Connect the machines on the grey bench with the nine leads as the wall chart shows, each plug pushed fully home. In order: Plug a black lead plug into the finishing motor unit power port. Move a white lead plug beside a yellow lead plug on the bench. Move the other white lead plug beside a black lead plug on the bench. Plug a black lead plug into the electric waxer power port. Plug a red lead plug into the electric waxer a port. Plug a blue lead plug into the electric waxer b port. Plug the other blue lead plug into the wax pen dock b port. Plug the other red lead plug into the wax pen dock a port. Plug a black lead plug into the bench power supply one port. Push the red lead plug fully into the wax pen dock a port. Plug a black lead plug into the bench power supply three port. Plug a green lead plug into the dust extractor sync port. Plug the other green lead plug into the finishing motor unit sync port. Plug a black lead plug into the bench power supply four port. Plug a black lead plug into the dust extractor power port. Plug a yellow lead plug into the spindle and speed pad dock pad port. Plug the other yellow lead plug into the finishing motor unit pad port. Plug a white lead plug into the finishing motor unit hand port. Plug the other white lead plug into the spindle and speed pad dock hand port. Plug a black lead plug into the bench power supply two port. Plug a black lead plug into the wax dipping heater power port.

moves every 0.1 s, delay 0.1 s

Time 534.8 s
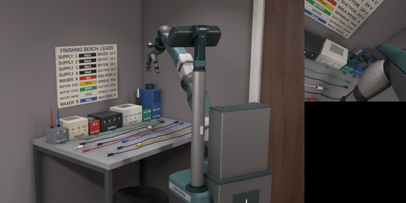C511 R503565819500600500456500590096t515488623i521606624m504606625e548571733

hold
R500499500e500499500
R500496500e500496500
R500492500e500492500
R500488500e500488500
R500485500e500484500
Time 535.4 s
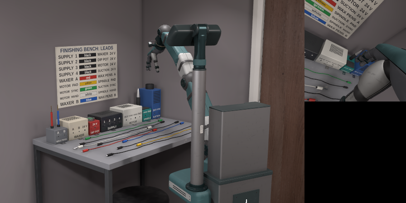C511 R503563819500600500456500590096t515488623i521606624m504606625e548568733

R500481500e500481500
R500477500e498483504
R500474500e494489512
R500474501e493491514
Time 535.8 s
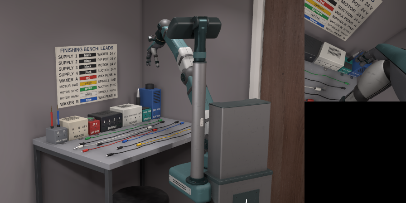C511 R503554818500600500456500590096t515488623i521606624m504606625e547561736

R500475501e497484507
R500476500e500478501
R500475499e500477500
R500477500e500476499
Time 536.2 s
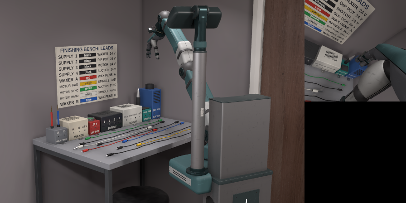C511 R503544819500600500456500590096t515488623i521606624m504606625e546556738

R500476501e500478501
R500475500e500478501
R500476500e500477500
R500476501e500476499
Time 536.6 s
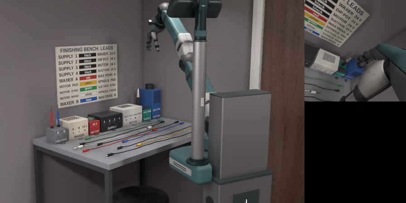C511 R503533818500600500456500590096t515488623i521606624m504606625e546544738

R500475501e500477500
R500475500e500477500
R500476500e500477500
R500477500e501474497
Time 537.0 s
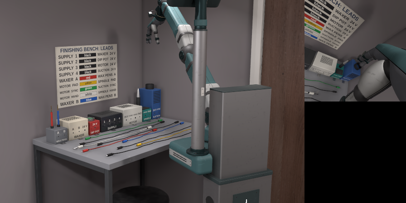C511 R503523818500600500456500590096t515488623i521606624m504606625e546534738

R500477501e501475498
R500476500e500476499
R500476500e500477499
R500475500e499478501
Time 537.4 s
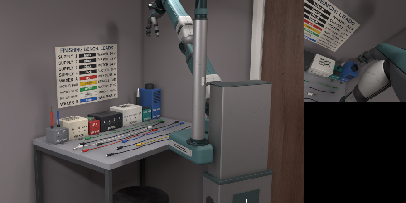C511 R503513818500600500456500590096t515488623i521606624m504606625e546523737

R500476501e500478501
R500477501e501476498
R500476500e501476499
R500475500e500477500
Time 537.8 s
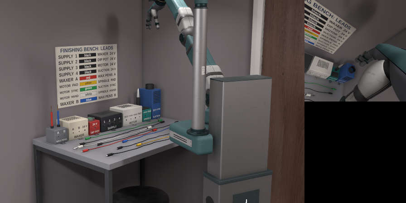C511 R503505819500600500456500590096t515488623i521606624m504606625e546516738

R499477500e500476499
R500477501e501476499
R500475500e500477500
R500475500e500477500
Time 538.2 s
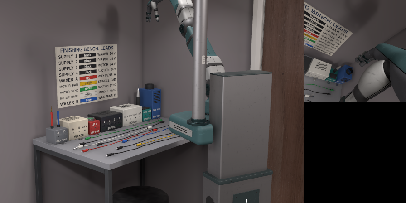C511 R503493819500600500456500590096t515488623i521606624m504606625e546503738

R500477500e501475498
R500479500e504469492
R500482500e508463484
R500485500e506471488
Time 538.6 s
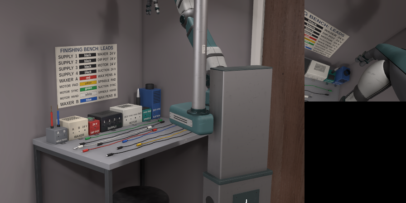C511 R503484819500600500456500590096t515488623i521606624m504606625e548491735

R500490500e502484495
R500495501e500494499
hold
hold
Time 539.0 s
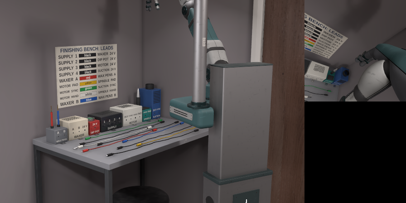C511 R503481819500600500456500590096t515488623i521606624m504606625e548486733

hold
R500499500i499500500m500496500
Ri497500500m500476497
Ri496500500m501449480
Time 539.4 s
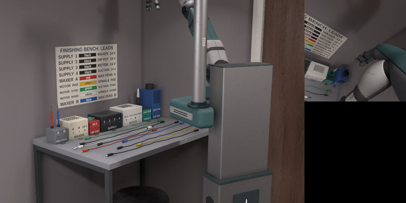C511 R503481819500600500456500590096t515488623i521606624m504606625e548486733

Ri495500500m502445456
Rm502466457
Rm501488473
hold
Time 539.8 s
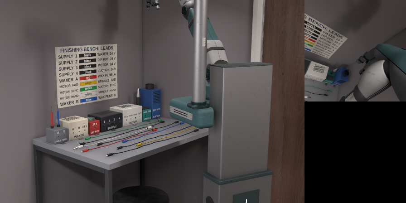C511 R503481819500600500456500590073t515488623i515605624m506545582e548487734

Rm500499495
hold
hold
R499513500499501500500t500509502i500485502
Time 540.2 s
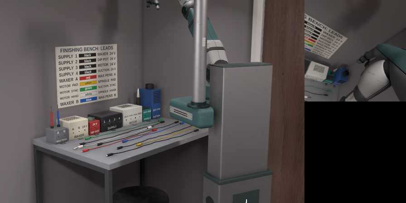C511 R503481819500600500456500590072t515488623i515605624m506544575e548487734

R497528499497502501500t500512501i500483498
R497541497496503501500t500513501i500485496
R496550497495504502500t500510498i500488485
R495556499495505502500t500510492i501489485
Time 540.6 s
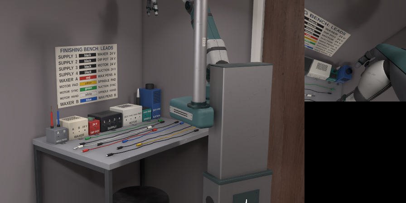C511 R502491818499600497458503591052t515499625i515588623m506544575e552480725

R495557498495505501500t500512484i501490488
R497556496494505501500t500510485i501490496
R498556493494505501500t501511489i501493499
R499555492495505501500t501511495
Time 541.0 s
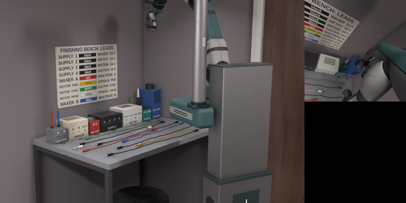C511 R500514817497599488465510593030t516514611i516574608m506544575e554477719

R501555490495505501500t501510498i500496500
R501555489495505501500t500502499
R501555488495505501500t500499500i500497500
R503555486495505501500t501500500
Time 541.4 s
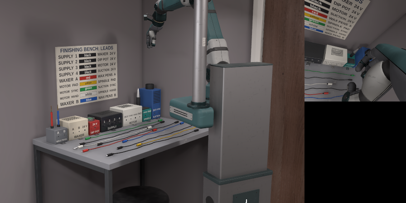C511 R500538812494598481472516594017t517525606i517568608m506544575e555476717

R505554483495505500500t500503500
R507552480495505500500t500502500
R507551478495506500500t500503499i501496498m500500498
R508550477495506500500t500502500i500499500m500500499
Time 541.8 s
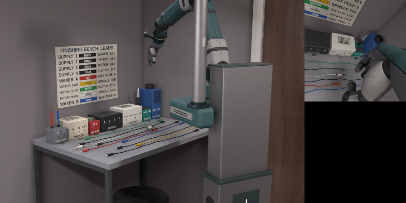C511 R502563804492596474479524595015t517526606i517567608m506544575e554476718

R509550476495506500500t500503499i500497499m500500499
R511548473495506500500t500500501i499502501m500500501
R513546470495506500500
R514544468494506500500i500502501
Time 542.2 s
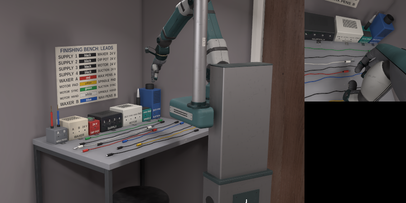C511 R506584793489594467487531594012t517528606i517565607m506544574e553477719

R515542466494506499500
R517541465495506499500
R518539463495507500500
R519535460495507499500
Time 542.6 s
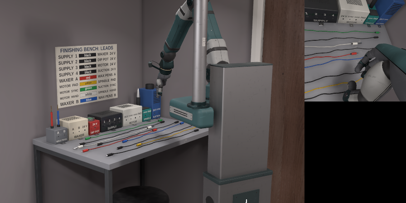C511 R512602778486591461496538592013t517527607i518567608m506544574e552478720

R520531459494507499500
R521528459494507499500
R521526460495506499500
R517520468496504499500
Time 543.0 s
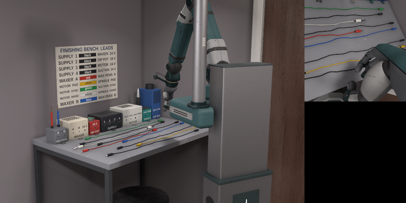C511 R519613763483588457505545589013t517527607i518567608m506544574e552478721

R512514477497503499500
R506508488
R502503496499501500500
hold
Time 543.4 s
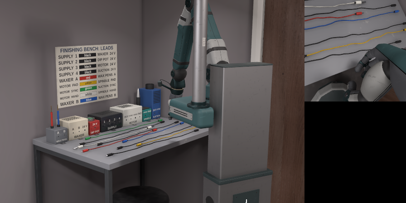C511 R524619752482587454510548587013t517527607i518567608m506544574e551479722

hold
hold
B500500495
B500500487
B500500476
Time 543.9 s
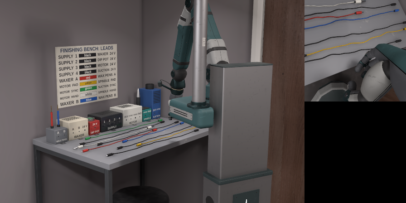C511 R524620753481587454510549587013t517527607i518567608m506544574e551479722

B500500467
B500500458
R501500500 B500500450
B500500442
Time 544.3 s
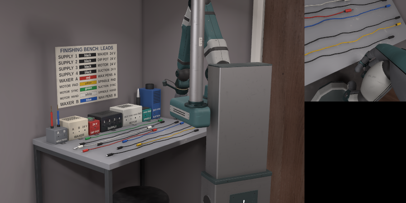C511 R533619758477587456520549585013t517527607i518567608m506544574e558479725

B500500435
B500500429
B500500424
B500500420
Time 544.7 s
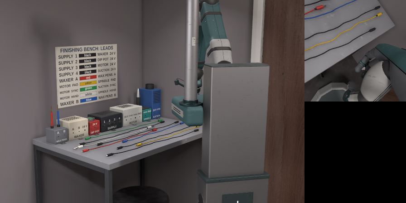C511 R551620765469587461536549580013t517527607i518567608m506544574e569479728

R501500500 B500500417
B500500416
B500500416
B500500416
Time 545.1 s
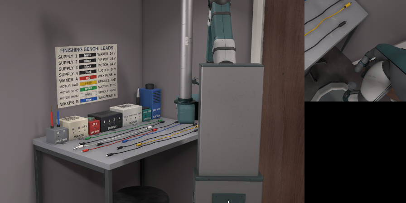C511 R571620769461587469552549571013t517527607i518567608m506544574e579479729

B500500417
B500500421
B500500425
B500500430
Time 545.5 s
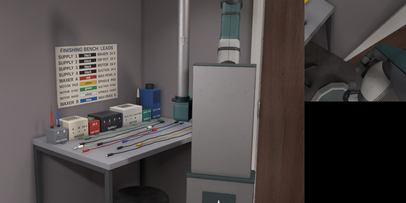C511 R594620767455587479567549556013t517527607i518567608m506544574e593479727

B500500437
B500500444
B500500451
B500500460
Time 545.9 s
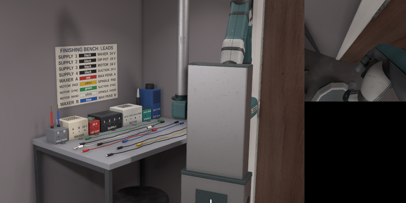C511 R612620763452587488576549543013t517527607i518567608m506544574e603479723

R500500500 B500500469
B500500479
R499500501 B500500489
B502500500
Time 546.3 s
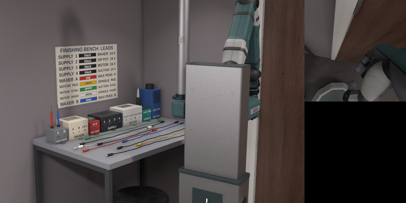C511 R621620759451587493580549535013t517527607i518567608m506544574e608479720

B508500513
B517500529
R500500501 B525501544
B532502557
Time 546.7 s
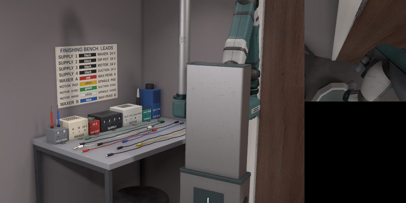C511 R619619765451587490578548539013t517527607i518567608m506544574e608479728

R499500501 B538502566
B543503571
B545503575
B545503576
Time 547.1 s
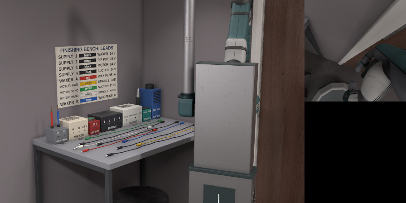C511 R607619785454587481569549553013t517527607i518567608m506544574e604479748

B542503572
B538503566
B534502556
B527501543
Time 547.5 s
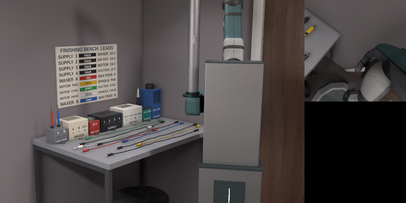C511 R593620802458587472558549565013t517527607i518567608m506544574e598479762

B518501529
B509501516
R501499498 B502500508
B500500511
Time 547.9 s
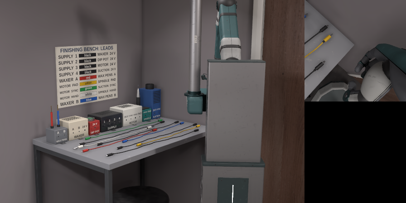C511 R585620811461587469552549570013t517527607i518567608m506544574e593479771

B500500522
B500500533
R499500500 B500500543
B500500553
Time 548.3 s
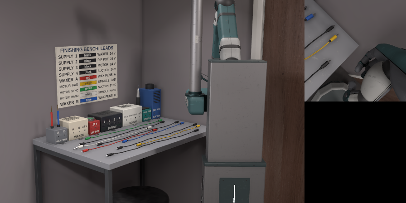C511 R579620810463587466547549574013t517527607i518567608m506544574e588479770

B500501561
B500501568
R499500500 B501501573
B501501578
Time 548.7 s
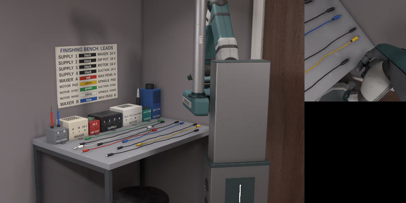C511 R564619806469587461535549580013t517527607i518567608m506544574e581479769

B501501581
B500501582
B500501583
B500501582
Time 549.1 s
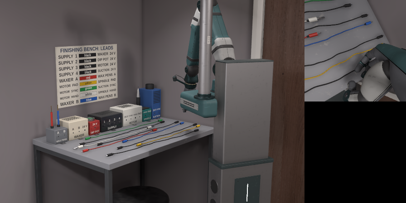C511 R540619796480587454513549586013t517527607i518567608m506544574e565479764

B500501580
B500501575
B500501570
B500501564
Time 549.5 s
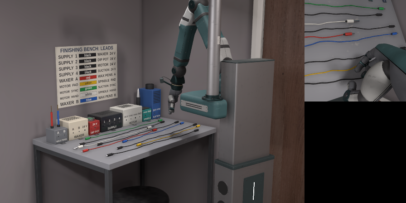C511 R525619784490587451495549587013t517527607i518567608m506544574e557479759

B500501557
B500501548
B500501537
R501500501 B500501527
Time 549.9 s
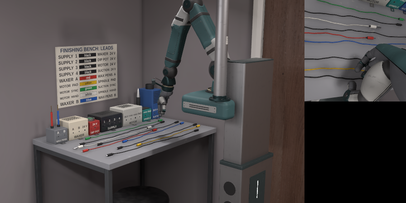C511 R513619771499587450479549585013t517527607i518567608m506544574e548479751

B500501517
hold
hold
hold
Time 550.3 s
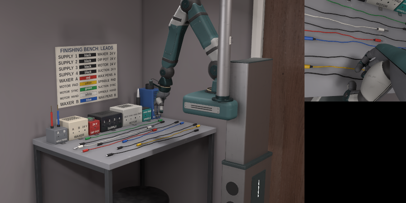C511 R511619768501587450476549584013t517527607i518567608m506544574e547479750

R491506503501500501500 B500500500
R481514507502501503500
R470521510502501505500
R463523511503502507500
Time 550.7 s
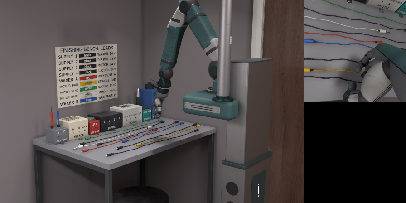C511 R506623770498587451475547585013t517527607i518567608m506544574e541483753

R458518509504503509500
R454509506505503512500
R454494500505504514500
R457482495504504516500
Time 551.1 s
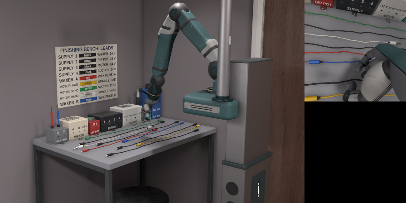C511 R487629773485589457472538588013t517527607i518567608m506544574e532490754

R460477492503504516500
R463480492502504515500
R468487495501504512500
R475494498501503509500
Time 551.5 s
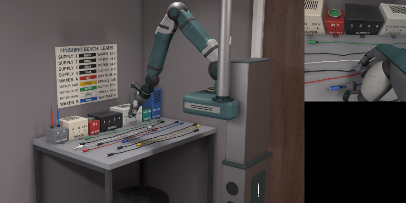C511 R472622771466586461470529591013t517527607i518567608m506544574e531488750

R486498499500501505500
hold
R500499500500500501500
R500500500
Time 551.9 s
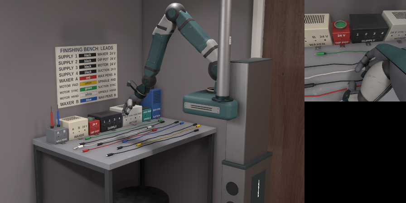C511 R465620771459583462470527592013t517527607i518567608m506544574e530489749

hold
hold
hold
B503500500
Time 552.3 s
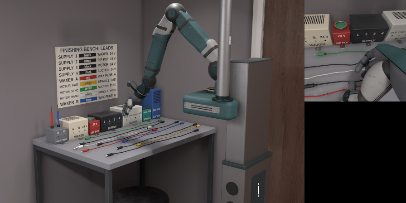C511 R465620771458583462470526592013t517527607i518567608m506544574e529489749

B509500500
B514500499
B511500497
hold
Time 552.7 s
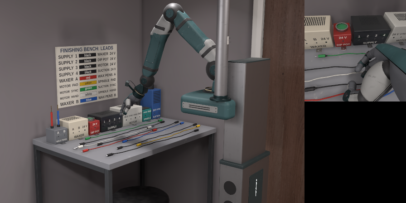C511 R461620774458583462470527592013t517527607i518567608m506544574e526489752

hold
hold
hold
hold
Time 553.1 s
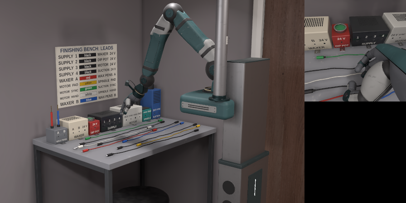C511 R462620774458583463470526592013t517527607i518567608m506544574e526489752

hold
hold
hold
hold
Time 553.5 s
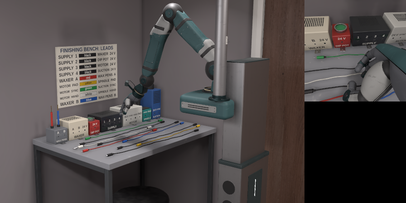C511 R462620774458583463470526592013t517527607i518567608m506544574e526489752

hold
R493507499501498500500t501501499i500499499
R484515499502496501500t500504498i500496498m500500499
R475523498504493501500t500502499i500498499m500500499
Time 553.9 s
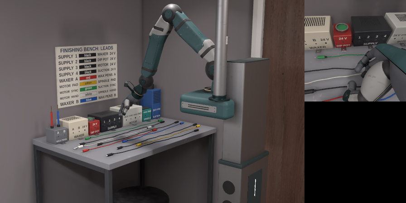C511 R459623773459583462467525591012t517528606i518566607m506544574e523492753

R468526496505491502500t500505499i500495499m500500498
R464526492506489502500t501507498i501493498m500500497
R462523489507487502500t500499501i500501501m500500501
R459518485508486503500t500497502i499503502
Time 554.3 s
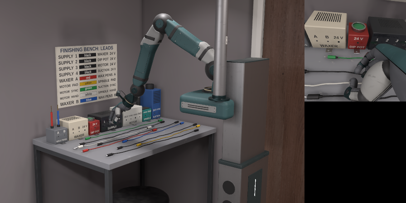C511 R444633771463585463453517587004t518534605i518560606m506544572e512504753

R459513482509485504500t500496502i499504502
R461511481509486504500m500500501
R465511483508488504500
R472510487506491503500
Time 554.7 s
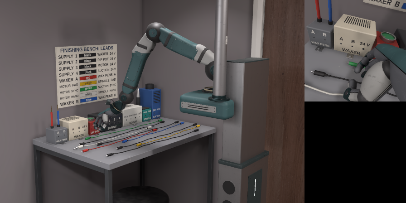C511 R430638764466588467438506578009t518530607i518564608m506544574e506512750

R481508492504494502500
R490504496502497501500
hold
hold
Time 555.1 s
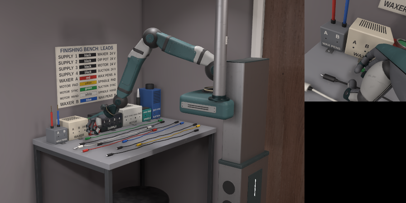C511 R423641762467589468432500573009t518530607i518564608m506543574e502518748

R500500500
R499501499
R493507493500498500500
R487513486500497500500
R483517482500496500500
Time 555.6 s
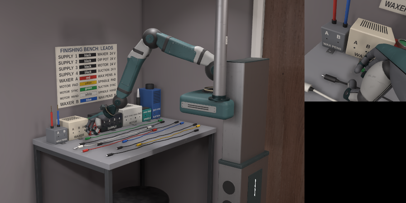C511 R421643760467589468431500572009t518530607i518564608m506543574e501522747

R482517481500496500500
R486517486500497501500
R491516491500498501500
R495514495
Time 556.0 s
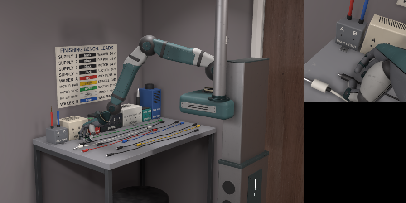C511 R415651753469589467427500569009t518530607i518564608m506543574e497530744

R498511498
R500506500
hold
hold
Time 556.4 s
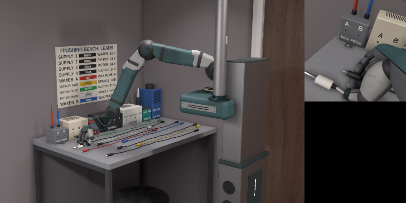C511 R413654752468589466427500568009t518530606i518564608m506543574e496532744

R501500500t500505500i501495500
R501499500
hold
R500499501i500495500
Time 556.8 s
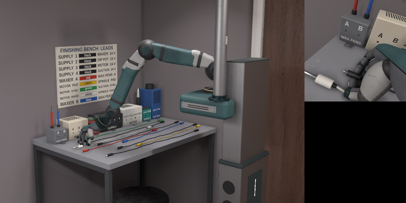C511 R414653752469589466427500568003t518534606i518560608m506543574e496532744

R500499501i500495500
Rt500498499i500499499
Rt500504498i501495497m500500498
Rt501509496i502492495m500500497
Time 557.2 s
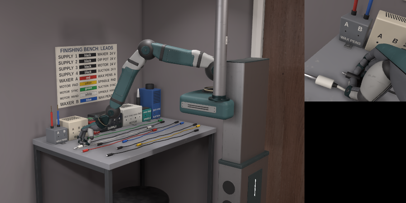C511 R414653752468589466427500568003t518533606i518558608m506543574e496532744

Rt501510496i502491496m500500497
Rm500500497
R500499500m500500497
R501495500t500508496m500500497
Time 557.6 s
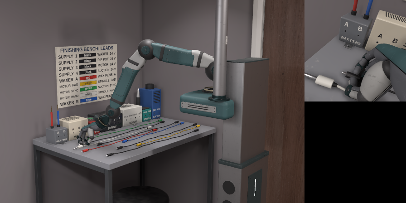C511 R414653752468589466427500568000t518535606i520557608m506544570e496532744

R502490501t500505497i500494497m500500497
R504484505499502499500t500504498i500495498m500500497
R507480509497504499500m500500497
R511480512496506499500m500500497
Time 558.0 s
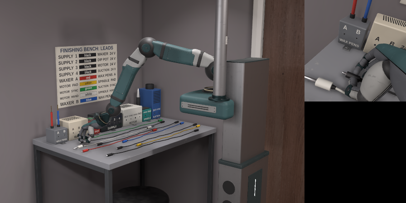C511 R414649753468589466428501569000t518535606i519556608m506544567e498528744

R512480513496506498500
R512479514496506498500
R513478515496507499500t500505498i501495497m500501499
R515479516495508499500
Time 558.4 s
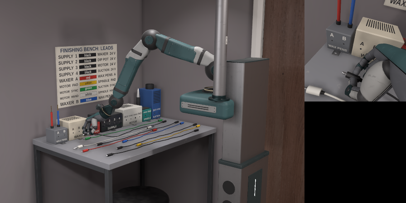C511 R420640759467587464435506576000t518535606i519556608m506544564e503517747

R518480517495509498500m500501499
R524484521493512497500t500506497i501494497
R531489524492514497500
R536492527491516497500
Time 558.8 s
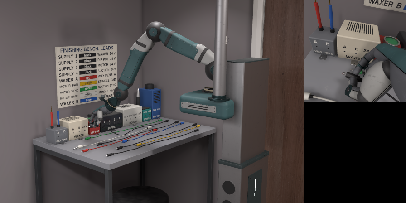C511 R428632767463585462448515584001t518535606i519556608m506545563e509508750

R539494528491518498500t500507496i501493496
R539495528491518498500t500508496i501492495
R540496528491519497500t500509495i501491494
R539496529491519497500t501509495
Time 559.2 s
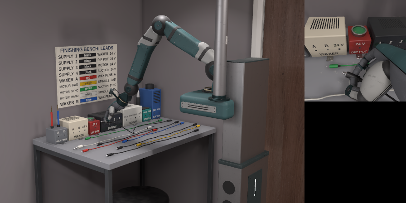C511 R444629777455581461471528592001t518535606i518556608m506545563e516501756

R539497529491520498500t501510495
R536499531491520498500
R534502533491520498500
R530506535492520498500
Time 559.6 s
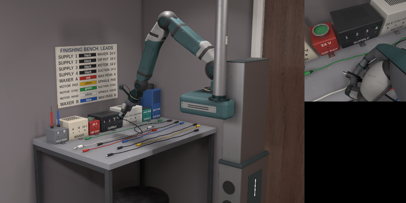C511 R459628789447577465499541591001t518535606i518556608m506545563e523498762

R527508537492520499500t500508496i502492495
R523511538493519499500t500507497i501492496
R520513538493519499500t500506497i501493496
R518514538494518500500t500507497
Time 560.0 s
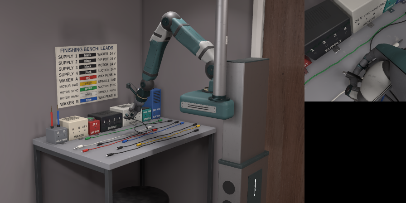C511 R468631802440574472522550584001t518535606i518556608m506545563e525499768

R518514538494518500500t500506497
R518514538494518499500t500507497
R517513538494517499500t501508496i502492495
R514513537495516500500t501509496i502491495
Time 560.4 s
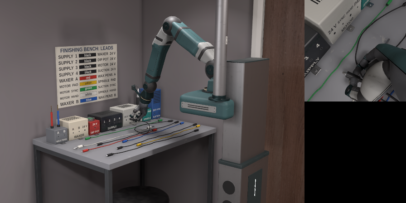C511 R476638820433572483545558568001t518535606i518556608m506545563e528507779

R509513536495514500500t501510495
R500511532496510500500t500510495
R491509527498506500500i501490494
R487507521
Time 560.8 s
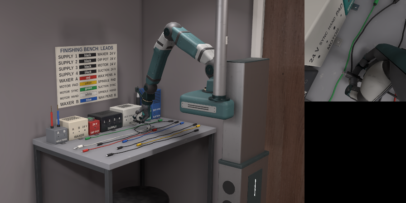C511 R477643834431572490556562556001t518535606i519556608m506545563e528514785

R487505515
R492502509
Rt501509496i502491495
Rt500506498i501494497
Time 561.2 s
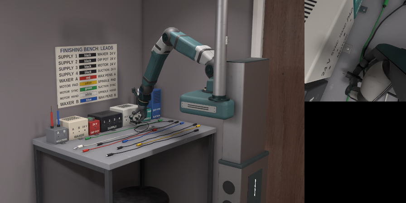C511 R473645839431572490556562555001t518535606i518556608m506545563e527518787

Rt500504498i501495497
R499500501t500505498i501494497
R495499504499498498500
R491498508497496496500t500506497
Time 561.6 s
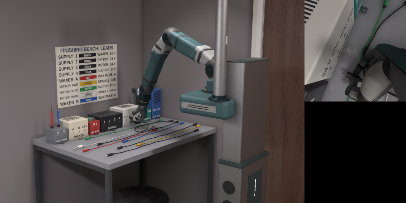C511 R472645840431572490556562555001t518535607i518556608m506545563e527519787

R491498508497496495500
R492498507498497497500i501493496
R494498505499498498500
R496499504
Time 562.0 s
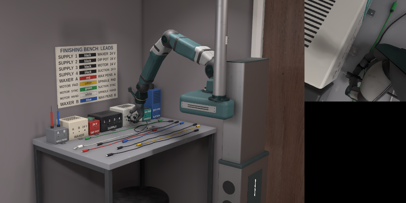C511 R469644843435575484557561555001t518535606i518556608m506545563e526522788

R497501504
R496500504
R496500503
R496499503t501507497
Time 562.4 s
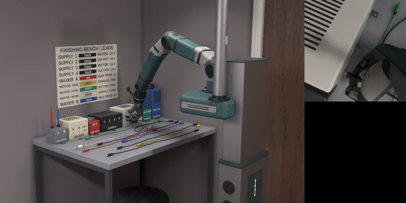C511 R468644844436575483557561555001t518535606i518556608m506545563e526523788

R496500503t501508496i502492495
R497500502t501509495i502490494
Rt502510495i502489494
Rt502511495i502488493
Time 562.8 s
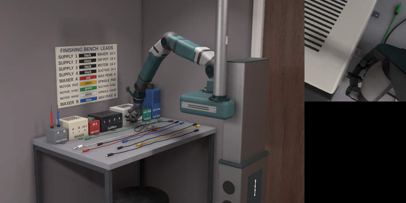C511 R467644844436575483557561555001t517535606i518556608m506545563e525524788

Rt503512494i503487492
Rt501509495i501490494
R498499500t500503498i497495497
R500499498t500498500i499501500
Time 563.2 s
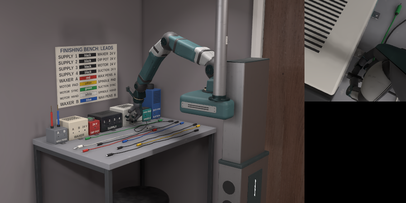C511 R467644845436575483557561555000t516535606i518557609m506545563e525524788

R501500498500500500500t500496500i499503499
Rt500495500i499505499
hold
R501500499t501499500i500504500m500499504
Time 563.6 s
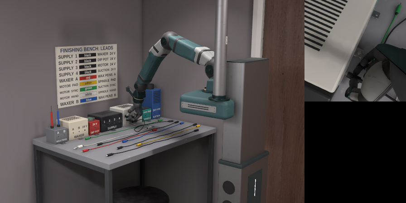C511 R467644844436575483557561555007t517531606i518560608m506545563e525523788

R503501497i500502500m500498507
R506502494501500501500m500498507
R508503492501501501500m500500506
R508503491501501501500m500501505
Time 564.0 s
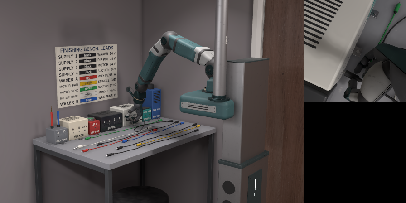C511 R468644843435575484556561556007t517531606i518563608m506543569e526522788

R505502494
hold
hold
R500500500
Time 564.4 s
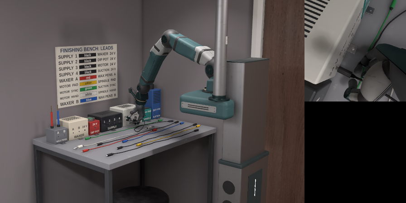C511 R470645840434574485556561556008t517531606i518563608m506544574e526521787

Rt500505500i500495500
hold
Ri500495500
Rt500502500i500496500
hold
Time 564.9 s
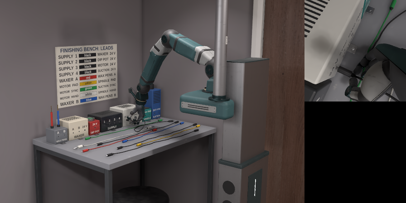C511 R470645840435574485556561556002t517535606i518559608m506544574e526521787

Rt500499499i500497498
Rt501506496i502492495m500500498
Rt502512493i503487492m500500497
Rt502512494m500500497
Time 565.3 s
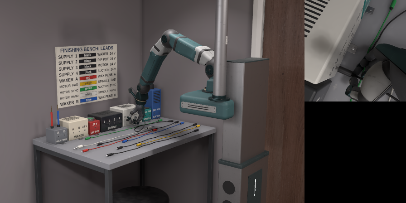C511 R470645840435574485556561556000t517536605i519554606m506544573e526521787

Ri502491495m500500497
Rt501509496i502492496m500500497
Rt501507497i501493497m500500497
Rt501506498i501494498m500500497
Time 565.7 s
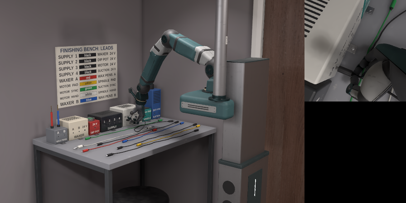C511 R470645840435574485556561556000t518538604i519553606m507544569e526521787

Rt501505498i501495498m500500497
R499500500t501503499i501496499m500500497
Rt500502499i500497499m500500497
R498500500t500502500i500498500m500501498
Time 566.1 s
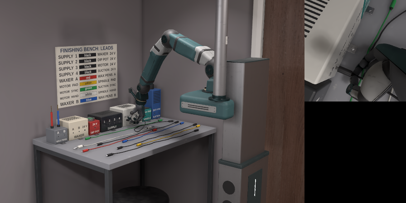C511 R470645840435574485556561556000t518537605i519553607m507544565e526521787

R498499501t500501500m500500501
R498499502i500499500m500500503
R497498504m500499504
R496498505t501501500m500500504
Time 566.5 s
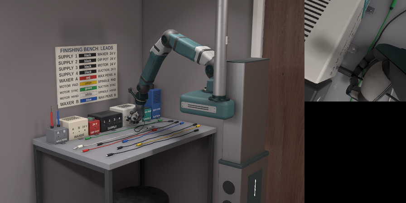C511 R470645840434574485556561556000t517536606i519554608m507544566e526521787

R494498506m500500503
R493498507m500500503
R491498508
R491499508t501501500m500500502
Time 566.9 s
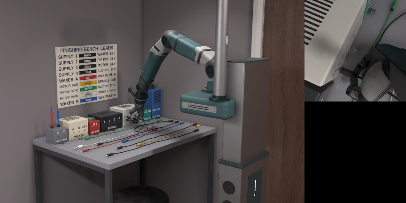C511 R469644842434574485556561556000t516536606i519555609m507544569e526522787

hold
Rt503503499
hold
Rm499500500
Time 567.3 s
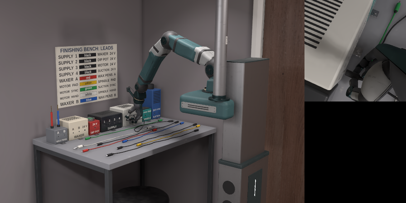C511 R467644843435574485556561556001t516534607i518557609m507544571e525523788

Ri501495497
R498499500t501502499i500498498
R499499499t501499499i500503498m500500502
R500499499t501497501i499506499m500500503
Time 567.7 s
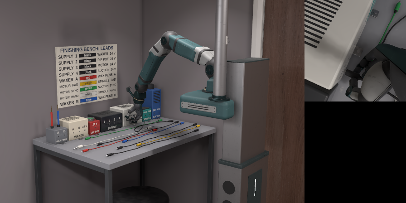C511 R467644843434574485556561556002t517534607i518558609m506544571e525523787

Rt501496501i499506499m500500504
Rt501497500
Rt500499499
R502501498
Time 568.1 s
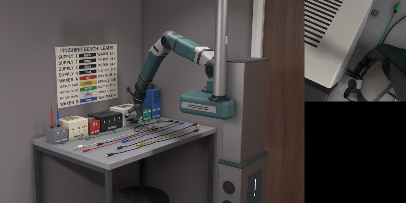C511 R467644843434574485556561556008t518530607i518564608m506544574e525522787

R505502496i500499500
R507503495
R509504494
R506502495
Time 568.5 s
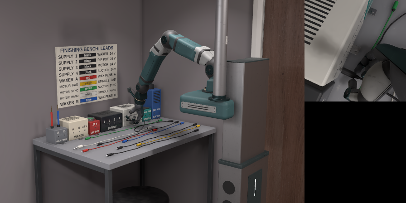C511 R470645841434574485556561556008t517531606i518563608m506544574e526521787

hold
hold
hold
hold
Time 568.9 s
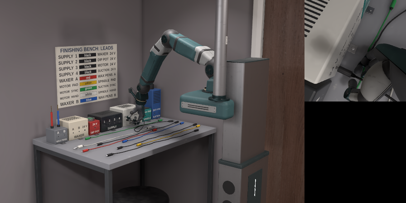C511 R470645840435574485556561556008t517531606i518563608m506544574e526521787

Rt500505500i501495500
hold
Ri500495500
Ri500497500
Rt500497499i500499499
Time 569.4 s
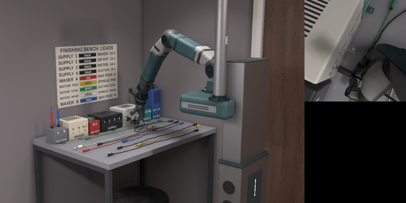C511 R470645840435574485556561556001t517535607i518558608m506544574e526521787

Rt501503497i501494496m500500498
Rt502511494i503488493m500500497
Rt503518490i504483489m500500497
Rt502516491i501486491m500500497
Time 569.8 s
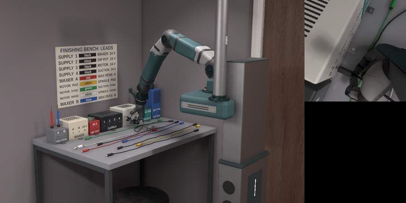C511 R470645840435574485556561556000t518537604i523553605m506544572e526521787

Rt501512494i499490495m500500497
Rt501509496i501491496m500500497
Rt501505498i501494498m500500497
Rt500502500i500498500m500500497
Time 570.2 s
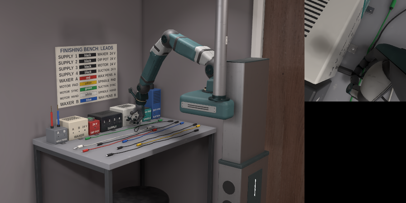C511 R470645840435574485556561556000t518538604i519552606m506544569e526521787

R499500501t500501500i500498500m500500497
Rt500501500i500499500m500500497
Rm500500499
R498500501m500500501
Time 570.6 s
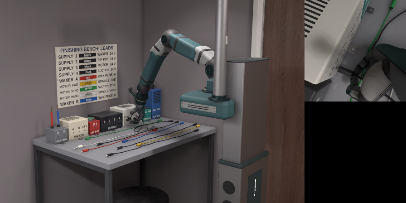C511 R470645840435574485556561556000t517537605i519553607m506544565e526521787

Ri500498500
R498499501m500500502
R498498502t501500500i500499500m500500502
R497498503m500500503
R496498504
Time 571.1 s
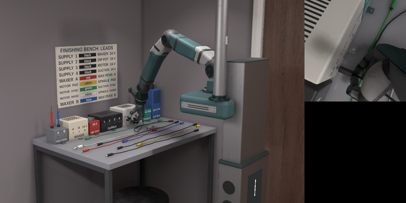C511 R470645840434574485556561556000t517537605i519554608m506544567e526521787

R495498505m500500503
R493498506t500500501
R491498508m500500502
R491499508m500500502
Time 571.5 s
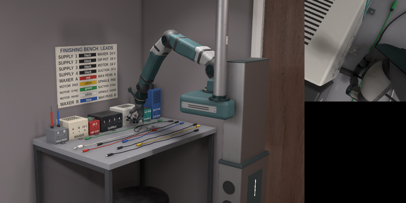C511 R469644842434574485556561556000t516536606i518556609m506544570e526522787

R493499506t503502500
Rm500500501
hold
hold
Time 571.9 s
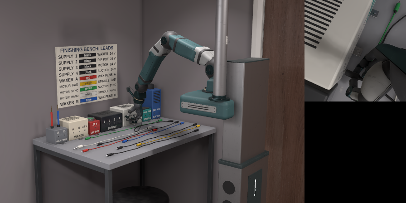C511 R467644843435574485556561556002t517534607i518556609m506544571e525523787

Rt501504498i501495498
Rt501505498i501495497m500500499
R498499502t501504498i501496497
R499499500t501501499i500500498m500500501
R500499499t501498500i500505499m500500502
Rt501496501i500506499
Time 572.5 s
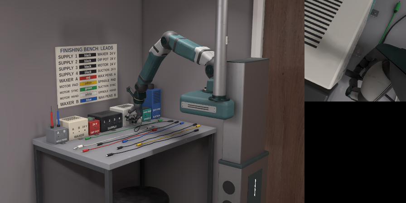C511 R467644843434574485556561556002t517534607i518557609m506544570e525522787

Ri499506499m500500503
Rt500498499
R501501499i500501500
R503501498t500500499m500500501
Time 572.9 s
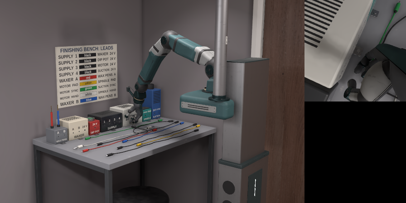C511 R467644843434574485556561556009t518530607i518564608m506544574e525522787

R505502496i500499500
R508504494
R508504494
hold
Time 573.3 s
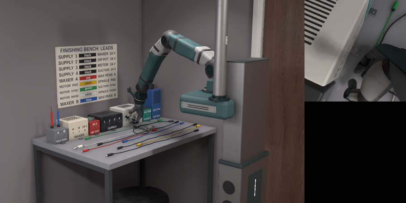C511 R469645841434574485556561556008t518530607i518563608m507544574e526521787

hold
hold
Rt500505500i501495500
hold
Ri501495500
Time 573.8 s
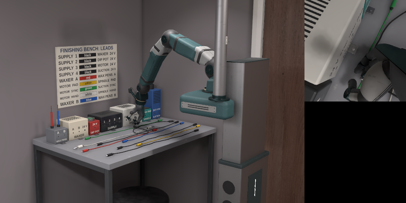C511 R470645841435574485556561556007t518531607i518562608m507544574e526521787

Ri500496500
Rt500501500
Rt500497500i500499500
Rt500503497i501495497m500500499
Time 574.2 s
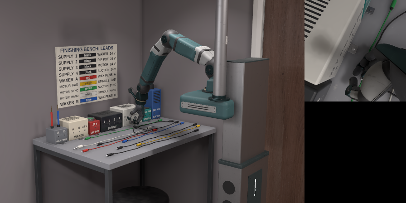C511 R470645841435574485556561556000t518536607i519556608m507544574e526521787

Rt500503500i500499500m499500500
Rt501504498i501496498m500500499
Rt501508496i501493496m500500497
Rt500500501i500502501m500500501
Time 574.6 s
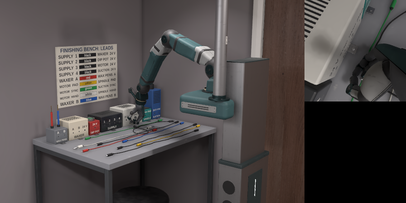C511 R470645841435574485556561556000t518539604i519552605m506544573e526521787

Ri499504502
Rm500500502
R500501500
R499501500
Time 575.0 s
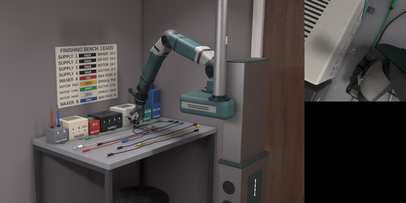C511 R470645841435574485556561556000t518538606i519555607m506544574e526521787

hold
R499500501
R499498501
R499497502
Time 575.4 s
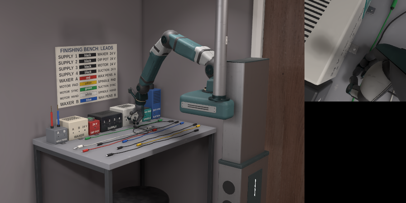C511 R470645841435574485556561556000t518538607i519556607m506544574e526521787

R498497502
R497498503
R495498504
R494498505
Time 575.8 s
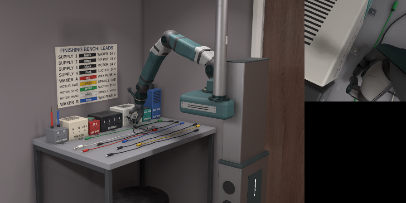C511 R468644842434574485556561556000t518538607i519556607m506544574e526522787

R495499505
R496499504
hold
hold
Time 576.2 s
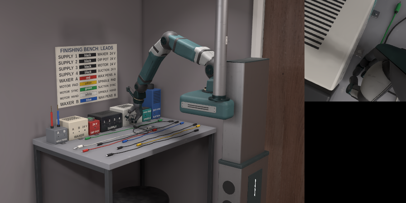C511 R466644844434574485556561556000t518538607i519556607m506544574e525523787

hold
R506497495t499488500i498512500
R511495491501499501500i498513500
R515494488505496502500t499489501
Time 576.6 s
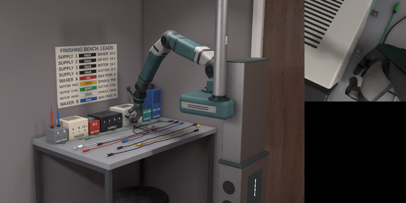C511 R469643842434574485556561556010t517530607i518565608m506544574e526520787

R516494486509492503500t500495500
R516495486513488505500
R516495486517486505500
R517497486520484505500
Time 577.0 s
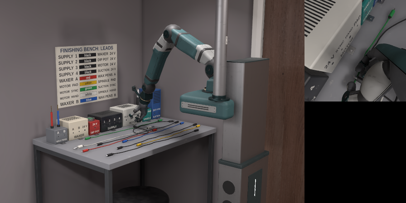C511 R475641836432572488542552574016t517525607i517569607m506544574e529513785

R517500485521484504500
R516503485522485503500
R516506485522486503500
R516508485522488502500
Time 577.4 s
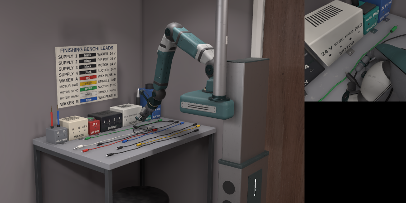C511 R482641831431572495521526594016t517525607i517569607m506544574e530513786

R515508486521489501500
R511508489517492501500
R507506492512494501500
R504504495507497500500
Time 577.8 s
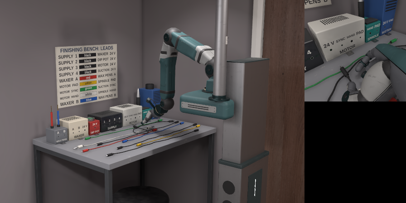C511 R487644827430572504510504599016t517525607i517569607m506544574e529519788

hold
hold
hold
R491503507
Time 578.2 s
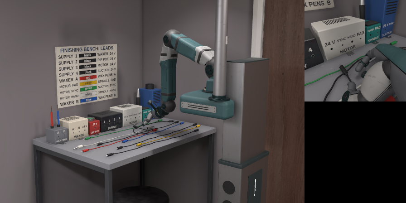C511 R488644826430572506508500600016t517525607i517569607m506544574e528521789

R483505513500499500500
R479507517
R479508518500499500500
R482509516
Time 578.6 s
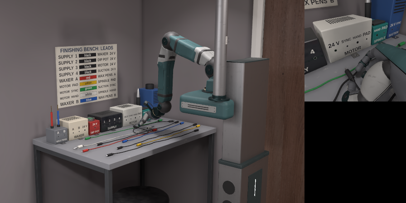C511 R480647832430571504506500600016t517525607i517569607m506544574e526525789

R487511512
R493511507
R497509503500500500500
R500506500
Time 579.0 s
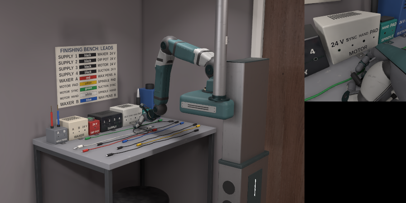C511 R476651835430571504506500600016t517525607i517569607m506544574e525530790

hold
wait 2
Rt500505500i500495500
hold
hold
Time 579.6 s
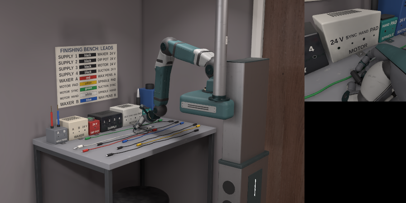C511 R476652835430571504506500600015t517526607i517568608m506544574e525530791

Rt500502500i500495500
Rt500502500i501495500
Ri500495500
Rt500503500i501495500
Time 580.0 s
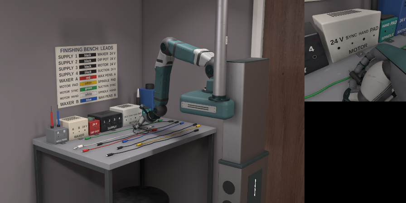C511 R476652835430571504506500600007t517531607i518561608m506543574e525530791

Rt500504500i500495500
Rt500502498i500498498
Rt501505496i501495496m500500497
Rt501508495i502493495
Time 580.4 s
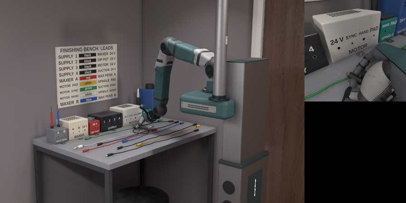C511 R476652835430571504506500600004t517532607i518558608m506544574e525530791

Rt501507496m500500497
Rt500508497i501492497m500500497
Rm500500497
Rt501507498i501491496m500500497
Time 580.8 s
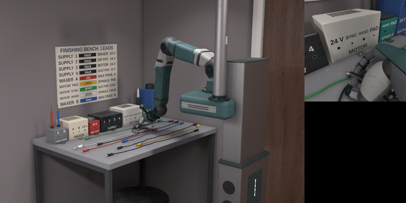C511 R476652835430571504506500600001t518535605i519557607m506544570e525530791

Rt502508497i502491495m500500497
hold
Rm500500497
hold
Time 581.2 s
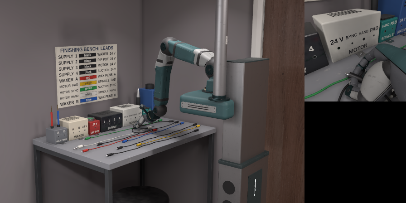C511 R476652835430571504506500600000t518535606i519556608m507544566e525530791

hold
Ri501491495m500501498
hold
hold
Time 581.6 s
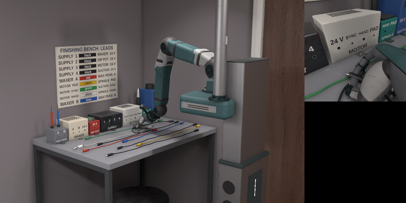C511 R476652835430571504506500600001t518535606i519556608m507544563e525530791

hold
R500495500
R500491500498501501500
R500490501495504503500
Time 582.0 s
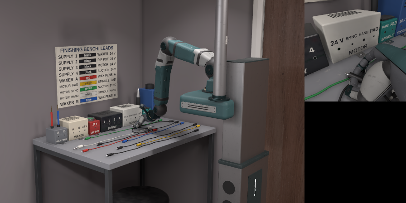C511 R476650836430571504507501600001t518535606i519556608m507545563e525529790

R499492501491506504500
R499492502488509506500
R498493502485511507500
R498494503484513507500
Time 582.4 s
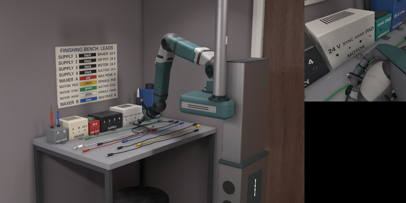C511 R475647836424566502518518597001t518535606i519556608m507545563e526524789

R497495504484513507500
R496497504484514507500
R495497505485514507500
R495498505485514506500
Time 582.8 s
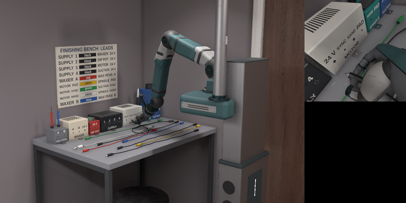C511 R473645838418558504533542584001t518535606i519556608m507545563e526521788

R495499505486513505500
R496499504489511504500
R497499503493508503500
R499500502496504501500
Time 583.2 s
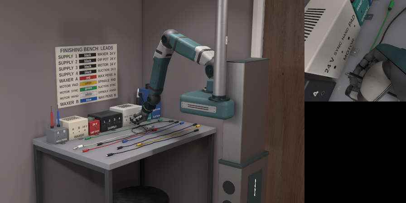C511 R471644839416553508542556571001t518535606i519556608m507545563e526521787

hold
hold
hold
hold
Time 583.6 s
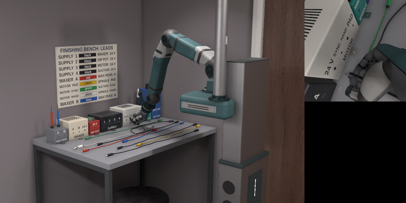C511 R471644840416553508543558569001t518535606i519556608m507545563e526521787

R496498505498499497500t502510496i503489493
R491497509496498495500
R490498511495498494500t502511495i503488492
R492499509496498495500
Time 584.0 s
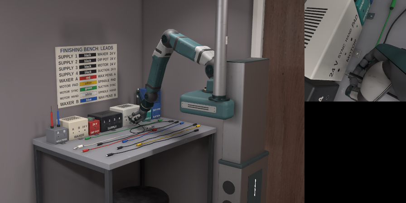C511 R469644842419558504545558567001t518535606i519556608m507545563e526520787

R494499507498499497500
R496499505
R496500504
R496500503
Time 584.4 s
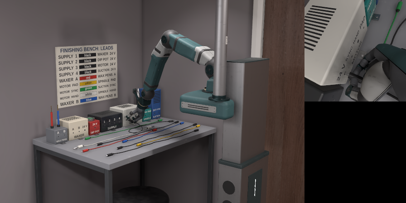C511 R467644845420560502546559567001t518535606i519556608m507545563e526521787

R496500503
R496499504
R496499504
hold
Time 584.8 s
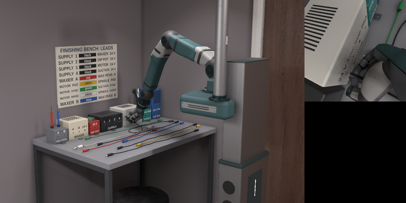C511 R466644845420561502546559566000t516535605i519556607m507545563e526522787

R496499503500500500500
hold
hold
hold
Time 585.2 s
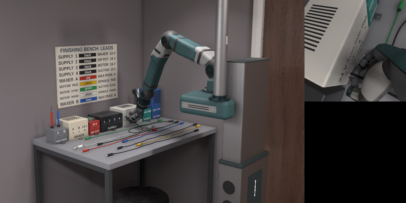C511 R466644845420561502546559566000t516535605i519556607m507545563e525522787

R499498501
R501498499
R502500498
R502501498499501500500
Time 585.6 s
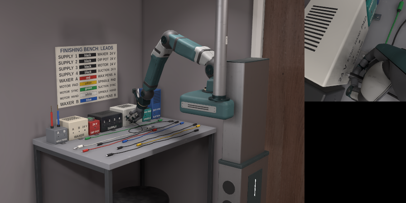C511 R466644845420560502546559566001t517535606i519556607m507545563e526522787

R500501500
R497500503
R495500504
R495499504
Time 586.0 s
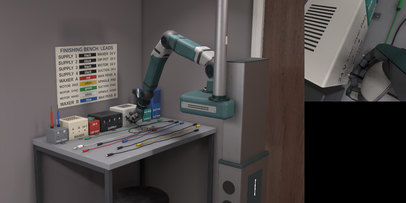C511 R466644845420561502547559565000t516535606i519556607m507545563e525522787

hold
R496499504t505511496
hold
hold
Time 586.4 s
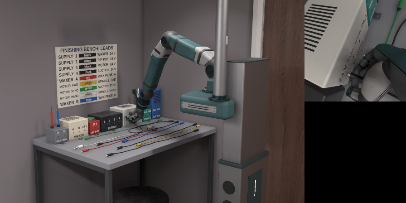C511 R466644845420560502547559565000t516535606i519556607m507545563e525523787

Rt505514494i503486491
Rt506520490i505481487
R495498504t506521489i505480486
R495498505
Rt506521488
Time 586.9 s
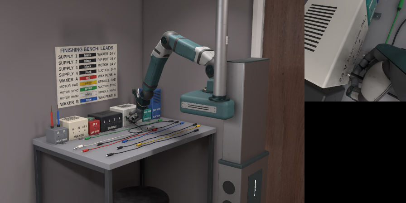C511 R466644845420561502547559565000t516535606i519555607m507545563e525523787

hold
hold
R497498503t506518491i504482488
R499498501t506517492i503484489
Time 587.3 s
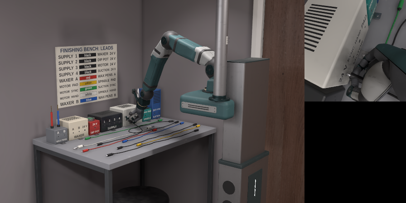C511 R466644845420560502547559565000t516535606i519555607m507545563e525523787

R501498499t506515493i503485490
R502498498t506514494i503486491
R501498499500499499500t505513494
R499498500500498498500i503487491
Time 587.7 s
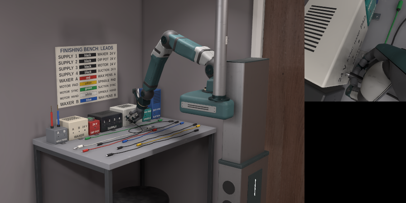C511 R466644845420560502547559566000t518535606i519555608m507545563e526521787

R498498502t503513495i503488492
R496499503t503512495
R495499504
R494499505
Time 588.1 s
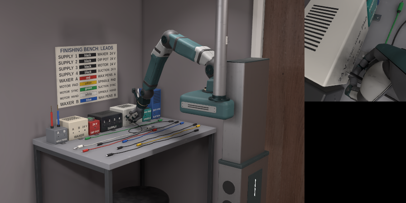C511 R466644845421562501547559566000t518535606i519555608m507545563e526521787

hold
hold
R495498504500500500500
hold
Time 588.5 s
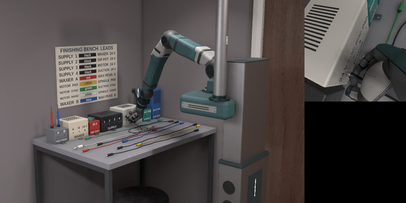C511 R466644845421562501547559566000t518535606i519555607m507545563e526522787

hold
R497499502
R499499500
R501499499
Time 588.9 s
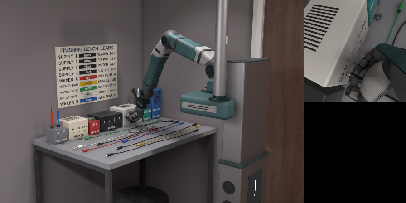C511 R466644845421562501547559566000t518535606i519555607m507545563e526521787

R502500498499499499500
R502501498499497496500
R501502499498494494500
R499502501498494494500
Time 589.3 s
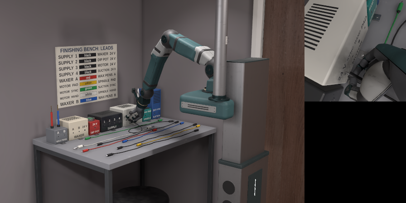C511 R467644844423564498547558567001t519534606i519555608m507545563e526521787

R498501502498495495500
R497501503
R496500504499499499500
R495500505
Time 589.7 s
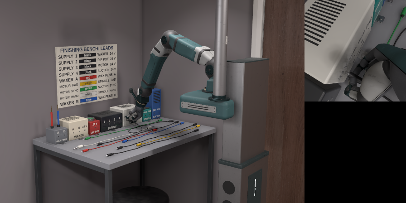C511 R466645845428569492546557568001t519534606i519555607m507545563e526522788

R494500505
R494499505
hold
hold
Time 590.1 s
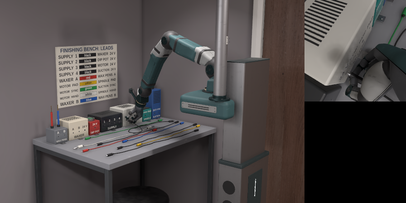C511 R466645845428569492547557568000t517535606i519555607m507545563e526523788

hold
R497499503
R499498500
R501498499
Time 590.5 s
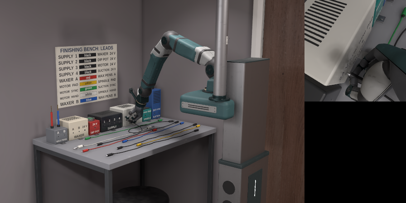C511 R466645845428569492547557568000t518535606i519555607m507545563e526522788

R502498498
R501498500500499499500
R500497501
R498498503500499499500
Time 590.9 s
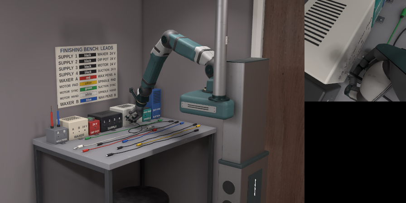C511 R467644845428569492546556568001t519534606i519555607m507545563e526521787

R496499504
R494500505
R493499505
R494499505
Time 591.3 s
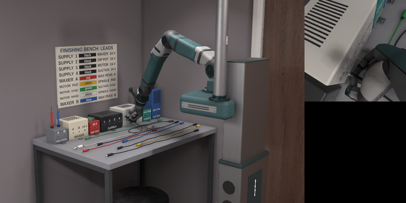C511 R466644845429570491546556568000t518535606i519555607m507545563e526522788

hold
hold
hold
R497499503
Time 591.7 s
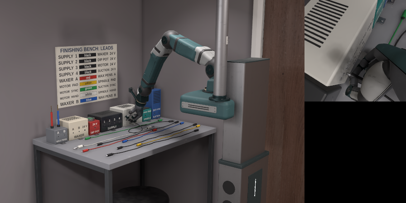C511 R466644845429570491546556568000t517535606i519555607m507545563e526522788

R499499501
R500499499
R501500497
R500500498
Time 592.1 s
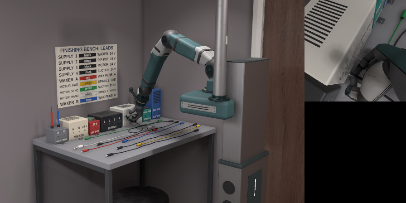C511 R467644845428569491546556569001t519534606i519555607m507545563e526521787

R498501500
R496501502
R495500503
R494500505
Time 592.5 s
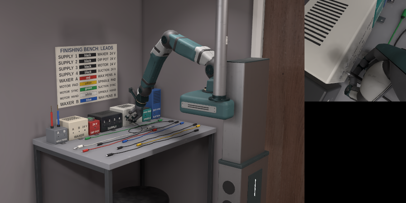C511 R466644844429569491546556569001t519534606i519555607m507545563e526522787

R494500506500500500500
R494499506
hold
hold
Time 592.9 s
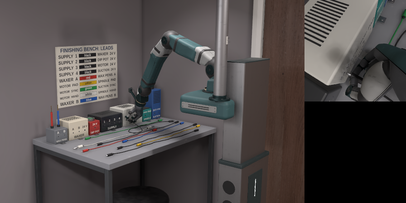C511 R466644845429570491546556568000t517535606i519555607m507545563e526522788

hold
R497499502
R501499499t504510496i502489493
R503499497i502490494
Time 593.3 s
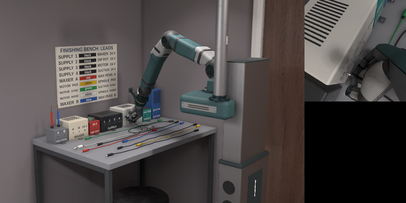C511 R466644845428569491546556569001t518535606i519555607m507545563e526522787

R505499495
R507500493t503509497i500489493
R508500493
Ri500490493
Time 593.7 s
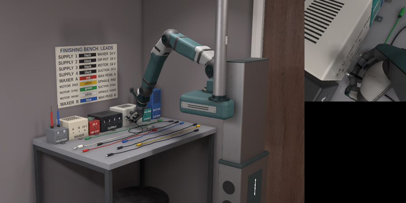C511 R469644842429570491546556569001t519534607i519555607m507545563e526520787

Rt502510496i502491495
hold
hold
hold
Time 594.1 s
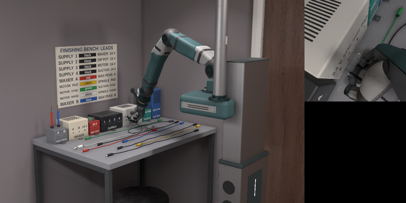C511 R469644842429570491546556569001t520534607i519555608m507545563e527519787

R499500501497498497500t502512494i502489492
R498501503495496494500i502488492
R498502504494495492500
R498502504494496493500t501512494
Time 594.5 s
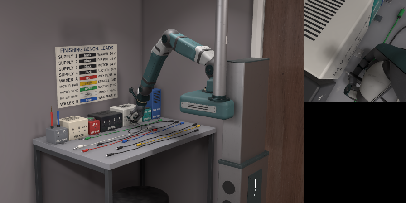C511 R469645843435574484547556568001t520534607i519555608m507545563e526521787

R497501504496497495500
R496500504
R495500504
R496500504
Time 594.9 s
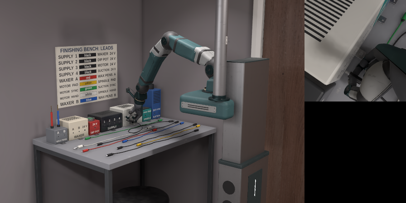C511 R467645844438576480548557567001t520534607i519555608m507545563e526524788

R496500504
R496500504
hold
hold
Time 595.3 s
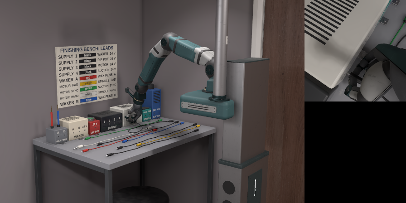C511 R466645845438576480548557567001t518534607i519555608m507545563e525525788

R498499502
hold
Rt503514493i503486491
Rt504521488i505481485
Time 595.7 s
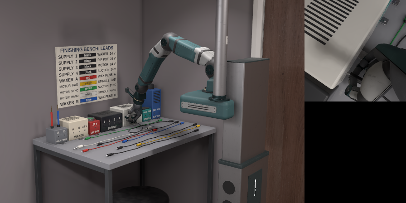C511 R466645845438576480548557567000t518535606i519555608m507545563e525525788

hold
R497499502t504522487i505480484
R496499503
hold
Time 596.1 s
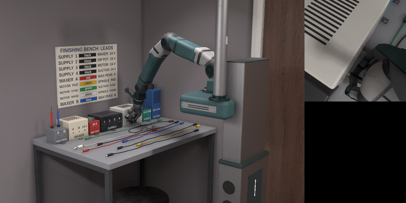C511 R466645845438576480548557567000t518535606i519555608m507545563e525525788

hold
R498499500t503516491i504484489
R499500499t501506498i501494497
R500500499t500499500i500501500
Rt500497500i500503500
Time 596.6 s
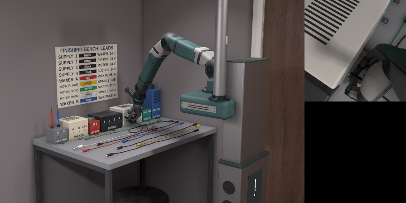C511 R466645845438576480548557567001t519535607i519556608m507545563e525525788

Rt500495500i500504500
hold
R502500498499501500500t500498500
R504500496498503499500t499501500i499503500m500499505
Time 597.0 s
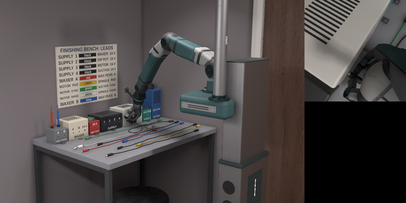C511 R466645845438576480548557567008t518530607i519560608m507545563e525524788

R506501494497505499500m500499506
R508502492496506499500m500500506
R509502492495507499500i500501500m500500506
R508501493496507499500m500500505
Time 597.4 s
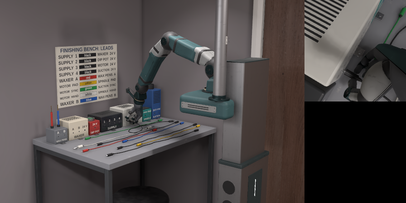C511 R469646842438576481554559560008t518531607i518563608m507544569e526523788

R504500496m500500502
R502500498m500500502
hold
R500500500
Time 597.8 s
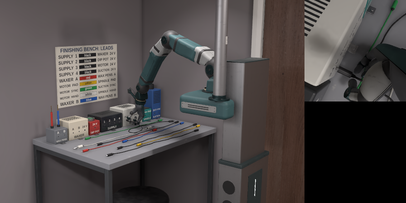C511 R471646840437576482557561556008t518531607i518563608m507544574e526522788

Rt500505500i501495500
hold
Ri500495500
Ri500497500
Rt500501500
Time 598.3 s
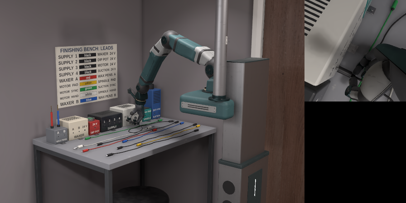C511 R470646840437576482557561556001t518535607i519558608m507544574e526522788

Rt500501500
Rt500499499i500498499
Rt501504497i501494497m500500498
Rt501508495i502490495m500500497
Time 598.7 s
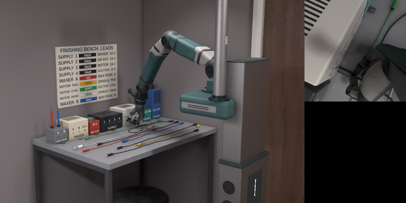C511 R470646840437576482557561556000t518536606i519556608m507544574e526522788

Rm500500497
Ri501493497m500500497
Rt501505498i501495498m500500497
R499500500t501504499m500500497
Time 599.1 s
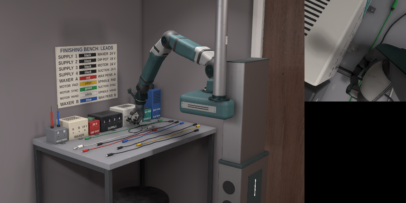C511 R470646840437576482557561556000t518538605i519553607m507544570e526522788

R498499501t500503499i500497499m500500497
R498498502t500502499i500497499m500500497
R497497503t500501499i500498499m500501498
R495497504m499500500
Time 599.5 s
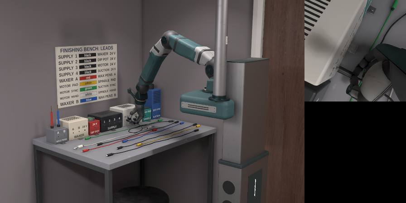C511 R470646841437576482557561556000t517537606i519554608m507544566e526522788

R494498506t501501500i500498499m500500502
R492498508500500500500m500499503
R491498509i500498499m500500503
R491497508t502501500m500500503
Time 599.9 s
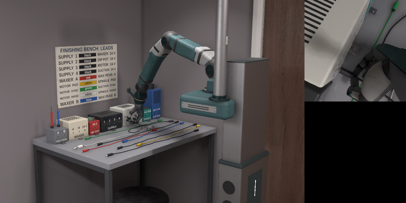C511 R469645842437576481557561555000t516536606i519555608m507543568e525523788

R493499506m500500503
hold
Rt503503499i501495498
Rt503505498i501494497m500500499
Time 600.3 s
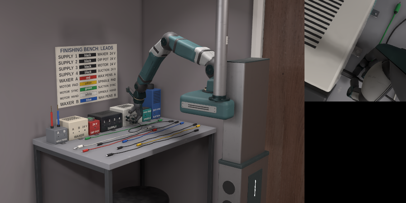C511 R468645843437576482557561555001t516534607i518557609m507543571e525524788

Ri501495498m500500498
R499499500t500501500i500498500m500500499
R500499499t500499500i500501500m500500501
Rt500496501i500503500
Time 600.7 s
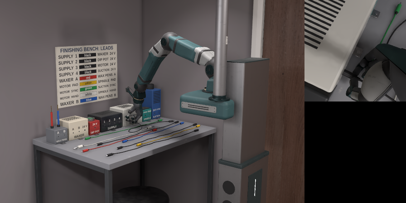C511 R468645843437576482557561555001t516534607i518557609m507543570e525524788

Rt500494500i500505499
Ri499506499m500500502
R501501499t501499500i499505499m500500502
R503502497i500502499m500500502
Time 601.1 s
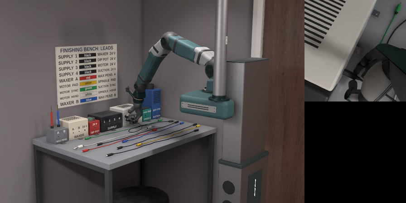C511 R467644843437576482557561556010t516529607i518563608m507543572e525524788

R505502496t501502500m500500502
R506503494i500499500
R507503493t501501499
R505502495
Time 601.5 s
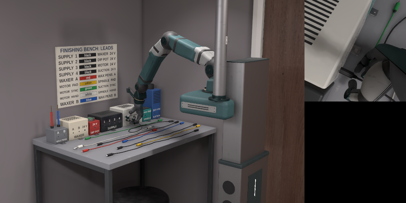C511 R470646841437576481557561556008t517531607i518564608m507543574e526522788

hold
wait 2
Rt500498500i500501500
R501500500
R503499499
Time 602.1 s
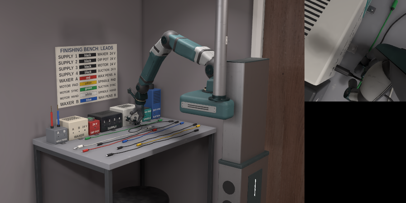C511 R470646840437576482557561556009t518530606i518564608m507543574e526522788

R505497498
R509494496500501500500
R514491494
R517484490500501500500
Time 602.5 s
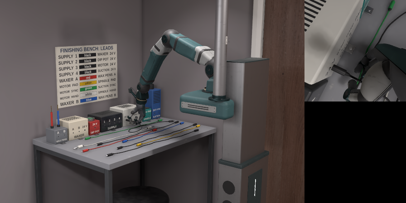C511 R473645839437576482557561555010t518529606i518565608m507543574e527520787

R519481486500501500500
R516481486500501500500
R513485488
R507491494
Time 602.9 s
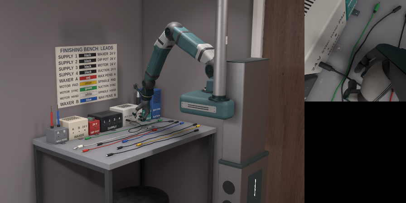C511 R480637834437575483558561555010t518529606i518565608m507543574e532508783

hold
hold
hold
R500498499
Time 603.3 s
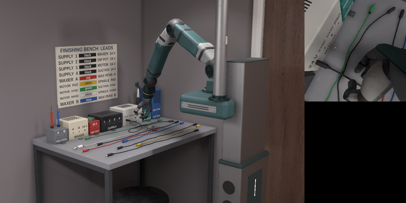C511 R481635833437576483558561554010t518529606i518565608m507543574e532507783

R500491499e500491500
R500482500e500483500
R500476501e500477500
R500474500e501476499
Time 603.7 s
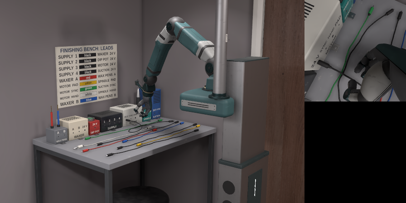C511 R481630833437576483558561554010t518529606i518565608m507543574e532501783

R500475500e501476499
R500480500e500480501
R500487500e498485503
hold
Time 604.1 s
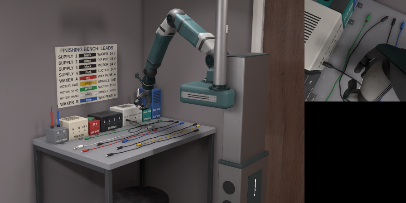C511 R481621833437576483558561554010t518529606i518565608m507543574e532492783

R500500500
hold
hold
hold
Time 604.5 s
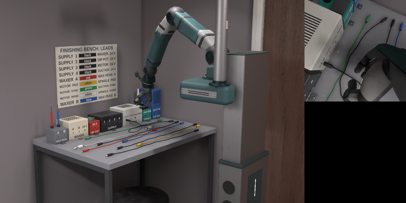C511 R481620833437576483558561554010t518529606i518565608m507543574e532492783

R494505491501496500500t500499500i500501499
R488510481503490501500
R481515471506484501500i500501500
R477518465507481502500
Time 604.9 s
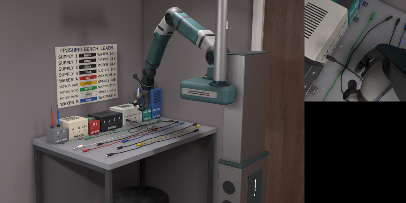C511 R477624826439576478550559564011t518529606i518565607m507543574e528494781

R474520461508479502500
R473519460508479502500
R471516459508478503500
R469513458509477503500
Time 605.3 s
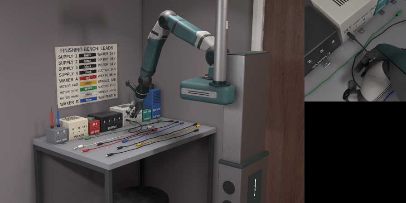C511 R466632810445577469525551582011t518528606i518566608m507543574e520498776

R468510458509477503500
R467507458509477503500
R466504458510477503500
R466504458510477504500
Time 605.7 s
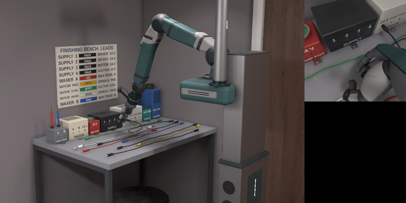C511 R453635793454580462494539592011t518528606i518566608m507543574e511502768

R466503457510477504500
R466503457510477504500
R466503457510478504500
R466503458510479505500
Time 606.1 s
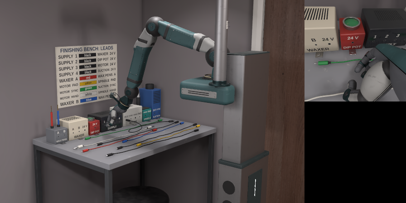C511 R439637775462584461462524589011t518528606i518566608m507543574e504506758

R467503459510480505500
R470504460510481505500
R473506463509483505500
R476507467508485504500
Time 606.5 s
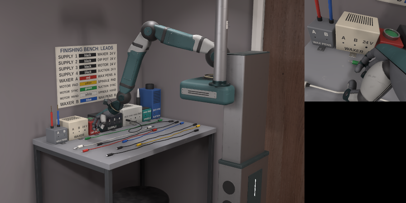C511 R427639760467587464437509577011t518528606i518566608m507543574e499512749

R481507472507488503500
R485505479505491503500
R492503488503495502500
hold
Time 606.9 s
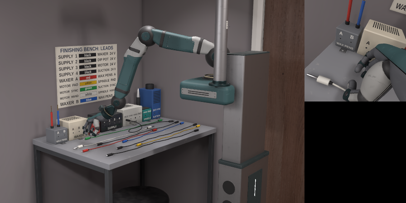C511 R421641751469589466427500568011t518528606i518566608m507543574e497516744

hold
hold
R494506491500499500500
R488512482500497500500
R485516477500496500500
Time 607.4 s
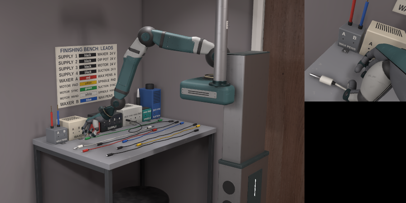C511 R419643749470589466426501567011t518528606i518566608m507543574e495519742

R485516477500496501500
R488517482500497501500
R492516487500498500500
R496514493500499500500
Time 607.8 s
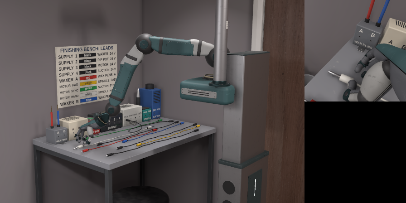C511 R414650740471589464422500563011t518528606i518566608m507543574e493528738

R499511497
R500506500
hold
Rm499500500
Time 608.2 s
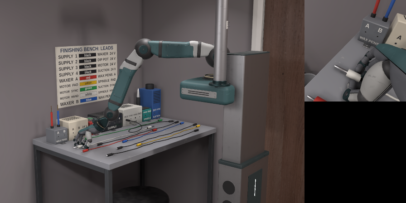C511 R413654739471589464422500562011t518528606i518565607m507543574e493531737

hold
Rt500504501i500496501
hold
Ri500495500
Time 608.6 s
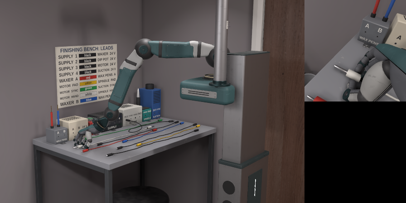C511 R413654739471589464422500562010t518529606i518565608m506543574e493531737

Rt499503500i500495500
Ri500495500
Rt499501500i500495500
Rt500500498i501497498
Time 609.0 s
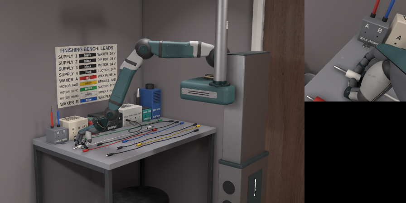C511 R413653739471589464422500563004t518533607i518560608m506543574e493531738

Rt500504497i501495497m501500497
R501502499t501508495i502493495
Rt500508497m500500497
Rt500508497i501492497m500500497
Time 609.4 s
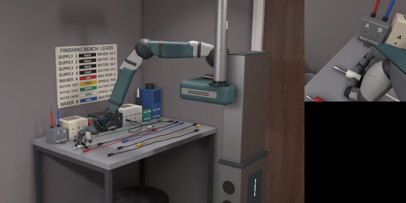C511 R413654739471589464422500562002t518534605i519558607m507543571e493531737

Rt500507498m500500497
Rm500500497
R500500500t501508497m500500497
R501496500m500500497
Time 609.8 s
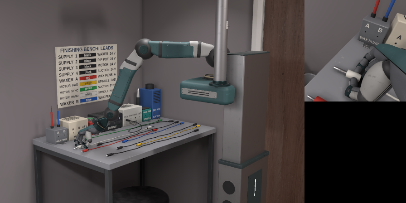C511 R413654739471589464422500562002t518534606i518558607m506543568e493531737

R503490499m500500497
R513482495500499500500t501505497i501494497
R524478490t501502499i501497499m500501498
R532477487500498500500t501503498i501496498
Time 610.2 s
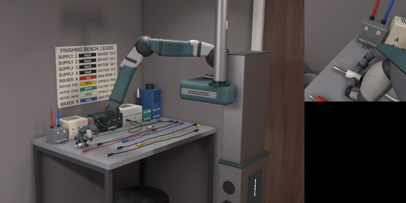C511 R416649738472589464421500562002t518534606i518558608m506543564e494522737

R537478486t500504498i501495498m500501499
R541481487t500505498i501494497m500501499
R544486489500499500500t500506497i501493496
R546491491t500507497i501492496
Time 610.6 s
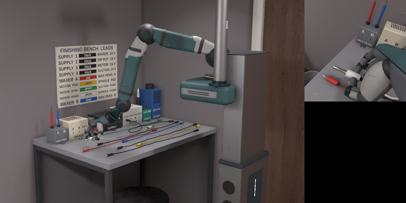C511 R430641733472589463420500561003t518534606i519559608m506545563e496512735

R547495492t501508496i502491495
R548499493
R548500495t501509496
R547501496i501491495
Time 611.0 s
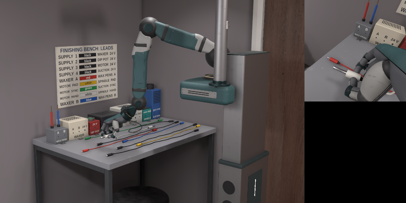C511 R452638730472589463420500560003t518534606i520558608m506545563e499505734

R547502497
R547505499499501500500
R546508502499502500500
R544512506499503500500
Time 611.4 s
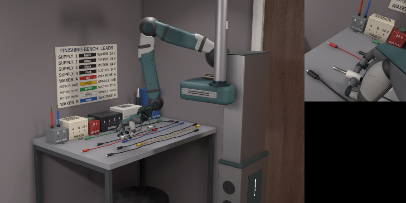C511 R472639730471588463421500561003t518534606i519558607m506545563e498508736

R542514509500504500500
R539517510500505500500
R534518509500505500500t502506498i501493497
R523519506500504500500t501503499i500496498
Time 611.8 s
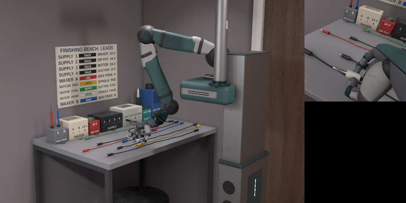C511 R489645733469588465425500566003t518534606i519558607m506545563e495521741

R513518504
R505515502500501499500
R501511501t501504498
R500507500
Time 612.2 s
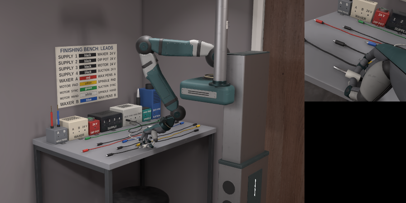C511 R493652734469588465427500568004t518533606i518558608m506545563e494529743

hold
R500500500
hold
Rt500503499i500496499
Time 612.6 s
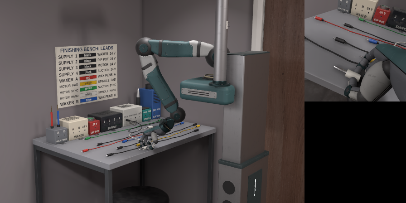C511 R493653734469588465426501568004t519533606i518558608m506545563e494529743

Rt500501500i500499500
Rt500499500i500501500
Rt500496501i500503500
Rt500495501i499505499
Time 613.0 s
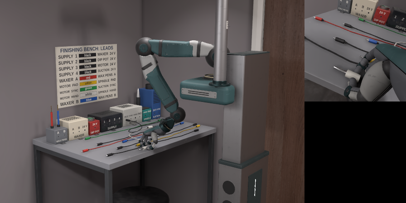C511 R493653734469588465426501568006t519532607i518560608m506545563e494529743

Rt499493500i499508499m500499505
Rt499496501i499506500m500499506
Rt499498499i500503500m500500506
Rt499500499m500500506
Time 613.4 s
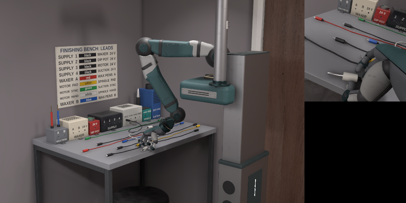C511 R493653734469588465427501568015t518526607i517567608m506544568e494529743

Rm500500505
R500499500m500499504
R500491501t500501500
R499484504501500500500
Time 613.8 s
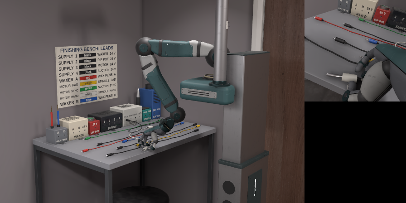C511 R493652734469588465427501568014t517526606i518567607m506543573e494528743

R496480516504501500500m500500501
R494481530506503499500
R493482541509503498500
R492483547510503497500
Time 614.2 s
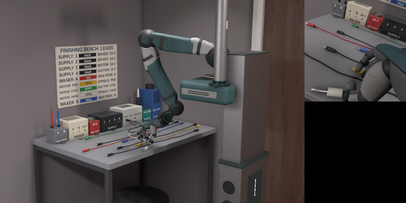C511 R491644745469591474428496570013t517527606i518567607m506543574e498517751

R491483550511502496500
R491483551511501496500
R493485552511500495500
R497488552512499494500
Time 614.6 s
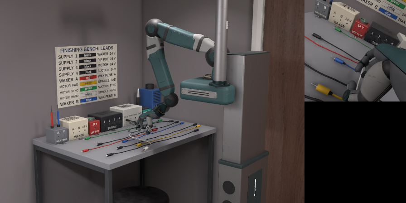C511 R488638767474596489429489570013t517527606i518567607m506543574e508505764

R502491553513498493500
R506495553513497492500
R510498553513496490500
R514501552514495489500
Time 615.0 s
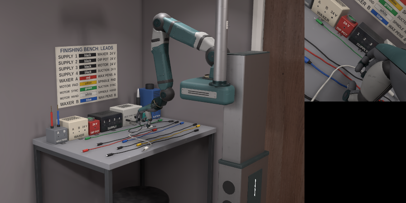C511 R490636789486599506425486564013t517527606i518567607m506543574e517500773

R516502551514494489500
R516503551514494489500
R516503551513493488500
R516504551512493488500
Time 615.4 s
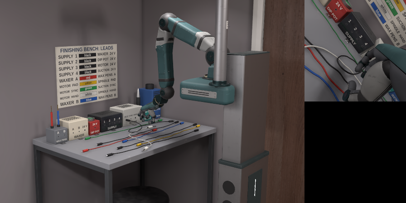C511 R496637810501597524417487554013t517527606i518567607m506543574e524500783

R514504549511493488500
R512505547511493489500
R509506544509493490500
R506507540508494491500
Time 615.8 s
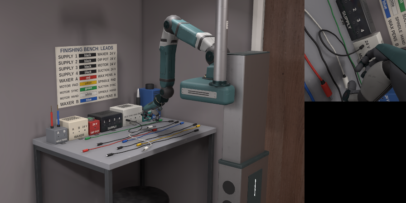C511 R501639830513591539410494544013t517527606i518567607m506543574e530504790

R504507533506495492500
R503505525505496494500
R502502514
R501500505501499499500
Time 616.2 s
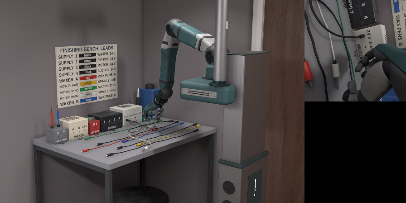C511 R503641841518587546408499538013t517527606i518567607m506543574e532507793

hold
hold
R499502499497503502500
R498504498495506504500
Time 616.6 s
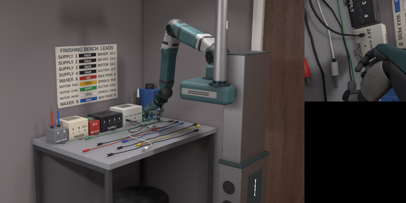C511 R503641841519588545408499539013t517527606i518567607m506543574e532507793

R497505497492509506500
R496506497491511507500
R495507496490512507500
R496508496490512507500
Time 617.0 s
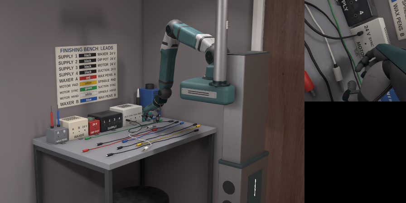C511 R501644839516594531415497553013t517527606i518567607m506543574e532509793

R496508496490513507500
R496508496490513507500
R496509496490513507500
R496510497491512506500
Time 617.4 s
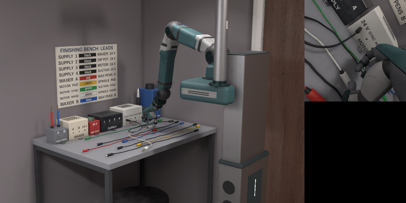C511 R499648837510599514427497568013t517527606i518567607m506543574e531511794

R497511497493510505500
R498511497494507503500
R499510499497504502500
R500510499499502501500
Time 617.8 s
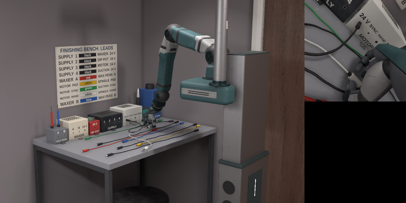C511 R498652836506600505434500576013t517527606i518567607m506543574e531514794

hold
hold
R500501500
hold
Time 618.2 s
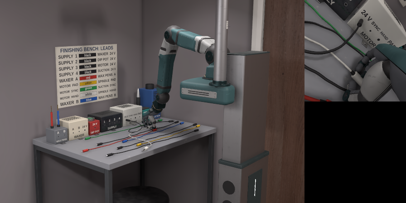C511 R498654836505600505435500576013t517527606i518567607m506543574e530516795

Rt500505500i500496500
hold
Ri500496500
Ri500496501
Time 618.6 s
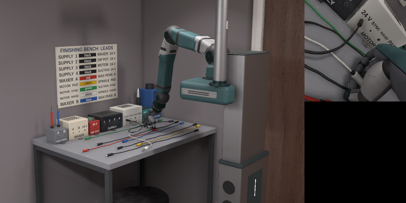C511 R498654836505600505435500576008t517531606i518563607m506543574e530516795

Ri500496501
Rt500502500i500495500
Rt500503500i500495500
Rt501500500i500499500
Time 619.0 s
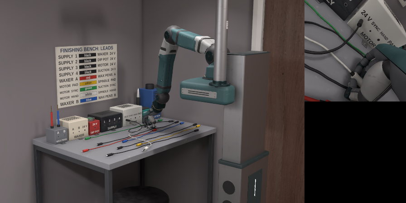C511 R498654836505600505435500576004t517532607i518559608m506543574e530516795

Rt501503498i501496498m500500499
Rt501507496i501493496m500500497
Rt501510495i502491495
Rt501509496m500500497
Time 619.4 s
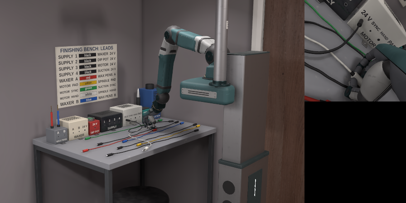C511 R498654836505600505435500576002t518534605i518558607m507543572e530516795

Rm500500497
Ri501491496m500500497
Rm500500497
R500500500
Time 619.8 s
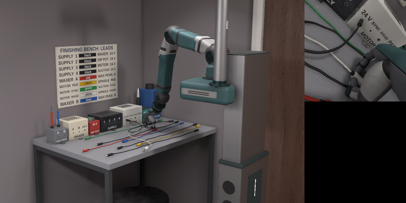C511 R498654836505600505435500576002t518534605i518558607m507543568e530516795

R501496500m500500497
R503491500
R513488499501501499500m500500497
R525489497502501499500
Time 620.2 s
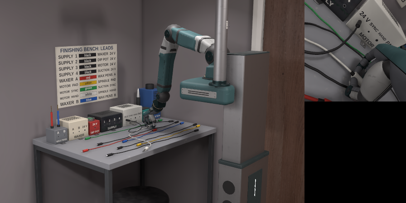C511 R501651835506600505436500576002t518534606i518558607m507543565e531513795

R535491496503501498500
R540491496504501498500m500501498
R542490495505501497500
R543488495506500496500
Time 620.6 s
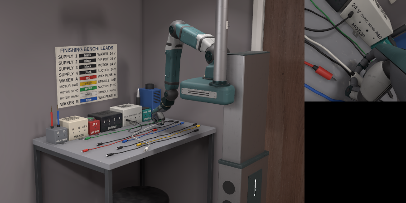C511 R516647833509599511437497577002t518534606i518558607m507544563e538508797

R543487496506500495500
R542486496506500495500
R542487496506500494500
R543488496506500493500
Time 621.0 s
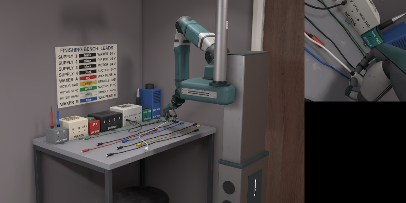C511 R531641832515597519436495577002t518534606i518558607m507544563e545503798

R544490497507500493500
R544493498507500493500
R545498498507501492500
R545501499506501491500
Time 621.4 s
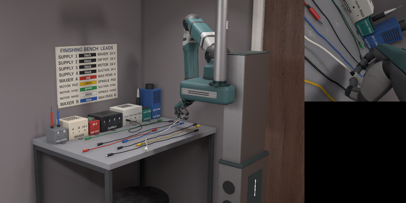C511 R551638830525592529436494576002t518534606i518558607m507544563e558501802

R545504500506501491500
R544506500507501490500
R543510500507500489500
R540514500506500489500
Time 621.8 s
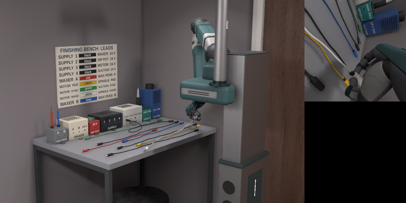C511 R569640831538585537436495576002t518534606i518558607m507544563e569507806

R534519500505499489500
R527523500505498490500
R517521500504499493500
R508517500
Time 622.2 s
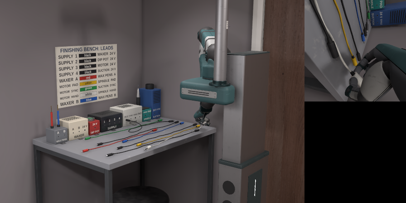C511 R581648831548576543434499575002t518534606i518558607m507544563e576520811

R503513500500500499500
R501511499
R500506499
hold
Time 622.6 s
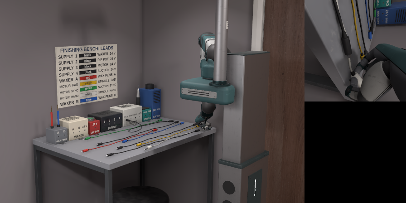C511 R582652831549576543434500575002t518534606i518558607m507544563e577525811

hold
hold
hold
hold
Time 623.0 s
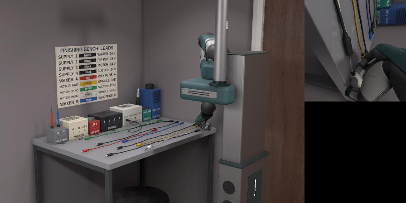C511 R581652831549576543434500575002t518534605i518558607m507544563e577525811

hold
hold
hold
hold
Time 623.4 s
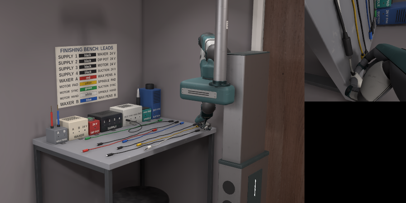C511 R581652831549576543434500575002t518534605i518558608m507544563e577524811

hold
hold
hold
hold
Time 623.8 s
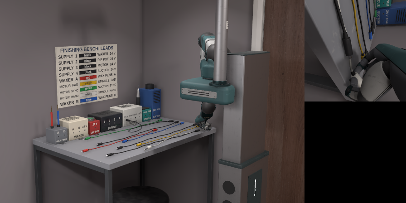C511 R581652831549576543434500575002t518534605i518558608m507544563e577524811

hold
hold
hold
hold
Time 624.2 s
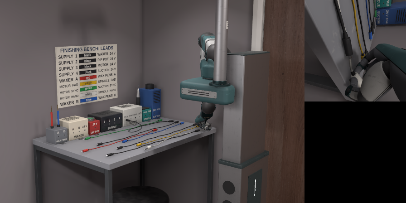C511 R581652831549576543434500575002t518534605i518558608m507544563e577524811

hold
hold
hold
hold
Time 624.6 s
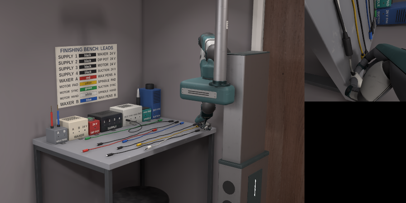C511 R581652831549576543434500575002t518534605i518558608m507544563e577524811

hold
hold
hold
hold
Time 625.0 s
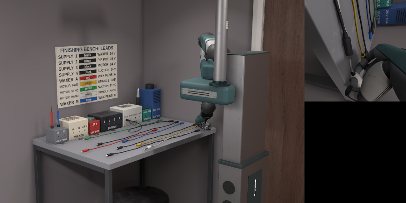C511 R581652831549576543434500575002t518534605i518558608m507544563e577524811

hold
hold
hold
hold
hold
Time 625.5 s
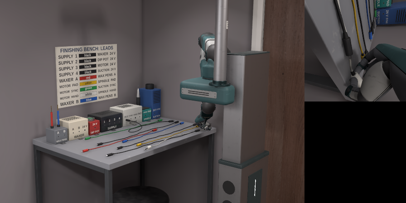C511 R581652831549576543434500575002t518534605i518558608m507544563e577524811

hold
hold
hold
hold
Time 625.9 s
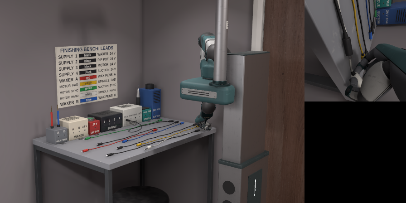C511 R581652831549576543434500575002t518534605i518558608m507544563e577525811

hold
hold
Rt500504499i501495498
Rt500500501i500499500
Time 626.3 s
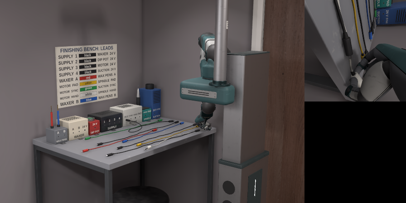C511 R581652831549576543434500575002t518534605i518558608m507544563e577525811

Rt500498500i500502500
Rt500496500i499504500
Rt500496500
hold
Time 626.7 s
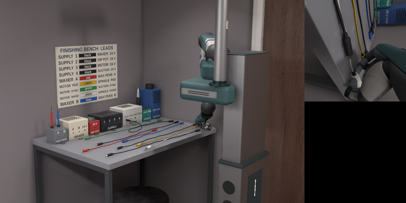C511 R581652831549576543434500575007t518531606i518561608m507544563e577525811

Rt500499500i500502500
Rt500500499
Rt500500499
Rt500501500
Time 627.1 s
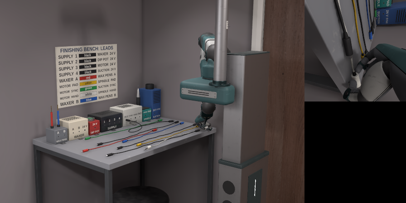C511 R581652831549576543434500575010t517529606i518563608m507544563e577525811

R499496500t500501500
R498487500
R490482498500499502500i500501500m500499504
R475482496500498505500t500499500m500499506
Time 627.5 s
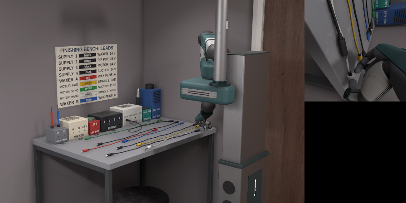C511 R580648830548576544434499575009t518530606i518564608m507544563e575520811

R461484494499496508500t500499501m500501507
R452485492498495510500m500500506
R449486491497495511500m500500505
R448487491496495511500m500499504
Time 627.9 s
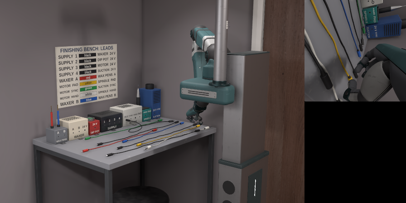C511 R564643828536582544430492571010t518529606i518564608m507544571e566515808

R447487491496495511500
R446487491495495511500
R447488489495496511500
R448489486494496511500
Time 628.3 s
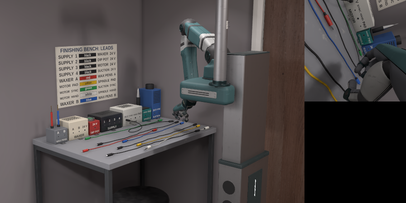C511 R542637824520589541427486567010t518529606i518564608m507543574e551507802

R449492481493497511500
R450495477492497512500
R452498472492498512500
R454500468491498512500
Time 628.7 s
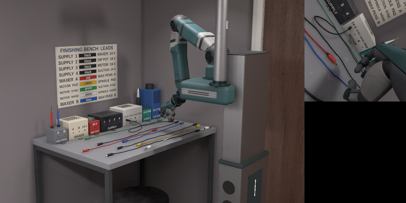C511 R519635815502595531427480566010t518529606i518564608m507543574e535502792

R456502466490498511500
R457503466489499510500
R457502465489499510500
R457502465489499509500
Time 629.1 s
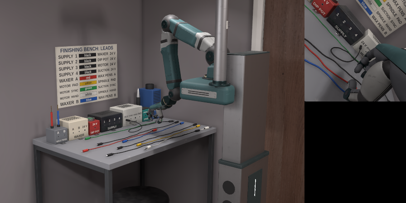C511 R500636800487598516429479568010t518529606i518564608m507543574e523502782

R457503465488499509500
R457503465488499508500
R457503465488500507500
R457502465488500507500
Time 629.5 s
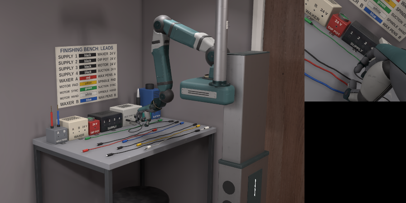C511 R482637786476597500431483570010t518529606i518564608m507543574e513503772

R458503465488501506500
R458503467488501506500
R459504470488502505500
R461505475489502504500
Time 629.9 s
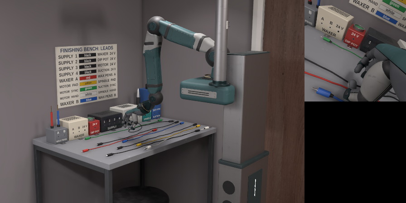C511 R465638772468593483433490574010t518529606i518564608m507543574e506505761

R463505479490502503500
R465506481491502503500
R468505483492502502500
R473504486493502502500
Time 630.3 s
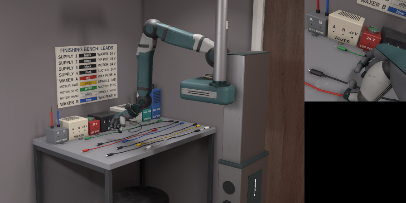C511 R450641764464589472436498577010t518529606i518564608m507543574e502509754

R482503491495502501500
R492501496
hold
hold
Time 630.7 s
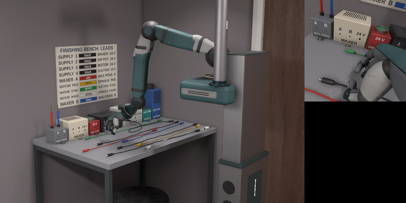C511 R445641762462587469437501578010t518529606i518564608m507543574e501510752

hold
R493507493500498500500
R486514485500496500500
R482518480500495500500
R482518481500495501500
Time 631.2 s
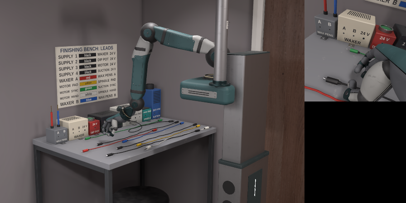C511 R441645758464587468435501576010t518529606i518564608m507543574e498515749

R486517485
R491517490500498500500
R495514495
R498511498
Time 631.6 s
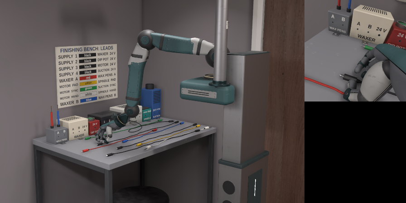C511 R436652752465587466431501572010t518529606i518564608m507543574e496523746

R500506499500500500500
hold
hold
Ri499500501m499501501
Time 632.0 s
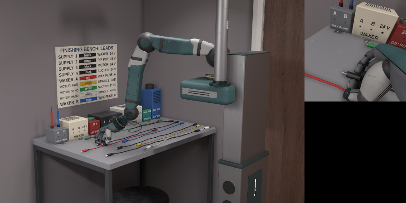C511 R436654752465587466431500572009t518530606i518564607m507543574e495524746

Rt500504501i500496501
hold
Rt500504500i501495500
Rt499503500i500495500
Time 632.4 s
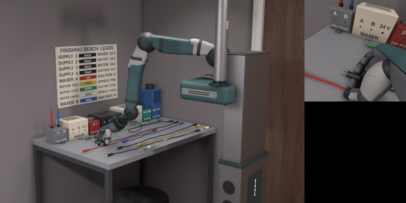C511 R435654752465587466431500572006t518532607i518562608m506544574e495524746

Ri500495500
Rt499502500i500496500
Rt499500499i500498499m501500500
Rt500505497i501495497m501500497
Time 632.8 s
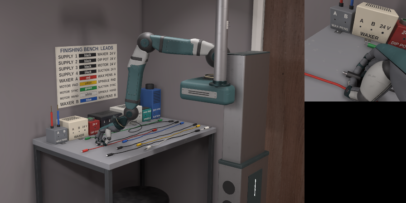C511 R435654752465587466431500572002t518534607i518558608m506544574e495524746

Rt500509496i502492496
Rt500509496m500500497
Ri501492497m500500497
Rm500500497
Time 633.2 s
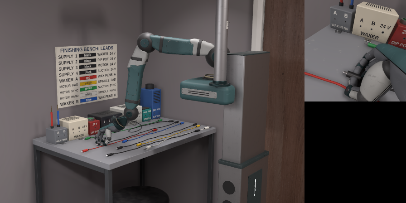C511 R436654751465587466431500572000t519535605i520557607m507544571e495524746

Rm500500497
Rt500509496m500500497
hold
R501502501m500500497
R501498501
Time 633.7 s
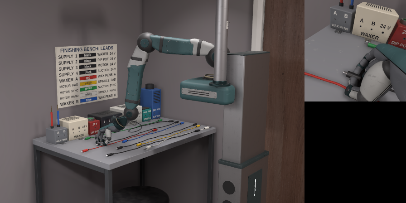C511 R435654751465587466431500572000t519535606i519556607m507544567e495524746

R501492501499502500500i502492496m500500497
R501487501495505500500t500508497i501493497m500501498
R502485502492508499500t500505498i501495498m500501498
R502486504489512499500t500504499i500496499
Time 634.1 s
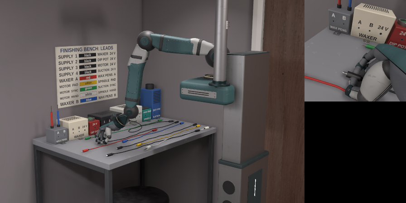C511 R436650752464586464434504575001t518535606i519556607m507545563e496519746

R501487506486515499500
R500491508485517499500t500504498
R498494510485518499500
R497496511485518498500
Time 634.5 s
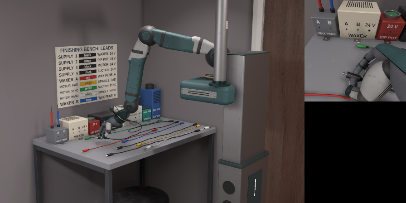C511 R436646754457579457450518584002t518534607i518557608m507545563e498515747

R497497511486518498500
R497498511486518499500
R497499511486518499500t500505498i501495497
R496499512487519499500
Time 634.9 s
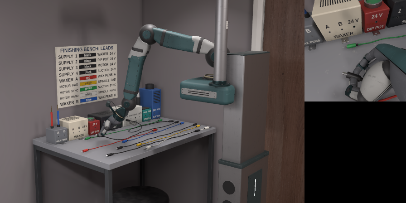C511 R434644758445570454476540589002t518534606i518557608m507545563e499514749

R496499512487519499500
R496500511487519498500
R496499511487519498500t501506497i501494497
R496499511488519498500t501507496i501493496
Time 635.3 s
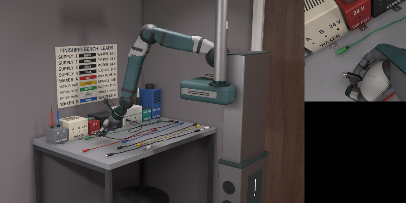C511 R432643763434562458501557582002t517534606i519556608m507545563e499514751

R496499511488520499500t501508496
R496499512488520499500t501509496i502492496
R495499513489520498500i502491495
R492499514489520498500t501508496i501493496
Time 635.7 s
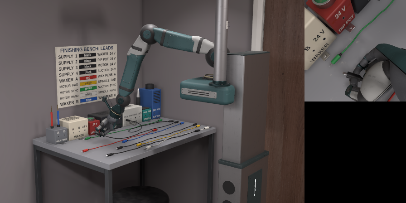C511 R429643768424557468524570567001t518535606i519556608m507545563e499514752

R490501515490519498500t501509496i501492496
R487502516492516498500t501509495
R484503518494512498500
R483504517497507499500i501491495
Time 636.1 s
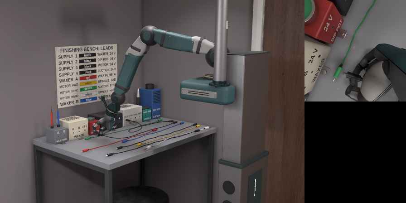C511 R424643774419555480541577549001t518535606i519556608m507545563e499518754

R485504515t501508496i501492496
R491502510t501509495i502492495
Rt501507497i501494497
R500500501500500500500t501504498i501496498
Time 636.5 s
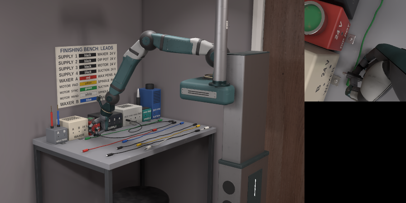C511 R419645780419556483543578546001t518535606i519556607m507545563e498522755

hold
R500500501t501505498
R496500504499501498500i501495497
R491499508498502496500
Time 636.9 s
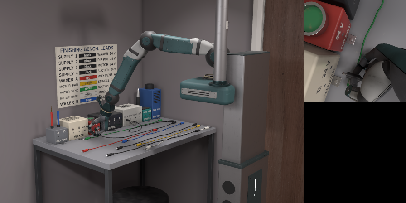C511 R419645780419556483544578546002t518534606i519556608m507545563e498522755

R490500510498502495500
R492500509499501496500
R495500506
R496499504
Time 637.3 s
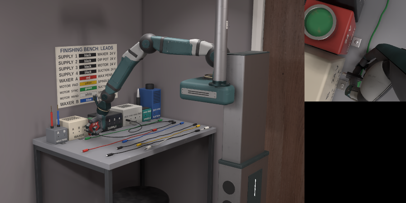C511 R415645783422560483549576543002t518534606i519556607m507545563e498526756

R496500504
R496500504
R496500504
R496499504t501507496i500494497
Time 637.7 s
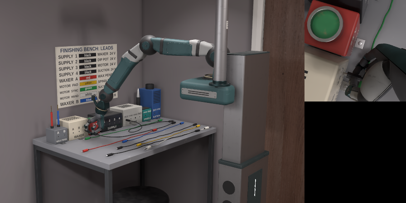C511 R414645785422560483549576543002t517534606i519556607m507545563e498528757

Rt502508496i501493497
Rt502510495i501492496
Rt503511495i502491495
Rt503512494i502490494
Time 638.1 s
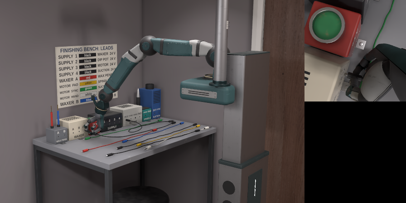C511 R414645785422560483549576543001t516535606i519556607m507545563e498528757

Rt504515492i503487493
R497500501t504521487i504482488
Ri504481487
R497500502t505522486
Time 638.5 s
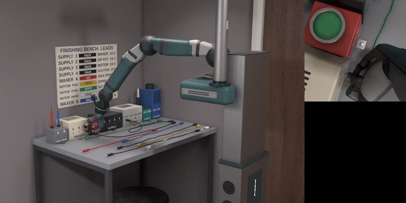C511 R414645785422560483549576543001t517535606i519556607m507545563e498528757

R497500503
Ri504481487
hold
hold
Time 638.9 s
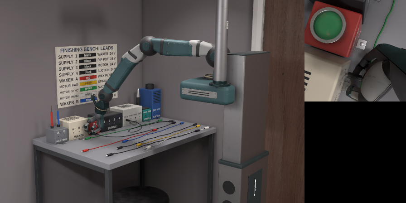C511 R414645785422560483549576543000t516535606i519556607m507545563e498528757

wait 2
R495499503
R494499504
R493499505
R492499506
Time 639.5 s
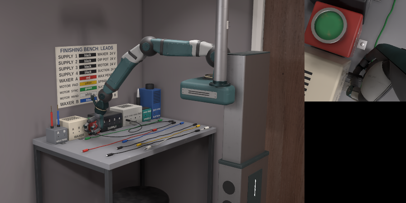C511 R413645786422560483549576543000t516535606i519556607m507545563e498529757

R491499506
R492499505
R493498505
hold
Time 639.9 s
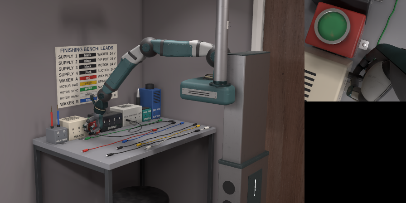C511 R412645786422561483550575543000t516535606i519556607m507545563e498530757

hold
R496499503
R499499500
R502500498500499500500
R505500497
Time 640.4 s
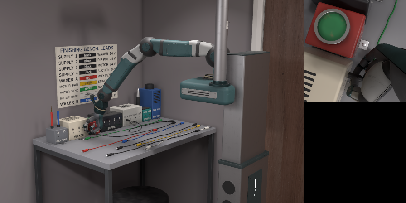C511 R412645786422560483549576543000t517535606i519556607m507545563e498529757

R504500497
hold
Rt502522485i504481486
hold
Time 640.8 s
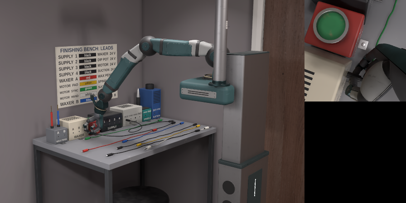C511 R413645786422560483549576543000t518535607i519555608m507545563e498528757

hold
R500500501
R497499503
R497499504t502520487i504482487
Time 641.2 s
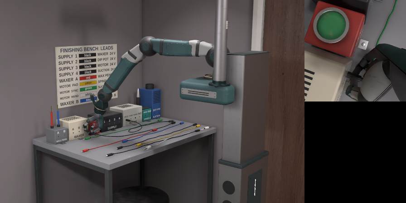C511 R413645786423561483549575543000t517535606i519556608m507545563e498529757

Rt502517490i503485490
Rt503518488i504483488
Rt503520487i504481487
R498499501t503517490i504484490
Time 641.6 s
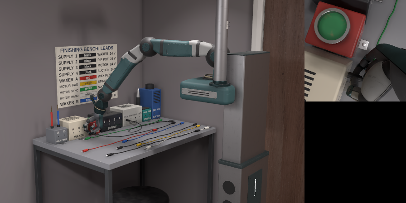C511 R412645786422561483549575543000t516535606i519556608m507545563e498529757

R499499500t501506497i501494497
R500499500t500499500i500501500
Rt500497500i500503500
R500500499t500495501i499505500
R502499498t501492501i499509500m500499505
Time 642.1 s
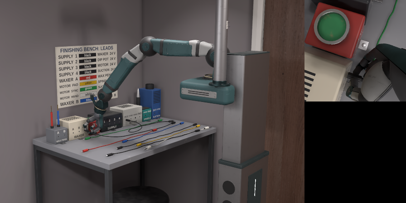C511 R413644786422561483549575543004t516533606i518558608m507545563e498529757

R506498498t501496500m500499506
R512495496i499504500m500500506
R517492493t501501499m499500506
R522487486500499500500i500499500m499500505
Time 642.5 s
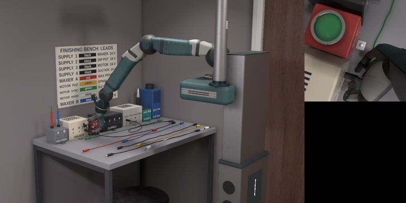C511 R416643785422561483549575543012t517528607i517566608m507544569e499523757

R525484480500498500500m500499504
R527483474502493500500m500500502
R525484471504488501500
R520489469507482502500m500500501
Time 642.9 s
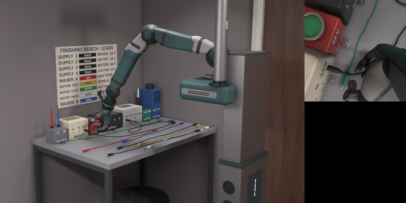C511 R426637776423560479546575548011t517528606i517566608m506543573e501509753

R514494470509477503500
R509497472511475503500
R505499474512474503500
R502500476513475504500
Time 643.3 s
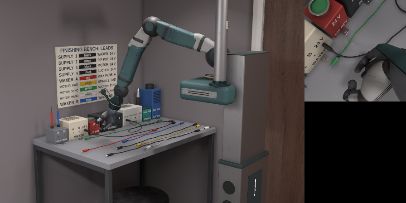C511 R432634765429561465527569567011t517529606i517565608m506543574e502505750

R500501477513475504500
R499502478513476504500
R498503479514476504500
R496503480515476504500
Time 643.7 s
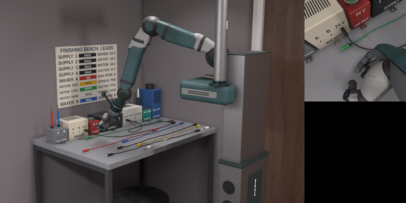C511 R433635754442566452492553584011t517529606i517565608m506543574e501505745

R496503481515476504500
R496503481515477504500
R496504480516477504500
R496505480516477504500
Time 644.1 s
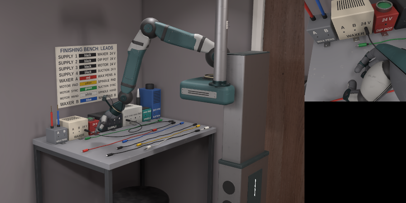C511 R432636747454573450463535586011t517529606i517565608m506543574e499507743

R497506479516478504500
R498507480516479504500
R499507480515480505500
R499506483512484504500
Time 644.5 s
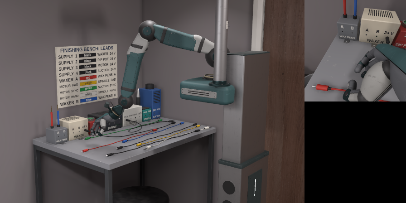C511 R431640739466584457433510573011t517529606i517565608m506543574e497511738

R500505488509489503500
R500503493
R500501497501498500500
hold
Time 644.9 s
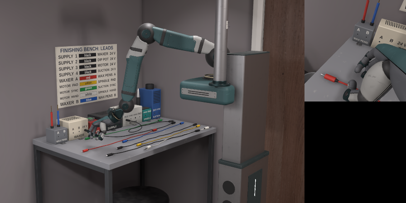C511 R431642734469587462423501564011t517529606i517565608m506543574e496513736

R500499500500500500500
R499501499
R493506493500499500500
R487513486500497500500
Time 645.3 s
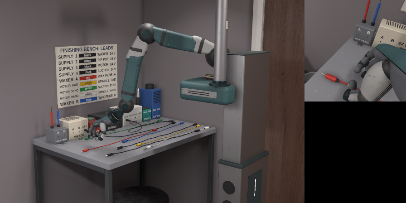C511 R430642733469587461422501563011t517529606i517565608m506543574e496514735

R483517481500496500500
R481518480500496500500
R485517485500497500500
R491516490500498501500
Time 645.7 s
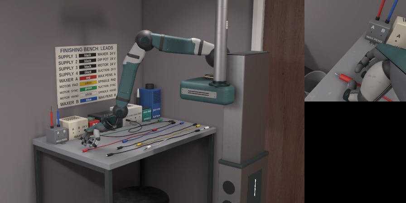C511 R422650726472587460419501559011t517529606i517565608m506543574e493523731

R496514495
R499511498
R500506500
hold
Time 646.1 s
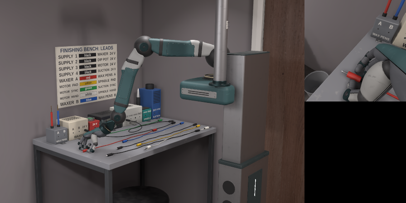C511 R421654724471587460419500558011t518529606i518565607m506543574e493527730

hold
Rt500505500i501495500
hold
hold
Rt499502501i500496501
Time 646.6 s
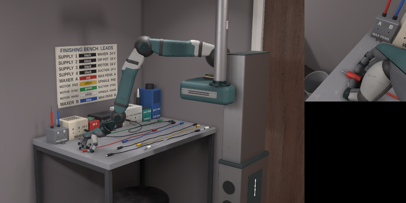C511 R421654725471587460419500558005t519532606i519561607m506543574e493528730

Ri500496501
Rt499498501i500496501
Rt499499500i500499500
Rt499503498i500497498m500500498
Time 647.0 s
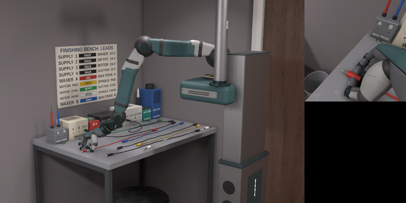C511 R421654725471587460419500558003t518533606i519557608m506543574e493527730

Rt500508496i501494496m500500497
Rt500508496m500500497
Rt500508497i501492497m500500497
Rm500500497
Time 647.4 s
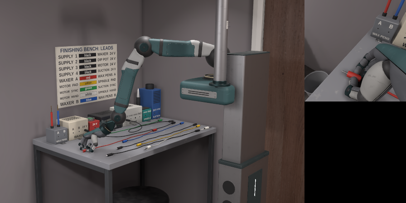C511 R421654725471587460419500558000t518535605i519557606m506543572e493528730

Rm500500497
Rm500500497
hold
R501500500m500500497
R501495500
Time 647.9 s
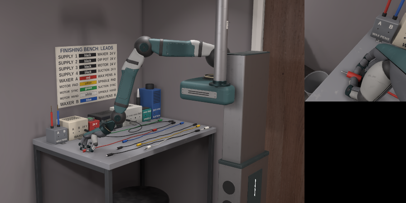C511 R421654725471587460419500558000t518535605i519557607m506543567e493527730

R502489501497503499500m500500497
R503484502494506498500t501505498i501495497m500501498
R504481505491510498500t501502499i501497498m500501498
R504481508488514497500m500501499
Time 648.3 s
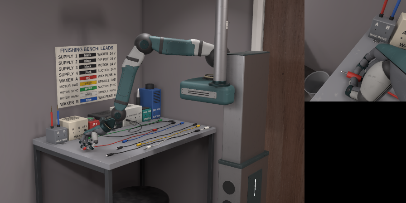C511 R422649725470585457422505563000t518535605i519557607m506544564e494521731

R503483510485517497500
R501486511485518497500
R500490513485518497500t500503499
R499493515486518497500t500502499
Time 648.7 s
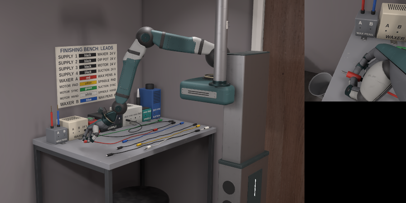C511 R423642729462576448440522577001t518535606i519557608m506545563e495515733

R499495516486518497500
R498495516486519497500
R498496515486519497500
R497496515487519497500
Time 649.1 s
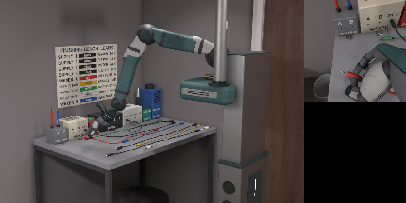C511 R422640734451568445460538583001t518535606i519557607m506545563e496514735

R497497516487519498500t500503499i500496498
R497498516487519498500i500497498
R498500516487520498500i501496498
R497501516487520498500t501505498i501495497
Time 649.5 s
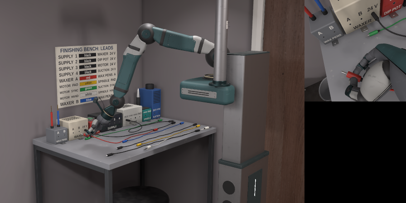C511 R420638741437559449488558581002t518535606i519557607m506545563e496513738

R497502516488520498500i501494497
R496503516488520497500t501506497i501493496
R496505516488520497500t501507496
R495505516489520498500t501508496i501493496
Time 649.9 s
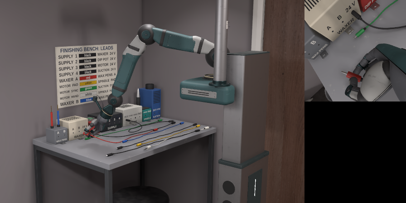C511 R418639747426553458510570571001t518535606i519557607m506545563e496514740

R494506518489520498500t502509497i502491496
R492507520490520498500
R488507520491517498500
R484507521494513498500
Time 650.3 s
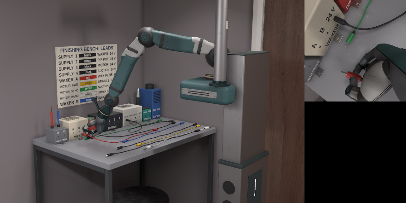C511 R415642756417549474532581550000t518535606i520557608m506545563e496519743

R483507520497508498500t501507496i501492495
R484505518499504499500t501508496i501491495
R488503513i501491494
Rt501506497i500493496
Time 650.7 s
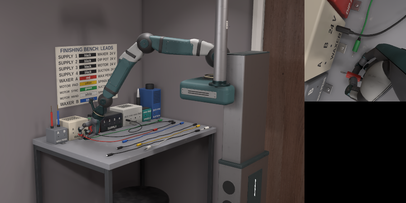C511 R408644763416550480538582543001t518535606i520557608m506545563e495526746

R499500502t501503498i499496497
hold
hold
hold
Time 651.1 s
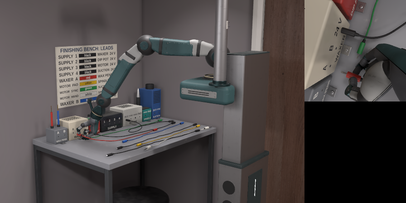C511 R407644764416550481538582543001t519534606i519557608m506545563e495527746

hold
R496500505500501500500
R492500509
R491501510500501500500
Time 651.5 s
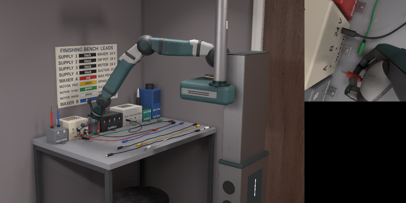C511 R406644765415550481538582543001t519534606i519557608m506545563e495527746

R492500508500501500500
R494500506
R495499505
R496500504
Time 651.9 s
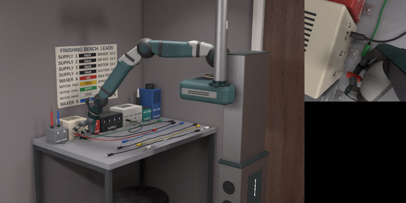C511 R403645768415550482539582542001t519534606i519557608m506545563e495531748

R497500503
R499500502
R499500501
hold
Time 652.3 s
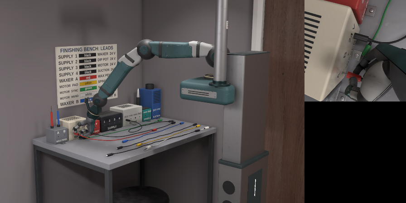C511 R402644770415550482539582543001t518535606i519557607m506545563e495532748

Rt501505499i501495498
Rt501506498i501494497
Ri501493497
Rt501507497i501493496
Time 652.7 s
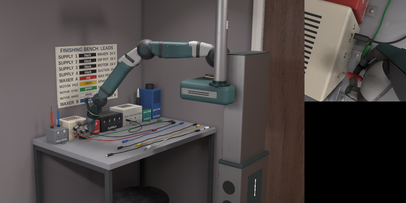C511 R402644770415550482539582543001t518535606i519556608m506545563e495532748

Rt502508496i502492495
Rt502509496i502491495
Rt502513494i503488493
Rt502519489i503482488m500500501
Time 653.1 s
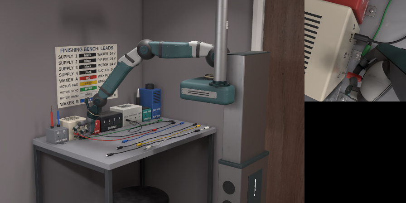C511 R402645770415550482539582543001t518535606i519556608m506545563e495532748

R499500500t503521487i505481486
R498500502500500500500t503522487i505480486m500501500
R496500503i505480485
R494499504m500500499
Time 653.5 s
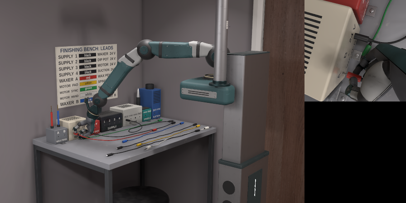C511 R401644770415550482539582543000t518535606i519556608m506545563e495532748

R494499504
hold
R495501502
hold
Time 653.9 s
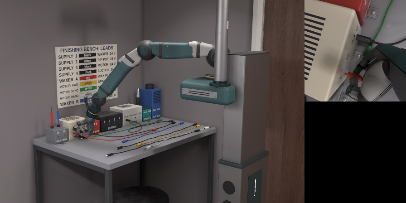C511 R401644771416551482540581542000t517536606i518556608m506545563e495533749

hold
hold
R497500500t503515492i503485491
R499499499t501504498i501496498
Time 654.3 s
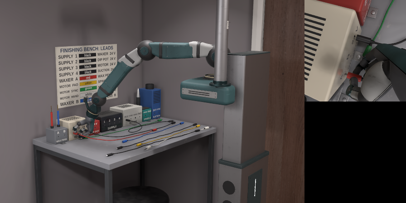C511 R401644771416551482540581542000t517536606i518556608m506545563e495533749

R499499499t500498500i500501500
R499499498t500496501i499504499
Rt500494501i499507499m500500501
R500501497500499500500i499507499m500499505
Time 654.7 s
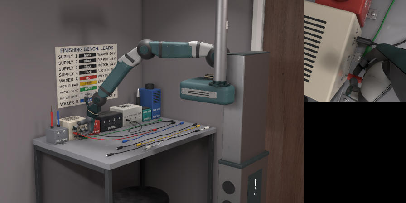C511 R401643771415550483540581542004t517533607i518558608m506545563e495532749

Rt500499499i499507500m500499506
R500502497t501501499m500500506
R503502494499500499500m500500506
R506503491499500497500m500500505
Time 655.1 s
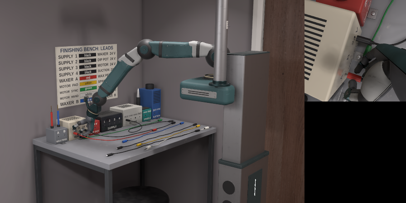C511 R401643771416551482540581543009t517531607i518564607m506544569e495531748

R507503490498500497500
R507502490498500497500i500498500m500500502
R505501494499500498500
Ri500497500
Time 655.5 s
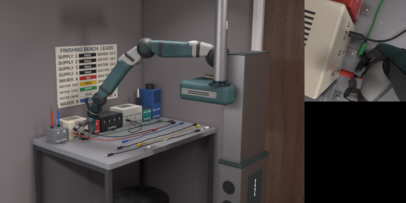C511 R404645767418554481543580541009t518531606i517566608m506544573e495530747

R500500500
Ri500499500
Rt500504500i501495500
hold
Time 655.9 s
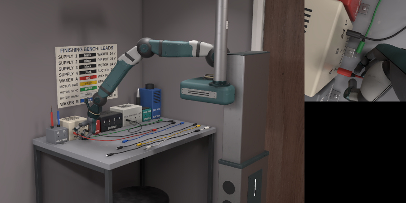C511 R404645766418554481544580541007t518532607i518562608m506544574e495530747

Rt500504500i501495500
Ri500496500
Rt500502500
Rt500502500
Rt500499499i500498499
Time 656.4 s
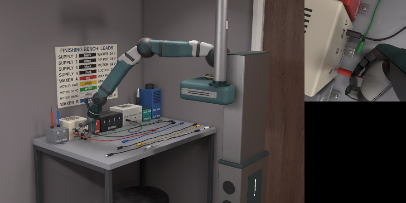C511 R404645766418554481544580541000t518536607i518557608m507544574e495530747

Rt500504496i501493496m500500498
Rt501509495i502489494m500500497
Rm500500497
Rt501507497i502492496m500500497
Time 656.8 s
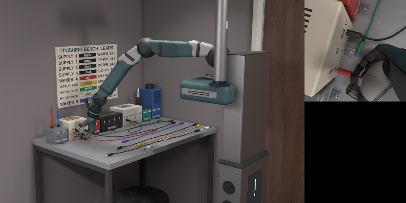C511 R404645766418554481544580541000t518537605i519553607m507544572e495530747

Rt500505498i501494498m500500497
Rt500504498i500495498m500500497
Rt500503499i499496498m500500497
Rt500502500i500497499m500500497
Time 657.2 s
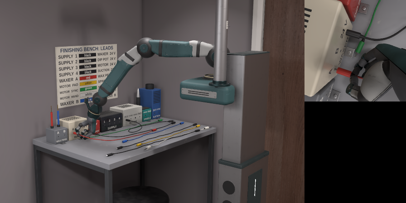C511 R404645766418554481544580541000t518537605i519553607m507544568e495530747

R500500501t500502500m500500497
R499500502t500501500i500498499m500501499
R498499502i500498499m500500502
R497499502m500500503
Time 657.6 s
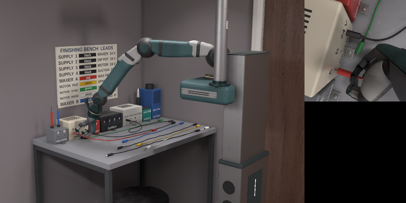C511 R404645767418554481544580541000t517537606i519554608m507544565e495530747

R495498503m500499504
R493499505t501501500i500498499
R492498506500500500500m500500503
R492498507
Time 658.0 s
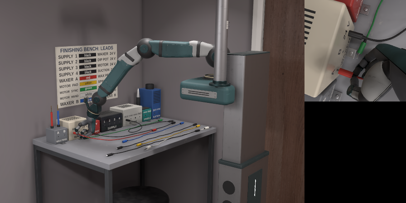C511 R403645768418555481544580541000t516536606i519554608m507543569e495531748

R491498507500500500500t501501500i500498500m500500502
R489498507
R490498506t503501500
R494499505m499500501
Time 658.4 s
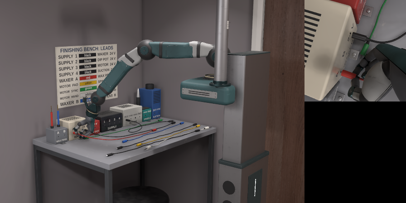C511 R401644769418555482544580541000t514535607i518557610m507543571e495533748

R498499501
hold
hold
R499499500
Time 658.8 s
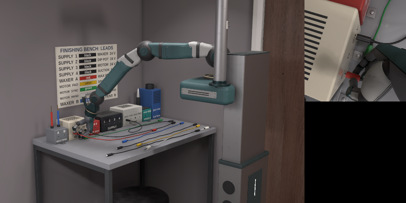C511 R401644770418555482544580541001t516534607i518557610m506543572e495534748

hold
Rt501502500i501497499
Rt500501500i500499500
R500499500t500498500i500502500
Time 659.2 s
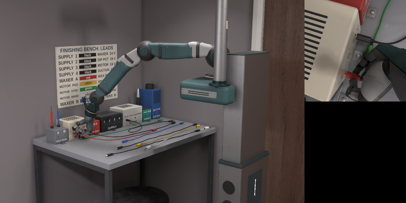C511 R401644770418555482545580541002t517534607i518557610m506543572e495534748

Rt500496500i499504499
Rt500493500i499508498
R501500499t501497500i499507498m500500501
R503501498t501501499i500505498m500500502
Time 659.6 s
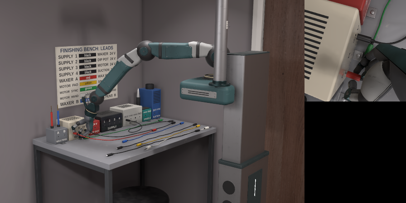C511 R401644770418555482544580541009t516529607i518562609m506543572e495533748

R505502495
R507502492i500501499
R508501490i500499500
R508501492i500498500
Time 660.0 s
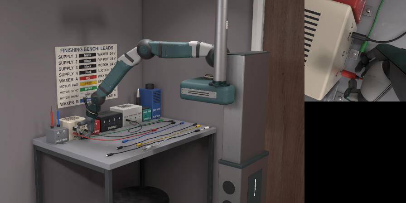C511 R403645767418555481544580541009t517531606i518566607m506543574e495531747

R504500496500500501500
Ri500498500
hold
hold
R499500501
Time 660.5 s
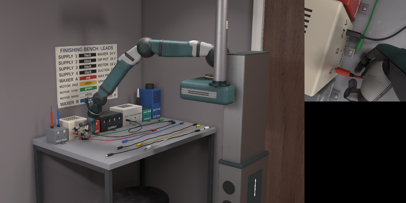C511 R404645766418554481544580541008t517531606i518564608m506543574e495530747

R498500502
hold
hold
hold
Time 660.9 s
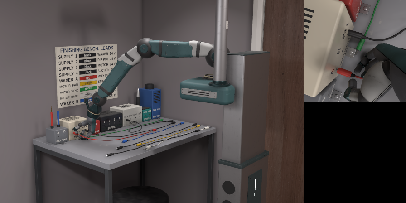C511 R404645767418554481544580541008t517531606i518564608m506543574e495530747

Rt500504500i500495500
hold
hold
Rt500502500i500495500
Rt500502500i501495500
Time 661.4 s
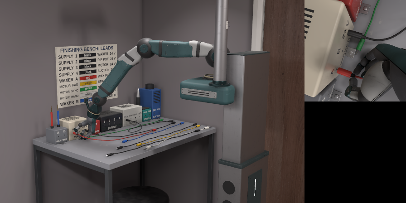C511 R404645767418554481544580541001t517535607i518559608m506543574e495530747

Rt500497500i501495500
Ri501495500
Ri500497500
Rt501506498i501496497m500500499
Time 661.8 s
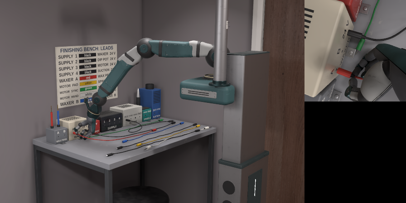C511 R404645767418554481544580541001t517532606i519553608m506543574e495530747

Rt502514493i502489492m500500497
Rt503521488i504483487
R500500501t502518490i503484489m500500497
R500500501t502517490m500500497
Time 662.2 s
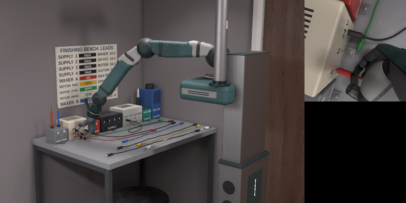C511 R404645767418554481544580541000t518537605i519552606m506543571e495530747

Rt502518490i503484489m500500497
Rt503520488i504482487m500500497
Rt503520487m500500497
R498500501i504481486m500500497
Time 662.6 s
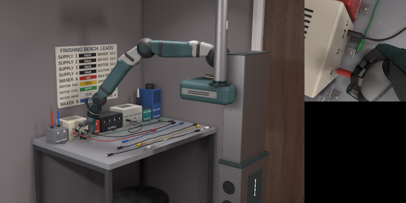C511 R404645767418554481544580541000t517538605i519552607m506543567e495530747

Rm500500497
R498499502
Rm500501498
R496498503
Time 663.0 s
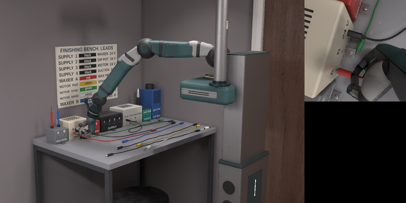C511 R404645767418554481544580541000t517539605i519552607m506544564e495531747

R495498504
R493497505500500500500
R491497507
R489497508
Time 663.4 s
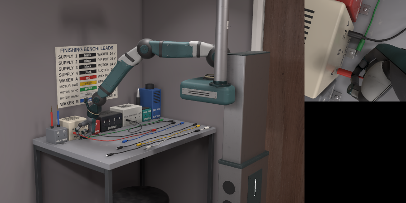C511 R404645767419555481544580541000t517539605i519552607m506544563e495531747

R489497509500500500500
R490497509
hold
hold
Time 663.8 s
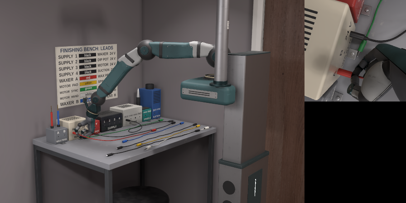C511 R403645768419556481545579541000t517539605i519552607m506544563e495533748

hold
R490496506
hold
hold
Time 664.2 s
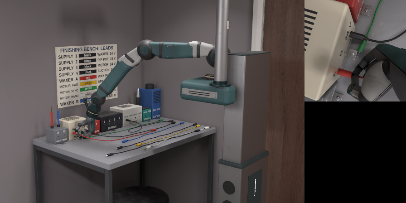C511 R403645768419556481545579541000t516539605i519552607m506544563e495532748

R489496507
R488496508
R488496507
hold
hold
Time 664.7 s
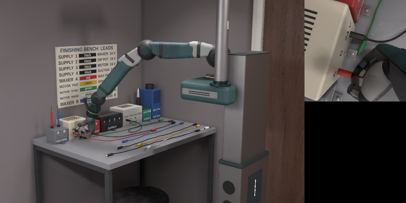C511 R403645768419556482545579541000t516539605i519552607m506544563e495533748

R492497505t504517489i504483488
R495498503t502507496i501494495m500499503
R497499502500499501500t501495502i499508500m500499507
R499499501t501491501i498514501m500499510
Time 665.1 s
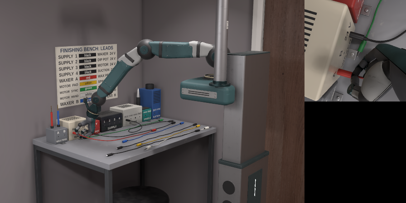C511 R403645768418555482544580541000t516538605i519554606m506543566e495531748

Rt501489501i498514501m500500507
R499500498t503489502i499508501m500501504
R500499497i500502500
R503499496t501498501
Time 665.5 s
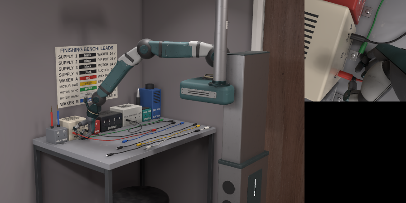C511 R403645768418555481544580541015t518525607i517567608m506544574e495531748

R509496496500499500500t500502499
R516492494
R521486489500499500500t500502499
R525481485500498500500
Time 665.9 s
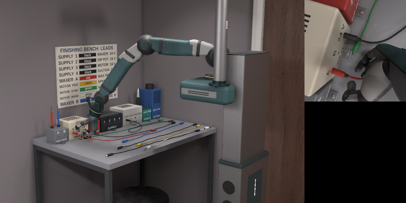C511 R409641765418554480543580542014t518527606i518567608m506544574e496523747

R531480486503493501500
R538482488506488502500
R545488493510483503500
R549495498514479504500
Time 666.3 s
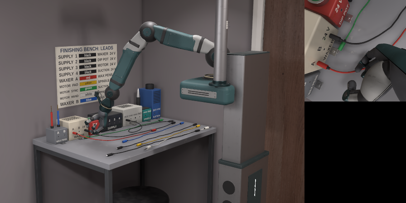C511 R424634760421554472533577554013t518527606i518567608m506544574e500508746

R548499503516477505500
R544501506517478504500
R540502510519479504500
R538504512520480504500
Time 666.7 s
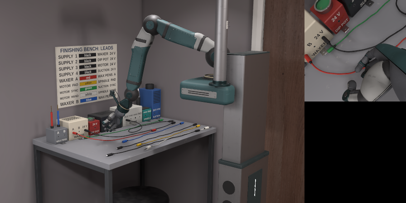C511 R444634762428558462508561579013t518527606i518567608m506544574e503503751

R537504514521481503500
R536504515522482502500
R535505515522483501500
R534506514523484500500
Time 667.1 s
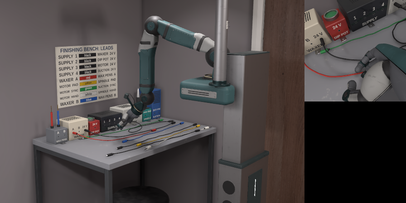C511 R459636768436568463483534593013t518527606i518567608m506544574e505505758

R534508513523485499500
R533509510522486499500
R527509507517490499500
R520507504512493499500
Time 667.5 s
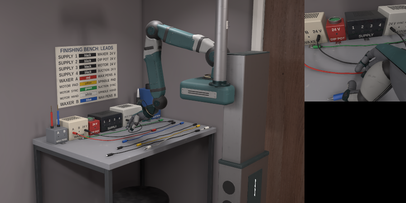C511 R472640772443578473466508594013t518527606i518567608m506544574e506510764

R511505502507496499500
hold
hold
hold
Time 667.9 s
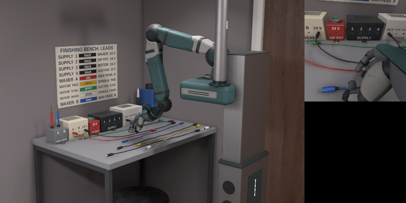C511 R475641773445580477461500592013t518527606i518567608m506544574e506514767

R492506493500498500500
R485513486500495500500
R480517481500493500500
R480518481500493500500
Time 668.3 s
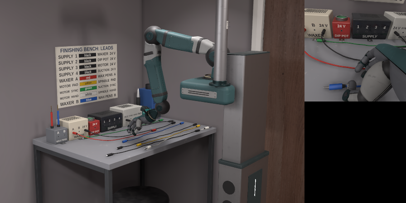C511 R471645770446580474457500590013t518527606i518567608m506544574e504516765

R484518485500495500500
R490517490500497500500
R495514494500498500500
R498510498
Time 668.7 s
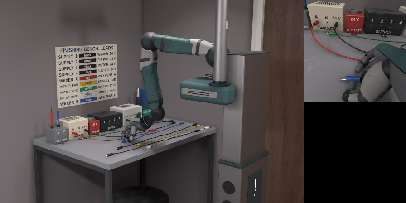C511 R465653764448581471451500587013t518527606i518567608m506544574e499525759

R500506500
hold
Rt499503499i500497499
Rt499505499i500495499m500500497
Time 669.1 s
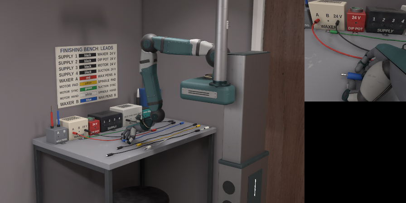C511 R465654764448581471451500587012t518528606i518566607m506544573e499526759

Rt499506498i500494498
R500503499i500496499m500500497
R500501499t500506499i501495499m500500497
R500499500t500506499i501495499m500500497
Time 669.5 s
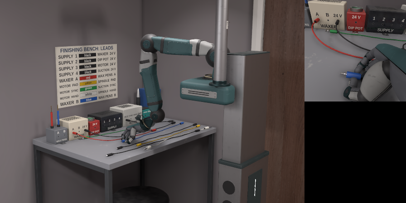C511 R465654764449581471451500587004t518533604i518560605m506544569e499526759

R500498500t500506499i501495499m500500497
R500498500m500500497
Rt500502500i500498501m500500497
R500499500t500501500
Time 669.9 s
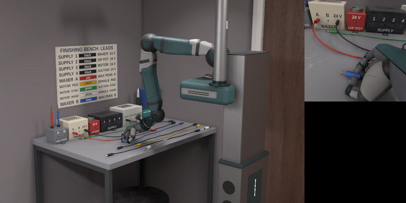C511 R465653764449581471451500587001t518536605i519559606m506544565e499525759

Rt500502499i500497500m500501498
Rt500503499i500496499
hold
Rt500504499
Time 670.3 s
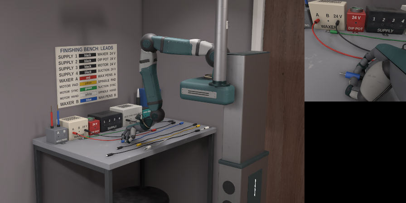C511 R465653764449581471451500587001t518535606i518558607m506545563e499525759

hold
hold
R500495500
R499490499498501500500
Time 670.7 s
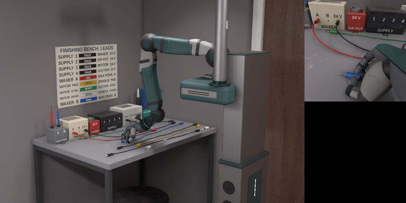C511 R465653764449581471451500587001t518535606i518558607m506545563e499525759

R498487497494504500500
R496487496491507501500
R493487495487509501500
R489488495484512501500
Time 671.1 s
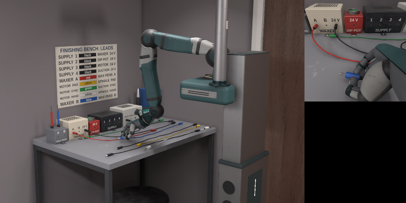C511 R464648762446577467457508590001t518535606i518558607m506545563e500520758

R485490496482514501500
R482492498482515501500
R481493500483515501500t501505498i501496498
R480494501483515500500
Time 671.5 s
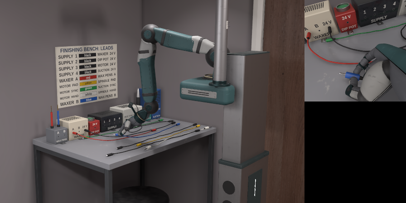C511 R456643761436565460478534591001t518536606i518558607m506545563e500513754

R479495502483516500500t501506497i501495498
R479495502484516500500i501494497
R479496502484516499500t501507496i501493497
R479497502484517499500t501508495i501492496
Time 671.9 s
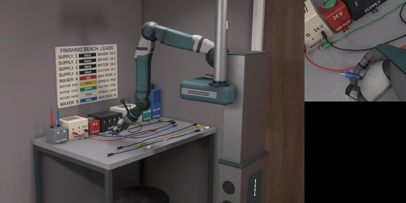C511 R447641761427556461498555583000t518536606i518558607m506545563e500510752

R478497502484517499500t501509495
R478498502485517499500
R477500502485517499500
R477501502486518499500
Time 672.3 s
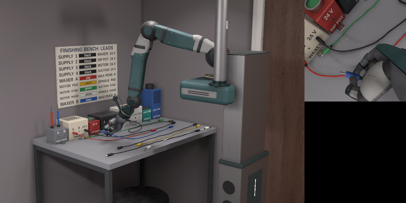C511 R437640762418549470518572567000t518536606i518558607m506545563e500510750

R477502502486518498500
R476502503486518498500
R475503505487518498500
R473504507489517498500
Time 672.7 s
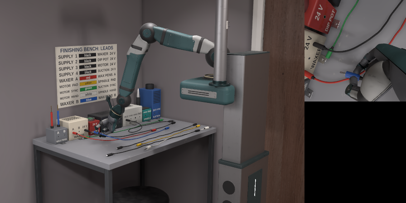C511 R427641764413546483535583544000t518536606i518558607m506545563e498514748

R474505511492512498500
R476505514496508498500
R480505515498504499500t500507496i501493496
R484504514t500504498i501496498
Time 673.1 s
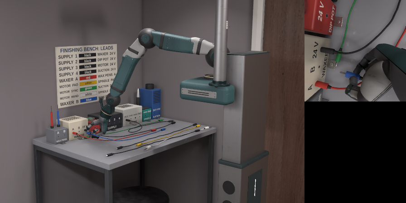C511 R416643769412547491542585532000t518536606i518558607m506545563e497520749

R491502509
R497501504500500500500
Rt500504498
hold
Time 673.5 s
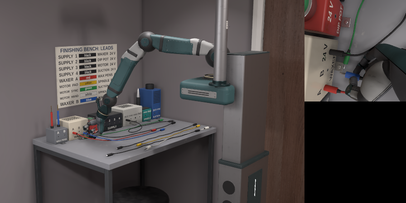C511 R414644771412547491542585532001t518536606i519558607m506545563e496523750

R500500501
R495500505501499499500
R491500509501498498500
R490500509501498499500
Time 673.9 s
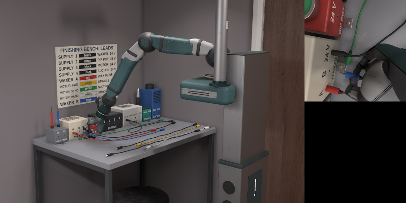C511 R412644773413548491543584533001t518536606i519558607m506545563e496524750

R492500508501499499500
R493499506t500505498i501495498
R495499504t500506497i501494497
R495499504t500507497i501493497
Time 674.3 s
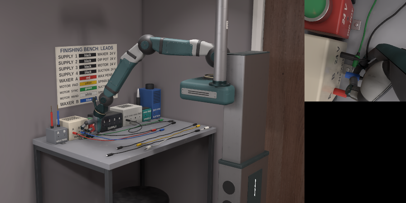C511 R410644776414549490544583534001t518536606i519558607m506545563e496526751

R496500503t501508496i501492496
R497500502t501509496
hold
hold
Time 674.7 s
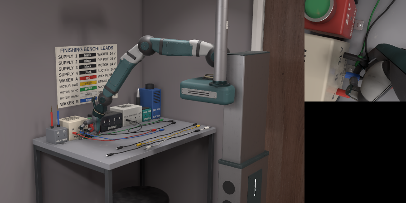C511 R409644776413549490543583534000t518536606i518558607m506545563e496527752

Rt501509495
Rt501511494i502489494
Rt502518489i503483490m500500501
Rt503521486i504481487
R498500502i504480487m500501500
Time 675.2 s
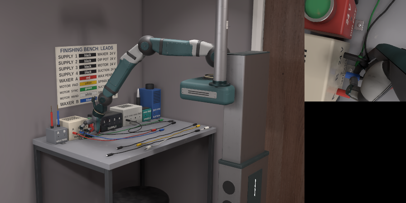C511 R408644776413549490543583534000t518536606i519558608m506545563e496527752

R497500503t503521486i504480486m500500499
hold
hold
hold
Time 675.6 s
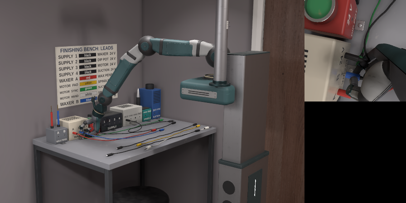C511 R408644777413549490543583535000t517536606i518558608m506545563e496528752

hold
R498500501
hold
hold
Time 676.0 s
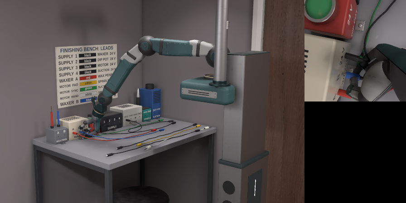C511 R408644777413549490543583535000t517536606i518557608m506545563e496528752

hold
hold
R496500503
R495500504
R494500505500499499500
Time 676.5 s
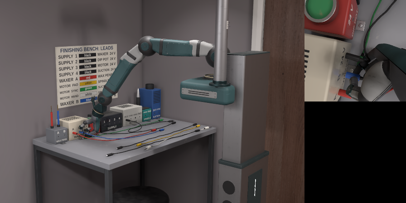C511 R408644777413549490543583535000t517536606i518557608m506545563e496528752

R494499505t504522485
R493499505
R491499506500500500500
R491499506
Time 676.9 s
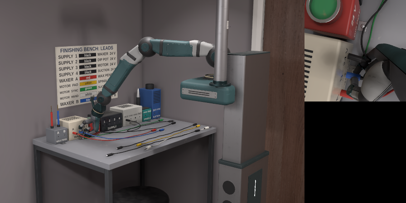C511 R407644778414550490544583535000t516537606i518558608m506545563e496529752

R490498507
R492499505
hold
hold
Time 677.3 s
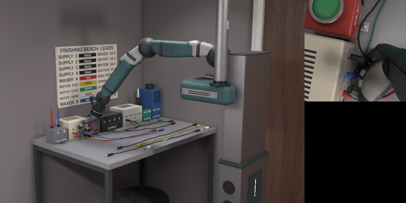C511 R406644779414550490544582535000t516537606i518558608m506545563e496530752

hold
R493499504
R495499503
R497500501
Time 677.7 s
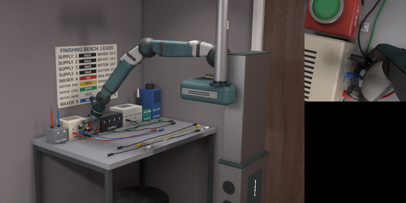C511 R406644779414550490544583535000t516537606i518558608m506545563e496530753

hold
hold
R498499501i505480486
R500499500t504516490i503485490m500500503
R500499499t502504497i501496496m500499506
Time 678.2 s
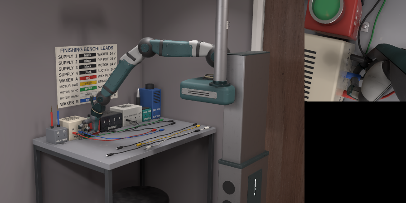C511 R406644779414550490544583535000t516537606i518558608m506545563e496529752

Rt502495501i500504499m500499510
Rt501494502i499506500m500499508
Rt501493502i499506501m500500506
R500500499t500497500m500500502
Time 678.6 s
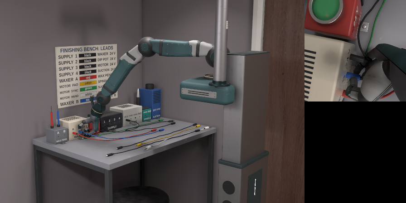C511 R406643779414550490544583535004t518533607i518561607m506543572e496529752

R502501498501499500500i499503500m500500501
R504502495501497499500t500501499
R507503493501496499500
R508504492501496498500i499501501
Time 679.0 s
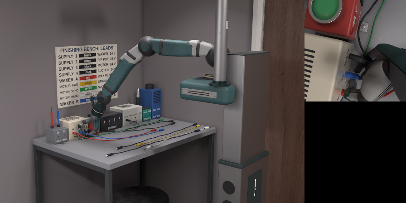C511 R407643777415551488544582537008t518531607i518564607m506543574e496528752

R508504492501496498500
R505503494
hold
Ri500499500
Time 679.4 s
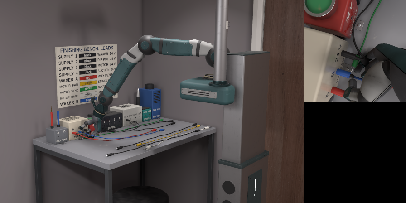C511 R410645775416552486543581540008t518531607i517565608m506543574e496527751

hold
hold
Rt500496500i500503500
hold
hold
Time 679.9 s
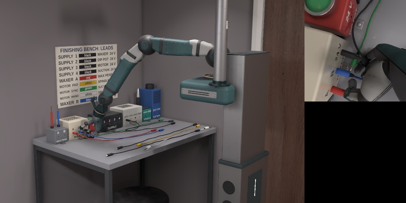C511 R410645774416552485543581540009t518530607i517565608m506543574e496527751

hold
R501499500
R505498499
R509496497
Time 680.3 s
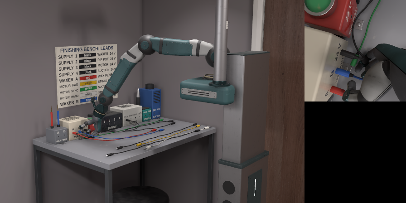C511 R410645774416552485543581540013t518527607i517567608m506543574e496526751

R514493494
R519489492500499500500
R523482488501498500500
R527477488502496500500
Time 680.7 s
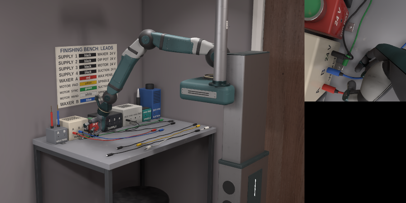C511 R418640771416552485543581541013t518527607i517567608m506543574e498517750

R537481497505491499500
R546488508509486499500
R550494516512483498500
R551497520513483498500
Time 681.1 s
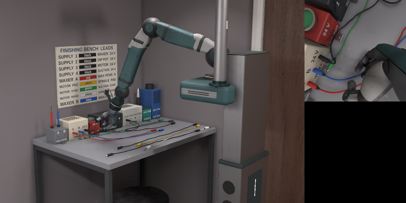C511 R436634772420556476535575557013t518527607i517567608m506543574e503504753

R551497523513484497500
R551496524514484497500
R549494527514484496500
R548491529515485495500
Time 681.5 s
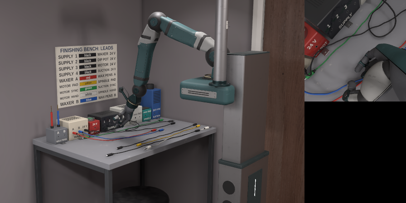C511 R458632782429564471522560577013t518527607i517567608m506543574e511498762

R546489531515485494500
R544488533515486494500
R543487534515486493500
R543486534514487492500
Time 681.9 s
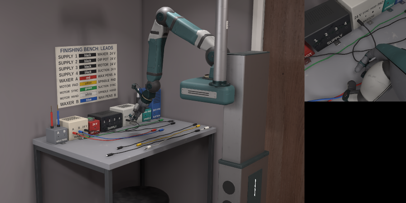C511 R477628795442576472509540591013t518527607i517567608m506543574e521492772

R543486534514487491500
R544486534514487490500
R544486533514487489500
R543487533514487488500
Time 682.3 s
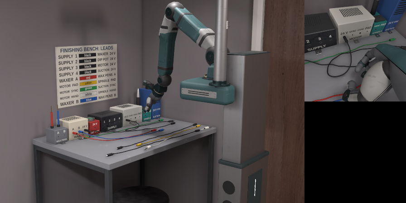C511 R495622809458588479495520598013t518527607i517567608m506543574e533485778

R542489531513487488500
R540491530512488488500
R539495526510489488500
R536498523509490489500
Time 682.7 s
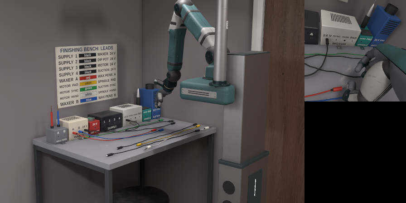C511 R512619821477597490480506598013t518527607i517567608m506543574e544481782

R531499519508492491500
R524500514506494493500
R514500508503497495500
hold
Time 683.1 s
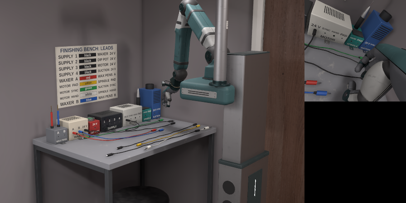C511 R522619827488599496471500596013t518527607i517567608m506543574e549481785

hold
R501500501
hold
R500500500500500500500
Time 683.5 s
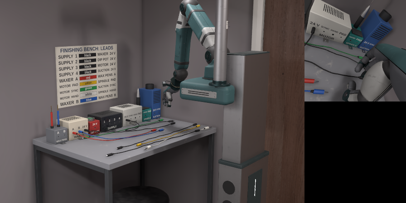C511 R523619827488599496471500596013t518527607i517567608m506543574e549481785

R500502500e500502499
R500508500e500508499
R500516500e500516499
R500522500e500522501
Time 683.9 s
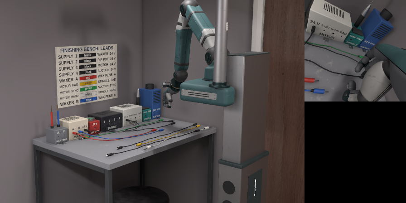C511 R523621827488599496471500596013t518527607i517567608m506543574e550483785

R500527500e498526503
R500526500e498525503
R500523500e499523501
R500520500e500521500
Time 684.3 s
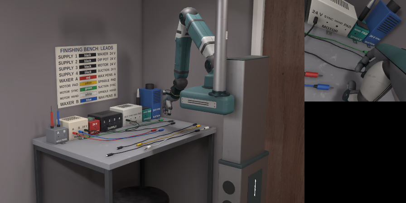C511 R523633828488599496471500596013t518527607i517567608m506543574e549495786

R500520499e500521500
R500520500e500520499
R500516500e502517496
R500508500e502509495
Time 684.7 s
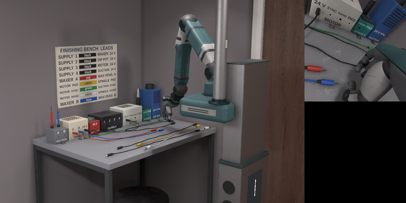C511 R523641827488599496471500596013t518527607i517567608m506543574e549503785

hold
hold
hold
hold
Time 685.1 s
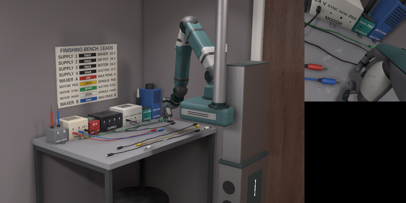C511 R523641827488599496471500596013t518527607i517567608m506543574e550504784

R495506496501496498500
R489512491502491497500
R484518487502488495500
R483520486502486495500
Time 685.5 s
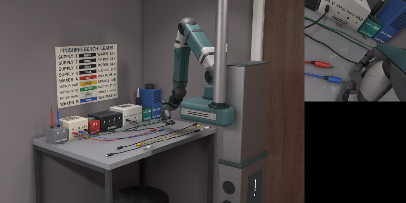C511 R519646824493600497461500592013t518527607i517567608m506543574e546507786

R486519488502489496500
R490518492502492497500
R494515495
R497512498
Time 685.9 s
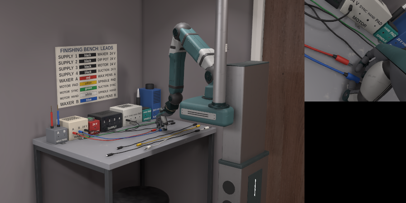C511 R515653821498600499451500587013t518527607i517567608m506543574e541512787

R499506499500500500500
hold
hold
R499504500502496498500t500501500i500499500
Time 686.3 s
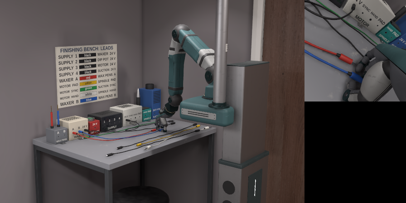C511 R515654821498600499450499587013t517527606i518566607m506543574e540514788

R499504500504492496500t500505499i500496499m500500498
R499503500507489495500t501509497i501493497m500500497
R499503500508487494500t501509497i501492497m500500497
R499502500509485493500t501507498m500500497
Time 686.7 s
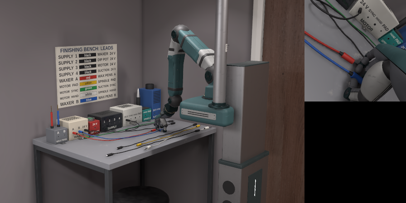C511 R515654821504600508438496578002t518535603i519560605m506543571e539515788

R499501499510485492500i500496500m500500497
R499501499510485492500t500504500i500496500m500500497
R500501499510485492500i501495499m500500497
R500501499510486492500t500502501i501496500m500500497
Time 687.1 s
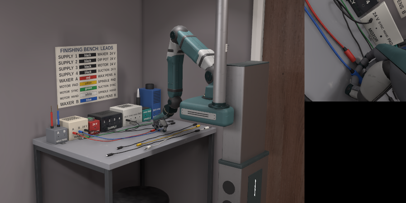C511 R514654821512596524422494563000t518537603i518559606m507543568e537516788

R500502499511486492500t499501501i500497500m500500497
R500502499511486492500t499499501i500498500m500500497
R500503499511486491500i500499500m500501498
R500503499510487491500t500498501m500501500
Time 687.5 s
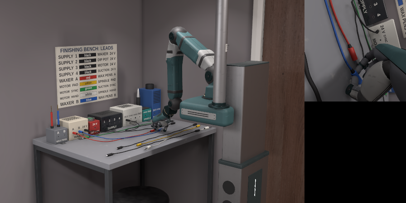C511 R514653822516590541411495545001t518536604i518559606m507544564e535518788

R501503499510488492500t500498502i500500501m500500503
R501504499508490493500i500501501m500500504
R501504499506493495500m500500504
R501504499503496497500m500500503
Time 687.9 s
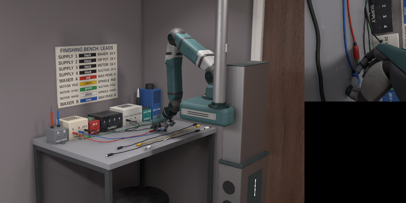C511 R514653822517583553405499532002t518535605i518560606m507544567e534519788

Rm500500503
Rm500500503
Rt500498501
hold
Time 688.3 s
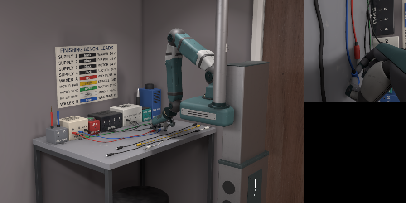C511 R514653822517582555405499530002t517535605i518560606m507544571e534519788

Rt501499501m500500501
Rt501503500i500498500
Rt502506499i501495499m500500497
Rt501508497i501493497
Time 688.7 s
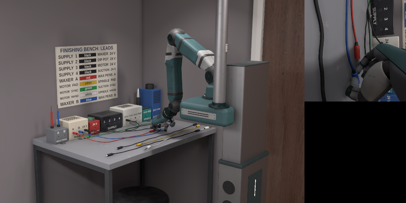C511 R514653822517582555405499530001t517536605i518560606m507544571e534519788

Rm500500497
Rm500500497
Rt502507497i501493498m500500497
Rm500500497
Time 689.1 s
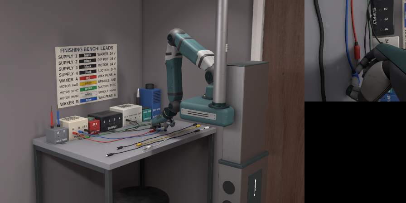C511 R514653822517582555405499530001t517536605i518560606m507544567e534519788

hold
Rm500500497
R502503500
R502499500
R501493499500499499500t502508497i501492497m500501499
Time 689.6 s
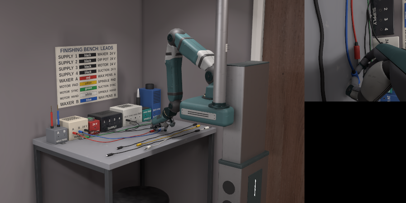C511 R514653822517582555405500530001t517536605i518560606m507544563e534519788

R496486495500498499500
R492481490500496499500
R489480487500494498500
R487480486500493498500
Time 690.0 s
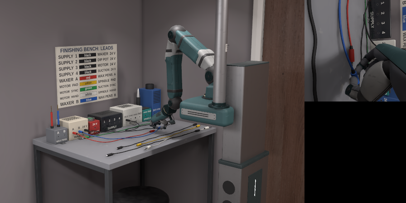C511 R512647819516582555403501526001t518536606i518559607m507545562e534512782

R486480485500493498500
R486479484500493498500t501509495
R485479484500493498500
R484480483499493498500
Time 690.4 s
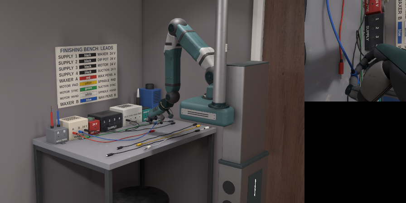C511 R506638813513581557401504516001t518536606i518559607m507545562e535503774

R478483480499491497500
R472486478500488497500
R465491475500486496500
R461494473500485496500
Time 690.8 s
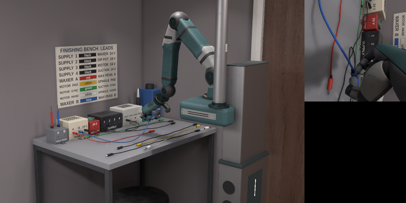C511 R496631805508581559400509501001t518536606i518559607m507545562e533498764

R459496472500485496500
R458496472500486496500
R458496472500486496500
R459496471501486496500
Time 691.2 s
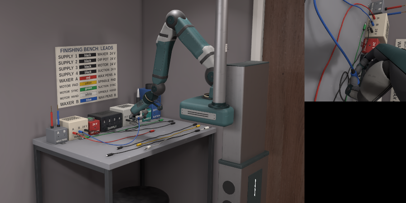C511 R482630796502580560402514483001t518536606i518559607m507545562e530497758

R459496471501486496500
R459496471501487496500
R459498471501487496500
R459500472501488496500
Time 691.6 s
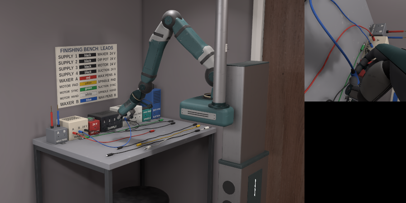C511 R462628784494579561410522463001t518536606i518559607m507545562e523498750

R460503473501488497500
R461505473501489497500
R462508473501490497500
R463510474501490497500
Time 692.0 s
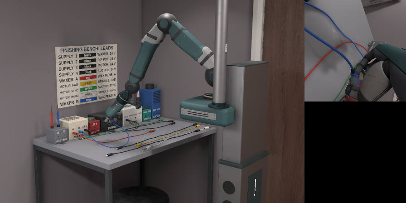C511 R448629775489579561417527450001t518536606i518559607m507545562e518502746

R463511475502490497500
R464512476502491497500
R465512476501491497500
R464512476502491497500
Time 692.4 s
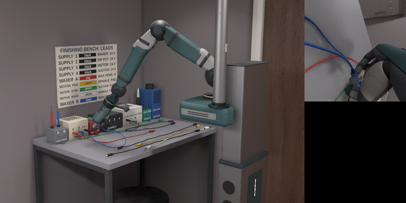C511 R432634765484578561427532440001t518536606i518559607m507545562e510510742

R464512476502492498500
R464512477502492498500
R465512479502493498500
R465512484502493498500
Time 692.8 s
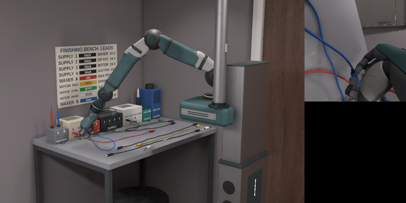C511 R415640755480577560437537432001t518536606i518559607m507545562e501524736

R468510494502495498500
R472509504502497498500
R478507510
R483505512501500500500
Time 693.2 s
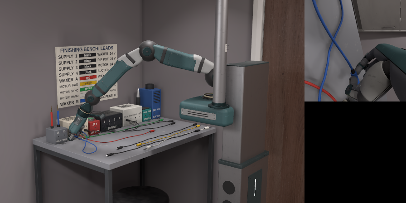C511 R403643753479577561443541429001t518536606i518559607m507545562e497534736

R491502508
R497500503
hold
hold
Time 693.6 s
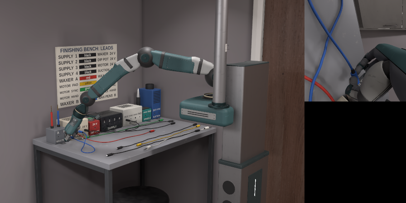C511 R399645757479576561443541429001t518536606i518559607m507545562e495540737

R495500504500500499500
R490499507501500498500
R488499509501499498500
R491499508
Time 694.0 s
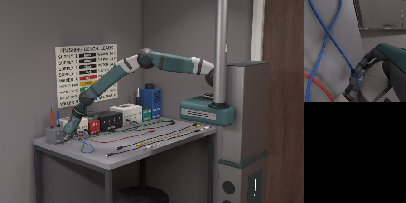C511 R396645758480576562444543429001t518536606i518559607m507545562e494545738

R494500506
R495499504500500500500
R496500504
R497500504
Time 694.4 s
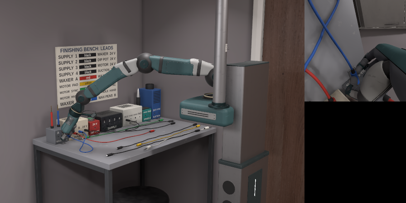C511 R394644761481576562445544429001t518536606i518559607m507545562e494549739

R498500502500500500500
hold
hold
Rt499509495i501492497
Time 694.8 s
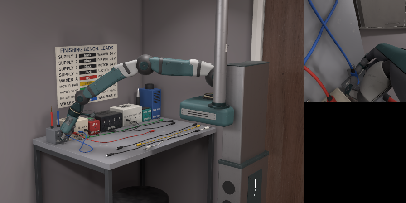C511 R393644761481576562445544429001t519536606i518559607m507545562e494549739

Rt499512493i502490496
Rt500518488i503484491m500500501
Rt501521485i504481488
R498500502t502522485
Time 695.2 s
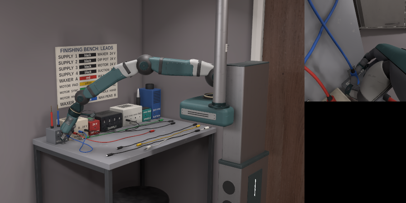C511 R393644761481576562445544429001t519536606i519559607m507545563e494549739

R497500502
Rm500500499
R498500502
hold
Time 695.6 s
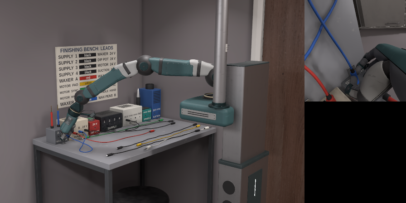C511 R393644762481576562445544429001t519536606i519559607m507545563e494550739

hold
hold
hold
R497500503
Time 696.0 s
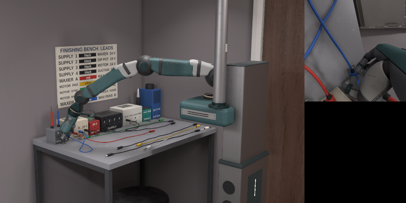C511 R393644762481576562445544429001t519536606i519559607m507545562e494550739

R495499505500500500500
R494499507
R493499508
R492499508500500500500
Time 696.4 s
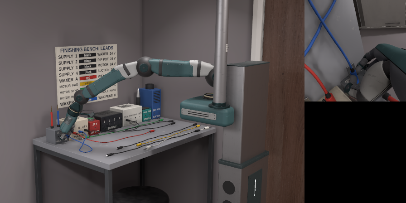C511 R392644762481576562445545429000t521537606i519559607m507545562e493552740

R492499509
R493499509t498520487i504480487
R494499508500501501500
hold
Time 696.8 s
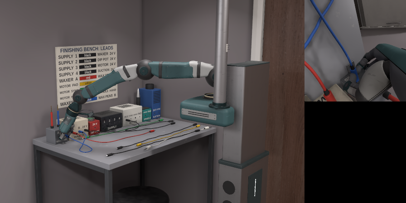C511 R391645764482576563446545429000t524538604i519559607m507545562e493556740

hold
R497498504
R499498501500500501500
R502499498
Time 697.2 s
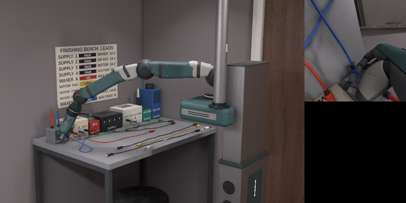C511 R391644763481576563446545429000t523539605i518559608m507545562e493554740

R504499497500500500500
R503499497
R502499498500500500500
R501499498
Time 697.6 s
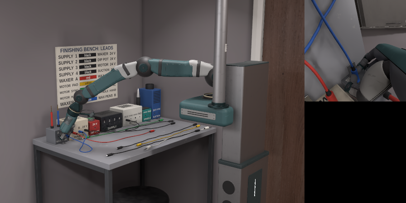C511 R392644763481576563446545429000t521538605i518559608m507545562e493552740

R500499498
hold
hold
hold
R500499499
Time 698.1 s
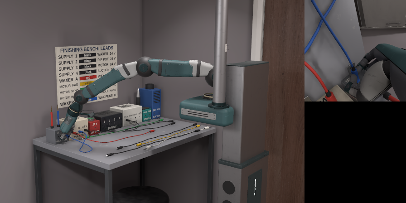C511 R392644763481576562446545429000t521538605i518559608m507545562e493552740

R499499501
R497499503
R495499504500501500500
R494499505
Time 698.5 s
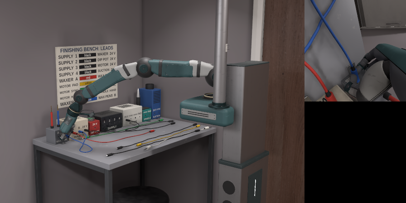C511 R392645763482576563446545429000t522538605i518559608m507545562e493554740

hold
R495498505
hold
hold
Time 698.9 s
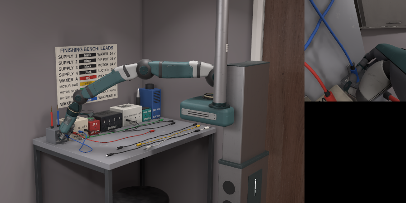C511 R391645763482576563446545429000t523538605i518559608m507545562e493555740

hold
hold
R495499506500501501500
R494499507
R494498506
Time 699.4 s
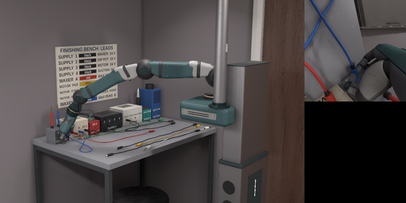C511 R391645763482576563446545429000t523539604i518559607m507545562e493556740

hold
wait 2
R494497506
R495496506
hold
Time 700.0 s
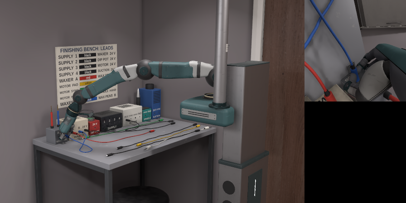C511 R391645763482576563446545429000t523539604i518559607m507545562e493555740

R495496506
hold
hold
R497497505t498510495i502489494
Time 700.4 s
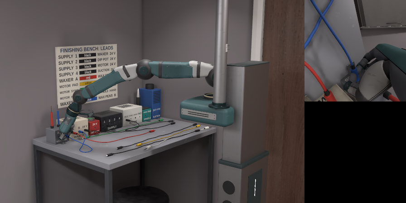C511 R391645763482576563446545429000t523539604i518559608m507545562e493555740

R498498503t499500500i500499500
R499499502t500498500i500502500
R500501501t500496501i499503500
R501502500500500500500i500502500
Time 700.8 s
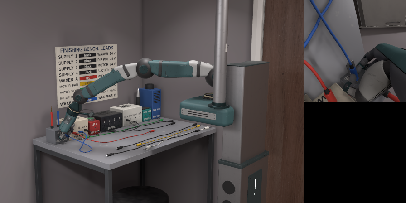C511 R391644764481576563445545430002t523536605i518561608m507545562e493554740

Ri500501500
R501500498i500501500m500500501
R501500498t497498500m500499506
R502500497t496497501m500500507
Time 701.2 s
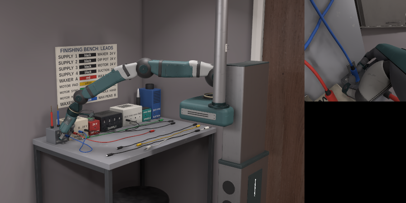C511 R391645763481576563445545429005t523534606i518563608m507544564e493553740

R504500497500500501500m500500506
R507500495m500500504
R509501493500500501500t498499500m500499504
R509500491499500502500
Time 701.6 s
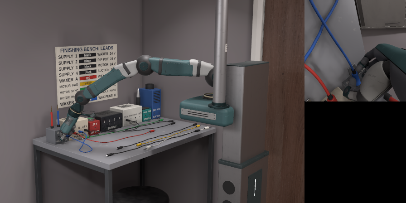C511 R394645761480576562445544429007t519532606i518563608m507544571e494548739

R509501492m499500503
R506500495500500501500
Rm500500501
hold
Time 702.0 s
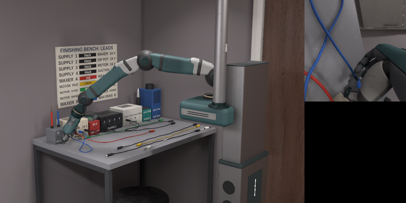C511 R396645759478575562444542429007t518531606i518563608m506543574e494544738

hold
Rt499505500i500495500
hold
Ri501495500
Ri501495500
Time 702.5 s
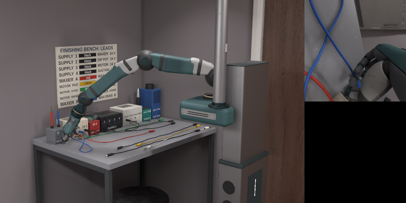C511 R396645759479575562444542429001t517535606i518559608m507543574e494544738

Ri500495500
Rt500497500i500495500
Rt500497500i500499499
Rt501507496i502492495m500500499
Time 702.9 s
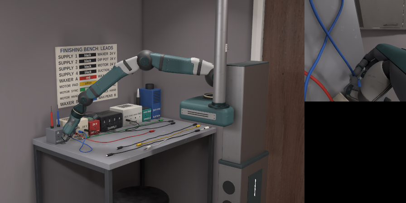C511 R396645759479575562444542429000t517536606i519555608m507543574e494544738

Rt502516492i503486491m500500497
Rt503520488i504483488
Rm500500497
Rt502515492i503487492m500500497
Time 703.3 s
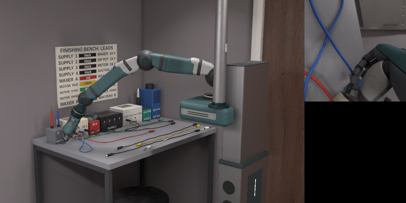C511 R396645759479575562444542429000t519539604i520550605m507543571e494544738

Rt500512493m500500497
R499500501t499511494i502489494m500500497
R498500501t500514492i503487491m500500497
R497499502t500515491i503486490m500500497
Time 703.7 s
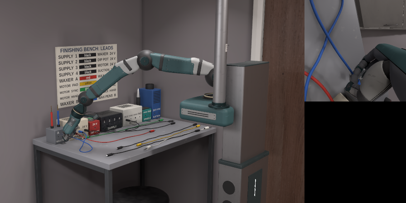C511 R396645759479575562444542429000t520540605i520550607m507543568e494544738

R496499503t500516491i503485490m500500497
R494498506t500516490m500501498
R492498507t500517490i503484489
R490498509t500518489
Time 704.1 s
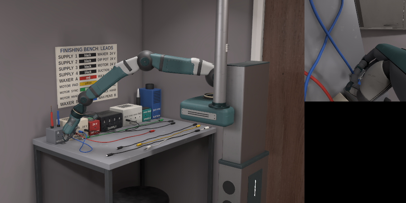C511 R396645759479575562444543429000t520540605i520550606m507544564e494545738

R490499509i503484488
R489497510500500500500
R488497512500501500500t501519488i504483488m500500499
hold
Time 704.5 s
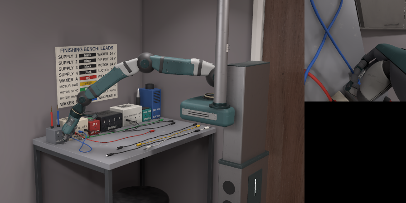C511 R395645760479575562445544429000t521540604i520550606m507544564e494548739

Rt501520488i504482488
R489496511
hold
hold
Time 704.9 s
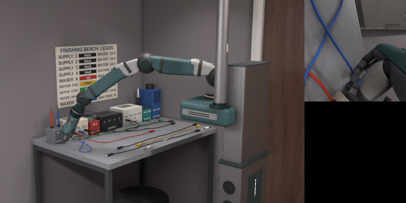C511 R395645760479575563445544429000t520540604i520550605m507544563e494548739

R489497510
R489497509
hold
R488497509
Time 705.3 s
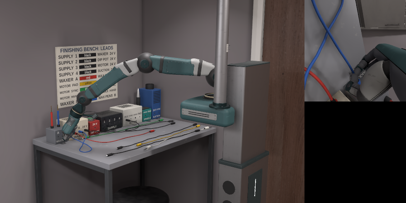C511 R395645760479575563445544429000t520540604i520550605m507544563e494547739

hold
R487496510500501501500
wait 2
R489497509t500517490i503484490
R492498507t499507496i501495497m500500502
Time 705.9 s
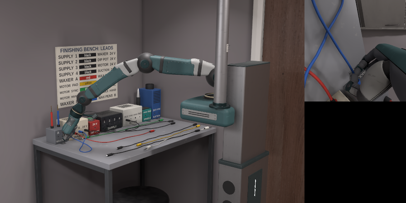C511 R395645760479575563445544429000t520540604i520550605m507544563e494547739

R494498506t498495503i499508502m499499509
R496499504500501500500t497490503i498513503m499500508
R498500502500500500500t497488504i497514504m500500506
R503503497t498492501i498509502
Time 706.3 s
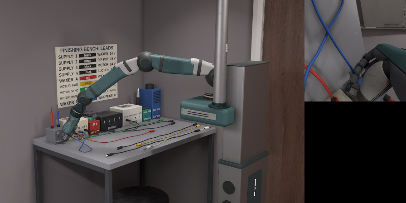C511 R395645762479575563444543429002t519534606i519559606m506544571e494546739

R503500495t499498500i498505501m500500502
R501499496i500499500m500500503
Rm500500502
hold
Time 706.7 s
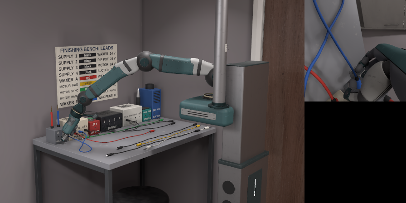C511 R395645760479575562445543429009t517530607i517565608m506544574e494545739

R502500498499501500500
R503500496499501501500
R503499498
R501500500
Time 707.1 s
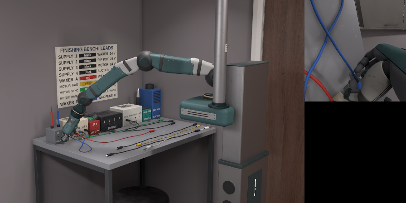C511 R396645759479575562444543429009t517530607i518564608m506544574e494545738

hold
hold
Rt500499500
R501500499
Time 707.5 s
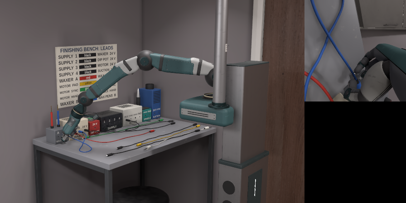C511 R396645759479575562444542429009t517530607i518564608m506544574e494544738

R503499497
R505497495
R508492491500499500500
R511488487500498500500
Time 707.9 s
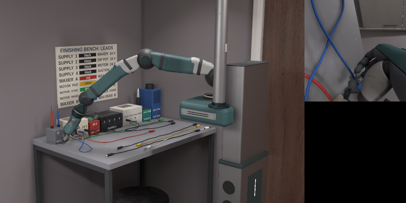C511 R398644757478576562444542429010t517529607i518564608m506544574e495541737

R517482484
R523478486499500500500
R532480498497505500500
R541487511495511501500
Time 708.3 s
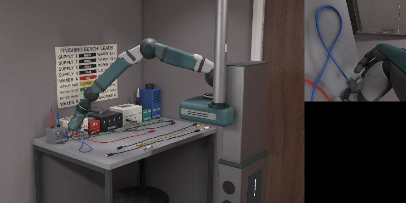C511 R407636752478576561443541428010t517529607i518564608m506544574e500526735

R545494521493516501500
R547497525493518502500
R547498527493519502500
R547499529493520502500
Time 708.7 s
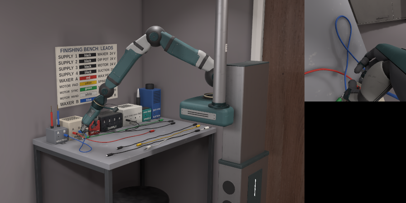C511 R424634759488581558428533439010t517529607i518564608m506544574e506516738

R546500531492521502500
R545500533493521503500
R543501535493522503500
R543502536493523503500
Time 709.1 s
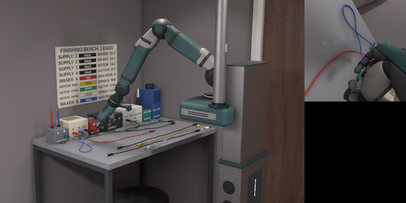C511 R446635773502587549410522463010t517529607i518564608m506544574e515506747

R542503537493523504500
R542503538493523504500
R542503539493524504500
R543503539493525505500
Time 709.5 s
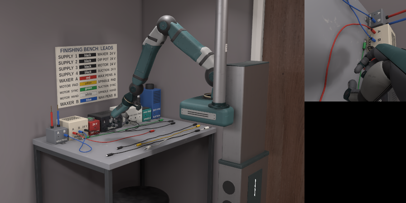C511 R464636787511592537401514494010t517529607i518564608m506544574e521503755

R543502539494525505500
R543502539494525505500
R544503538494525506500
R544504537494525506500
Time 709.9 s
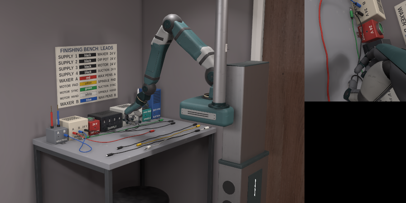C511 R481637801514596523405507529010t517529607i518564608m506544574e528502765

R542505536495524506500
R540506533496523506500
R538506529496521506500
R535507526497519505500
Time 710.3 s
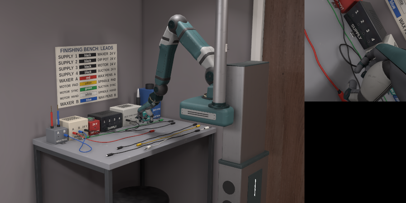C511 R495639813511599513417502556010t517529607i518564608m506544574e534502772

R530506522498516504500
R523505517498512503500
R514503510499507502500
hold
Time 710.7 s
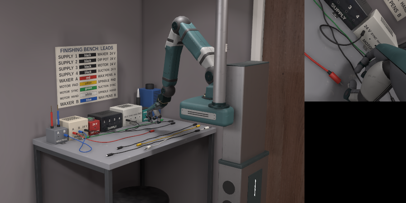C511 R506642820507600507431500572010t517529607i518564608m506544574e539504779

hold
hold
hold
R496507496500499500500
R492515491499499501500
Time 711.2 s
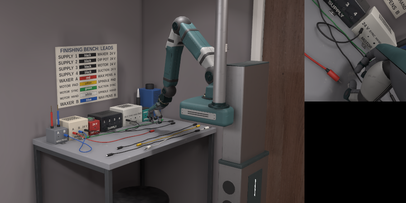C511 R507642820507600507431500573010t517529607i518564608m506544574e540504779

R490520489499498501500
R490520489
R493518492499499501500
R496515495
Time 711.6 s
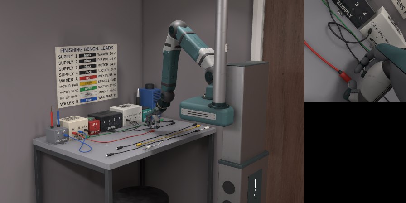C511 R503650816506600506429500571010t517529607i518564608m506544574e533512782

R498512498
R499509499
Ri500501500
R500504499
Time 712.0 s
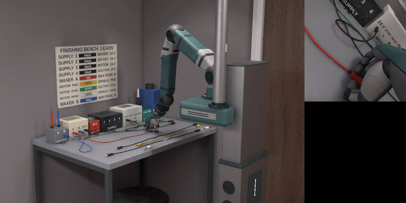C511 R502654816505600505430500571009t517530606i518563607m506544574e532514783

Rt501500500
hold
R500503499500499499500
R500503499502496498500t501504499i500498500m500500499
R500503499505493497500t501507498i501494499m500500497
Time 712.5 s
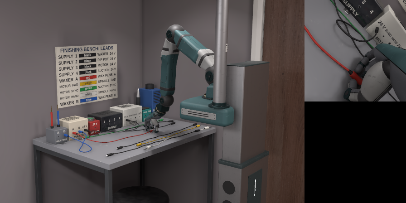C511 R502654815506600507428499569008t517530606i518563607m506544574e532515783

R500503499508490497500t501509497i501492497
R500502498509488496500t501507498m500500497
R500502498510486495500t500503499i500497499m500500497
R500501499511486494500t500498502i500501502m500500497
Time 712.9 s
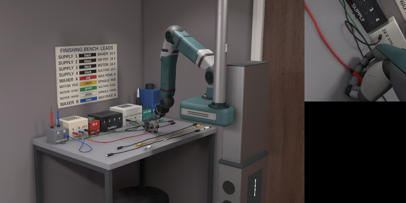C511 R501654815509598520418495557000t518537604i519559605m507544570e530516782

R500501499511486495500t500497502m500500497
R500502499512487495500t500497502i500501501m500500497
R500503499512487494500i500501501m500500499
R500503499512487494500t500499502i500500501m500500501
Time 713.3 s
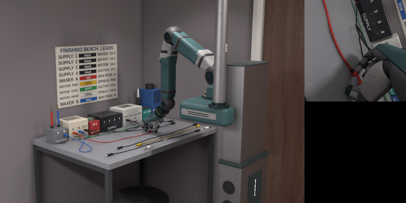C511 R501653816510593536409494541002t518535604i519560606m507544567e529517782

R500503499512487494500m500500503
R500503499512487494500m500500503
R500504499512488494500t500498502m500500503
R500504499511489494500
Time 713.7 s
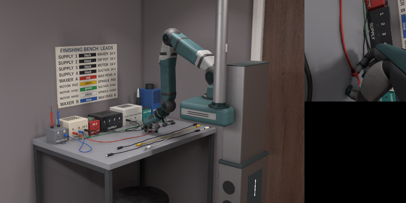C511 R501653816509583555402496521002t518535605i518560607m507544570e527520782

R500504499509491495500m500500502
R501504499507493496500
hold
R501504500m500500501
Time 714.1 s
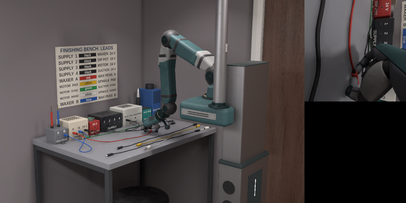C511 R500653816507577564401499512002t518535605i518560607m507543572e526521782

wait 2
Rt500501500i500499500
Rt501504499i501496499m500500498
Rt501508497i501493497m500500497
Ri501492497m500500497
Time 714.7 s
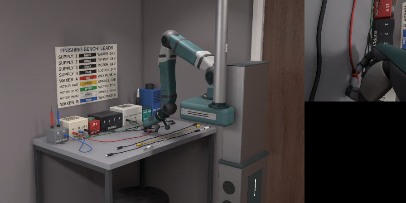C511 R500653816507577564401500512002t517535605i518560606m507543572e526522783

Rm500500497
Rm500500497
Rt502508497m500500497
Rm500500497
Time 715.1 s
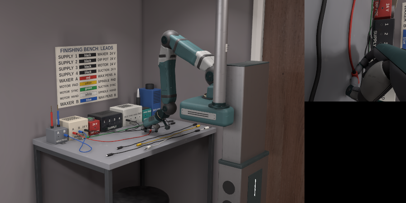C511 R500653816507577564401500512001t517536605i518559606m507544567e526522783

hold
R501501500m500501497
R501496499
R498489497501498499500
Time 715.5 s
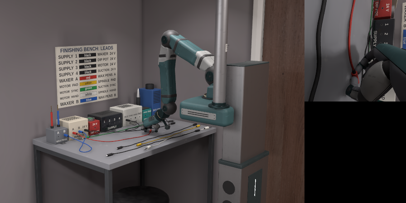C511 R500652816507577563401500511001t518536606i518559607m507544563e526521782

R494482492501496499500
R490479488500495499500
R487479486500495499500
R486479485500494498500t501509495i502492496
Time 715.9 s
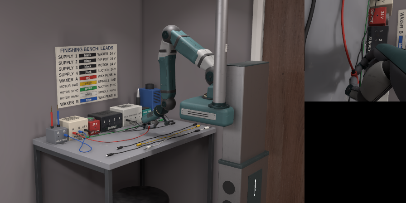C511 R497644812505576564400502505001t518535606i518559607m507545563e526513776

R486479485500494498500
R485479484500494498500
R484479483500493499500t501508496i501493497
R479481480500492498500t501505498i500496499m500501499
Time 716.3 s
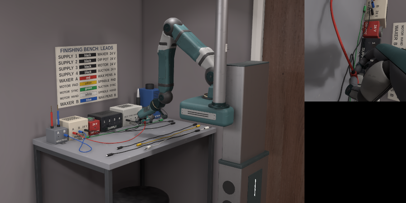C511 R490635805500576565400504496001t518535606i519559607m507545563e528504768

R473485476500490497500t500504498i499497499
R466489473500488497500
R462493471500487497500
R459495470501487496500i501496498
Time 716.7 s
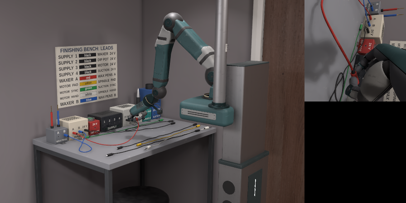C511 R477630795493576565402509480002t518535606i518559607m507545562e526500759

R459496470501487496500t501506497i501495497
R459496469501487497500i501494497
R459496469501488497500t501508496
R459496469501488497500i501493496
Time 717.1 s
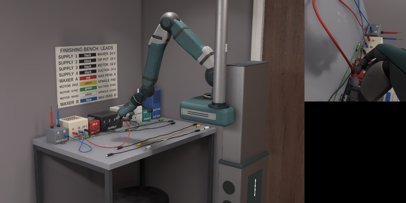C511 R460629783485575564408514462002t518535606i518559607m507545562e522500751

R460497469501489497500t501509495i501492496
R460499469501489497500i502492496
R460501469501490497500
R461504470501490497500
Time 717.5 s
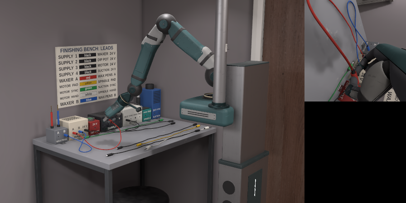C511 R443628772479575563416519449002t518536606i519559607m507545562e517503744

R462507471501491497500
R463510472501491497500
R464512473501491498500
R465513474502492498500
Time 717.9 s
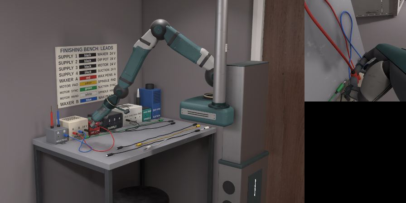C511 R427632761475575561425524439002t518536606i519559607m507545562e509511739

R465513474501492498500
R465513474501492498500
R464513473501493498500
R465512475501493498500
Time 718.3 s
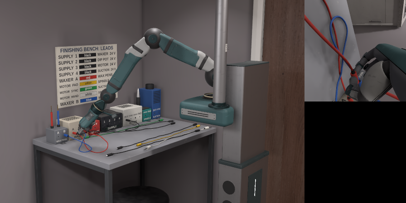C511 R412638751471575560433528432002t518536606i519559607m507545562e502521735

R465512478502493498500
R466512486502494498500
R469511497502497498500
R474508506502498499500
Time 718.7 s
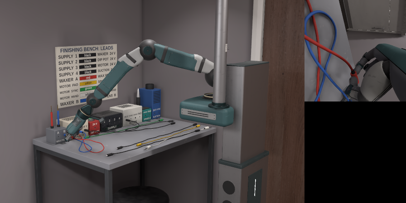C511 R398643746469574560439533428002t518536606i519559607m507545562e496535732

R480506511502499499500
R487504510
R494502506
Rt501508496i500493496
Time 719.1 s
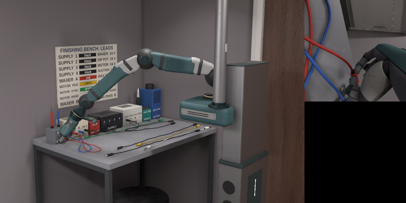C511 R392645749470574561440535428002t518536606i519559607m507545562e494543734

R500499500t501505498i499496498
Rt501504498
Ri500497499
R498499502500500499500
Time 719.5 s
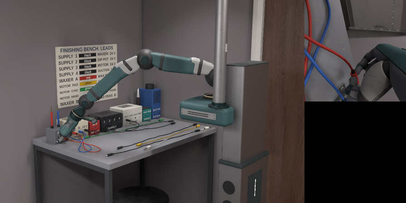C511 R392645749469573561440535428002t518535606i518559607m507545562e494543734

R493499506500501498500m500500501
R489499509500501497500
R489499508500501498500t501505498i501496498
R492499506500501499500t501506497i501495497
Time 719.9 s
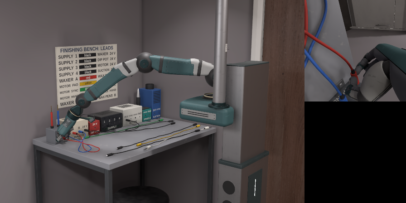C511 R388644752473574561441537428002t518535606i518559607m507546563e493548735

R495499504t501507497i501494497
R496499504
R497500504
R497500503
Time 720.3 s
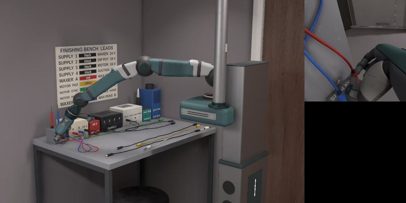C511 R387644754473575561440537429002t519536606i518559607m507546563e493551736

R498499502500500500500
Rt500508496i501493497
Rt500509495i501492496
hold
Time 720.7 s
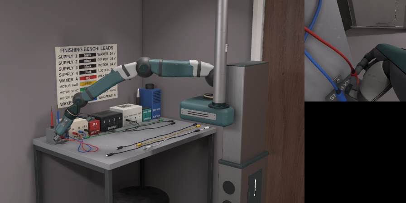C511 R386644754473575561440537429002t519536606i518559607m507546563e493552736

Rt501515491i503487492m500499500
Rt502521486i504481488
R499500502i504481487
R497500504t501522485
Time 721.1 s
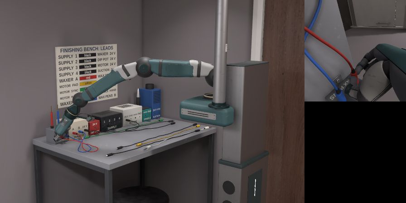C511 R386644754473575561440537429001t520536606i518559607m507545563e493552736

R496500505500500499500t501522485
R495499506
R496500505
hold
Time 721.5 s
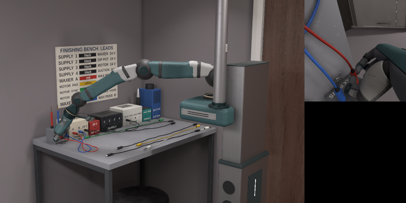C511 R385644755474575561441538429000t520536607i519558607m507545563e493555736

hold
R499500502t500517489i502485492
R501500500t500506497i501494498
Rt500499500i500501500
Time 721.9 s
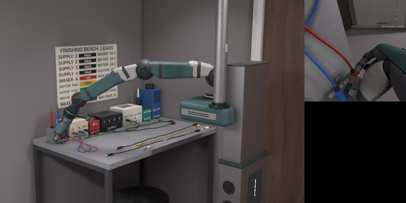C511 R385644755474575561441538429001t520536607i520558607m507545563e493554736

R501501500500499500500t500496501i499503500
hold
hold
R501500500t500499499i500501500m500499502
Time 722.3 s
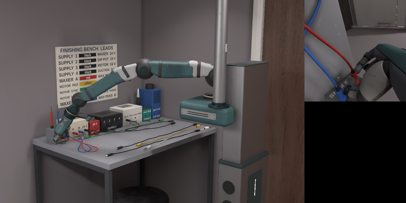C511 R386644755474574561441538429006t520532608i519561607m507545563e493554736

R502500499501498499500t498499499i499501500m500499506
R505500496502496496500i499502500
R507501494503494494500t498499500m500500506
R507502493503493494500i500501501m500500506
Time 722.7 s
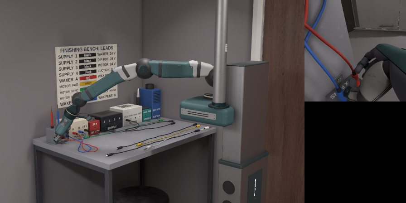C511 R387645753474574562447543427007t519532607i518563607m507543569e493553735

R506502494503494494500
R504501496
hold
R501500500500500500500
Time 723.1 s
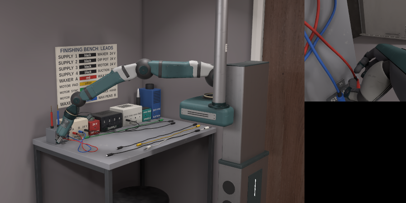C511 R389645752474574562454547425007t518531607i518563608m507543574e493554735

hold
hold
Rt499505500i500495500
hold
Ri501495500
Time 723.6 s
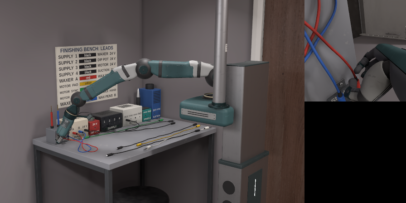C511 R389645752474574562454547425002t517535607i518560608m507543574e493554735

Rt500502500i501495500
Ri500495500
Rt500499500i500495500
Rt500499499i500498499
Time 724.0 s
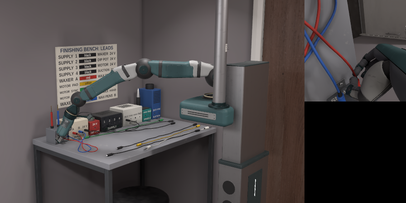C511 R389645752474574562454547425000t517536607i519555608m507543574e493554735

Rt501507496i502492495m500500498
Rt501511494i502490493m500500497
Rm500500497
Ri501491495m500500497
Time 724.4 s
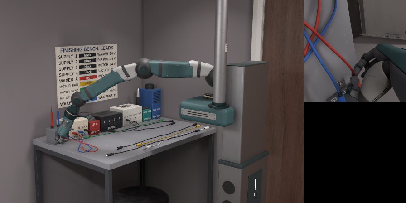C511 R389645752474574562454547425000t518538605i521552607m507543572e493554735

Rt501509496m500500497
Rm500500497
Rm500500497
R500499501t501510495i502491495m500500497
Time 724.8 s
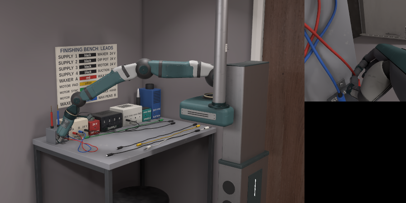C511 R389645752474574562454547425000t518538606i519552607m507544568e493554735

R499499502m500500497
R498499502m500500497
R496499503t501511494i502490494m500501498
R495498504t502513493i503488493m500501498
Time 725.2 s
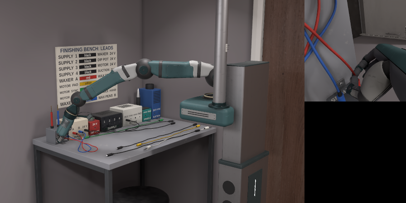C511 R389645752474574562454547425000t518538605i519552607m507544564e493554735

R493498507t502515491i503486491
R491498508500500500500t502517490i503484490
R489498509t502518490i504483489
R489497510500500500500t502519489i504482488
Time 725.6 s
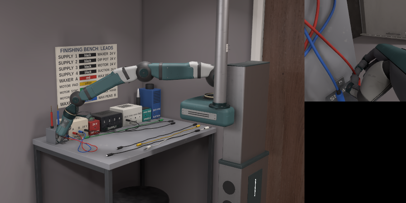C511 R388645753475574562454548425000t520539603i520551605m507545563e493559735

R489497510t501519490
Ri504482490
R491495508i503484491
R491494508500501501500
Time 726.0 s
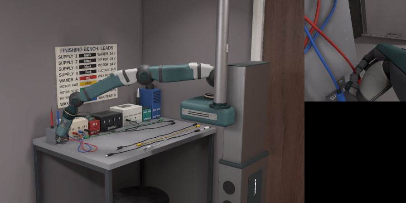C511 R388646753475574563455548425000t521540603i520550604m507545563e493561735

Ri503484491
R494496506t499511495i502490496m500500502
R496498503t497498502i499504502m499499507
R498499502500500500500t496490504i497514504m499500508
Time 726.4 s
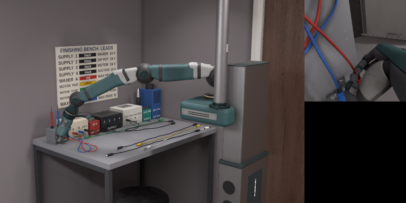C511 R388646753474573563455548425000t521540603i520551604m507544565e493558735

R499500500t496488504i498515504m500500505
Rt496487504i498515503m500500502
R501501496t498494500i499507501m500500502
R502499495500500500500t500499499i500501500m500500504
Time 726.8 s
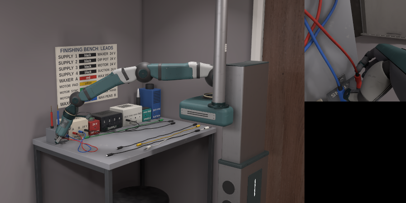C511 R387646754474574563455548425014t517527607i517568608m506544571e492558736

R503498494i500497500
R507495492500499500500
R511491488500498500500
R517485484500498499500
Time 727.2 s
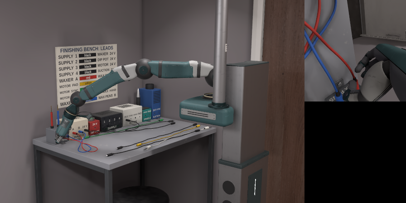C511 R390644750472573562456548424012t517528606i517565608m506544574e493550734

R522480484500498499500
R530479492499501500500
R538482503498504501500
R542489518498508502500
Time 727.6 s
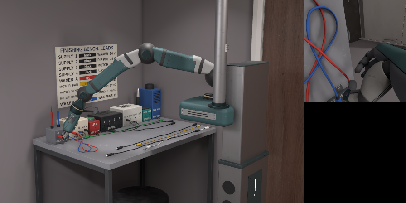C511 R402636746472574562455546424012t518528606i517565608m506544574e498530732

R544495529497511502500
R544499535497512502500
R544499536497513502500
R544498536497514502500
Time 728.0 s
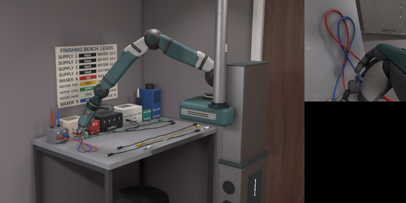C511 R420635759480575562441541431012t518528606i517565608m506544574e505517738

R544498537497514502500
R544499538497514503500
R544500538497514503500
R543500539497515503500
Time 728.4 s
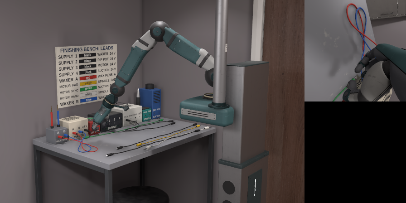C511 R439634773489577562426535443012t518528606i517565608m506544574e512509746

R542500540497516503500
R542501541498516503500
R541502542498516503500
R541502542498517503500
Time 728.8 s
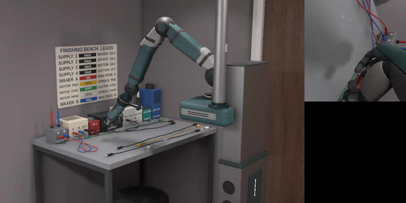C511 R454634787498579561415530457012t518528606i517565608m506544574e517505752

R541502542498517504500
R542502542498517504500
R542502542498518504500
R542502542498518504500
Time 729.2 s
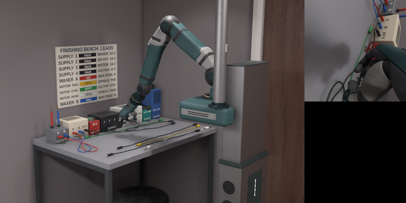C511 R474635805509582557404523482012t518528606i517565608m506544574e525503763

R542502542499518504500
R542502542499518504500
R542502542499518504500
R542502542500518505500
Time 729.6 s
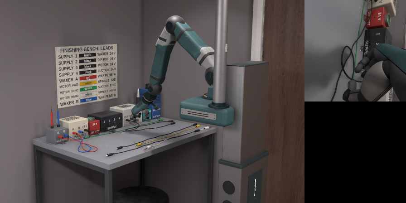C511 R491636822518584551402517508012t518528606i517565608m506544574e533504772

R543502542500518505500
R543501542500518504500
R542501541500517504500
R541502539500516504500
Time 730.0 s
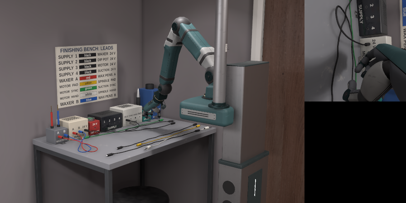C511 R508637838525586545406510532012t518528606i517565608m506544574e541505781

R539504536500515504500
R536504533500514504500
R534505530501513504500
R532505529501512504500
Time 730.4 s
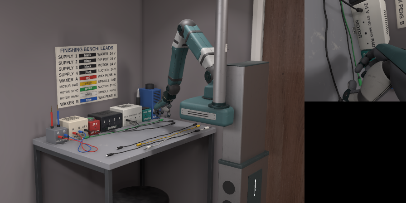C511 R523639851528588539414504551012t518528606i517565608m506544574e549508788

R532505527501511503500
R528504524501510503500
R522503519501508502500
R513501511
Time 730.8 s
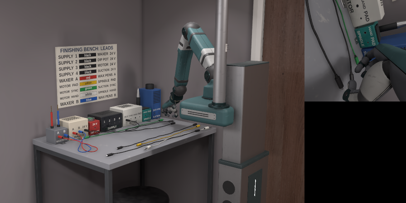C511 R534641861529589536422500563012t518528606i517565608m506544574e554512793

R505501504500502500500
hold
R501500500500500500500
hold
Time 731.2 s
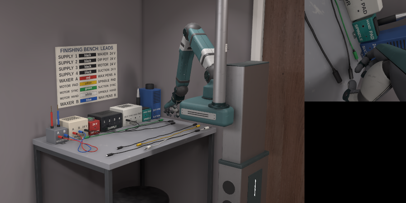C511 R535641862530589535423500564012t518528606i517565608m506544574e555512794

hold
hold
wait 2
R500512500
R499523500
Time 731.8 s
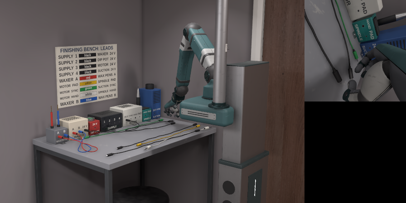C511 R535643862530589536423500564012t518528606i517565608m506544574e555513795

R498527500
R498522500
R499517499
R500512499
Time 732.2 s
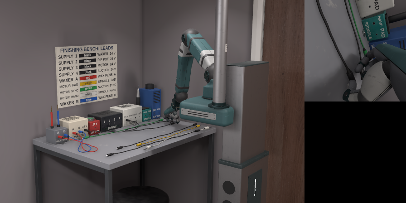C511 R535652862530589535423500564012t518528606i517565608m506544574e553521799

R500506500
R500504499
Rt500501500i500499500
Rt500504499i500496499m500500497
Rt501507498i501493498
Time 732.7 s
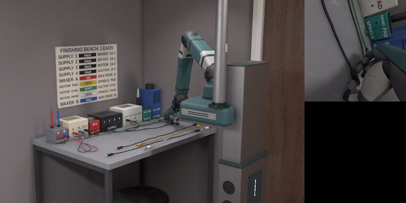C511 R534653862529589536423499564011t517529606i518564606m506544574e553522799

R501501499t501508498i501492498m500500497
R501499499t501507498i501494498m500500497
R501498500t501505499i501495499m500500497
Rt500503499i500497500m500500497
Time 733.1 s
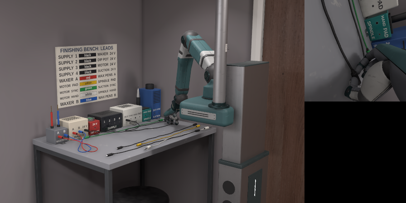C511 R534653862529589536423500564002t517534605i519559605m506544570e553522799

Rt500501500i500499501m500500497
Ri500499500m500500497
Rt500503499i500497499m500500497
Rm500500497
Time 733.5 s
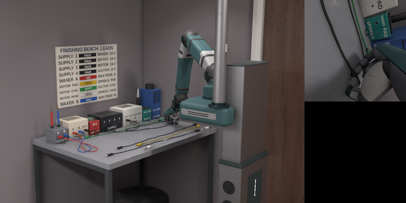C511 R535653862530589535423500564002t517535605i518559606m507544566e553522799

Rm500501498
Ri501496499m500501498
R500499500
R500494499
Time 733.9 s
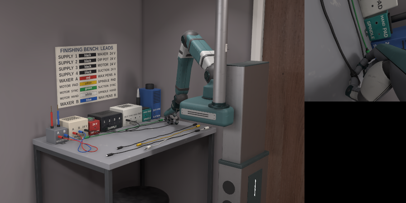C511 R535653862530589536423500564002t517535606i519558607m507545563e553522799

R498487497500499499500
R493480488500495498500
R487475478499492496500
R482471470499489494500
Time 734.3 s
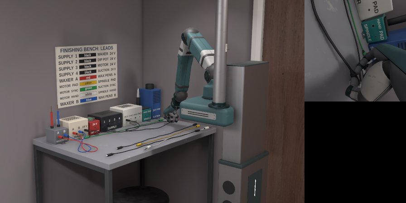C511 R533647859530588537420502561002t517534606i519558607m507545563e552514794

R480469466498487493500t501505498i500496498
R479469464498486493500t501506498i500495498
R478469463498485493500t501507497i501494497
R477471461499484493500t501508496i501493496
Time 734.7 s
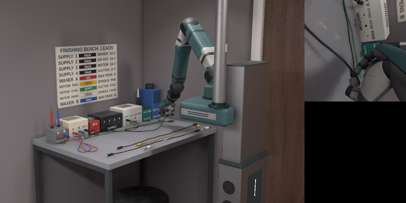C511 R525634845531586541411511544002t517535606i518558607m507545563e550501781

R477473460499484493500
R476476459499483493500t501509496i501492496
R475478458499482493500i502491496
R475480456499481493500
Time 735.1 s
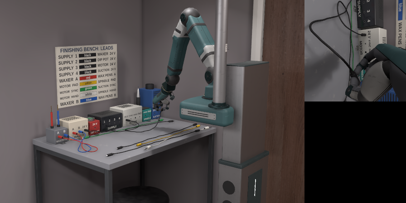C511 R515623829529583548405521522002t517535606i518558607m507545563e549491767

R475481455499481493500
R475483455499480493500
R474484454500480493500
R474484454500479494500
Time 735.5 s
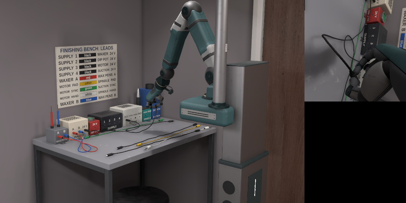C511 R507616813524581554404529498002t517535606i519557608m507545563e550486757

R474484454500479494500
R474484454501478494500
R474484453501478494500
R474485453501478494500
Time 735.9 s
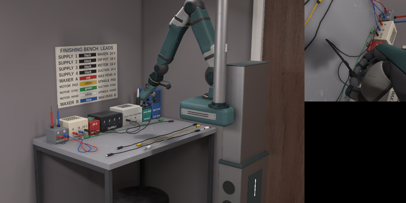C511 R496609796513578561412538471002t517535606i519557608m507545563e552481746

R474485454501478494500
R471489457501478493500
R468495462502478493500
R464509477502481494500
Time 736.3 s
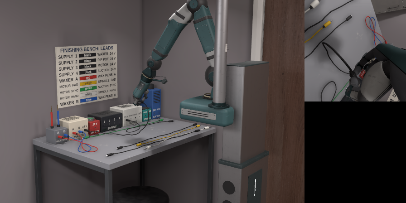C511 R484603776499576565432547444002t517535606i519557608m507545563e552480738

R463521493502486494500
R467530509501492495500
R474532519501497497500
R479532524501500498500
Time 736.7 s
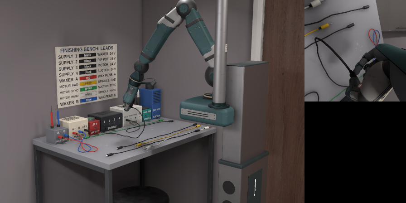C511 R470612776494574567447554435002t517535606i519557608m507545563e535488743

R481532526
R481533527501500499500
R481533527501500498500
R482533527501500498500
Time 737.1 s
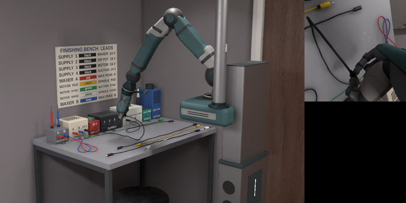C511 R462626787496574567449556435002t517535606i519557608m507545563e522500752

R482532527501500498500
R481529527
R480525526501500499500
R480520524
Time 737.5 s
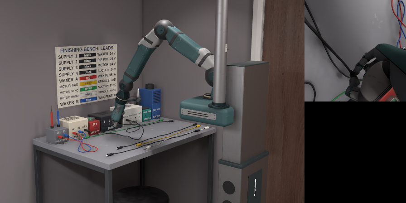C511 R454638798499573568450558436002t517535606i519557608m507545563e514514759

R480514521
R482509518501499500500t502510495i501492494
R485506515
R490503509
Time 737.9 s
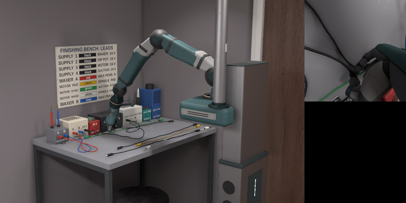C511 R446644807499573568451559436002t517535606i519557607m507545563e510523763

hold
Rt501507497i500494497
Rt501504498i500496498
hold
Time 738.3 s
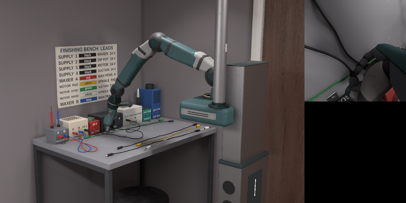C511 R445645808499573569451559436002t518534607i519557607m507545563e510524764

hold
hold
R500500501
R495499504499500498500t500506498
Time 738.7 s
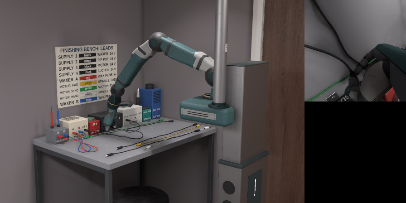C511 R445645808499573569451559436002t519534607i519557607m507545563e510524763

R490499507498500497500
R489499508498500497500t500506497i501495497
R491499508499500498500t500507496i501494497
R494499506t500506497
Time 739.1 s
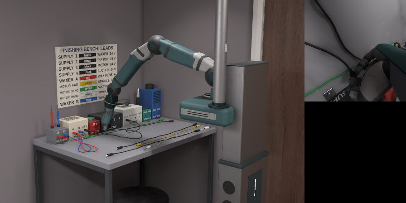C511 R441644811502574567454560435002t518535607i518557607m507545563e508528765

R495499504i501495497
R496500503
R496500503500500500500
R496500504
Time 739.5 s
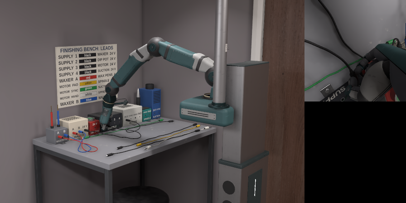C511 R439644813502574567454560435002t519535607i519557607m507545563e508530765

R495500504t500507496i501494497
Rt500508496i502493497
Rt499510495i501492496
Rt499511494i502491495
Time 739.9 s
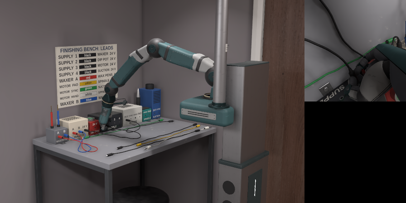C511 R438644814502574567454560435002t520535607i519557607m507545563e507531766

Rt499512493i502490494
Rt500515491i503487492
Rt500521486i502482487
Rt501522486i503481487
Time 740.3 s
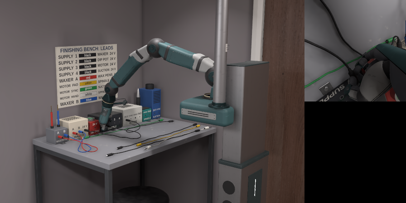C511 R438644814502574567454560435002t520535607i519557607m507545563e507531766

R498499502t501522485
R498499503
R497499503
hold
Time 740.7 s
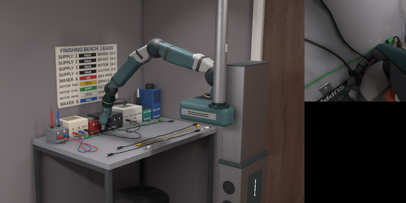C511 R438644814502574567454560435001t520535607i519557607m507545563e507532766

R498499502
hold
R498499502500500500500t500518489i503485491
R500499501t500506497i501494498
R501500501t500499500i500501500
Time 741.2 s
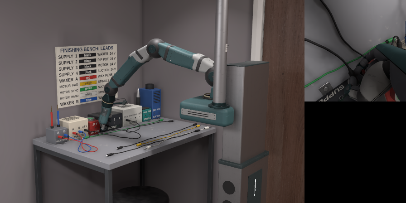C511 R438644814502574567454560435001t520535607i519557607m507545563e507531766

R502500500t500496501i499503500
R501500500t500495500i499504500
hold
R501500499i500502500m500499503
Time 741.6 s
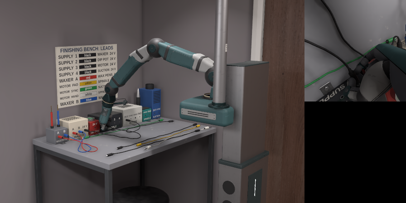C511 R438644814502574567454560435007t520531607i518560607m507545563e507531766

R504501497500501501500t499500499i500502500m500499507
R507502495t498501499m500498507
R509502494500502502500m500499507
R509502493500502502500m500500505
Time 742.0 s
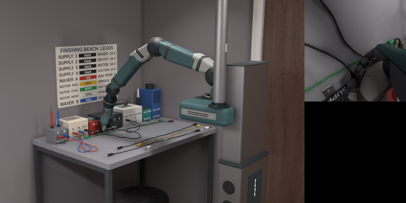C511 R441645812502574567452560436007t518531606i518563607m507543570e508529765

R506502495
R502501498500500501500m500501502
hold
hold
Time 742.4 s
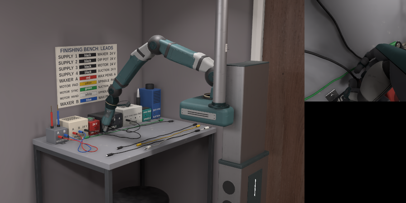C511 R442646811502574567450559436007t518531606i518563607m507544574e508527765

Rt499505500i500496500
hold
Rt500504500i500496500
Ri500496500
Rt500501500i500496500
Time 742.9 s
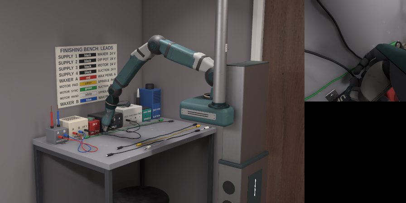C511 R442646811502574567450559436001t517535606i518559607m507544574e508527765

Rt500502500i500495500
Rt500497500i501495500
Ri500495500
Rt501507496i501494496m500500499
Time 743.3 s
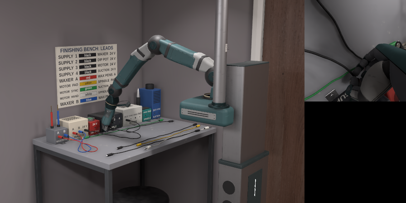C511 R442646811502574567450559436000t518535606i519554608m507544574e508527765

Rt501514493i502490493m500500497
Rt501512495i502493495
Rm500500497
Rt501510495i500492495m500500497
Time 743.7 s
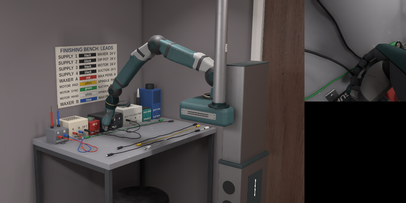C511 R442646811502574567450559436000t518538605i522552607m507544571e508527765

Rm500500497
R501500500500500500500i498493496m500500497
R500499501i500492495m500500497
R500499502t501510495m500500497
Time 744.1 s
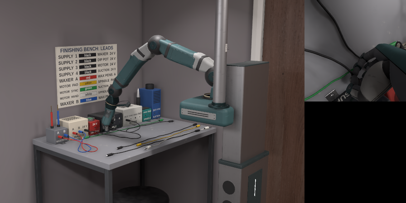C511 R443646811502574567450559436000t518538606i520552607m507544567e508527765

Rt502512493i502489493m500500497
R498499502t502514492i503487492m500500497
R497498502t502516490i503485490m500501498
R497497502t503518488i503484488
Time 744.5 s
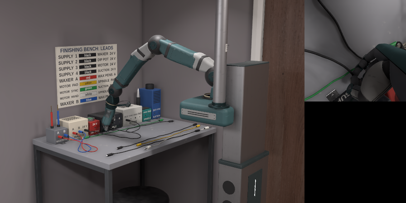C511 R443646811502574567451559436000t517538606i519552607m507544564e508527765

R495497504t503520487i504482487
R493497505t503521486i504481486
R491497506
R490497508
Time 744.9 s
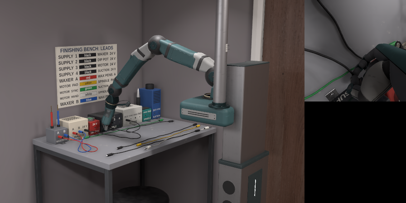C511 R442645811502574567451559436000t517539605i519552607m507545563e508528765

R490498509
R491497509
R490497509
hold
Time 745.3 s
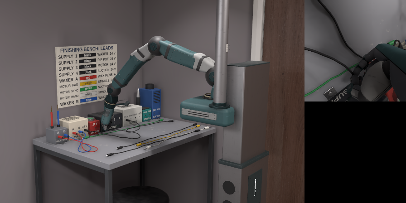C511 R441645812502574567451560436000t518539605i520552607m507545563e508529765

hold
R491498508
R492499507
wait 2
R492499508
R491498509
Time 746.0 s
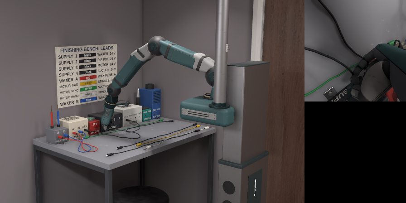C511 R441645812502574567451559436000t518539605i520552606m507545563e508529765

hold
R490498509
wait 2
R494499506t503520487i504482487
R497499504t502514492i502488492m500499502
R499500502t501501499i500502499m500500506
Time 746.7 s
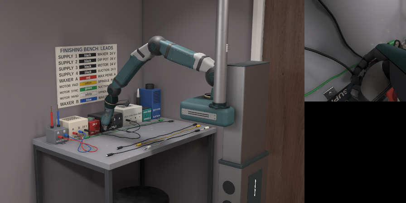C511 R441645812502574568451559436000t518539605i520552606m507545563e508528765

R500500501t500491503i498512501m499499510
Rt500489502i498513502m499499509
Rt500488502i498512501
R501499499t500495500i499505500m500500502
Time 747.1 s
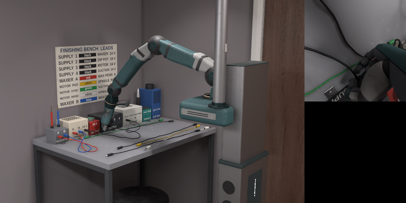C511 R441645812502574568450559437008t518531607i518563608m506543573e508528765

R502498496t500499500i500501500
R505495491500499500500t500502500i500499500
R509491486500498500500
R515486482500498500500i500499500
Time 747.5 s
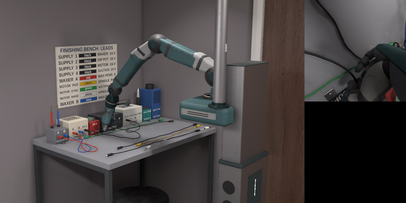C511 R443643809501574568451559436011t518529607i518566608m506543574e509524763

R517481479500498500500
R511480471500497501500
R500483462500496501500
R485489457500495502500
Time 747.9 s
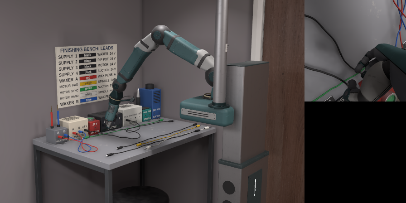C511 R447635797496573568453559434010t518529607i518566608m506543574e513513757

R474494455499495503500
R467496457499495504500
R463495459499495504500
R460494461499495504500
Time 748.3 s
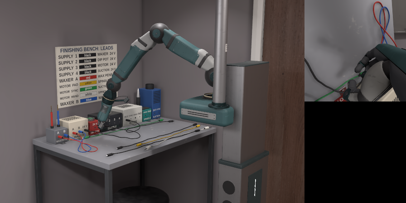C511 R434633779488574567455556430010t518529607i518566608m506543574e509514748

R458494463499496504500
R457494464499496504500
R456493465499496504500
R456493465499497504500
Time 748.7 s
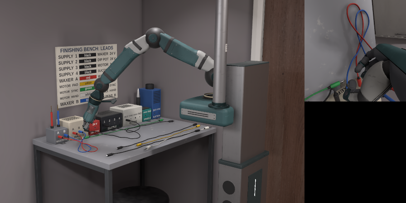C511 R416630765480574565457553427010t518529607i518566608m506543574e504520740

R457493465498498504500
R461495467499498504500
R466497469499498504500
R473498474499498503500
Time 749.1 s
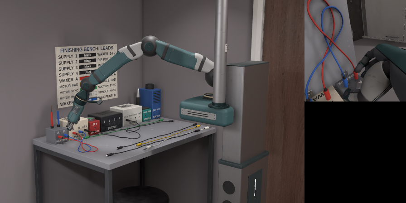C511 R399628751475574562456549424010t518529607i518566608m506543574e498530734

R480499480499498503500
R489500488
hold
hold
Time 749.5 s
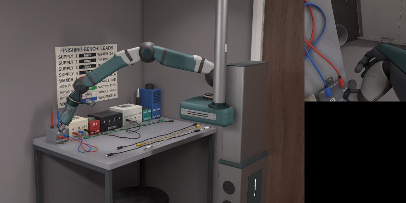C511 R394628746472574561456547423010t518529607i518566608m506543574e496534732

R500500500500500500500
hold
R500500500
hold
R500504500e500505500
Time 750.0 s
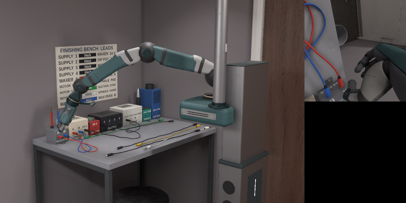C511 R393628746472574561457547423010t518529607i518566608m506543574e496534732

R500512500e500512500
R500519500e500518500
R500517500e500517500
R500510500e501511500
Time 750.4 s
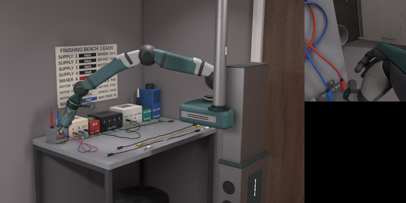C511 R393634746472574561457547423010t518529607i518566608m506543574e496540732

hold
hold
hold
hold
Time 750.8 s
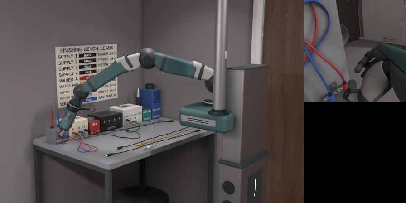C511 R393635746472574561456547423010t518529607i518566608m506543574e496541732

R500501501i500499500
R497505504t500500499i500498499
R494510507500501500500t500504498i501496498m500500498
R492514509t500501499i500498499m500501500
R492514509500501500500t500505499i500496499m500500498
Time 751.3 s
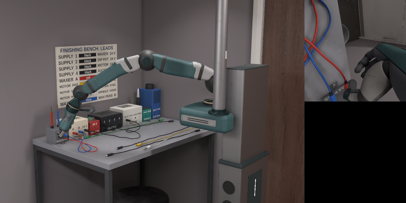C511 R392638748473574562456547424007t518531606i518563607m506543573e495547733

R493512509500501500500t500500501i500500501m500500501
R494511509500501500500t500504499i500496499m500500498
R495510508500501501500t500498501i500501501m500500502
R496509507500501501500
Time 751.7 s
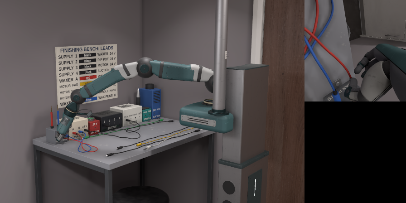C511 R389643751474574562455548425004t518534605i518561607m506543572e493555734

R498505504m500500502
hold
R500500500
hold
Rt500505500i500495500
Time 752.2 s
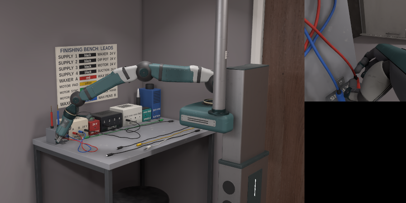C511 R388645753474574562454547425007t518531606i518563608m506543574e493557735

R500500501
R499500501i500495500
Rt500497500i501495500
Ri501495500
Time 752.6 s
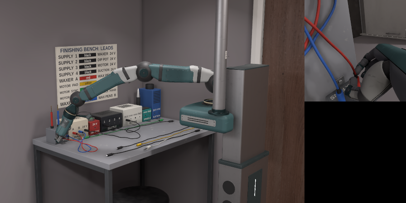C511 R388645753474574562454547425000t518535607i518558608m506543574e493557735

Ri501495500
R499499501t500506497i500496497m500500499
R498498502t501512495i501494495m500500497
R497497503t501513494i501493494
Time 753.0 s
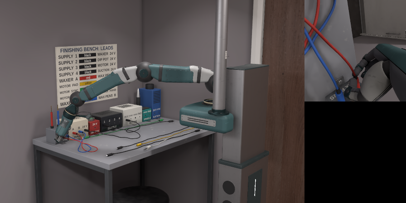C511 R388645753474574562454547425000t518533606i519554608m506543574e493558735

R496497504t501512494i502490493m500500497
R494496506500500500500t501513493i503487492m500500497
R493496507t501514492i503486490m500500497
R492496507t500517490i502482488m500500497
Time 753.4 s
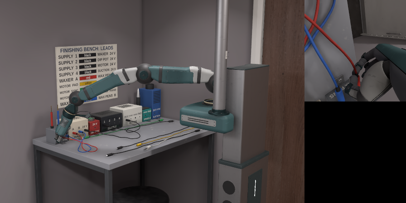C511 R387645753475574563455548425000t520537604i519555607m506543569e493561735

R492496507500501501500t501519489i504481487m500500497
R493495508m500500497
Rt500518490m500500497
Rt499513493m500500497
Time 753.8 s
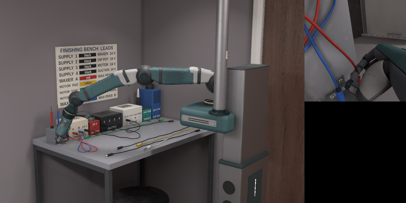C511 R387645753475574563455548425000t522542601i519553606m506543566e493562735

Rt499513493i504482489
R495496506t498508497i502488493m500500501
R497497505t496497502i500500499m500500507
R498499503t495490505i498509502m500500506
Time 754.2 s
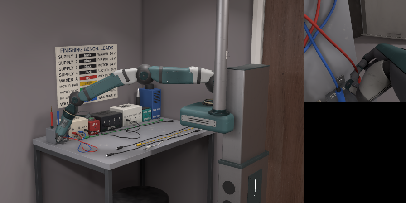C511 R387645754474574563455548425000t522542602i520553606m506543566e493560736

R499500501500500500500t495488505i498510502m500500506
R499500499t495487506i498510503m500500505
Rt498494501i499506501m500499503
R501499497500500500500t500499500i500501500m500500502
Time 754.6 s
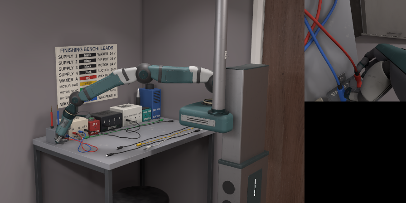C511 R387645755474574563455548425010t517529608i517565608m506543573e493559736

R501499497i500498500
R502499497m500501501
R503499496499501500500t500501500
hold
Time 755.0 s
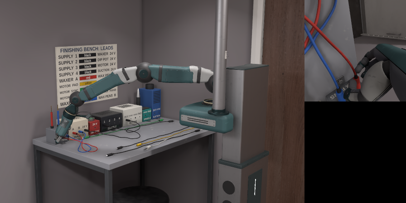C511 R388645753474574562454548425009t517530607i518563608m506543574e493557735

R502499500
hold
hold
hold
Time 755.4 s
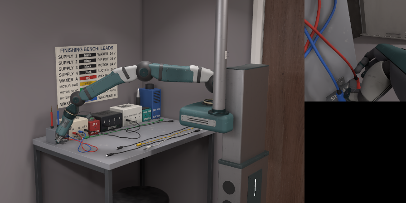C511 R388645753475574562454547425008t517530607i518563608m506543574e493557735

hold
R499500500
hold
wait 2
R499499501t500504500i501495500
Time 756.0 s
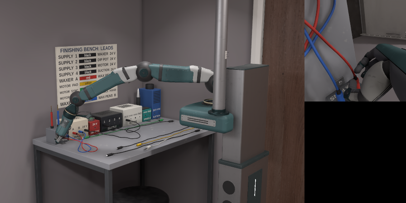C511 R388645752475574562454547425008t517530607i518563608m506543574e493557735

R498498502
R498499502t500504499i500494499
R499499501500500501500t500501499i500494499
Rt500497500i501495500
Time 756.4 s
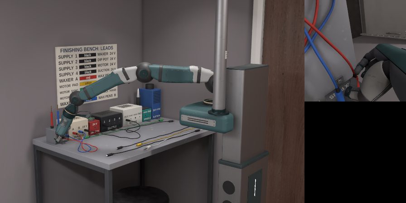C511 R388644753474574562454547425002t518534607i518557608m506544574e493558735

R499499501t501502498i501497498
Rt501512493i502491493m500500497
Rt502520488i503485488
Rt502521487i504482487m500500497
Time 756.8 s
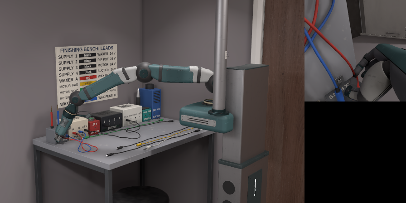C511 R387644753474574562454547425002t518534606i519556607m507544573e493558735

Rt502522487i504480487m500500497
Rm500500497
R498499502i504480486m500500497
R497499503t502522485m500500497
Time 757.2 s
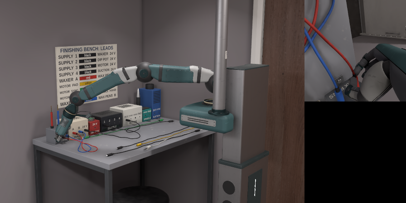C511 R387644753474574562454547425001t519534607i519556608m507544569e493558735

R496499505500500500500
R495499506m500500497
R494498507500500500500
R494497507500500500500t500519488i504480485m500500497
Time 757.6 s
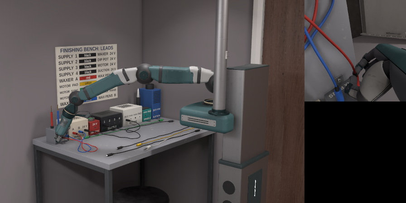C511 R387644754475574563454548425000t520536605i519556608m507544565e493561735

R494496507
R495497507
Rt500519488i504480486m500501499
R497497505
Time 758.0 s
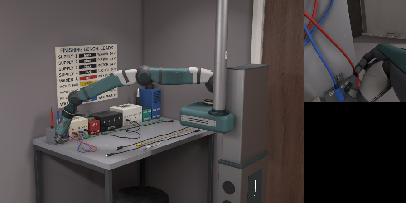C511 R386644754475574563455548425000t521537605i519556608m507544563e493562736

R497497504t500515491i503484490
R498498503t500505497i501494497
R499500501t500499500i500501500m500499501
R500500500t500497500i500503500
R501499499500500500500t500495501i500504500
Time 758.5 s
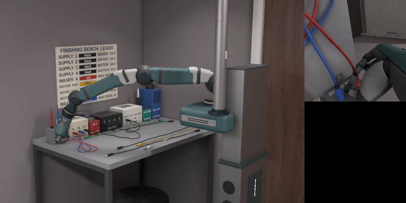C511 R386644754474574563454548425001t521535605i519558607m507544563e493561736

R504497495500499500500t499493502i499507500m500499505
R509493489500498500500t497496501i498507500m500500506
R516488483500498500500i499503500m500499507
R521484480500498500500m500500506
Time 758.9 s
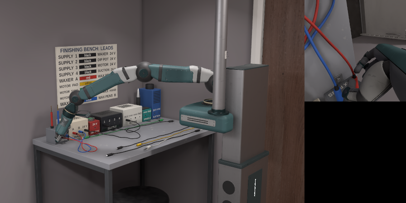C511 R389642752473573562455548424010t519529606i518565608m507543569e494551734

R528482484499500500500
R535482494498503500500
R540487512496509500500m500501501
R542494528495515500500
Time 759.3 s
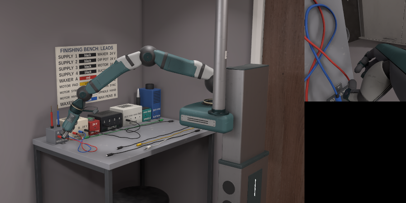C511 R401635747473574561454546424010t518529606i518565608m507543573e500531733

R542498537494518501500
R541499539494518501500
R541498540494519501500
R541498541494519502500
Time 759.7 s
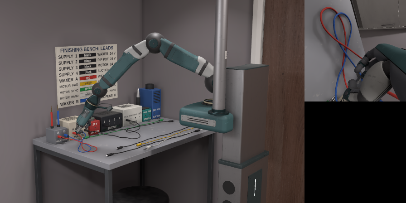C511 R419634761487579560435539435010t518529606i518565608m507544574e508520740

R542499541494520502500
R542499541494520502500
R541499542495520503500
R540500543495521503500
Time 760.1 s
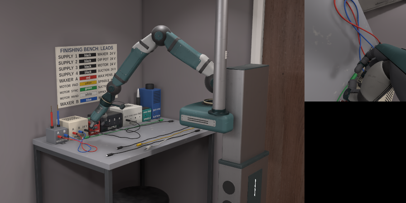C511 R437634777501584555417531453010t518529606i518565608m507544574e515513748

R540501544495521503500
R540501544495521503500
R541502544495522503500
R541502544495523504500
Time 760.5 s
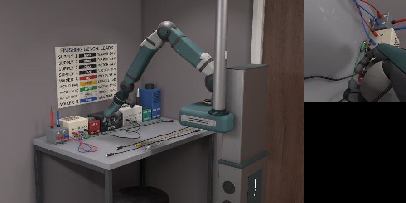C511 R454635794512588546405524478010t518529606i518565608m507544574e522509756

R541502545495523504500
R541502545495522504500
R541501545496522504500
R541501545496523505500
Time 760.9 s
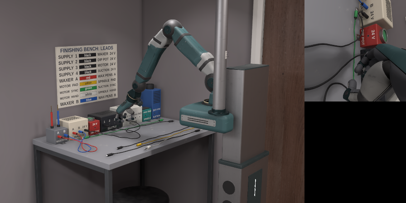C511 R468636809519592536402518505010t518529606i518565608m507544574e528508763

R541501545496523505500
R542502544496523505500
R542502544497523506500
R543502544497523506500
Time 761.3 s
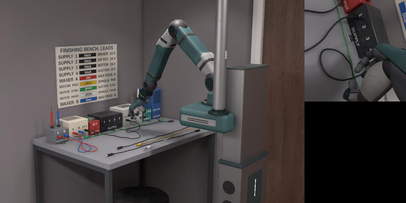C511 R487637828522595521409512541010t518529606i518565608m507544574e537509774

R543502544497522506500
R543502544498522506500
R543502544498522506500
R543502543498521506500
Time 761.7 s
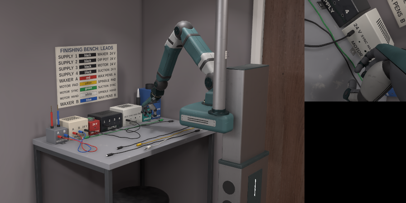C511 R504638845518598511426506567010t518529606i518565608m507544574e545511782

R541503540498520506500
R538504537499518506500
R535504534499517505500
R534505531499515505500
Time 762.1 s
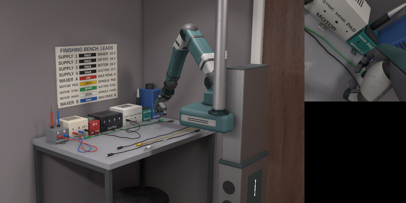C511 R520639861511599503448503585010t518529606i518565608m507544574e553515789

R533505530500515505500
R532505529500514505500
R527504525500512504500
R522503520500509503500
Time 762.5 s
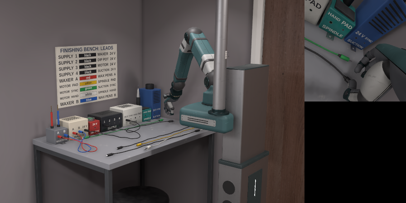C511 R532641873504600500467501594010t518529606i518565608m507544574e559519795

R513501511501505502500
R506501504
hold
R501500500500500500500
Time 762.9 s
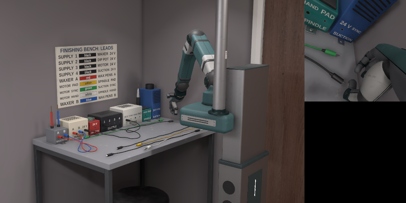C511 R536642877502600501473500596010t518529606i518565608m507544574e560521796

R500500500t499498500i499502500
R499502500501496498500
R497504499502492495500t500498500
R495507499504489493500
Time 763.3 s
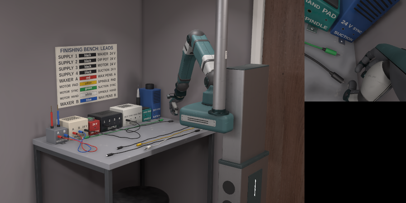C511 R536643877505600502468500595013t517527606i517566608m507544574e560521796

R494509499505487492500
R494510498505485491500
R494510498505485490500
R494511498505485490500
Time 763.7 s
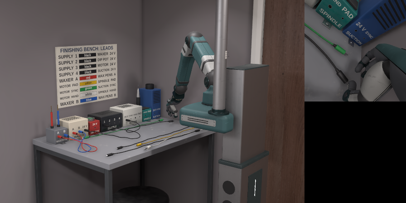C511 R535646877515598510452498588013t517527606i517567608m507544574e558523797

R494512498505486491500
R495513499504489493500
R496513499503492495500
R498512499502495497500
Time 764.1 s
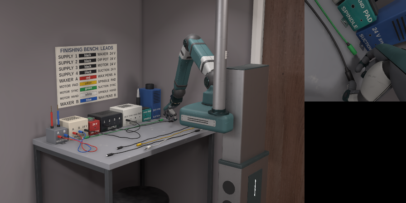C511 R533652877524595520436500577013t517527606i517567608m507544574e555527799

R499510499501497498500
R500506500
R500504499500500500500
hold
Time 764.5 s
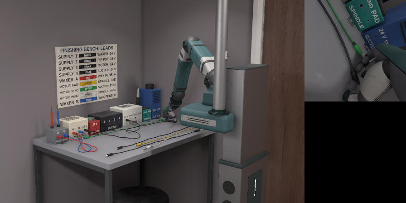C511 R532653877525594523434499575013t517527606i518566607m507544574e555529800

Ri500501502
Rt500505501i500497502
Ri500496501
Ri500496501
Ri501495501
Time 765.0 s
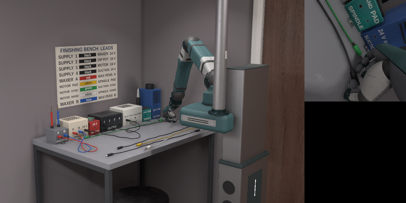C511 R532653877525594523434499575007t517531606i518563607m507544574e555529800

Rt501502500
Ri500496501
Rt501503500i500496501
Rt501499500i500500501
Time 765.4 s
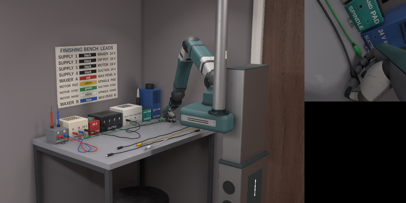C511 R532653877525594523434499575004t517533606i518559607m507544574e555529800

Rt501502498i501498499m500500499
Rt501505497i501495497m500500497
Rt501508496i501493496
Ri501494498m500500497
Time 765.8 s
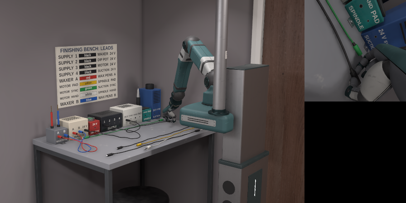C511 R532654877525594523434499575002t517534605i519558606m507544571e555529800

Rt501508497i501493498m500500497
Rm500500497
Rm500500497
R502503499m500500497
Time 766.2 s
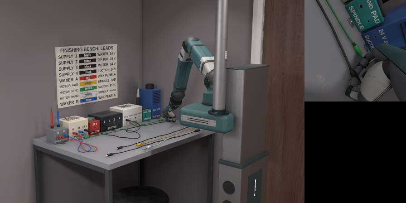C511 R532653877525594523434499575001t517535605i519557606m507544568e555529800

R502498499
R504492498m500500497
R510482495500501500500t501507497m500500497
R516474490500502500500t501504498i501496499
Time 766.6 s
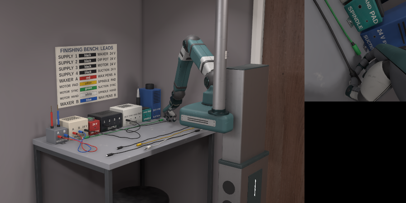C511 R534650876526594522434500576001t517535606i519557607m507544564e556525798

R521470486500503500500t501503499i501497500m500501498
R523470485500504500500t501504498i501496499
R524469484499504500500t501505498
R525468483499504500500t501506497i501494497
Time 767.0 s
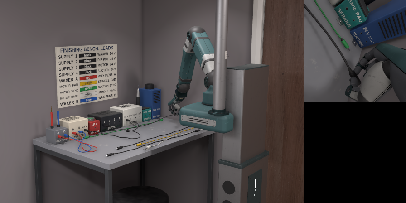C511 R543637869526594521438500579002t517534606i519557608m507545562e561513791

R525467482499504500500t501507497
R526467481500504500500t501508496i501493496
R526466480500504500500t501509496i501492496
R527466479499505500500
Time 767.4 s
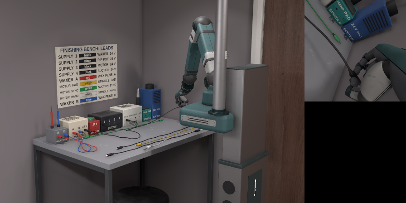C511 R553623861527594520443499582001t517535606i519557607m507545562e567501779

R527465479499505500500t501510496i501491496
R527465479499505499500
R527465479499505499500
R527465479499505500500
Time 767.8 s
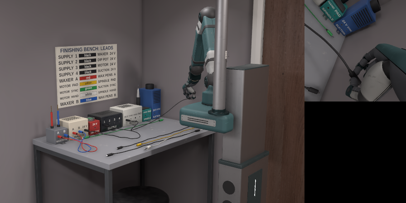C511 R562611853528594518448500585001t517535607i519556608m507545562e572493768

R527465479500505500500
R527466479500506500500
R527466479499506500500
R526467480499506500500
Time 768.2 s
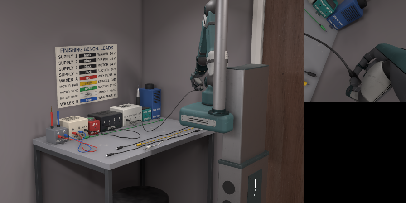C511 R574595843530594515456499590001t517535607i519556608m507545562e577484746

R522472484499505499500
R516480488499503499500
R510489494500502500500
R505496499500501500500t502508496i501493496
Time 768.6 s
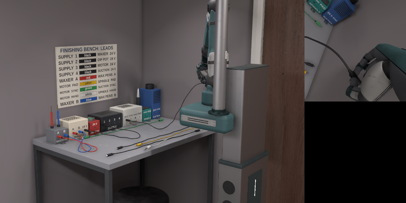C511 R580586837531594514461500592001t517535607i519556608m507545562e578483734

Rt502505497i501495497
Rt502504498i501496498
hold
Rt501505498
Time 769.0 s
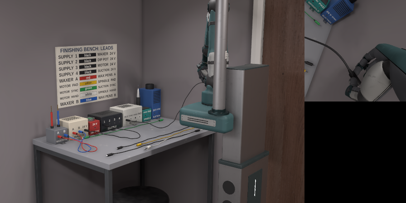C511 R581586837531594513461500592002t518534607i519556608m507545562e578483734

hold
R500500500
hold
hold
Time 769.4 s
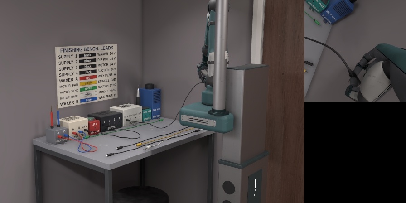C511 R581586837531594513461500592002t518534607i519556608m507545562e578483734

hold
R498494499500499500500
R495489496499498499500
R485491488498492497500
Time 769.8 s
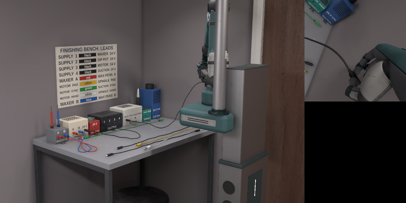C511 R580583837531594513460501591002t518534607i519556608m507545562e577482732

R474497480496487495500
R465500474495482494500
R460502471495479493500t501506497i501495497
R459502469495478493500t501507497i501494497
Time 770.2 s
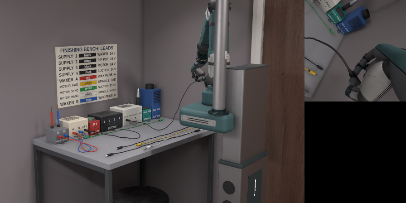C511 R567583827536592516440510579002t518534607i519556608m507545562e578482725

R459502470495478493500t501508496i501493496
R459501471495477493500t501509496
R460502471496477493500i501492495
R461502470496477494500t502510495i501491495
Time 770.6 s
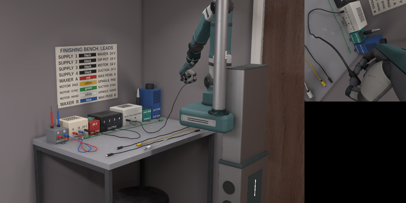C511 R552583816540589523419522555001t517535607i519556608m507545562e580483719

R462502470497477494500
R462503472497477494500
R462504472497477494500
R463505473497477494500
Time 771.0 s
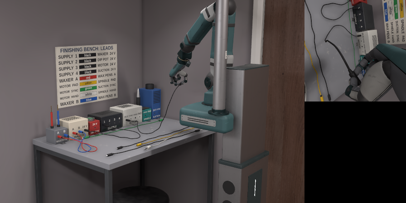C511 R538584805539586533409532525001t518535607i519556608m507545562e583483718

R464506473498477494500
R464507472498477494500
R464507472498477494500
R464508473498477494500
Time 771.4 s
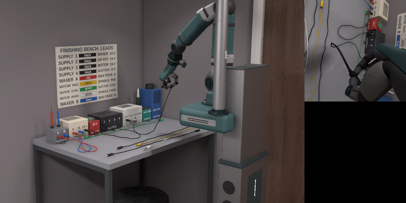C511 R525587795534583543409541494001t518535607i519556608m507545562e582483722

R465510473499477494500
R465512473499476494500
R465512473499476494500
R465512473499477494500
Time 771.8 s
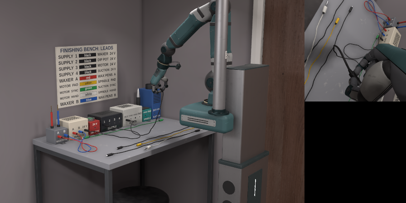C511 R511591786526581553420549465001t518535607i519556608m507545562e576482728

R464513472499477494500
R463515474500477493500
R461518477500477493500
R460523484500479493500
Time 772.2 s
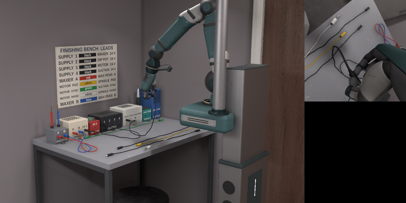C511 R496597777516579559441555441001t518535607i519556608m507545562e564484734

R460528493500482494500
R464532505500488495500
R470534516500493496500
R477533525500498498500
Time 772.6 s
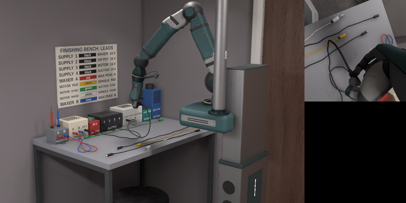C511 R482609779511578561458559431001t518534607i519556608m507545562e544490742

R482531531500501499500
R484530534500503499500
R485530535500503499500
R486530535500502499500
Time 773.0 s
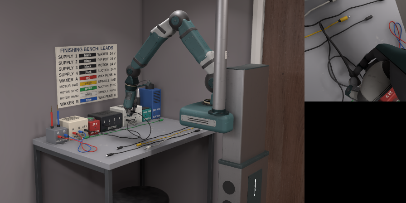C511 R475621791514578560458560432001t518534607i519556608m507545562e534498750

R487530535500502499500
R487529535500502499500
R486529535500502499500
R485527534500502500500
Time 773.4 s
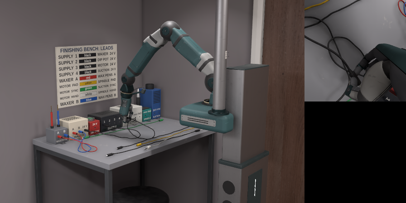C511 R469635807518578559457561433001t518534607i519556608m507545562e522514763

R484525532500501500500
R483519528500501500500
R481514525
R481509520
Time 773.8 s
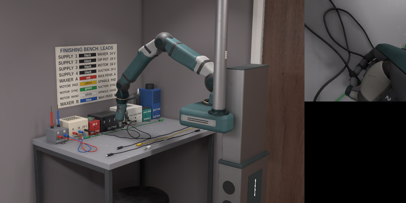C511 R462643819520578559456561434001t518534607i519556608m507545562e516527770

R484506516
R491503509t501510496
Rt500508496i501492495
Rt500507497i501493496
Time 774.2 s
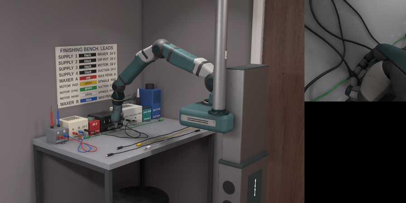C511 R457645823520578559456561434001t518535607i519556608m507545562e514532772

Rt500504498i501496497
hold
R499500501t500505498i501495497
R495500505499499499500
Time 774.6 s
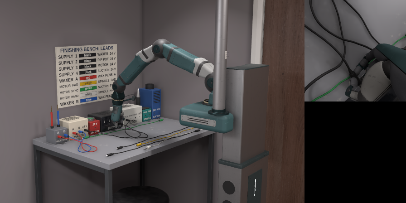C511 R457645823520578559456561434002t517534607i519557607m507545562e514532772

R491500508499499498500
R490500509499499498500
R492500508499499498500
R494500506
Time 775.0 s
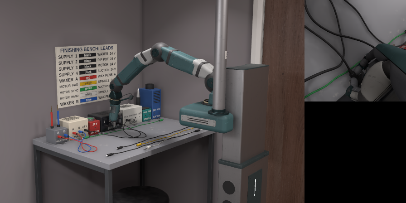C511 R454645826521579558459561432002t517534607i519557607m507545562e512538774

R495500504
R496500503
R496499504
R496499504
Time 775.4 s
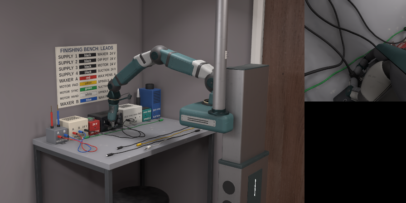C511 R452645828521579558459561432002t517534607i519557607m507545562e512540774

R496501504t500507497i501493497
R496501503t501508496i502492496
Rt500510495i502491495
Rt500511495i502490495
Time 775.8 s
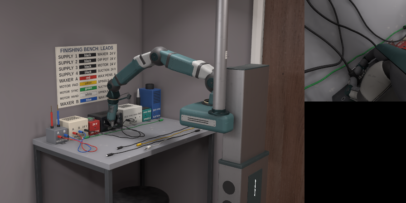C511 R451645828521579558459561432001t519534607i519556607m507545562e511542774

Rt499512494i501490494
Rt500515492i502487492
Rt501521487i504482487m500500501
Rt501522486i505481486
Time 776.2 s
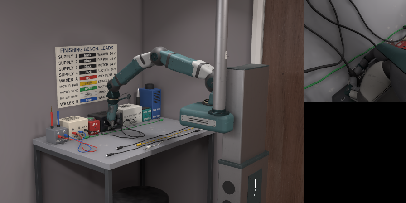C511 R451645828521579558459561432001t519535607i519556607m507545562e511542774

R497499503i505480486
R496499505
R495499506
R494499507
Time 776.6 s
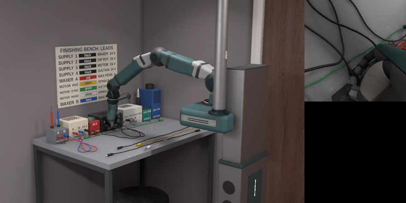C511 R451645829521579558460561432000t520536606i519556608m507545563e511543775

R493498507
R493498507
hold
hold
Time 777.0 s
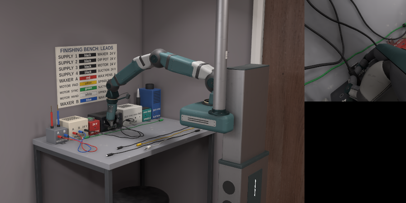C511 R450645830522579558460561432000t520536606i519557608m507545563e511545775

R497499503
R499499500
R501499498
R503500496
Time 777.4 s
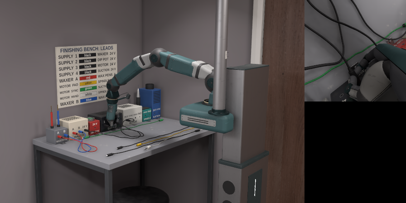C511 R450645830521579558459561432000t520536606i518557608m507545563e511543775

hold
hold
Rt503521485m500500499
hold
hold
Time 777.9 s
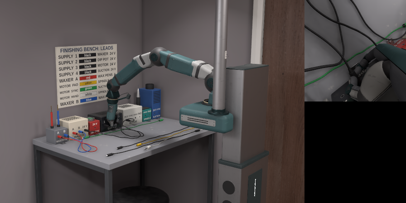C511 R451645829521579558459561432000t519536606i518557608m507545563e511543775

R500499499
R499499501
R497499502
R496499503
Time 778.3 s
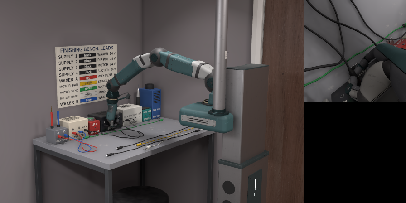C511 R451645829521579558459561432000t519536606i518557608m507545562e511543775

R496499503
hold
hold
R498500502t500516490i503484490
R499500501t500506497i501494497
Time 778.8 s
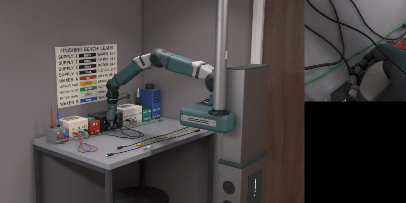C511 R450645830521579558460561432000t521536606i518557608m507545562e511544775

Rt500499500i500501500
R500500500t500497500i499503500
R500500500t500495501i499505500
R501499497t498492501i499508499m500499505
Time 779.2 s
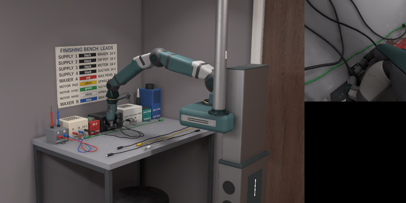C511 R450645830521579558459561432003t521534606i518559608m507545562e511543775

R504495491t497493501m500499506
R509491485500499500500t498498499i500503500m499499510
R516487481t499501499
R522485479500499500500m500500505
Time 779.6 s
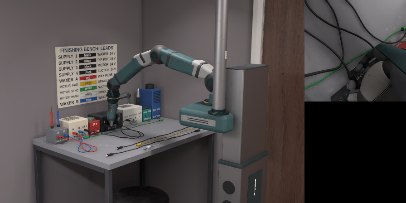C511 R452643826521579558460561432013t518527607i517566607m507544569e512538773

R529484480500501501500t499501500
R534485485501505502500
R537488500502513505500
R538493517503521507500
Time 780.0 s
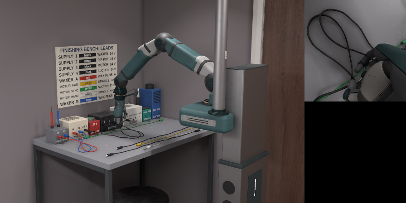C511 R465636818521578559455561435011t517529607i518565608m506544574e521519769

R537497528503525509500
R535498532504525510500
R533499535504525511500
R531500537504525511500
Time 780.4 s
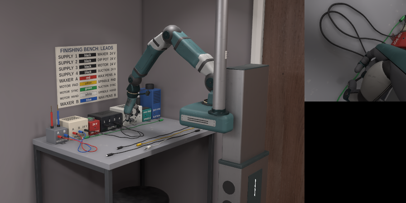C511 R480634829530579554428556459011t517529607i518565608m507544574e530514773

R529501540504525511500
R528502541505525512500
R527503543505524512500
R527503544505524512500
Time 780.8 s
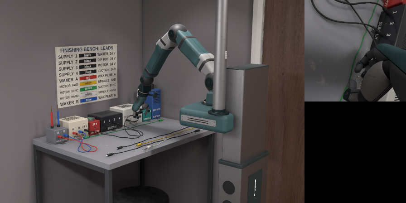C511 R492635845535581547410544492011t517529607i518565608m507544574e537514780

R527503545505524513500
R528504545505523513500
R528504545506523514500
R528504544506522514500
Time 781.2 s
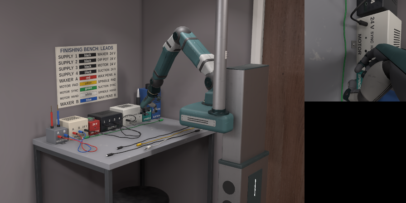C511 R503637863535585540407526526011t517529607i518565608m507544574e543519788

R528506540506520513500
R527508536506518512500
R523508529505515511500
R517507521504511508500
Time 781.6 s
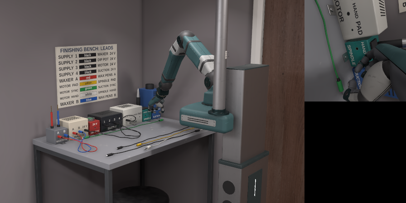C511 R513639878530588537414508551011t517529607i518565608m507544574e547523793

R509504511502506504500
R504501505
R501500501
hold
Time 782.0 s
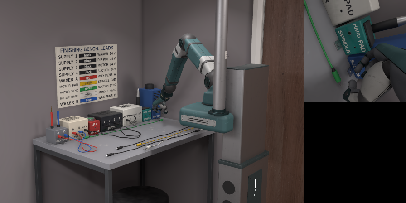C511 R518641884528589537420500560011t517529607i518565608m507544574e550526796

hold
hold
R498512499
R498524499500499500500
R498527499
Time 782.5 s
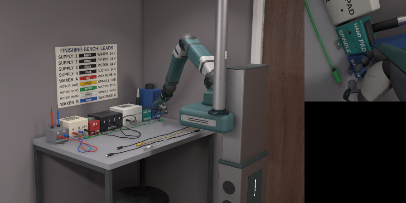C511 R517644883528589537420500560011t517529607i518565608m507544574e549529798

R498523499
R499516499
R500512499
R500507500
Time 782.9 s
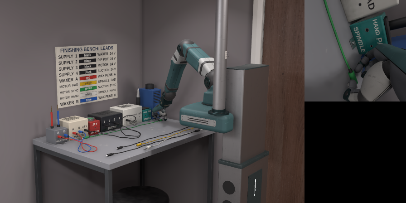C511 R517653883528589537419500559011t517529607i518565608m507544574e548535800

hold
hold
Rt501504500i500496501
hold
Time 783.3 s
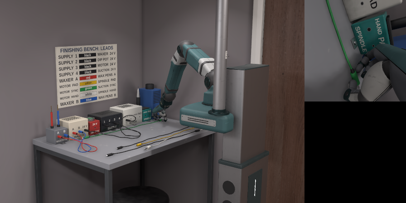C511 R517653883527589537419500559010t517529606i518565607m507544574e548535800

R501504499
Ri500496501
Rt500502501i500496501
Rt500498501i500496501
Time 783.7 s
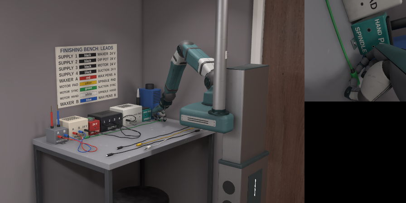C511 R516653883527589538419500559004t517533606i518560607m507544574e548535800

Rt500496500i500496501
Rt501500500i500499500
Rt501505498i501497498m500500498
Rt501509497i501494497m500500497
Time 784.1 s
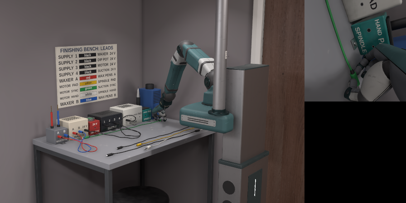C511 R516653883527589537419500559003t517533606i519558607m507544573e548535800

Rt501509497i501493497m500500497
Rm500500497
Ri501493497m500500497
Ri501492497m500500497
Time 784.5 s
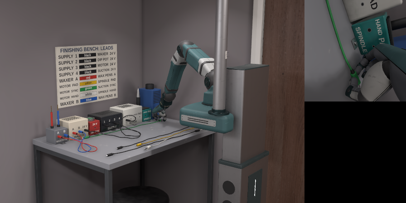C511 R517653883527589537419500559001t517535606i519558606m507544570e548535800

Rt502508496m500500497
R501501500
R502496500500499499500m500500497
R504491500500497497500
R506486499501494494500t500507497i501494497m500500497
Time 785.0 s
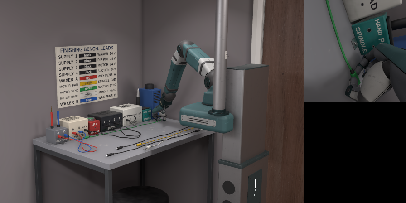C511 R517652883528588538419501558001t518535606i519557607m507544566e548533799

R508485497501491490500t500504498i501496498m500501498
R509487498501487487500t500503499i500497499
R509490499501485485500m500501499
R508493500501483484500
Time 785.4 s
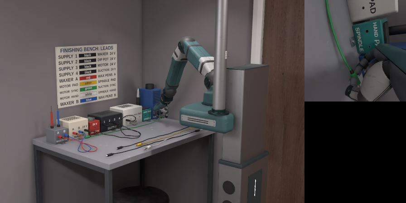C511 R520646882535583544412513546002t518534606i518557607m507545563e549528797

R507496501500483484500t501504498i501496498
R506497502500483484500
R506497503500482485500
R506498503501482485500
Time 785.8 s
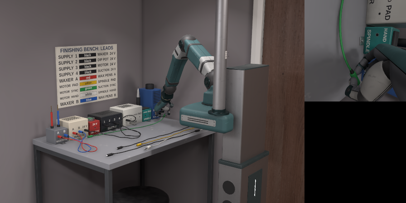C511 R523644883541574554409534523002t518534606i519557607m507545563e550527797

R507499503500482485500
R507499502500482486500
R507499503500482486500
R507499503500481486500
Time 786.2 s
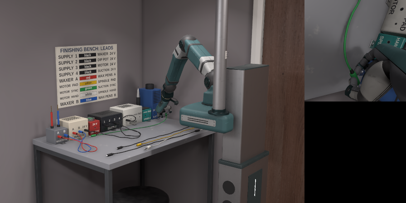C511 R526643885539565565415552499002t518534606i519557607m507545563e550528797

R506499504500481486500
R506499504499481487500
R506499505499481487500
R506500505499481488500
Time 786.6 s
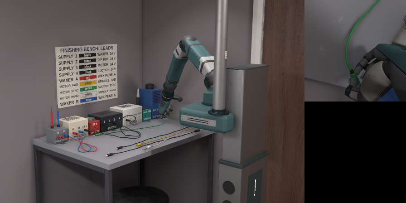C511 R528643886533559574428566479002t518534606i519557607m507545563e551528798

R505500506499480488500
R503500508499480488500
R500501510498481490500
R496502513498484492500
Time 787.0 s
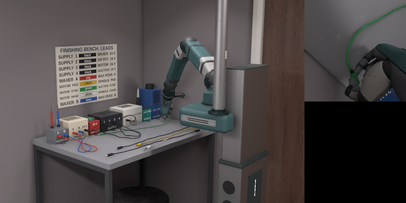C511 R529643890518555581452577458002t518534606i519557607m507545563e552531800

R491503514499489494500
R487504515499495498500
R488504511
hold
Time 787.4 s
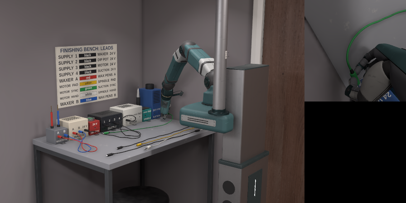C511 R525644895511556582463579451002t518534606i519557607m507545563e550536802

R498500501
hold
hold
R495500504500499500500
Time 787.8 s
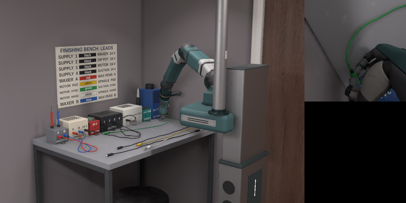C511 R524644896511556582463579451002t518534606i519557607m507545563e549538802

R491499508499498499500
R490500508
R491499507499499500500
R493500505
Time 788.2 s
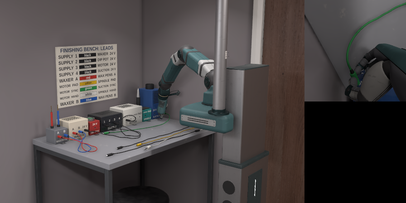C511 R520644899510557581464578449002t518534606i519557607m507545563e548543803

R495499504
R496500503
R497500503
R498500502
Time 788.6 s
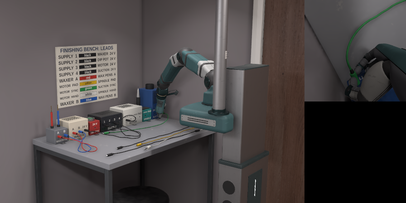C511 R518644901510558581464578449002t518534606i519557607m507545563e547545804

hold
hold
Rt499505498
Rt499507497i501494498m500500501
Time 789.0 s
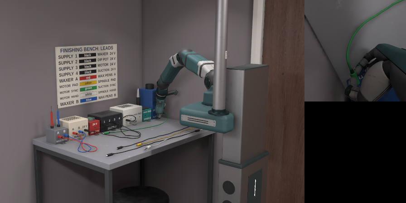C511 R518644901510557581464578449002t518534606i519557607m507545563e547545804

Rt500512494i502489495
R499500501t501518489i503484490
R497500503t502521487i503481487
R495500504t502522486i503481486
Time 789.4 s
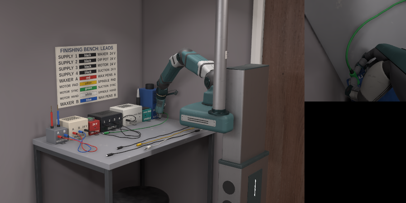C511 R518644901510557581464578449002t518534606i520557607m507545564e547546804

R494499505m500500499
R495499505
R494498506500500500500
R493498507
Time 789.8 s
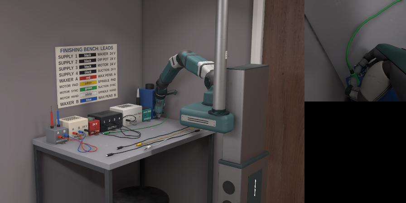C511 R517644902510558581464578449001t518535606i519557607m507545563e547548804

R493497507
R493497507
hold
hold
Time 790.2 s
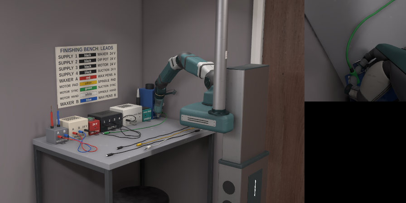C511 R515644903510558581464578448000t520536606i519557608m507545563e546550804

R497498503
R499498500
R501498498
R503499497500501500500
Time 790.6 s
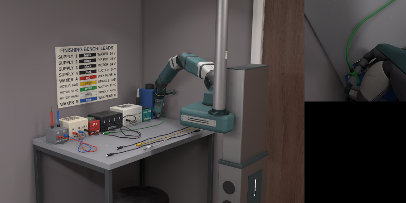C511 R516644903510558581464578449000t520536606i519557608m507545563e546548804

hold
R502499497
Ri505480484
R502499497
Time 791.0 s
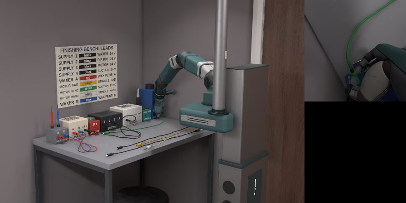C511 R516644903510558581464578449000t519536606i518557608m507545563e546548804

hold
hold
R500499497
hold
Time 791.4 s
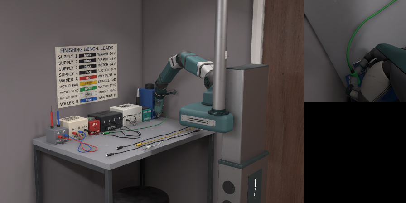C511 R516644903510558581464578449000t518536606i518557608m507545563e547548804

R500499498
R499499499
R497499501
R496499503500499500500
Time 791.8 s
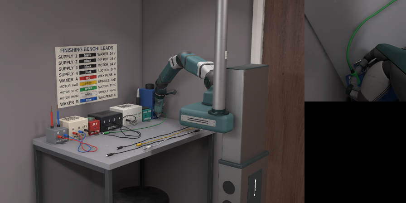C511 R516644903510558581464578449000t518536606i518557608m507545563e547548804

R495498503
Rt501520487
R496498503
hold
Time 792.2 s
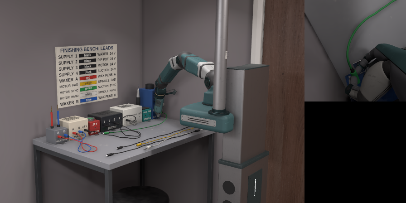C511 R516644903510558581464578448000t519536606i518557608m507545563e546549804

hold
R498499502t500511494i503487492
R499500501t500501500i500498500
R500500501t500498500i500502500
R500500501500501500500t500496500i500504500
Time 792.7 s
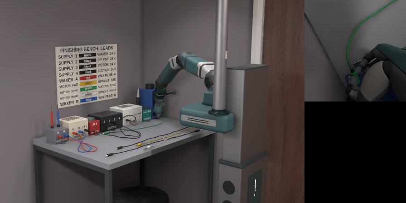C511 R516644903510558581464578449001t519535606i518557608m507545563e546549804

R500500500t500495501i500504500
R501500498t500497500
R504497492t499499500i499503500m500499503
R509494486m500499506
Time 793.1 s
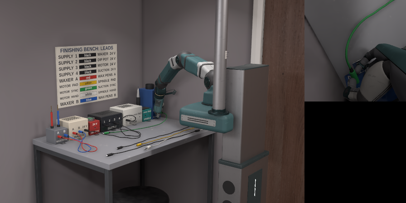C511 R516644903510558581464578449008t519531606i518562608m507545563e546547804

R514489481500501500500i500501499
R518486477500502500500t499500500m500500506
R521484474499504501500m500500506
R520484473499508503500
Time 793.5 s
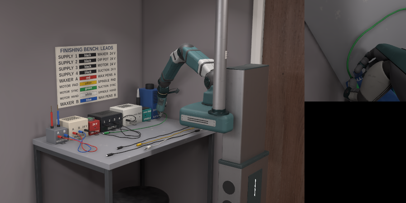C511 R522639894512558581463578450007t518531606i518563607m507544570e550532800

R512487472499515506500
R502491472499521510500
R493495474498524512500
R488497477498525513500
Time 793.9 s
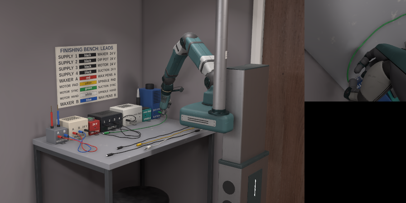C511 R526634882524560576444573460008t518531606i518563607m507544573e551522794

R486499479498525513500
R485499480498524513500
R484501480497524513500
R484501481497524514500
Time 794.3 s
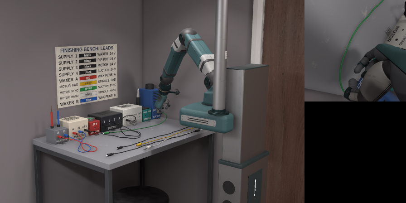C511 R521634873537568563421559483008t518531606i518563607m507544574e548518790

R484502482497524514500m499500501
R484502482497523514500
R484502482497523515500
R484502482496523515500
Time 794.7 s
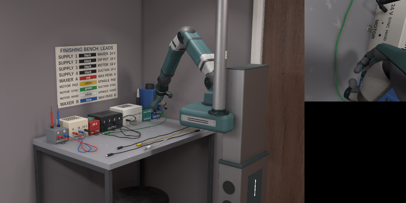C511 R515635865541579547409541510007t518531606i518563607m506544574e546516787

R484502482496523515500
R484503483495523515500
R485504483495523516500
R485504483495522516500
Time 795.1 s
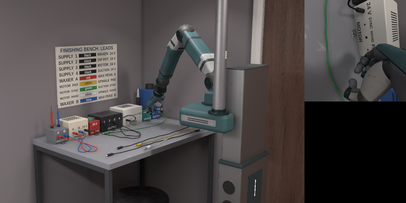C511 R508637857535589528411522539008t518531606i518563607m506544574e544514785

R486505482495522516500
R486505482495521516500
R487507482495521516500
R489508483494519515500
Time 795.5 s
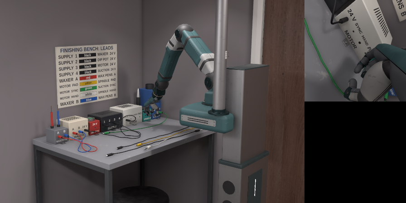C511 R502639850519597513424507565008t518531606i518563607m506544574e543514783

R492507487495515512500
R493505491497510508500
R496503494498505505500
R498501498499502502500
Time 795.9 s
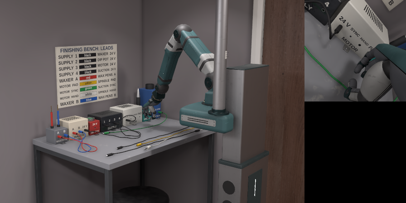C511 R498642844506600505438500578008t518531606i518563607m506544574e541514783

R500500500
hold
hold
hold
R497508497500499500500
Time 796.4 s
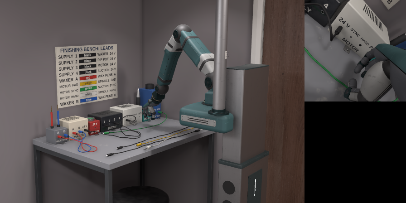C511 R498642844505600504438500579008t518531606i518563607m506544574e541514783

R493516493500498500500
R492520492500498500500
R493519493500498500500
R495517495
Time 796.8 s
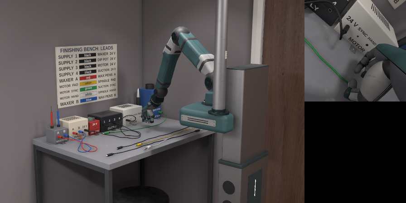C511 R496648842505600504437500577008t518531606i518563607m506544574e538519785

R497514496500499500500
R499511498
R500508499
hold
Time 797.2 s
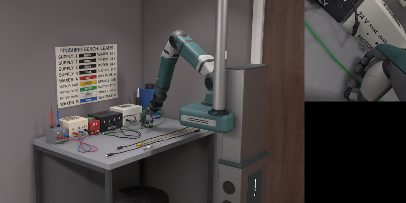C511 R495653841505600504436500577008t518531606i518563607m506544574e536522786

hold
Ri499500501
Rt500499501i499500502
Rt500504501i500496502
R501503500i500496501
Rt500504500i500496501
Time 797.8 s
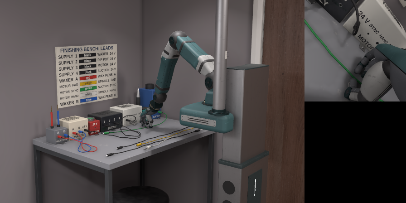C511 R494654841505600505436499577004t517534607i518561607m506544574e536522786

Ri500495501
Rt500502500
Ri500495501
Rt500497500i500495500
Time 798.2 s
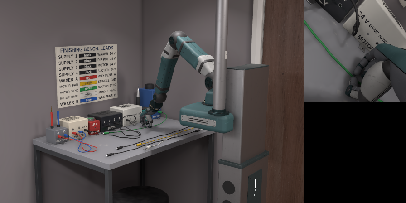C511 R494654841505600505436499577000t517536607i518557608m506544574e536522786

hold
Ri500496500
Ri500496500
hold
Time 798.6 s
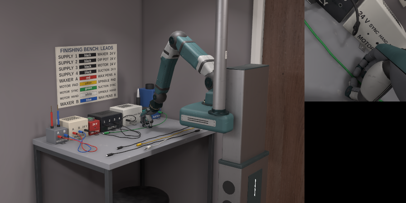C511 R494654841505600505436499577000t517534606i519552607m506544574e536522786

Ri500497500
Ri500497500
hold
Rt501502499i500500501
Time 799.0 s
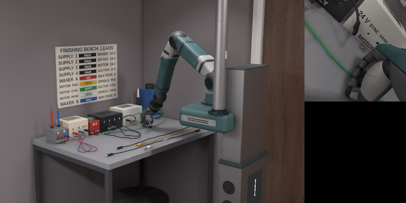C511 R494654841505600505436500577000t517534606i520550606m506544574e536522786

Rt501506498i501497499m500500498
Rt501510496i501494496m501500497
Rt501510496i501492496
Rm500500497
Rm500500497
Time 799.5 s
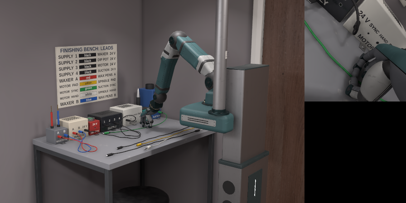C511 R494654841505600504436500577000t518536606i521549606m507544571e536522786

Rt501510495m500500497
Ri501492495m500500497
Rm500500497
R502503501m500500497
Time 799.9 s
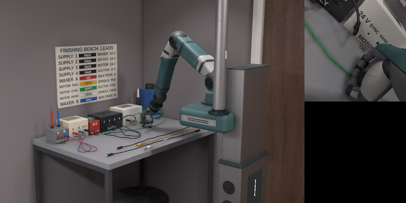C511 R494654840505600504436500577000t518535606i520549606m506544568e536522786

R508500503501500499500m500500497
R515496505502500498500m500500497
R520492507503500498500m500501498
R523491508503500498500
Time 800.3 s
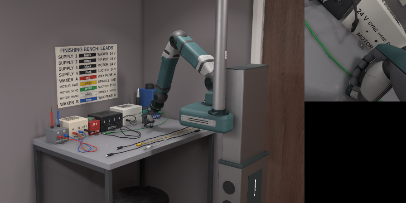C511 R498653842506600506435499576000t518536606i520549607m507544564e538521787

R528493510504500497500m500501499
R532496511504499496500
R536498513505500495500
R538499514505500495500
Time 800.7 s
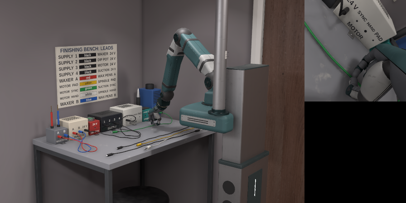C511 R510650846511599512435498576000t518536606i520549607m507545563e545518788

R539499514505500495500
R539499514505500495500
R539500514505500495500
R539500514504500494500
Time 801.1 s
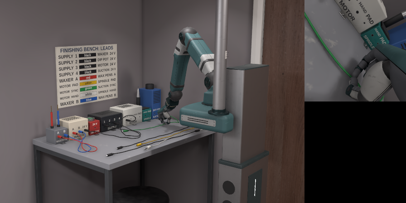C511 R524650851517597518435497576000t517536606i520549607m507545563e550518791

R539500514504501494500
R539500514504501494500
R537501513504500494500
R535501513504500494500
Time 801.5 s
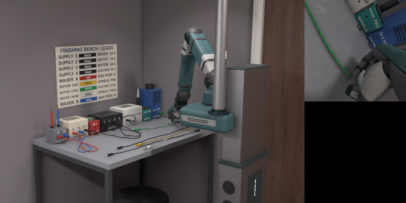C511 R542650857526594524435498576000t517536606i520549607m507545563e559518794

R533502512503501495500
R530503511503501495500
R526503510503500495500
R522503508502500496500
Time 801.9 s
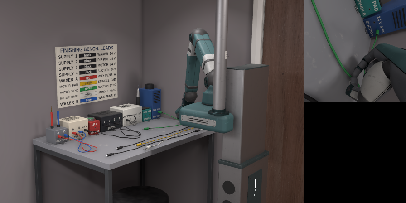C511 R555651862533590528436499576000t517536606i520549607m507545563e565520797

R514502505
R506500502501500499500
hold
hold
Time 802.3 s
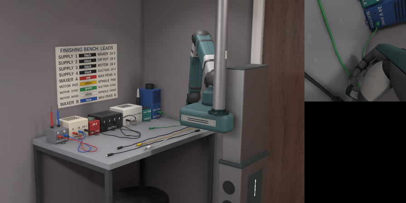C511 R559651864535589530436500576000t517536606i520549607m507545563e567520797

hold
hold
Rt501509496i501494496m500500501
Rt500499500i499506500m500499504
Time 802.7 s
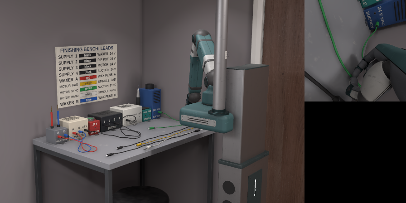C511 R559651864535589530436500576000t518536606i520549607m507545563e567520797

Rt498490500i497521501m500499506
Rt498482501i496524501m500498508
Ri496521500m500499508
Rt499490502i499510500m500500506
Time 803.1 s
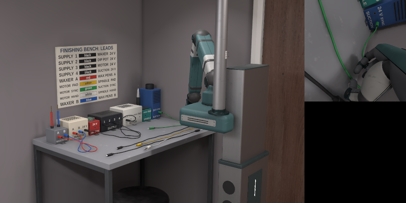C511 R559651864535589530436500576018t516524607i517570608m507543570e567520797

Rt499496500i499504500
hold
Rt500500499
Rt501500499
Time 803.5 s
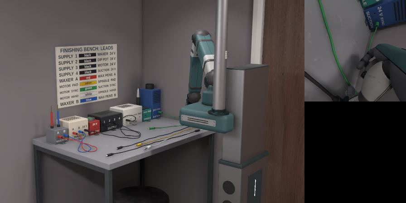C511 R559651864535589530436500576028t515518607i516576608m507543575e567520797

hold
hold
R500496500
R500489500
R500482500
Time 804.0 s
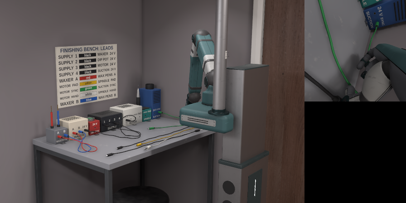C511 R559650864535589530436500576028t516518606i516576608m507543575e567519796

R500478499
R500478500
R500481500
R501486500
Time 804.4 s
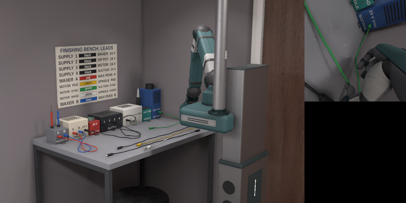C511 R559641864535589530436500576028t516518606i516576608m507543575e568512791

hold
R500498500
hold
hold
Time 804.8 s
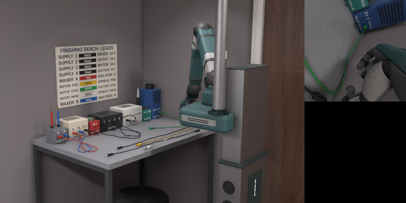C511 R559639864535589530436500576028t516518606i516576608m507543575e568511790

R493498497499503505500t501511500i501489500
R484495493498507510500t500502500i501497499m500500499
R476493489497510514500t500502500i500496500m499500500
R471493486497513517500t500501500i500498500
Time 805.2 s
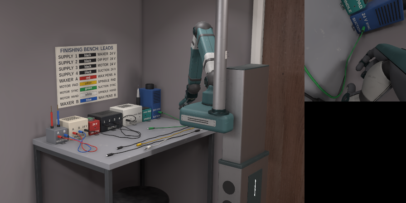C511 R555637862529592526441496581020t517522607i517571607m506544574e566509788

R469495484496514520500t500502499i501494499m500500498
R468497483495515520500t501504500i501495500m501500500
R468499481495515520500t501504500
R470501480495515520500m500500501
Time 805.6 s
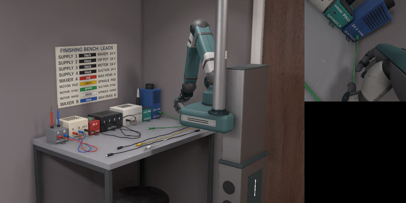C511 R542636855507598517461487591015t517525606i518566607m506543573e561507785

R471503479494515520500t500501500
R471504479493515520500t500502499i501496499m500500499
R471505478493514520500t500501500i499500500m500500501
R471507478493514520500i499501500
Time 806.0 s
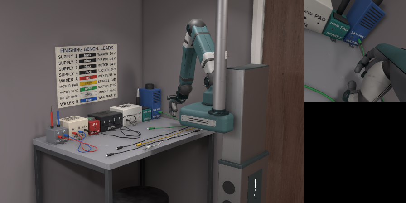C511 R529637846481598510486488598011t517528606i518564607m506543574e556508784

R472509479493513519500m500500501
R474509481493512517500i500501500
R479509485494509514500
R484507489495506510500
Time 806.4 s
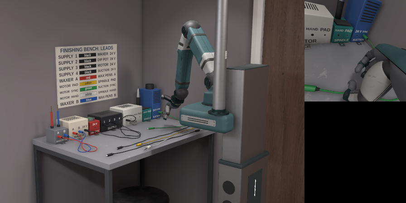C511 R517640838458590506506497600011t517528607i517566608m506543575e550511785

R491504495497503505500
R496502498
hold
R500500500
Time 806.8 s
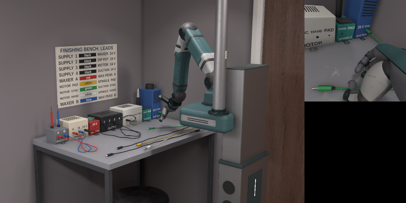C511 R514642836452588505511500599012t517528607i518566608m506543575e549512785

R499500500
R490506497500498500500
R481513494500495500500
R475517492500494500500
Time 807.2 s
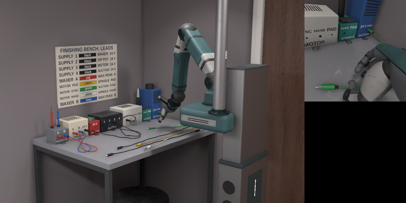C511 R510644835452588503507500600012t517528607i518566608m506543575e546514786

R474518491500494500500
R479518492500495500500
R485517495500497500500
R492514497
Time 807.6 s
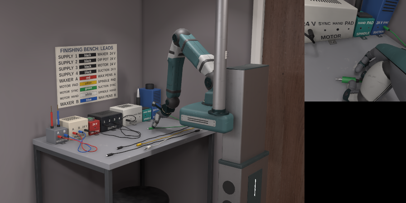C511 R501652832452588500500500600012t517528607i518566608m506543575e539521787

R496511499501499501500
R499506499
R500505499500500500500
Rt499499501
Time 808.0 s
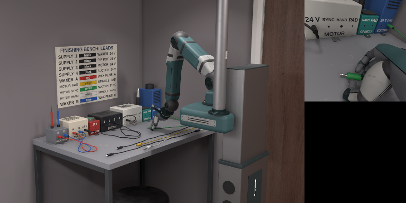C511 R500654832451587501500499600011t518529606i518566607m506543574e538523788

hold
Rt499504501i500496501
hold
Ri500496501
Rt499503500i500496500
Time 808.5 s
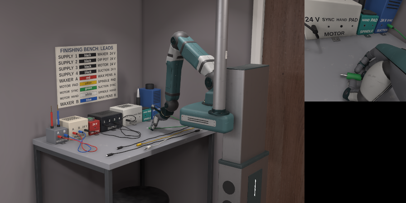C511 R500654832451587501500499600007t519531606i518563607m506543574e538523788

Ri500495500
hold
Rt499497501i500496501
Rt499500500i500499500
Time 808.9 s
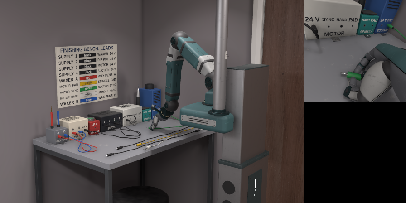C511 R500654832451587501500499600003t519533606i518559607m507543574e538523788

Rt500504498i501497498m500500497
Rt500508497i501494497
Rt500508497m500500497
Rt499508497i501493498m500500497
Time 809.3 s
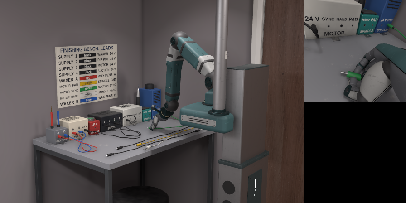C511 R500654831452587500500499600001t519534605i519557606m507543572e538523788

Rm500500497
Rm500500497
Rt499508497i501493498m500500497
R500502500
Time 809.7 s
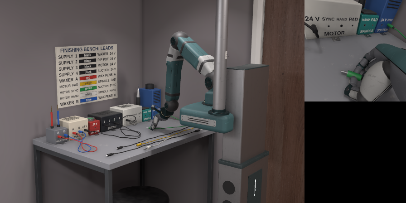C511 R500654831451587500500499600000t519535605i519557606m507543569e538523788

R500498500m500500497
R500494499498501500500
R499487499496503501500t500507497i501494497m500500497
R499483499493505502500t500504498i501496498m500501498
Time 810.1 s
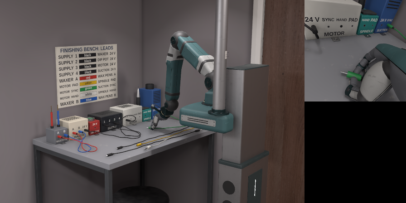C511 R500653832452588500500501600000t518535606i519557607m507543565e539522788

R498484501489508502500t500503499i500497499
R496487503485511502500m500501499
R493491505484513502500
R492494505483514502500i501496498
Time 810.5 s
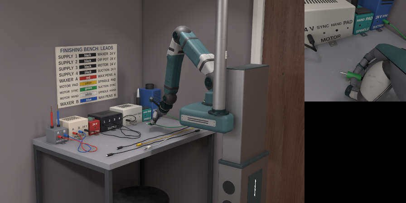C511 R499647831448585492511516598002t518534606i518557608m507544563e541515784

R491497506484515502500i501497498
R491497506484515501500i501496498
R491498506484515500500t501505498
R491499506485516499500t501506497i501495497
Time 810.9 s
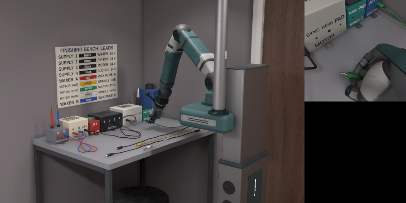C511 R495645834443581483533541585002t518534606i519557607m507545563e540514782

R490500507485516499500t501507496i501494497
R488499508486516498500t501508496i501493496
R486500510486516497500t501509496i501492496
R484501511487516497500
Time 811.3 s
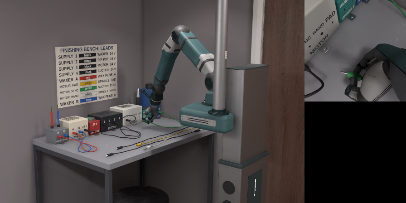C511 R490644836440578481552556565001t519535606i519557607m507545563e538517783

R483502513490513497500
R482503515493509498500
R482504515
R484504513499501500500
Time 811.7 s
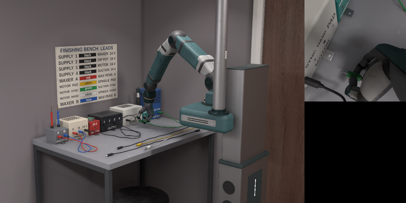C511 R483645842440578480564561547001t519535606i519557607m507545563e533525786

R491503508500500500500
Rt500508496i501493497
Rt500505498i501496499
Rt500504498
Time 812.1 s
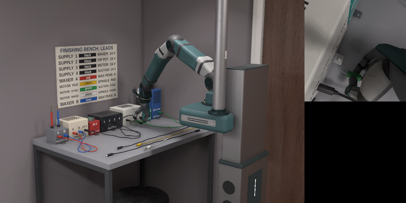C511 R479646845440578480564561546001t519535606i518557607m507545563e532527787

hold
hold
R497499503500501500500
R493498507500501501500
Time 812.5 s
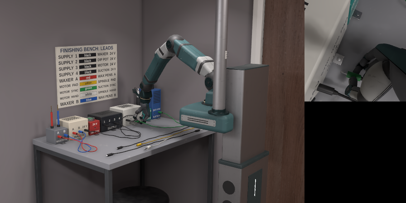C511 R479646845440578480564561547002t518535606i519557608m507545563e532528787

R491498509501501501500
R492499508501501501500
R493499507
R495500505
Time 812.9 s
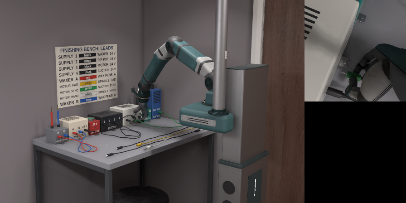C511 R476646848439577482564561546002t518535606i519557608m507545563e531529788

R496500504
R496500503
hold
Rt502505498
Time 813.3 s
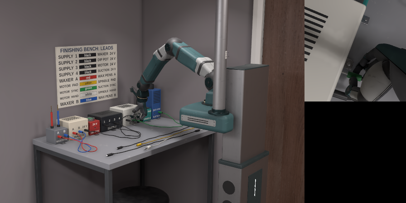C511 R474645850439577482564561546001t517535606i519557608m507545563e531531789

R499500501t502505498i501494497
Rt502506497i501493496
Rt502508497i501492496
Ri501491495
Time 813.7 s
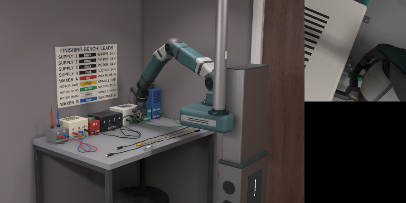C511 R474645850439577482564561546001t518535606i519557608m507545563e531531789

Rt503515492i503486491m500500501
Rt504521488i504481487
R498501502t504521487
R497500503t504521487i504481487
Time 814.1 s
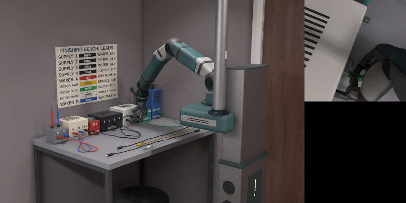C511 R474645850439577482564561546000t518536606i519556607m507545563e531531788

R497500503m500500499
hold
hold
hold
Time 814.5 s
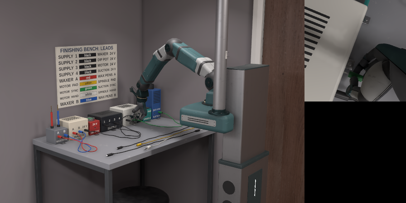C511 R474646850439577482564561546000t517536606i519557607m507545563e531532789

R499500501t504518490i503483490
R501499499t504515492i503486492
R502499499t504513493i502487493
R501498499t503512494i502488494
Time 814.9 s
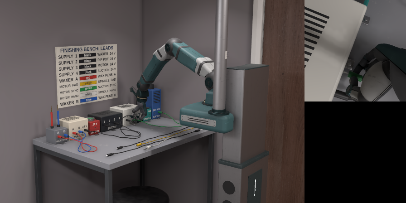C511 R474645850439577482564561546000t518536606i519557607m507545563e531531788

R499498501500500500500t502509496i502492496
R497499503t501504498i499495497m500501499
R497500503t501506497i497494496
Rt502505497i499495497
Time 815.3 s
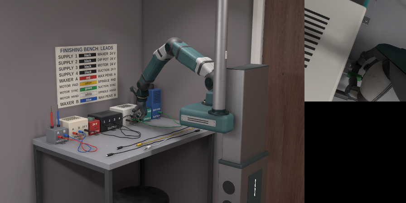C511 R474645850439577482564561546001t519535606i521557608m507545562e531531788

Rt502507497m500500501
Ri501494497
Rt503509496i501493496
R499502500t503510496i501492496
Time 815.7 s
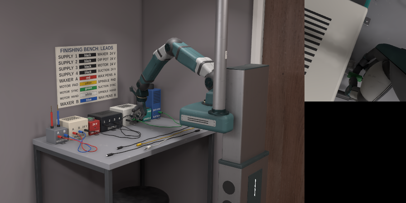C511 R474645850439577482564561546002t518535606i519557608m507546563e531531788

R499503501t503510495
R499503501
hold
hold
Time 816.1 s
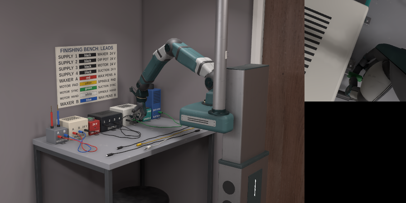C511 R474645850439577482564561546001t518535606i519556607m507546563e530532789

R499501501500500500500t503512494i501490494
Rt504519489i503484490m500499501
R497500503t505522486i505482487
R495500504i504482488
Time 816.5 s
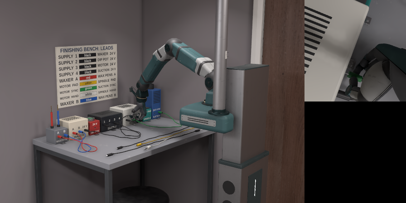C511 R473645851439577482564561547000t518535606i519556607m507545563e530532789

R494499505t505522486i504482488m500500499
R495500505500500500500
R494499506
R493499506
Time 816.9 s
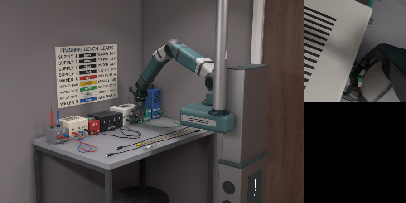C511 R472645852439577482564561546000t517536606i519556607m507545563e530533789

R492499506
R492499506
R494499504
hold
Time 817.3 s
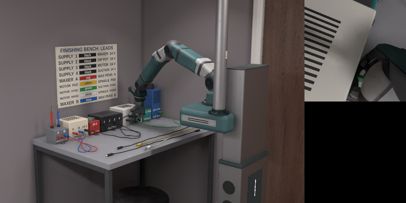C511 R471645852439577482564562546000t516536605i519556607m507545563e529534789

hold
R497499502
R500500501
R502500499
R503500498
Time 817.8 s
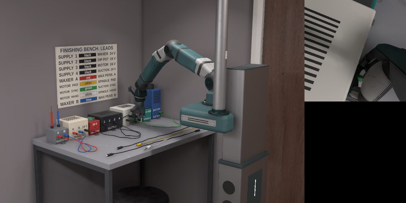C511 R471645852438577483564562546000t517536606i519556607m507545563e530533789

R503500498
hold
hold
R499500501
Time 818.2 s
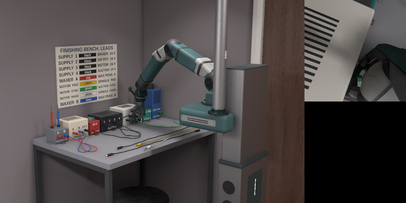C511 R472645852439577482563561547000t519536606i519556607m507545563e530533789

R496500503
R496500503
R496500503
hold
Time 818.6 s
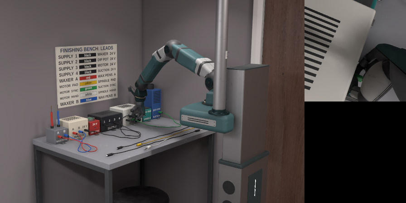C511 R471645852439577482564561546000t517536606i519556607m507545563e530534789

hold
R498500502t504512494i502490495
R499500501t501500500i500499500
Rt500498500i500502500
R499500500t500495501i499503500
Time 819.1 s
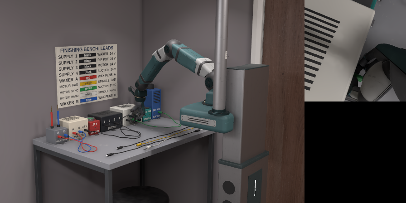C511 R472645852438577483564562546001t517535606i519557608m507545563e530534789

R501500499t500493501i499507499m500499503
R505498498t500493502i498507500m500499506
R511494495500501500500t500498500m500500507
R516490492500502500500i500502500m500500506
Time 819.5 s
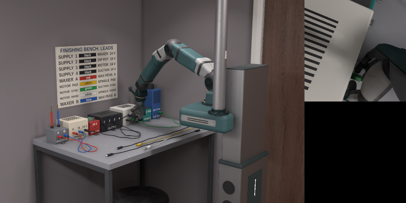C511 R473644851438577483564561546012t517527607i517565607m507544568e531531789

R522487486m500500506
R526485481500501500500i500499500
R531484478501499500500
R535485479502496500500
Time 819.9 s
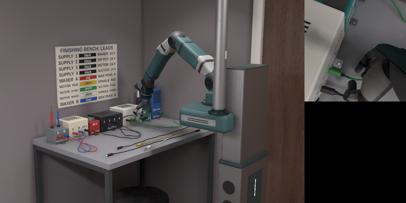C511 R484638844438577484564561546011t517529607i518565607m507544574e536519784

R542489484505488499500
R548494491508481498500
R550497495511477497500
R550498498512476496500
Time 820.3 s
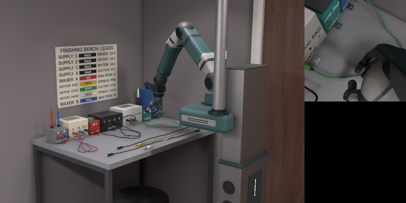C511 R500635839443579480555555563011t517529607i518565607m507544574e544511781

R547499501512476494500
R543500504512476493500
R539500506513476492500
R536501507513476491500
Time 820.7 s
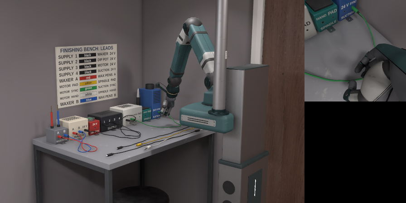C511 R521635840460589478529535589011t517529607i518565607m507544574e555505780

R533501509512477490500
R531502511512477489500
R530502511512478488500
R529502511512478487500
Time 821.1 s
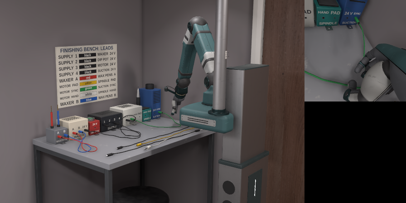C511 R535636844481597485501516599011t517529607i518565607m507544574e561504782

R528502510512478486500
R527503510512479485500
R527503510512480485500
R528504510512480484500
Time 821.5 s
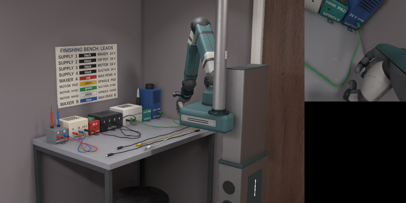C511 R547637849504600500473502596011t517529607i518565607m507544574e565505784

R528505508511481483500
R529506507511482482500
R529506506510483482500
R529507505510484482500
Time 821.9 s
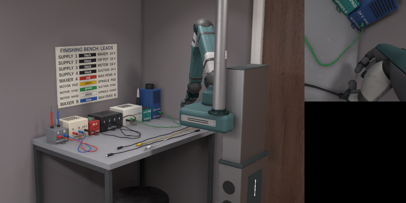C511 R560639853527594519448497585011t517529607i518565607m507544574e569507787

R524507503508488485500
R518505502506492489500
R510503501503496494500
hold
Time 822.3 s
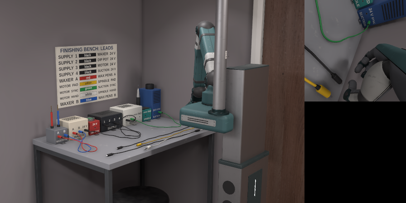C511 R567641854538587531437500578011t517529607i518565607m507544574e571510789

hold
hold
R493496491500501503500
R484493481500502506500
R475490471499503510500
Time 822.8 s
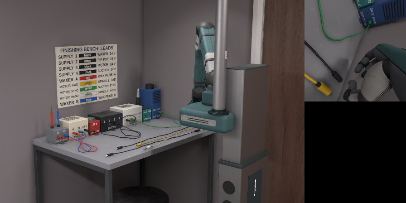C511 R566640852536588531438498578011t517529607i518565607m507544574e570508788

R469489466499504512500
R464490464499503513500
R461491465498503514500
R458493468497502514500
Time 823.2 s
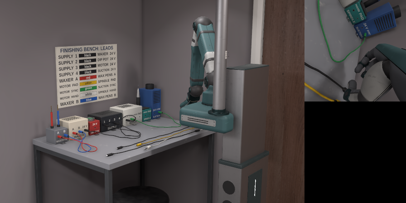C511 R554636840524592529442490581011t517529607i518565607m507544574e565504782

R455495471497501514500
R452498475496500514500
R450500477496500514500
R450501477495500514500
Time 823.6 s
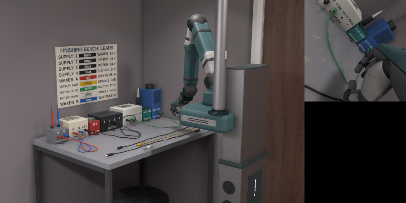C511 R536634828506597525446482582011t517529607i518565607m507544574e558501777

R450501475494499514500
R452500473494498513500
R454500470494498512500
R456500467493498512500
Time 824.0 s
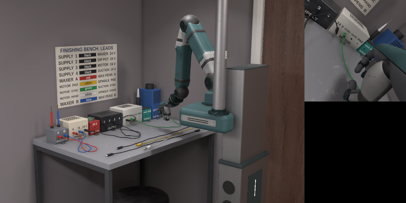C511 R513634816485597517450478584011t517529607i518565607m507544574e546503772

R456501465493497511500
R458501463493497510500
R460501462492497510500
R462502460491497510500
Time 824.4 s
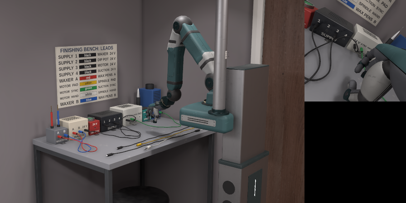C511 R497635804472596507450479584011t517529607i518565607m507544574e539504768

R465504457491497510500
R469506454491497510500
R473508452490497509500
R477509452489497508500
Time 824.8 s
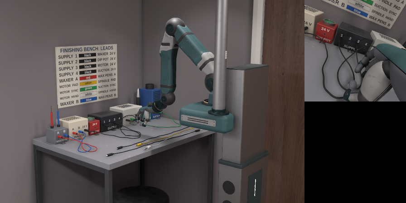C511 R481636784457590492449483584011t517529607i518565607m507544574e526508760

R481510452489497508500
R485511453489497507500
R487511454489498507500
R490511456489498506500
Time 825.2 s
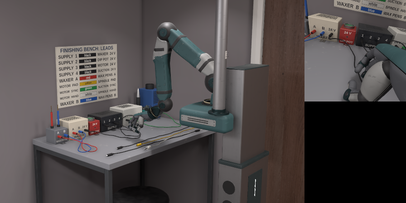C511 R474640764449583477447490584011t517529607i518565607m507544574e516514753

R493511459489498505500
R496510466491498504500
R497508474493499503500
R498504485496499502500
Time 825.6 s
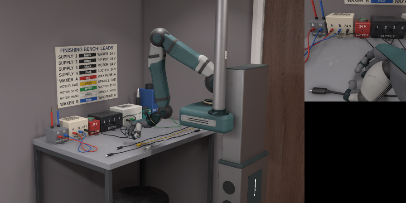C511 R471644749444575465446498584011t517529607i518565607m507544574e509520746

hold
hold
hold
R493504492500498500500
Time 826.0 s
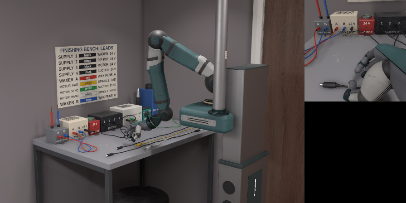C511 R471645746443574463445500584011t517529607i518565607m507544574e508521745

R485508484500495500500
R481510479500494500500
R481510479500494500500
R485512483500495500500
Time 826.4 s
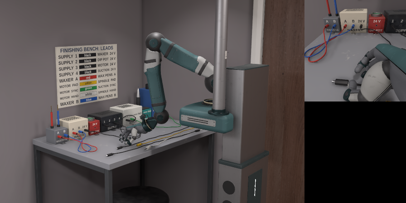C511 R465648740446574459440500580011t517529607i518565607m507544574e506523742

R490514489500497500500
R495512495
R499509498
R501506499m499500501
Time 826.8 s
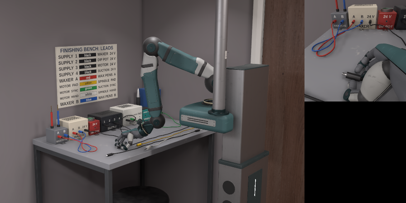C511 R461653736447573457437500577010t518529606i518565607m507544573e502529739

hold
Ri500500501m499500502
hold
Rt499501500m500500502
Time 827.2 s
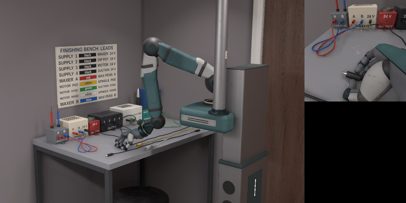C511 R461653736447573457437500577010t518529606i518565607m506543573e502529739

R500504499501499498500t499503499i500497499m500500501
R499504499502498497500t500507498i501494498m501500497
R499504499502498497500t500509497i501492497
R500503500501499498500m500500497
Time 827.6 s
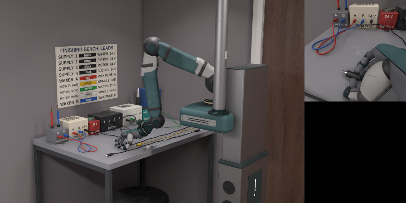C511 R461654736450576458435500576002t519535604i519559605m507543571e503528738

R500502500501499498500t499506498i500496499m500500497
Rt499502500i500499501m500500497
Rt499500500i500500501m500500497
Rt499499501m500500497
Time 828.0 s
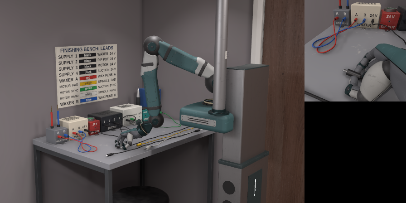C511 R461654736452577458434500575000t519536604i519559605m506544567e503527738

Rt499499501i499501502m500501498
Rt499498501i499502502m500501500
R500501500t500501500i500500501m500500502
R500500500t500505498i501497499m500500501
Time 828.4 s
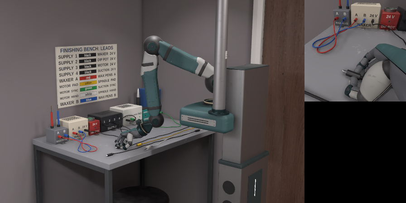C511 R461654736452577458434500575002t519534605i519559606m506544566e503527738

R500499500t500507497i501495498m500500499
Rm500501497
Rt500504499i500496499
Rt500502500i500498500m500501498
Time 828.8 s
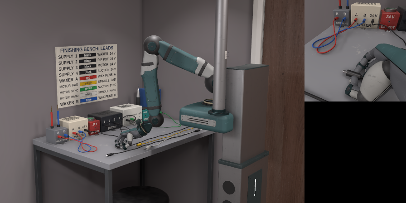C511 R461653736452577458434500575001t518536605i519559606m506545564e503527738

Rm500500499
hold
Rt500503499i500497499
hold
hold
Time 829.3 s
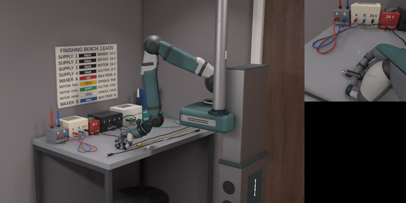C511 R461653736452577458434500575001t518536605i518559607m506545563e503527738

R500496500
R499492499
R493490495500499500500
R485491489500497500500
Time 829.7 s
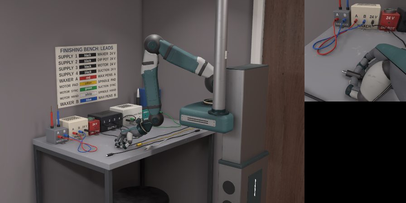C511 R461651735452577458434500575001t518536605i518559607m506545563e505524738

R479493484500496500500
R476494482500495500500
R475492489499498500500
R475487499497502499500
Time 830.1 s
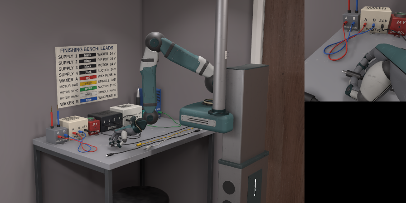C511 R453649730454577455430500572001t518536605i518559607m506545563e505522734

R481482515494508498500
R490478532491513497500
R497478543490517497500
R499478546490518497500
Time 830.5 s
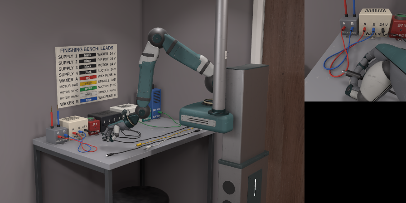C511 R445641737451574454440510580001t518536605i518559607m506545563e512515738

R502480547490518497500
R506483548490519497500t501504499i501495498
R510487548490519498500t501505498
R513490548490520498500t501506498i501494497
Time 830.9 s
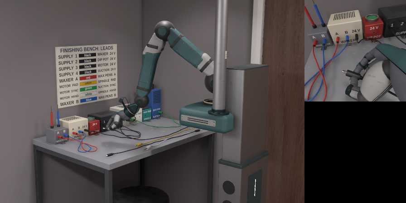C511 R446633756442569458464525590001t518536606i518559607m506545563e519508745

R517493548490520498500t501507497i501493497
R520496547490520498500t501508496i502493496
R521498546490520499500i502492496
R522499545490520499500t501508496
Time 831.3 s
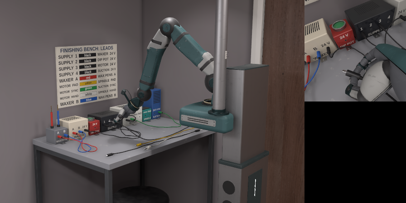C511 R452630773433565464488538592000t518536606i519558607m506545563e524506751

R522501545490520499500
R522502545491520500500
R521505545491520500500
R520509544491520500500
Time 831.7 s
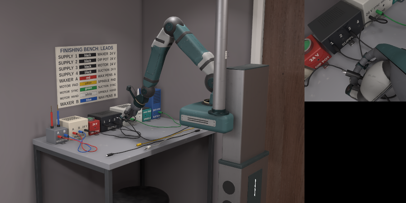C511 R461630793424561478517552584000t518537605i520558607m506545563e529506760

R518514542491520500500
R515517541491519500500
R512519539492517500500
R508519537493515501500
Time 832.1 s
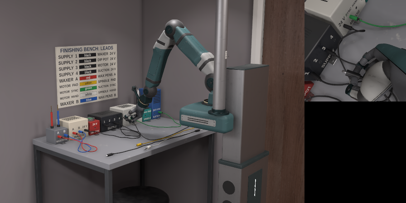C511 R467636811419559492539562568000t518537605i520558607m506545563e529511769

R500517534495512501500
R493514529497508500500
R489510524498504500500
R487506519
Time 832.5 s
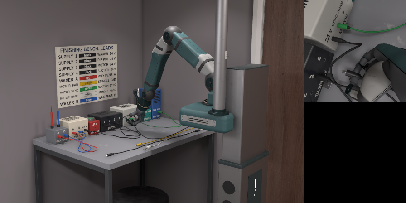C511 R466643824418558500547567557000t518537605i520558607m506545563e527519775

R490503512t501505498i500495497
R496502506t501503499i500497498m500500499
Rt500503499i500497499
hold
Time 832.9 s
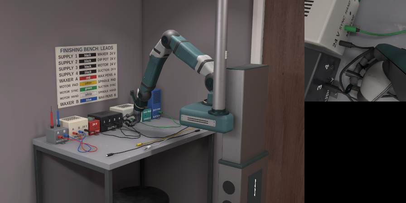C511 R462645828419558501548567557001t519536606i519559607m506545563e526521776

hold
R497500502499500499500t500505498i500495498m500500501
R492501505497500498500
R490502507496501497500
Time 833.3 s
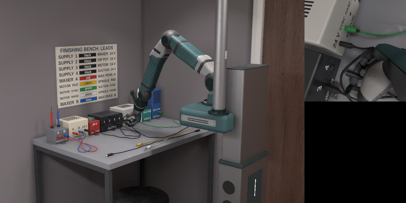C511 R462644829419559500549567556001t518536606i518559607m507545563e525522777

R490502507496500497500
R492501506498500498500
R494500505
R496500504
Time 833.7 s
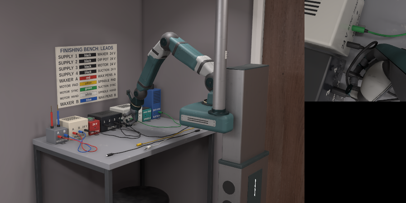C511 R458645831421561498551568553001t518536606i518559607m506545563e524524778

R496500503
R496500502t500507497i501493497
Rt501508496i502492496
Rt502509495i502491495
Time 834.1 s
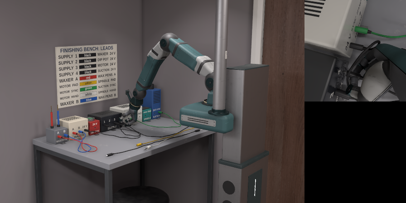C511 R457645832421561498552568553000t517537606i518559607m506545563e524525778

Rt502510495i502490495
Rt502511494i502489494
hold
R498499500500501501500
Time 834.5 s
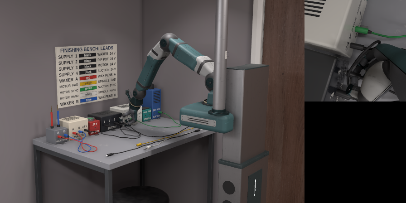C511 R457645832421561498552568553000t517537606i519558607m506545563e524525778

R498499501501503503500
R498498501502504505500
R498498501502505507500
R498498501502505506500
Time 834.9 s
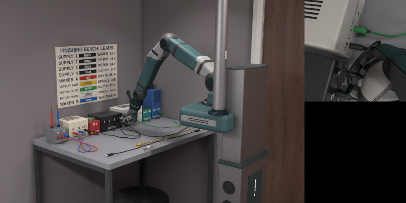C511 R457645833418557503551570551000t517537606i520558607m506545563e524525778

R498498502501504505500
R497498502501503503500
R496498503501501502500
R496498503
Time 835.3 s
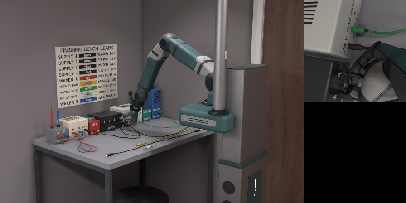C511 R457645833415552508549572549000t517537606i520558607m506545563e523525778

hold
hold
Rt503513493i501487493
R496498502500500501500t504520487i502482488
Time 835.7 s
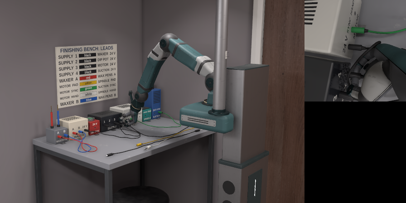C511 R457645833415552508549572549000t516537606i520558607m506545563e523525778

R496498502500503503500i503481488
R496498502500505506500i503481487
R496498502501506507500t506521486
R496498502501505506500
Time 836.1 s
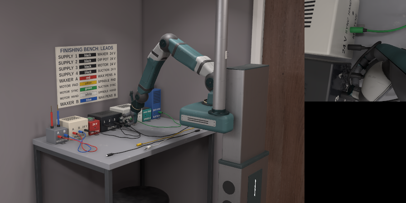C511 R456645834413547513547575547000t515537606i519558607m506545563e523526778

R495497504500503504500
R494496505
R492496507
R491495508
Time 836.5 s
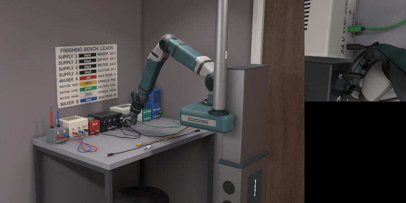C511 R456645834412545516547576545000t514538605i519559607m506545563e523526778

R490495509
R489495509
R489495508
hold
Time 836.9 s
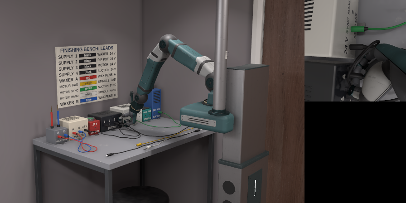C511 R455644835412545516547576544000t514538605i519559607m507545562e523527778

hold
R495496504
R498496502
R501497499
R504497498
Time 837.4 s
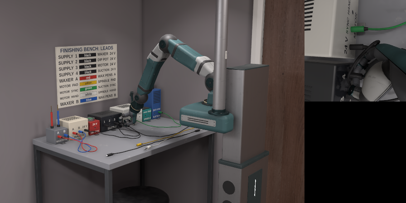C511 R455644835412545516547576545000t514538605i519559607m507545562e523526778

R504498498i504479486
R503498498
hold
hold
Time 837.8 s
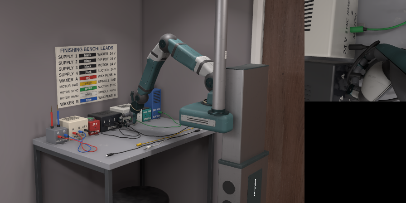C511 R455644834412544516546576545000t516538606i518559608m507545563e523526778

R501499499t504519488i504481487
R499500500t503509494i502489493m500499505
Rt502498500i500500498m500498508
Rt502493502i500504500m500500507
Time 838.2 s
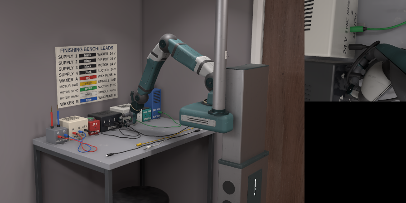C511 R455644834412544516546576545000t516538606i518559608m507544565e523526778

Rt502492502i500505499m500500505
R500500500t501493501i500504500m500500505
R501501499t500498500m499500505
R503502497t500500499i499500500m499501506
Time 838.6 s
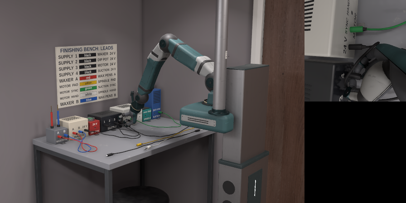C511 R455644834412544516546576545008t518531607i518564607m507543570e523526778

R506503495i500499500m499501507
R509503494500501500500m500501506
R511503493499501500500
R510503493i500499500
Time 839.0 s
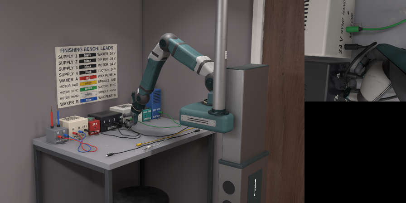C511 R458645832412544516546577545009t518530606i518564608m506543577e523525777

R506502495
Rm500500499
Rm500500498
hold
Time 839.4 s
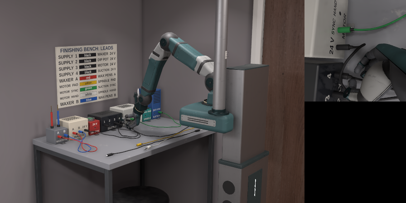C511 R460645830412544516546577544008t518531606i518563608m506544578e524524777

Rm500499498
Rt499497500i499502500m500500498
Rm500500498
hold
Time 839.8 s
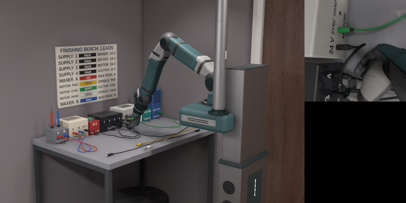C511 R460645830412544516546577544010t518529606i518564608m506544575e524524777

Ri500501500
hold
R503499499
R507498497
R512495494500501500500
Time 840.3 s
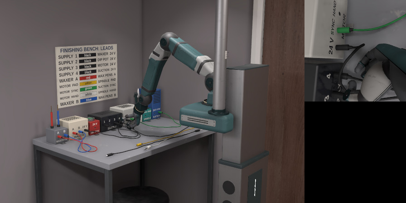C511 R461645830412544516547577544012t517528606i518566608m506544575e524523777

R516491491
R519483488
R521477487501499499500
R530478491505494495500
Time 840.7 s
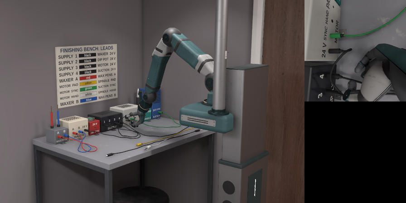C511 R469639825412544517547576545012t517528606i518566608m506544575e529515774

R540483496510488491500
R545491501513484488500
R547496504515483487500
R547498506515482485500
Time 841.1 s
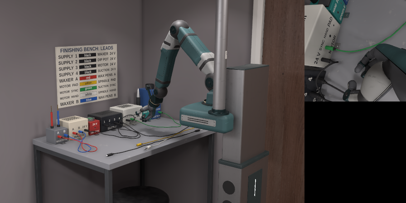C511 R487634825417556508546559566012t517528606i518566608m506544575e538508774

R545498508514482484500
R543499509514483484500
R541500511513483483500
R538500513513483482500
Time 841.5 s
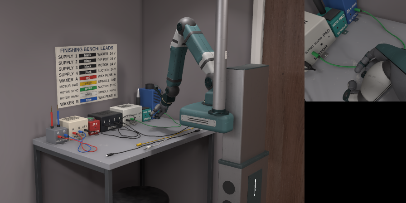C511 R503634827429570502539537584012t517528606i518566608m506544575e545505776

R535500515512483482500
R533501516511483482500
R532502516511482481500
R531502517511482481500
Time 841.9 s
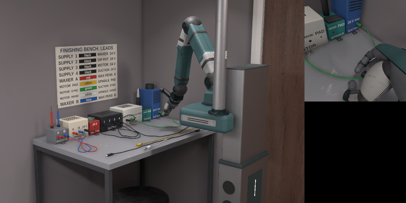C511 R518635833449586500522513597012t517528606i518566608m506544575e553504778

R530501517510482481500
R530501516509483481500
R529502516509483481500
R529503516508482480500
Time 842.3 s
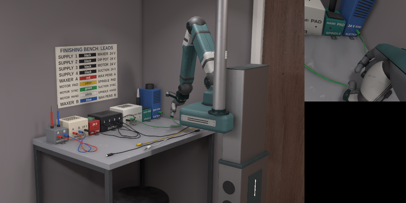C511 R533636840478597504495495600012t517528606i518566608m506544575e559505782

R529503516508482480500
R529502515508483480500
R529503514507483480500
R530504513507483479500
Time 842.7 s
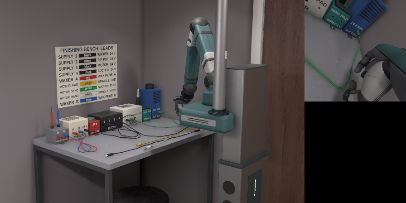C511 R546638847505599512467490594012t517528606i518566608m506544575e564506784

R531505513506483479500
R531506512506484480500
R530507510505485481500
R524506507504488484500
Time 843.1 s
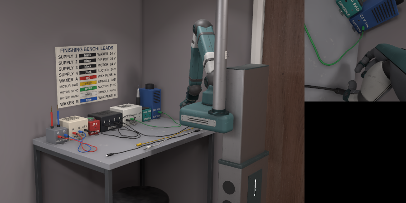C511 R559640852528593524444496583012t517528606i518566608m506544575e568508788

R517504505503492489500
R510502502501496494500
hold
hold
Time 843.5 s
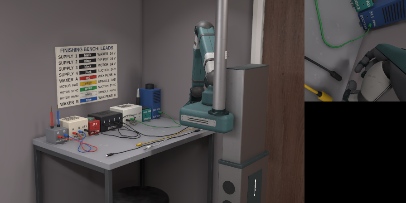C511 R564641854536589529437500578012t517528606i518566608m506544575e569509789

hold
R499513500501498499500
R498524500502497498500
R498527500502497498500
R499523500502498499500
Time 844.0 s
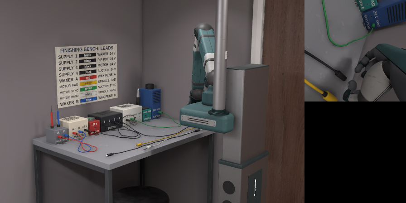C511 R563647854537588531435500576012t517528606i518566608m506544575e568516794

R500517499501499499500
R500512500
R499506500
hold
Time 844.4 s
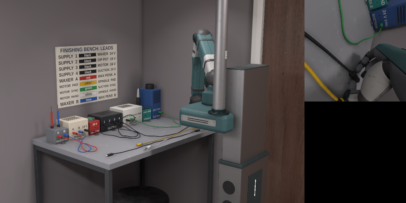C511 R563653854537587533434500575012t517528606i518565607m506544575e568520797

hold
Rt501500501
Ri499502502
hold
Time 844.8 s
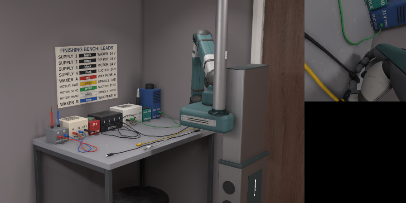C511 R563653854537587533434499575011t516528606i518565607m506544575e568520797

Rt501505500i500497501
Ri500496501
hold
Ri501496500
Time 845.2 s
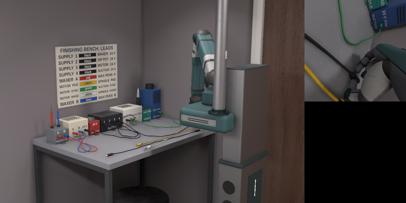C511 R563653854537587533434499575007t517532606i518563607m506544575e568520797

R502504498i500496501
Rt500502501i500496501
Rt500497501i500496501
Rt501499500i500500501
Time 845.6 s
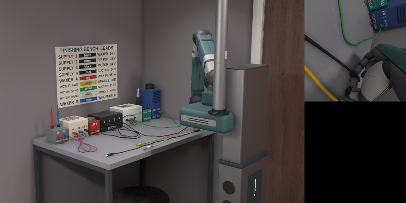C511 R563653854537587533434499575004t517534606i518560607m506544575e568520797

Rt501502498i500497498m500500498
Rt501507497i501495497m500500497
Rt501509497i501492497m500500497
Rm500500497
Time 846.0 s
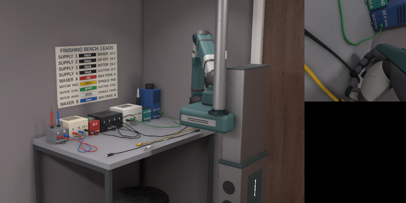C511 R563653854537587533434500575002t517534605i519559606m506544573e568520797

Rm500500497
Rt501507497m500500497
Ri501492497m500500497
Rt501505498i501494498
Rt500501499i500498499m500500501
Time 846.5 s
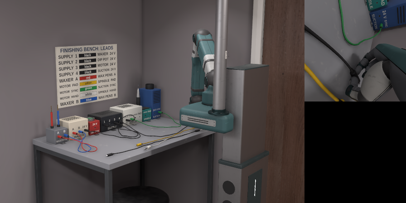C511 R563653854537587533434500575001t517535605i518559607m506544567e568520797

Rt500499500i500501500m500500502
Rt500498500i500502500
hold
R500503498
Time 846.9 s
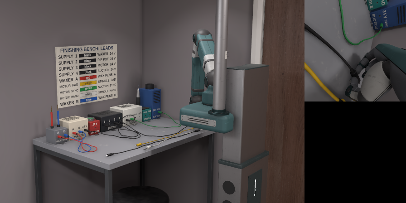C511 R563653854537587533434500575003t517534605i518560606m506544569e568520797

R499503497500499500500
R499503498
hold
Ri500501502
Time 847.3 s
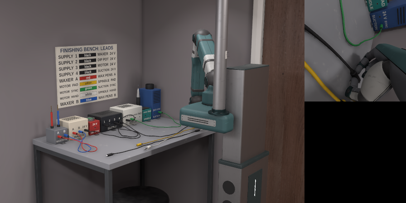C511 R563653853537587533434499575004t517533605i519560606m506544569e567520797

Rt501499501
R500502499t501503502i500498503m500500505
R501501499
R501500499t501500501i500499502
Rt501502499i500498499m500500501
R501501500t501505496i501495496m500500497
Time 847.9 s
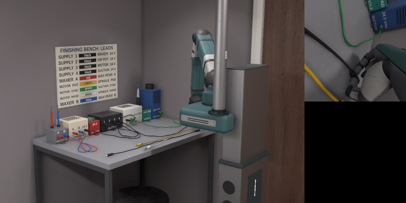C511 R562653853537587533434499575002t517535607i518559608m506544574e567519797

Rt501508495i501493495
R501500500t500506497i501494497m500500497
Rt500504499i501496499m500500497
Rt500503499i501497499m500500497
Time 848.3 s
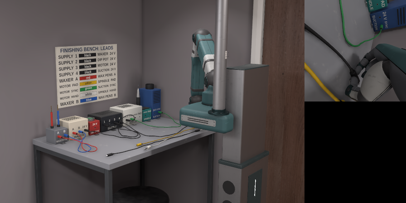C511 R562653853537587533434500575001t518535605i518558607m506544571e567519797

Rm500500497
Rm500500497
Ri500496498m500500497
hold
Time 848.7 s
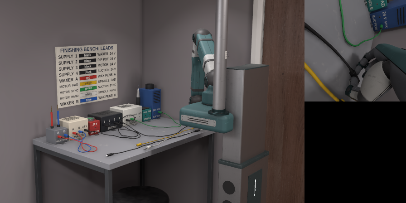C511 R562653853537587533434500575001t518535606i519558607m506544567e567519797

Rm500500497
R501501500500500500500
hold
Rm500501499
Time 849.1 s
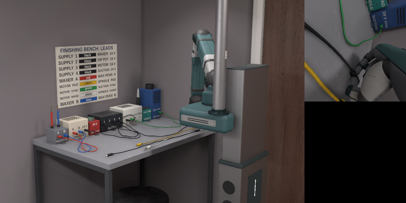C511 R563653853537587533434500575001t518535606i518558607m506544563e568519797

Rt500505499i501495498
Rt500506498i501494497
R500497500t500507497i501493496
R500492500500499499500t500508497i501492496
R500488499499496496500t500507497i501493496
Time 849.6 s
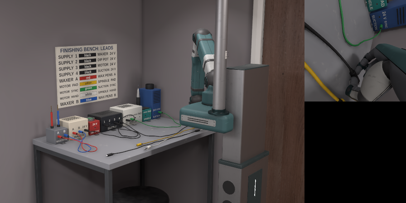C511 R563652853537587533434500575001t517535606i518558607m506545563e568519797

R499486499499492493500t500504499i501495498
R497487500499488489500t500503499i501496498
R494488502498485487500
R491489504497483486500
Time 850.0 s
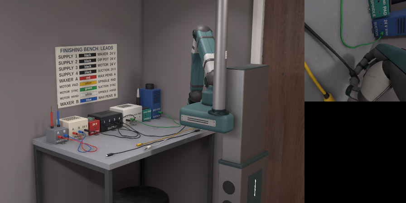C511 R562646853544582538423512563001t517535606i519558608m506545563e567513792

R487491507498482486500
R484493510498481486500
R483495512498480486500i501495497
R482495513499480486500t500505498i501494497
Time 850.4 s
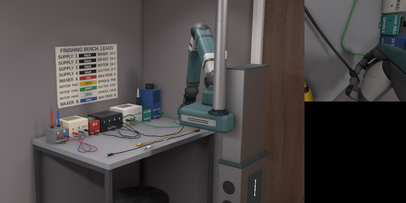C511 R556642858548573548414531540001t517535606i519558608m506545563e564512790

R481496513499481487500t500506497i501493496
R480496513499481488500
R481497513499480487500t501507496i502492495
R481497513499480487500t501508496i502491495
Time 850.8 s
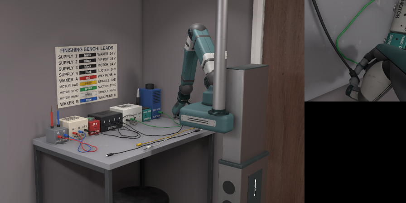C511 R548641864546565561413548514001t517535606i519558608m506545563e560513790

R481498513499480488500
R480499513499480488500
R480500514500479488500
R481501515500480488500
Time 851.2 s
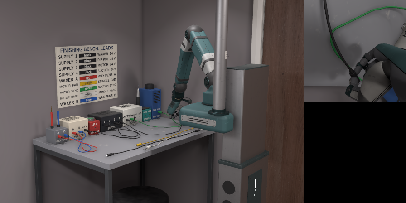C511 R540640870537558573423563489001t517536606i519558608m506545563e556516791

R480502515499480489500
R480502515499479489500
R480503515500479489500
R479503517500480490500
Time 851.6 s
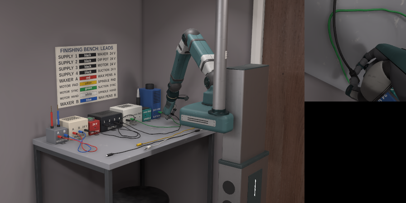C511 R531641877523554581441574468001t517536606i519558608m506545563e553521794

R477504519499481490500
R477505519499484492500
R477505519499489495500
R479505518500494498500
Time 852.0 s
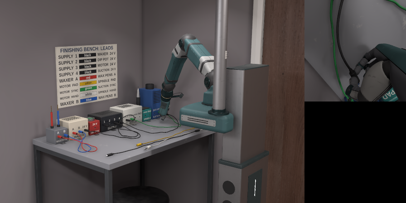C511 R523642884511553584458579456001t517536606i519558608m506545563e550526796

R481505516
R487504511
R494501504500500500500t500505498i501493496
R498500500t500503499i500495497
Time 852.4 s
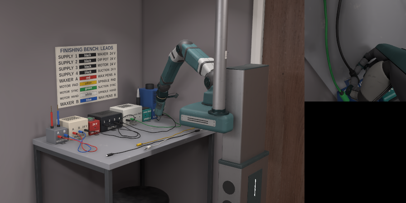C511 R516644890509553584460579454001t517535606i519558608m506545563e546534799

R499499500500500500500
hold
hold
R499500500
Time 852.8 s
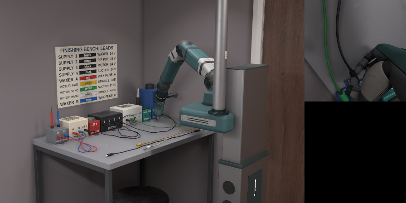C511 R516644890509553584460579454002t517535606i518558607m506545563e546534799

R495499504497501500500t500504498
R491499508495502499500t500505498i501494497
R490500510495502499500
R491500508496502500500
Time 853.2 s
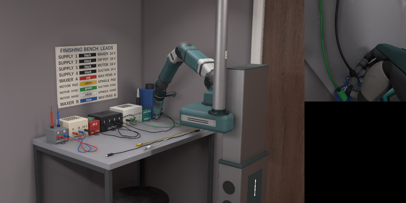C511 R513644893511558581460577451001t517535606i518558608m506545563e545539800

R493499506
R495499504499501500500
R497500503
R497500503
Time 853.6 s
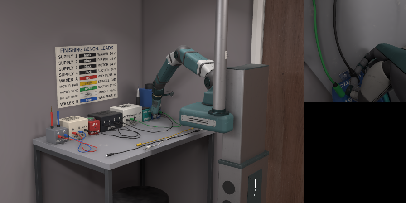C511 R511644894512559580459576450001t518535606i518558608m506545563e544542801

R496500503
R495500504t500506497i502493496
Rt500507496i502492495
Rt499509496i501491495
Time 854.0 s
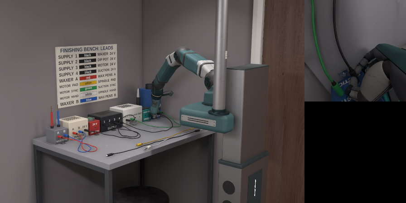C511 R510644895512559579459576450001t518535606i519558607m506545563e543543801

Rt499510495i501490494
Rt499511495i502489494
Rt500514493i503487492
Rt501520488i504481487
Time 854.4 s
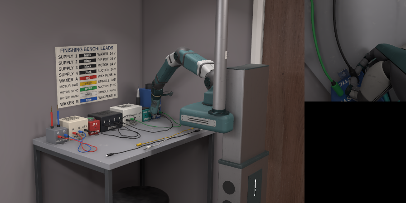C511 R510644895512559580459576450001t518535606i519558607m506545563e543543801

R498499502t501521487i504481486
R497499503i504480486
R496498505i504480486
R494498506
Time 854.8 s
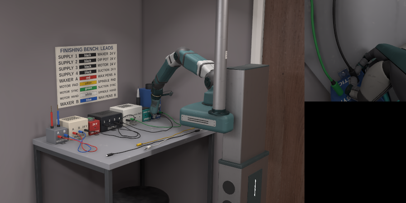C511 R510644896512560579459576449001t519536606i519558607m506545563e543544801

R493498507
R493497508
R493496508500500500500
Rt502521486i504481488
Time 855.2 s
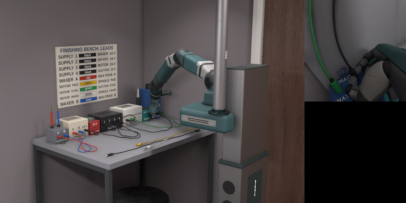C511 R508644897512560579459576449000t519536606i519558607m506545563e543546802

hold
hold
R497497503
R500498501
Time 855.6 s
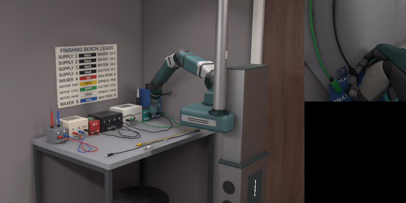C511 R508644897512560579459576449000t520536606i518558608m506545563e543546802

R502498498501501501500
R504498496
Ri505480486
R503499497
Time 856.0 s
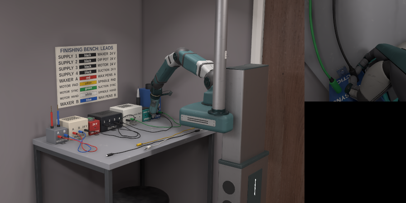C511 R509644896512559580459576450000t520537607i518558609m506545563e543544801

hold
R503499497
R503499498
R501499499
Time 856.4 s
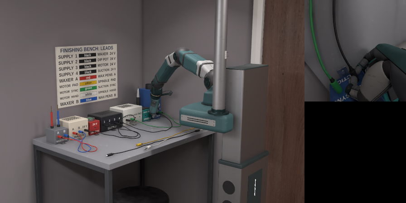C511 R509644896512559579459576450000t519537606i518558609m506545563e543544801

R498499501
R496499502
R495498504
hold
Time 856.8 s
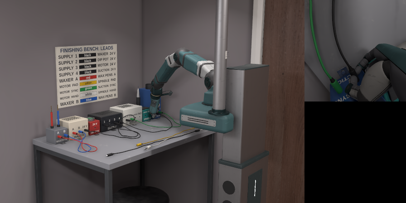C511 R509644897512560579459575449000t520537606i518558609m506545563e543546802

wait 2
R499499502t500510494i502488493
R500500501t499500500i500499500
R500501501t500498500i500502500
R500500501t500496500i499504500
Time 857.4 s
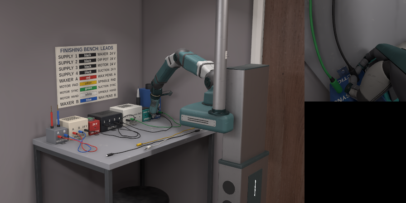C511 R509644897512560579459576450000t520536606i518559609m506545563e543545802

R501500500t499492501i499508499m500500502
R501499498t498491502m500497505
R504497492t498496500i500503499m500499509
R508493486
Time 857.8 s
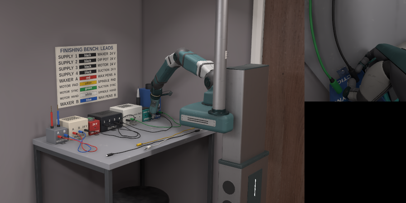C511 R509644896512559579459576450012t519528607i517566608m506543566e543543801

R515490480500501500500t499501499i500499500m500501506
R520486477500502500500
R525485476499503500500
R529485475500505501500
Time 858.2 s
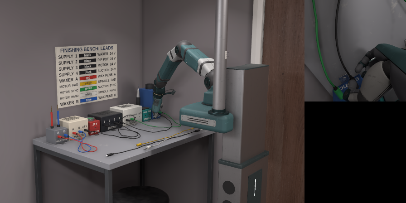C511 R515639888513559580457576451011t518528606i517566608m506543573e547529797

R533487472500511503500
R537490470501517506500
R539494469502522509500
R539497470502525510500
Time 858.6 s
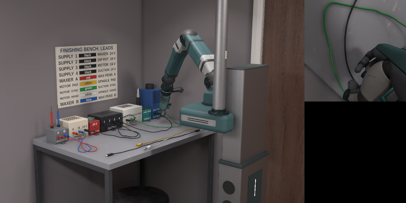C511 R530634875524559577444573461011t518528606i517566608m506543574e553516790

R536499473502526511500
R533500476502525512500
R529501480502525512500
R526501483502525513500
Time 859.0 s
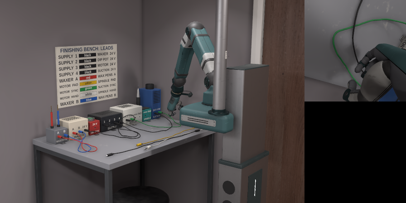C511 R543634865538562569425564484011t518529606i517566608m506543574e558510787

R524502486503525513500
R522502487503524514500
R521503489503524514500
R520503490503524515500
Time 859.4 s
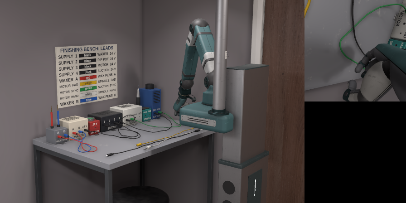C511 R554635857549569554413546520011t518529606i517566608m506543574e564506785

R520503490504524515500
R520504489504523515500
R521505489504523515500
R521505488504523516500
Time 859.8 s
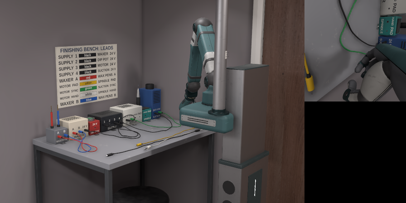C511 R562637852549577541418525551011t518529606i517566608m506543574e568506785

R522506487504522515500
R522507487504520514500
R519507489503516511500
R515506492502512508500
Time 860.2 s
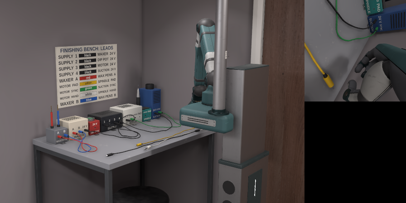C511 R571640847542585532434505575011t518529606i517566608m506543574e573507787

R509504496501507504500
hold
R501500500500500500500
hold
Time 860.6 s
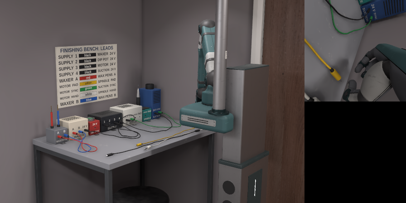C511 R574641845540587529440500580011t518529606i517566608m506543574e574508788

R500502499
R498512499
R497523498500499500500
R497526499
R498523499
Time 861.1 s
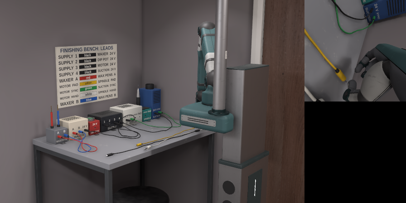C511 R573647844540587529440500580011t518529606i517566608m506543574e573514793

R499517498
R499512499
hold
hold
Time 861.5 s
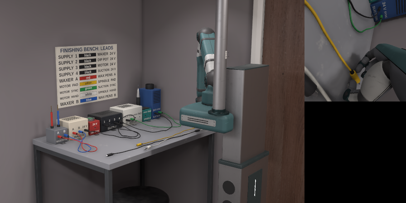C511 R572653844539587530440500580011t517529606i518565607m506543574e573518796

R500504499
Rt501500501i500501502
Rt501504501i500497502
R500502499
R501501499t501504500i500496501
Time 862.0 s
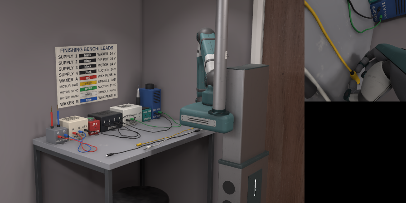C511 R572653844539587530440499580009t517530606i518564607m506543574e573518796

R501501499t501503500i501495500
Ri501495500
R501501499t500502500i500495500
Rt500497500i500498501
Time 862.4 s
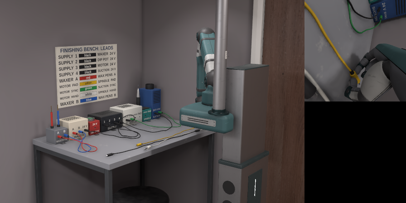C511 R572653844539587530440500580003t518534606i518559608m506543574e572518796

Rt500501499i500498499
Rt501505497i501495497m500500497
Rt501509496i501493496
Rm500500497
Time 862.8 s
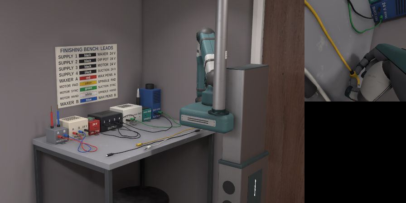C511 R572653844539587530440500580002t518534605i518558607m507544571e573518796

Rt501508497i502491496m500500497
Rm500500497
Rm500500497
Rt500508496m500500497
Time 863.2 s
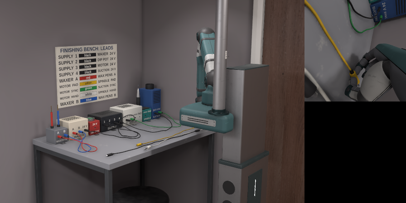C511 R572653844539587530440500580001t518534606i519557607m507544568e573518796

R500498499
R500493499500499499500m500500497
R499488499500496497500t500507497i500492496m500500497
R498486498499493494500t500504498i500495497
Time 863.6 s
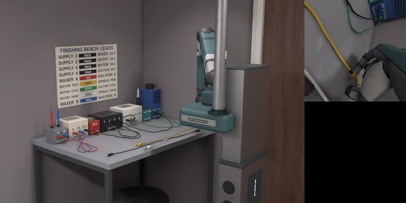C511 R572650844540586531438501578001t518535606i519557608m507544564e572515794

R496486497498489491500t500503499i500496498m500501498
R493486498497486488500
R488488501497483487500
R483491504497482487500
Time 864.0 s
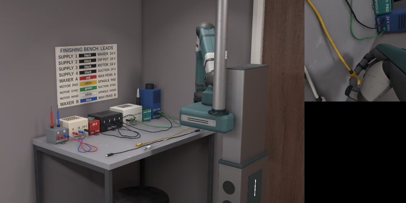C511 R569644843547581536425514565002t518534606i518557608m507545563e570510789

R479493508497481488500
R477495510497481488500
R476495512498481488500
R475496511498480488500t500504498i501495497
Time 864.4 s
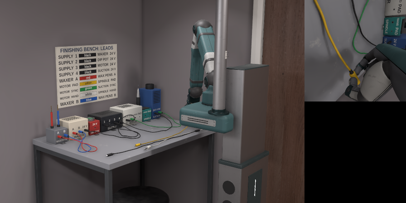C511 R561642848549573547414531541002t518534606i518557608m507545562e566508787

R474496511499480488500t500505498i501494497
R474496512499481489500t500506497i501493496
R474497512499481489500t500507497
R474498512499480489500t501508496i502492495
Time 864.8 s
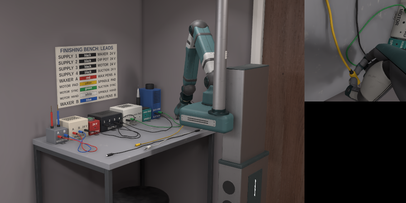C511 R552640853546567558412544519002t518534606i518557608m507545562e562509787

R474499512499480489500i502491495
R474499513499480489500t501509496i502490495
R474500513499480489500
R473501513499480490500
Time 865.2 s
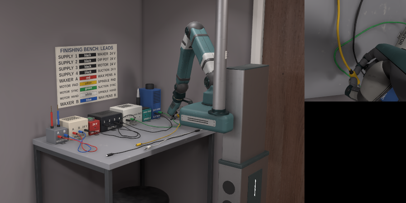C511 R540639860537560571421560490002t518534606i519557608m507545562e556511787

R472502514500480490500
R472503515500480490500
R473504514500480490500
R473504515500480490500
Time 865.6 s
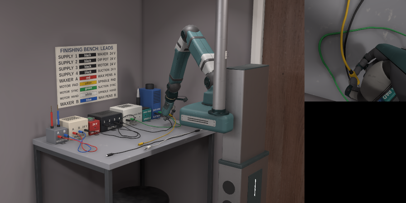C511 R528641866524556579437571469002t518534606i519557608m507545562e551516790

R472504516500480491500
R471504517500482492500
R473505518499487495500
R475505518499492497500
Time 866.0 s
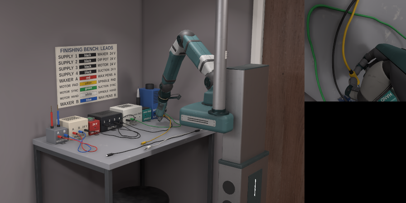C511 R517642872511555583454577456002t518534606i519557608m507545562e547521792

R479505516500496499500
R482505514500498500500
R487504510t500508497i502492495
Rt500505498i501494496
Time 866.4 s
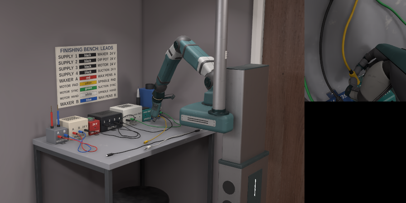C511 R508644880507555583458577452002t518534606i519557608m507545562e542530795

Rt499504499i500495497
hold
hold
Rt500504498
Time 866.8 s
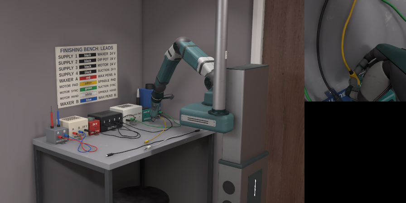C511 R508644880507555583458577453002t517534607i518557608m507545562e542530795

R498500502499501500500
R494499505496504500500
R490499508495506501500
R490500508495505501500
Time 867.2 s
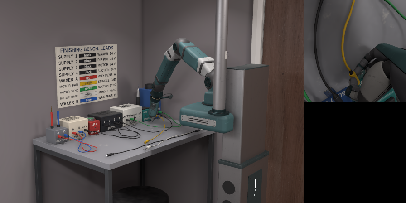C511 R507644881510558581456575451002t517534607i518557608m507545562e542531795

R492500507497504500500
R494500505498502500500
R495499504
R496500503
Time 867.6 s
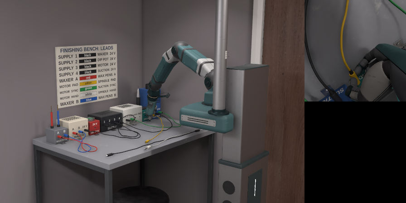C511 R503644884514561578453573450002t517534607i518557608m507545562e540536797

R497500503
hold
Rt500505498i501494497
Rt500506498i501493496
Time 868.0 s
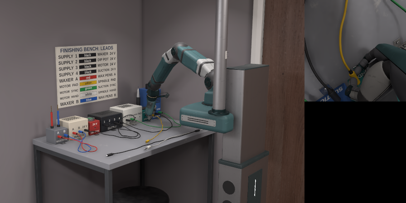C511 R503645884514561578453573450002t518534606i518557608m507545562e539537797

Rt500507497
Rt500511495i502489493m500500501
Rt502518490i504483488
R498499502t502522487i505480485
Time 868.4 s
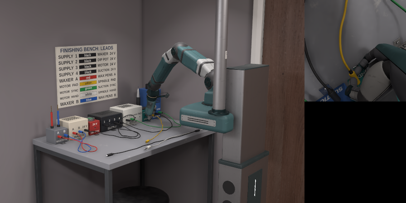C511 R503645884513561578453573450001t518534607i518557608m507545563e539537797

R496499504
R494499506t502522486i505479484
R493498507m500500499
R494498507
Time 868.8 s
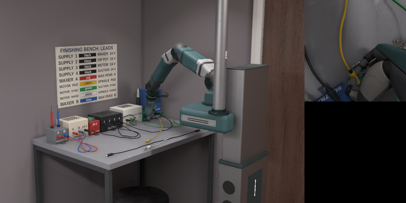C511 R502645885514562577453573450000t519535606i519557608m507545563e539539798

R493497507
R493497508
R492496509501500501500i504479486
R491496509
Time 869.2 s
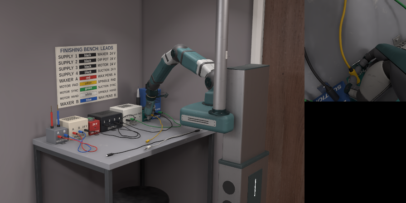C511 R501645886514562577453573450000t521536605i519557608m507545562e539540798

hold
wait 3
R494497507
R495498505
R496498504
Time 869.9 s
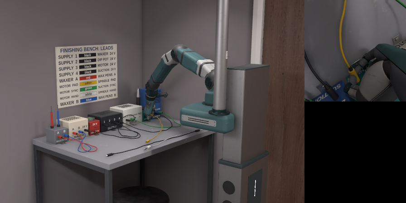C511 R501645886514562577453573450000t522536605i519557608m507545562e539540798

R496499504
R496499504
hold
hold
R498499502t499511494i502488493
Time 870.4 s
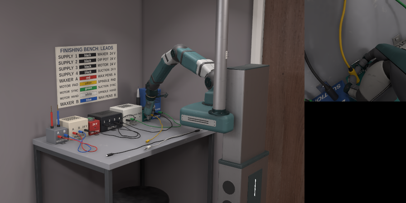C511 R501645886513562577453573450000t522536605i519557608m507545562e539540798

R500500501t501500500i500499500
Rt500498500i500502500
Rt500496500i500504500
Rt499495501i500507499m500499503
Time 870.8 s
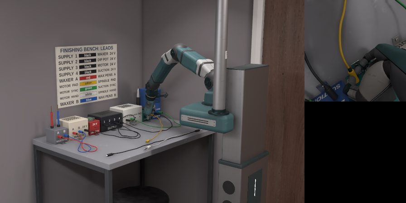C511 R501644886513561578453573451003t522533606i519559609m507545562e539539798

R501501500t497494502i499506499m500499506
R502500499t496496501i499503500
R504500498500499499500t497501500m500500506
R506500496499498498500i500499500m500500506
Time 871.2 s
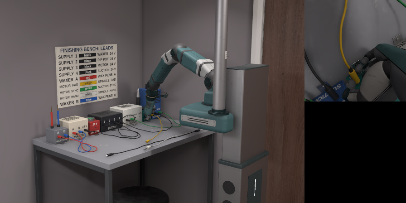C511 R502645886513561578453573450011t518528607i518564608m507543569e539539798

R508500493499497498500
R509501491499496498500m500500503
R509501492500496498500
R506500496
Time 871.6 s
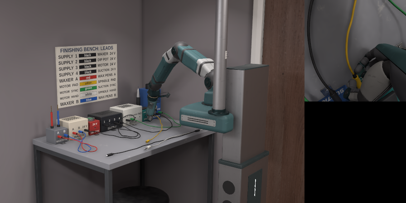C511 R505645883511562578458574447008t518531607i518563608m507543574e540536797

R503500499499499499500
hold
R500500500500500500500
hold
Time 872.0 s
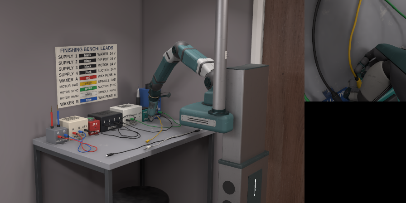C511 R506645882511562578459574447008t518531607i518563608m507543574e541535797

hold
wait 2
R499499501t500504500i501495500
R498499502
R498499501i501495500
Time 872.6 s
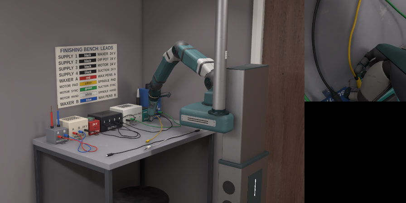C511 R505645883511562578459574447004t518533607i519560608m507543574e540536797

Rt500502500i500495500
R499500500t500502500i500495500
Rt500497500i500495500
R499499502t500498499i500499499
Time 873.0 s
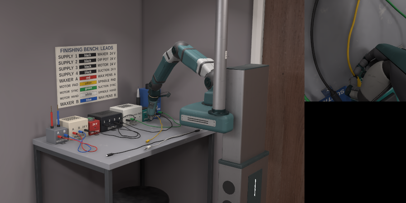C511 R505645883511562578459574447000t518534607i519555608m507543574e540536797

R498499503t501507495i502493495m500500499
R496499504t501516491i503487490m500500497
R494499505t502520489i504482487
R493498507500500500500t502520489i504482487m500500497
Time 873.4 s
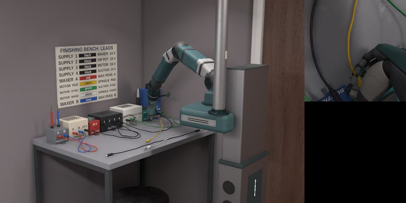C511 R504645884511562577459574446000t519538604i520553606m507543571e540537797

R492497508m500500497
R492497508i504482488m500500497
Ri504483489m500500497
R491496507i503485491m500500497
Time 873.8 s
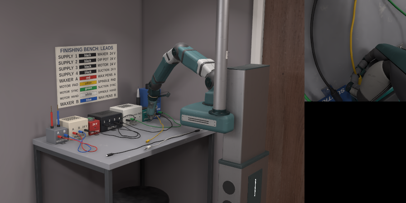C511 R505645884511563577459574446000t520540603i520550604m507543568e540538798

hold
Rm500500498
R493497506t500512494i502491495m500500501
R495498505t498501499i499504500m499500505
R497499504t498492503i498513503m499500508
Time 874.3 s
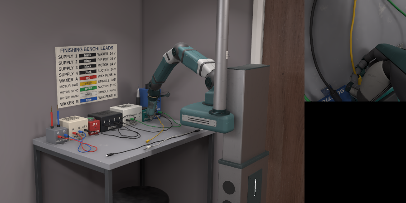C511 R504645884511562577459574446000t520539604i520549605m507543566e540537797

R498499503t498491503i498515503
R499499501500501500500t497489504i497516504m500501504
R501500501t496492502i499508502
Rt495494501i500501501m500500501
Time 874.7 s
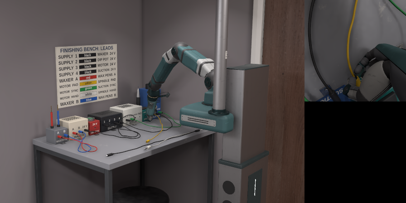C511 R504645883511562578459574447006t521532606i518563607m506543573e540537797

R502498503t494495501i500498500
Rt497498500
R502500499t500503499
R503500497t502504499i500499500
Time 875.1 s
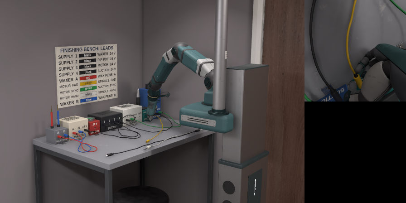C511 R504645884511562578459574447012t516527607i518564608m506543574e540537797

R503499495
R502499496500499500500
R500500498
hold
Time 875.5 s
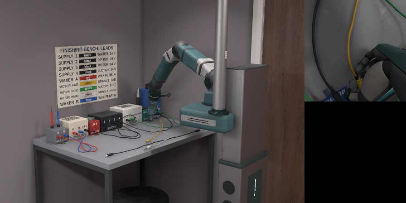C511 R506645883511562578459574447008t517531606i518564608m506543574e541535797

R499500500
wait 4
R500499500
hold
hold
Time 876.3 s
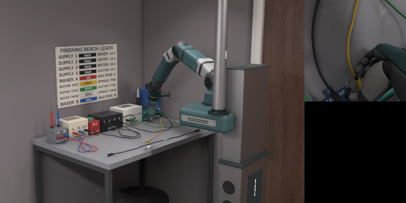C511 R505645883511562578459574447008t517531606i518564608m506543574e541535797

hold
R498500501t500503500i501494500
R496500503
R495500503i500494500
R496500502t500502500i500494500
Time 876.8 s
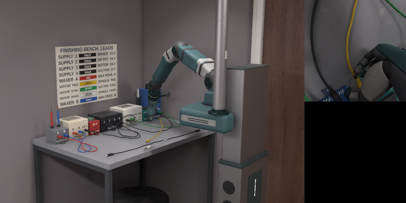C511 R505644883511562578459574447004t517533607i518560608m506543574e540536797

Rt500498500i500497500
Rt501506496i502493495m500500499
Rt501515491i503486489m500500497
Rt502521487i504482485
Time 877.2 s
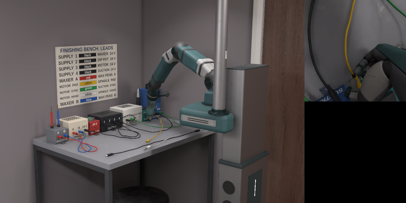C511 R504644884511562578459574446001t518534606i519556607m506543574e540537797

R500500501i503482487m500500497
Rt502520488i503481487m500500497
R499499500m500500497
Rt503519489m500500497
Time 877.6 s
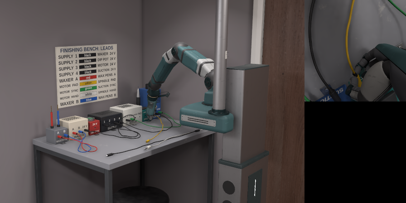C511 R504645884511562577459574446000t518536605i519555607m506544570e540537797

Ri504481486m500500497
R497499502
R496498503t503519488m500500497
R495497505
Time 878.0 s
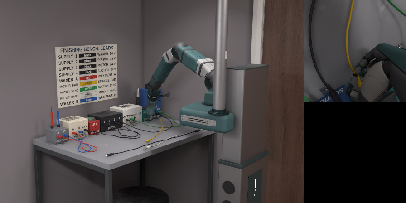C511 R504645884511563577459574446000t518536605i519555607m506544566e540537797

R493497506
R492496507m500501498
R492496507
R493497507
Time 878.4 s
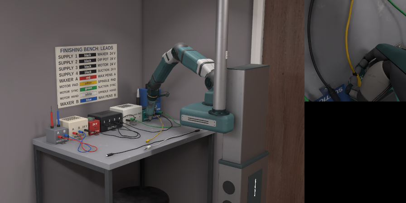C511 R503645884511563577459574446000t520536604i519556607m506544564e539538798

hold
hold
hold
R495497507
hold
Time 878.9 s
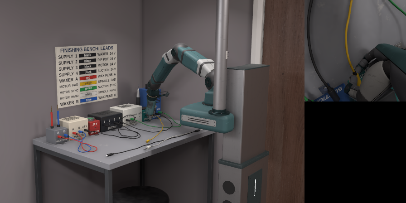C511 R503645884511563577460574446000t521536604i519556607m506545563e539538798

R495497507
R495498507
hold
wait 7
R496498507
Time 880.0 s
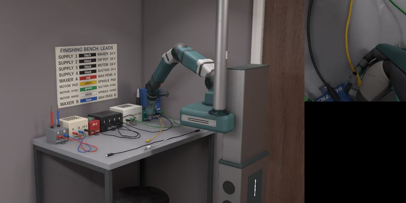C511 R503645884511563577460574446000t521536604i519556607m506545563e539539798

R496498508
hold
R496498507
hold
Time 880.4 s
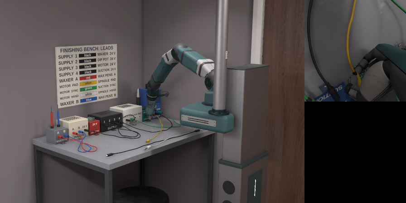C511 R502645885511562577460574446000t520537604i519556607m506545563e539539798

R498499504
hold
R497500504
hold
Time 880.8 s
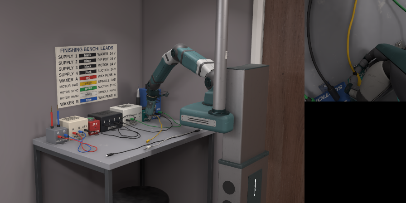C511 R503645885511562577460574446000t520537604i519556607m506545563e539539798

hold
R498500502t500514493i503484490
R499500501t500505498i501494497
Rt500499500i500501500
Rt500497500i499503500
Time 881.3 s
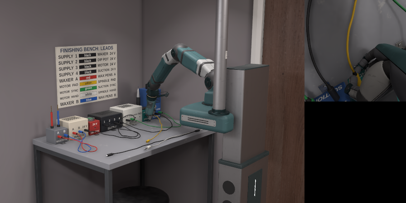C511 R502645885511562578459574446000t520536604i519556608m506545563e539539798

R500501501t500495500i500504499
R501500499t498492503i499507500m500499505
R503498494t497493502i499506500m500500506
R506494489t498499501m500501507
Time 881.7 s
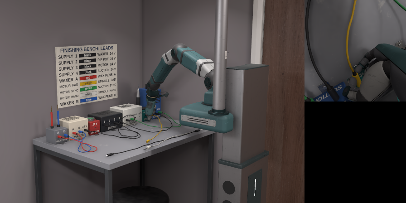C511 R502645885511562578459574446008t520530605i518561607m506544564e539539798

R509491485i500501500m500500506
R513488482m500499505
R518485481500501500500
R521483481500502500500m500500502
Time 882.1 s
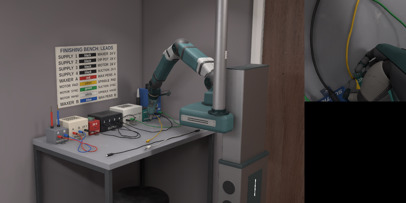C511 R507641878511562578459574447010t518529606i518565608m506543573e542528794

R519484483
R515488487499502500500
R508494493
R503498498
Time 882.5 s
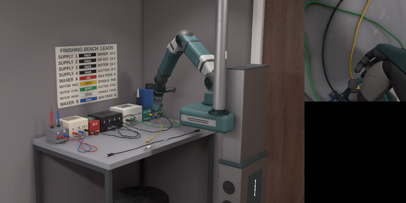C511 R514635872513562577458574448010t518530606i518565608m506544574e545520790

hold
hold
R500498500
R500491500e500491500
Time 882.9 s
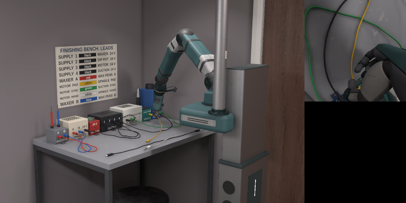C511 R514635872513562577458574448010t518530606i518565608m506544574e546520790

R500482500e500482500
R500476500e500477500
R500475500e501476499
R500475500e501476499
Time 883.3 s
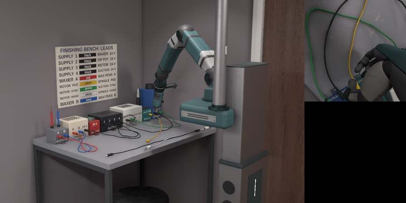C511 R514628872513562577458574448010t518530606i518565608m506544574e546513790

R500480500e500479501
R500488500e499486502
hold
hold
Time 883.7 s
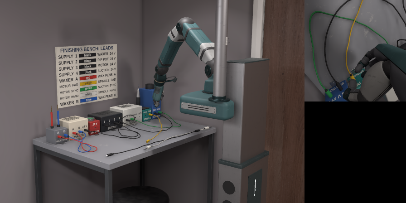C511 R514620872513562577458574447010t518530606i518565608m506544574e545505790

hold
hold
hold
R501504489500504502500i500499500
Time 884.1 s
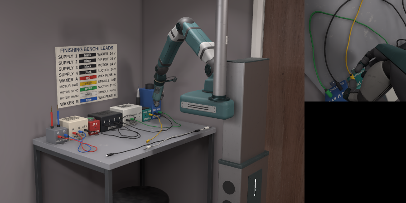C511 R514620872513562577458574448010t518530606i518565608m506544574e546505790

R501509477500509505500
R500513465499514507500
R500515458499517509500
R500517454498519510500
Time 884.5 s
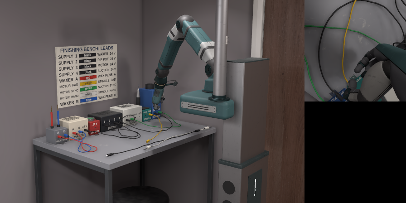C511 R515625859521564574442569456010t518530606i518565608m506544574e544501786

R499517452498519510500
R497516450497520511500
R494514450497521512500
R490511451496521513500
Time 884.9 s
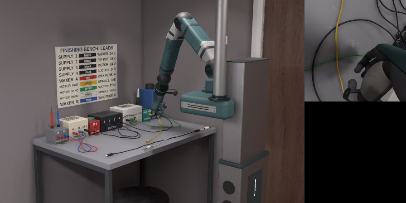C511 R515631841529570565424558472010t518530606i518565608m506544574e542499783

R487509452495521514500
R484506454494521515500
R482504455493521515500
R481503455492520515500
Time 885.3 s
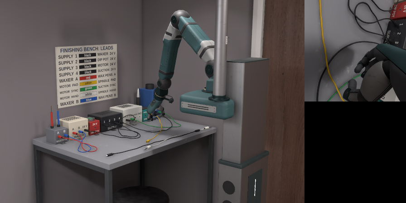C511 R510635821532580551408540494010t518530606i518564608m506544574e538497777

R481503455492520515500
R482504455491519516500
R482504455490519516500
R483505455489518515500
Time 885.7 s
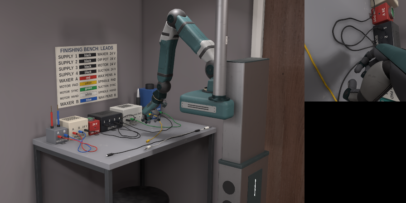C511 R502637802524592532404519518010t518530606i518564608m506544574e532495771

R485505456489517515500
R488507458489515513500
R491508462490512512500
R493508469492510509500
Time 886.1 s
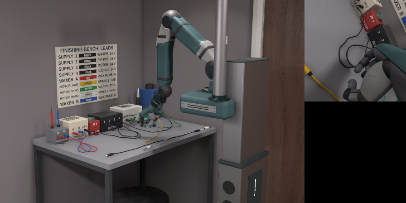C511 R496640782509599512409503540010t518530606i518564608m506544574e524498765

R495506476493507507500
R497503486496504504500
R499501494
hold
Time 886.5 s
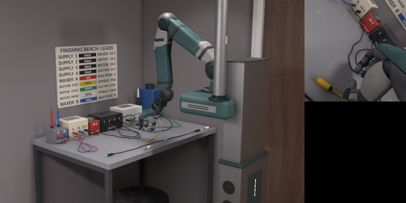C511 R494641776503600505412500547010t518530606i518564608m506544574e521500763

hold
R502507492500498500500
R504514485500496500500
R506519481500496500500
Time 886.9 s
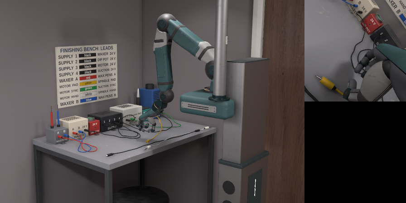C511 R495643774503600505411500545010t518530606i518564608m506544574e519501763

R505520481500496500500
R504519485500497500500
R503516491500498500500
R501512496
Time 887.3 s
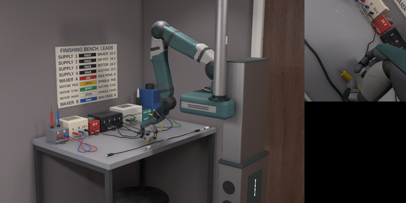C511 R497652767502600505408500540010t518530606i518564608m506544574e511512762

R500509498
R500505499
hold
Rt500500501
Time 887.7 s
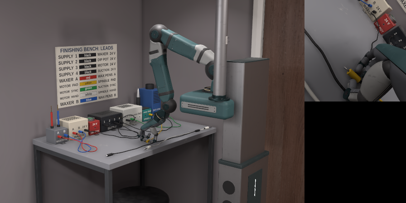C511 R497654766502600505408500540010t518530606i518564607m506544574e510514763

hold
Rt500501501
R501502500498503501500t500503499i500497500m500500499
R501502501496507503500t501507497i501494498m500500497
R501502501494510505500t501509496i501492497
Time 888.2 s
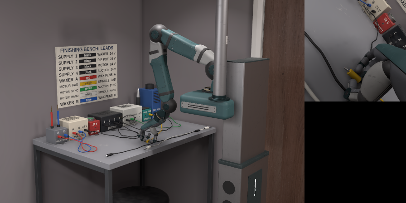C511 R497654766500600503410499544006t517532605i518562606m506544573e510515763

R501502501493513506500t501508497i501493497m500500497
R501501502492514507500t501504499i501497499m500500497
R501501502492514507500t501500501i500500501m500500497
R501501501492514507500m500500497
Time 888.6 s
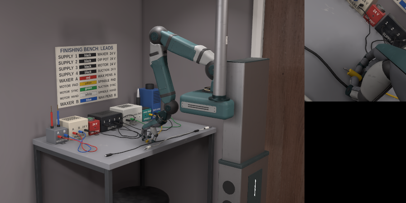C511 R497654766491599493420497560000t518536604i519559606m506544569e510517765

R502501501492514507500t500499501m500500497
R502501501492515508500i500500501
R502502501491515508500t500499502m500500501
R502502501492514507500m500500503
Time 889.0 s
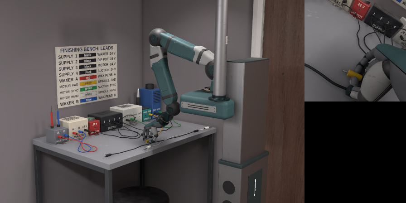C511 R497654766478596484435497576002t517535604i519560607m506544566e509520767

R501502501492512507500
R501502501494510506500m500500503
R501502501495507504500
R501503501497504502500m500500502
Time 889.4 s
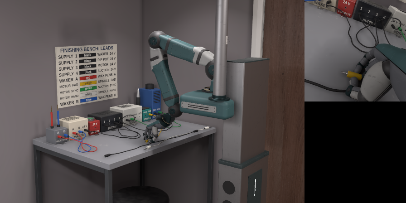C511 R496654766468592480446500584002t517535605i519560607m506543570e509522768

Rm500500502
hold
R500502500
hold
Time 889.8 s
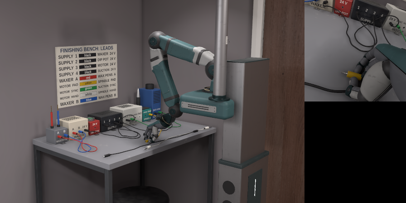C511 R497654766467592479447500585002t517535605i519560607m506543572e509523768

R500500500t501503499i500497499
R500498500t501506498i501494498m500500497
Rt501508496i501492496
Rt501505498i501495498m500500497
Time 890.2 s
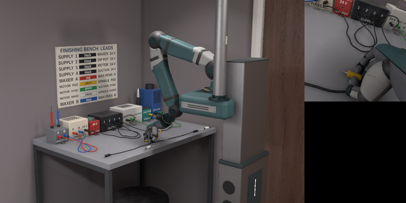C511 R496653766467592479447500585000t518536605i519558607m506543570e509522768

Rm500500497
Rt501505498i501495498m500500497
Rt500506497m500500497
Ri500494497m500500497
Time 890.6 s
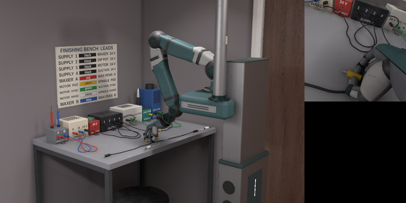C511 R497653766467592479448500585000t518536606i519559607m506544566e509522768

Rm500500497
Rt501506497m500501498
Rt501507497i501493497
Rm500501499
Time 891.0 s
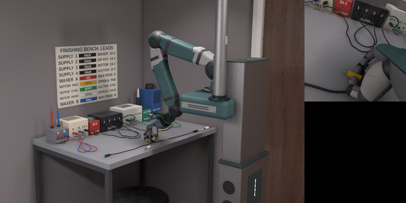C511 R497653766467592479448500585000t518536605i518558607m506544563e509522768

hold
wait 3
R500495501t501508496i502492496
R500489502500501500500
R499483507499503500500t501509496
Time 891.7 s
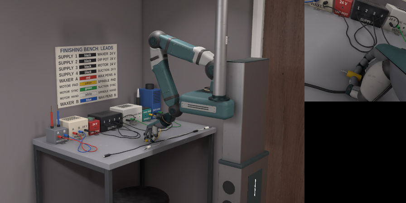C511 R496652766467592479448500585000t518536606i519558607m506545563e510520767

R497480512497505500500
R495478516496507500500
R495478518496507499500
R495478519496507499500
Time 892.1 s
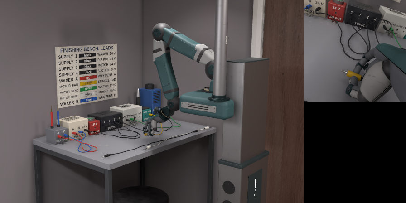C511 R495645770465591478453503588000t518537606i519558607m506545563e515511767

R495477520496508500500
R496478524495510500500
R499480528494513500500
R505485533492516500500
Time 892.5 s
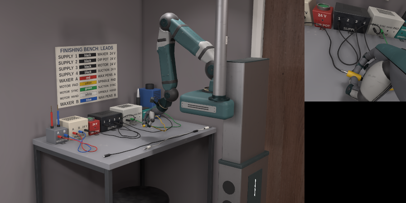C511 R493634780462590477467510594000t518537606i519558607m506545563e527497766

R511490537491519500500
R514493540490521500500
R515494541490522500500
R515495542490522500500
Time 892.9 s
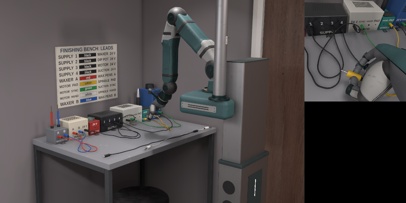C511 R496630795455586476494523597000t518537606i519558607m506545563e536492770

R514496543491521500500
R512499545491521501500
R511503547491521501500
R508508547491520500500
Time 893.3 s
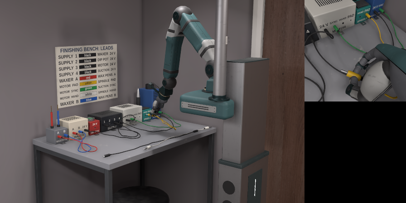C511 R501629812447582479523537590000t518537606i519558607m506545563e541493776

R505511546492518500500
R503513544493516501500
R501515543493515501500
R500516543493515501500
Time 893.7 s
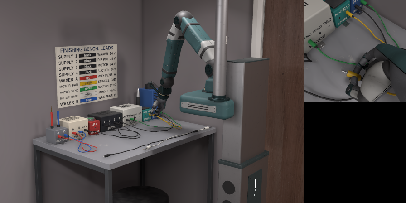C511 R502634831441579484543548576000t518537606i519558607m506545563e542501785

R499516542494514501500
R497515540495512500500
R495514538495511500500
R490512533497508500500
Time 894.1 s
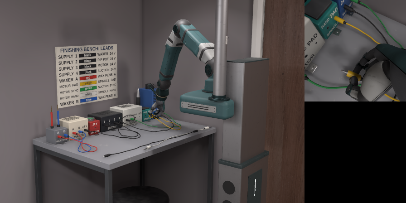C511 R500640848438578488556555562000t518537606i519558607m506545563e541512793

R486509526498504501500
R484507520
R486505515500501500500
R491503509
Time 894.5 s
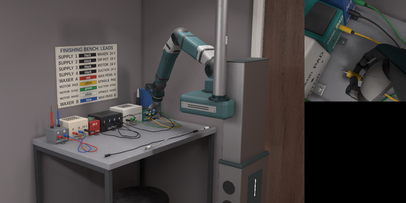C511 R495644858437577489560557557000t518537606i519558607m506545563e539519796

hold
hold
hold
hold
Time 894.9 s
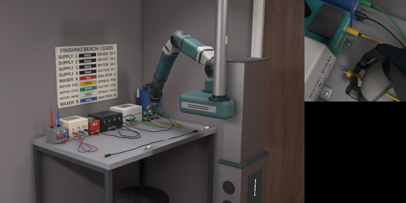C511 R492645860437577489560557557000t518537606i519558607m506545563e538522796

R495500505497500499500
R491500508495500497500
R490500509494500497500
R492500508495500497500
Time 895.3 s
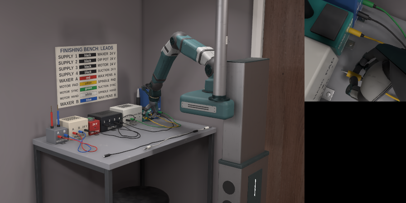C511 R490645862439578485561558554000t518537606i519558607m506545563e537526797

R494499506
R496499504
R496499503
R496500503
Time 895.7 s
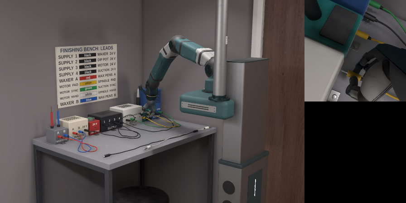C511 R488644864440578483562559552000t518537606i519558607m506545563e536529798

hold
hold
hold
Rt503514491i502487493m500500501
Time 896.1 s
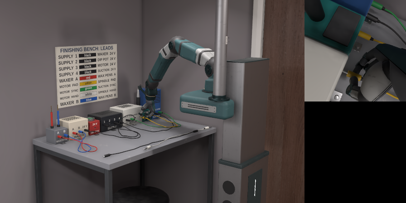C511 R487645865440578483562559552000t518537606i519558607m506545563e536529798

R499500501t504521486i503482488
R497500502
R495500505t504522485i504481488m500500499
R495500506
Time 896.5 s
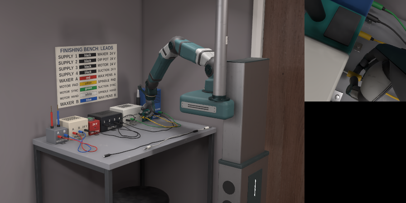C511 R487644865440578483562559552000t518537606i518558607m506545564e536530798

R495500505
R494499505
R493500506
R493500506500500500500
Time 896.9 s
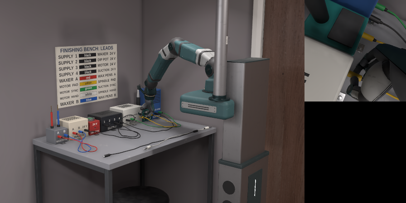C511 R485644866440578483562559552000t516537606i519558608m506545563e535532798

R492499507
hold
hold
R498499502
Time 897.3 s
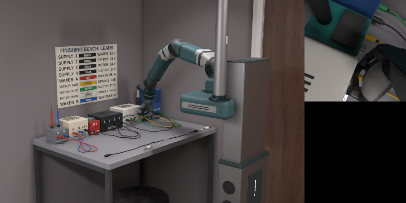C511 R485645867440578483562559551000t516538606i519558608m506545563e535533798

R500499500500500500500
R503500498
R505500497500501500500
hold
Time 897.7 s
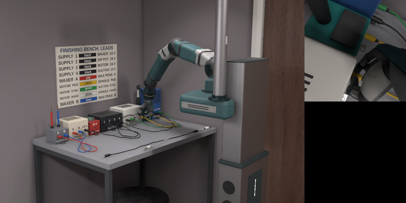C511 R485645866440578483562559552000t518537606i519558608m506545563e535531798

hold
hold
R501500499
R500500501
R498500502500500500500
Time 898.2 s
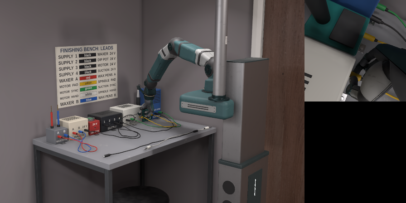C511 R485645866440578483563559551000t518537606i519558608m506545563e535531798

R497499503
R497499503
R498500503500500500500
hold
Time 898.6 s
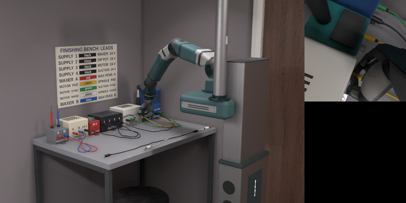C511 R485644866440578483563559551000t517538606i519558608m506545563e535532798

hold
R499500501t503512493i502489494
R500499500t501500500i500499500
Rt500498500i500502500
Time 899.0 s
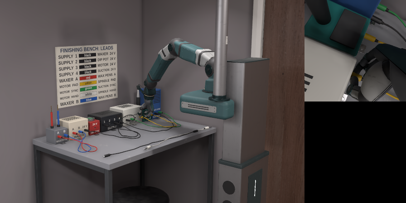C511 R485644866440578483562559551000t517537606i519558608m506545563e535532798

R500500500t500495501i500504500
R500500500t500493499i499506499m500499503
R502499499t500493500i499506499m500499507
R507496498t500496500i499503500m500499508
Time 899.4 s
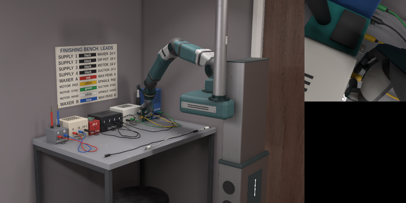C511 R485644866440578483562559551009t517530606i518564607m506544566e535531798

R512493495500501500500m500500506
R517490490500502500500i500499500m500500505
R521489486500502500500i500499500
R523487482500502500500
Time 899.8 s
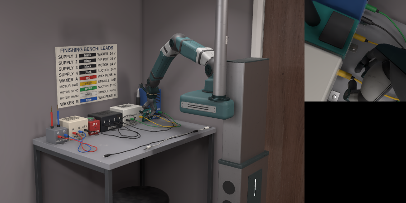C511 R491641863440578485563559550011t517529607i518565608m506543573e538523797

R524487480499502500500m500500501
R521488481499502500500
R516491485
R509495492
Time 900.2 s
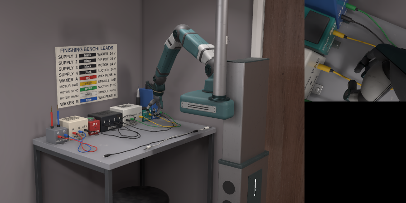C511 R500636855439578486565559548010t517529607i518565608m506543574e542512793

hold
R501500500
hold
R500500500500500500500
hold
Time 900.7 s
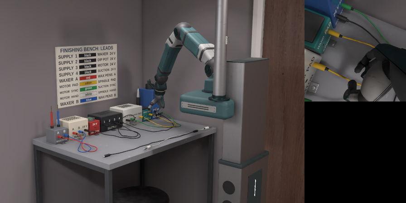C511 R501635855439578486565559548010t517529607i518565608m506543574e543512793

R500498500
R500491500e500491500
R500483500e500483500
R500476500e500477499
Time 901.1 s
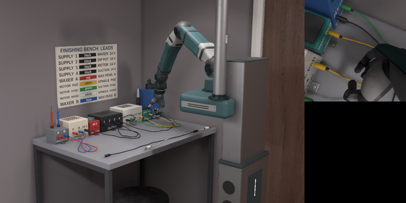C511 R501631855439578486565559548010t517529607i518565608m506543574e543508793

R500475499e501476498
R500476500e501477499
R500478500e500478500
R500480500e500480501
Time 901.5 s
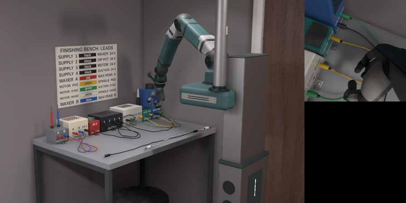C511 R501621855439578486565559548010t517529607i518565608m506543574e543498793

R500485500e499484502
Re499491502
hold
hold
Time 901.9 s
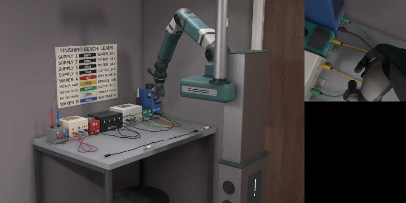C511 R501618855439578486565559548010t517529607i518565608m506543574e543494793

hold
hold
R504504488501497500500t500499500i500501500
R507509476502494500500
R510512464504491500500
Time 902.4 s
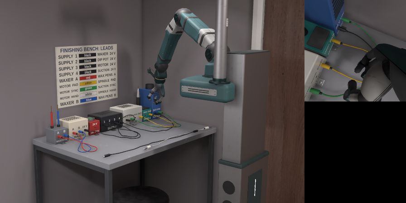C511 R502619851440578485564558550011t517528607i518565608m506543574e543492792

R513514456505489500500
R514517451506488500500
R513518450506487500500
R512517449506486500500
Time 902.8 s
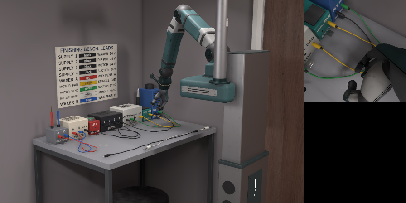C511 R507624836442579482556555562012t517528607i518566608m506543574e542489790

R511516449507485500500
R507514448507483500500
R502513447508480499500
R497510447509477499500
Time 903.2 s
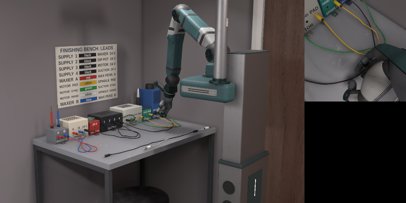C511 R511632812447582477537546580012t517528607i518566608m506543574e537490787

R493507448510476500500
R490505450510475500500
R488505451510474500500
R487505452510474500500
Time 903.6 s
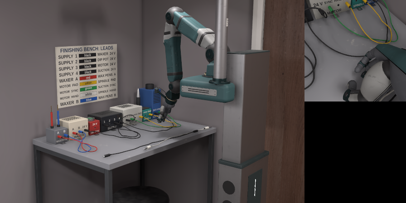C511 R510635791458586472506533594012t517528607i518566608m506543574e527494782

R488505453510475500500
R489504454510475501500
R490504454510474501500
R491505454510474501500
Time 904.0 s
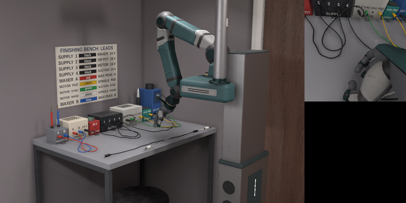C511 R506637772468591472470519594012t517528607i518566608m506543574e514501773

R492506454509475502500
R496507455509476502500
R498508459508478502500
R499507466506482502500
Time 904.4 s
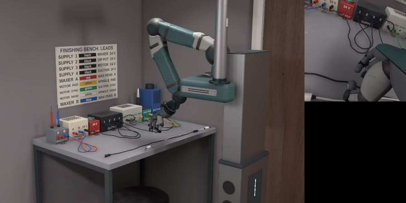C511 R504639756476594474442507581012t517528607i518566608m506543574e506508764

R499505474504487502500
R500502485502493502500
hold
hold
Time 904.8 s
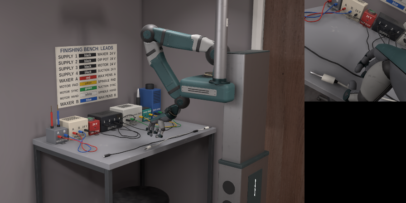C511 R504641746478595477427500568012t517528607i518566608m506543574e499515755

R499500500500500500500
R499501499t500498500i500502500
R497504496498502503500
R495507493495505506500
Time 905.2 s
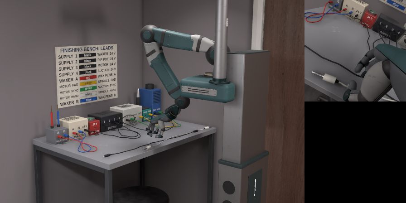C511 R504642745478595477426500568012t517528607i518566608m506543574e499515755

R492511490492507509500
R491513487490508512500
R491514486489508513500
R491514487489507512500
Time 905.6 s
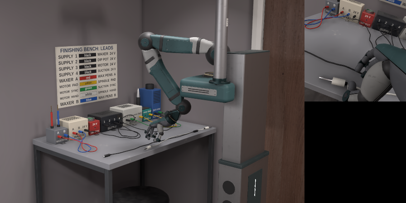C511 R500645741465588470433499574014t517526607i518568608m506543574e496525751

R493515490491505509500
R495515493493504507500
R498514496
R499511498
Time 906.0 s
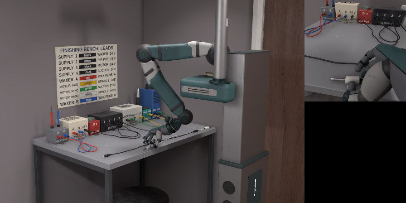C511 R497651736450578462439500580014t517526607i518568608m506543574e494539746

R500506500
R500504500500500500500
Ri499500500
hold
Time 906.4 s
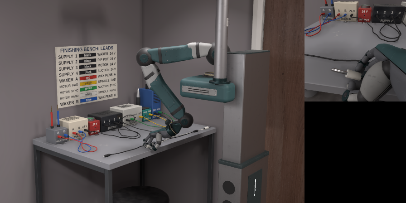C511 R496653736449577462440500580014t518526606i518568607m506543574e494542746

R500503500t499505501i499496501
R500500500i500496501
R500498500i500496501
Ri501495500
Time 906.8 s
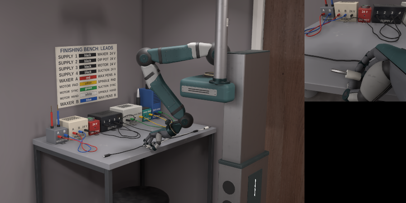C511 R496653736449577462440500580010t518529607i517565608m506543574e494541746

Rt500501500i501495500
R500499500t500501500i500495500
Rt501503500i500499500
Rt501502498i501496498
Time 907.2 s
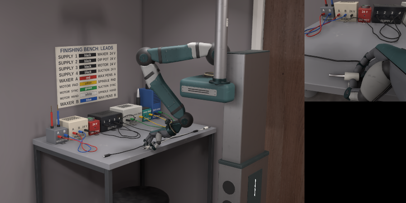C511 R496653736449577462440500580006t517531607i518560608m506543574e494541746

Rt501506496i502493496m500500497
Rt501509495i502490495
Ri501491496m500500497
Rm500500497
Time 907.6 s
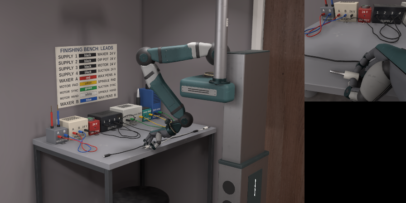C511 R496653736449577462440500580003t518533606i519558607m506543572e494541746

Rt500509496m500500497
Rm500500497
R500499500m500500497
R500495500
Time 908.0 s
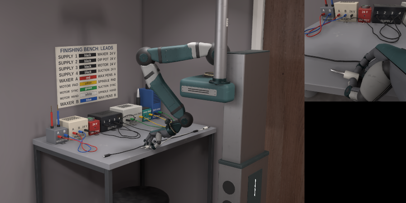C511 R496653736449577462440500580003t518533607i518558607m507543568e494541746

R499490502499501500500i502492496m500500497
R497484506498503500500
R494480510498505499500
R493479514497506499500m500501498
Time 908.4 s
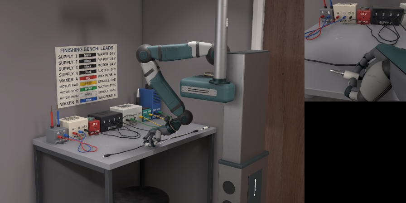C511 R495648737448576462442501581003t518533607i519558607m507543564e495533748

R492479515497507499500
R491479516496507499500
R491478517496508499500
R493479521496509499500
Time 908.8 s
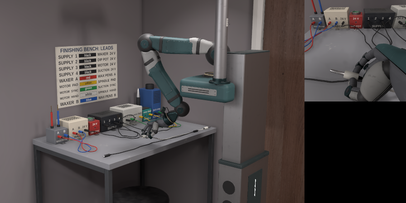C511 R492639744446575463450507587003t518533607i520558607m507544563e497520752

R496480527495512498500
R502485535493516498500
R508490542493519499500
R511494545493520499500
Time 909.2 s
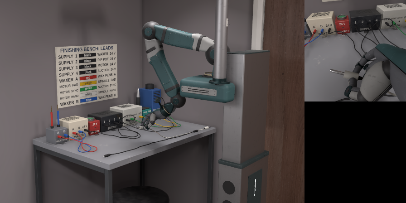C511 R491631756440573467468516594003t518533607i520558607m507544563e505508762

R512495547492521499500
R512495547492521499500
R513495547492521500500
R513496547492520500500
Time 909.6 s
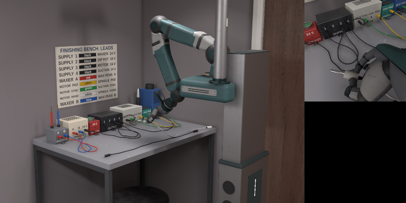C511 R495629775433571478497527596003t518533607i520558607m507544563e515501774

R512497548493519500500
R510500548493518500500t501509495m500501500
R508503547493517500500
R505506546493516501500
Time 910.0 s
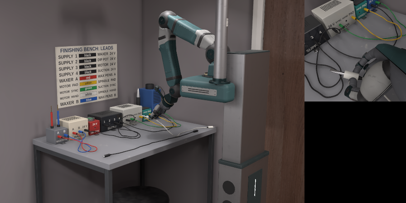C511 R499628792428568488519536591003t518533607i520558607m507545563e523497781

R503509545494515501500
R502512543494514501500
R501513543494513501500
R500514542494512501500
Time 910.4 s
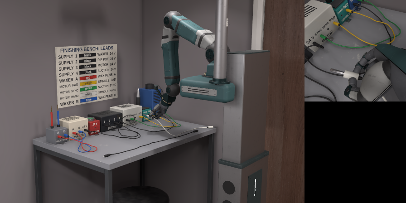C511 R499633813425566498539547579003t519533607i520558607m507545563e530499788

R500514542495511501500
R500513542495511501500
R500514541494511501500
R497513540495510501500
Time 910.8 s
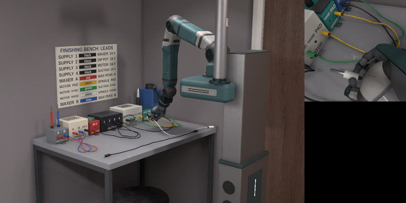C511 R498639830424565505550554568003t519533607i520558607m507545563e533505794

R494512537496508501500
R490510531497505501500
R487508525498503501500
R486506520t500510495i501491496
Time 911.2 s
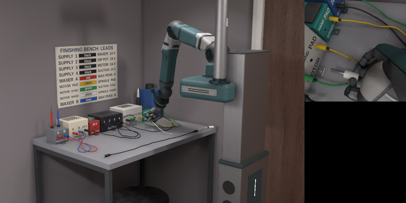C511 R494644844424564509556558559003t519533607i520558607m507545563e533512796

R487505516
R492502509500500500500
R497501503
hold
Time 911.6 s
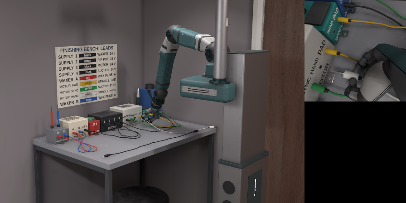C511 R490645850424564509556559558003t518533607i520558607m507545563e533515797

hold
R496499504496500498500
R493499508492500495500
R491498509491500494500
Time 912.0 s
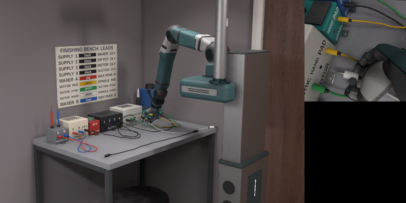C511 R489645851425566507557560556003t518533607i520558607m507545563e532515797

R492499508492500495500
R493499506495500497500
R494499505
R495499505
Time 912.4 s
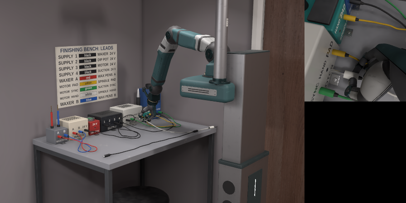C511 R486645853429570501561561550003t518533607i520558608m507545563e532517797

R496499505500499500500
R497500503
hold
hold
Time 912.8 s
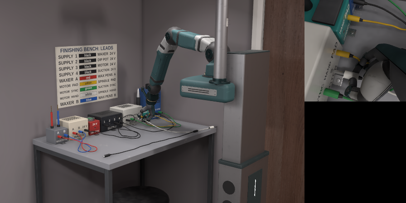C511 R484645854429570500561561550003t518533607i520558608m507545563e531518797

hold
Rt501515491i501485492m500500501
Rt502522486i503480487
R497498503i503479486
R495498505t502523486m500500499
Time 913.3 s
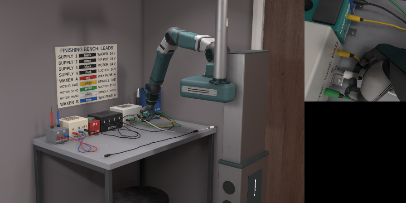C511 R484645855429570500561561550003t518534607i519557608m507545564e531518797

R494499505t503523485
R494499505
R495498504
R494498505
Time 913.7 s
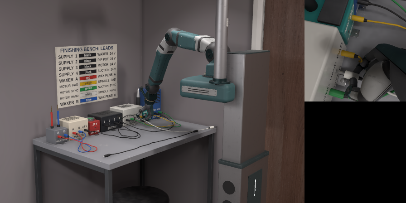C511 R482645856429570500561562550002t518534607i518557608m507545563e531519797

R492498506
R491498507
hold
hold
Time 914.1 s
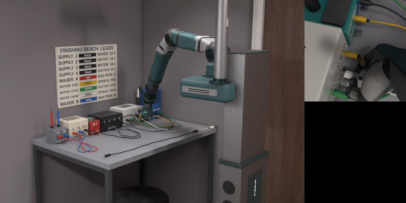C511 R481645857429570500561562549002t517535606i518558608m507545563e531520797

hold
hold
R497498502t503522486
R499499500t502516491i503485490m500499503
R499499499t501505497i501497497m500498507
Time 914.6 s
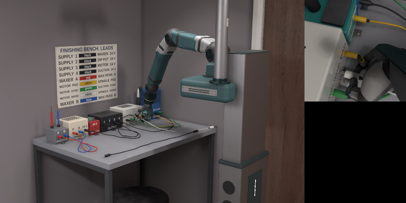C511 R481645857429570500561562550002t517535606i518558608m507545563e531519797

R499499499t500496500i499506500m500499507
Rt500494500i499507500m500499508
R500499500t499493501i499506500m500500506
R501500500t499497501
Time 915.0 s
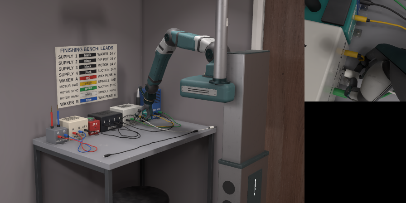C511 R481644856429570500561562550008t518531606i518564608m507543572e530519796

R502500500500501501500t500499500
R503501499501504503500
R504501498502506505500
R505502497503509507500i500499500m499500500
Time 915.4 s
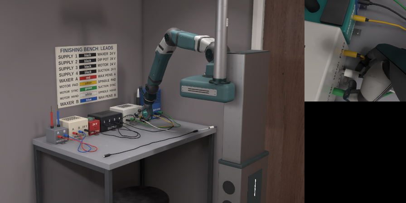C511 R481645856427568504561563548011t518529606i517566608m507543574e530518796

R506502497504511509500
R506502497504509508500
R504502497503507506500i500499500m500501501
R502501498501504504500
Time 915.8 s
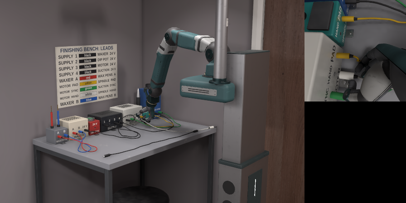C511 R483645855421559517560567544011t518529606i517566608m506543574e531518796

Rt500501500i500499500
hold
hold
hold
R500500500500500500500
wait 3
Rm500500499
hold
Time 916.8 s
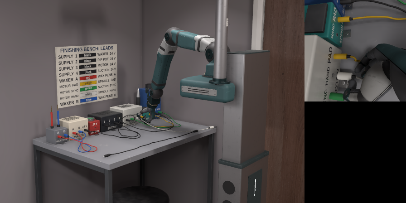C511 R484645855420557519559568543010t518529606i517565608m506544574e531518796

hold
hold
Rm500500501
hold
hold
hold
hold
hold
Rm501500500
hold
hold
hold
Rm499500500
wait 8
R499500501t500505500i501495500
R498500501
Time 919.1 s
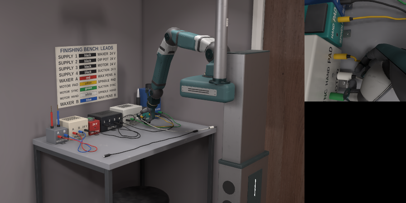C511 R484645855420557519559568543009t518530606i518564608m506544574e531518796

Ri501495500
Rt500497500i500495500
R499500501i500495500
Ri500495500
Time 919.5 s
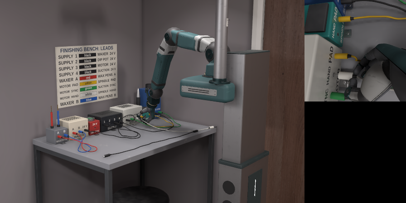C511 R483645855420557519559568543004t518532606i518558608m506544574e531518796

R499499502i501495500
R498498503t500503499i500498499
R495498505t501505499i501497498m500500499
R491498507t501505498i501496497m500500498
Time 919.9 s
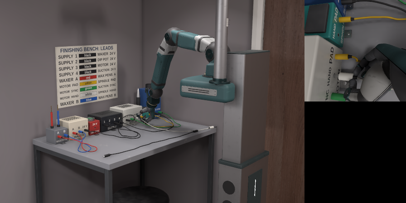C511 R483645856420557519560568542003t517532606i519556608m506544574e531518796

R490499508t501505498m500500497
R490499509i501493497
R490499510500500500500t501505498i501492497m500500498
R491499509
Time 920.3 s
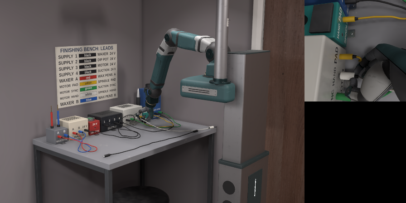C511 R481645858420557519559568542002t517533606i518558608m506544571e530520796

R493499507t501506497i502491496m500500498
R494499505
Rt501507496i502490495
hold
Rt501508496i502489495
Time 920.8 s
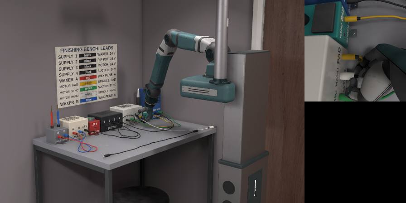C511 R480645858420558519560569542002t517534606i519558608m506544569e530520796

R496499503t501505498i501493497m500500501
R497499501t501500501i500501499m500500503
R498499500t500496500i498506499m500500505
R499499499t500495500i499507500m500500503
Ri499507500m500500503
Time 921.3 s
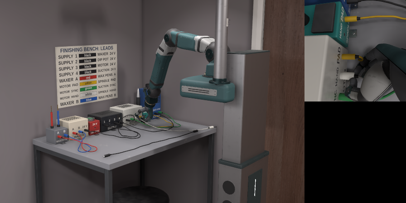C511 R480644858420557519559569542004t518533607i518560607m506544572e530520796

Ri499505500m500500503
hold
R500500500t500501500
R502501498
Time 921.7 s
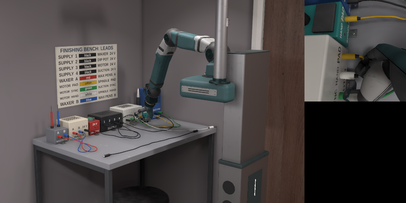C511 R480644858420557519559568542012t518529606i517567607m506543575e530519796

R505501496i500499500
R508501494
R509501493i500498500
R506501495
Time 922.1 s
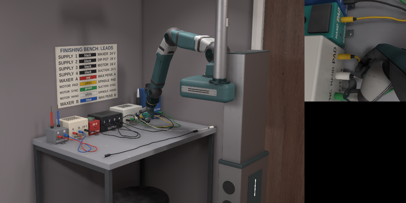C511 R483645855421558519560568542011t518530606i517566608m506544575e531518796

Rm500500499
Ri500499500
hold
Rt500498500i500501500
Ri500501500
R501499499
R504498498
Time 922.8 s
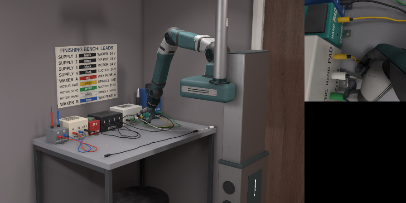C511 R484645855421558519560568542012t518528606i518566608m506543574e531518796

R508497496
R513494492500501500500
R517490489
R521481487501500500500
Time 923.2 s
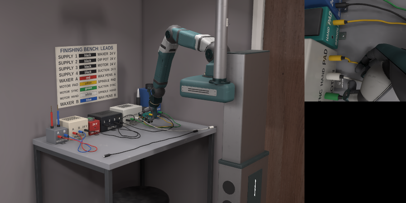C511 R489642852421558520560568542012t518528606i518566608m506543574e532513796

R525477485502498498500
R535481483505492495500
R544489483509486491500
R550495483511483488500
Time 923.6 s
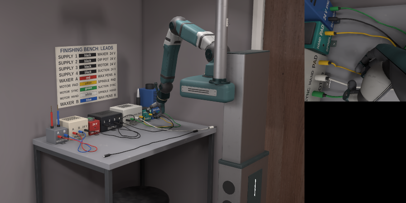C511 R500635846423561518560562550012t518528606i518566608m506543574e537504795

R552498484512482487500
R552499484512482485500
R550499485511482484500
R547499489511482483500
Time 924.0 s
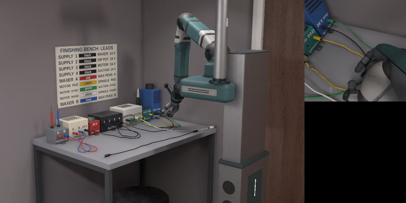C511 R525634838434575509553537576012t518528606i518566608m506543574e550499799

R542500493511482482500
R538501496510481482500
R535501499510481481500
R532501501509481481500
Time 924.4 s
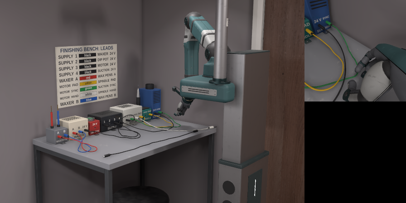C511 R542635836454589507536512592012t518528606i518566608m506543574e559498802

R529501502509482480500
R528502502508482480500
R527502502508482480500
R527502503508482479500
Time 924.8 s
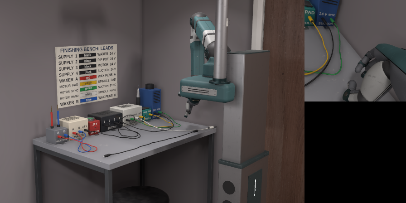C511 R553636837476597508515495599012t518528606i518566608m506543574e564499803

R527502503507482479500
R526502502506483479500
R526502502506483478500
R526503502506483478500
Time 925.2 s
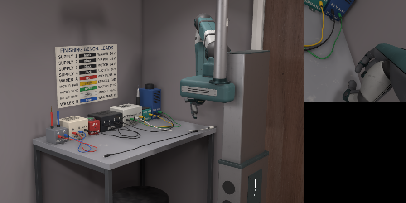C511 R566637838506598516482485597012t518528606i518566608m506543574e571500805

R527504501506484477500
R529505500505484477500
R531505498505485476500
R531506497504487477500
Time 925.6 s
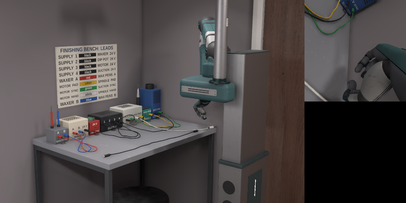C511 R579638838533590528456488589012t518528606i518566608m506543574e577504807

R530507496503488478500
R526507497502491482500
R519505497502494487500
R511502498501497493500
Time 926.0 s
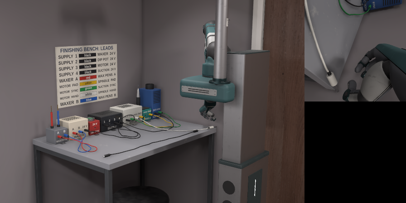C511 R590640837550578537442498582012t518528606i518566608m506543574e583510808

hold
hold
R500500500500500500500
R500502500
R498509499
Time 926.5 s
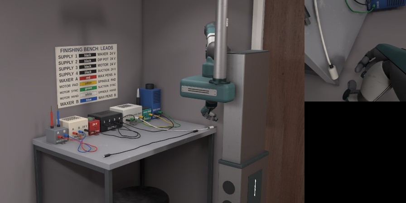C511 R591640837552577538441500581012t518528606i518566608m506543574e584510808

R496516497500499500500
R496521496
R496521496500499500500
R497517497
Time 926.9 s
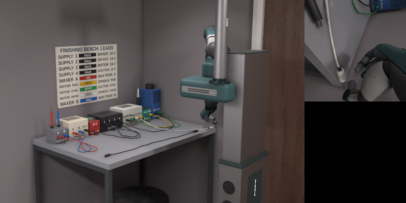C511 R590647836552577538441500580012t518528606i518566608m506543574e583519811

R498513499
R499510499
R499508500
R499505500
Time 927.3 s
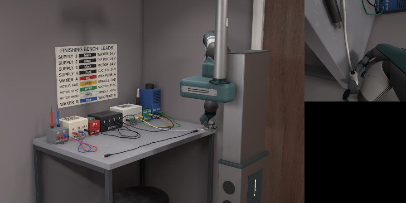C511 R589653835551577539440500580012t518528606i517566607m506543574e583523811

hold
Rt500501500
Ri500501502
R500502499i500496502
R500500500t500501499i500496501
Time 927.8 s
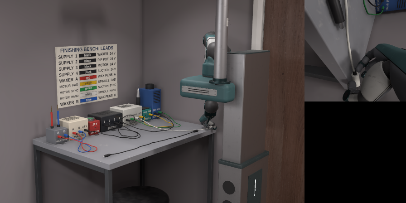C511 R589653836551577539440499580012t517527607i518565607m506543574e583523811

R501498500
R501498500t500501499i500495500
Ri500495500
Ri500495500
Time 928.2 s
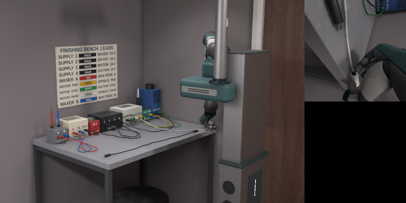C511 R589652836551577539440499580010t517528607i518561608m506543574e583522811

Ri501495500
Ri501495500
Ri501495500
Rt500501499i500499499
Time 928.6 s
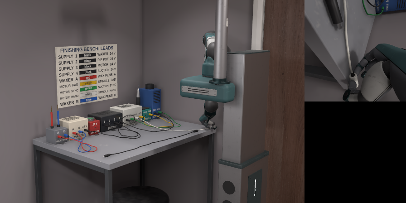C511 R589652836551577539440500580007t517528607i519555608m506543574e583522811

Rt500505498i500497497m500500499
Rt501509497i501494496m500500497
Rt501510496i501492495
Rt501508496i502491495m500500497
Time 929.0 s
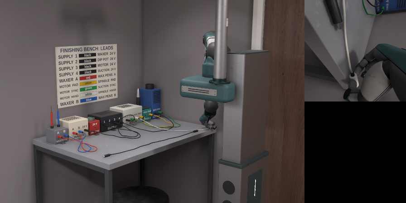C511 R589652836551577539440500580005t517530607i519556608m506544573e583522811

R500499500i502490494m500500497
R500495500m500500497
R500490499500499499500m500500497
R498484497499496496500
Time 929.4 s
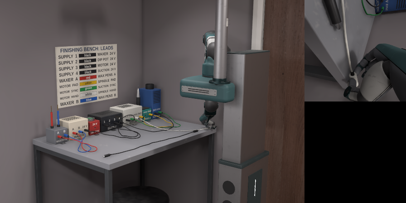C511 R589651836551577539440500580004t519531608i518557609m506544569e583521811

R495480495497492493500t499506495m500500497
R491477494496489490500
R487477495496486488500m500500497
R480481499496483487500
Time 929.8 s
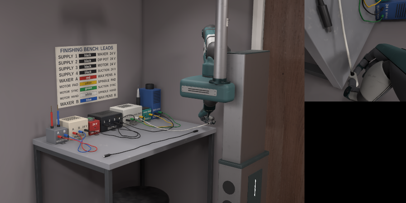C511 R587643834554573541433508574004t519532608i518557609m507544566e580513809

R474487505496481487500
R470492509496480487500m500501498
R468495511497480488500
R466495512497480488500
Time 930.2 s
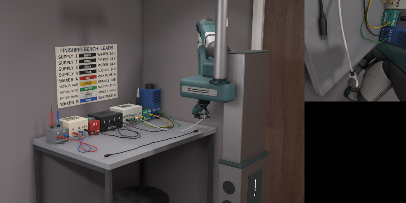C511 R577637836555565552419526553004t519532608i518557609m507544564e572504806

R465496512497480488500
R465496513498480488500
R465496513498480489500
R464497513499480489500
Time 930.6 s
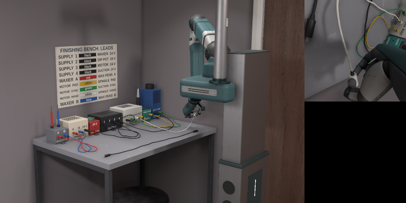C511 R561634842547557567413544523004t519532608i518557609m507545563e560500803

R464498513499480488500
R464500512499480488500
R464502512499480488500
R464505512500480488500
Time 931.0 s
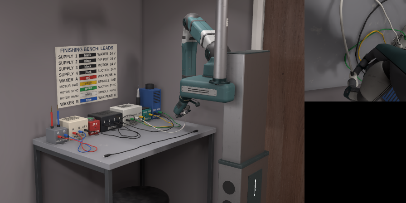C511 R547634848535551578419559498004t519532608i518557609m507545563e552500800

R464506513500480488500
R464508512500480488500
R464510512500479488500
R464510513500479488500t498506494
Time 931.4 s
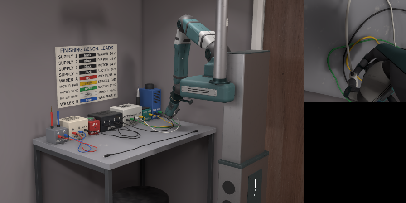C511 R532637854519547586435572476004t519532608i518557609m507545563e545504800

R464510513500480489500
R465510514500482491500
R467510515500485492500
R470508515500489495500
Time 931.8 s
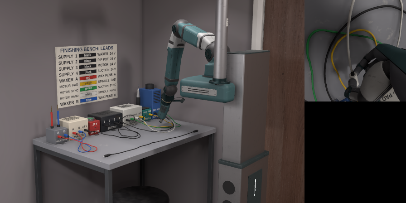C511 R518640860504545589454580462004t518532607i518557609m507545563e540509799

R474507516500494498500
R478506515
R482505513499499500500
R489502508
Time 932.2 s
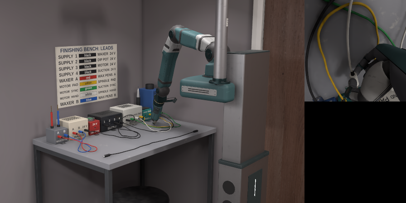C511 R506644867496545589462582457004t517532607i518557609m507545563e536517799

hold
hold
hold
R495499504
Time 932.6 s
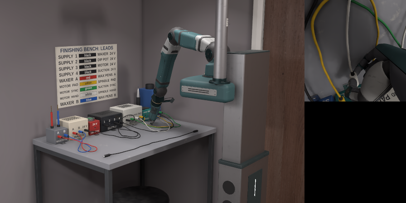C511 R505644869496546589462582456004t517532607i518557609m507545563e535518799

R491499509
R490499510
R491499508
R493500505500500500500
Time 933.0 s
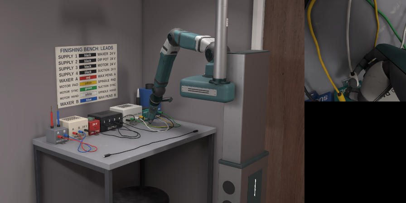C511 R501644872496546589462581456004t517532607i518557609m507545563e534520799

R495500503
R496500503500500500500
R496500503
hold
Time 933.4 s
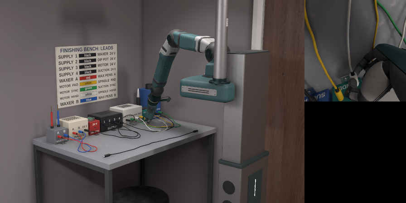C511 R499644873495546589462581456004t517532607i518557609m507545563e534521799

R499499501
hold
hold
R500500500t499508494i503486492
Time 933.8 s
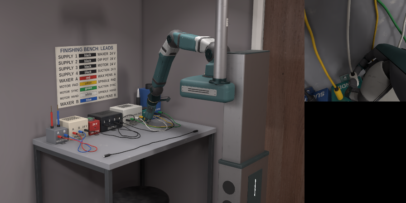C511 R499644874495546589462581456004t517532607i518557609m507545563e534521799

Rt500515490i504480486m500500501
R498500502t501518487i505478483
R496499504t501520487i505475482
R495499505t501521486i505475482m500500499
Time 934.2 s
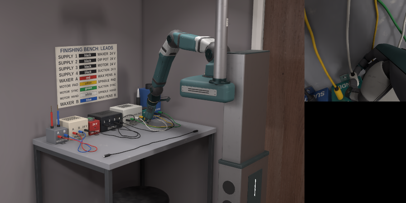C511 R498644875495546589462581456004t517532607i519557609m507545563e534522799

R495499506500500500500t503522486
R494498507
R494498507t504523484i505475481
R495498508
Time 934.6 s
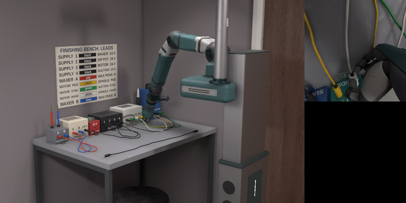C511 R497644875495547588462581455004t517532608i519556610m506545563e533523799

R495497509
R495497509500501501500
hold
hold
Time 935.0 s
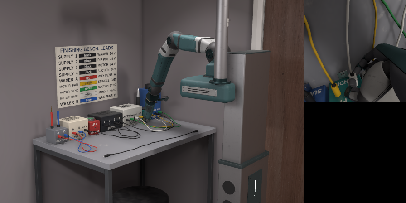C511 R496644875495547588463581455004t518532608i519556610m506544562e533523799

R498497507t502524484i505476482
R499498505t501519489i503482487m500500502
R500498503t500507494i501497494m500499504
R501498501t499499498i499507498m500498509
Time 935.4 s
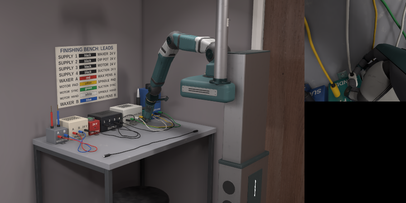C511 R496644875494547588463581455004t519532609i519556610m506544562e533523799

Rt499497499i499509498m500500510
Rt499496500i498510500m500501509
Rt500498499i499504500m500502506
R502500503500501500500m501501505
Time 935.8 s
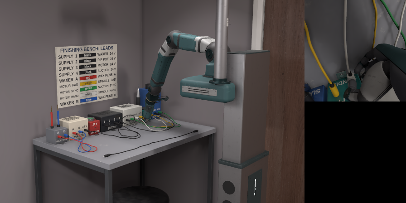C511 R496643875495547588462581455010t518529607i518565607m506542573e533522799

R502500502499500499500m501502504
R503501502498498497500
R505501501496495494500
R507502500494492491500
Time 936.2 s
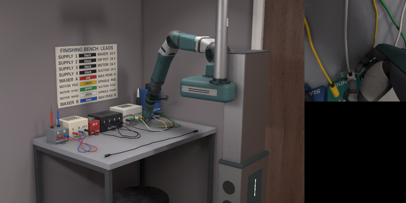C511 R496643875494548588465581453010t518529606i517565607m507543576e533522799

R508502499493490489500m499502501
R508501499493489490500m499501500
R507501499494491492500m500500498
R506501499495493494500
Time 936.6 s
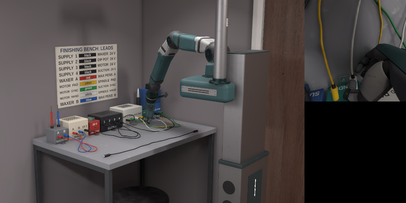C511 R498644874489557582484580442011t518529606i518565607m506545577e534523799

Rm500499498
R501500501499499499500
R500500500
hold
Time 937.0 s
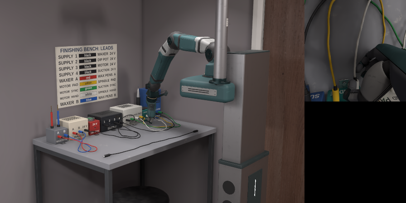C511 R500645874487561578492578438011t518529606i518565607m506544575e535524800

Rt500505500i501496500
R498499501
R497498502t500503500i501495500
Rt499498500i500495500
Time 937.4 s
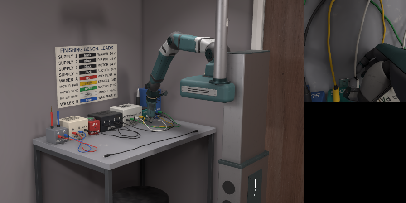C511 R499644874488561578492578438006t518532606i518561607m506544575e534524800

R499500501t499497500i500496500
Ri500495500
Ri501495500
R499499501i501495500
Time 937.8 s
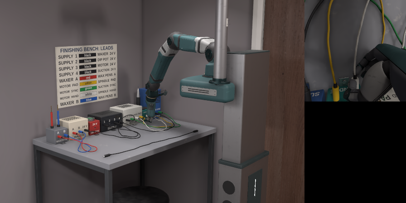C511 R499644874488561578492578438006t517529606i519556608m506544575e534524800

R498499502t500502499i500499499
R495499505t501510496i501493495m500500498
R492499508t502518492i503486490m500500497
R490499509500500500500t502522488i504480486m500500497
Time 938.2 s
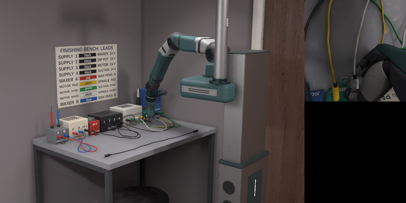C511 R499645875488562578492578437003t519532606i519556607m506544573e534525800

R490498510t501520488m500500497
R489497511t500519488i504481488m500500497
R488496510t498514492i503483491m500500497
R488495509m500500497
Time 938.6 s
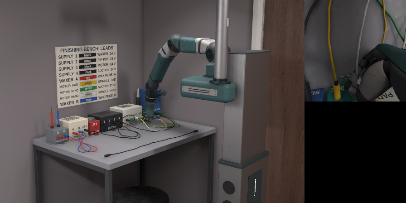C511 R498645876488562578492577437000t523540602i520552603m506544569e534528800

Rm500500497
hold
Rt498515492i503482491m500500497
hold
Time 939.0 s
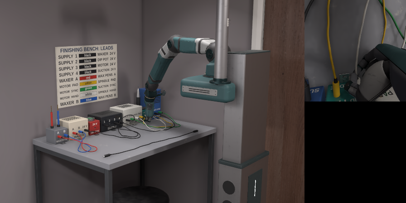C511 R497645877488562578491577437000t523540603i520552604m506544566e534528800

Rt499515492m500500498
R495496505t498510495i502489495m500500501
R497497504t496499501i499502500m500498504
R499498503t495491503i498512503m500499508
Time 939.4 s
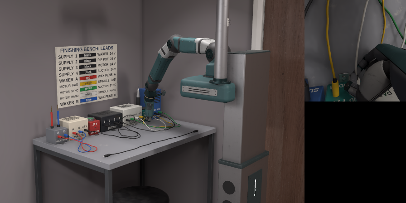C511 R497645876488561578492578438000t523539604i519552605m506543566e534527800

R500499501t495490504i498513503m500500505
Rt493487504i498512502m500500503
Rt493489503i499504501m500500502
R500500503t493491501m500501503
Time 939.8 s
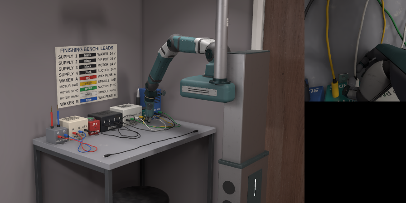C511 R497645876487561578492578438010t519530607i517566608m506543571e534527800

R503501500t499499499i500499500
R504499498t501503499
R504499497t502504499
R505499494
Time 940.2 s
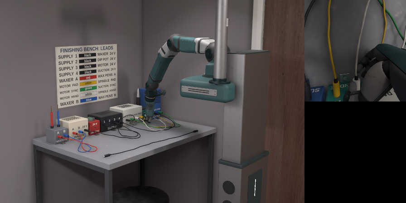C511 R498645876488561578492578438013t516527607i517565608m506544574e534527800

R506499492
R504499494
R502500497
hold
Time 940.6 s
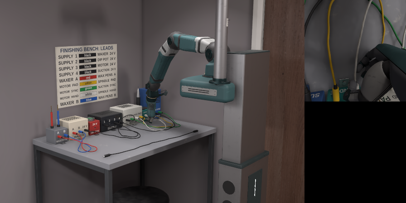C511 R500644874488561578492578438011t517529606i517565608m506544574e534524800

hold
R500499500
R501499499
R502498497
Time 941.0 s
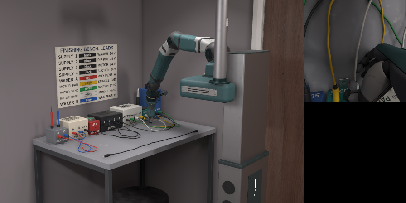C511 R500644874488561578492578438011t517529606i517565608m506544574e535523800

R504497493
R507494489
R510490485
R513482482500502500500
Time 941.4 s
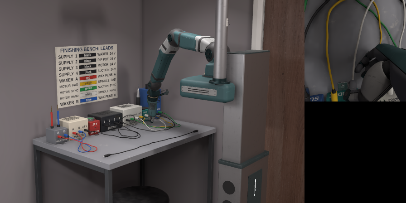C511 R502642869488561578492578438011t517529606i517565608m506544574e535517799

R514478477500504501500
R509481466500510505500
R502489455499517508500
R496495448499521510500
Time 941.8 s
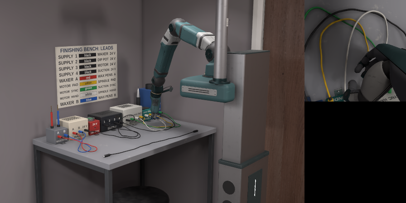C511 R506635856495561579478577440011t517529606i517565608m506544574e535504794

R494498446498522512500
R493498446498522513500
R493498446497521513500
R492499445496521513500
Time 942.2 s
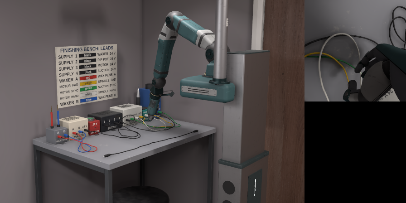C511 R504634833508563577447568450011t517529606i517565608m506544574e530496786

R491499445495521514500
R488499446494520515500
R486500447493520516500
R483501449491520516500
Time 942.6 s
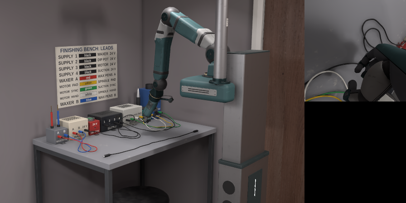C511 R501634811516572568421550465011t517529606i517565608m506544574e524493778

R480502452490520516500
R478503453489519516500
R477503454488519517500
R478503455487518516500
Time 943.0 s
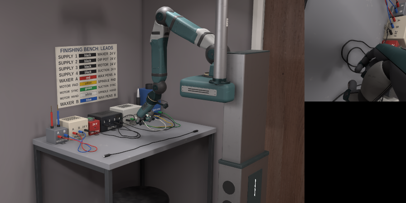C511 R492635791514585551405526484011t517529606i517565608m506544574e516493769

R478503455486518516500
R479503455485517516500
R479503456484517515500
R480504457483516515500
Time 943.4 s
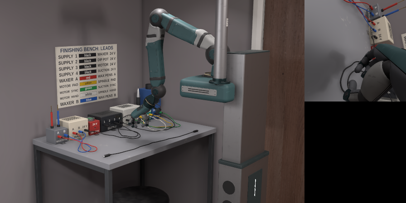C511 R484636775505594533400505503011t517529606i517565608m506544574e510495762

R480504457482515514500
R480504457481515514500
R480504458480515513500
R481504458479514512500
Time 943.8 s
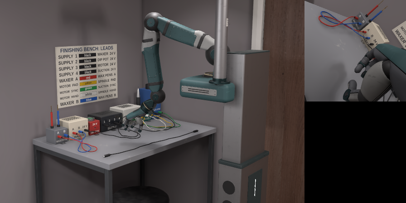C511 R474638755488599504405488529011t517529606i517565608m506544574e502502750

R482504459478513512500
R482505459478512511500
R484507459478511510500
R486508460478510509500
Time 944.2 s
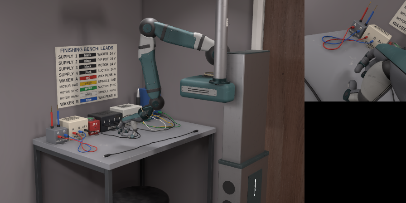C511 R466640737472593477414486550011t517529606i517565608m506544574e497509739

R488508462479509508500
R489509463479508507500
R490509465480507506500
R492508471483506504500
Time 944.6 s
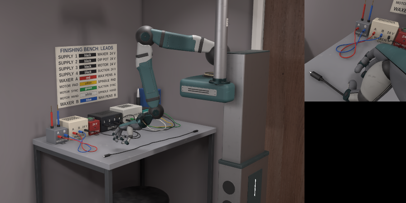C511 R461643721459579455422495563011t517529606i517565608m506544574e494518729

R494506479488504503500
R497503489493502502500
R499500496
hold
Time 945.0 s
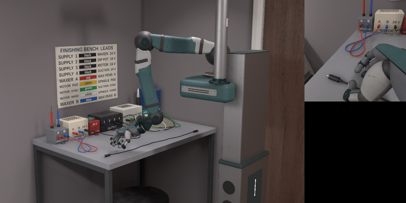C511 R459645715455572448425500566011t517529606i517565608m506544574e493522725

hold
R492504493500498500500
R484508485500497500500
R480510481500496500500
R479510481500496500500
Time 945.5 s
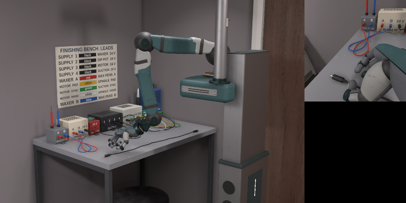C511 R455647711456572446423500563011t517529606i517565608m506544574e493524722

R484512485500496500500
R490513490
R495512495
R498510498
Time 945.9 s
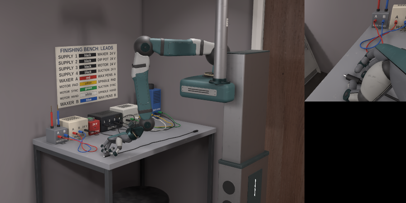C511 R449651705458572445420500560011t517529606i517565608m506544574e493528719

hold
hold
Ri500501501
Rt500503501i500496501
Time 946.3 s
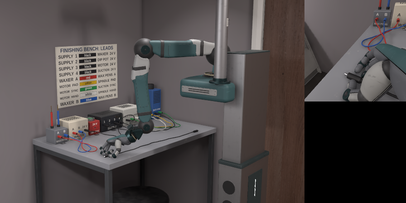C511 R449653705458572445420500560011t518529606i518565607m506544574e493530719

R501501500
R501499500t499504500i500495500
Rt499504500i500495500
Ri501495500
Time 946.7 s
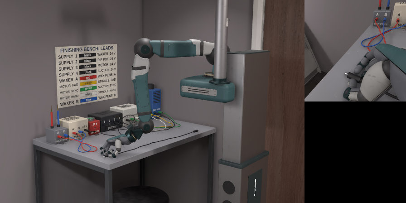C511 R449653705458572445420500560005t518532607i518560608m506544574e493529719

R500499500t500501500i501495500
Rt500500499i500498499
Rt501504497i501496497m500500498
Rt501507495i501494495m500500497
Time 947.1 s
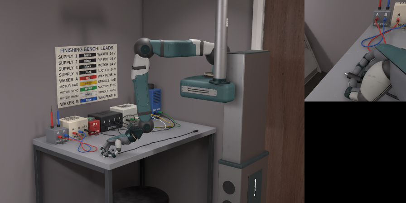C511 R449653705459572445420500560004t517532607i518557608m506544574e493529719

Rt501504498i501497498m500500497
Rm500500497
Ri501496498m500500497
Rt500505498i501493497m500500497
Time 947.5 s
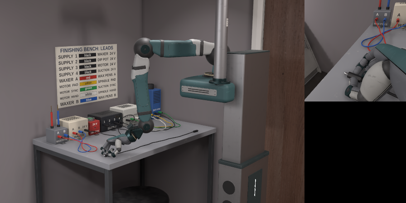C511 R449653705458572445420500560002t518534605i519557608m507544570e493529719

Rt500503499i500495498m500500497
Rm500500497
Rm500500497
R500498500m500500497
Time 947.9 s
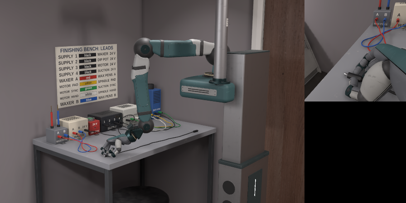C511 R449653705458572445420500560001t518535606i518557608m507544566e493529719

R499493501
R497488506499502499500
R492485518495507497500
R488484529492513496500
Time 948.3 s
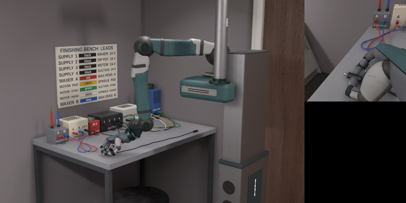C511 R448650707458572445422502562001t518535606i518557608m507544564e493524721

R485483539489516496500
R485483544488518496500
R489483547488519496500m500501499
R494484549488520496500t501504499i501494497
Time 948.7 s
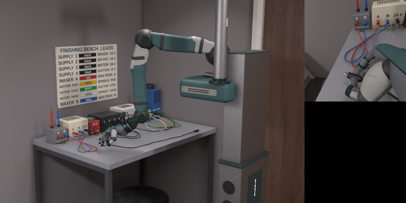C511 R442643720450567445436515576001t518535606i518557608m507544564e494518728

R498484550488520497500
R501485550488520497500
R504487549488520497500
R506489548489520498500
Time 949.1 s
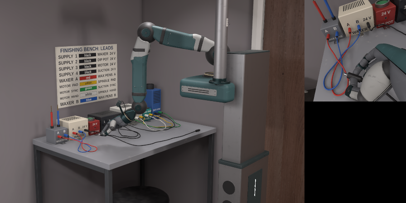C511 R440636743436559451464534587002t518534606i518556608m507545563e498509743

R508490548489520498500t501505498i502494496
R510492547489520499500t501506497i502493495
R511494546489520499500t501505498i501494496
R513496545488521499500t501506498i501493496
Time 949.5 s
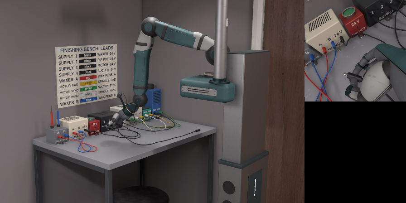C511 R443632762424553462491549586002t518535606i520556608m507545563e502505753

R514497545489521499500t501507497i501492495
R516500545489521500500t501508497i501491495
R516504545490521500500
R516508545490520500500
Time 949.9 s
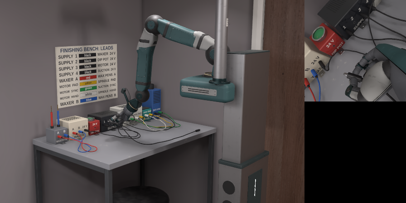C511 R448631778416549475513562578001t517535606i519556608m507545563e505503760

R515513544491519500500
R514517542492518501500
R510519540494516501500
R505519538495512500500
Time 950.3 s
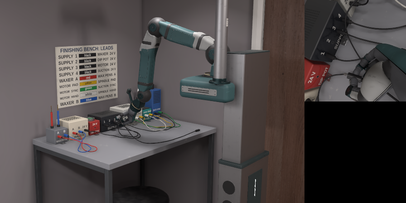C511 R454637798411545495533572560001t517535606i518556608m507545563e509509771

R496516533497508500500
R490512528498505500500
R487508522499503500500t501509496i502490495
R488505516
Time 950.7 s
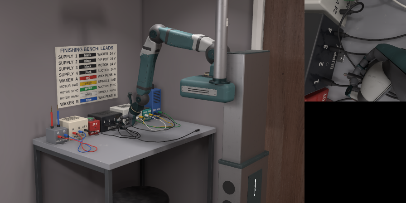C511 R452643811411545503539575553001t517535606i518556608m507545563e510516776

R493502509
hold
hold
hold
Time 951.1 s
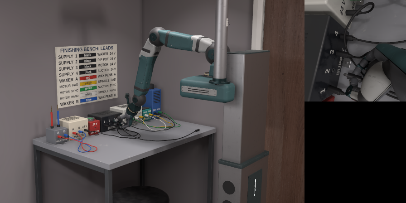C511 R449644814411545503540575553001t517535606i518556608m507545563e510518776

R494500505499499497500t502511494i503489493
R490500509498498494500t502513494i503488493
R489500511497498493500i502487492
R490500510498498494500
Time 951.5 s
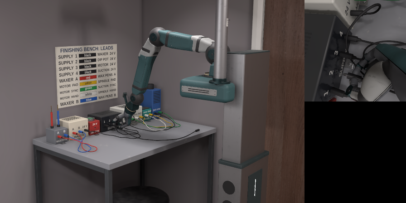C511 R447644817414551500544574551001t517535606i518556609m507545563e510518777

R492499507
R494499505
R495499504
R495499505
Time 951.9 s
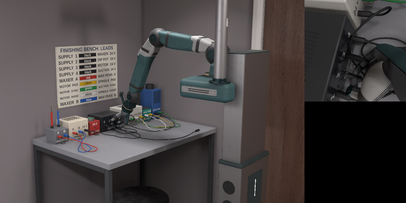C511 R445645819415553499545573551001t517535606i518556609m507545563e510519777

R495499505
R494499505
hold
hold
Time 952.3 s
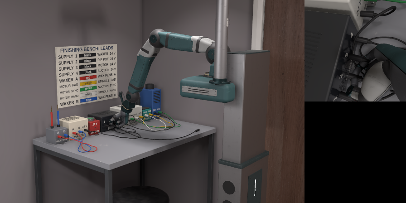C511 R444645820415553499545573551001t516535606i518556609m507545563e510520777

hold
R496498503
Rt504518490i504482488
Rt505522486i505479484
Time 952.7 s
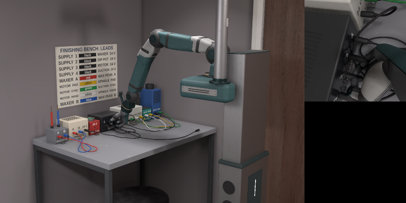C511 R444645820415553499545573551001t516535606i518556609m507545563e510520777

hold
R495499504
hold
R495498504
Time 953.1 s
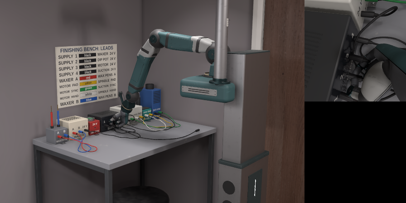C511 R443645820415553499545573551000t516535606i518556609m507545563e510520777

R495498504500500500500
hold
hold
R497499502t505520488i505481486m500500501
R498499500t503511494i502490492m500499505
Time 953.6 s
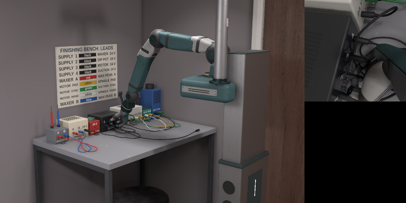C511 R443645820415553499546573551000t515535606i518556609m507545563e510520777

R499499499t502499500i500502498m500498508
R500499499t502495502i499507499m500499505
R500499499t502494502i499507500
Rt501495500i499506500m500500502
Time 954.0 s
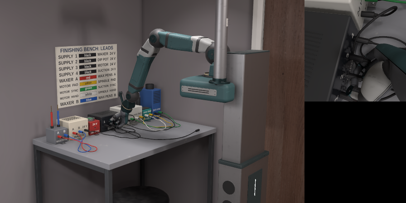C511 R444644820415553499545573551005t517533607i518561607m507543570e510520777

Rt500499499m500500505
R500500499i500502500
R503501496499500499500
R506502493498501498500i500499500
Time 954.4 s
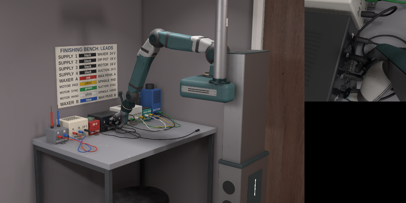C511 R443644820415553499545573551009t518530606i517565607m507543573e510519777

R508503491497502498500
R508502491497503498500i500498500
R505501494498502499500
hold
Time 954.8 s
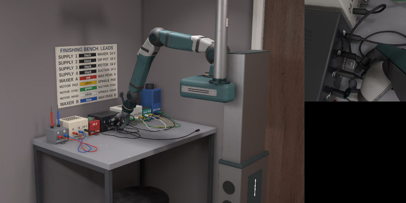C511 R446645816416555499548574547009t517530606i518564607m507544574e510518776

Ri500499500
R500500500
hold
Rt500504500i500495500
R499500501
R498500501t500504500i500495500
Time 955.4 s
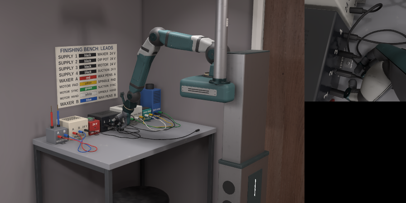C511 R447645816417555499549574546005t517532606i518561608m507544574e510518776

Ri501495500
Rt500502500i501495500
R500499501t500502500i501495500
R499499501t500501498i500497498
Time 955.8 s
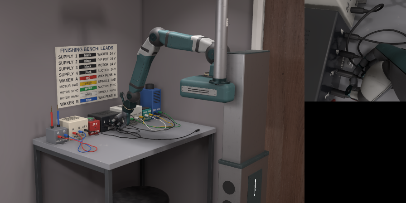C511 R446645816417555499549574546000t517535607i519556608m507544574e510518776

R498498502t502510494i502490493m500500497
R497497503t503518489i504483488
R495497505t503522486i504479485m500500497
R492498507m500500497
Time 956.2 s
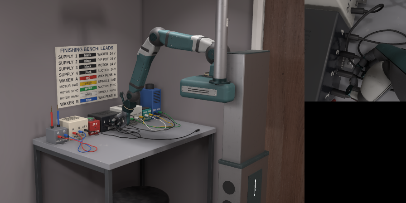C511 R446645816417555499549574546000t517535606i519555608m507544572e510518776

R491498508m500500497
R489496510t505518489i504482488m500500497
Rm500500497
hold
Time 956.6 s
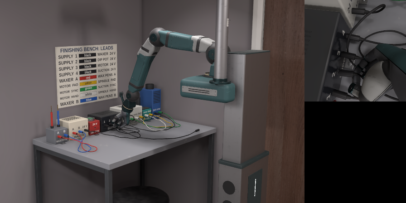C511 R446645817417556499550574546000t516541602i519551605m507544568e510519776

Rt505516491m500500497
hold
hold
Rm500500497
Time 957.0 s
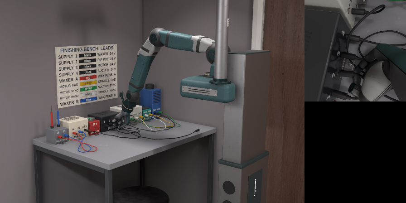C511 R446645817417556499549574546000t515541603i519551606m507545565e510519776

R489497508m500500498
R491497506t504508496i502491494m500499502
R493497504t503497502i500504500m499499508
R494497503t502490505i498511502m499499506
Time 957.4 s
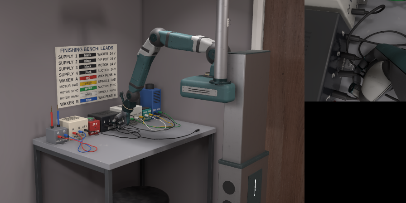C511 R446645817417556499549574546000t515541603i519552606m507544565e510518777

R496498501t503488505i498512502m500500504
R498499499500499500500t503489504i498510502m500500504
R501501497t502494501m500500504
R502500497t500500499i500500501
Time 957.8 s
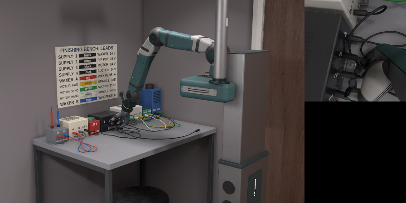C511 R446645817417555499549574546010t518529608i518565608m506543572e510518776

Ri500498500m500500502
hold
hold
R502500498t500501500
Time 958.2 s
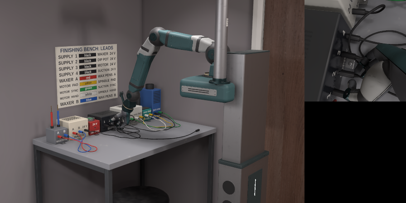C511 R446645817417555499549574546009t518530607i518564608m506543574e510518776

R503499497
hold
hold
hold
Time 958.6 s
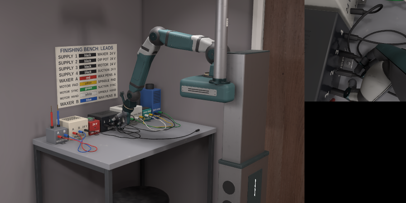C511 R447645816417555499549574546008t518531607i518564608m506543574e510517776

R499500502501501502500
R497500504502502503500
R496501504502502504500
R496500505502501504500
R496500504502501504500
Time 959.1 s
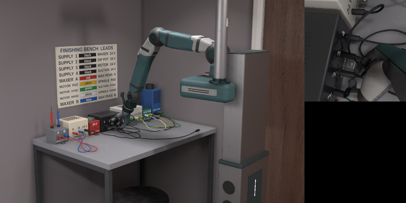C511 R446645817414552502546575547008t518531607i518564608m506543574e510519776

R496500504502502504500
hold
R499500502
hold
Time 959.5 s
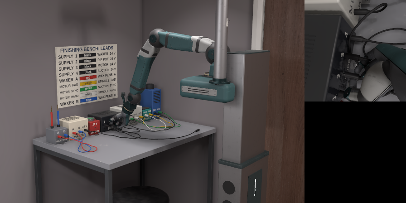C511 R444644819412548504544576548008t518531607i518564608m506543574e510520777

Rm500501501
Rt500504500i501495500
hold
Rt500504500i501495500
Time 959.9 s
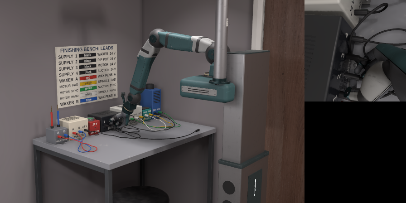C511 R444644819412548504544576548004t518533607i518560608m506544574e510520777

Ri501495500
R500500500i501495500
Rt500501498i500495498m500500499
Rt501511493i502487492m500499497
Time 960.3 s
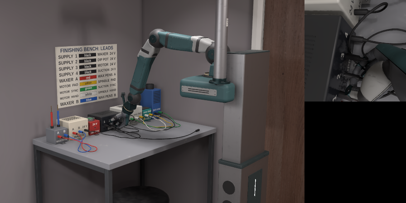C511 R444645819412548504544576548001t518535607i519557609m506544575e510520777

Rt502520487i504481486
Rt503522486i505479485m500500497
Rt502518489i504482488m500500497
Rt501514492i503485491m500500497
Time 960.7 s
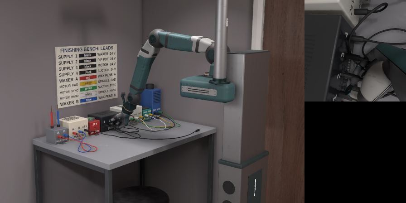C511 R444644819412548504544576548000t518535606i518557608m506544571e510520777

R500500500500500500500t501511494i502489493m500500497
Rm500500497
Rt501512494i503488493m500500497
Rt501514492i503486491m500500497
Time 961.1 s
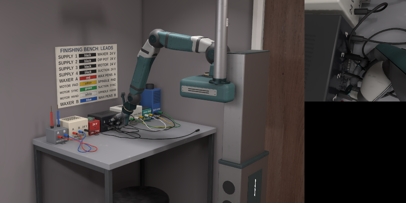C511 R444645819412547504543576548000t518535606i518557608m507544567e510520776

Rt502517490i504483489m500500497
Rt502519488i504481487
R501499501t503521486i505479485m500501498
R501499502t503522485i505478484
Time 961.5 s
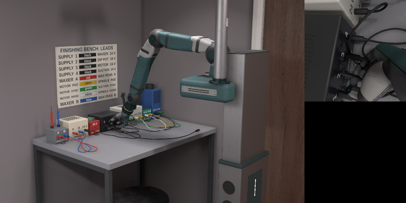C511 R444644819412548504543576548000t518535606i519557609m507544564e510520776

R501498503t502521487i504480486
R499497504t502517490i504483489m500501498
R497498505t501515491i503484490
R495498506t502518489i504482488m500500499
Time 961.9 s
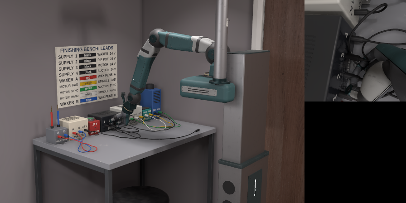C511 R444644819412548504544576548001t517535607i518557609m507545562e510520777

R494498507t503519488i505480486m500500501
R493497507t504521486i505478484
R491497508t504522485i505478483
R490497509t504522486
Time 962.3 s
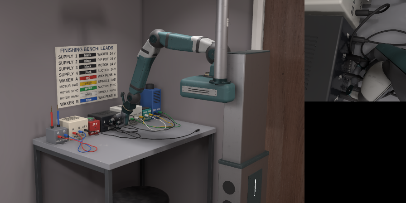C511 R444644820412548504544576547000t516536606i518557609m507545563e510520777

R490497509
hold
hold
hold
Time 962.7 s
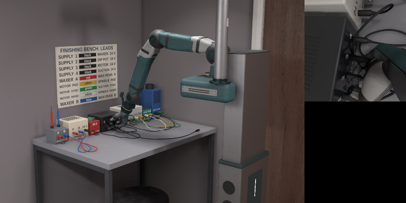C511 R443644820413548504544576547000t515536606i518557609m507545563e510521777

R496498504
R499498501
R502499499
R504499497
R505499497
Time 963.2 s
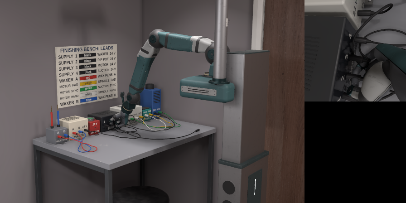C511 R443644820412548505544576548000t516536607i519557609m507545563e510520777

hold
Rt504523485i505477483
hold
R503499499
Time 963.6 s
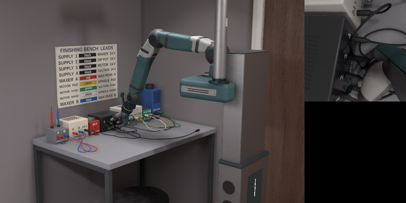C511 R443644820412548504544576548000t517536607i518557610m507545563e510520777

R500499502
R497498504t504523484i506476482
R497498504
R497498504
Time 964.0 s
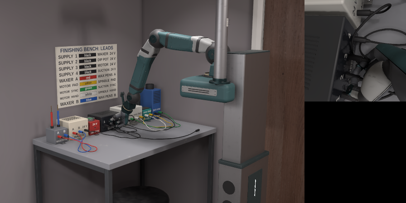C511 R443644820412548504544576548000t517536607i518557610m507545563e510520777

hold
hold
R498499502t504521486i505479484m500499501
R500499500t502511493i502489491m500499505
Rt501498499i500503497m500499506
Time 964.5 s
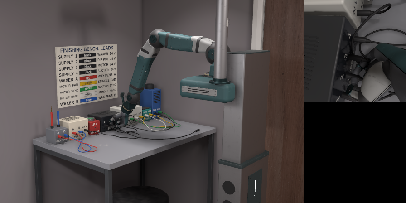C511 R443644820412548504544576548000t517536607i518557610m507545563e510520777

Rt500492501i499508498m500498506
R501499500t500491502i499509499m500498505
R502500499t500492501i499508500m500499504
R505500497t500498499m500501504
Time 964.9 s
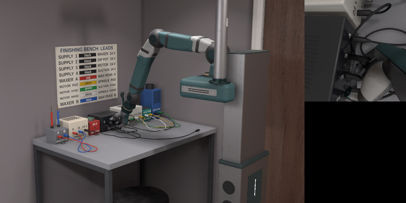C511 R443644820412548504544576548008t517530608i518564608m507543570e510520777

R510499494i500501500
R513497492i500498500
R515497490
R517495488
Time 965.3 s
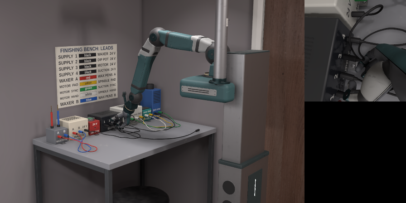C511 R447643817412548504544576548012t517528607i517566607m507544574e510516776

R519493485
R521489482
R522488481
R519489482
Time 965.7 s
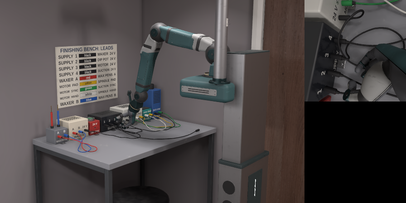C511 R456639811412548504544576548012t517528607i517566607m507544574e512509775

R515491485500499500500
R509495491
hold
R500500499
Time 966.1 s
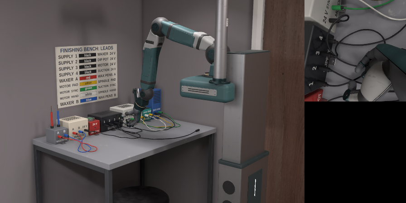C511 R461636806412548504543576548012t517528607i517566607m507544574e513505774

hold
R502500499501499500500
R512499499504495498500
R525498498507491496500
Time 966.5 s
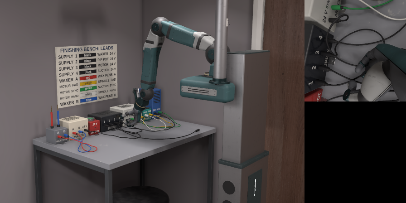C511 R462636805412548503543575550012t517528607i517566607m507544574e513505774

R539496497511487494500
R549496495514483492500
R553496494515482490500
R553496495516482489500
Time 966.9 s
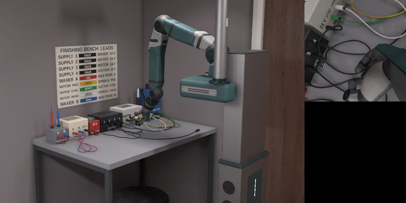C511 R479635803418557494538561570012t517528607i517566607m507544574e519501780

R552497497516482488500
R551497499516482487500
R547498502516482486500
R543499505516482485500
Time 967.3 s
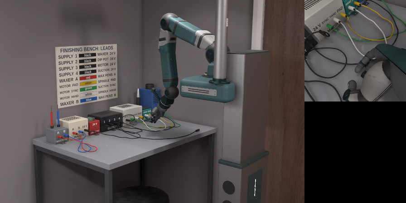C511 R499634802430571490527540588012t517528607i517566607m507544574e526500785

R540501508515482484500
R538501510514483483500
R535501511514483483500
R534501512514483482500
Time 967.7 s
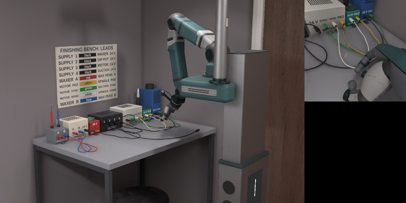C511 R519635805453588492507512599012t517528607i517566607m507544574e538500794

R533502512513483481500
R533503512512483481500
R533503511512483481500
R533503511512483480500
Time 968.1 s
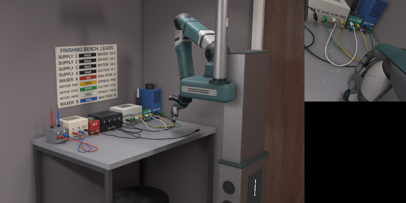C511 R531636810476597500486497599012t517528607i517566607m507544574e544500797

R533502511511483480500
R533503510510484479500
R535504509509484479500
R536506508509485478500
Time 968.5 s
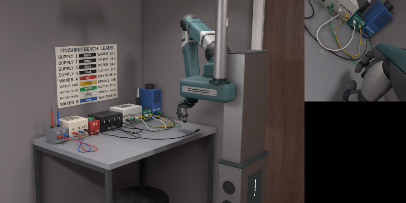C511 R548637815507599515457490590012t517528607i517566607m507544574e555502803

R537507507508486478500
R535507504507487479500
R529506503505490483500
R522505502504493488500
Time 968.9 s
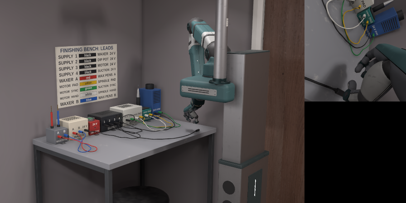C511 R563640818531591529438496578012t517528607i517566607m507544574e564507806

R513503501502497493500
hold
hold
R500500500500500500500
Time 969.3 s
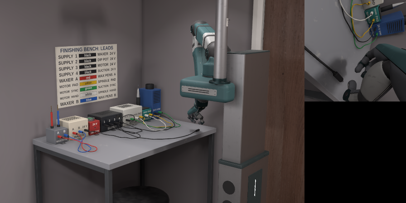C511 R567641818537587533434500575012t517528607i517566607m507544574e566509807

R500502500
R501512502
R501522504
R501525505500501500500
R501523503
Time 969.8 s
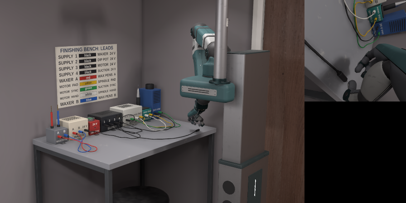C511 R568647819537587532434500575012t517528607i517566607m507544574e566516809

R500517501
R500512500
R499506500
hold
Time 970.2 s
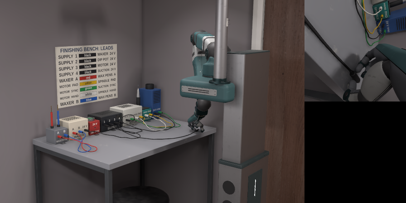C511 R568653820537587532435499576011t517528606i518565607m507544574e566521811

R500503500t501503499i500497499m500500499
Rt502507498i501494498m500500497
Rt501508497i501492497
Rt502507498m500500497
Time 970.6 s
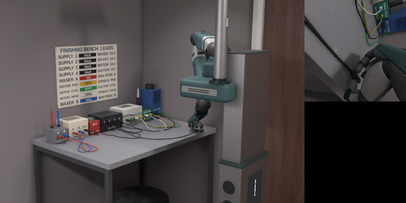C511 R568653820537587532435500576006t517532604i518562605m507544572e566522811

Rt501505499i500495500m500500497
Ri501495500m500500497
Rt501505499m500500497
Rt501506498i501493498m500500497
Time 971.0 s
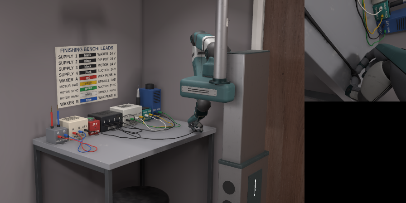C511 R568653820537587532435499576001t518535604i519559605m507544568e566521811

Rt501507498m500500497
R500501500m500500497
R500496500
R497489499500498499500t501507497i501492497m500501498
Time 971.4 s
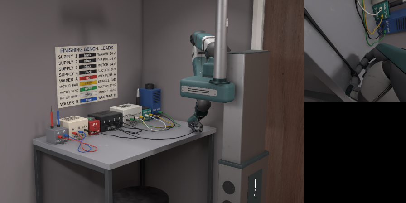C511 R568653820537587532435500576001t518536605i518559606m507544565e566521810

R486480497499493497500i501493497
R474475493498488496500t500503499i501495499
R464473491498484495500t500502499i501496498m500501499
R458473489498481494500t500503499
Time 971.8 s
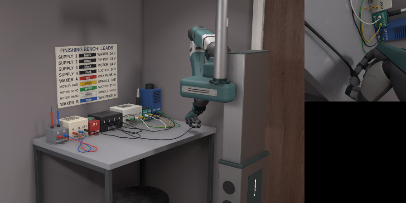C511 R560645818536586535426504567001t518535606i518559607m507545563e558510806

R454476487498479494500t500504498i501495497
R452480485498478494500t500505498
R450484484499478494500t500506497i501494496
R449486483499477494500t500507497i501493496
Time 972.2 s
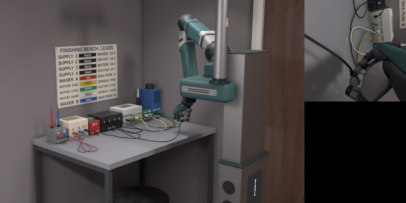C511 R542635813532584544410513542002t518535606i519558607m507545562e543497795

R449487482499478494500t501508496i502492495
R449488482499478494500
R449489482500479494500t501509496i502491495
R448490482500479494500
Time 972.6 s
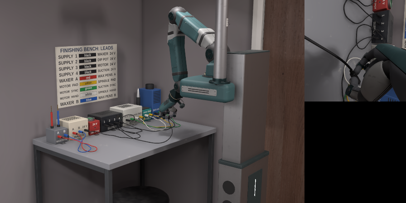C511 R521630807525581553403522512002t517535605i520558607m507545562e531490782

R448492481500479494500
R448494481500480494500
R448496481501481495500
R448498481501482495500
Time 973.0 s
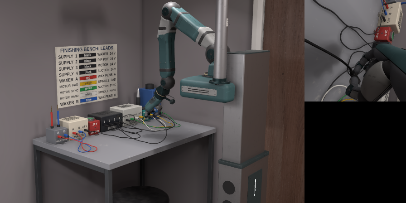C511 R500627800516579559406531483001t517536606i520558607m507545562e523486771

R448500481501482495500
R448502481501483495500
R449505481501483495500
R450507482502484495500
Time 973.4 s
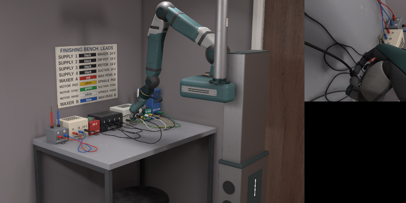C511 R481627795507577563415537464001t517536606i520558607m507545562e517487764

R450509485502485495500
R451512487502486496500
R454517490502488496500
R457521494501490496500
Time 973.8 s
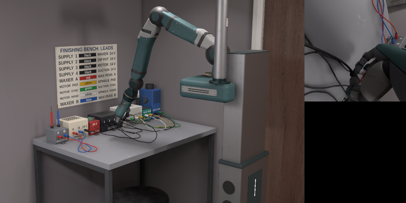C511 R458631789497575566429545446001t517536606i520558607m507545562e507497758

R461523499501492496500
R464522503502493497500
R468518508502495498500
R472514512501497499500
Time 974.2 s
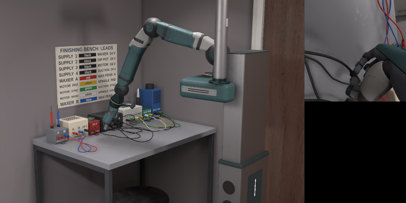C511 R442641790494574567439550439001t517536606i520558607m507545562e501511757

R477509514
R482506513501499500500
R490503508
hold
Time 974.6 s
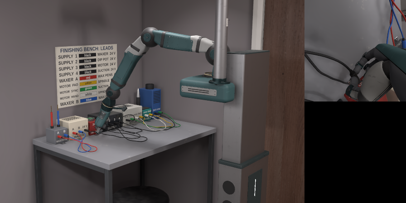C511 R433644796494573568441552438001t517536606i520558607m507545562e500519759

Rt501505498i500493496
Rt501502500i499496498
R499500501t501503499i500495497
R495499504499501498500t501504499
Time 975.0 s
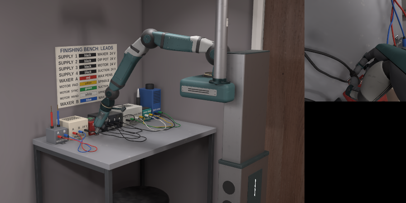C511 R433644796493573568441552438002t518535606i519558607m507545562e500520759

R490499508498502497500t500505498i501494497
R489499509498502497500
R491500507498502498500t500506498
R494499505499501499500t500505498
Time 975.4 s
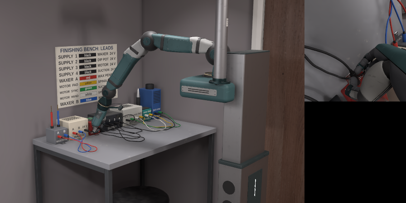C511 R429644799498575566441553438002t518535606i518558607m507545562e500524760

R496500504
R496500503
R496500503
R496499503
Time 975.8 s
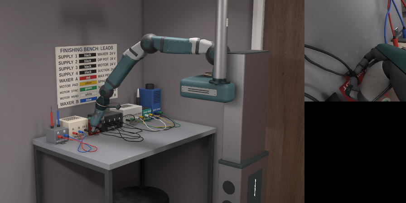C511 R427644800499575566441553439002t518535607i518558607m507545562e499526760

R496499504t500507496
R496499504t500508496i501493497
Rt500509495i502492496
Rt500510495i502491495
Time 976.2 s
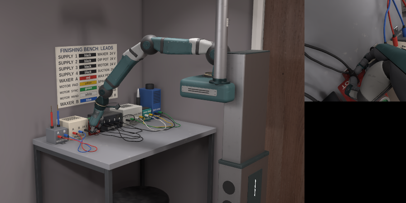C511 R426644801499575566441553439002t519535606i518558608m507545562e499527761

Rt500512494i502489494
R499500501500500500500
Rt500514492i502487492
Rt501521486i504481487m500500501
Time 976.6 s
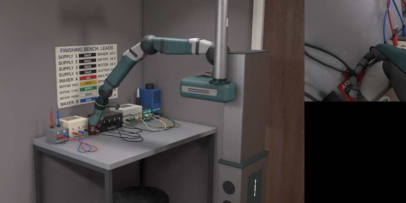C511 R426644801499575566441553439001t519536606i518558608m507545562e499527761

Rt501522486i503480487
R498500501i502480486
R497499502t502522485
Rm500500499
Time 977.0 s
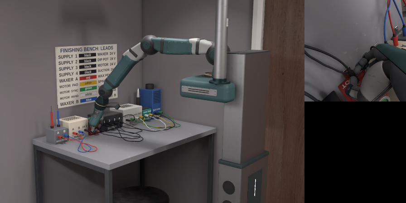C511 R426645801499575566442553439001t519536607i519558608m507545563e499528761

hold
hold
R497497503
R497496503
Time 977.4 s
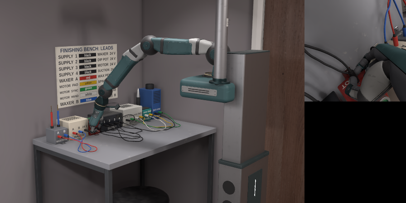C511 R426645801499575566442553438001t519536607i519558608m507545562e499528761

R496496504
hold
R495496505
R494496506
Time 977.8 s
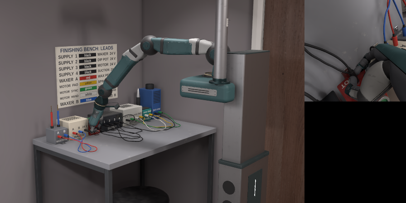C511 R426644801499575566442553438001t520536607i519558608m507545562e499528761

hold
hold
R498498503
R499498501t499516489i503485490m500499503
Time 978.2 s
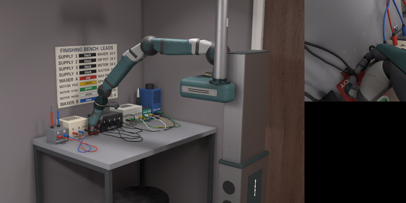C511 R426644801499575566442553438001t521536607i518558608m507545562e499528761

R500499500t498505496i501496496m500499506
Rt497496500i499504499m500498508
Rt497494501i499505500m500500506
R500499500t497493502i499505501m499500506
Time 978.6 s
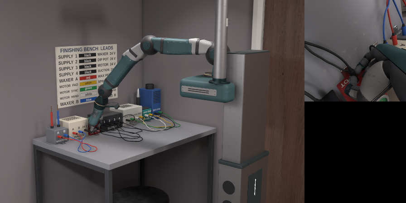C511 R426644802499575566441553439004t518534606i518561607m507543570e499527761

R501500499t499496500i499504501m500499503
R502501499500499500500t500499499m500500502
R503501498501498500500m500500501
R504502497501497500500
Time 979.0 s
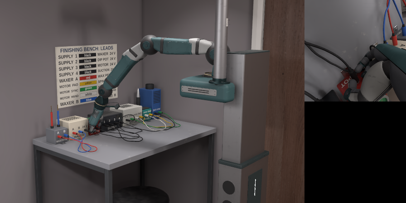C511 R426644801498575566442553438009t517530606i517565608m506543573e499527761

R503501497t500501500
Ri500499500
Ri500498500
hold
Rt500504500i501495500
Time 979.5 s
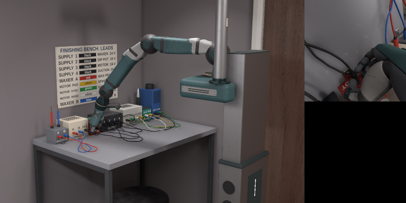C511 R427644800497574567443554438008t517531606i518564608m506543574e499526760

R501501500i501495500
R501501501i501494500
R501501501t500502500i500494500
Rt500497499i500499499
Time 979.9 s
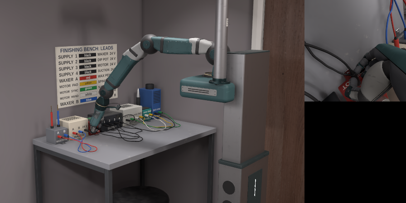C511 R427645800497574567443554438002t517534607i518558609m506543574e499526760

Rt501507496i502491495m500500499
Rt502516491i503484490m500500497
Rt503522487i504480486
R500500500m500500497
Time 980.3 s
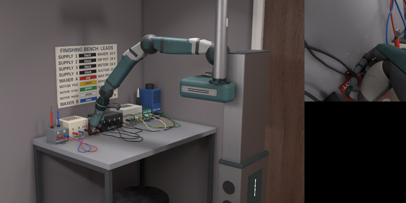C511 R427645800497574567443554438000t518535606i520557608m506543571e499526760

Rt503522486i504479485m500500497
Rm500500497
Rm500500497
R498499501
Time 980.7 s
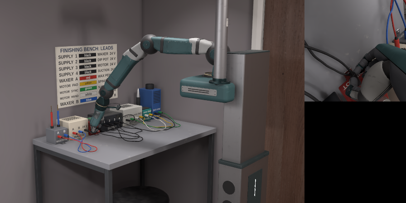C511 R427645800497574567443554438000t517535607i518557609m506544568e499526760

R497498501m500500497
R496497503
R494497505m500500497
R493497506
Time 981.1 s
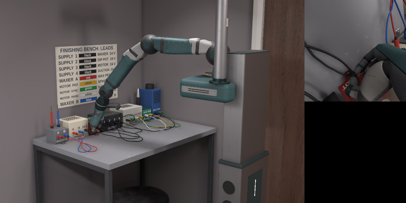C511 R427645800497575567444554437000t519535607i518557609m506544565e499527760

R493497507
R492496508i505479484m500501499
R492496509
R492495508
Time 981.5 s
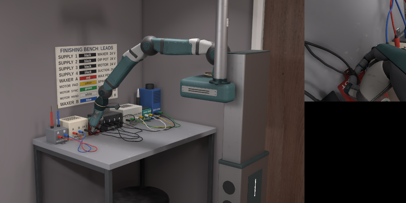C511 R426645801498575567444554437000t521537605i519557608m506544563e499529761

hold
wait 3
R493496506
R494496505
R496496504
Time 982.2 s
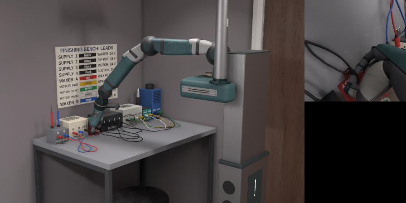C511 R426645801498574567444554437000t521537605i519557608m506544563e499528761

R497497503
hold
hold
R498498502i505478484
R500498501t499515491i504484489m500500502
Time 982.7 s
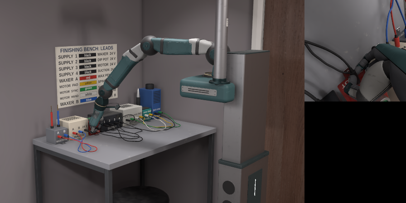C511 R426645801497574567444554437000t521537605i518557609m506544563e499528761

R501499501t497503499i501496496m500499507
Rt497495502i500505499m500498508
Rt497494501i499506499m500500505
Rt497493501i499506500m500500502
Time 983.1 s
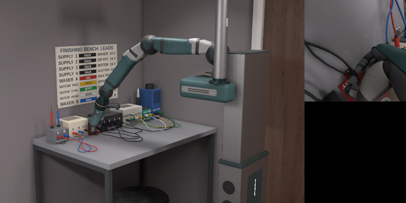C511 R426645801497574567443554438002t519534606i518560608m506543570e499527761

Rt499496500i499503500m500500502
R501500498t500499500m500500502
R504500496499499498500t501501500i500499500m500500502
R507501493499498496500m500500502
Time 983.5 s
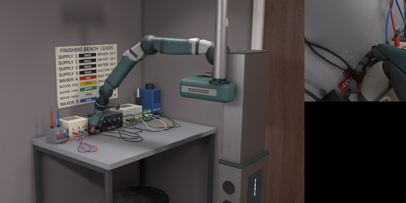C511 R426645801497574567443554438009t517530607i518564608m506543572e499527761

R508501492499498496500
R507501493499498496500m500501501
R505501496
hold
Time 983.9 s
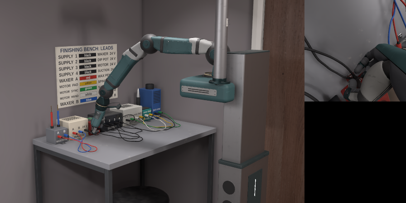C511 R430645798499576566449556435008t518531607i518563608m506543574e499526760

hold
R500499500
R500499500t500505500i501495500
R499499501
R498499502i501495500
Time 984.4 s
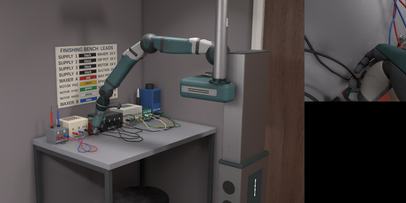C511 R430645798500576565449556435005t518533607i518561608m506544574e499526760

R499499502i500495500
Ri500495500
Rt499501500i500495500
R499499501t499502500i500500499
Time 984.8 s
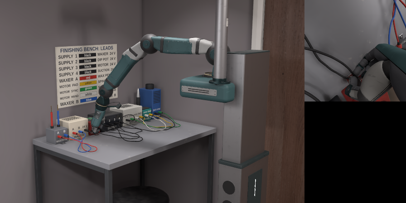C511 R430645798500576565449556435000t518536607i519556608m506544574e499526760

Rt500502498i501496498
R497498502t501511493i503489493m500500498
R495498504t502518488i504482488m500500497
R493498506t502521486i505481486m500500497
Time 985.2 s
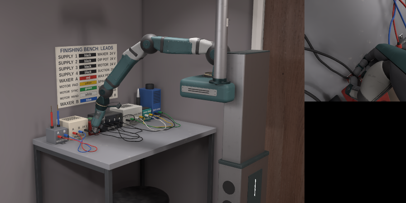C511 R430645798500576565449556435000t519537606i519554607m506544573e499526760

R491497508m500500497
R490497508t502519488i504482488m500500497
R493498506m500500497
R493497506m500500497
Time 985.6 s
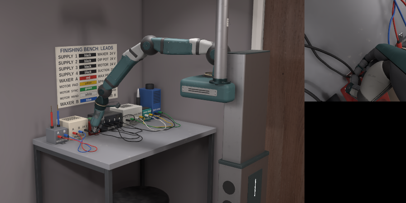C511 R429645799500576565449556435000t519538604i519553606m507544569e499528760

hold
Rm500500497
R493497505
R495498503t500511494i502489493m500500501
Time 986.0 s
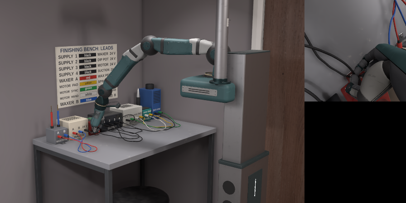C511 R429645799500576565449556435000t519539604i519553606m507544566e499528760

R498498501t498497500i499504500m500500506
R499499500t498488502i498515501m500500509
R499499500500500500500t498486503i497517502
R501498497t498488503i497517502m500499503
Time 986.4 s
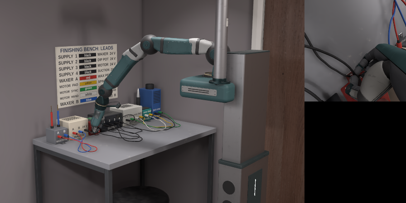C511 R429645800499575566449556435006t518532605i518561606m507544572e499527760

R504497493500499500500t499495501i499506501m499500501
R507493489500498500500t500499499i500501500
R511490485i500497500
R517485482500498500500i500498500
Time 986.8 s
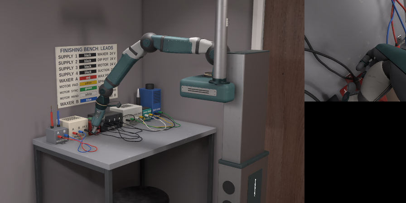C511 R430643796498575566450556434018t517524607i517571608m506544574e499521759

R520481479500498501500
R520480473502497505500
R517481469504495510500
R513482466505494515500
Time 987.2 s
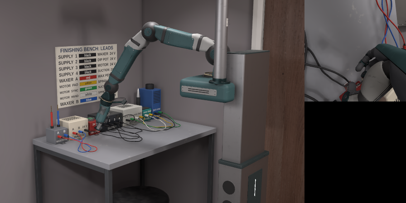C511 R438635786491574567449555433017t517524606i517570608m506544574e502505753

R509484464506494518500
R507486464506494520500
R506487465506493520500
R505487467505493519500
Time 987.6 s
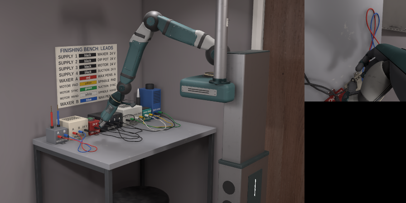C511 R441628772467562571442546433017t517524606i517570608m506544574e503497746

R504488470504494518500
R503491476503495515500
R503494482503496511500
R501497490502497506500
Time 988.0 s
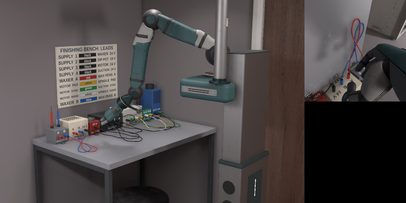C511 R442623760448549571438536430017t517524606i517570608m506544574e502498740

hold
R500500500500500501500
hold
hold
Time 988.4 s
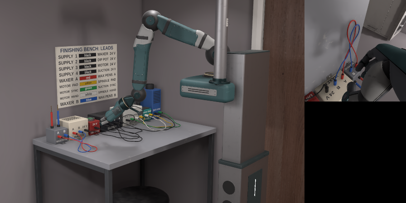C511 R442622759445546570438534430017t517524606i517570608m506544574e502498740

R508492494498500499500
R517484487497500498500
R524476482496500498500
R528473479496499498500
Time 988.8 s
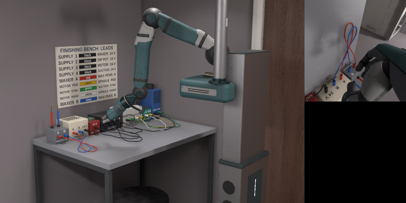C511 R446618755446549569438533429017t517524606i517570608m506544574e505491737

R529471479495499498500
R529471479495500498500
R529471479495499498500
R528472480496499497500
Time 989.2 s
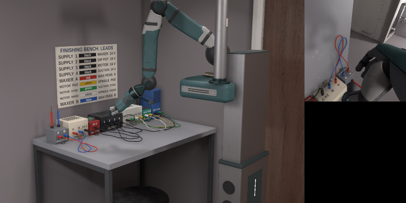C511 R458606746447555565440530426017t517524606i517570608m506544574e515477732

R523477483496499497500
R517483487
R509491493
R503497498499500500500
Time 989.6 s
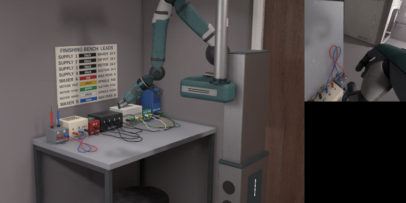C511 R467598739448559561442528424017t517524606i517570608m506544574e524468729

hold
R500500500500500500500
hold
hold
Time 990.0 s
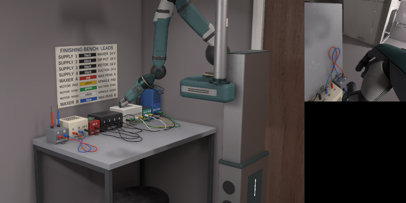C511 R468597739448559561442528424017t517524606i517570608m506544574e524468729

hold
hold
hold
hold
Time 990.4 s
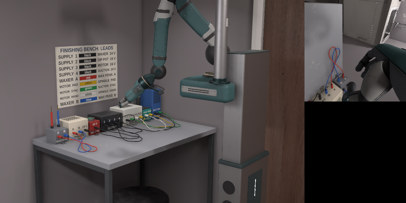C511 R468597739448559561442528424017t517524606i517570608m506544574e524468729

hold
hold
hold
hold
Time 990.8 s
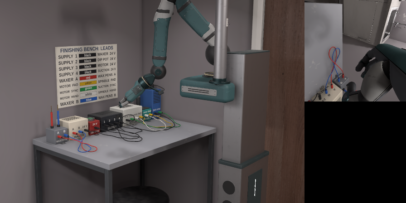C511 R468597739448559561442528424017t517524606i517570608m506544574e524468729

done
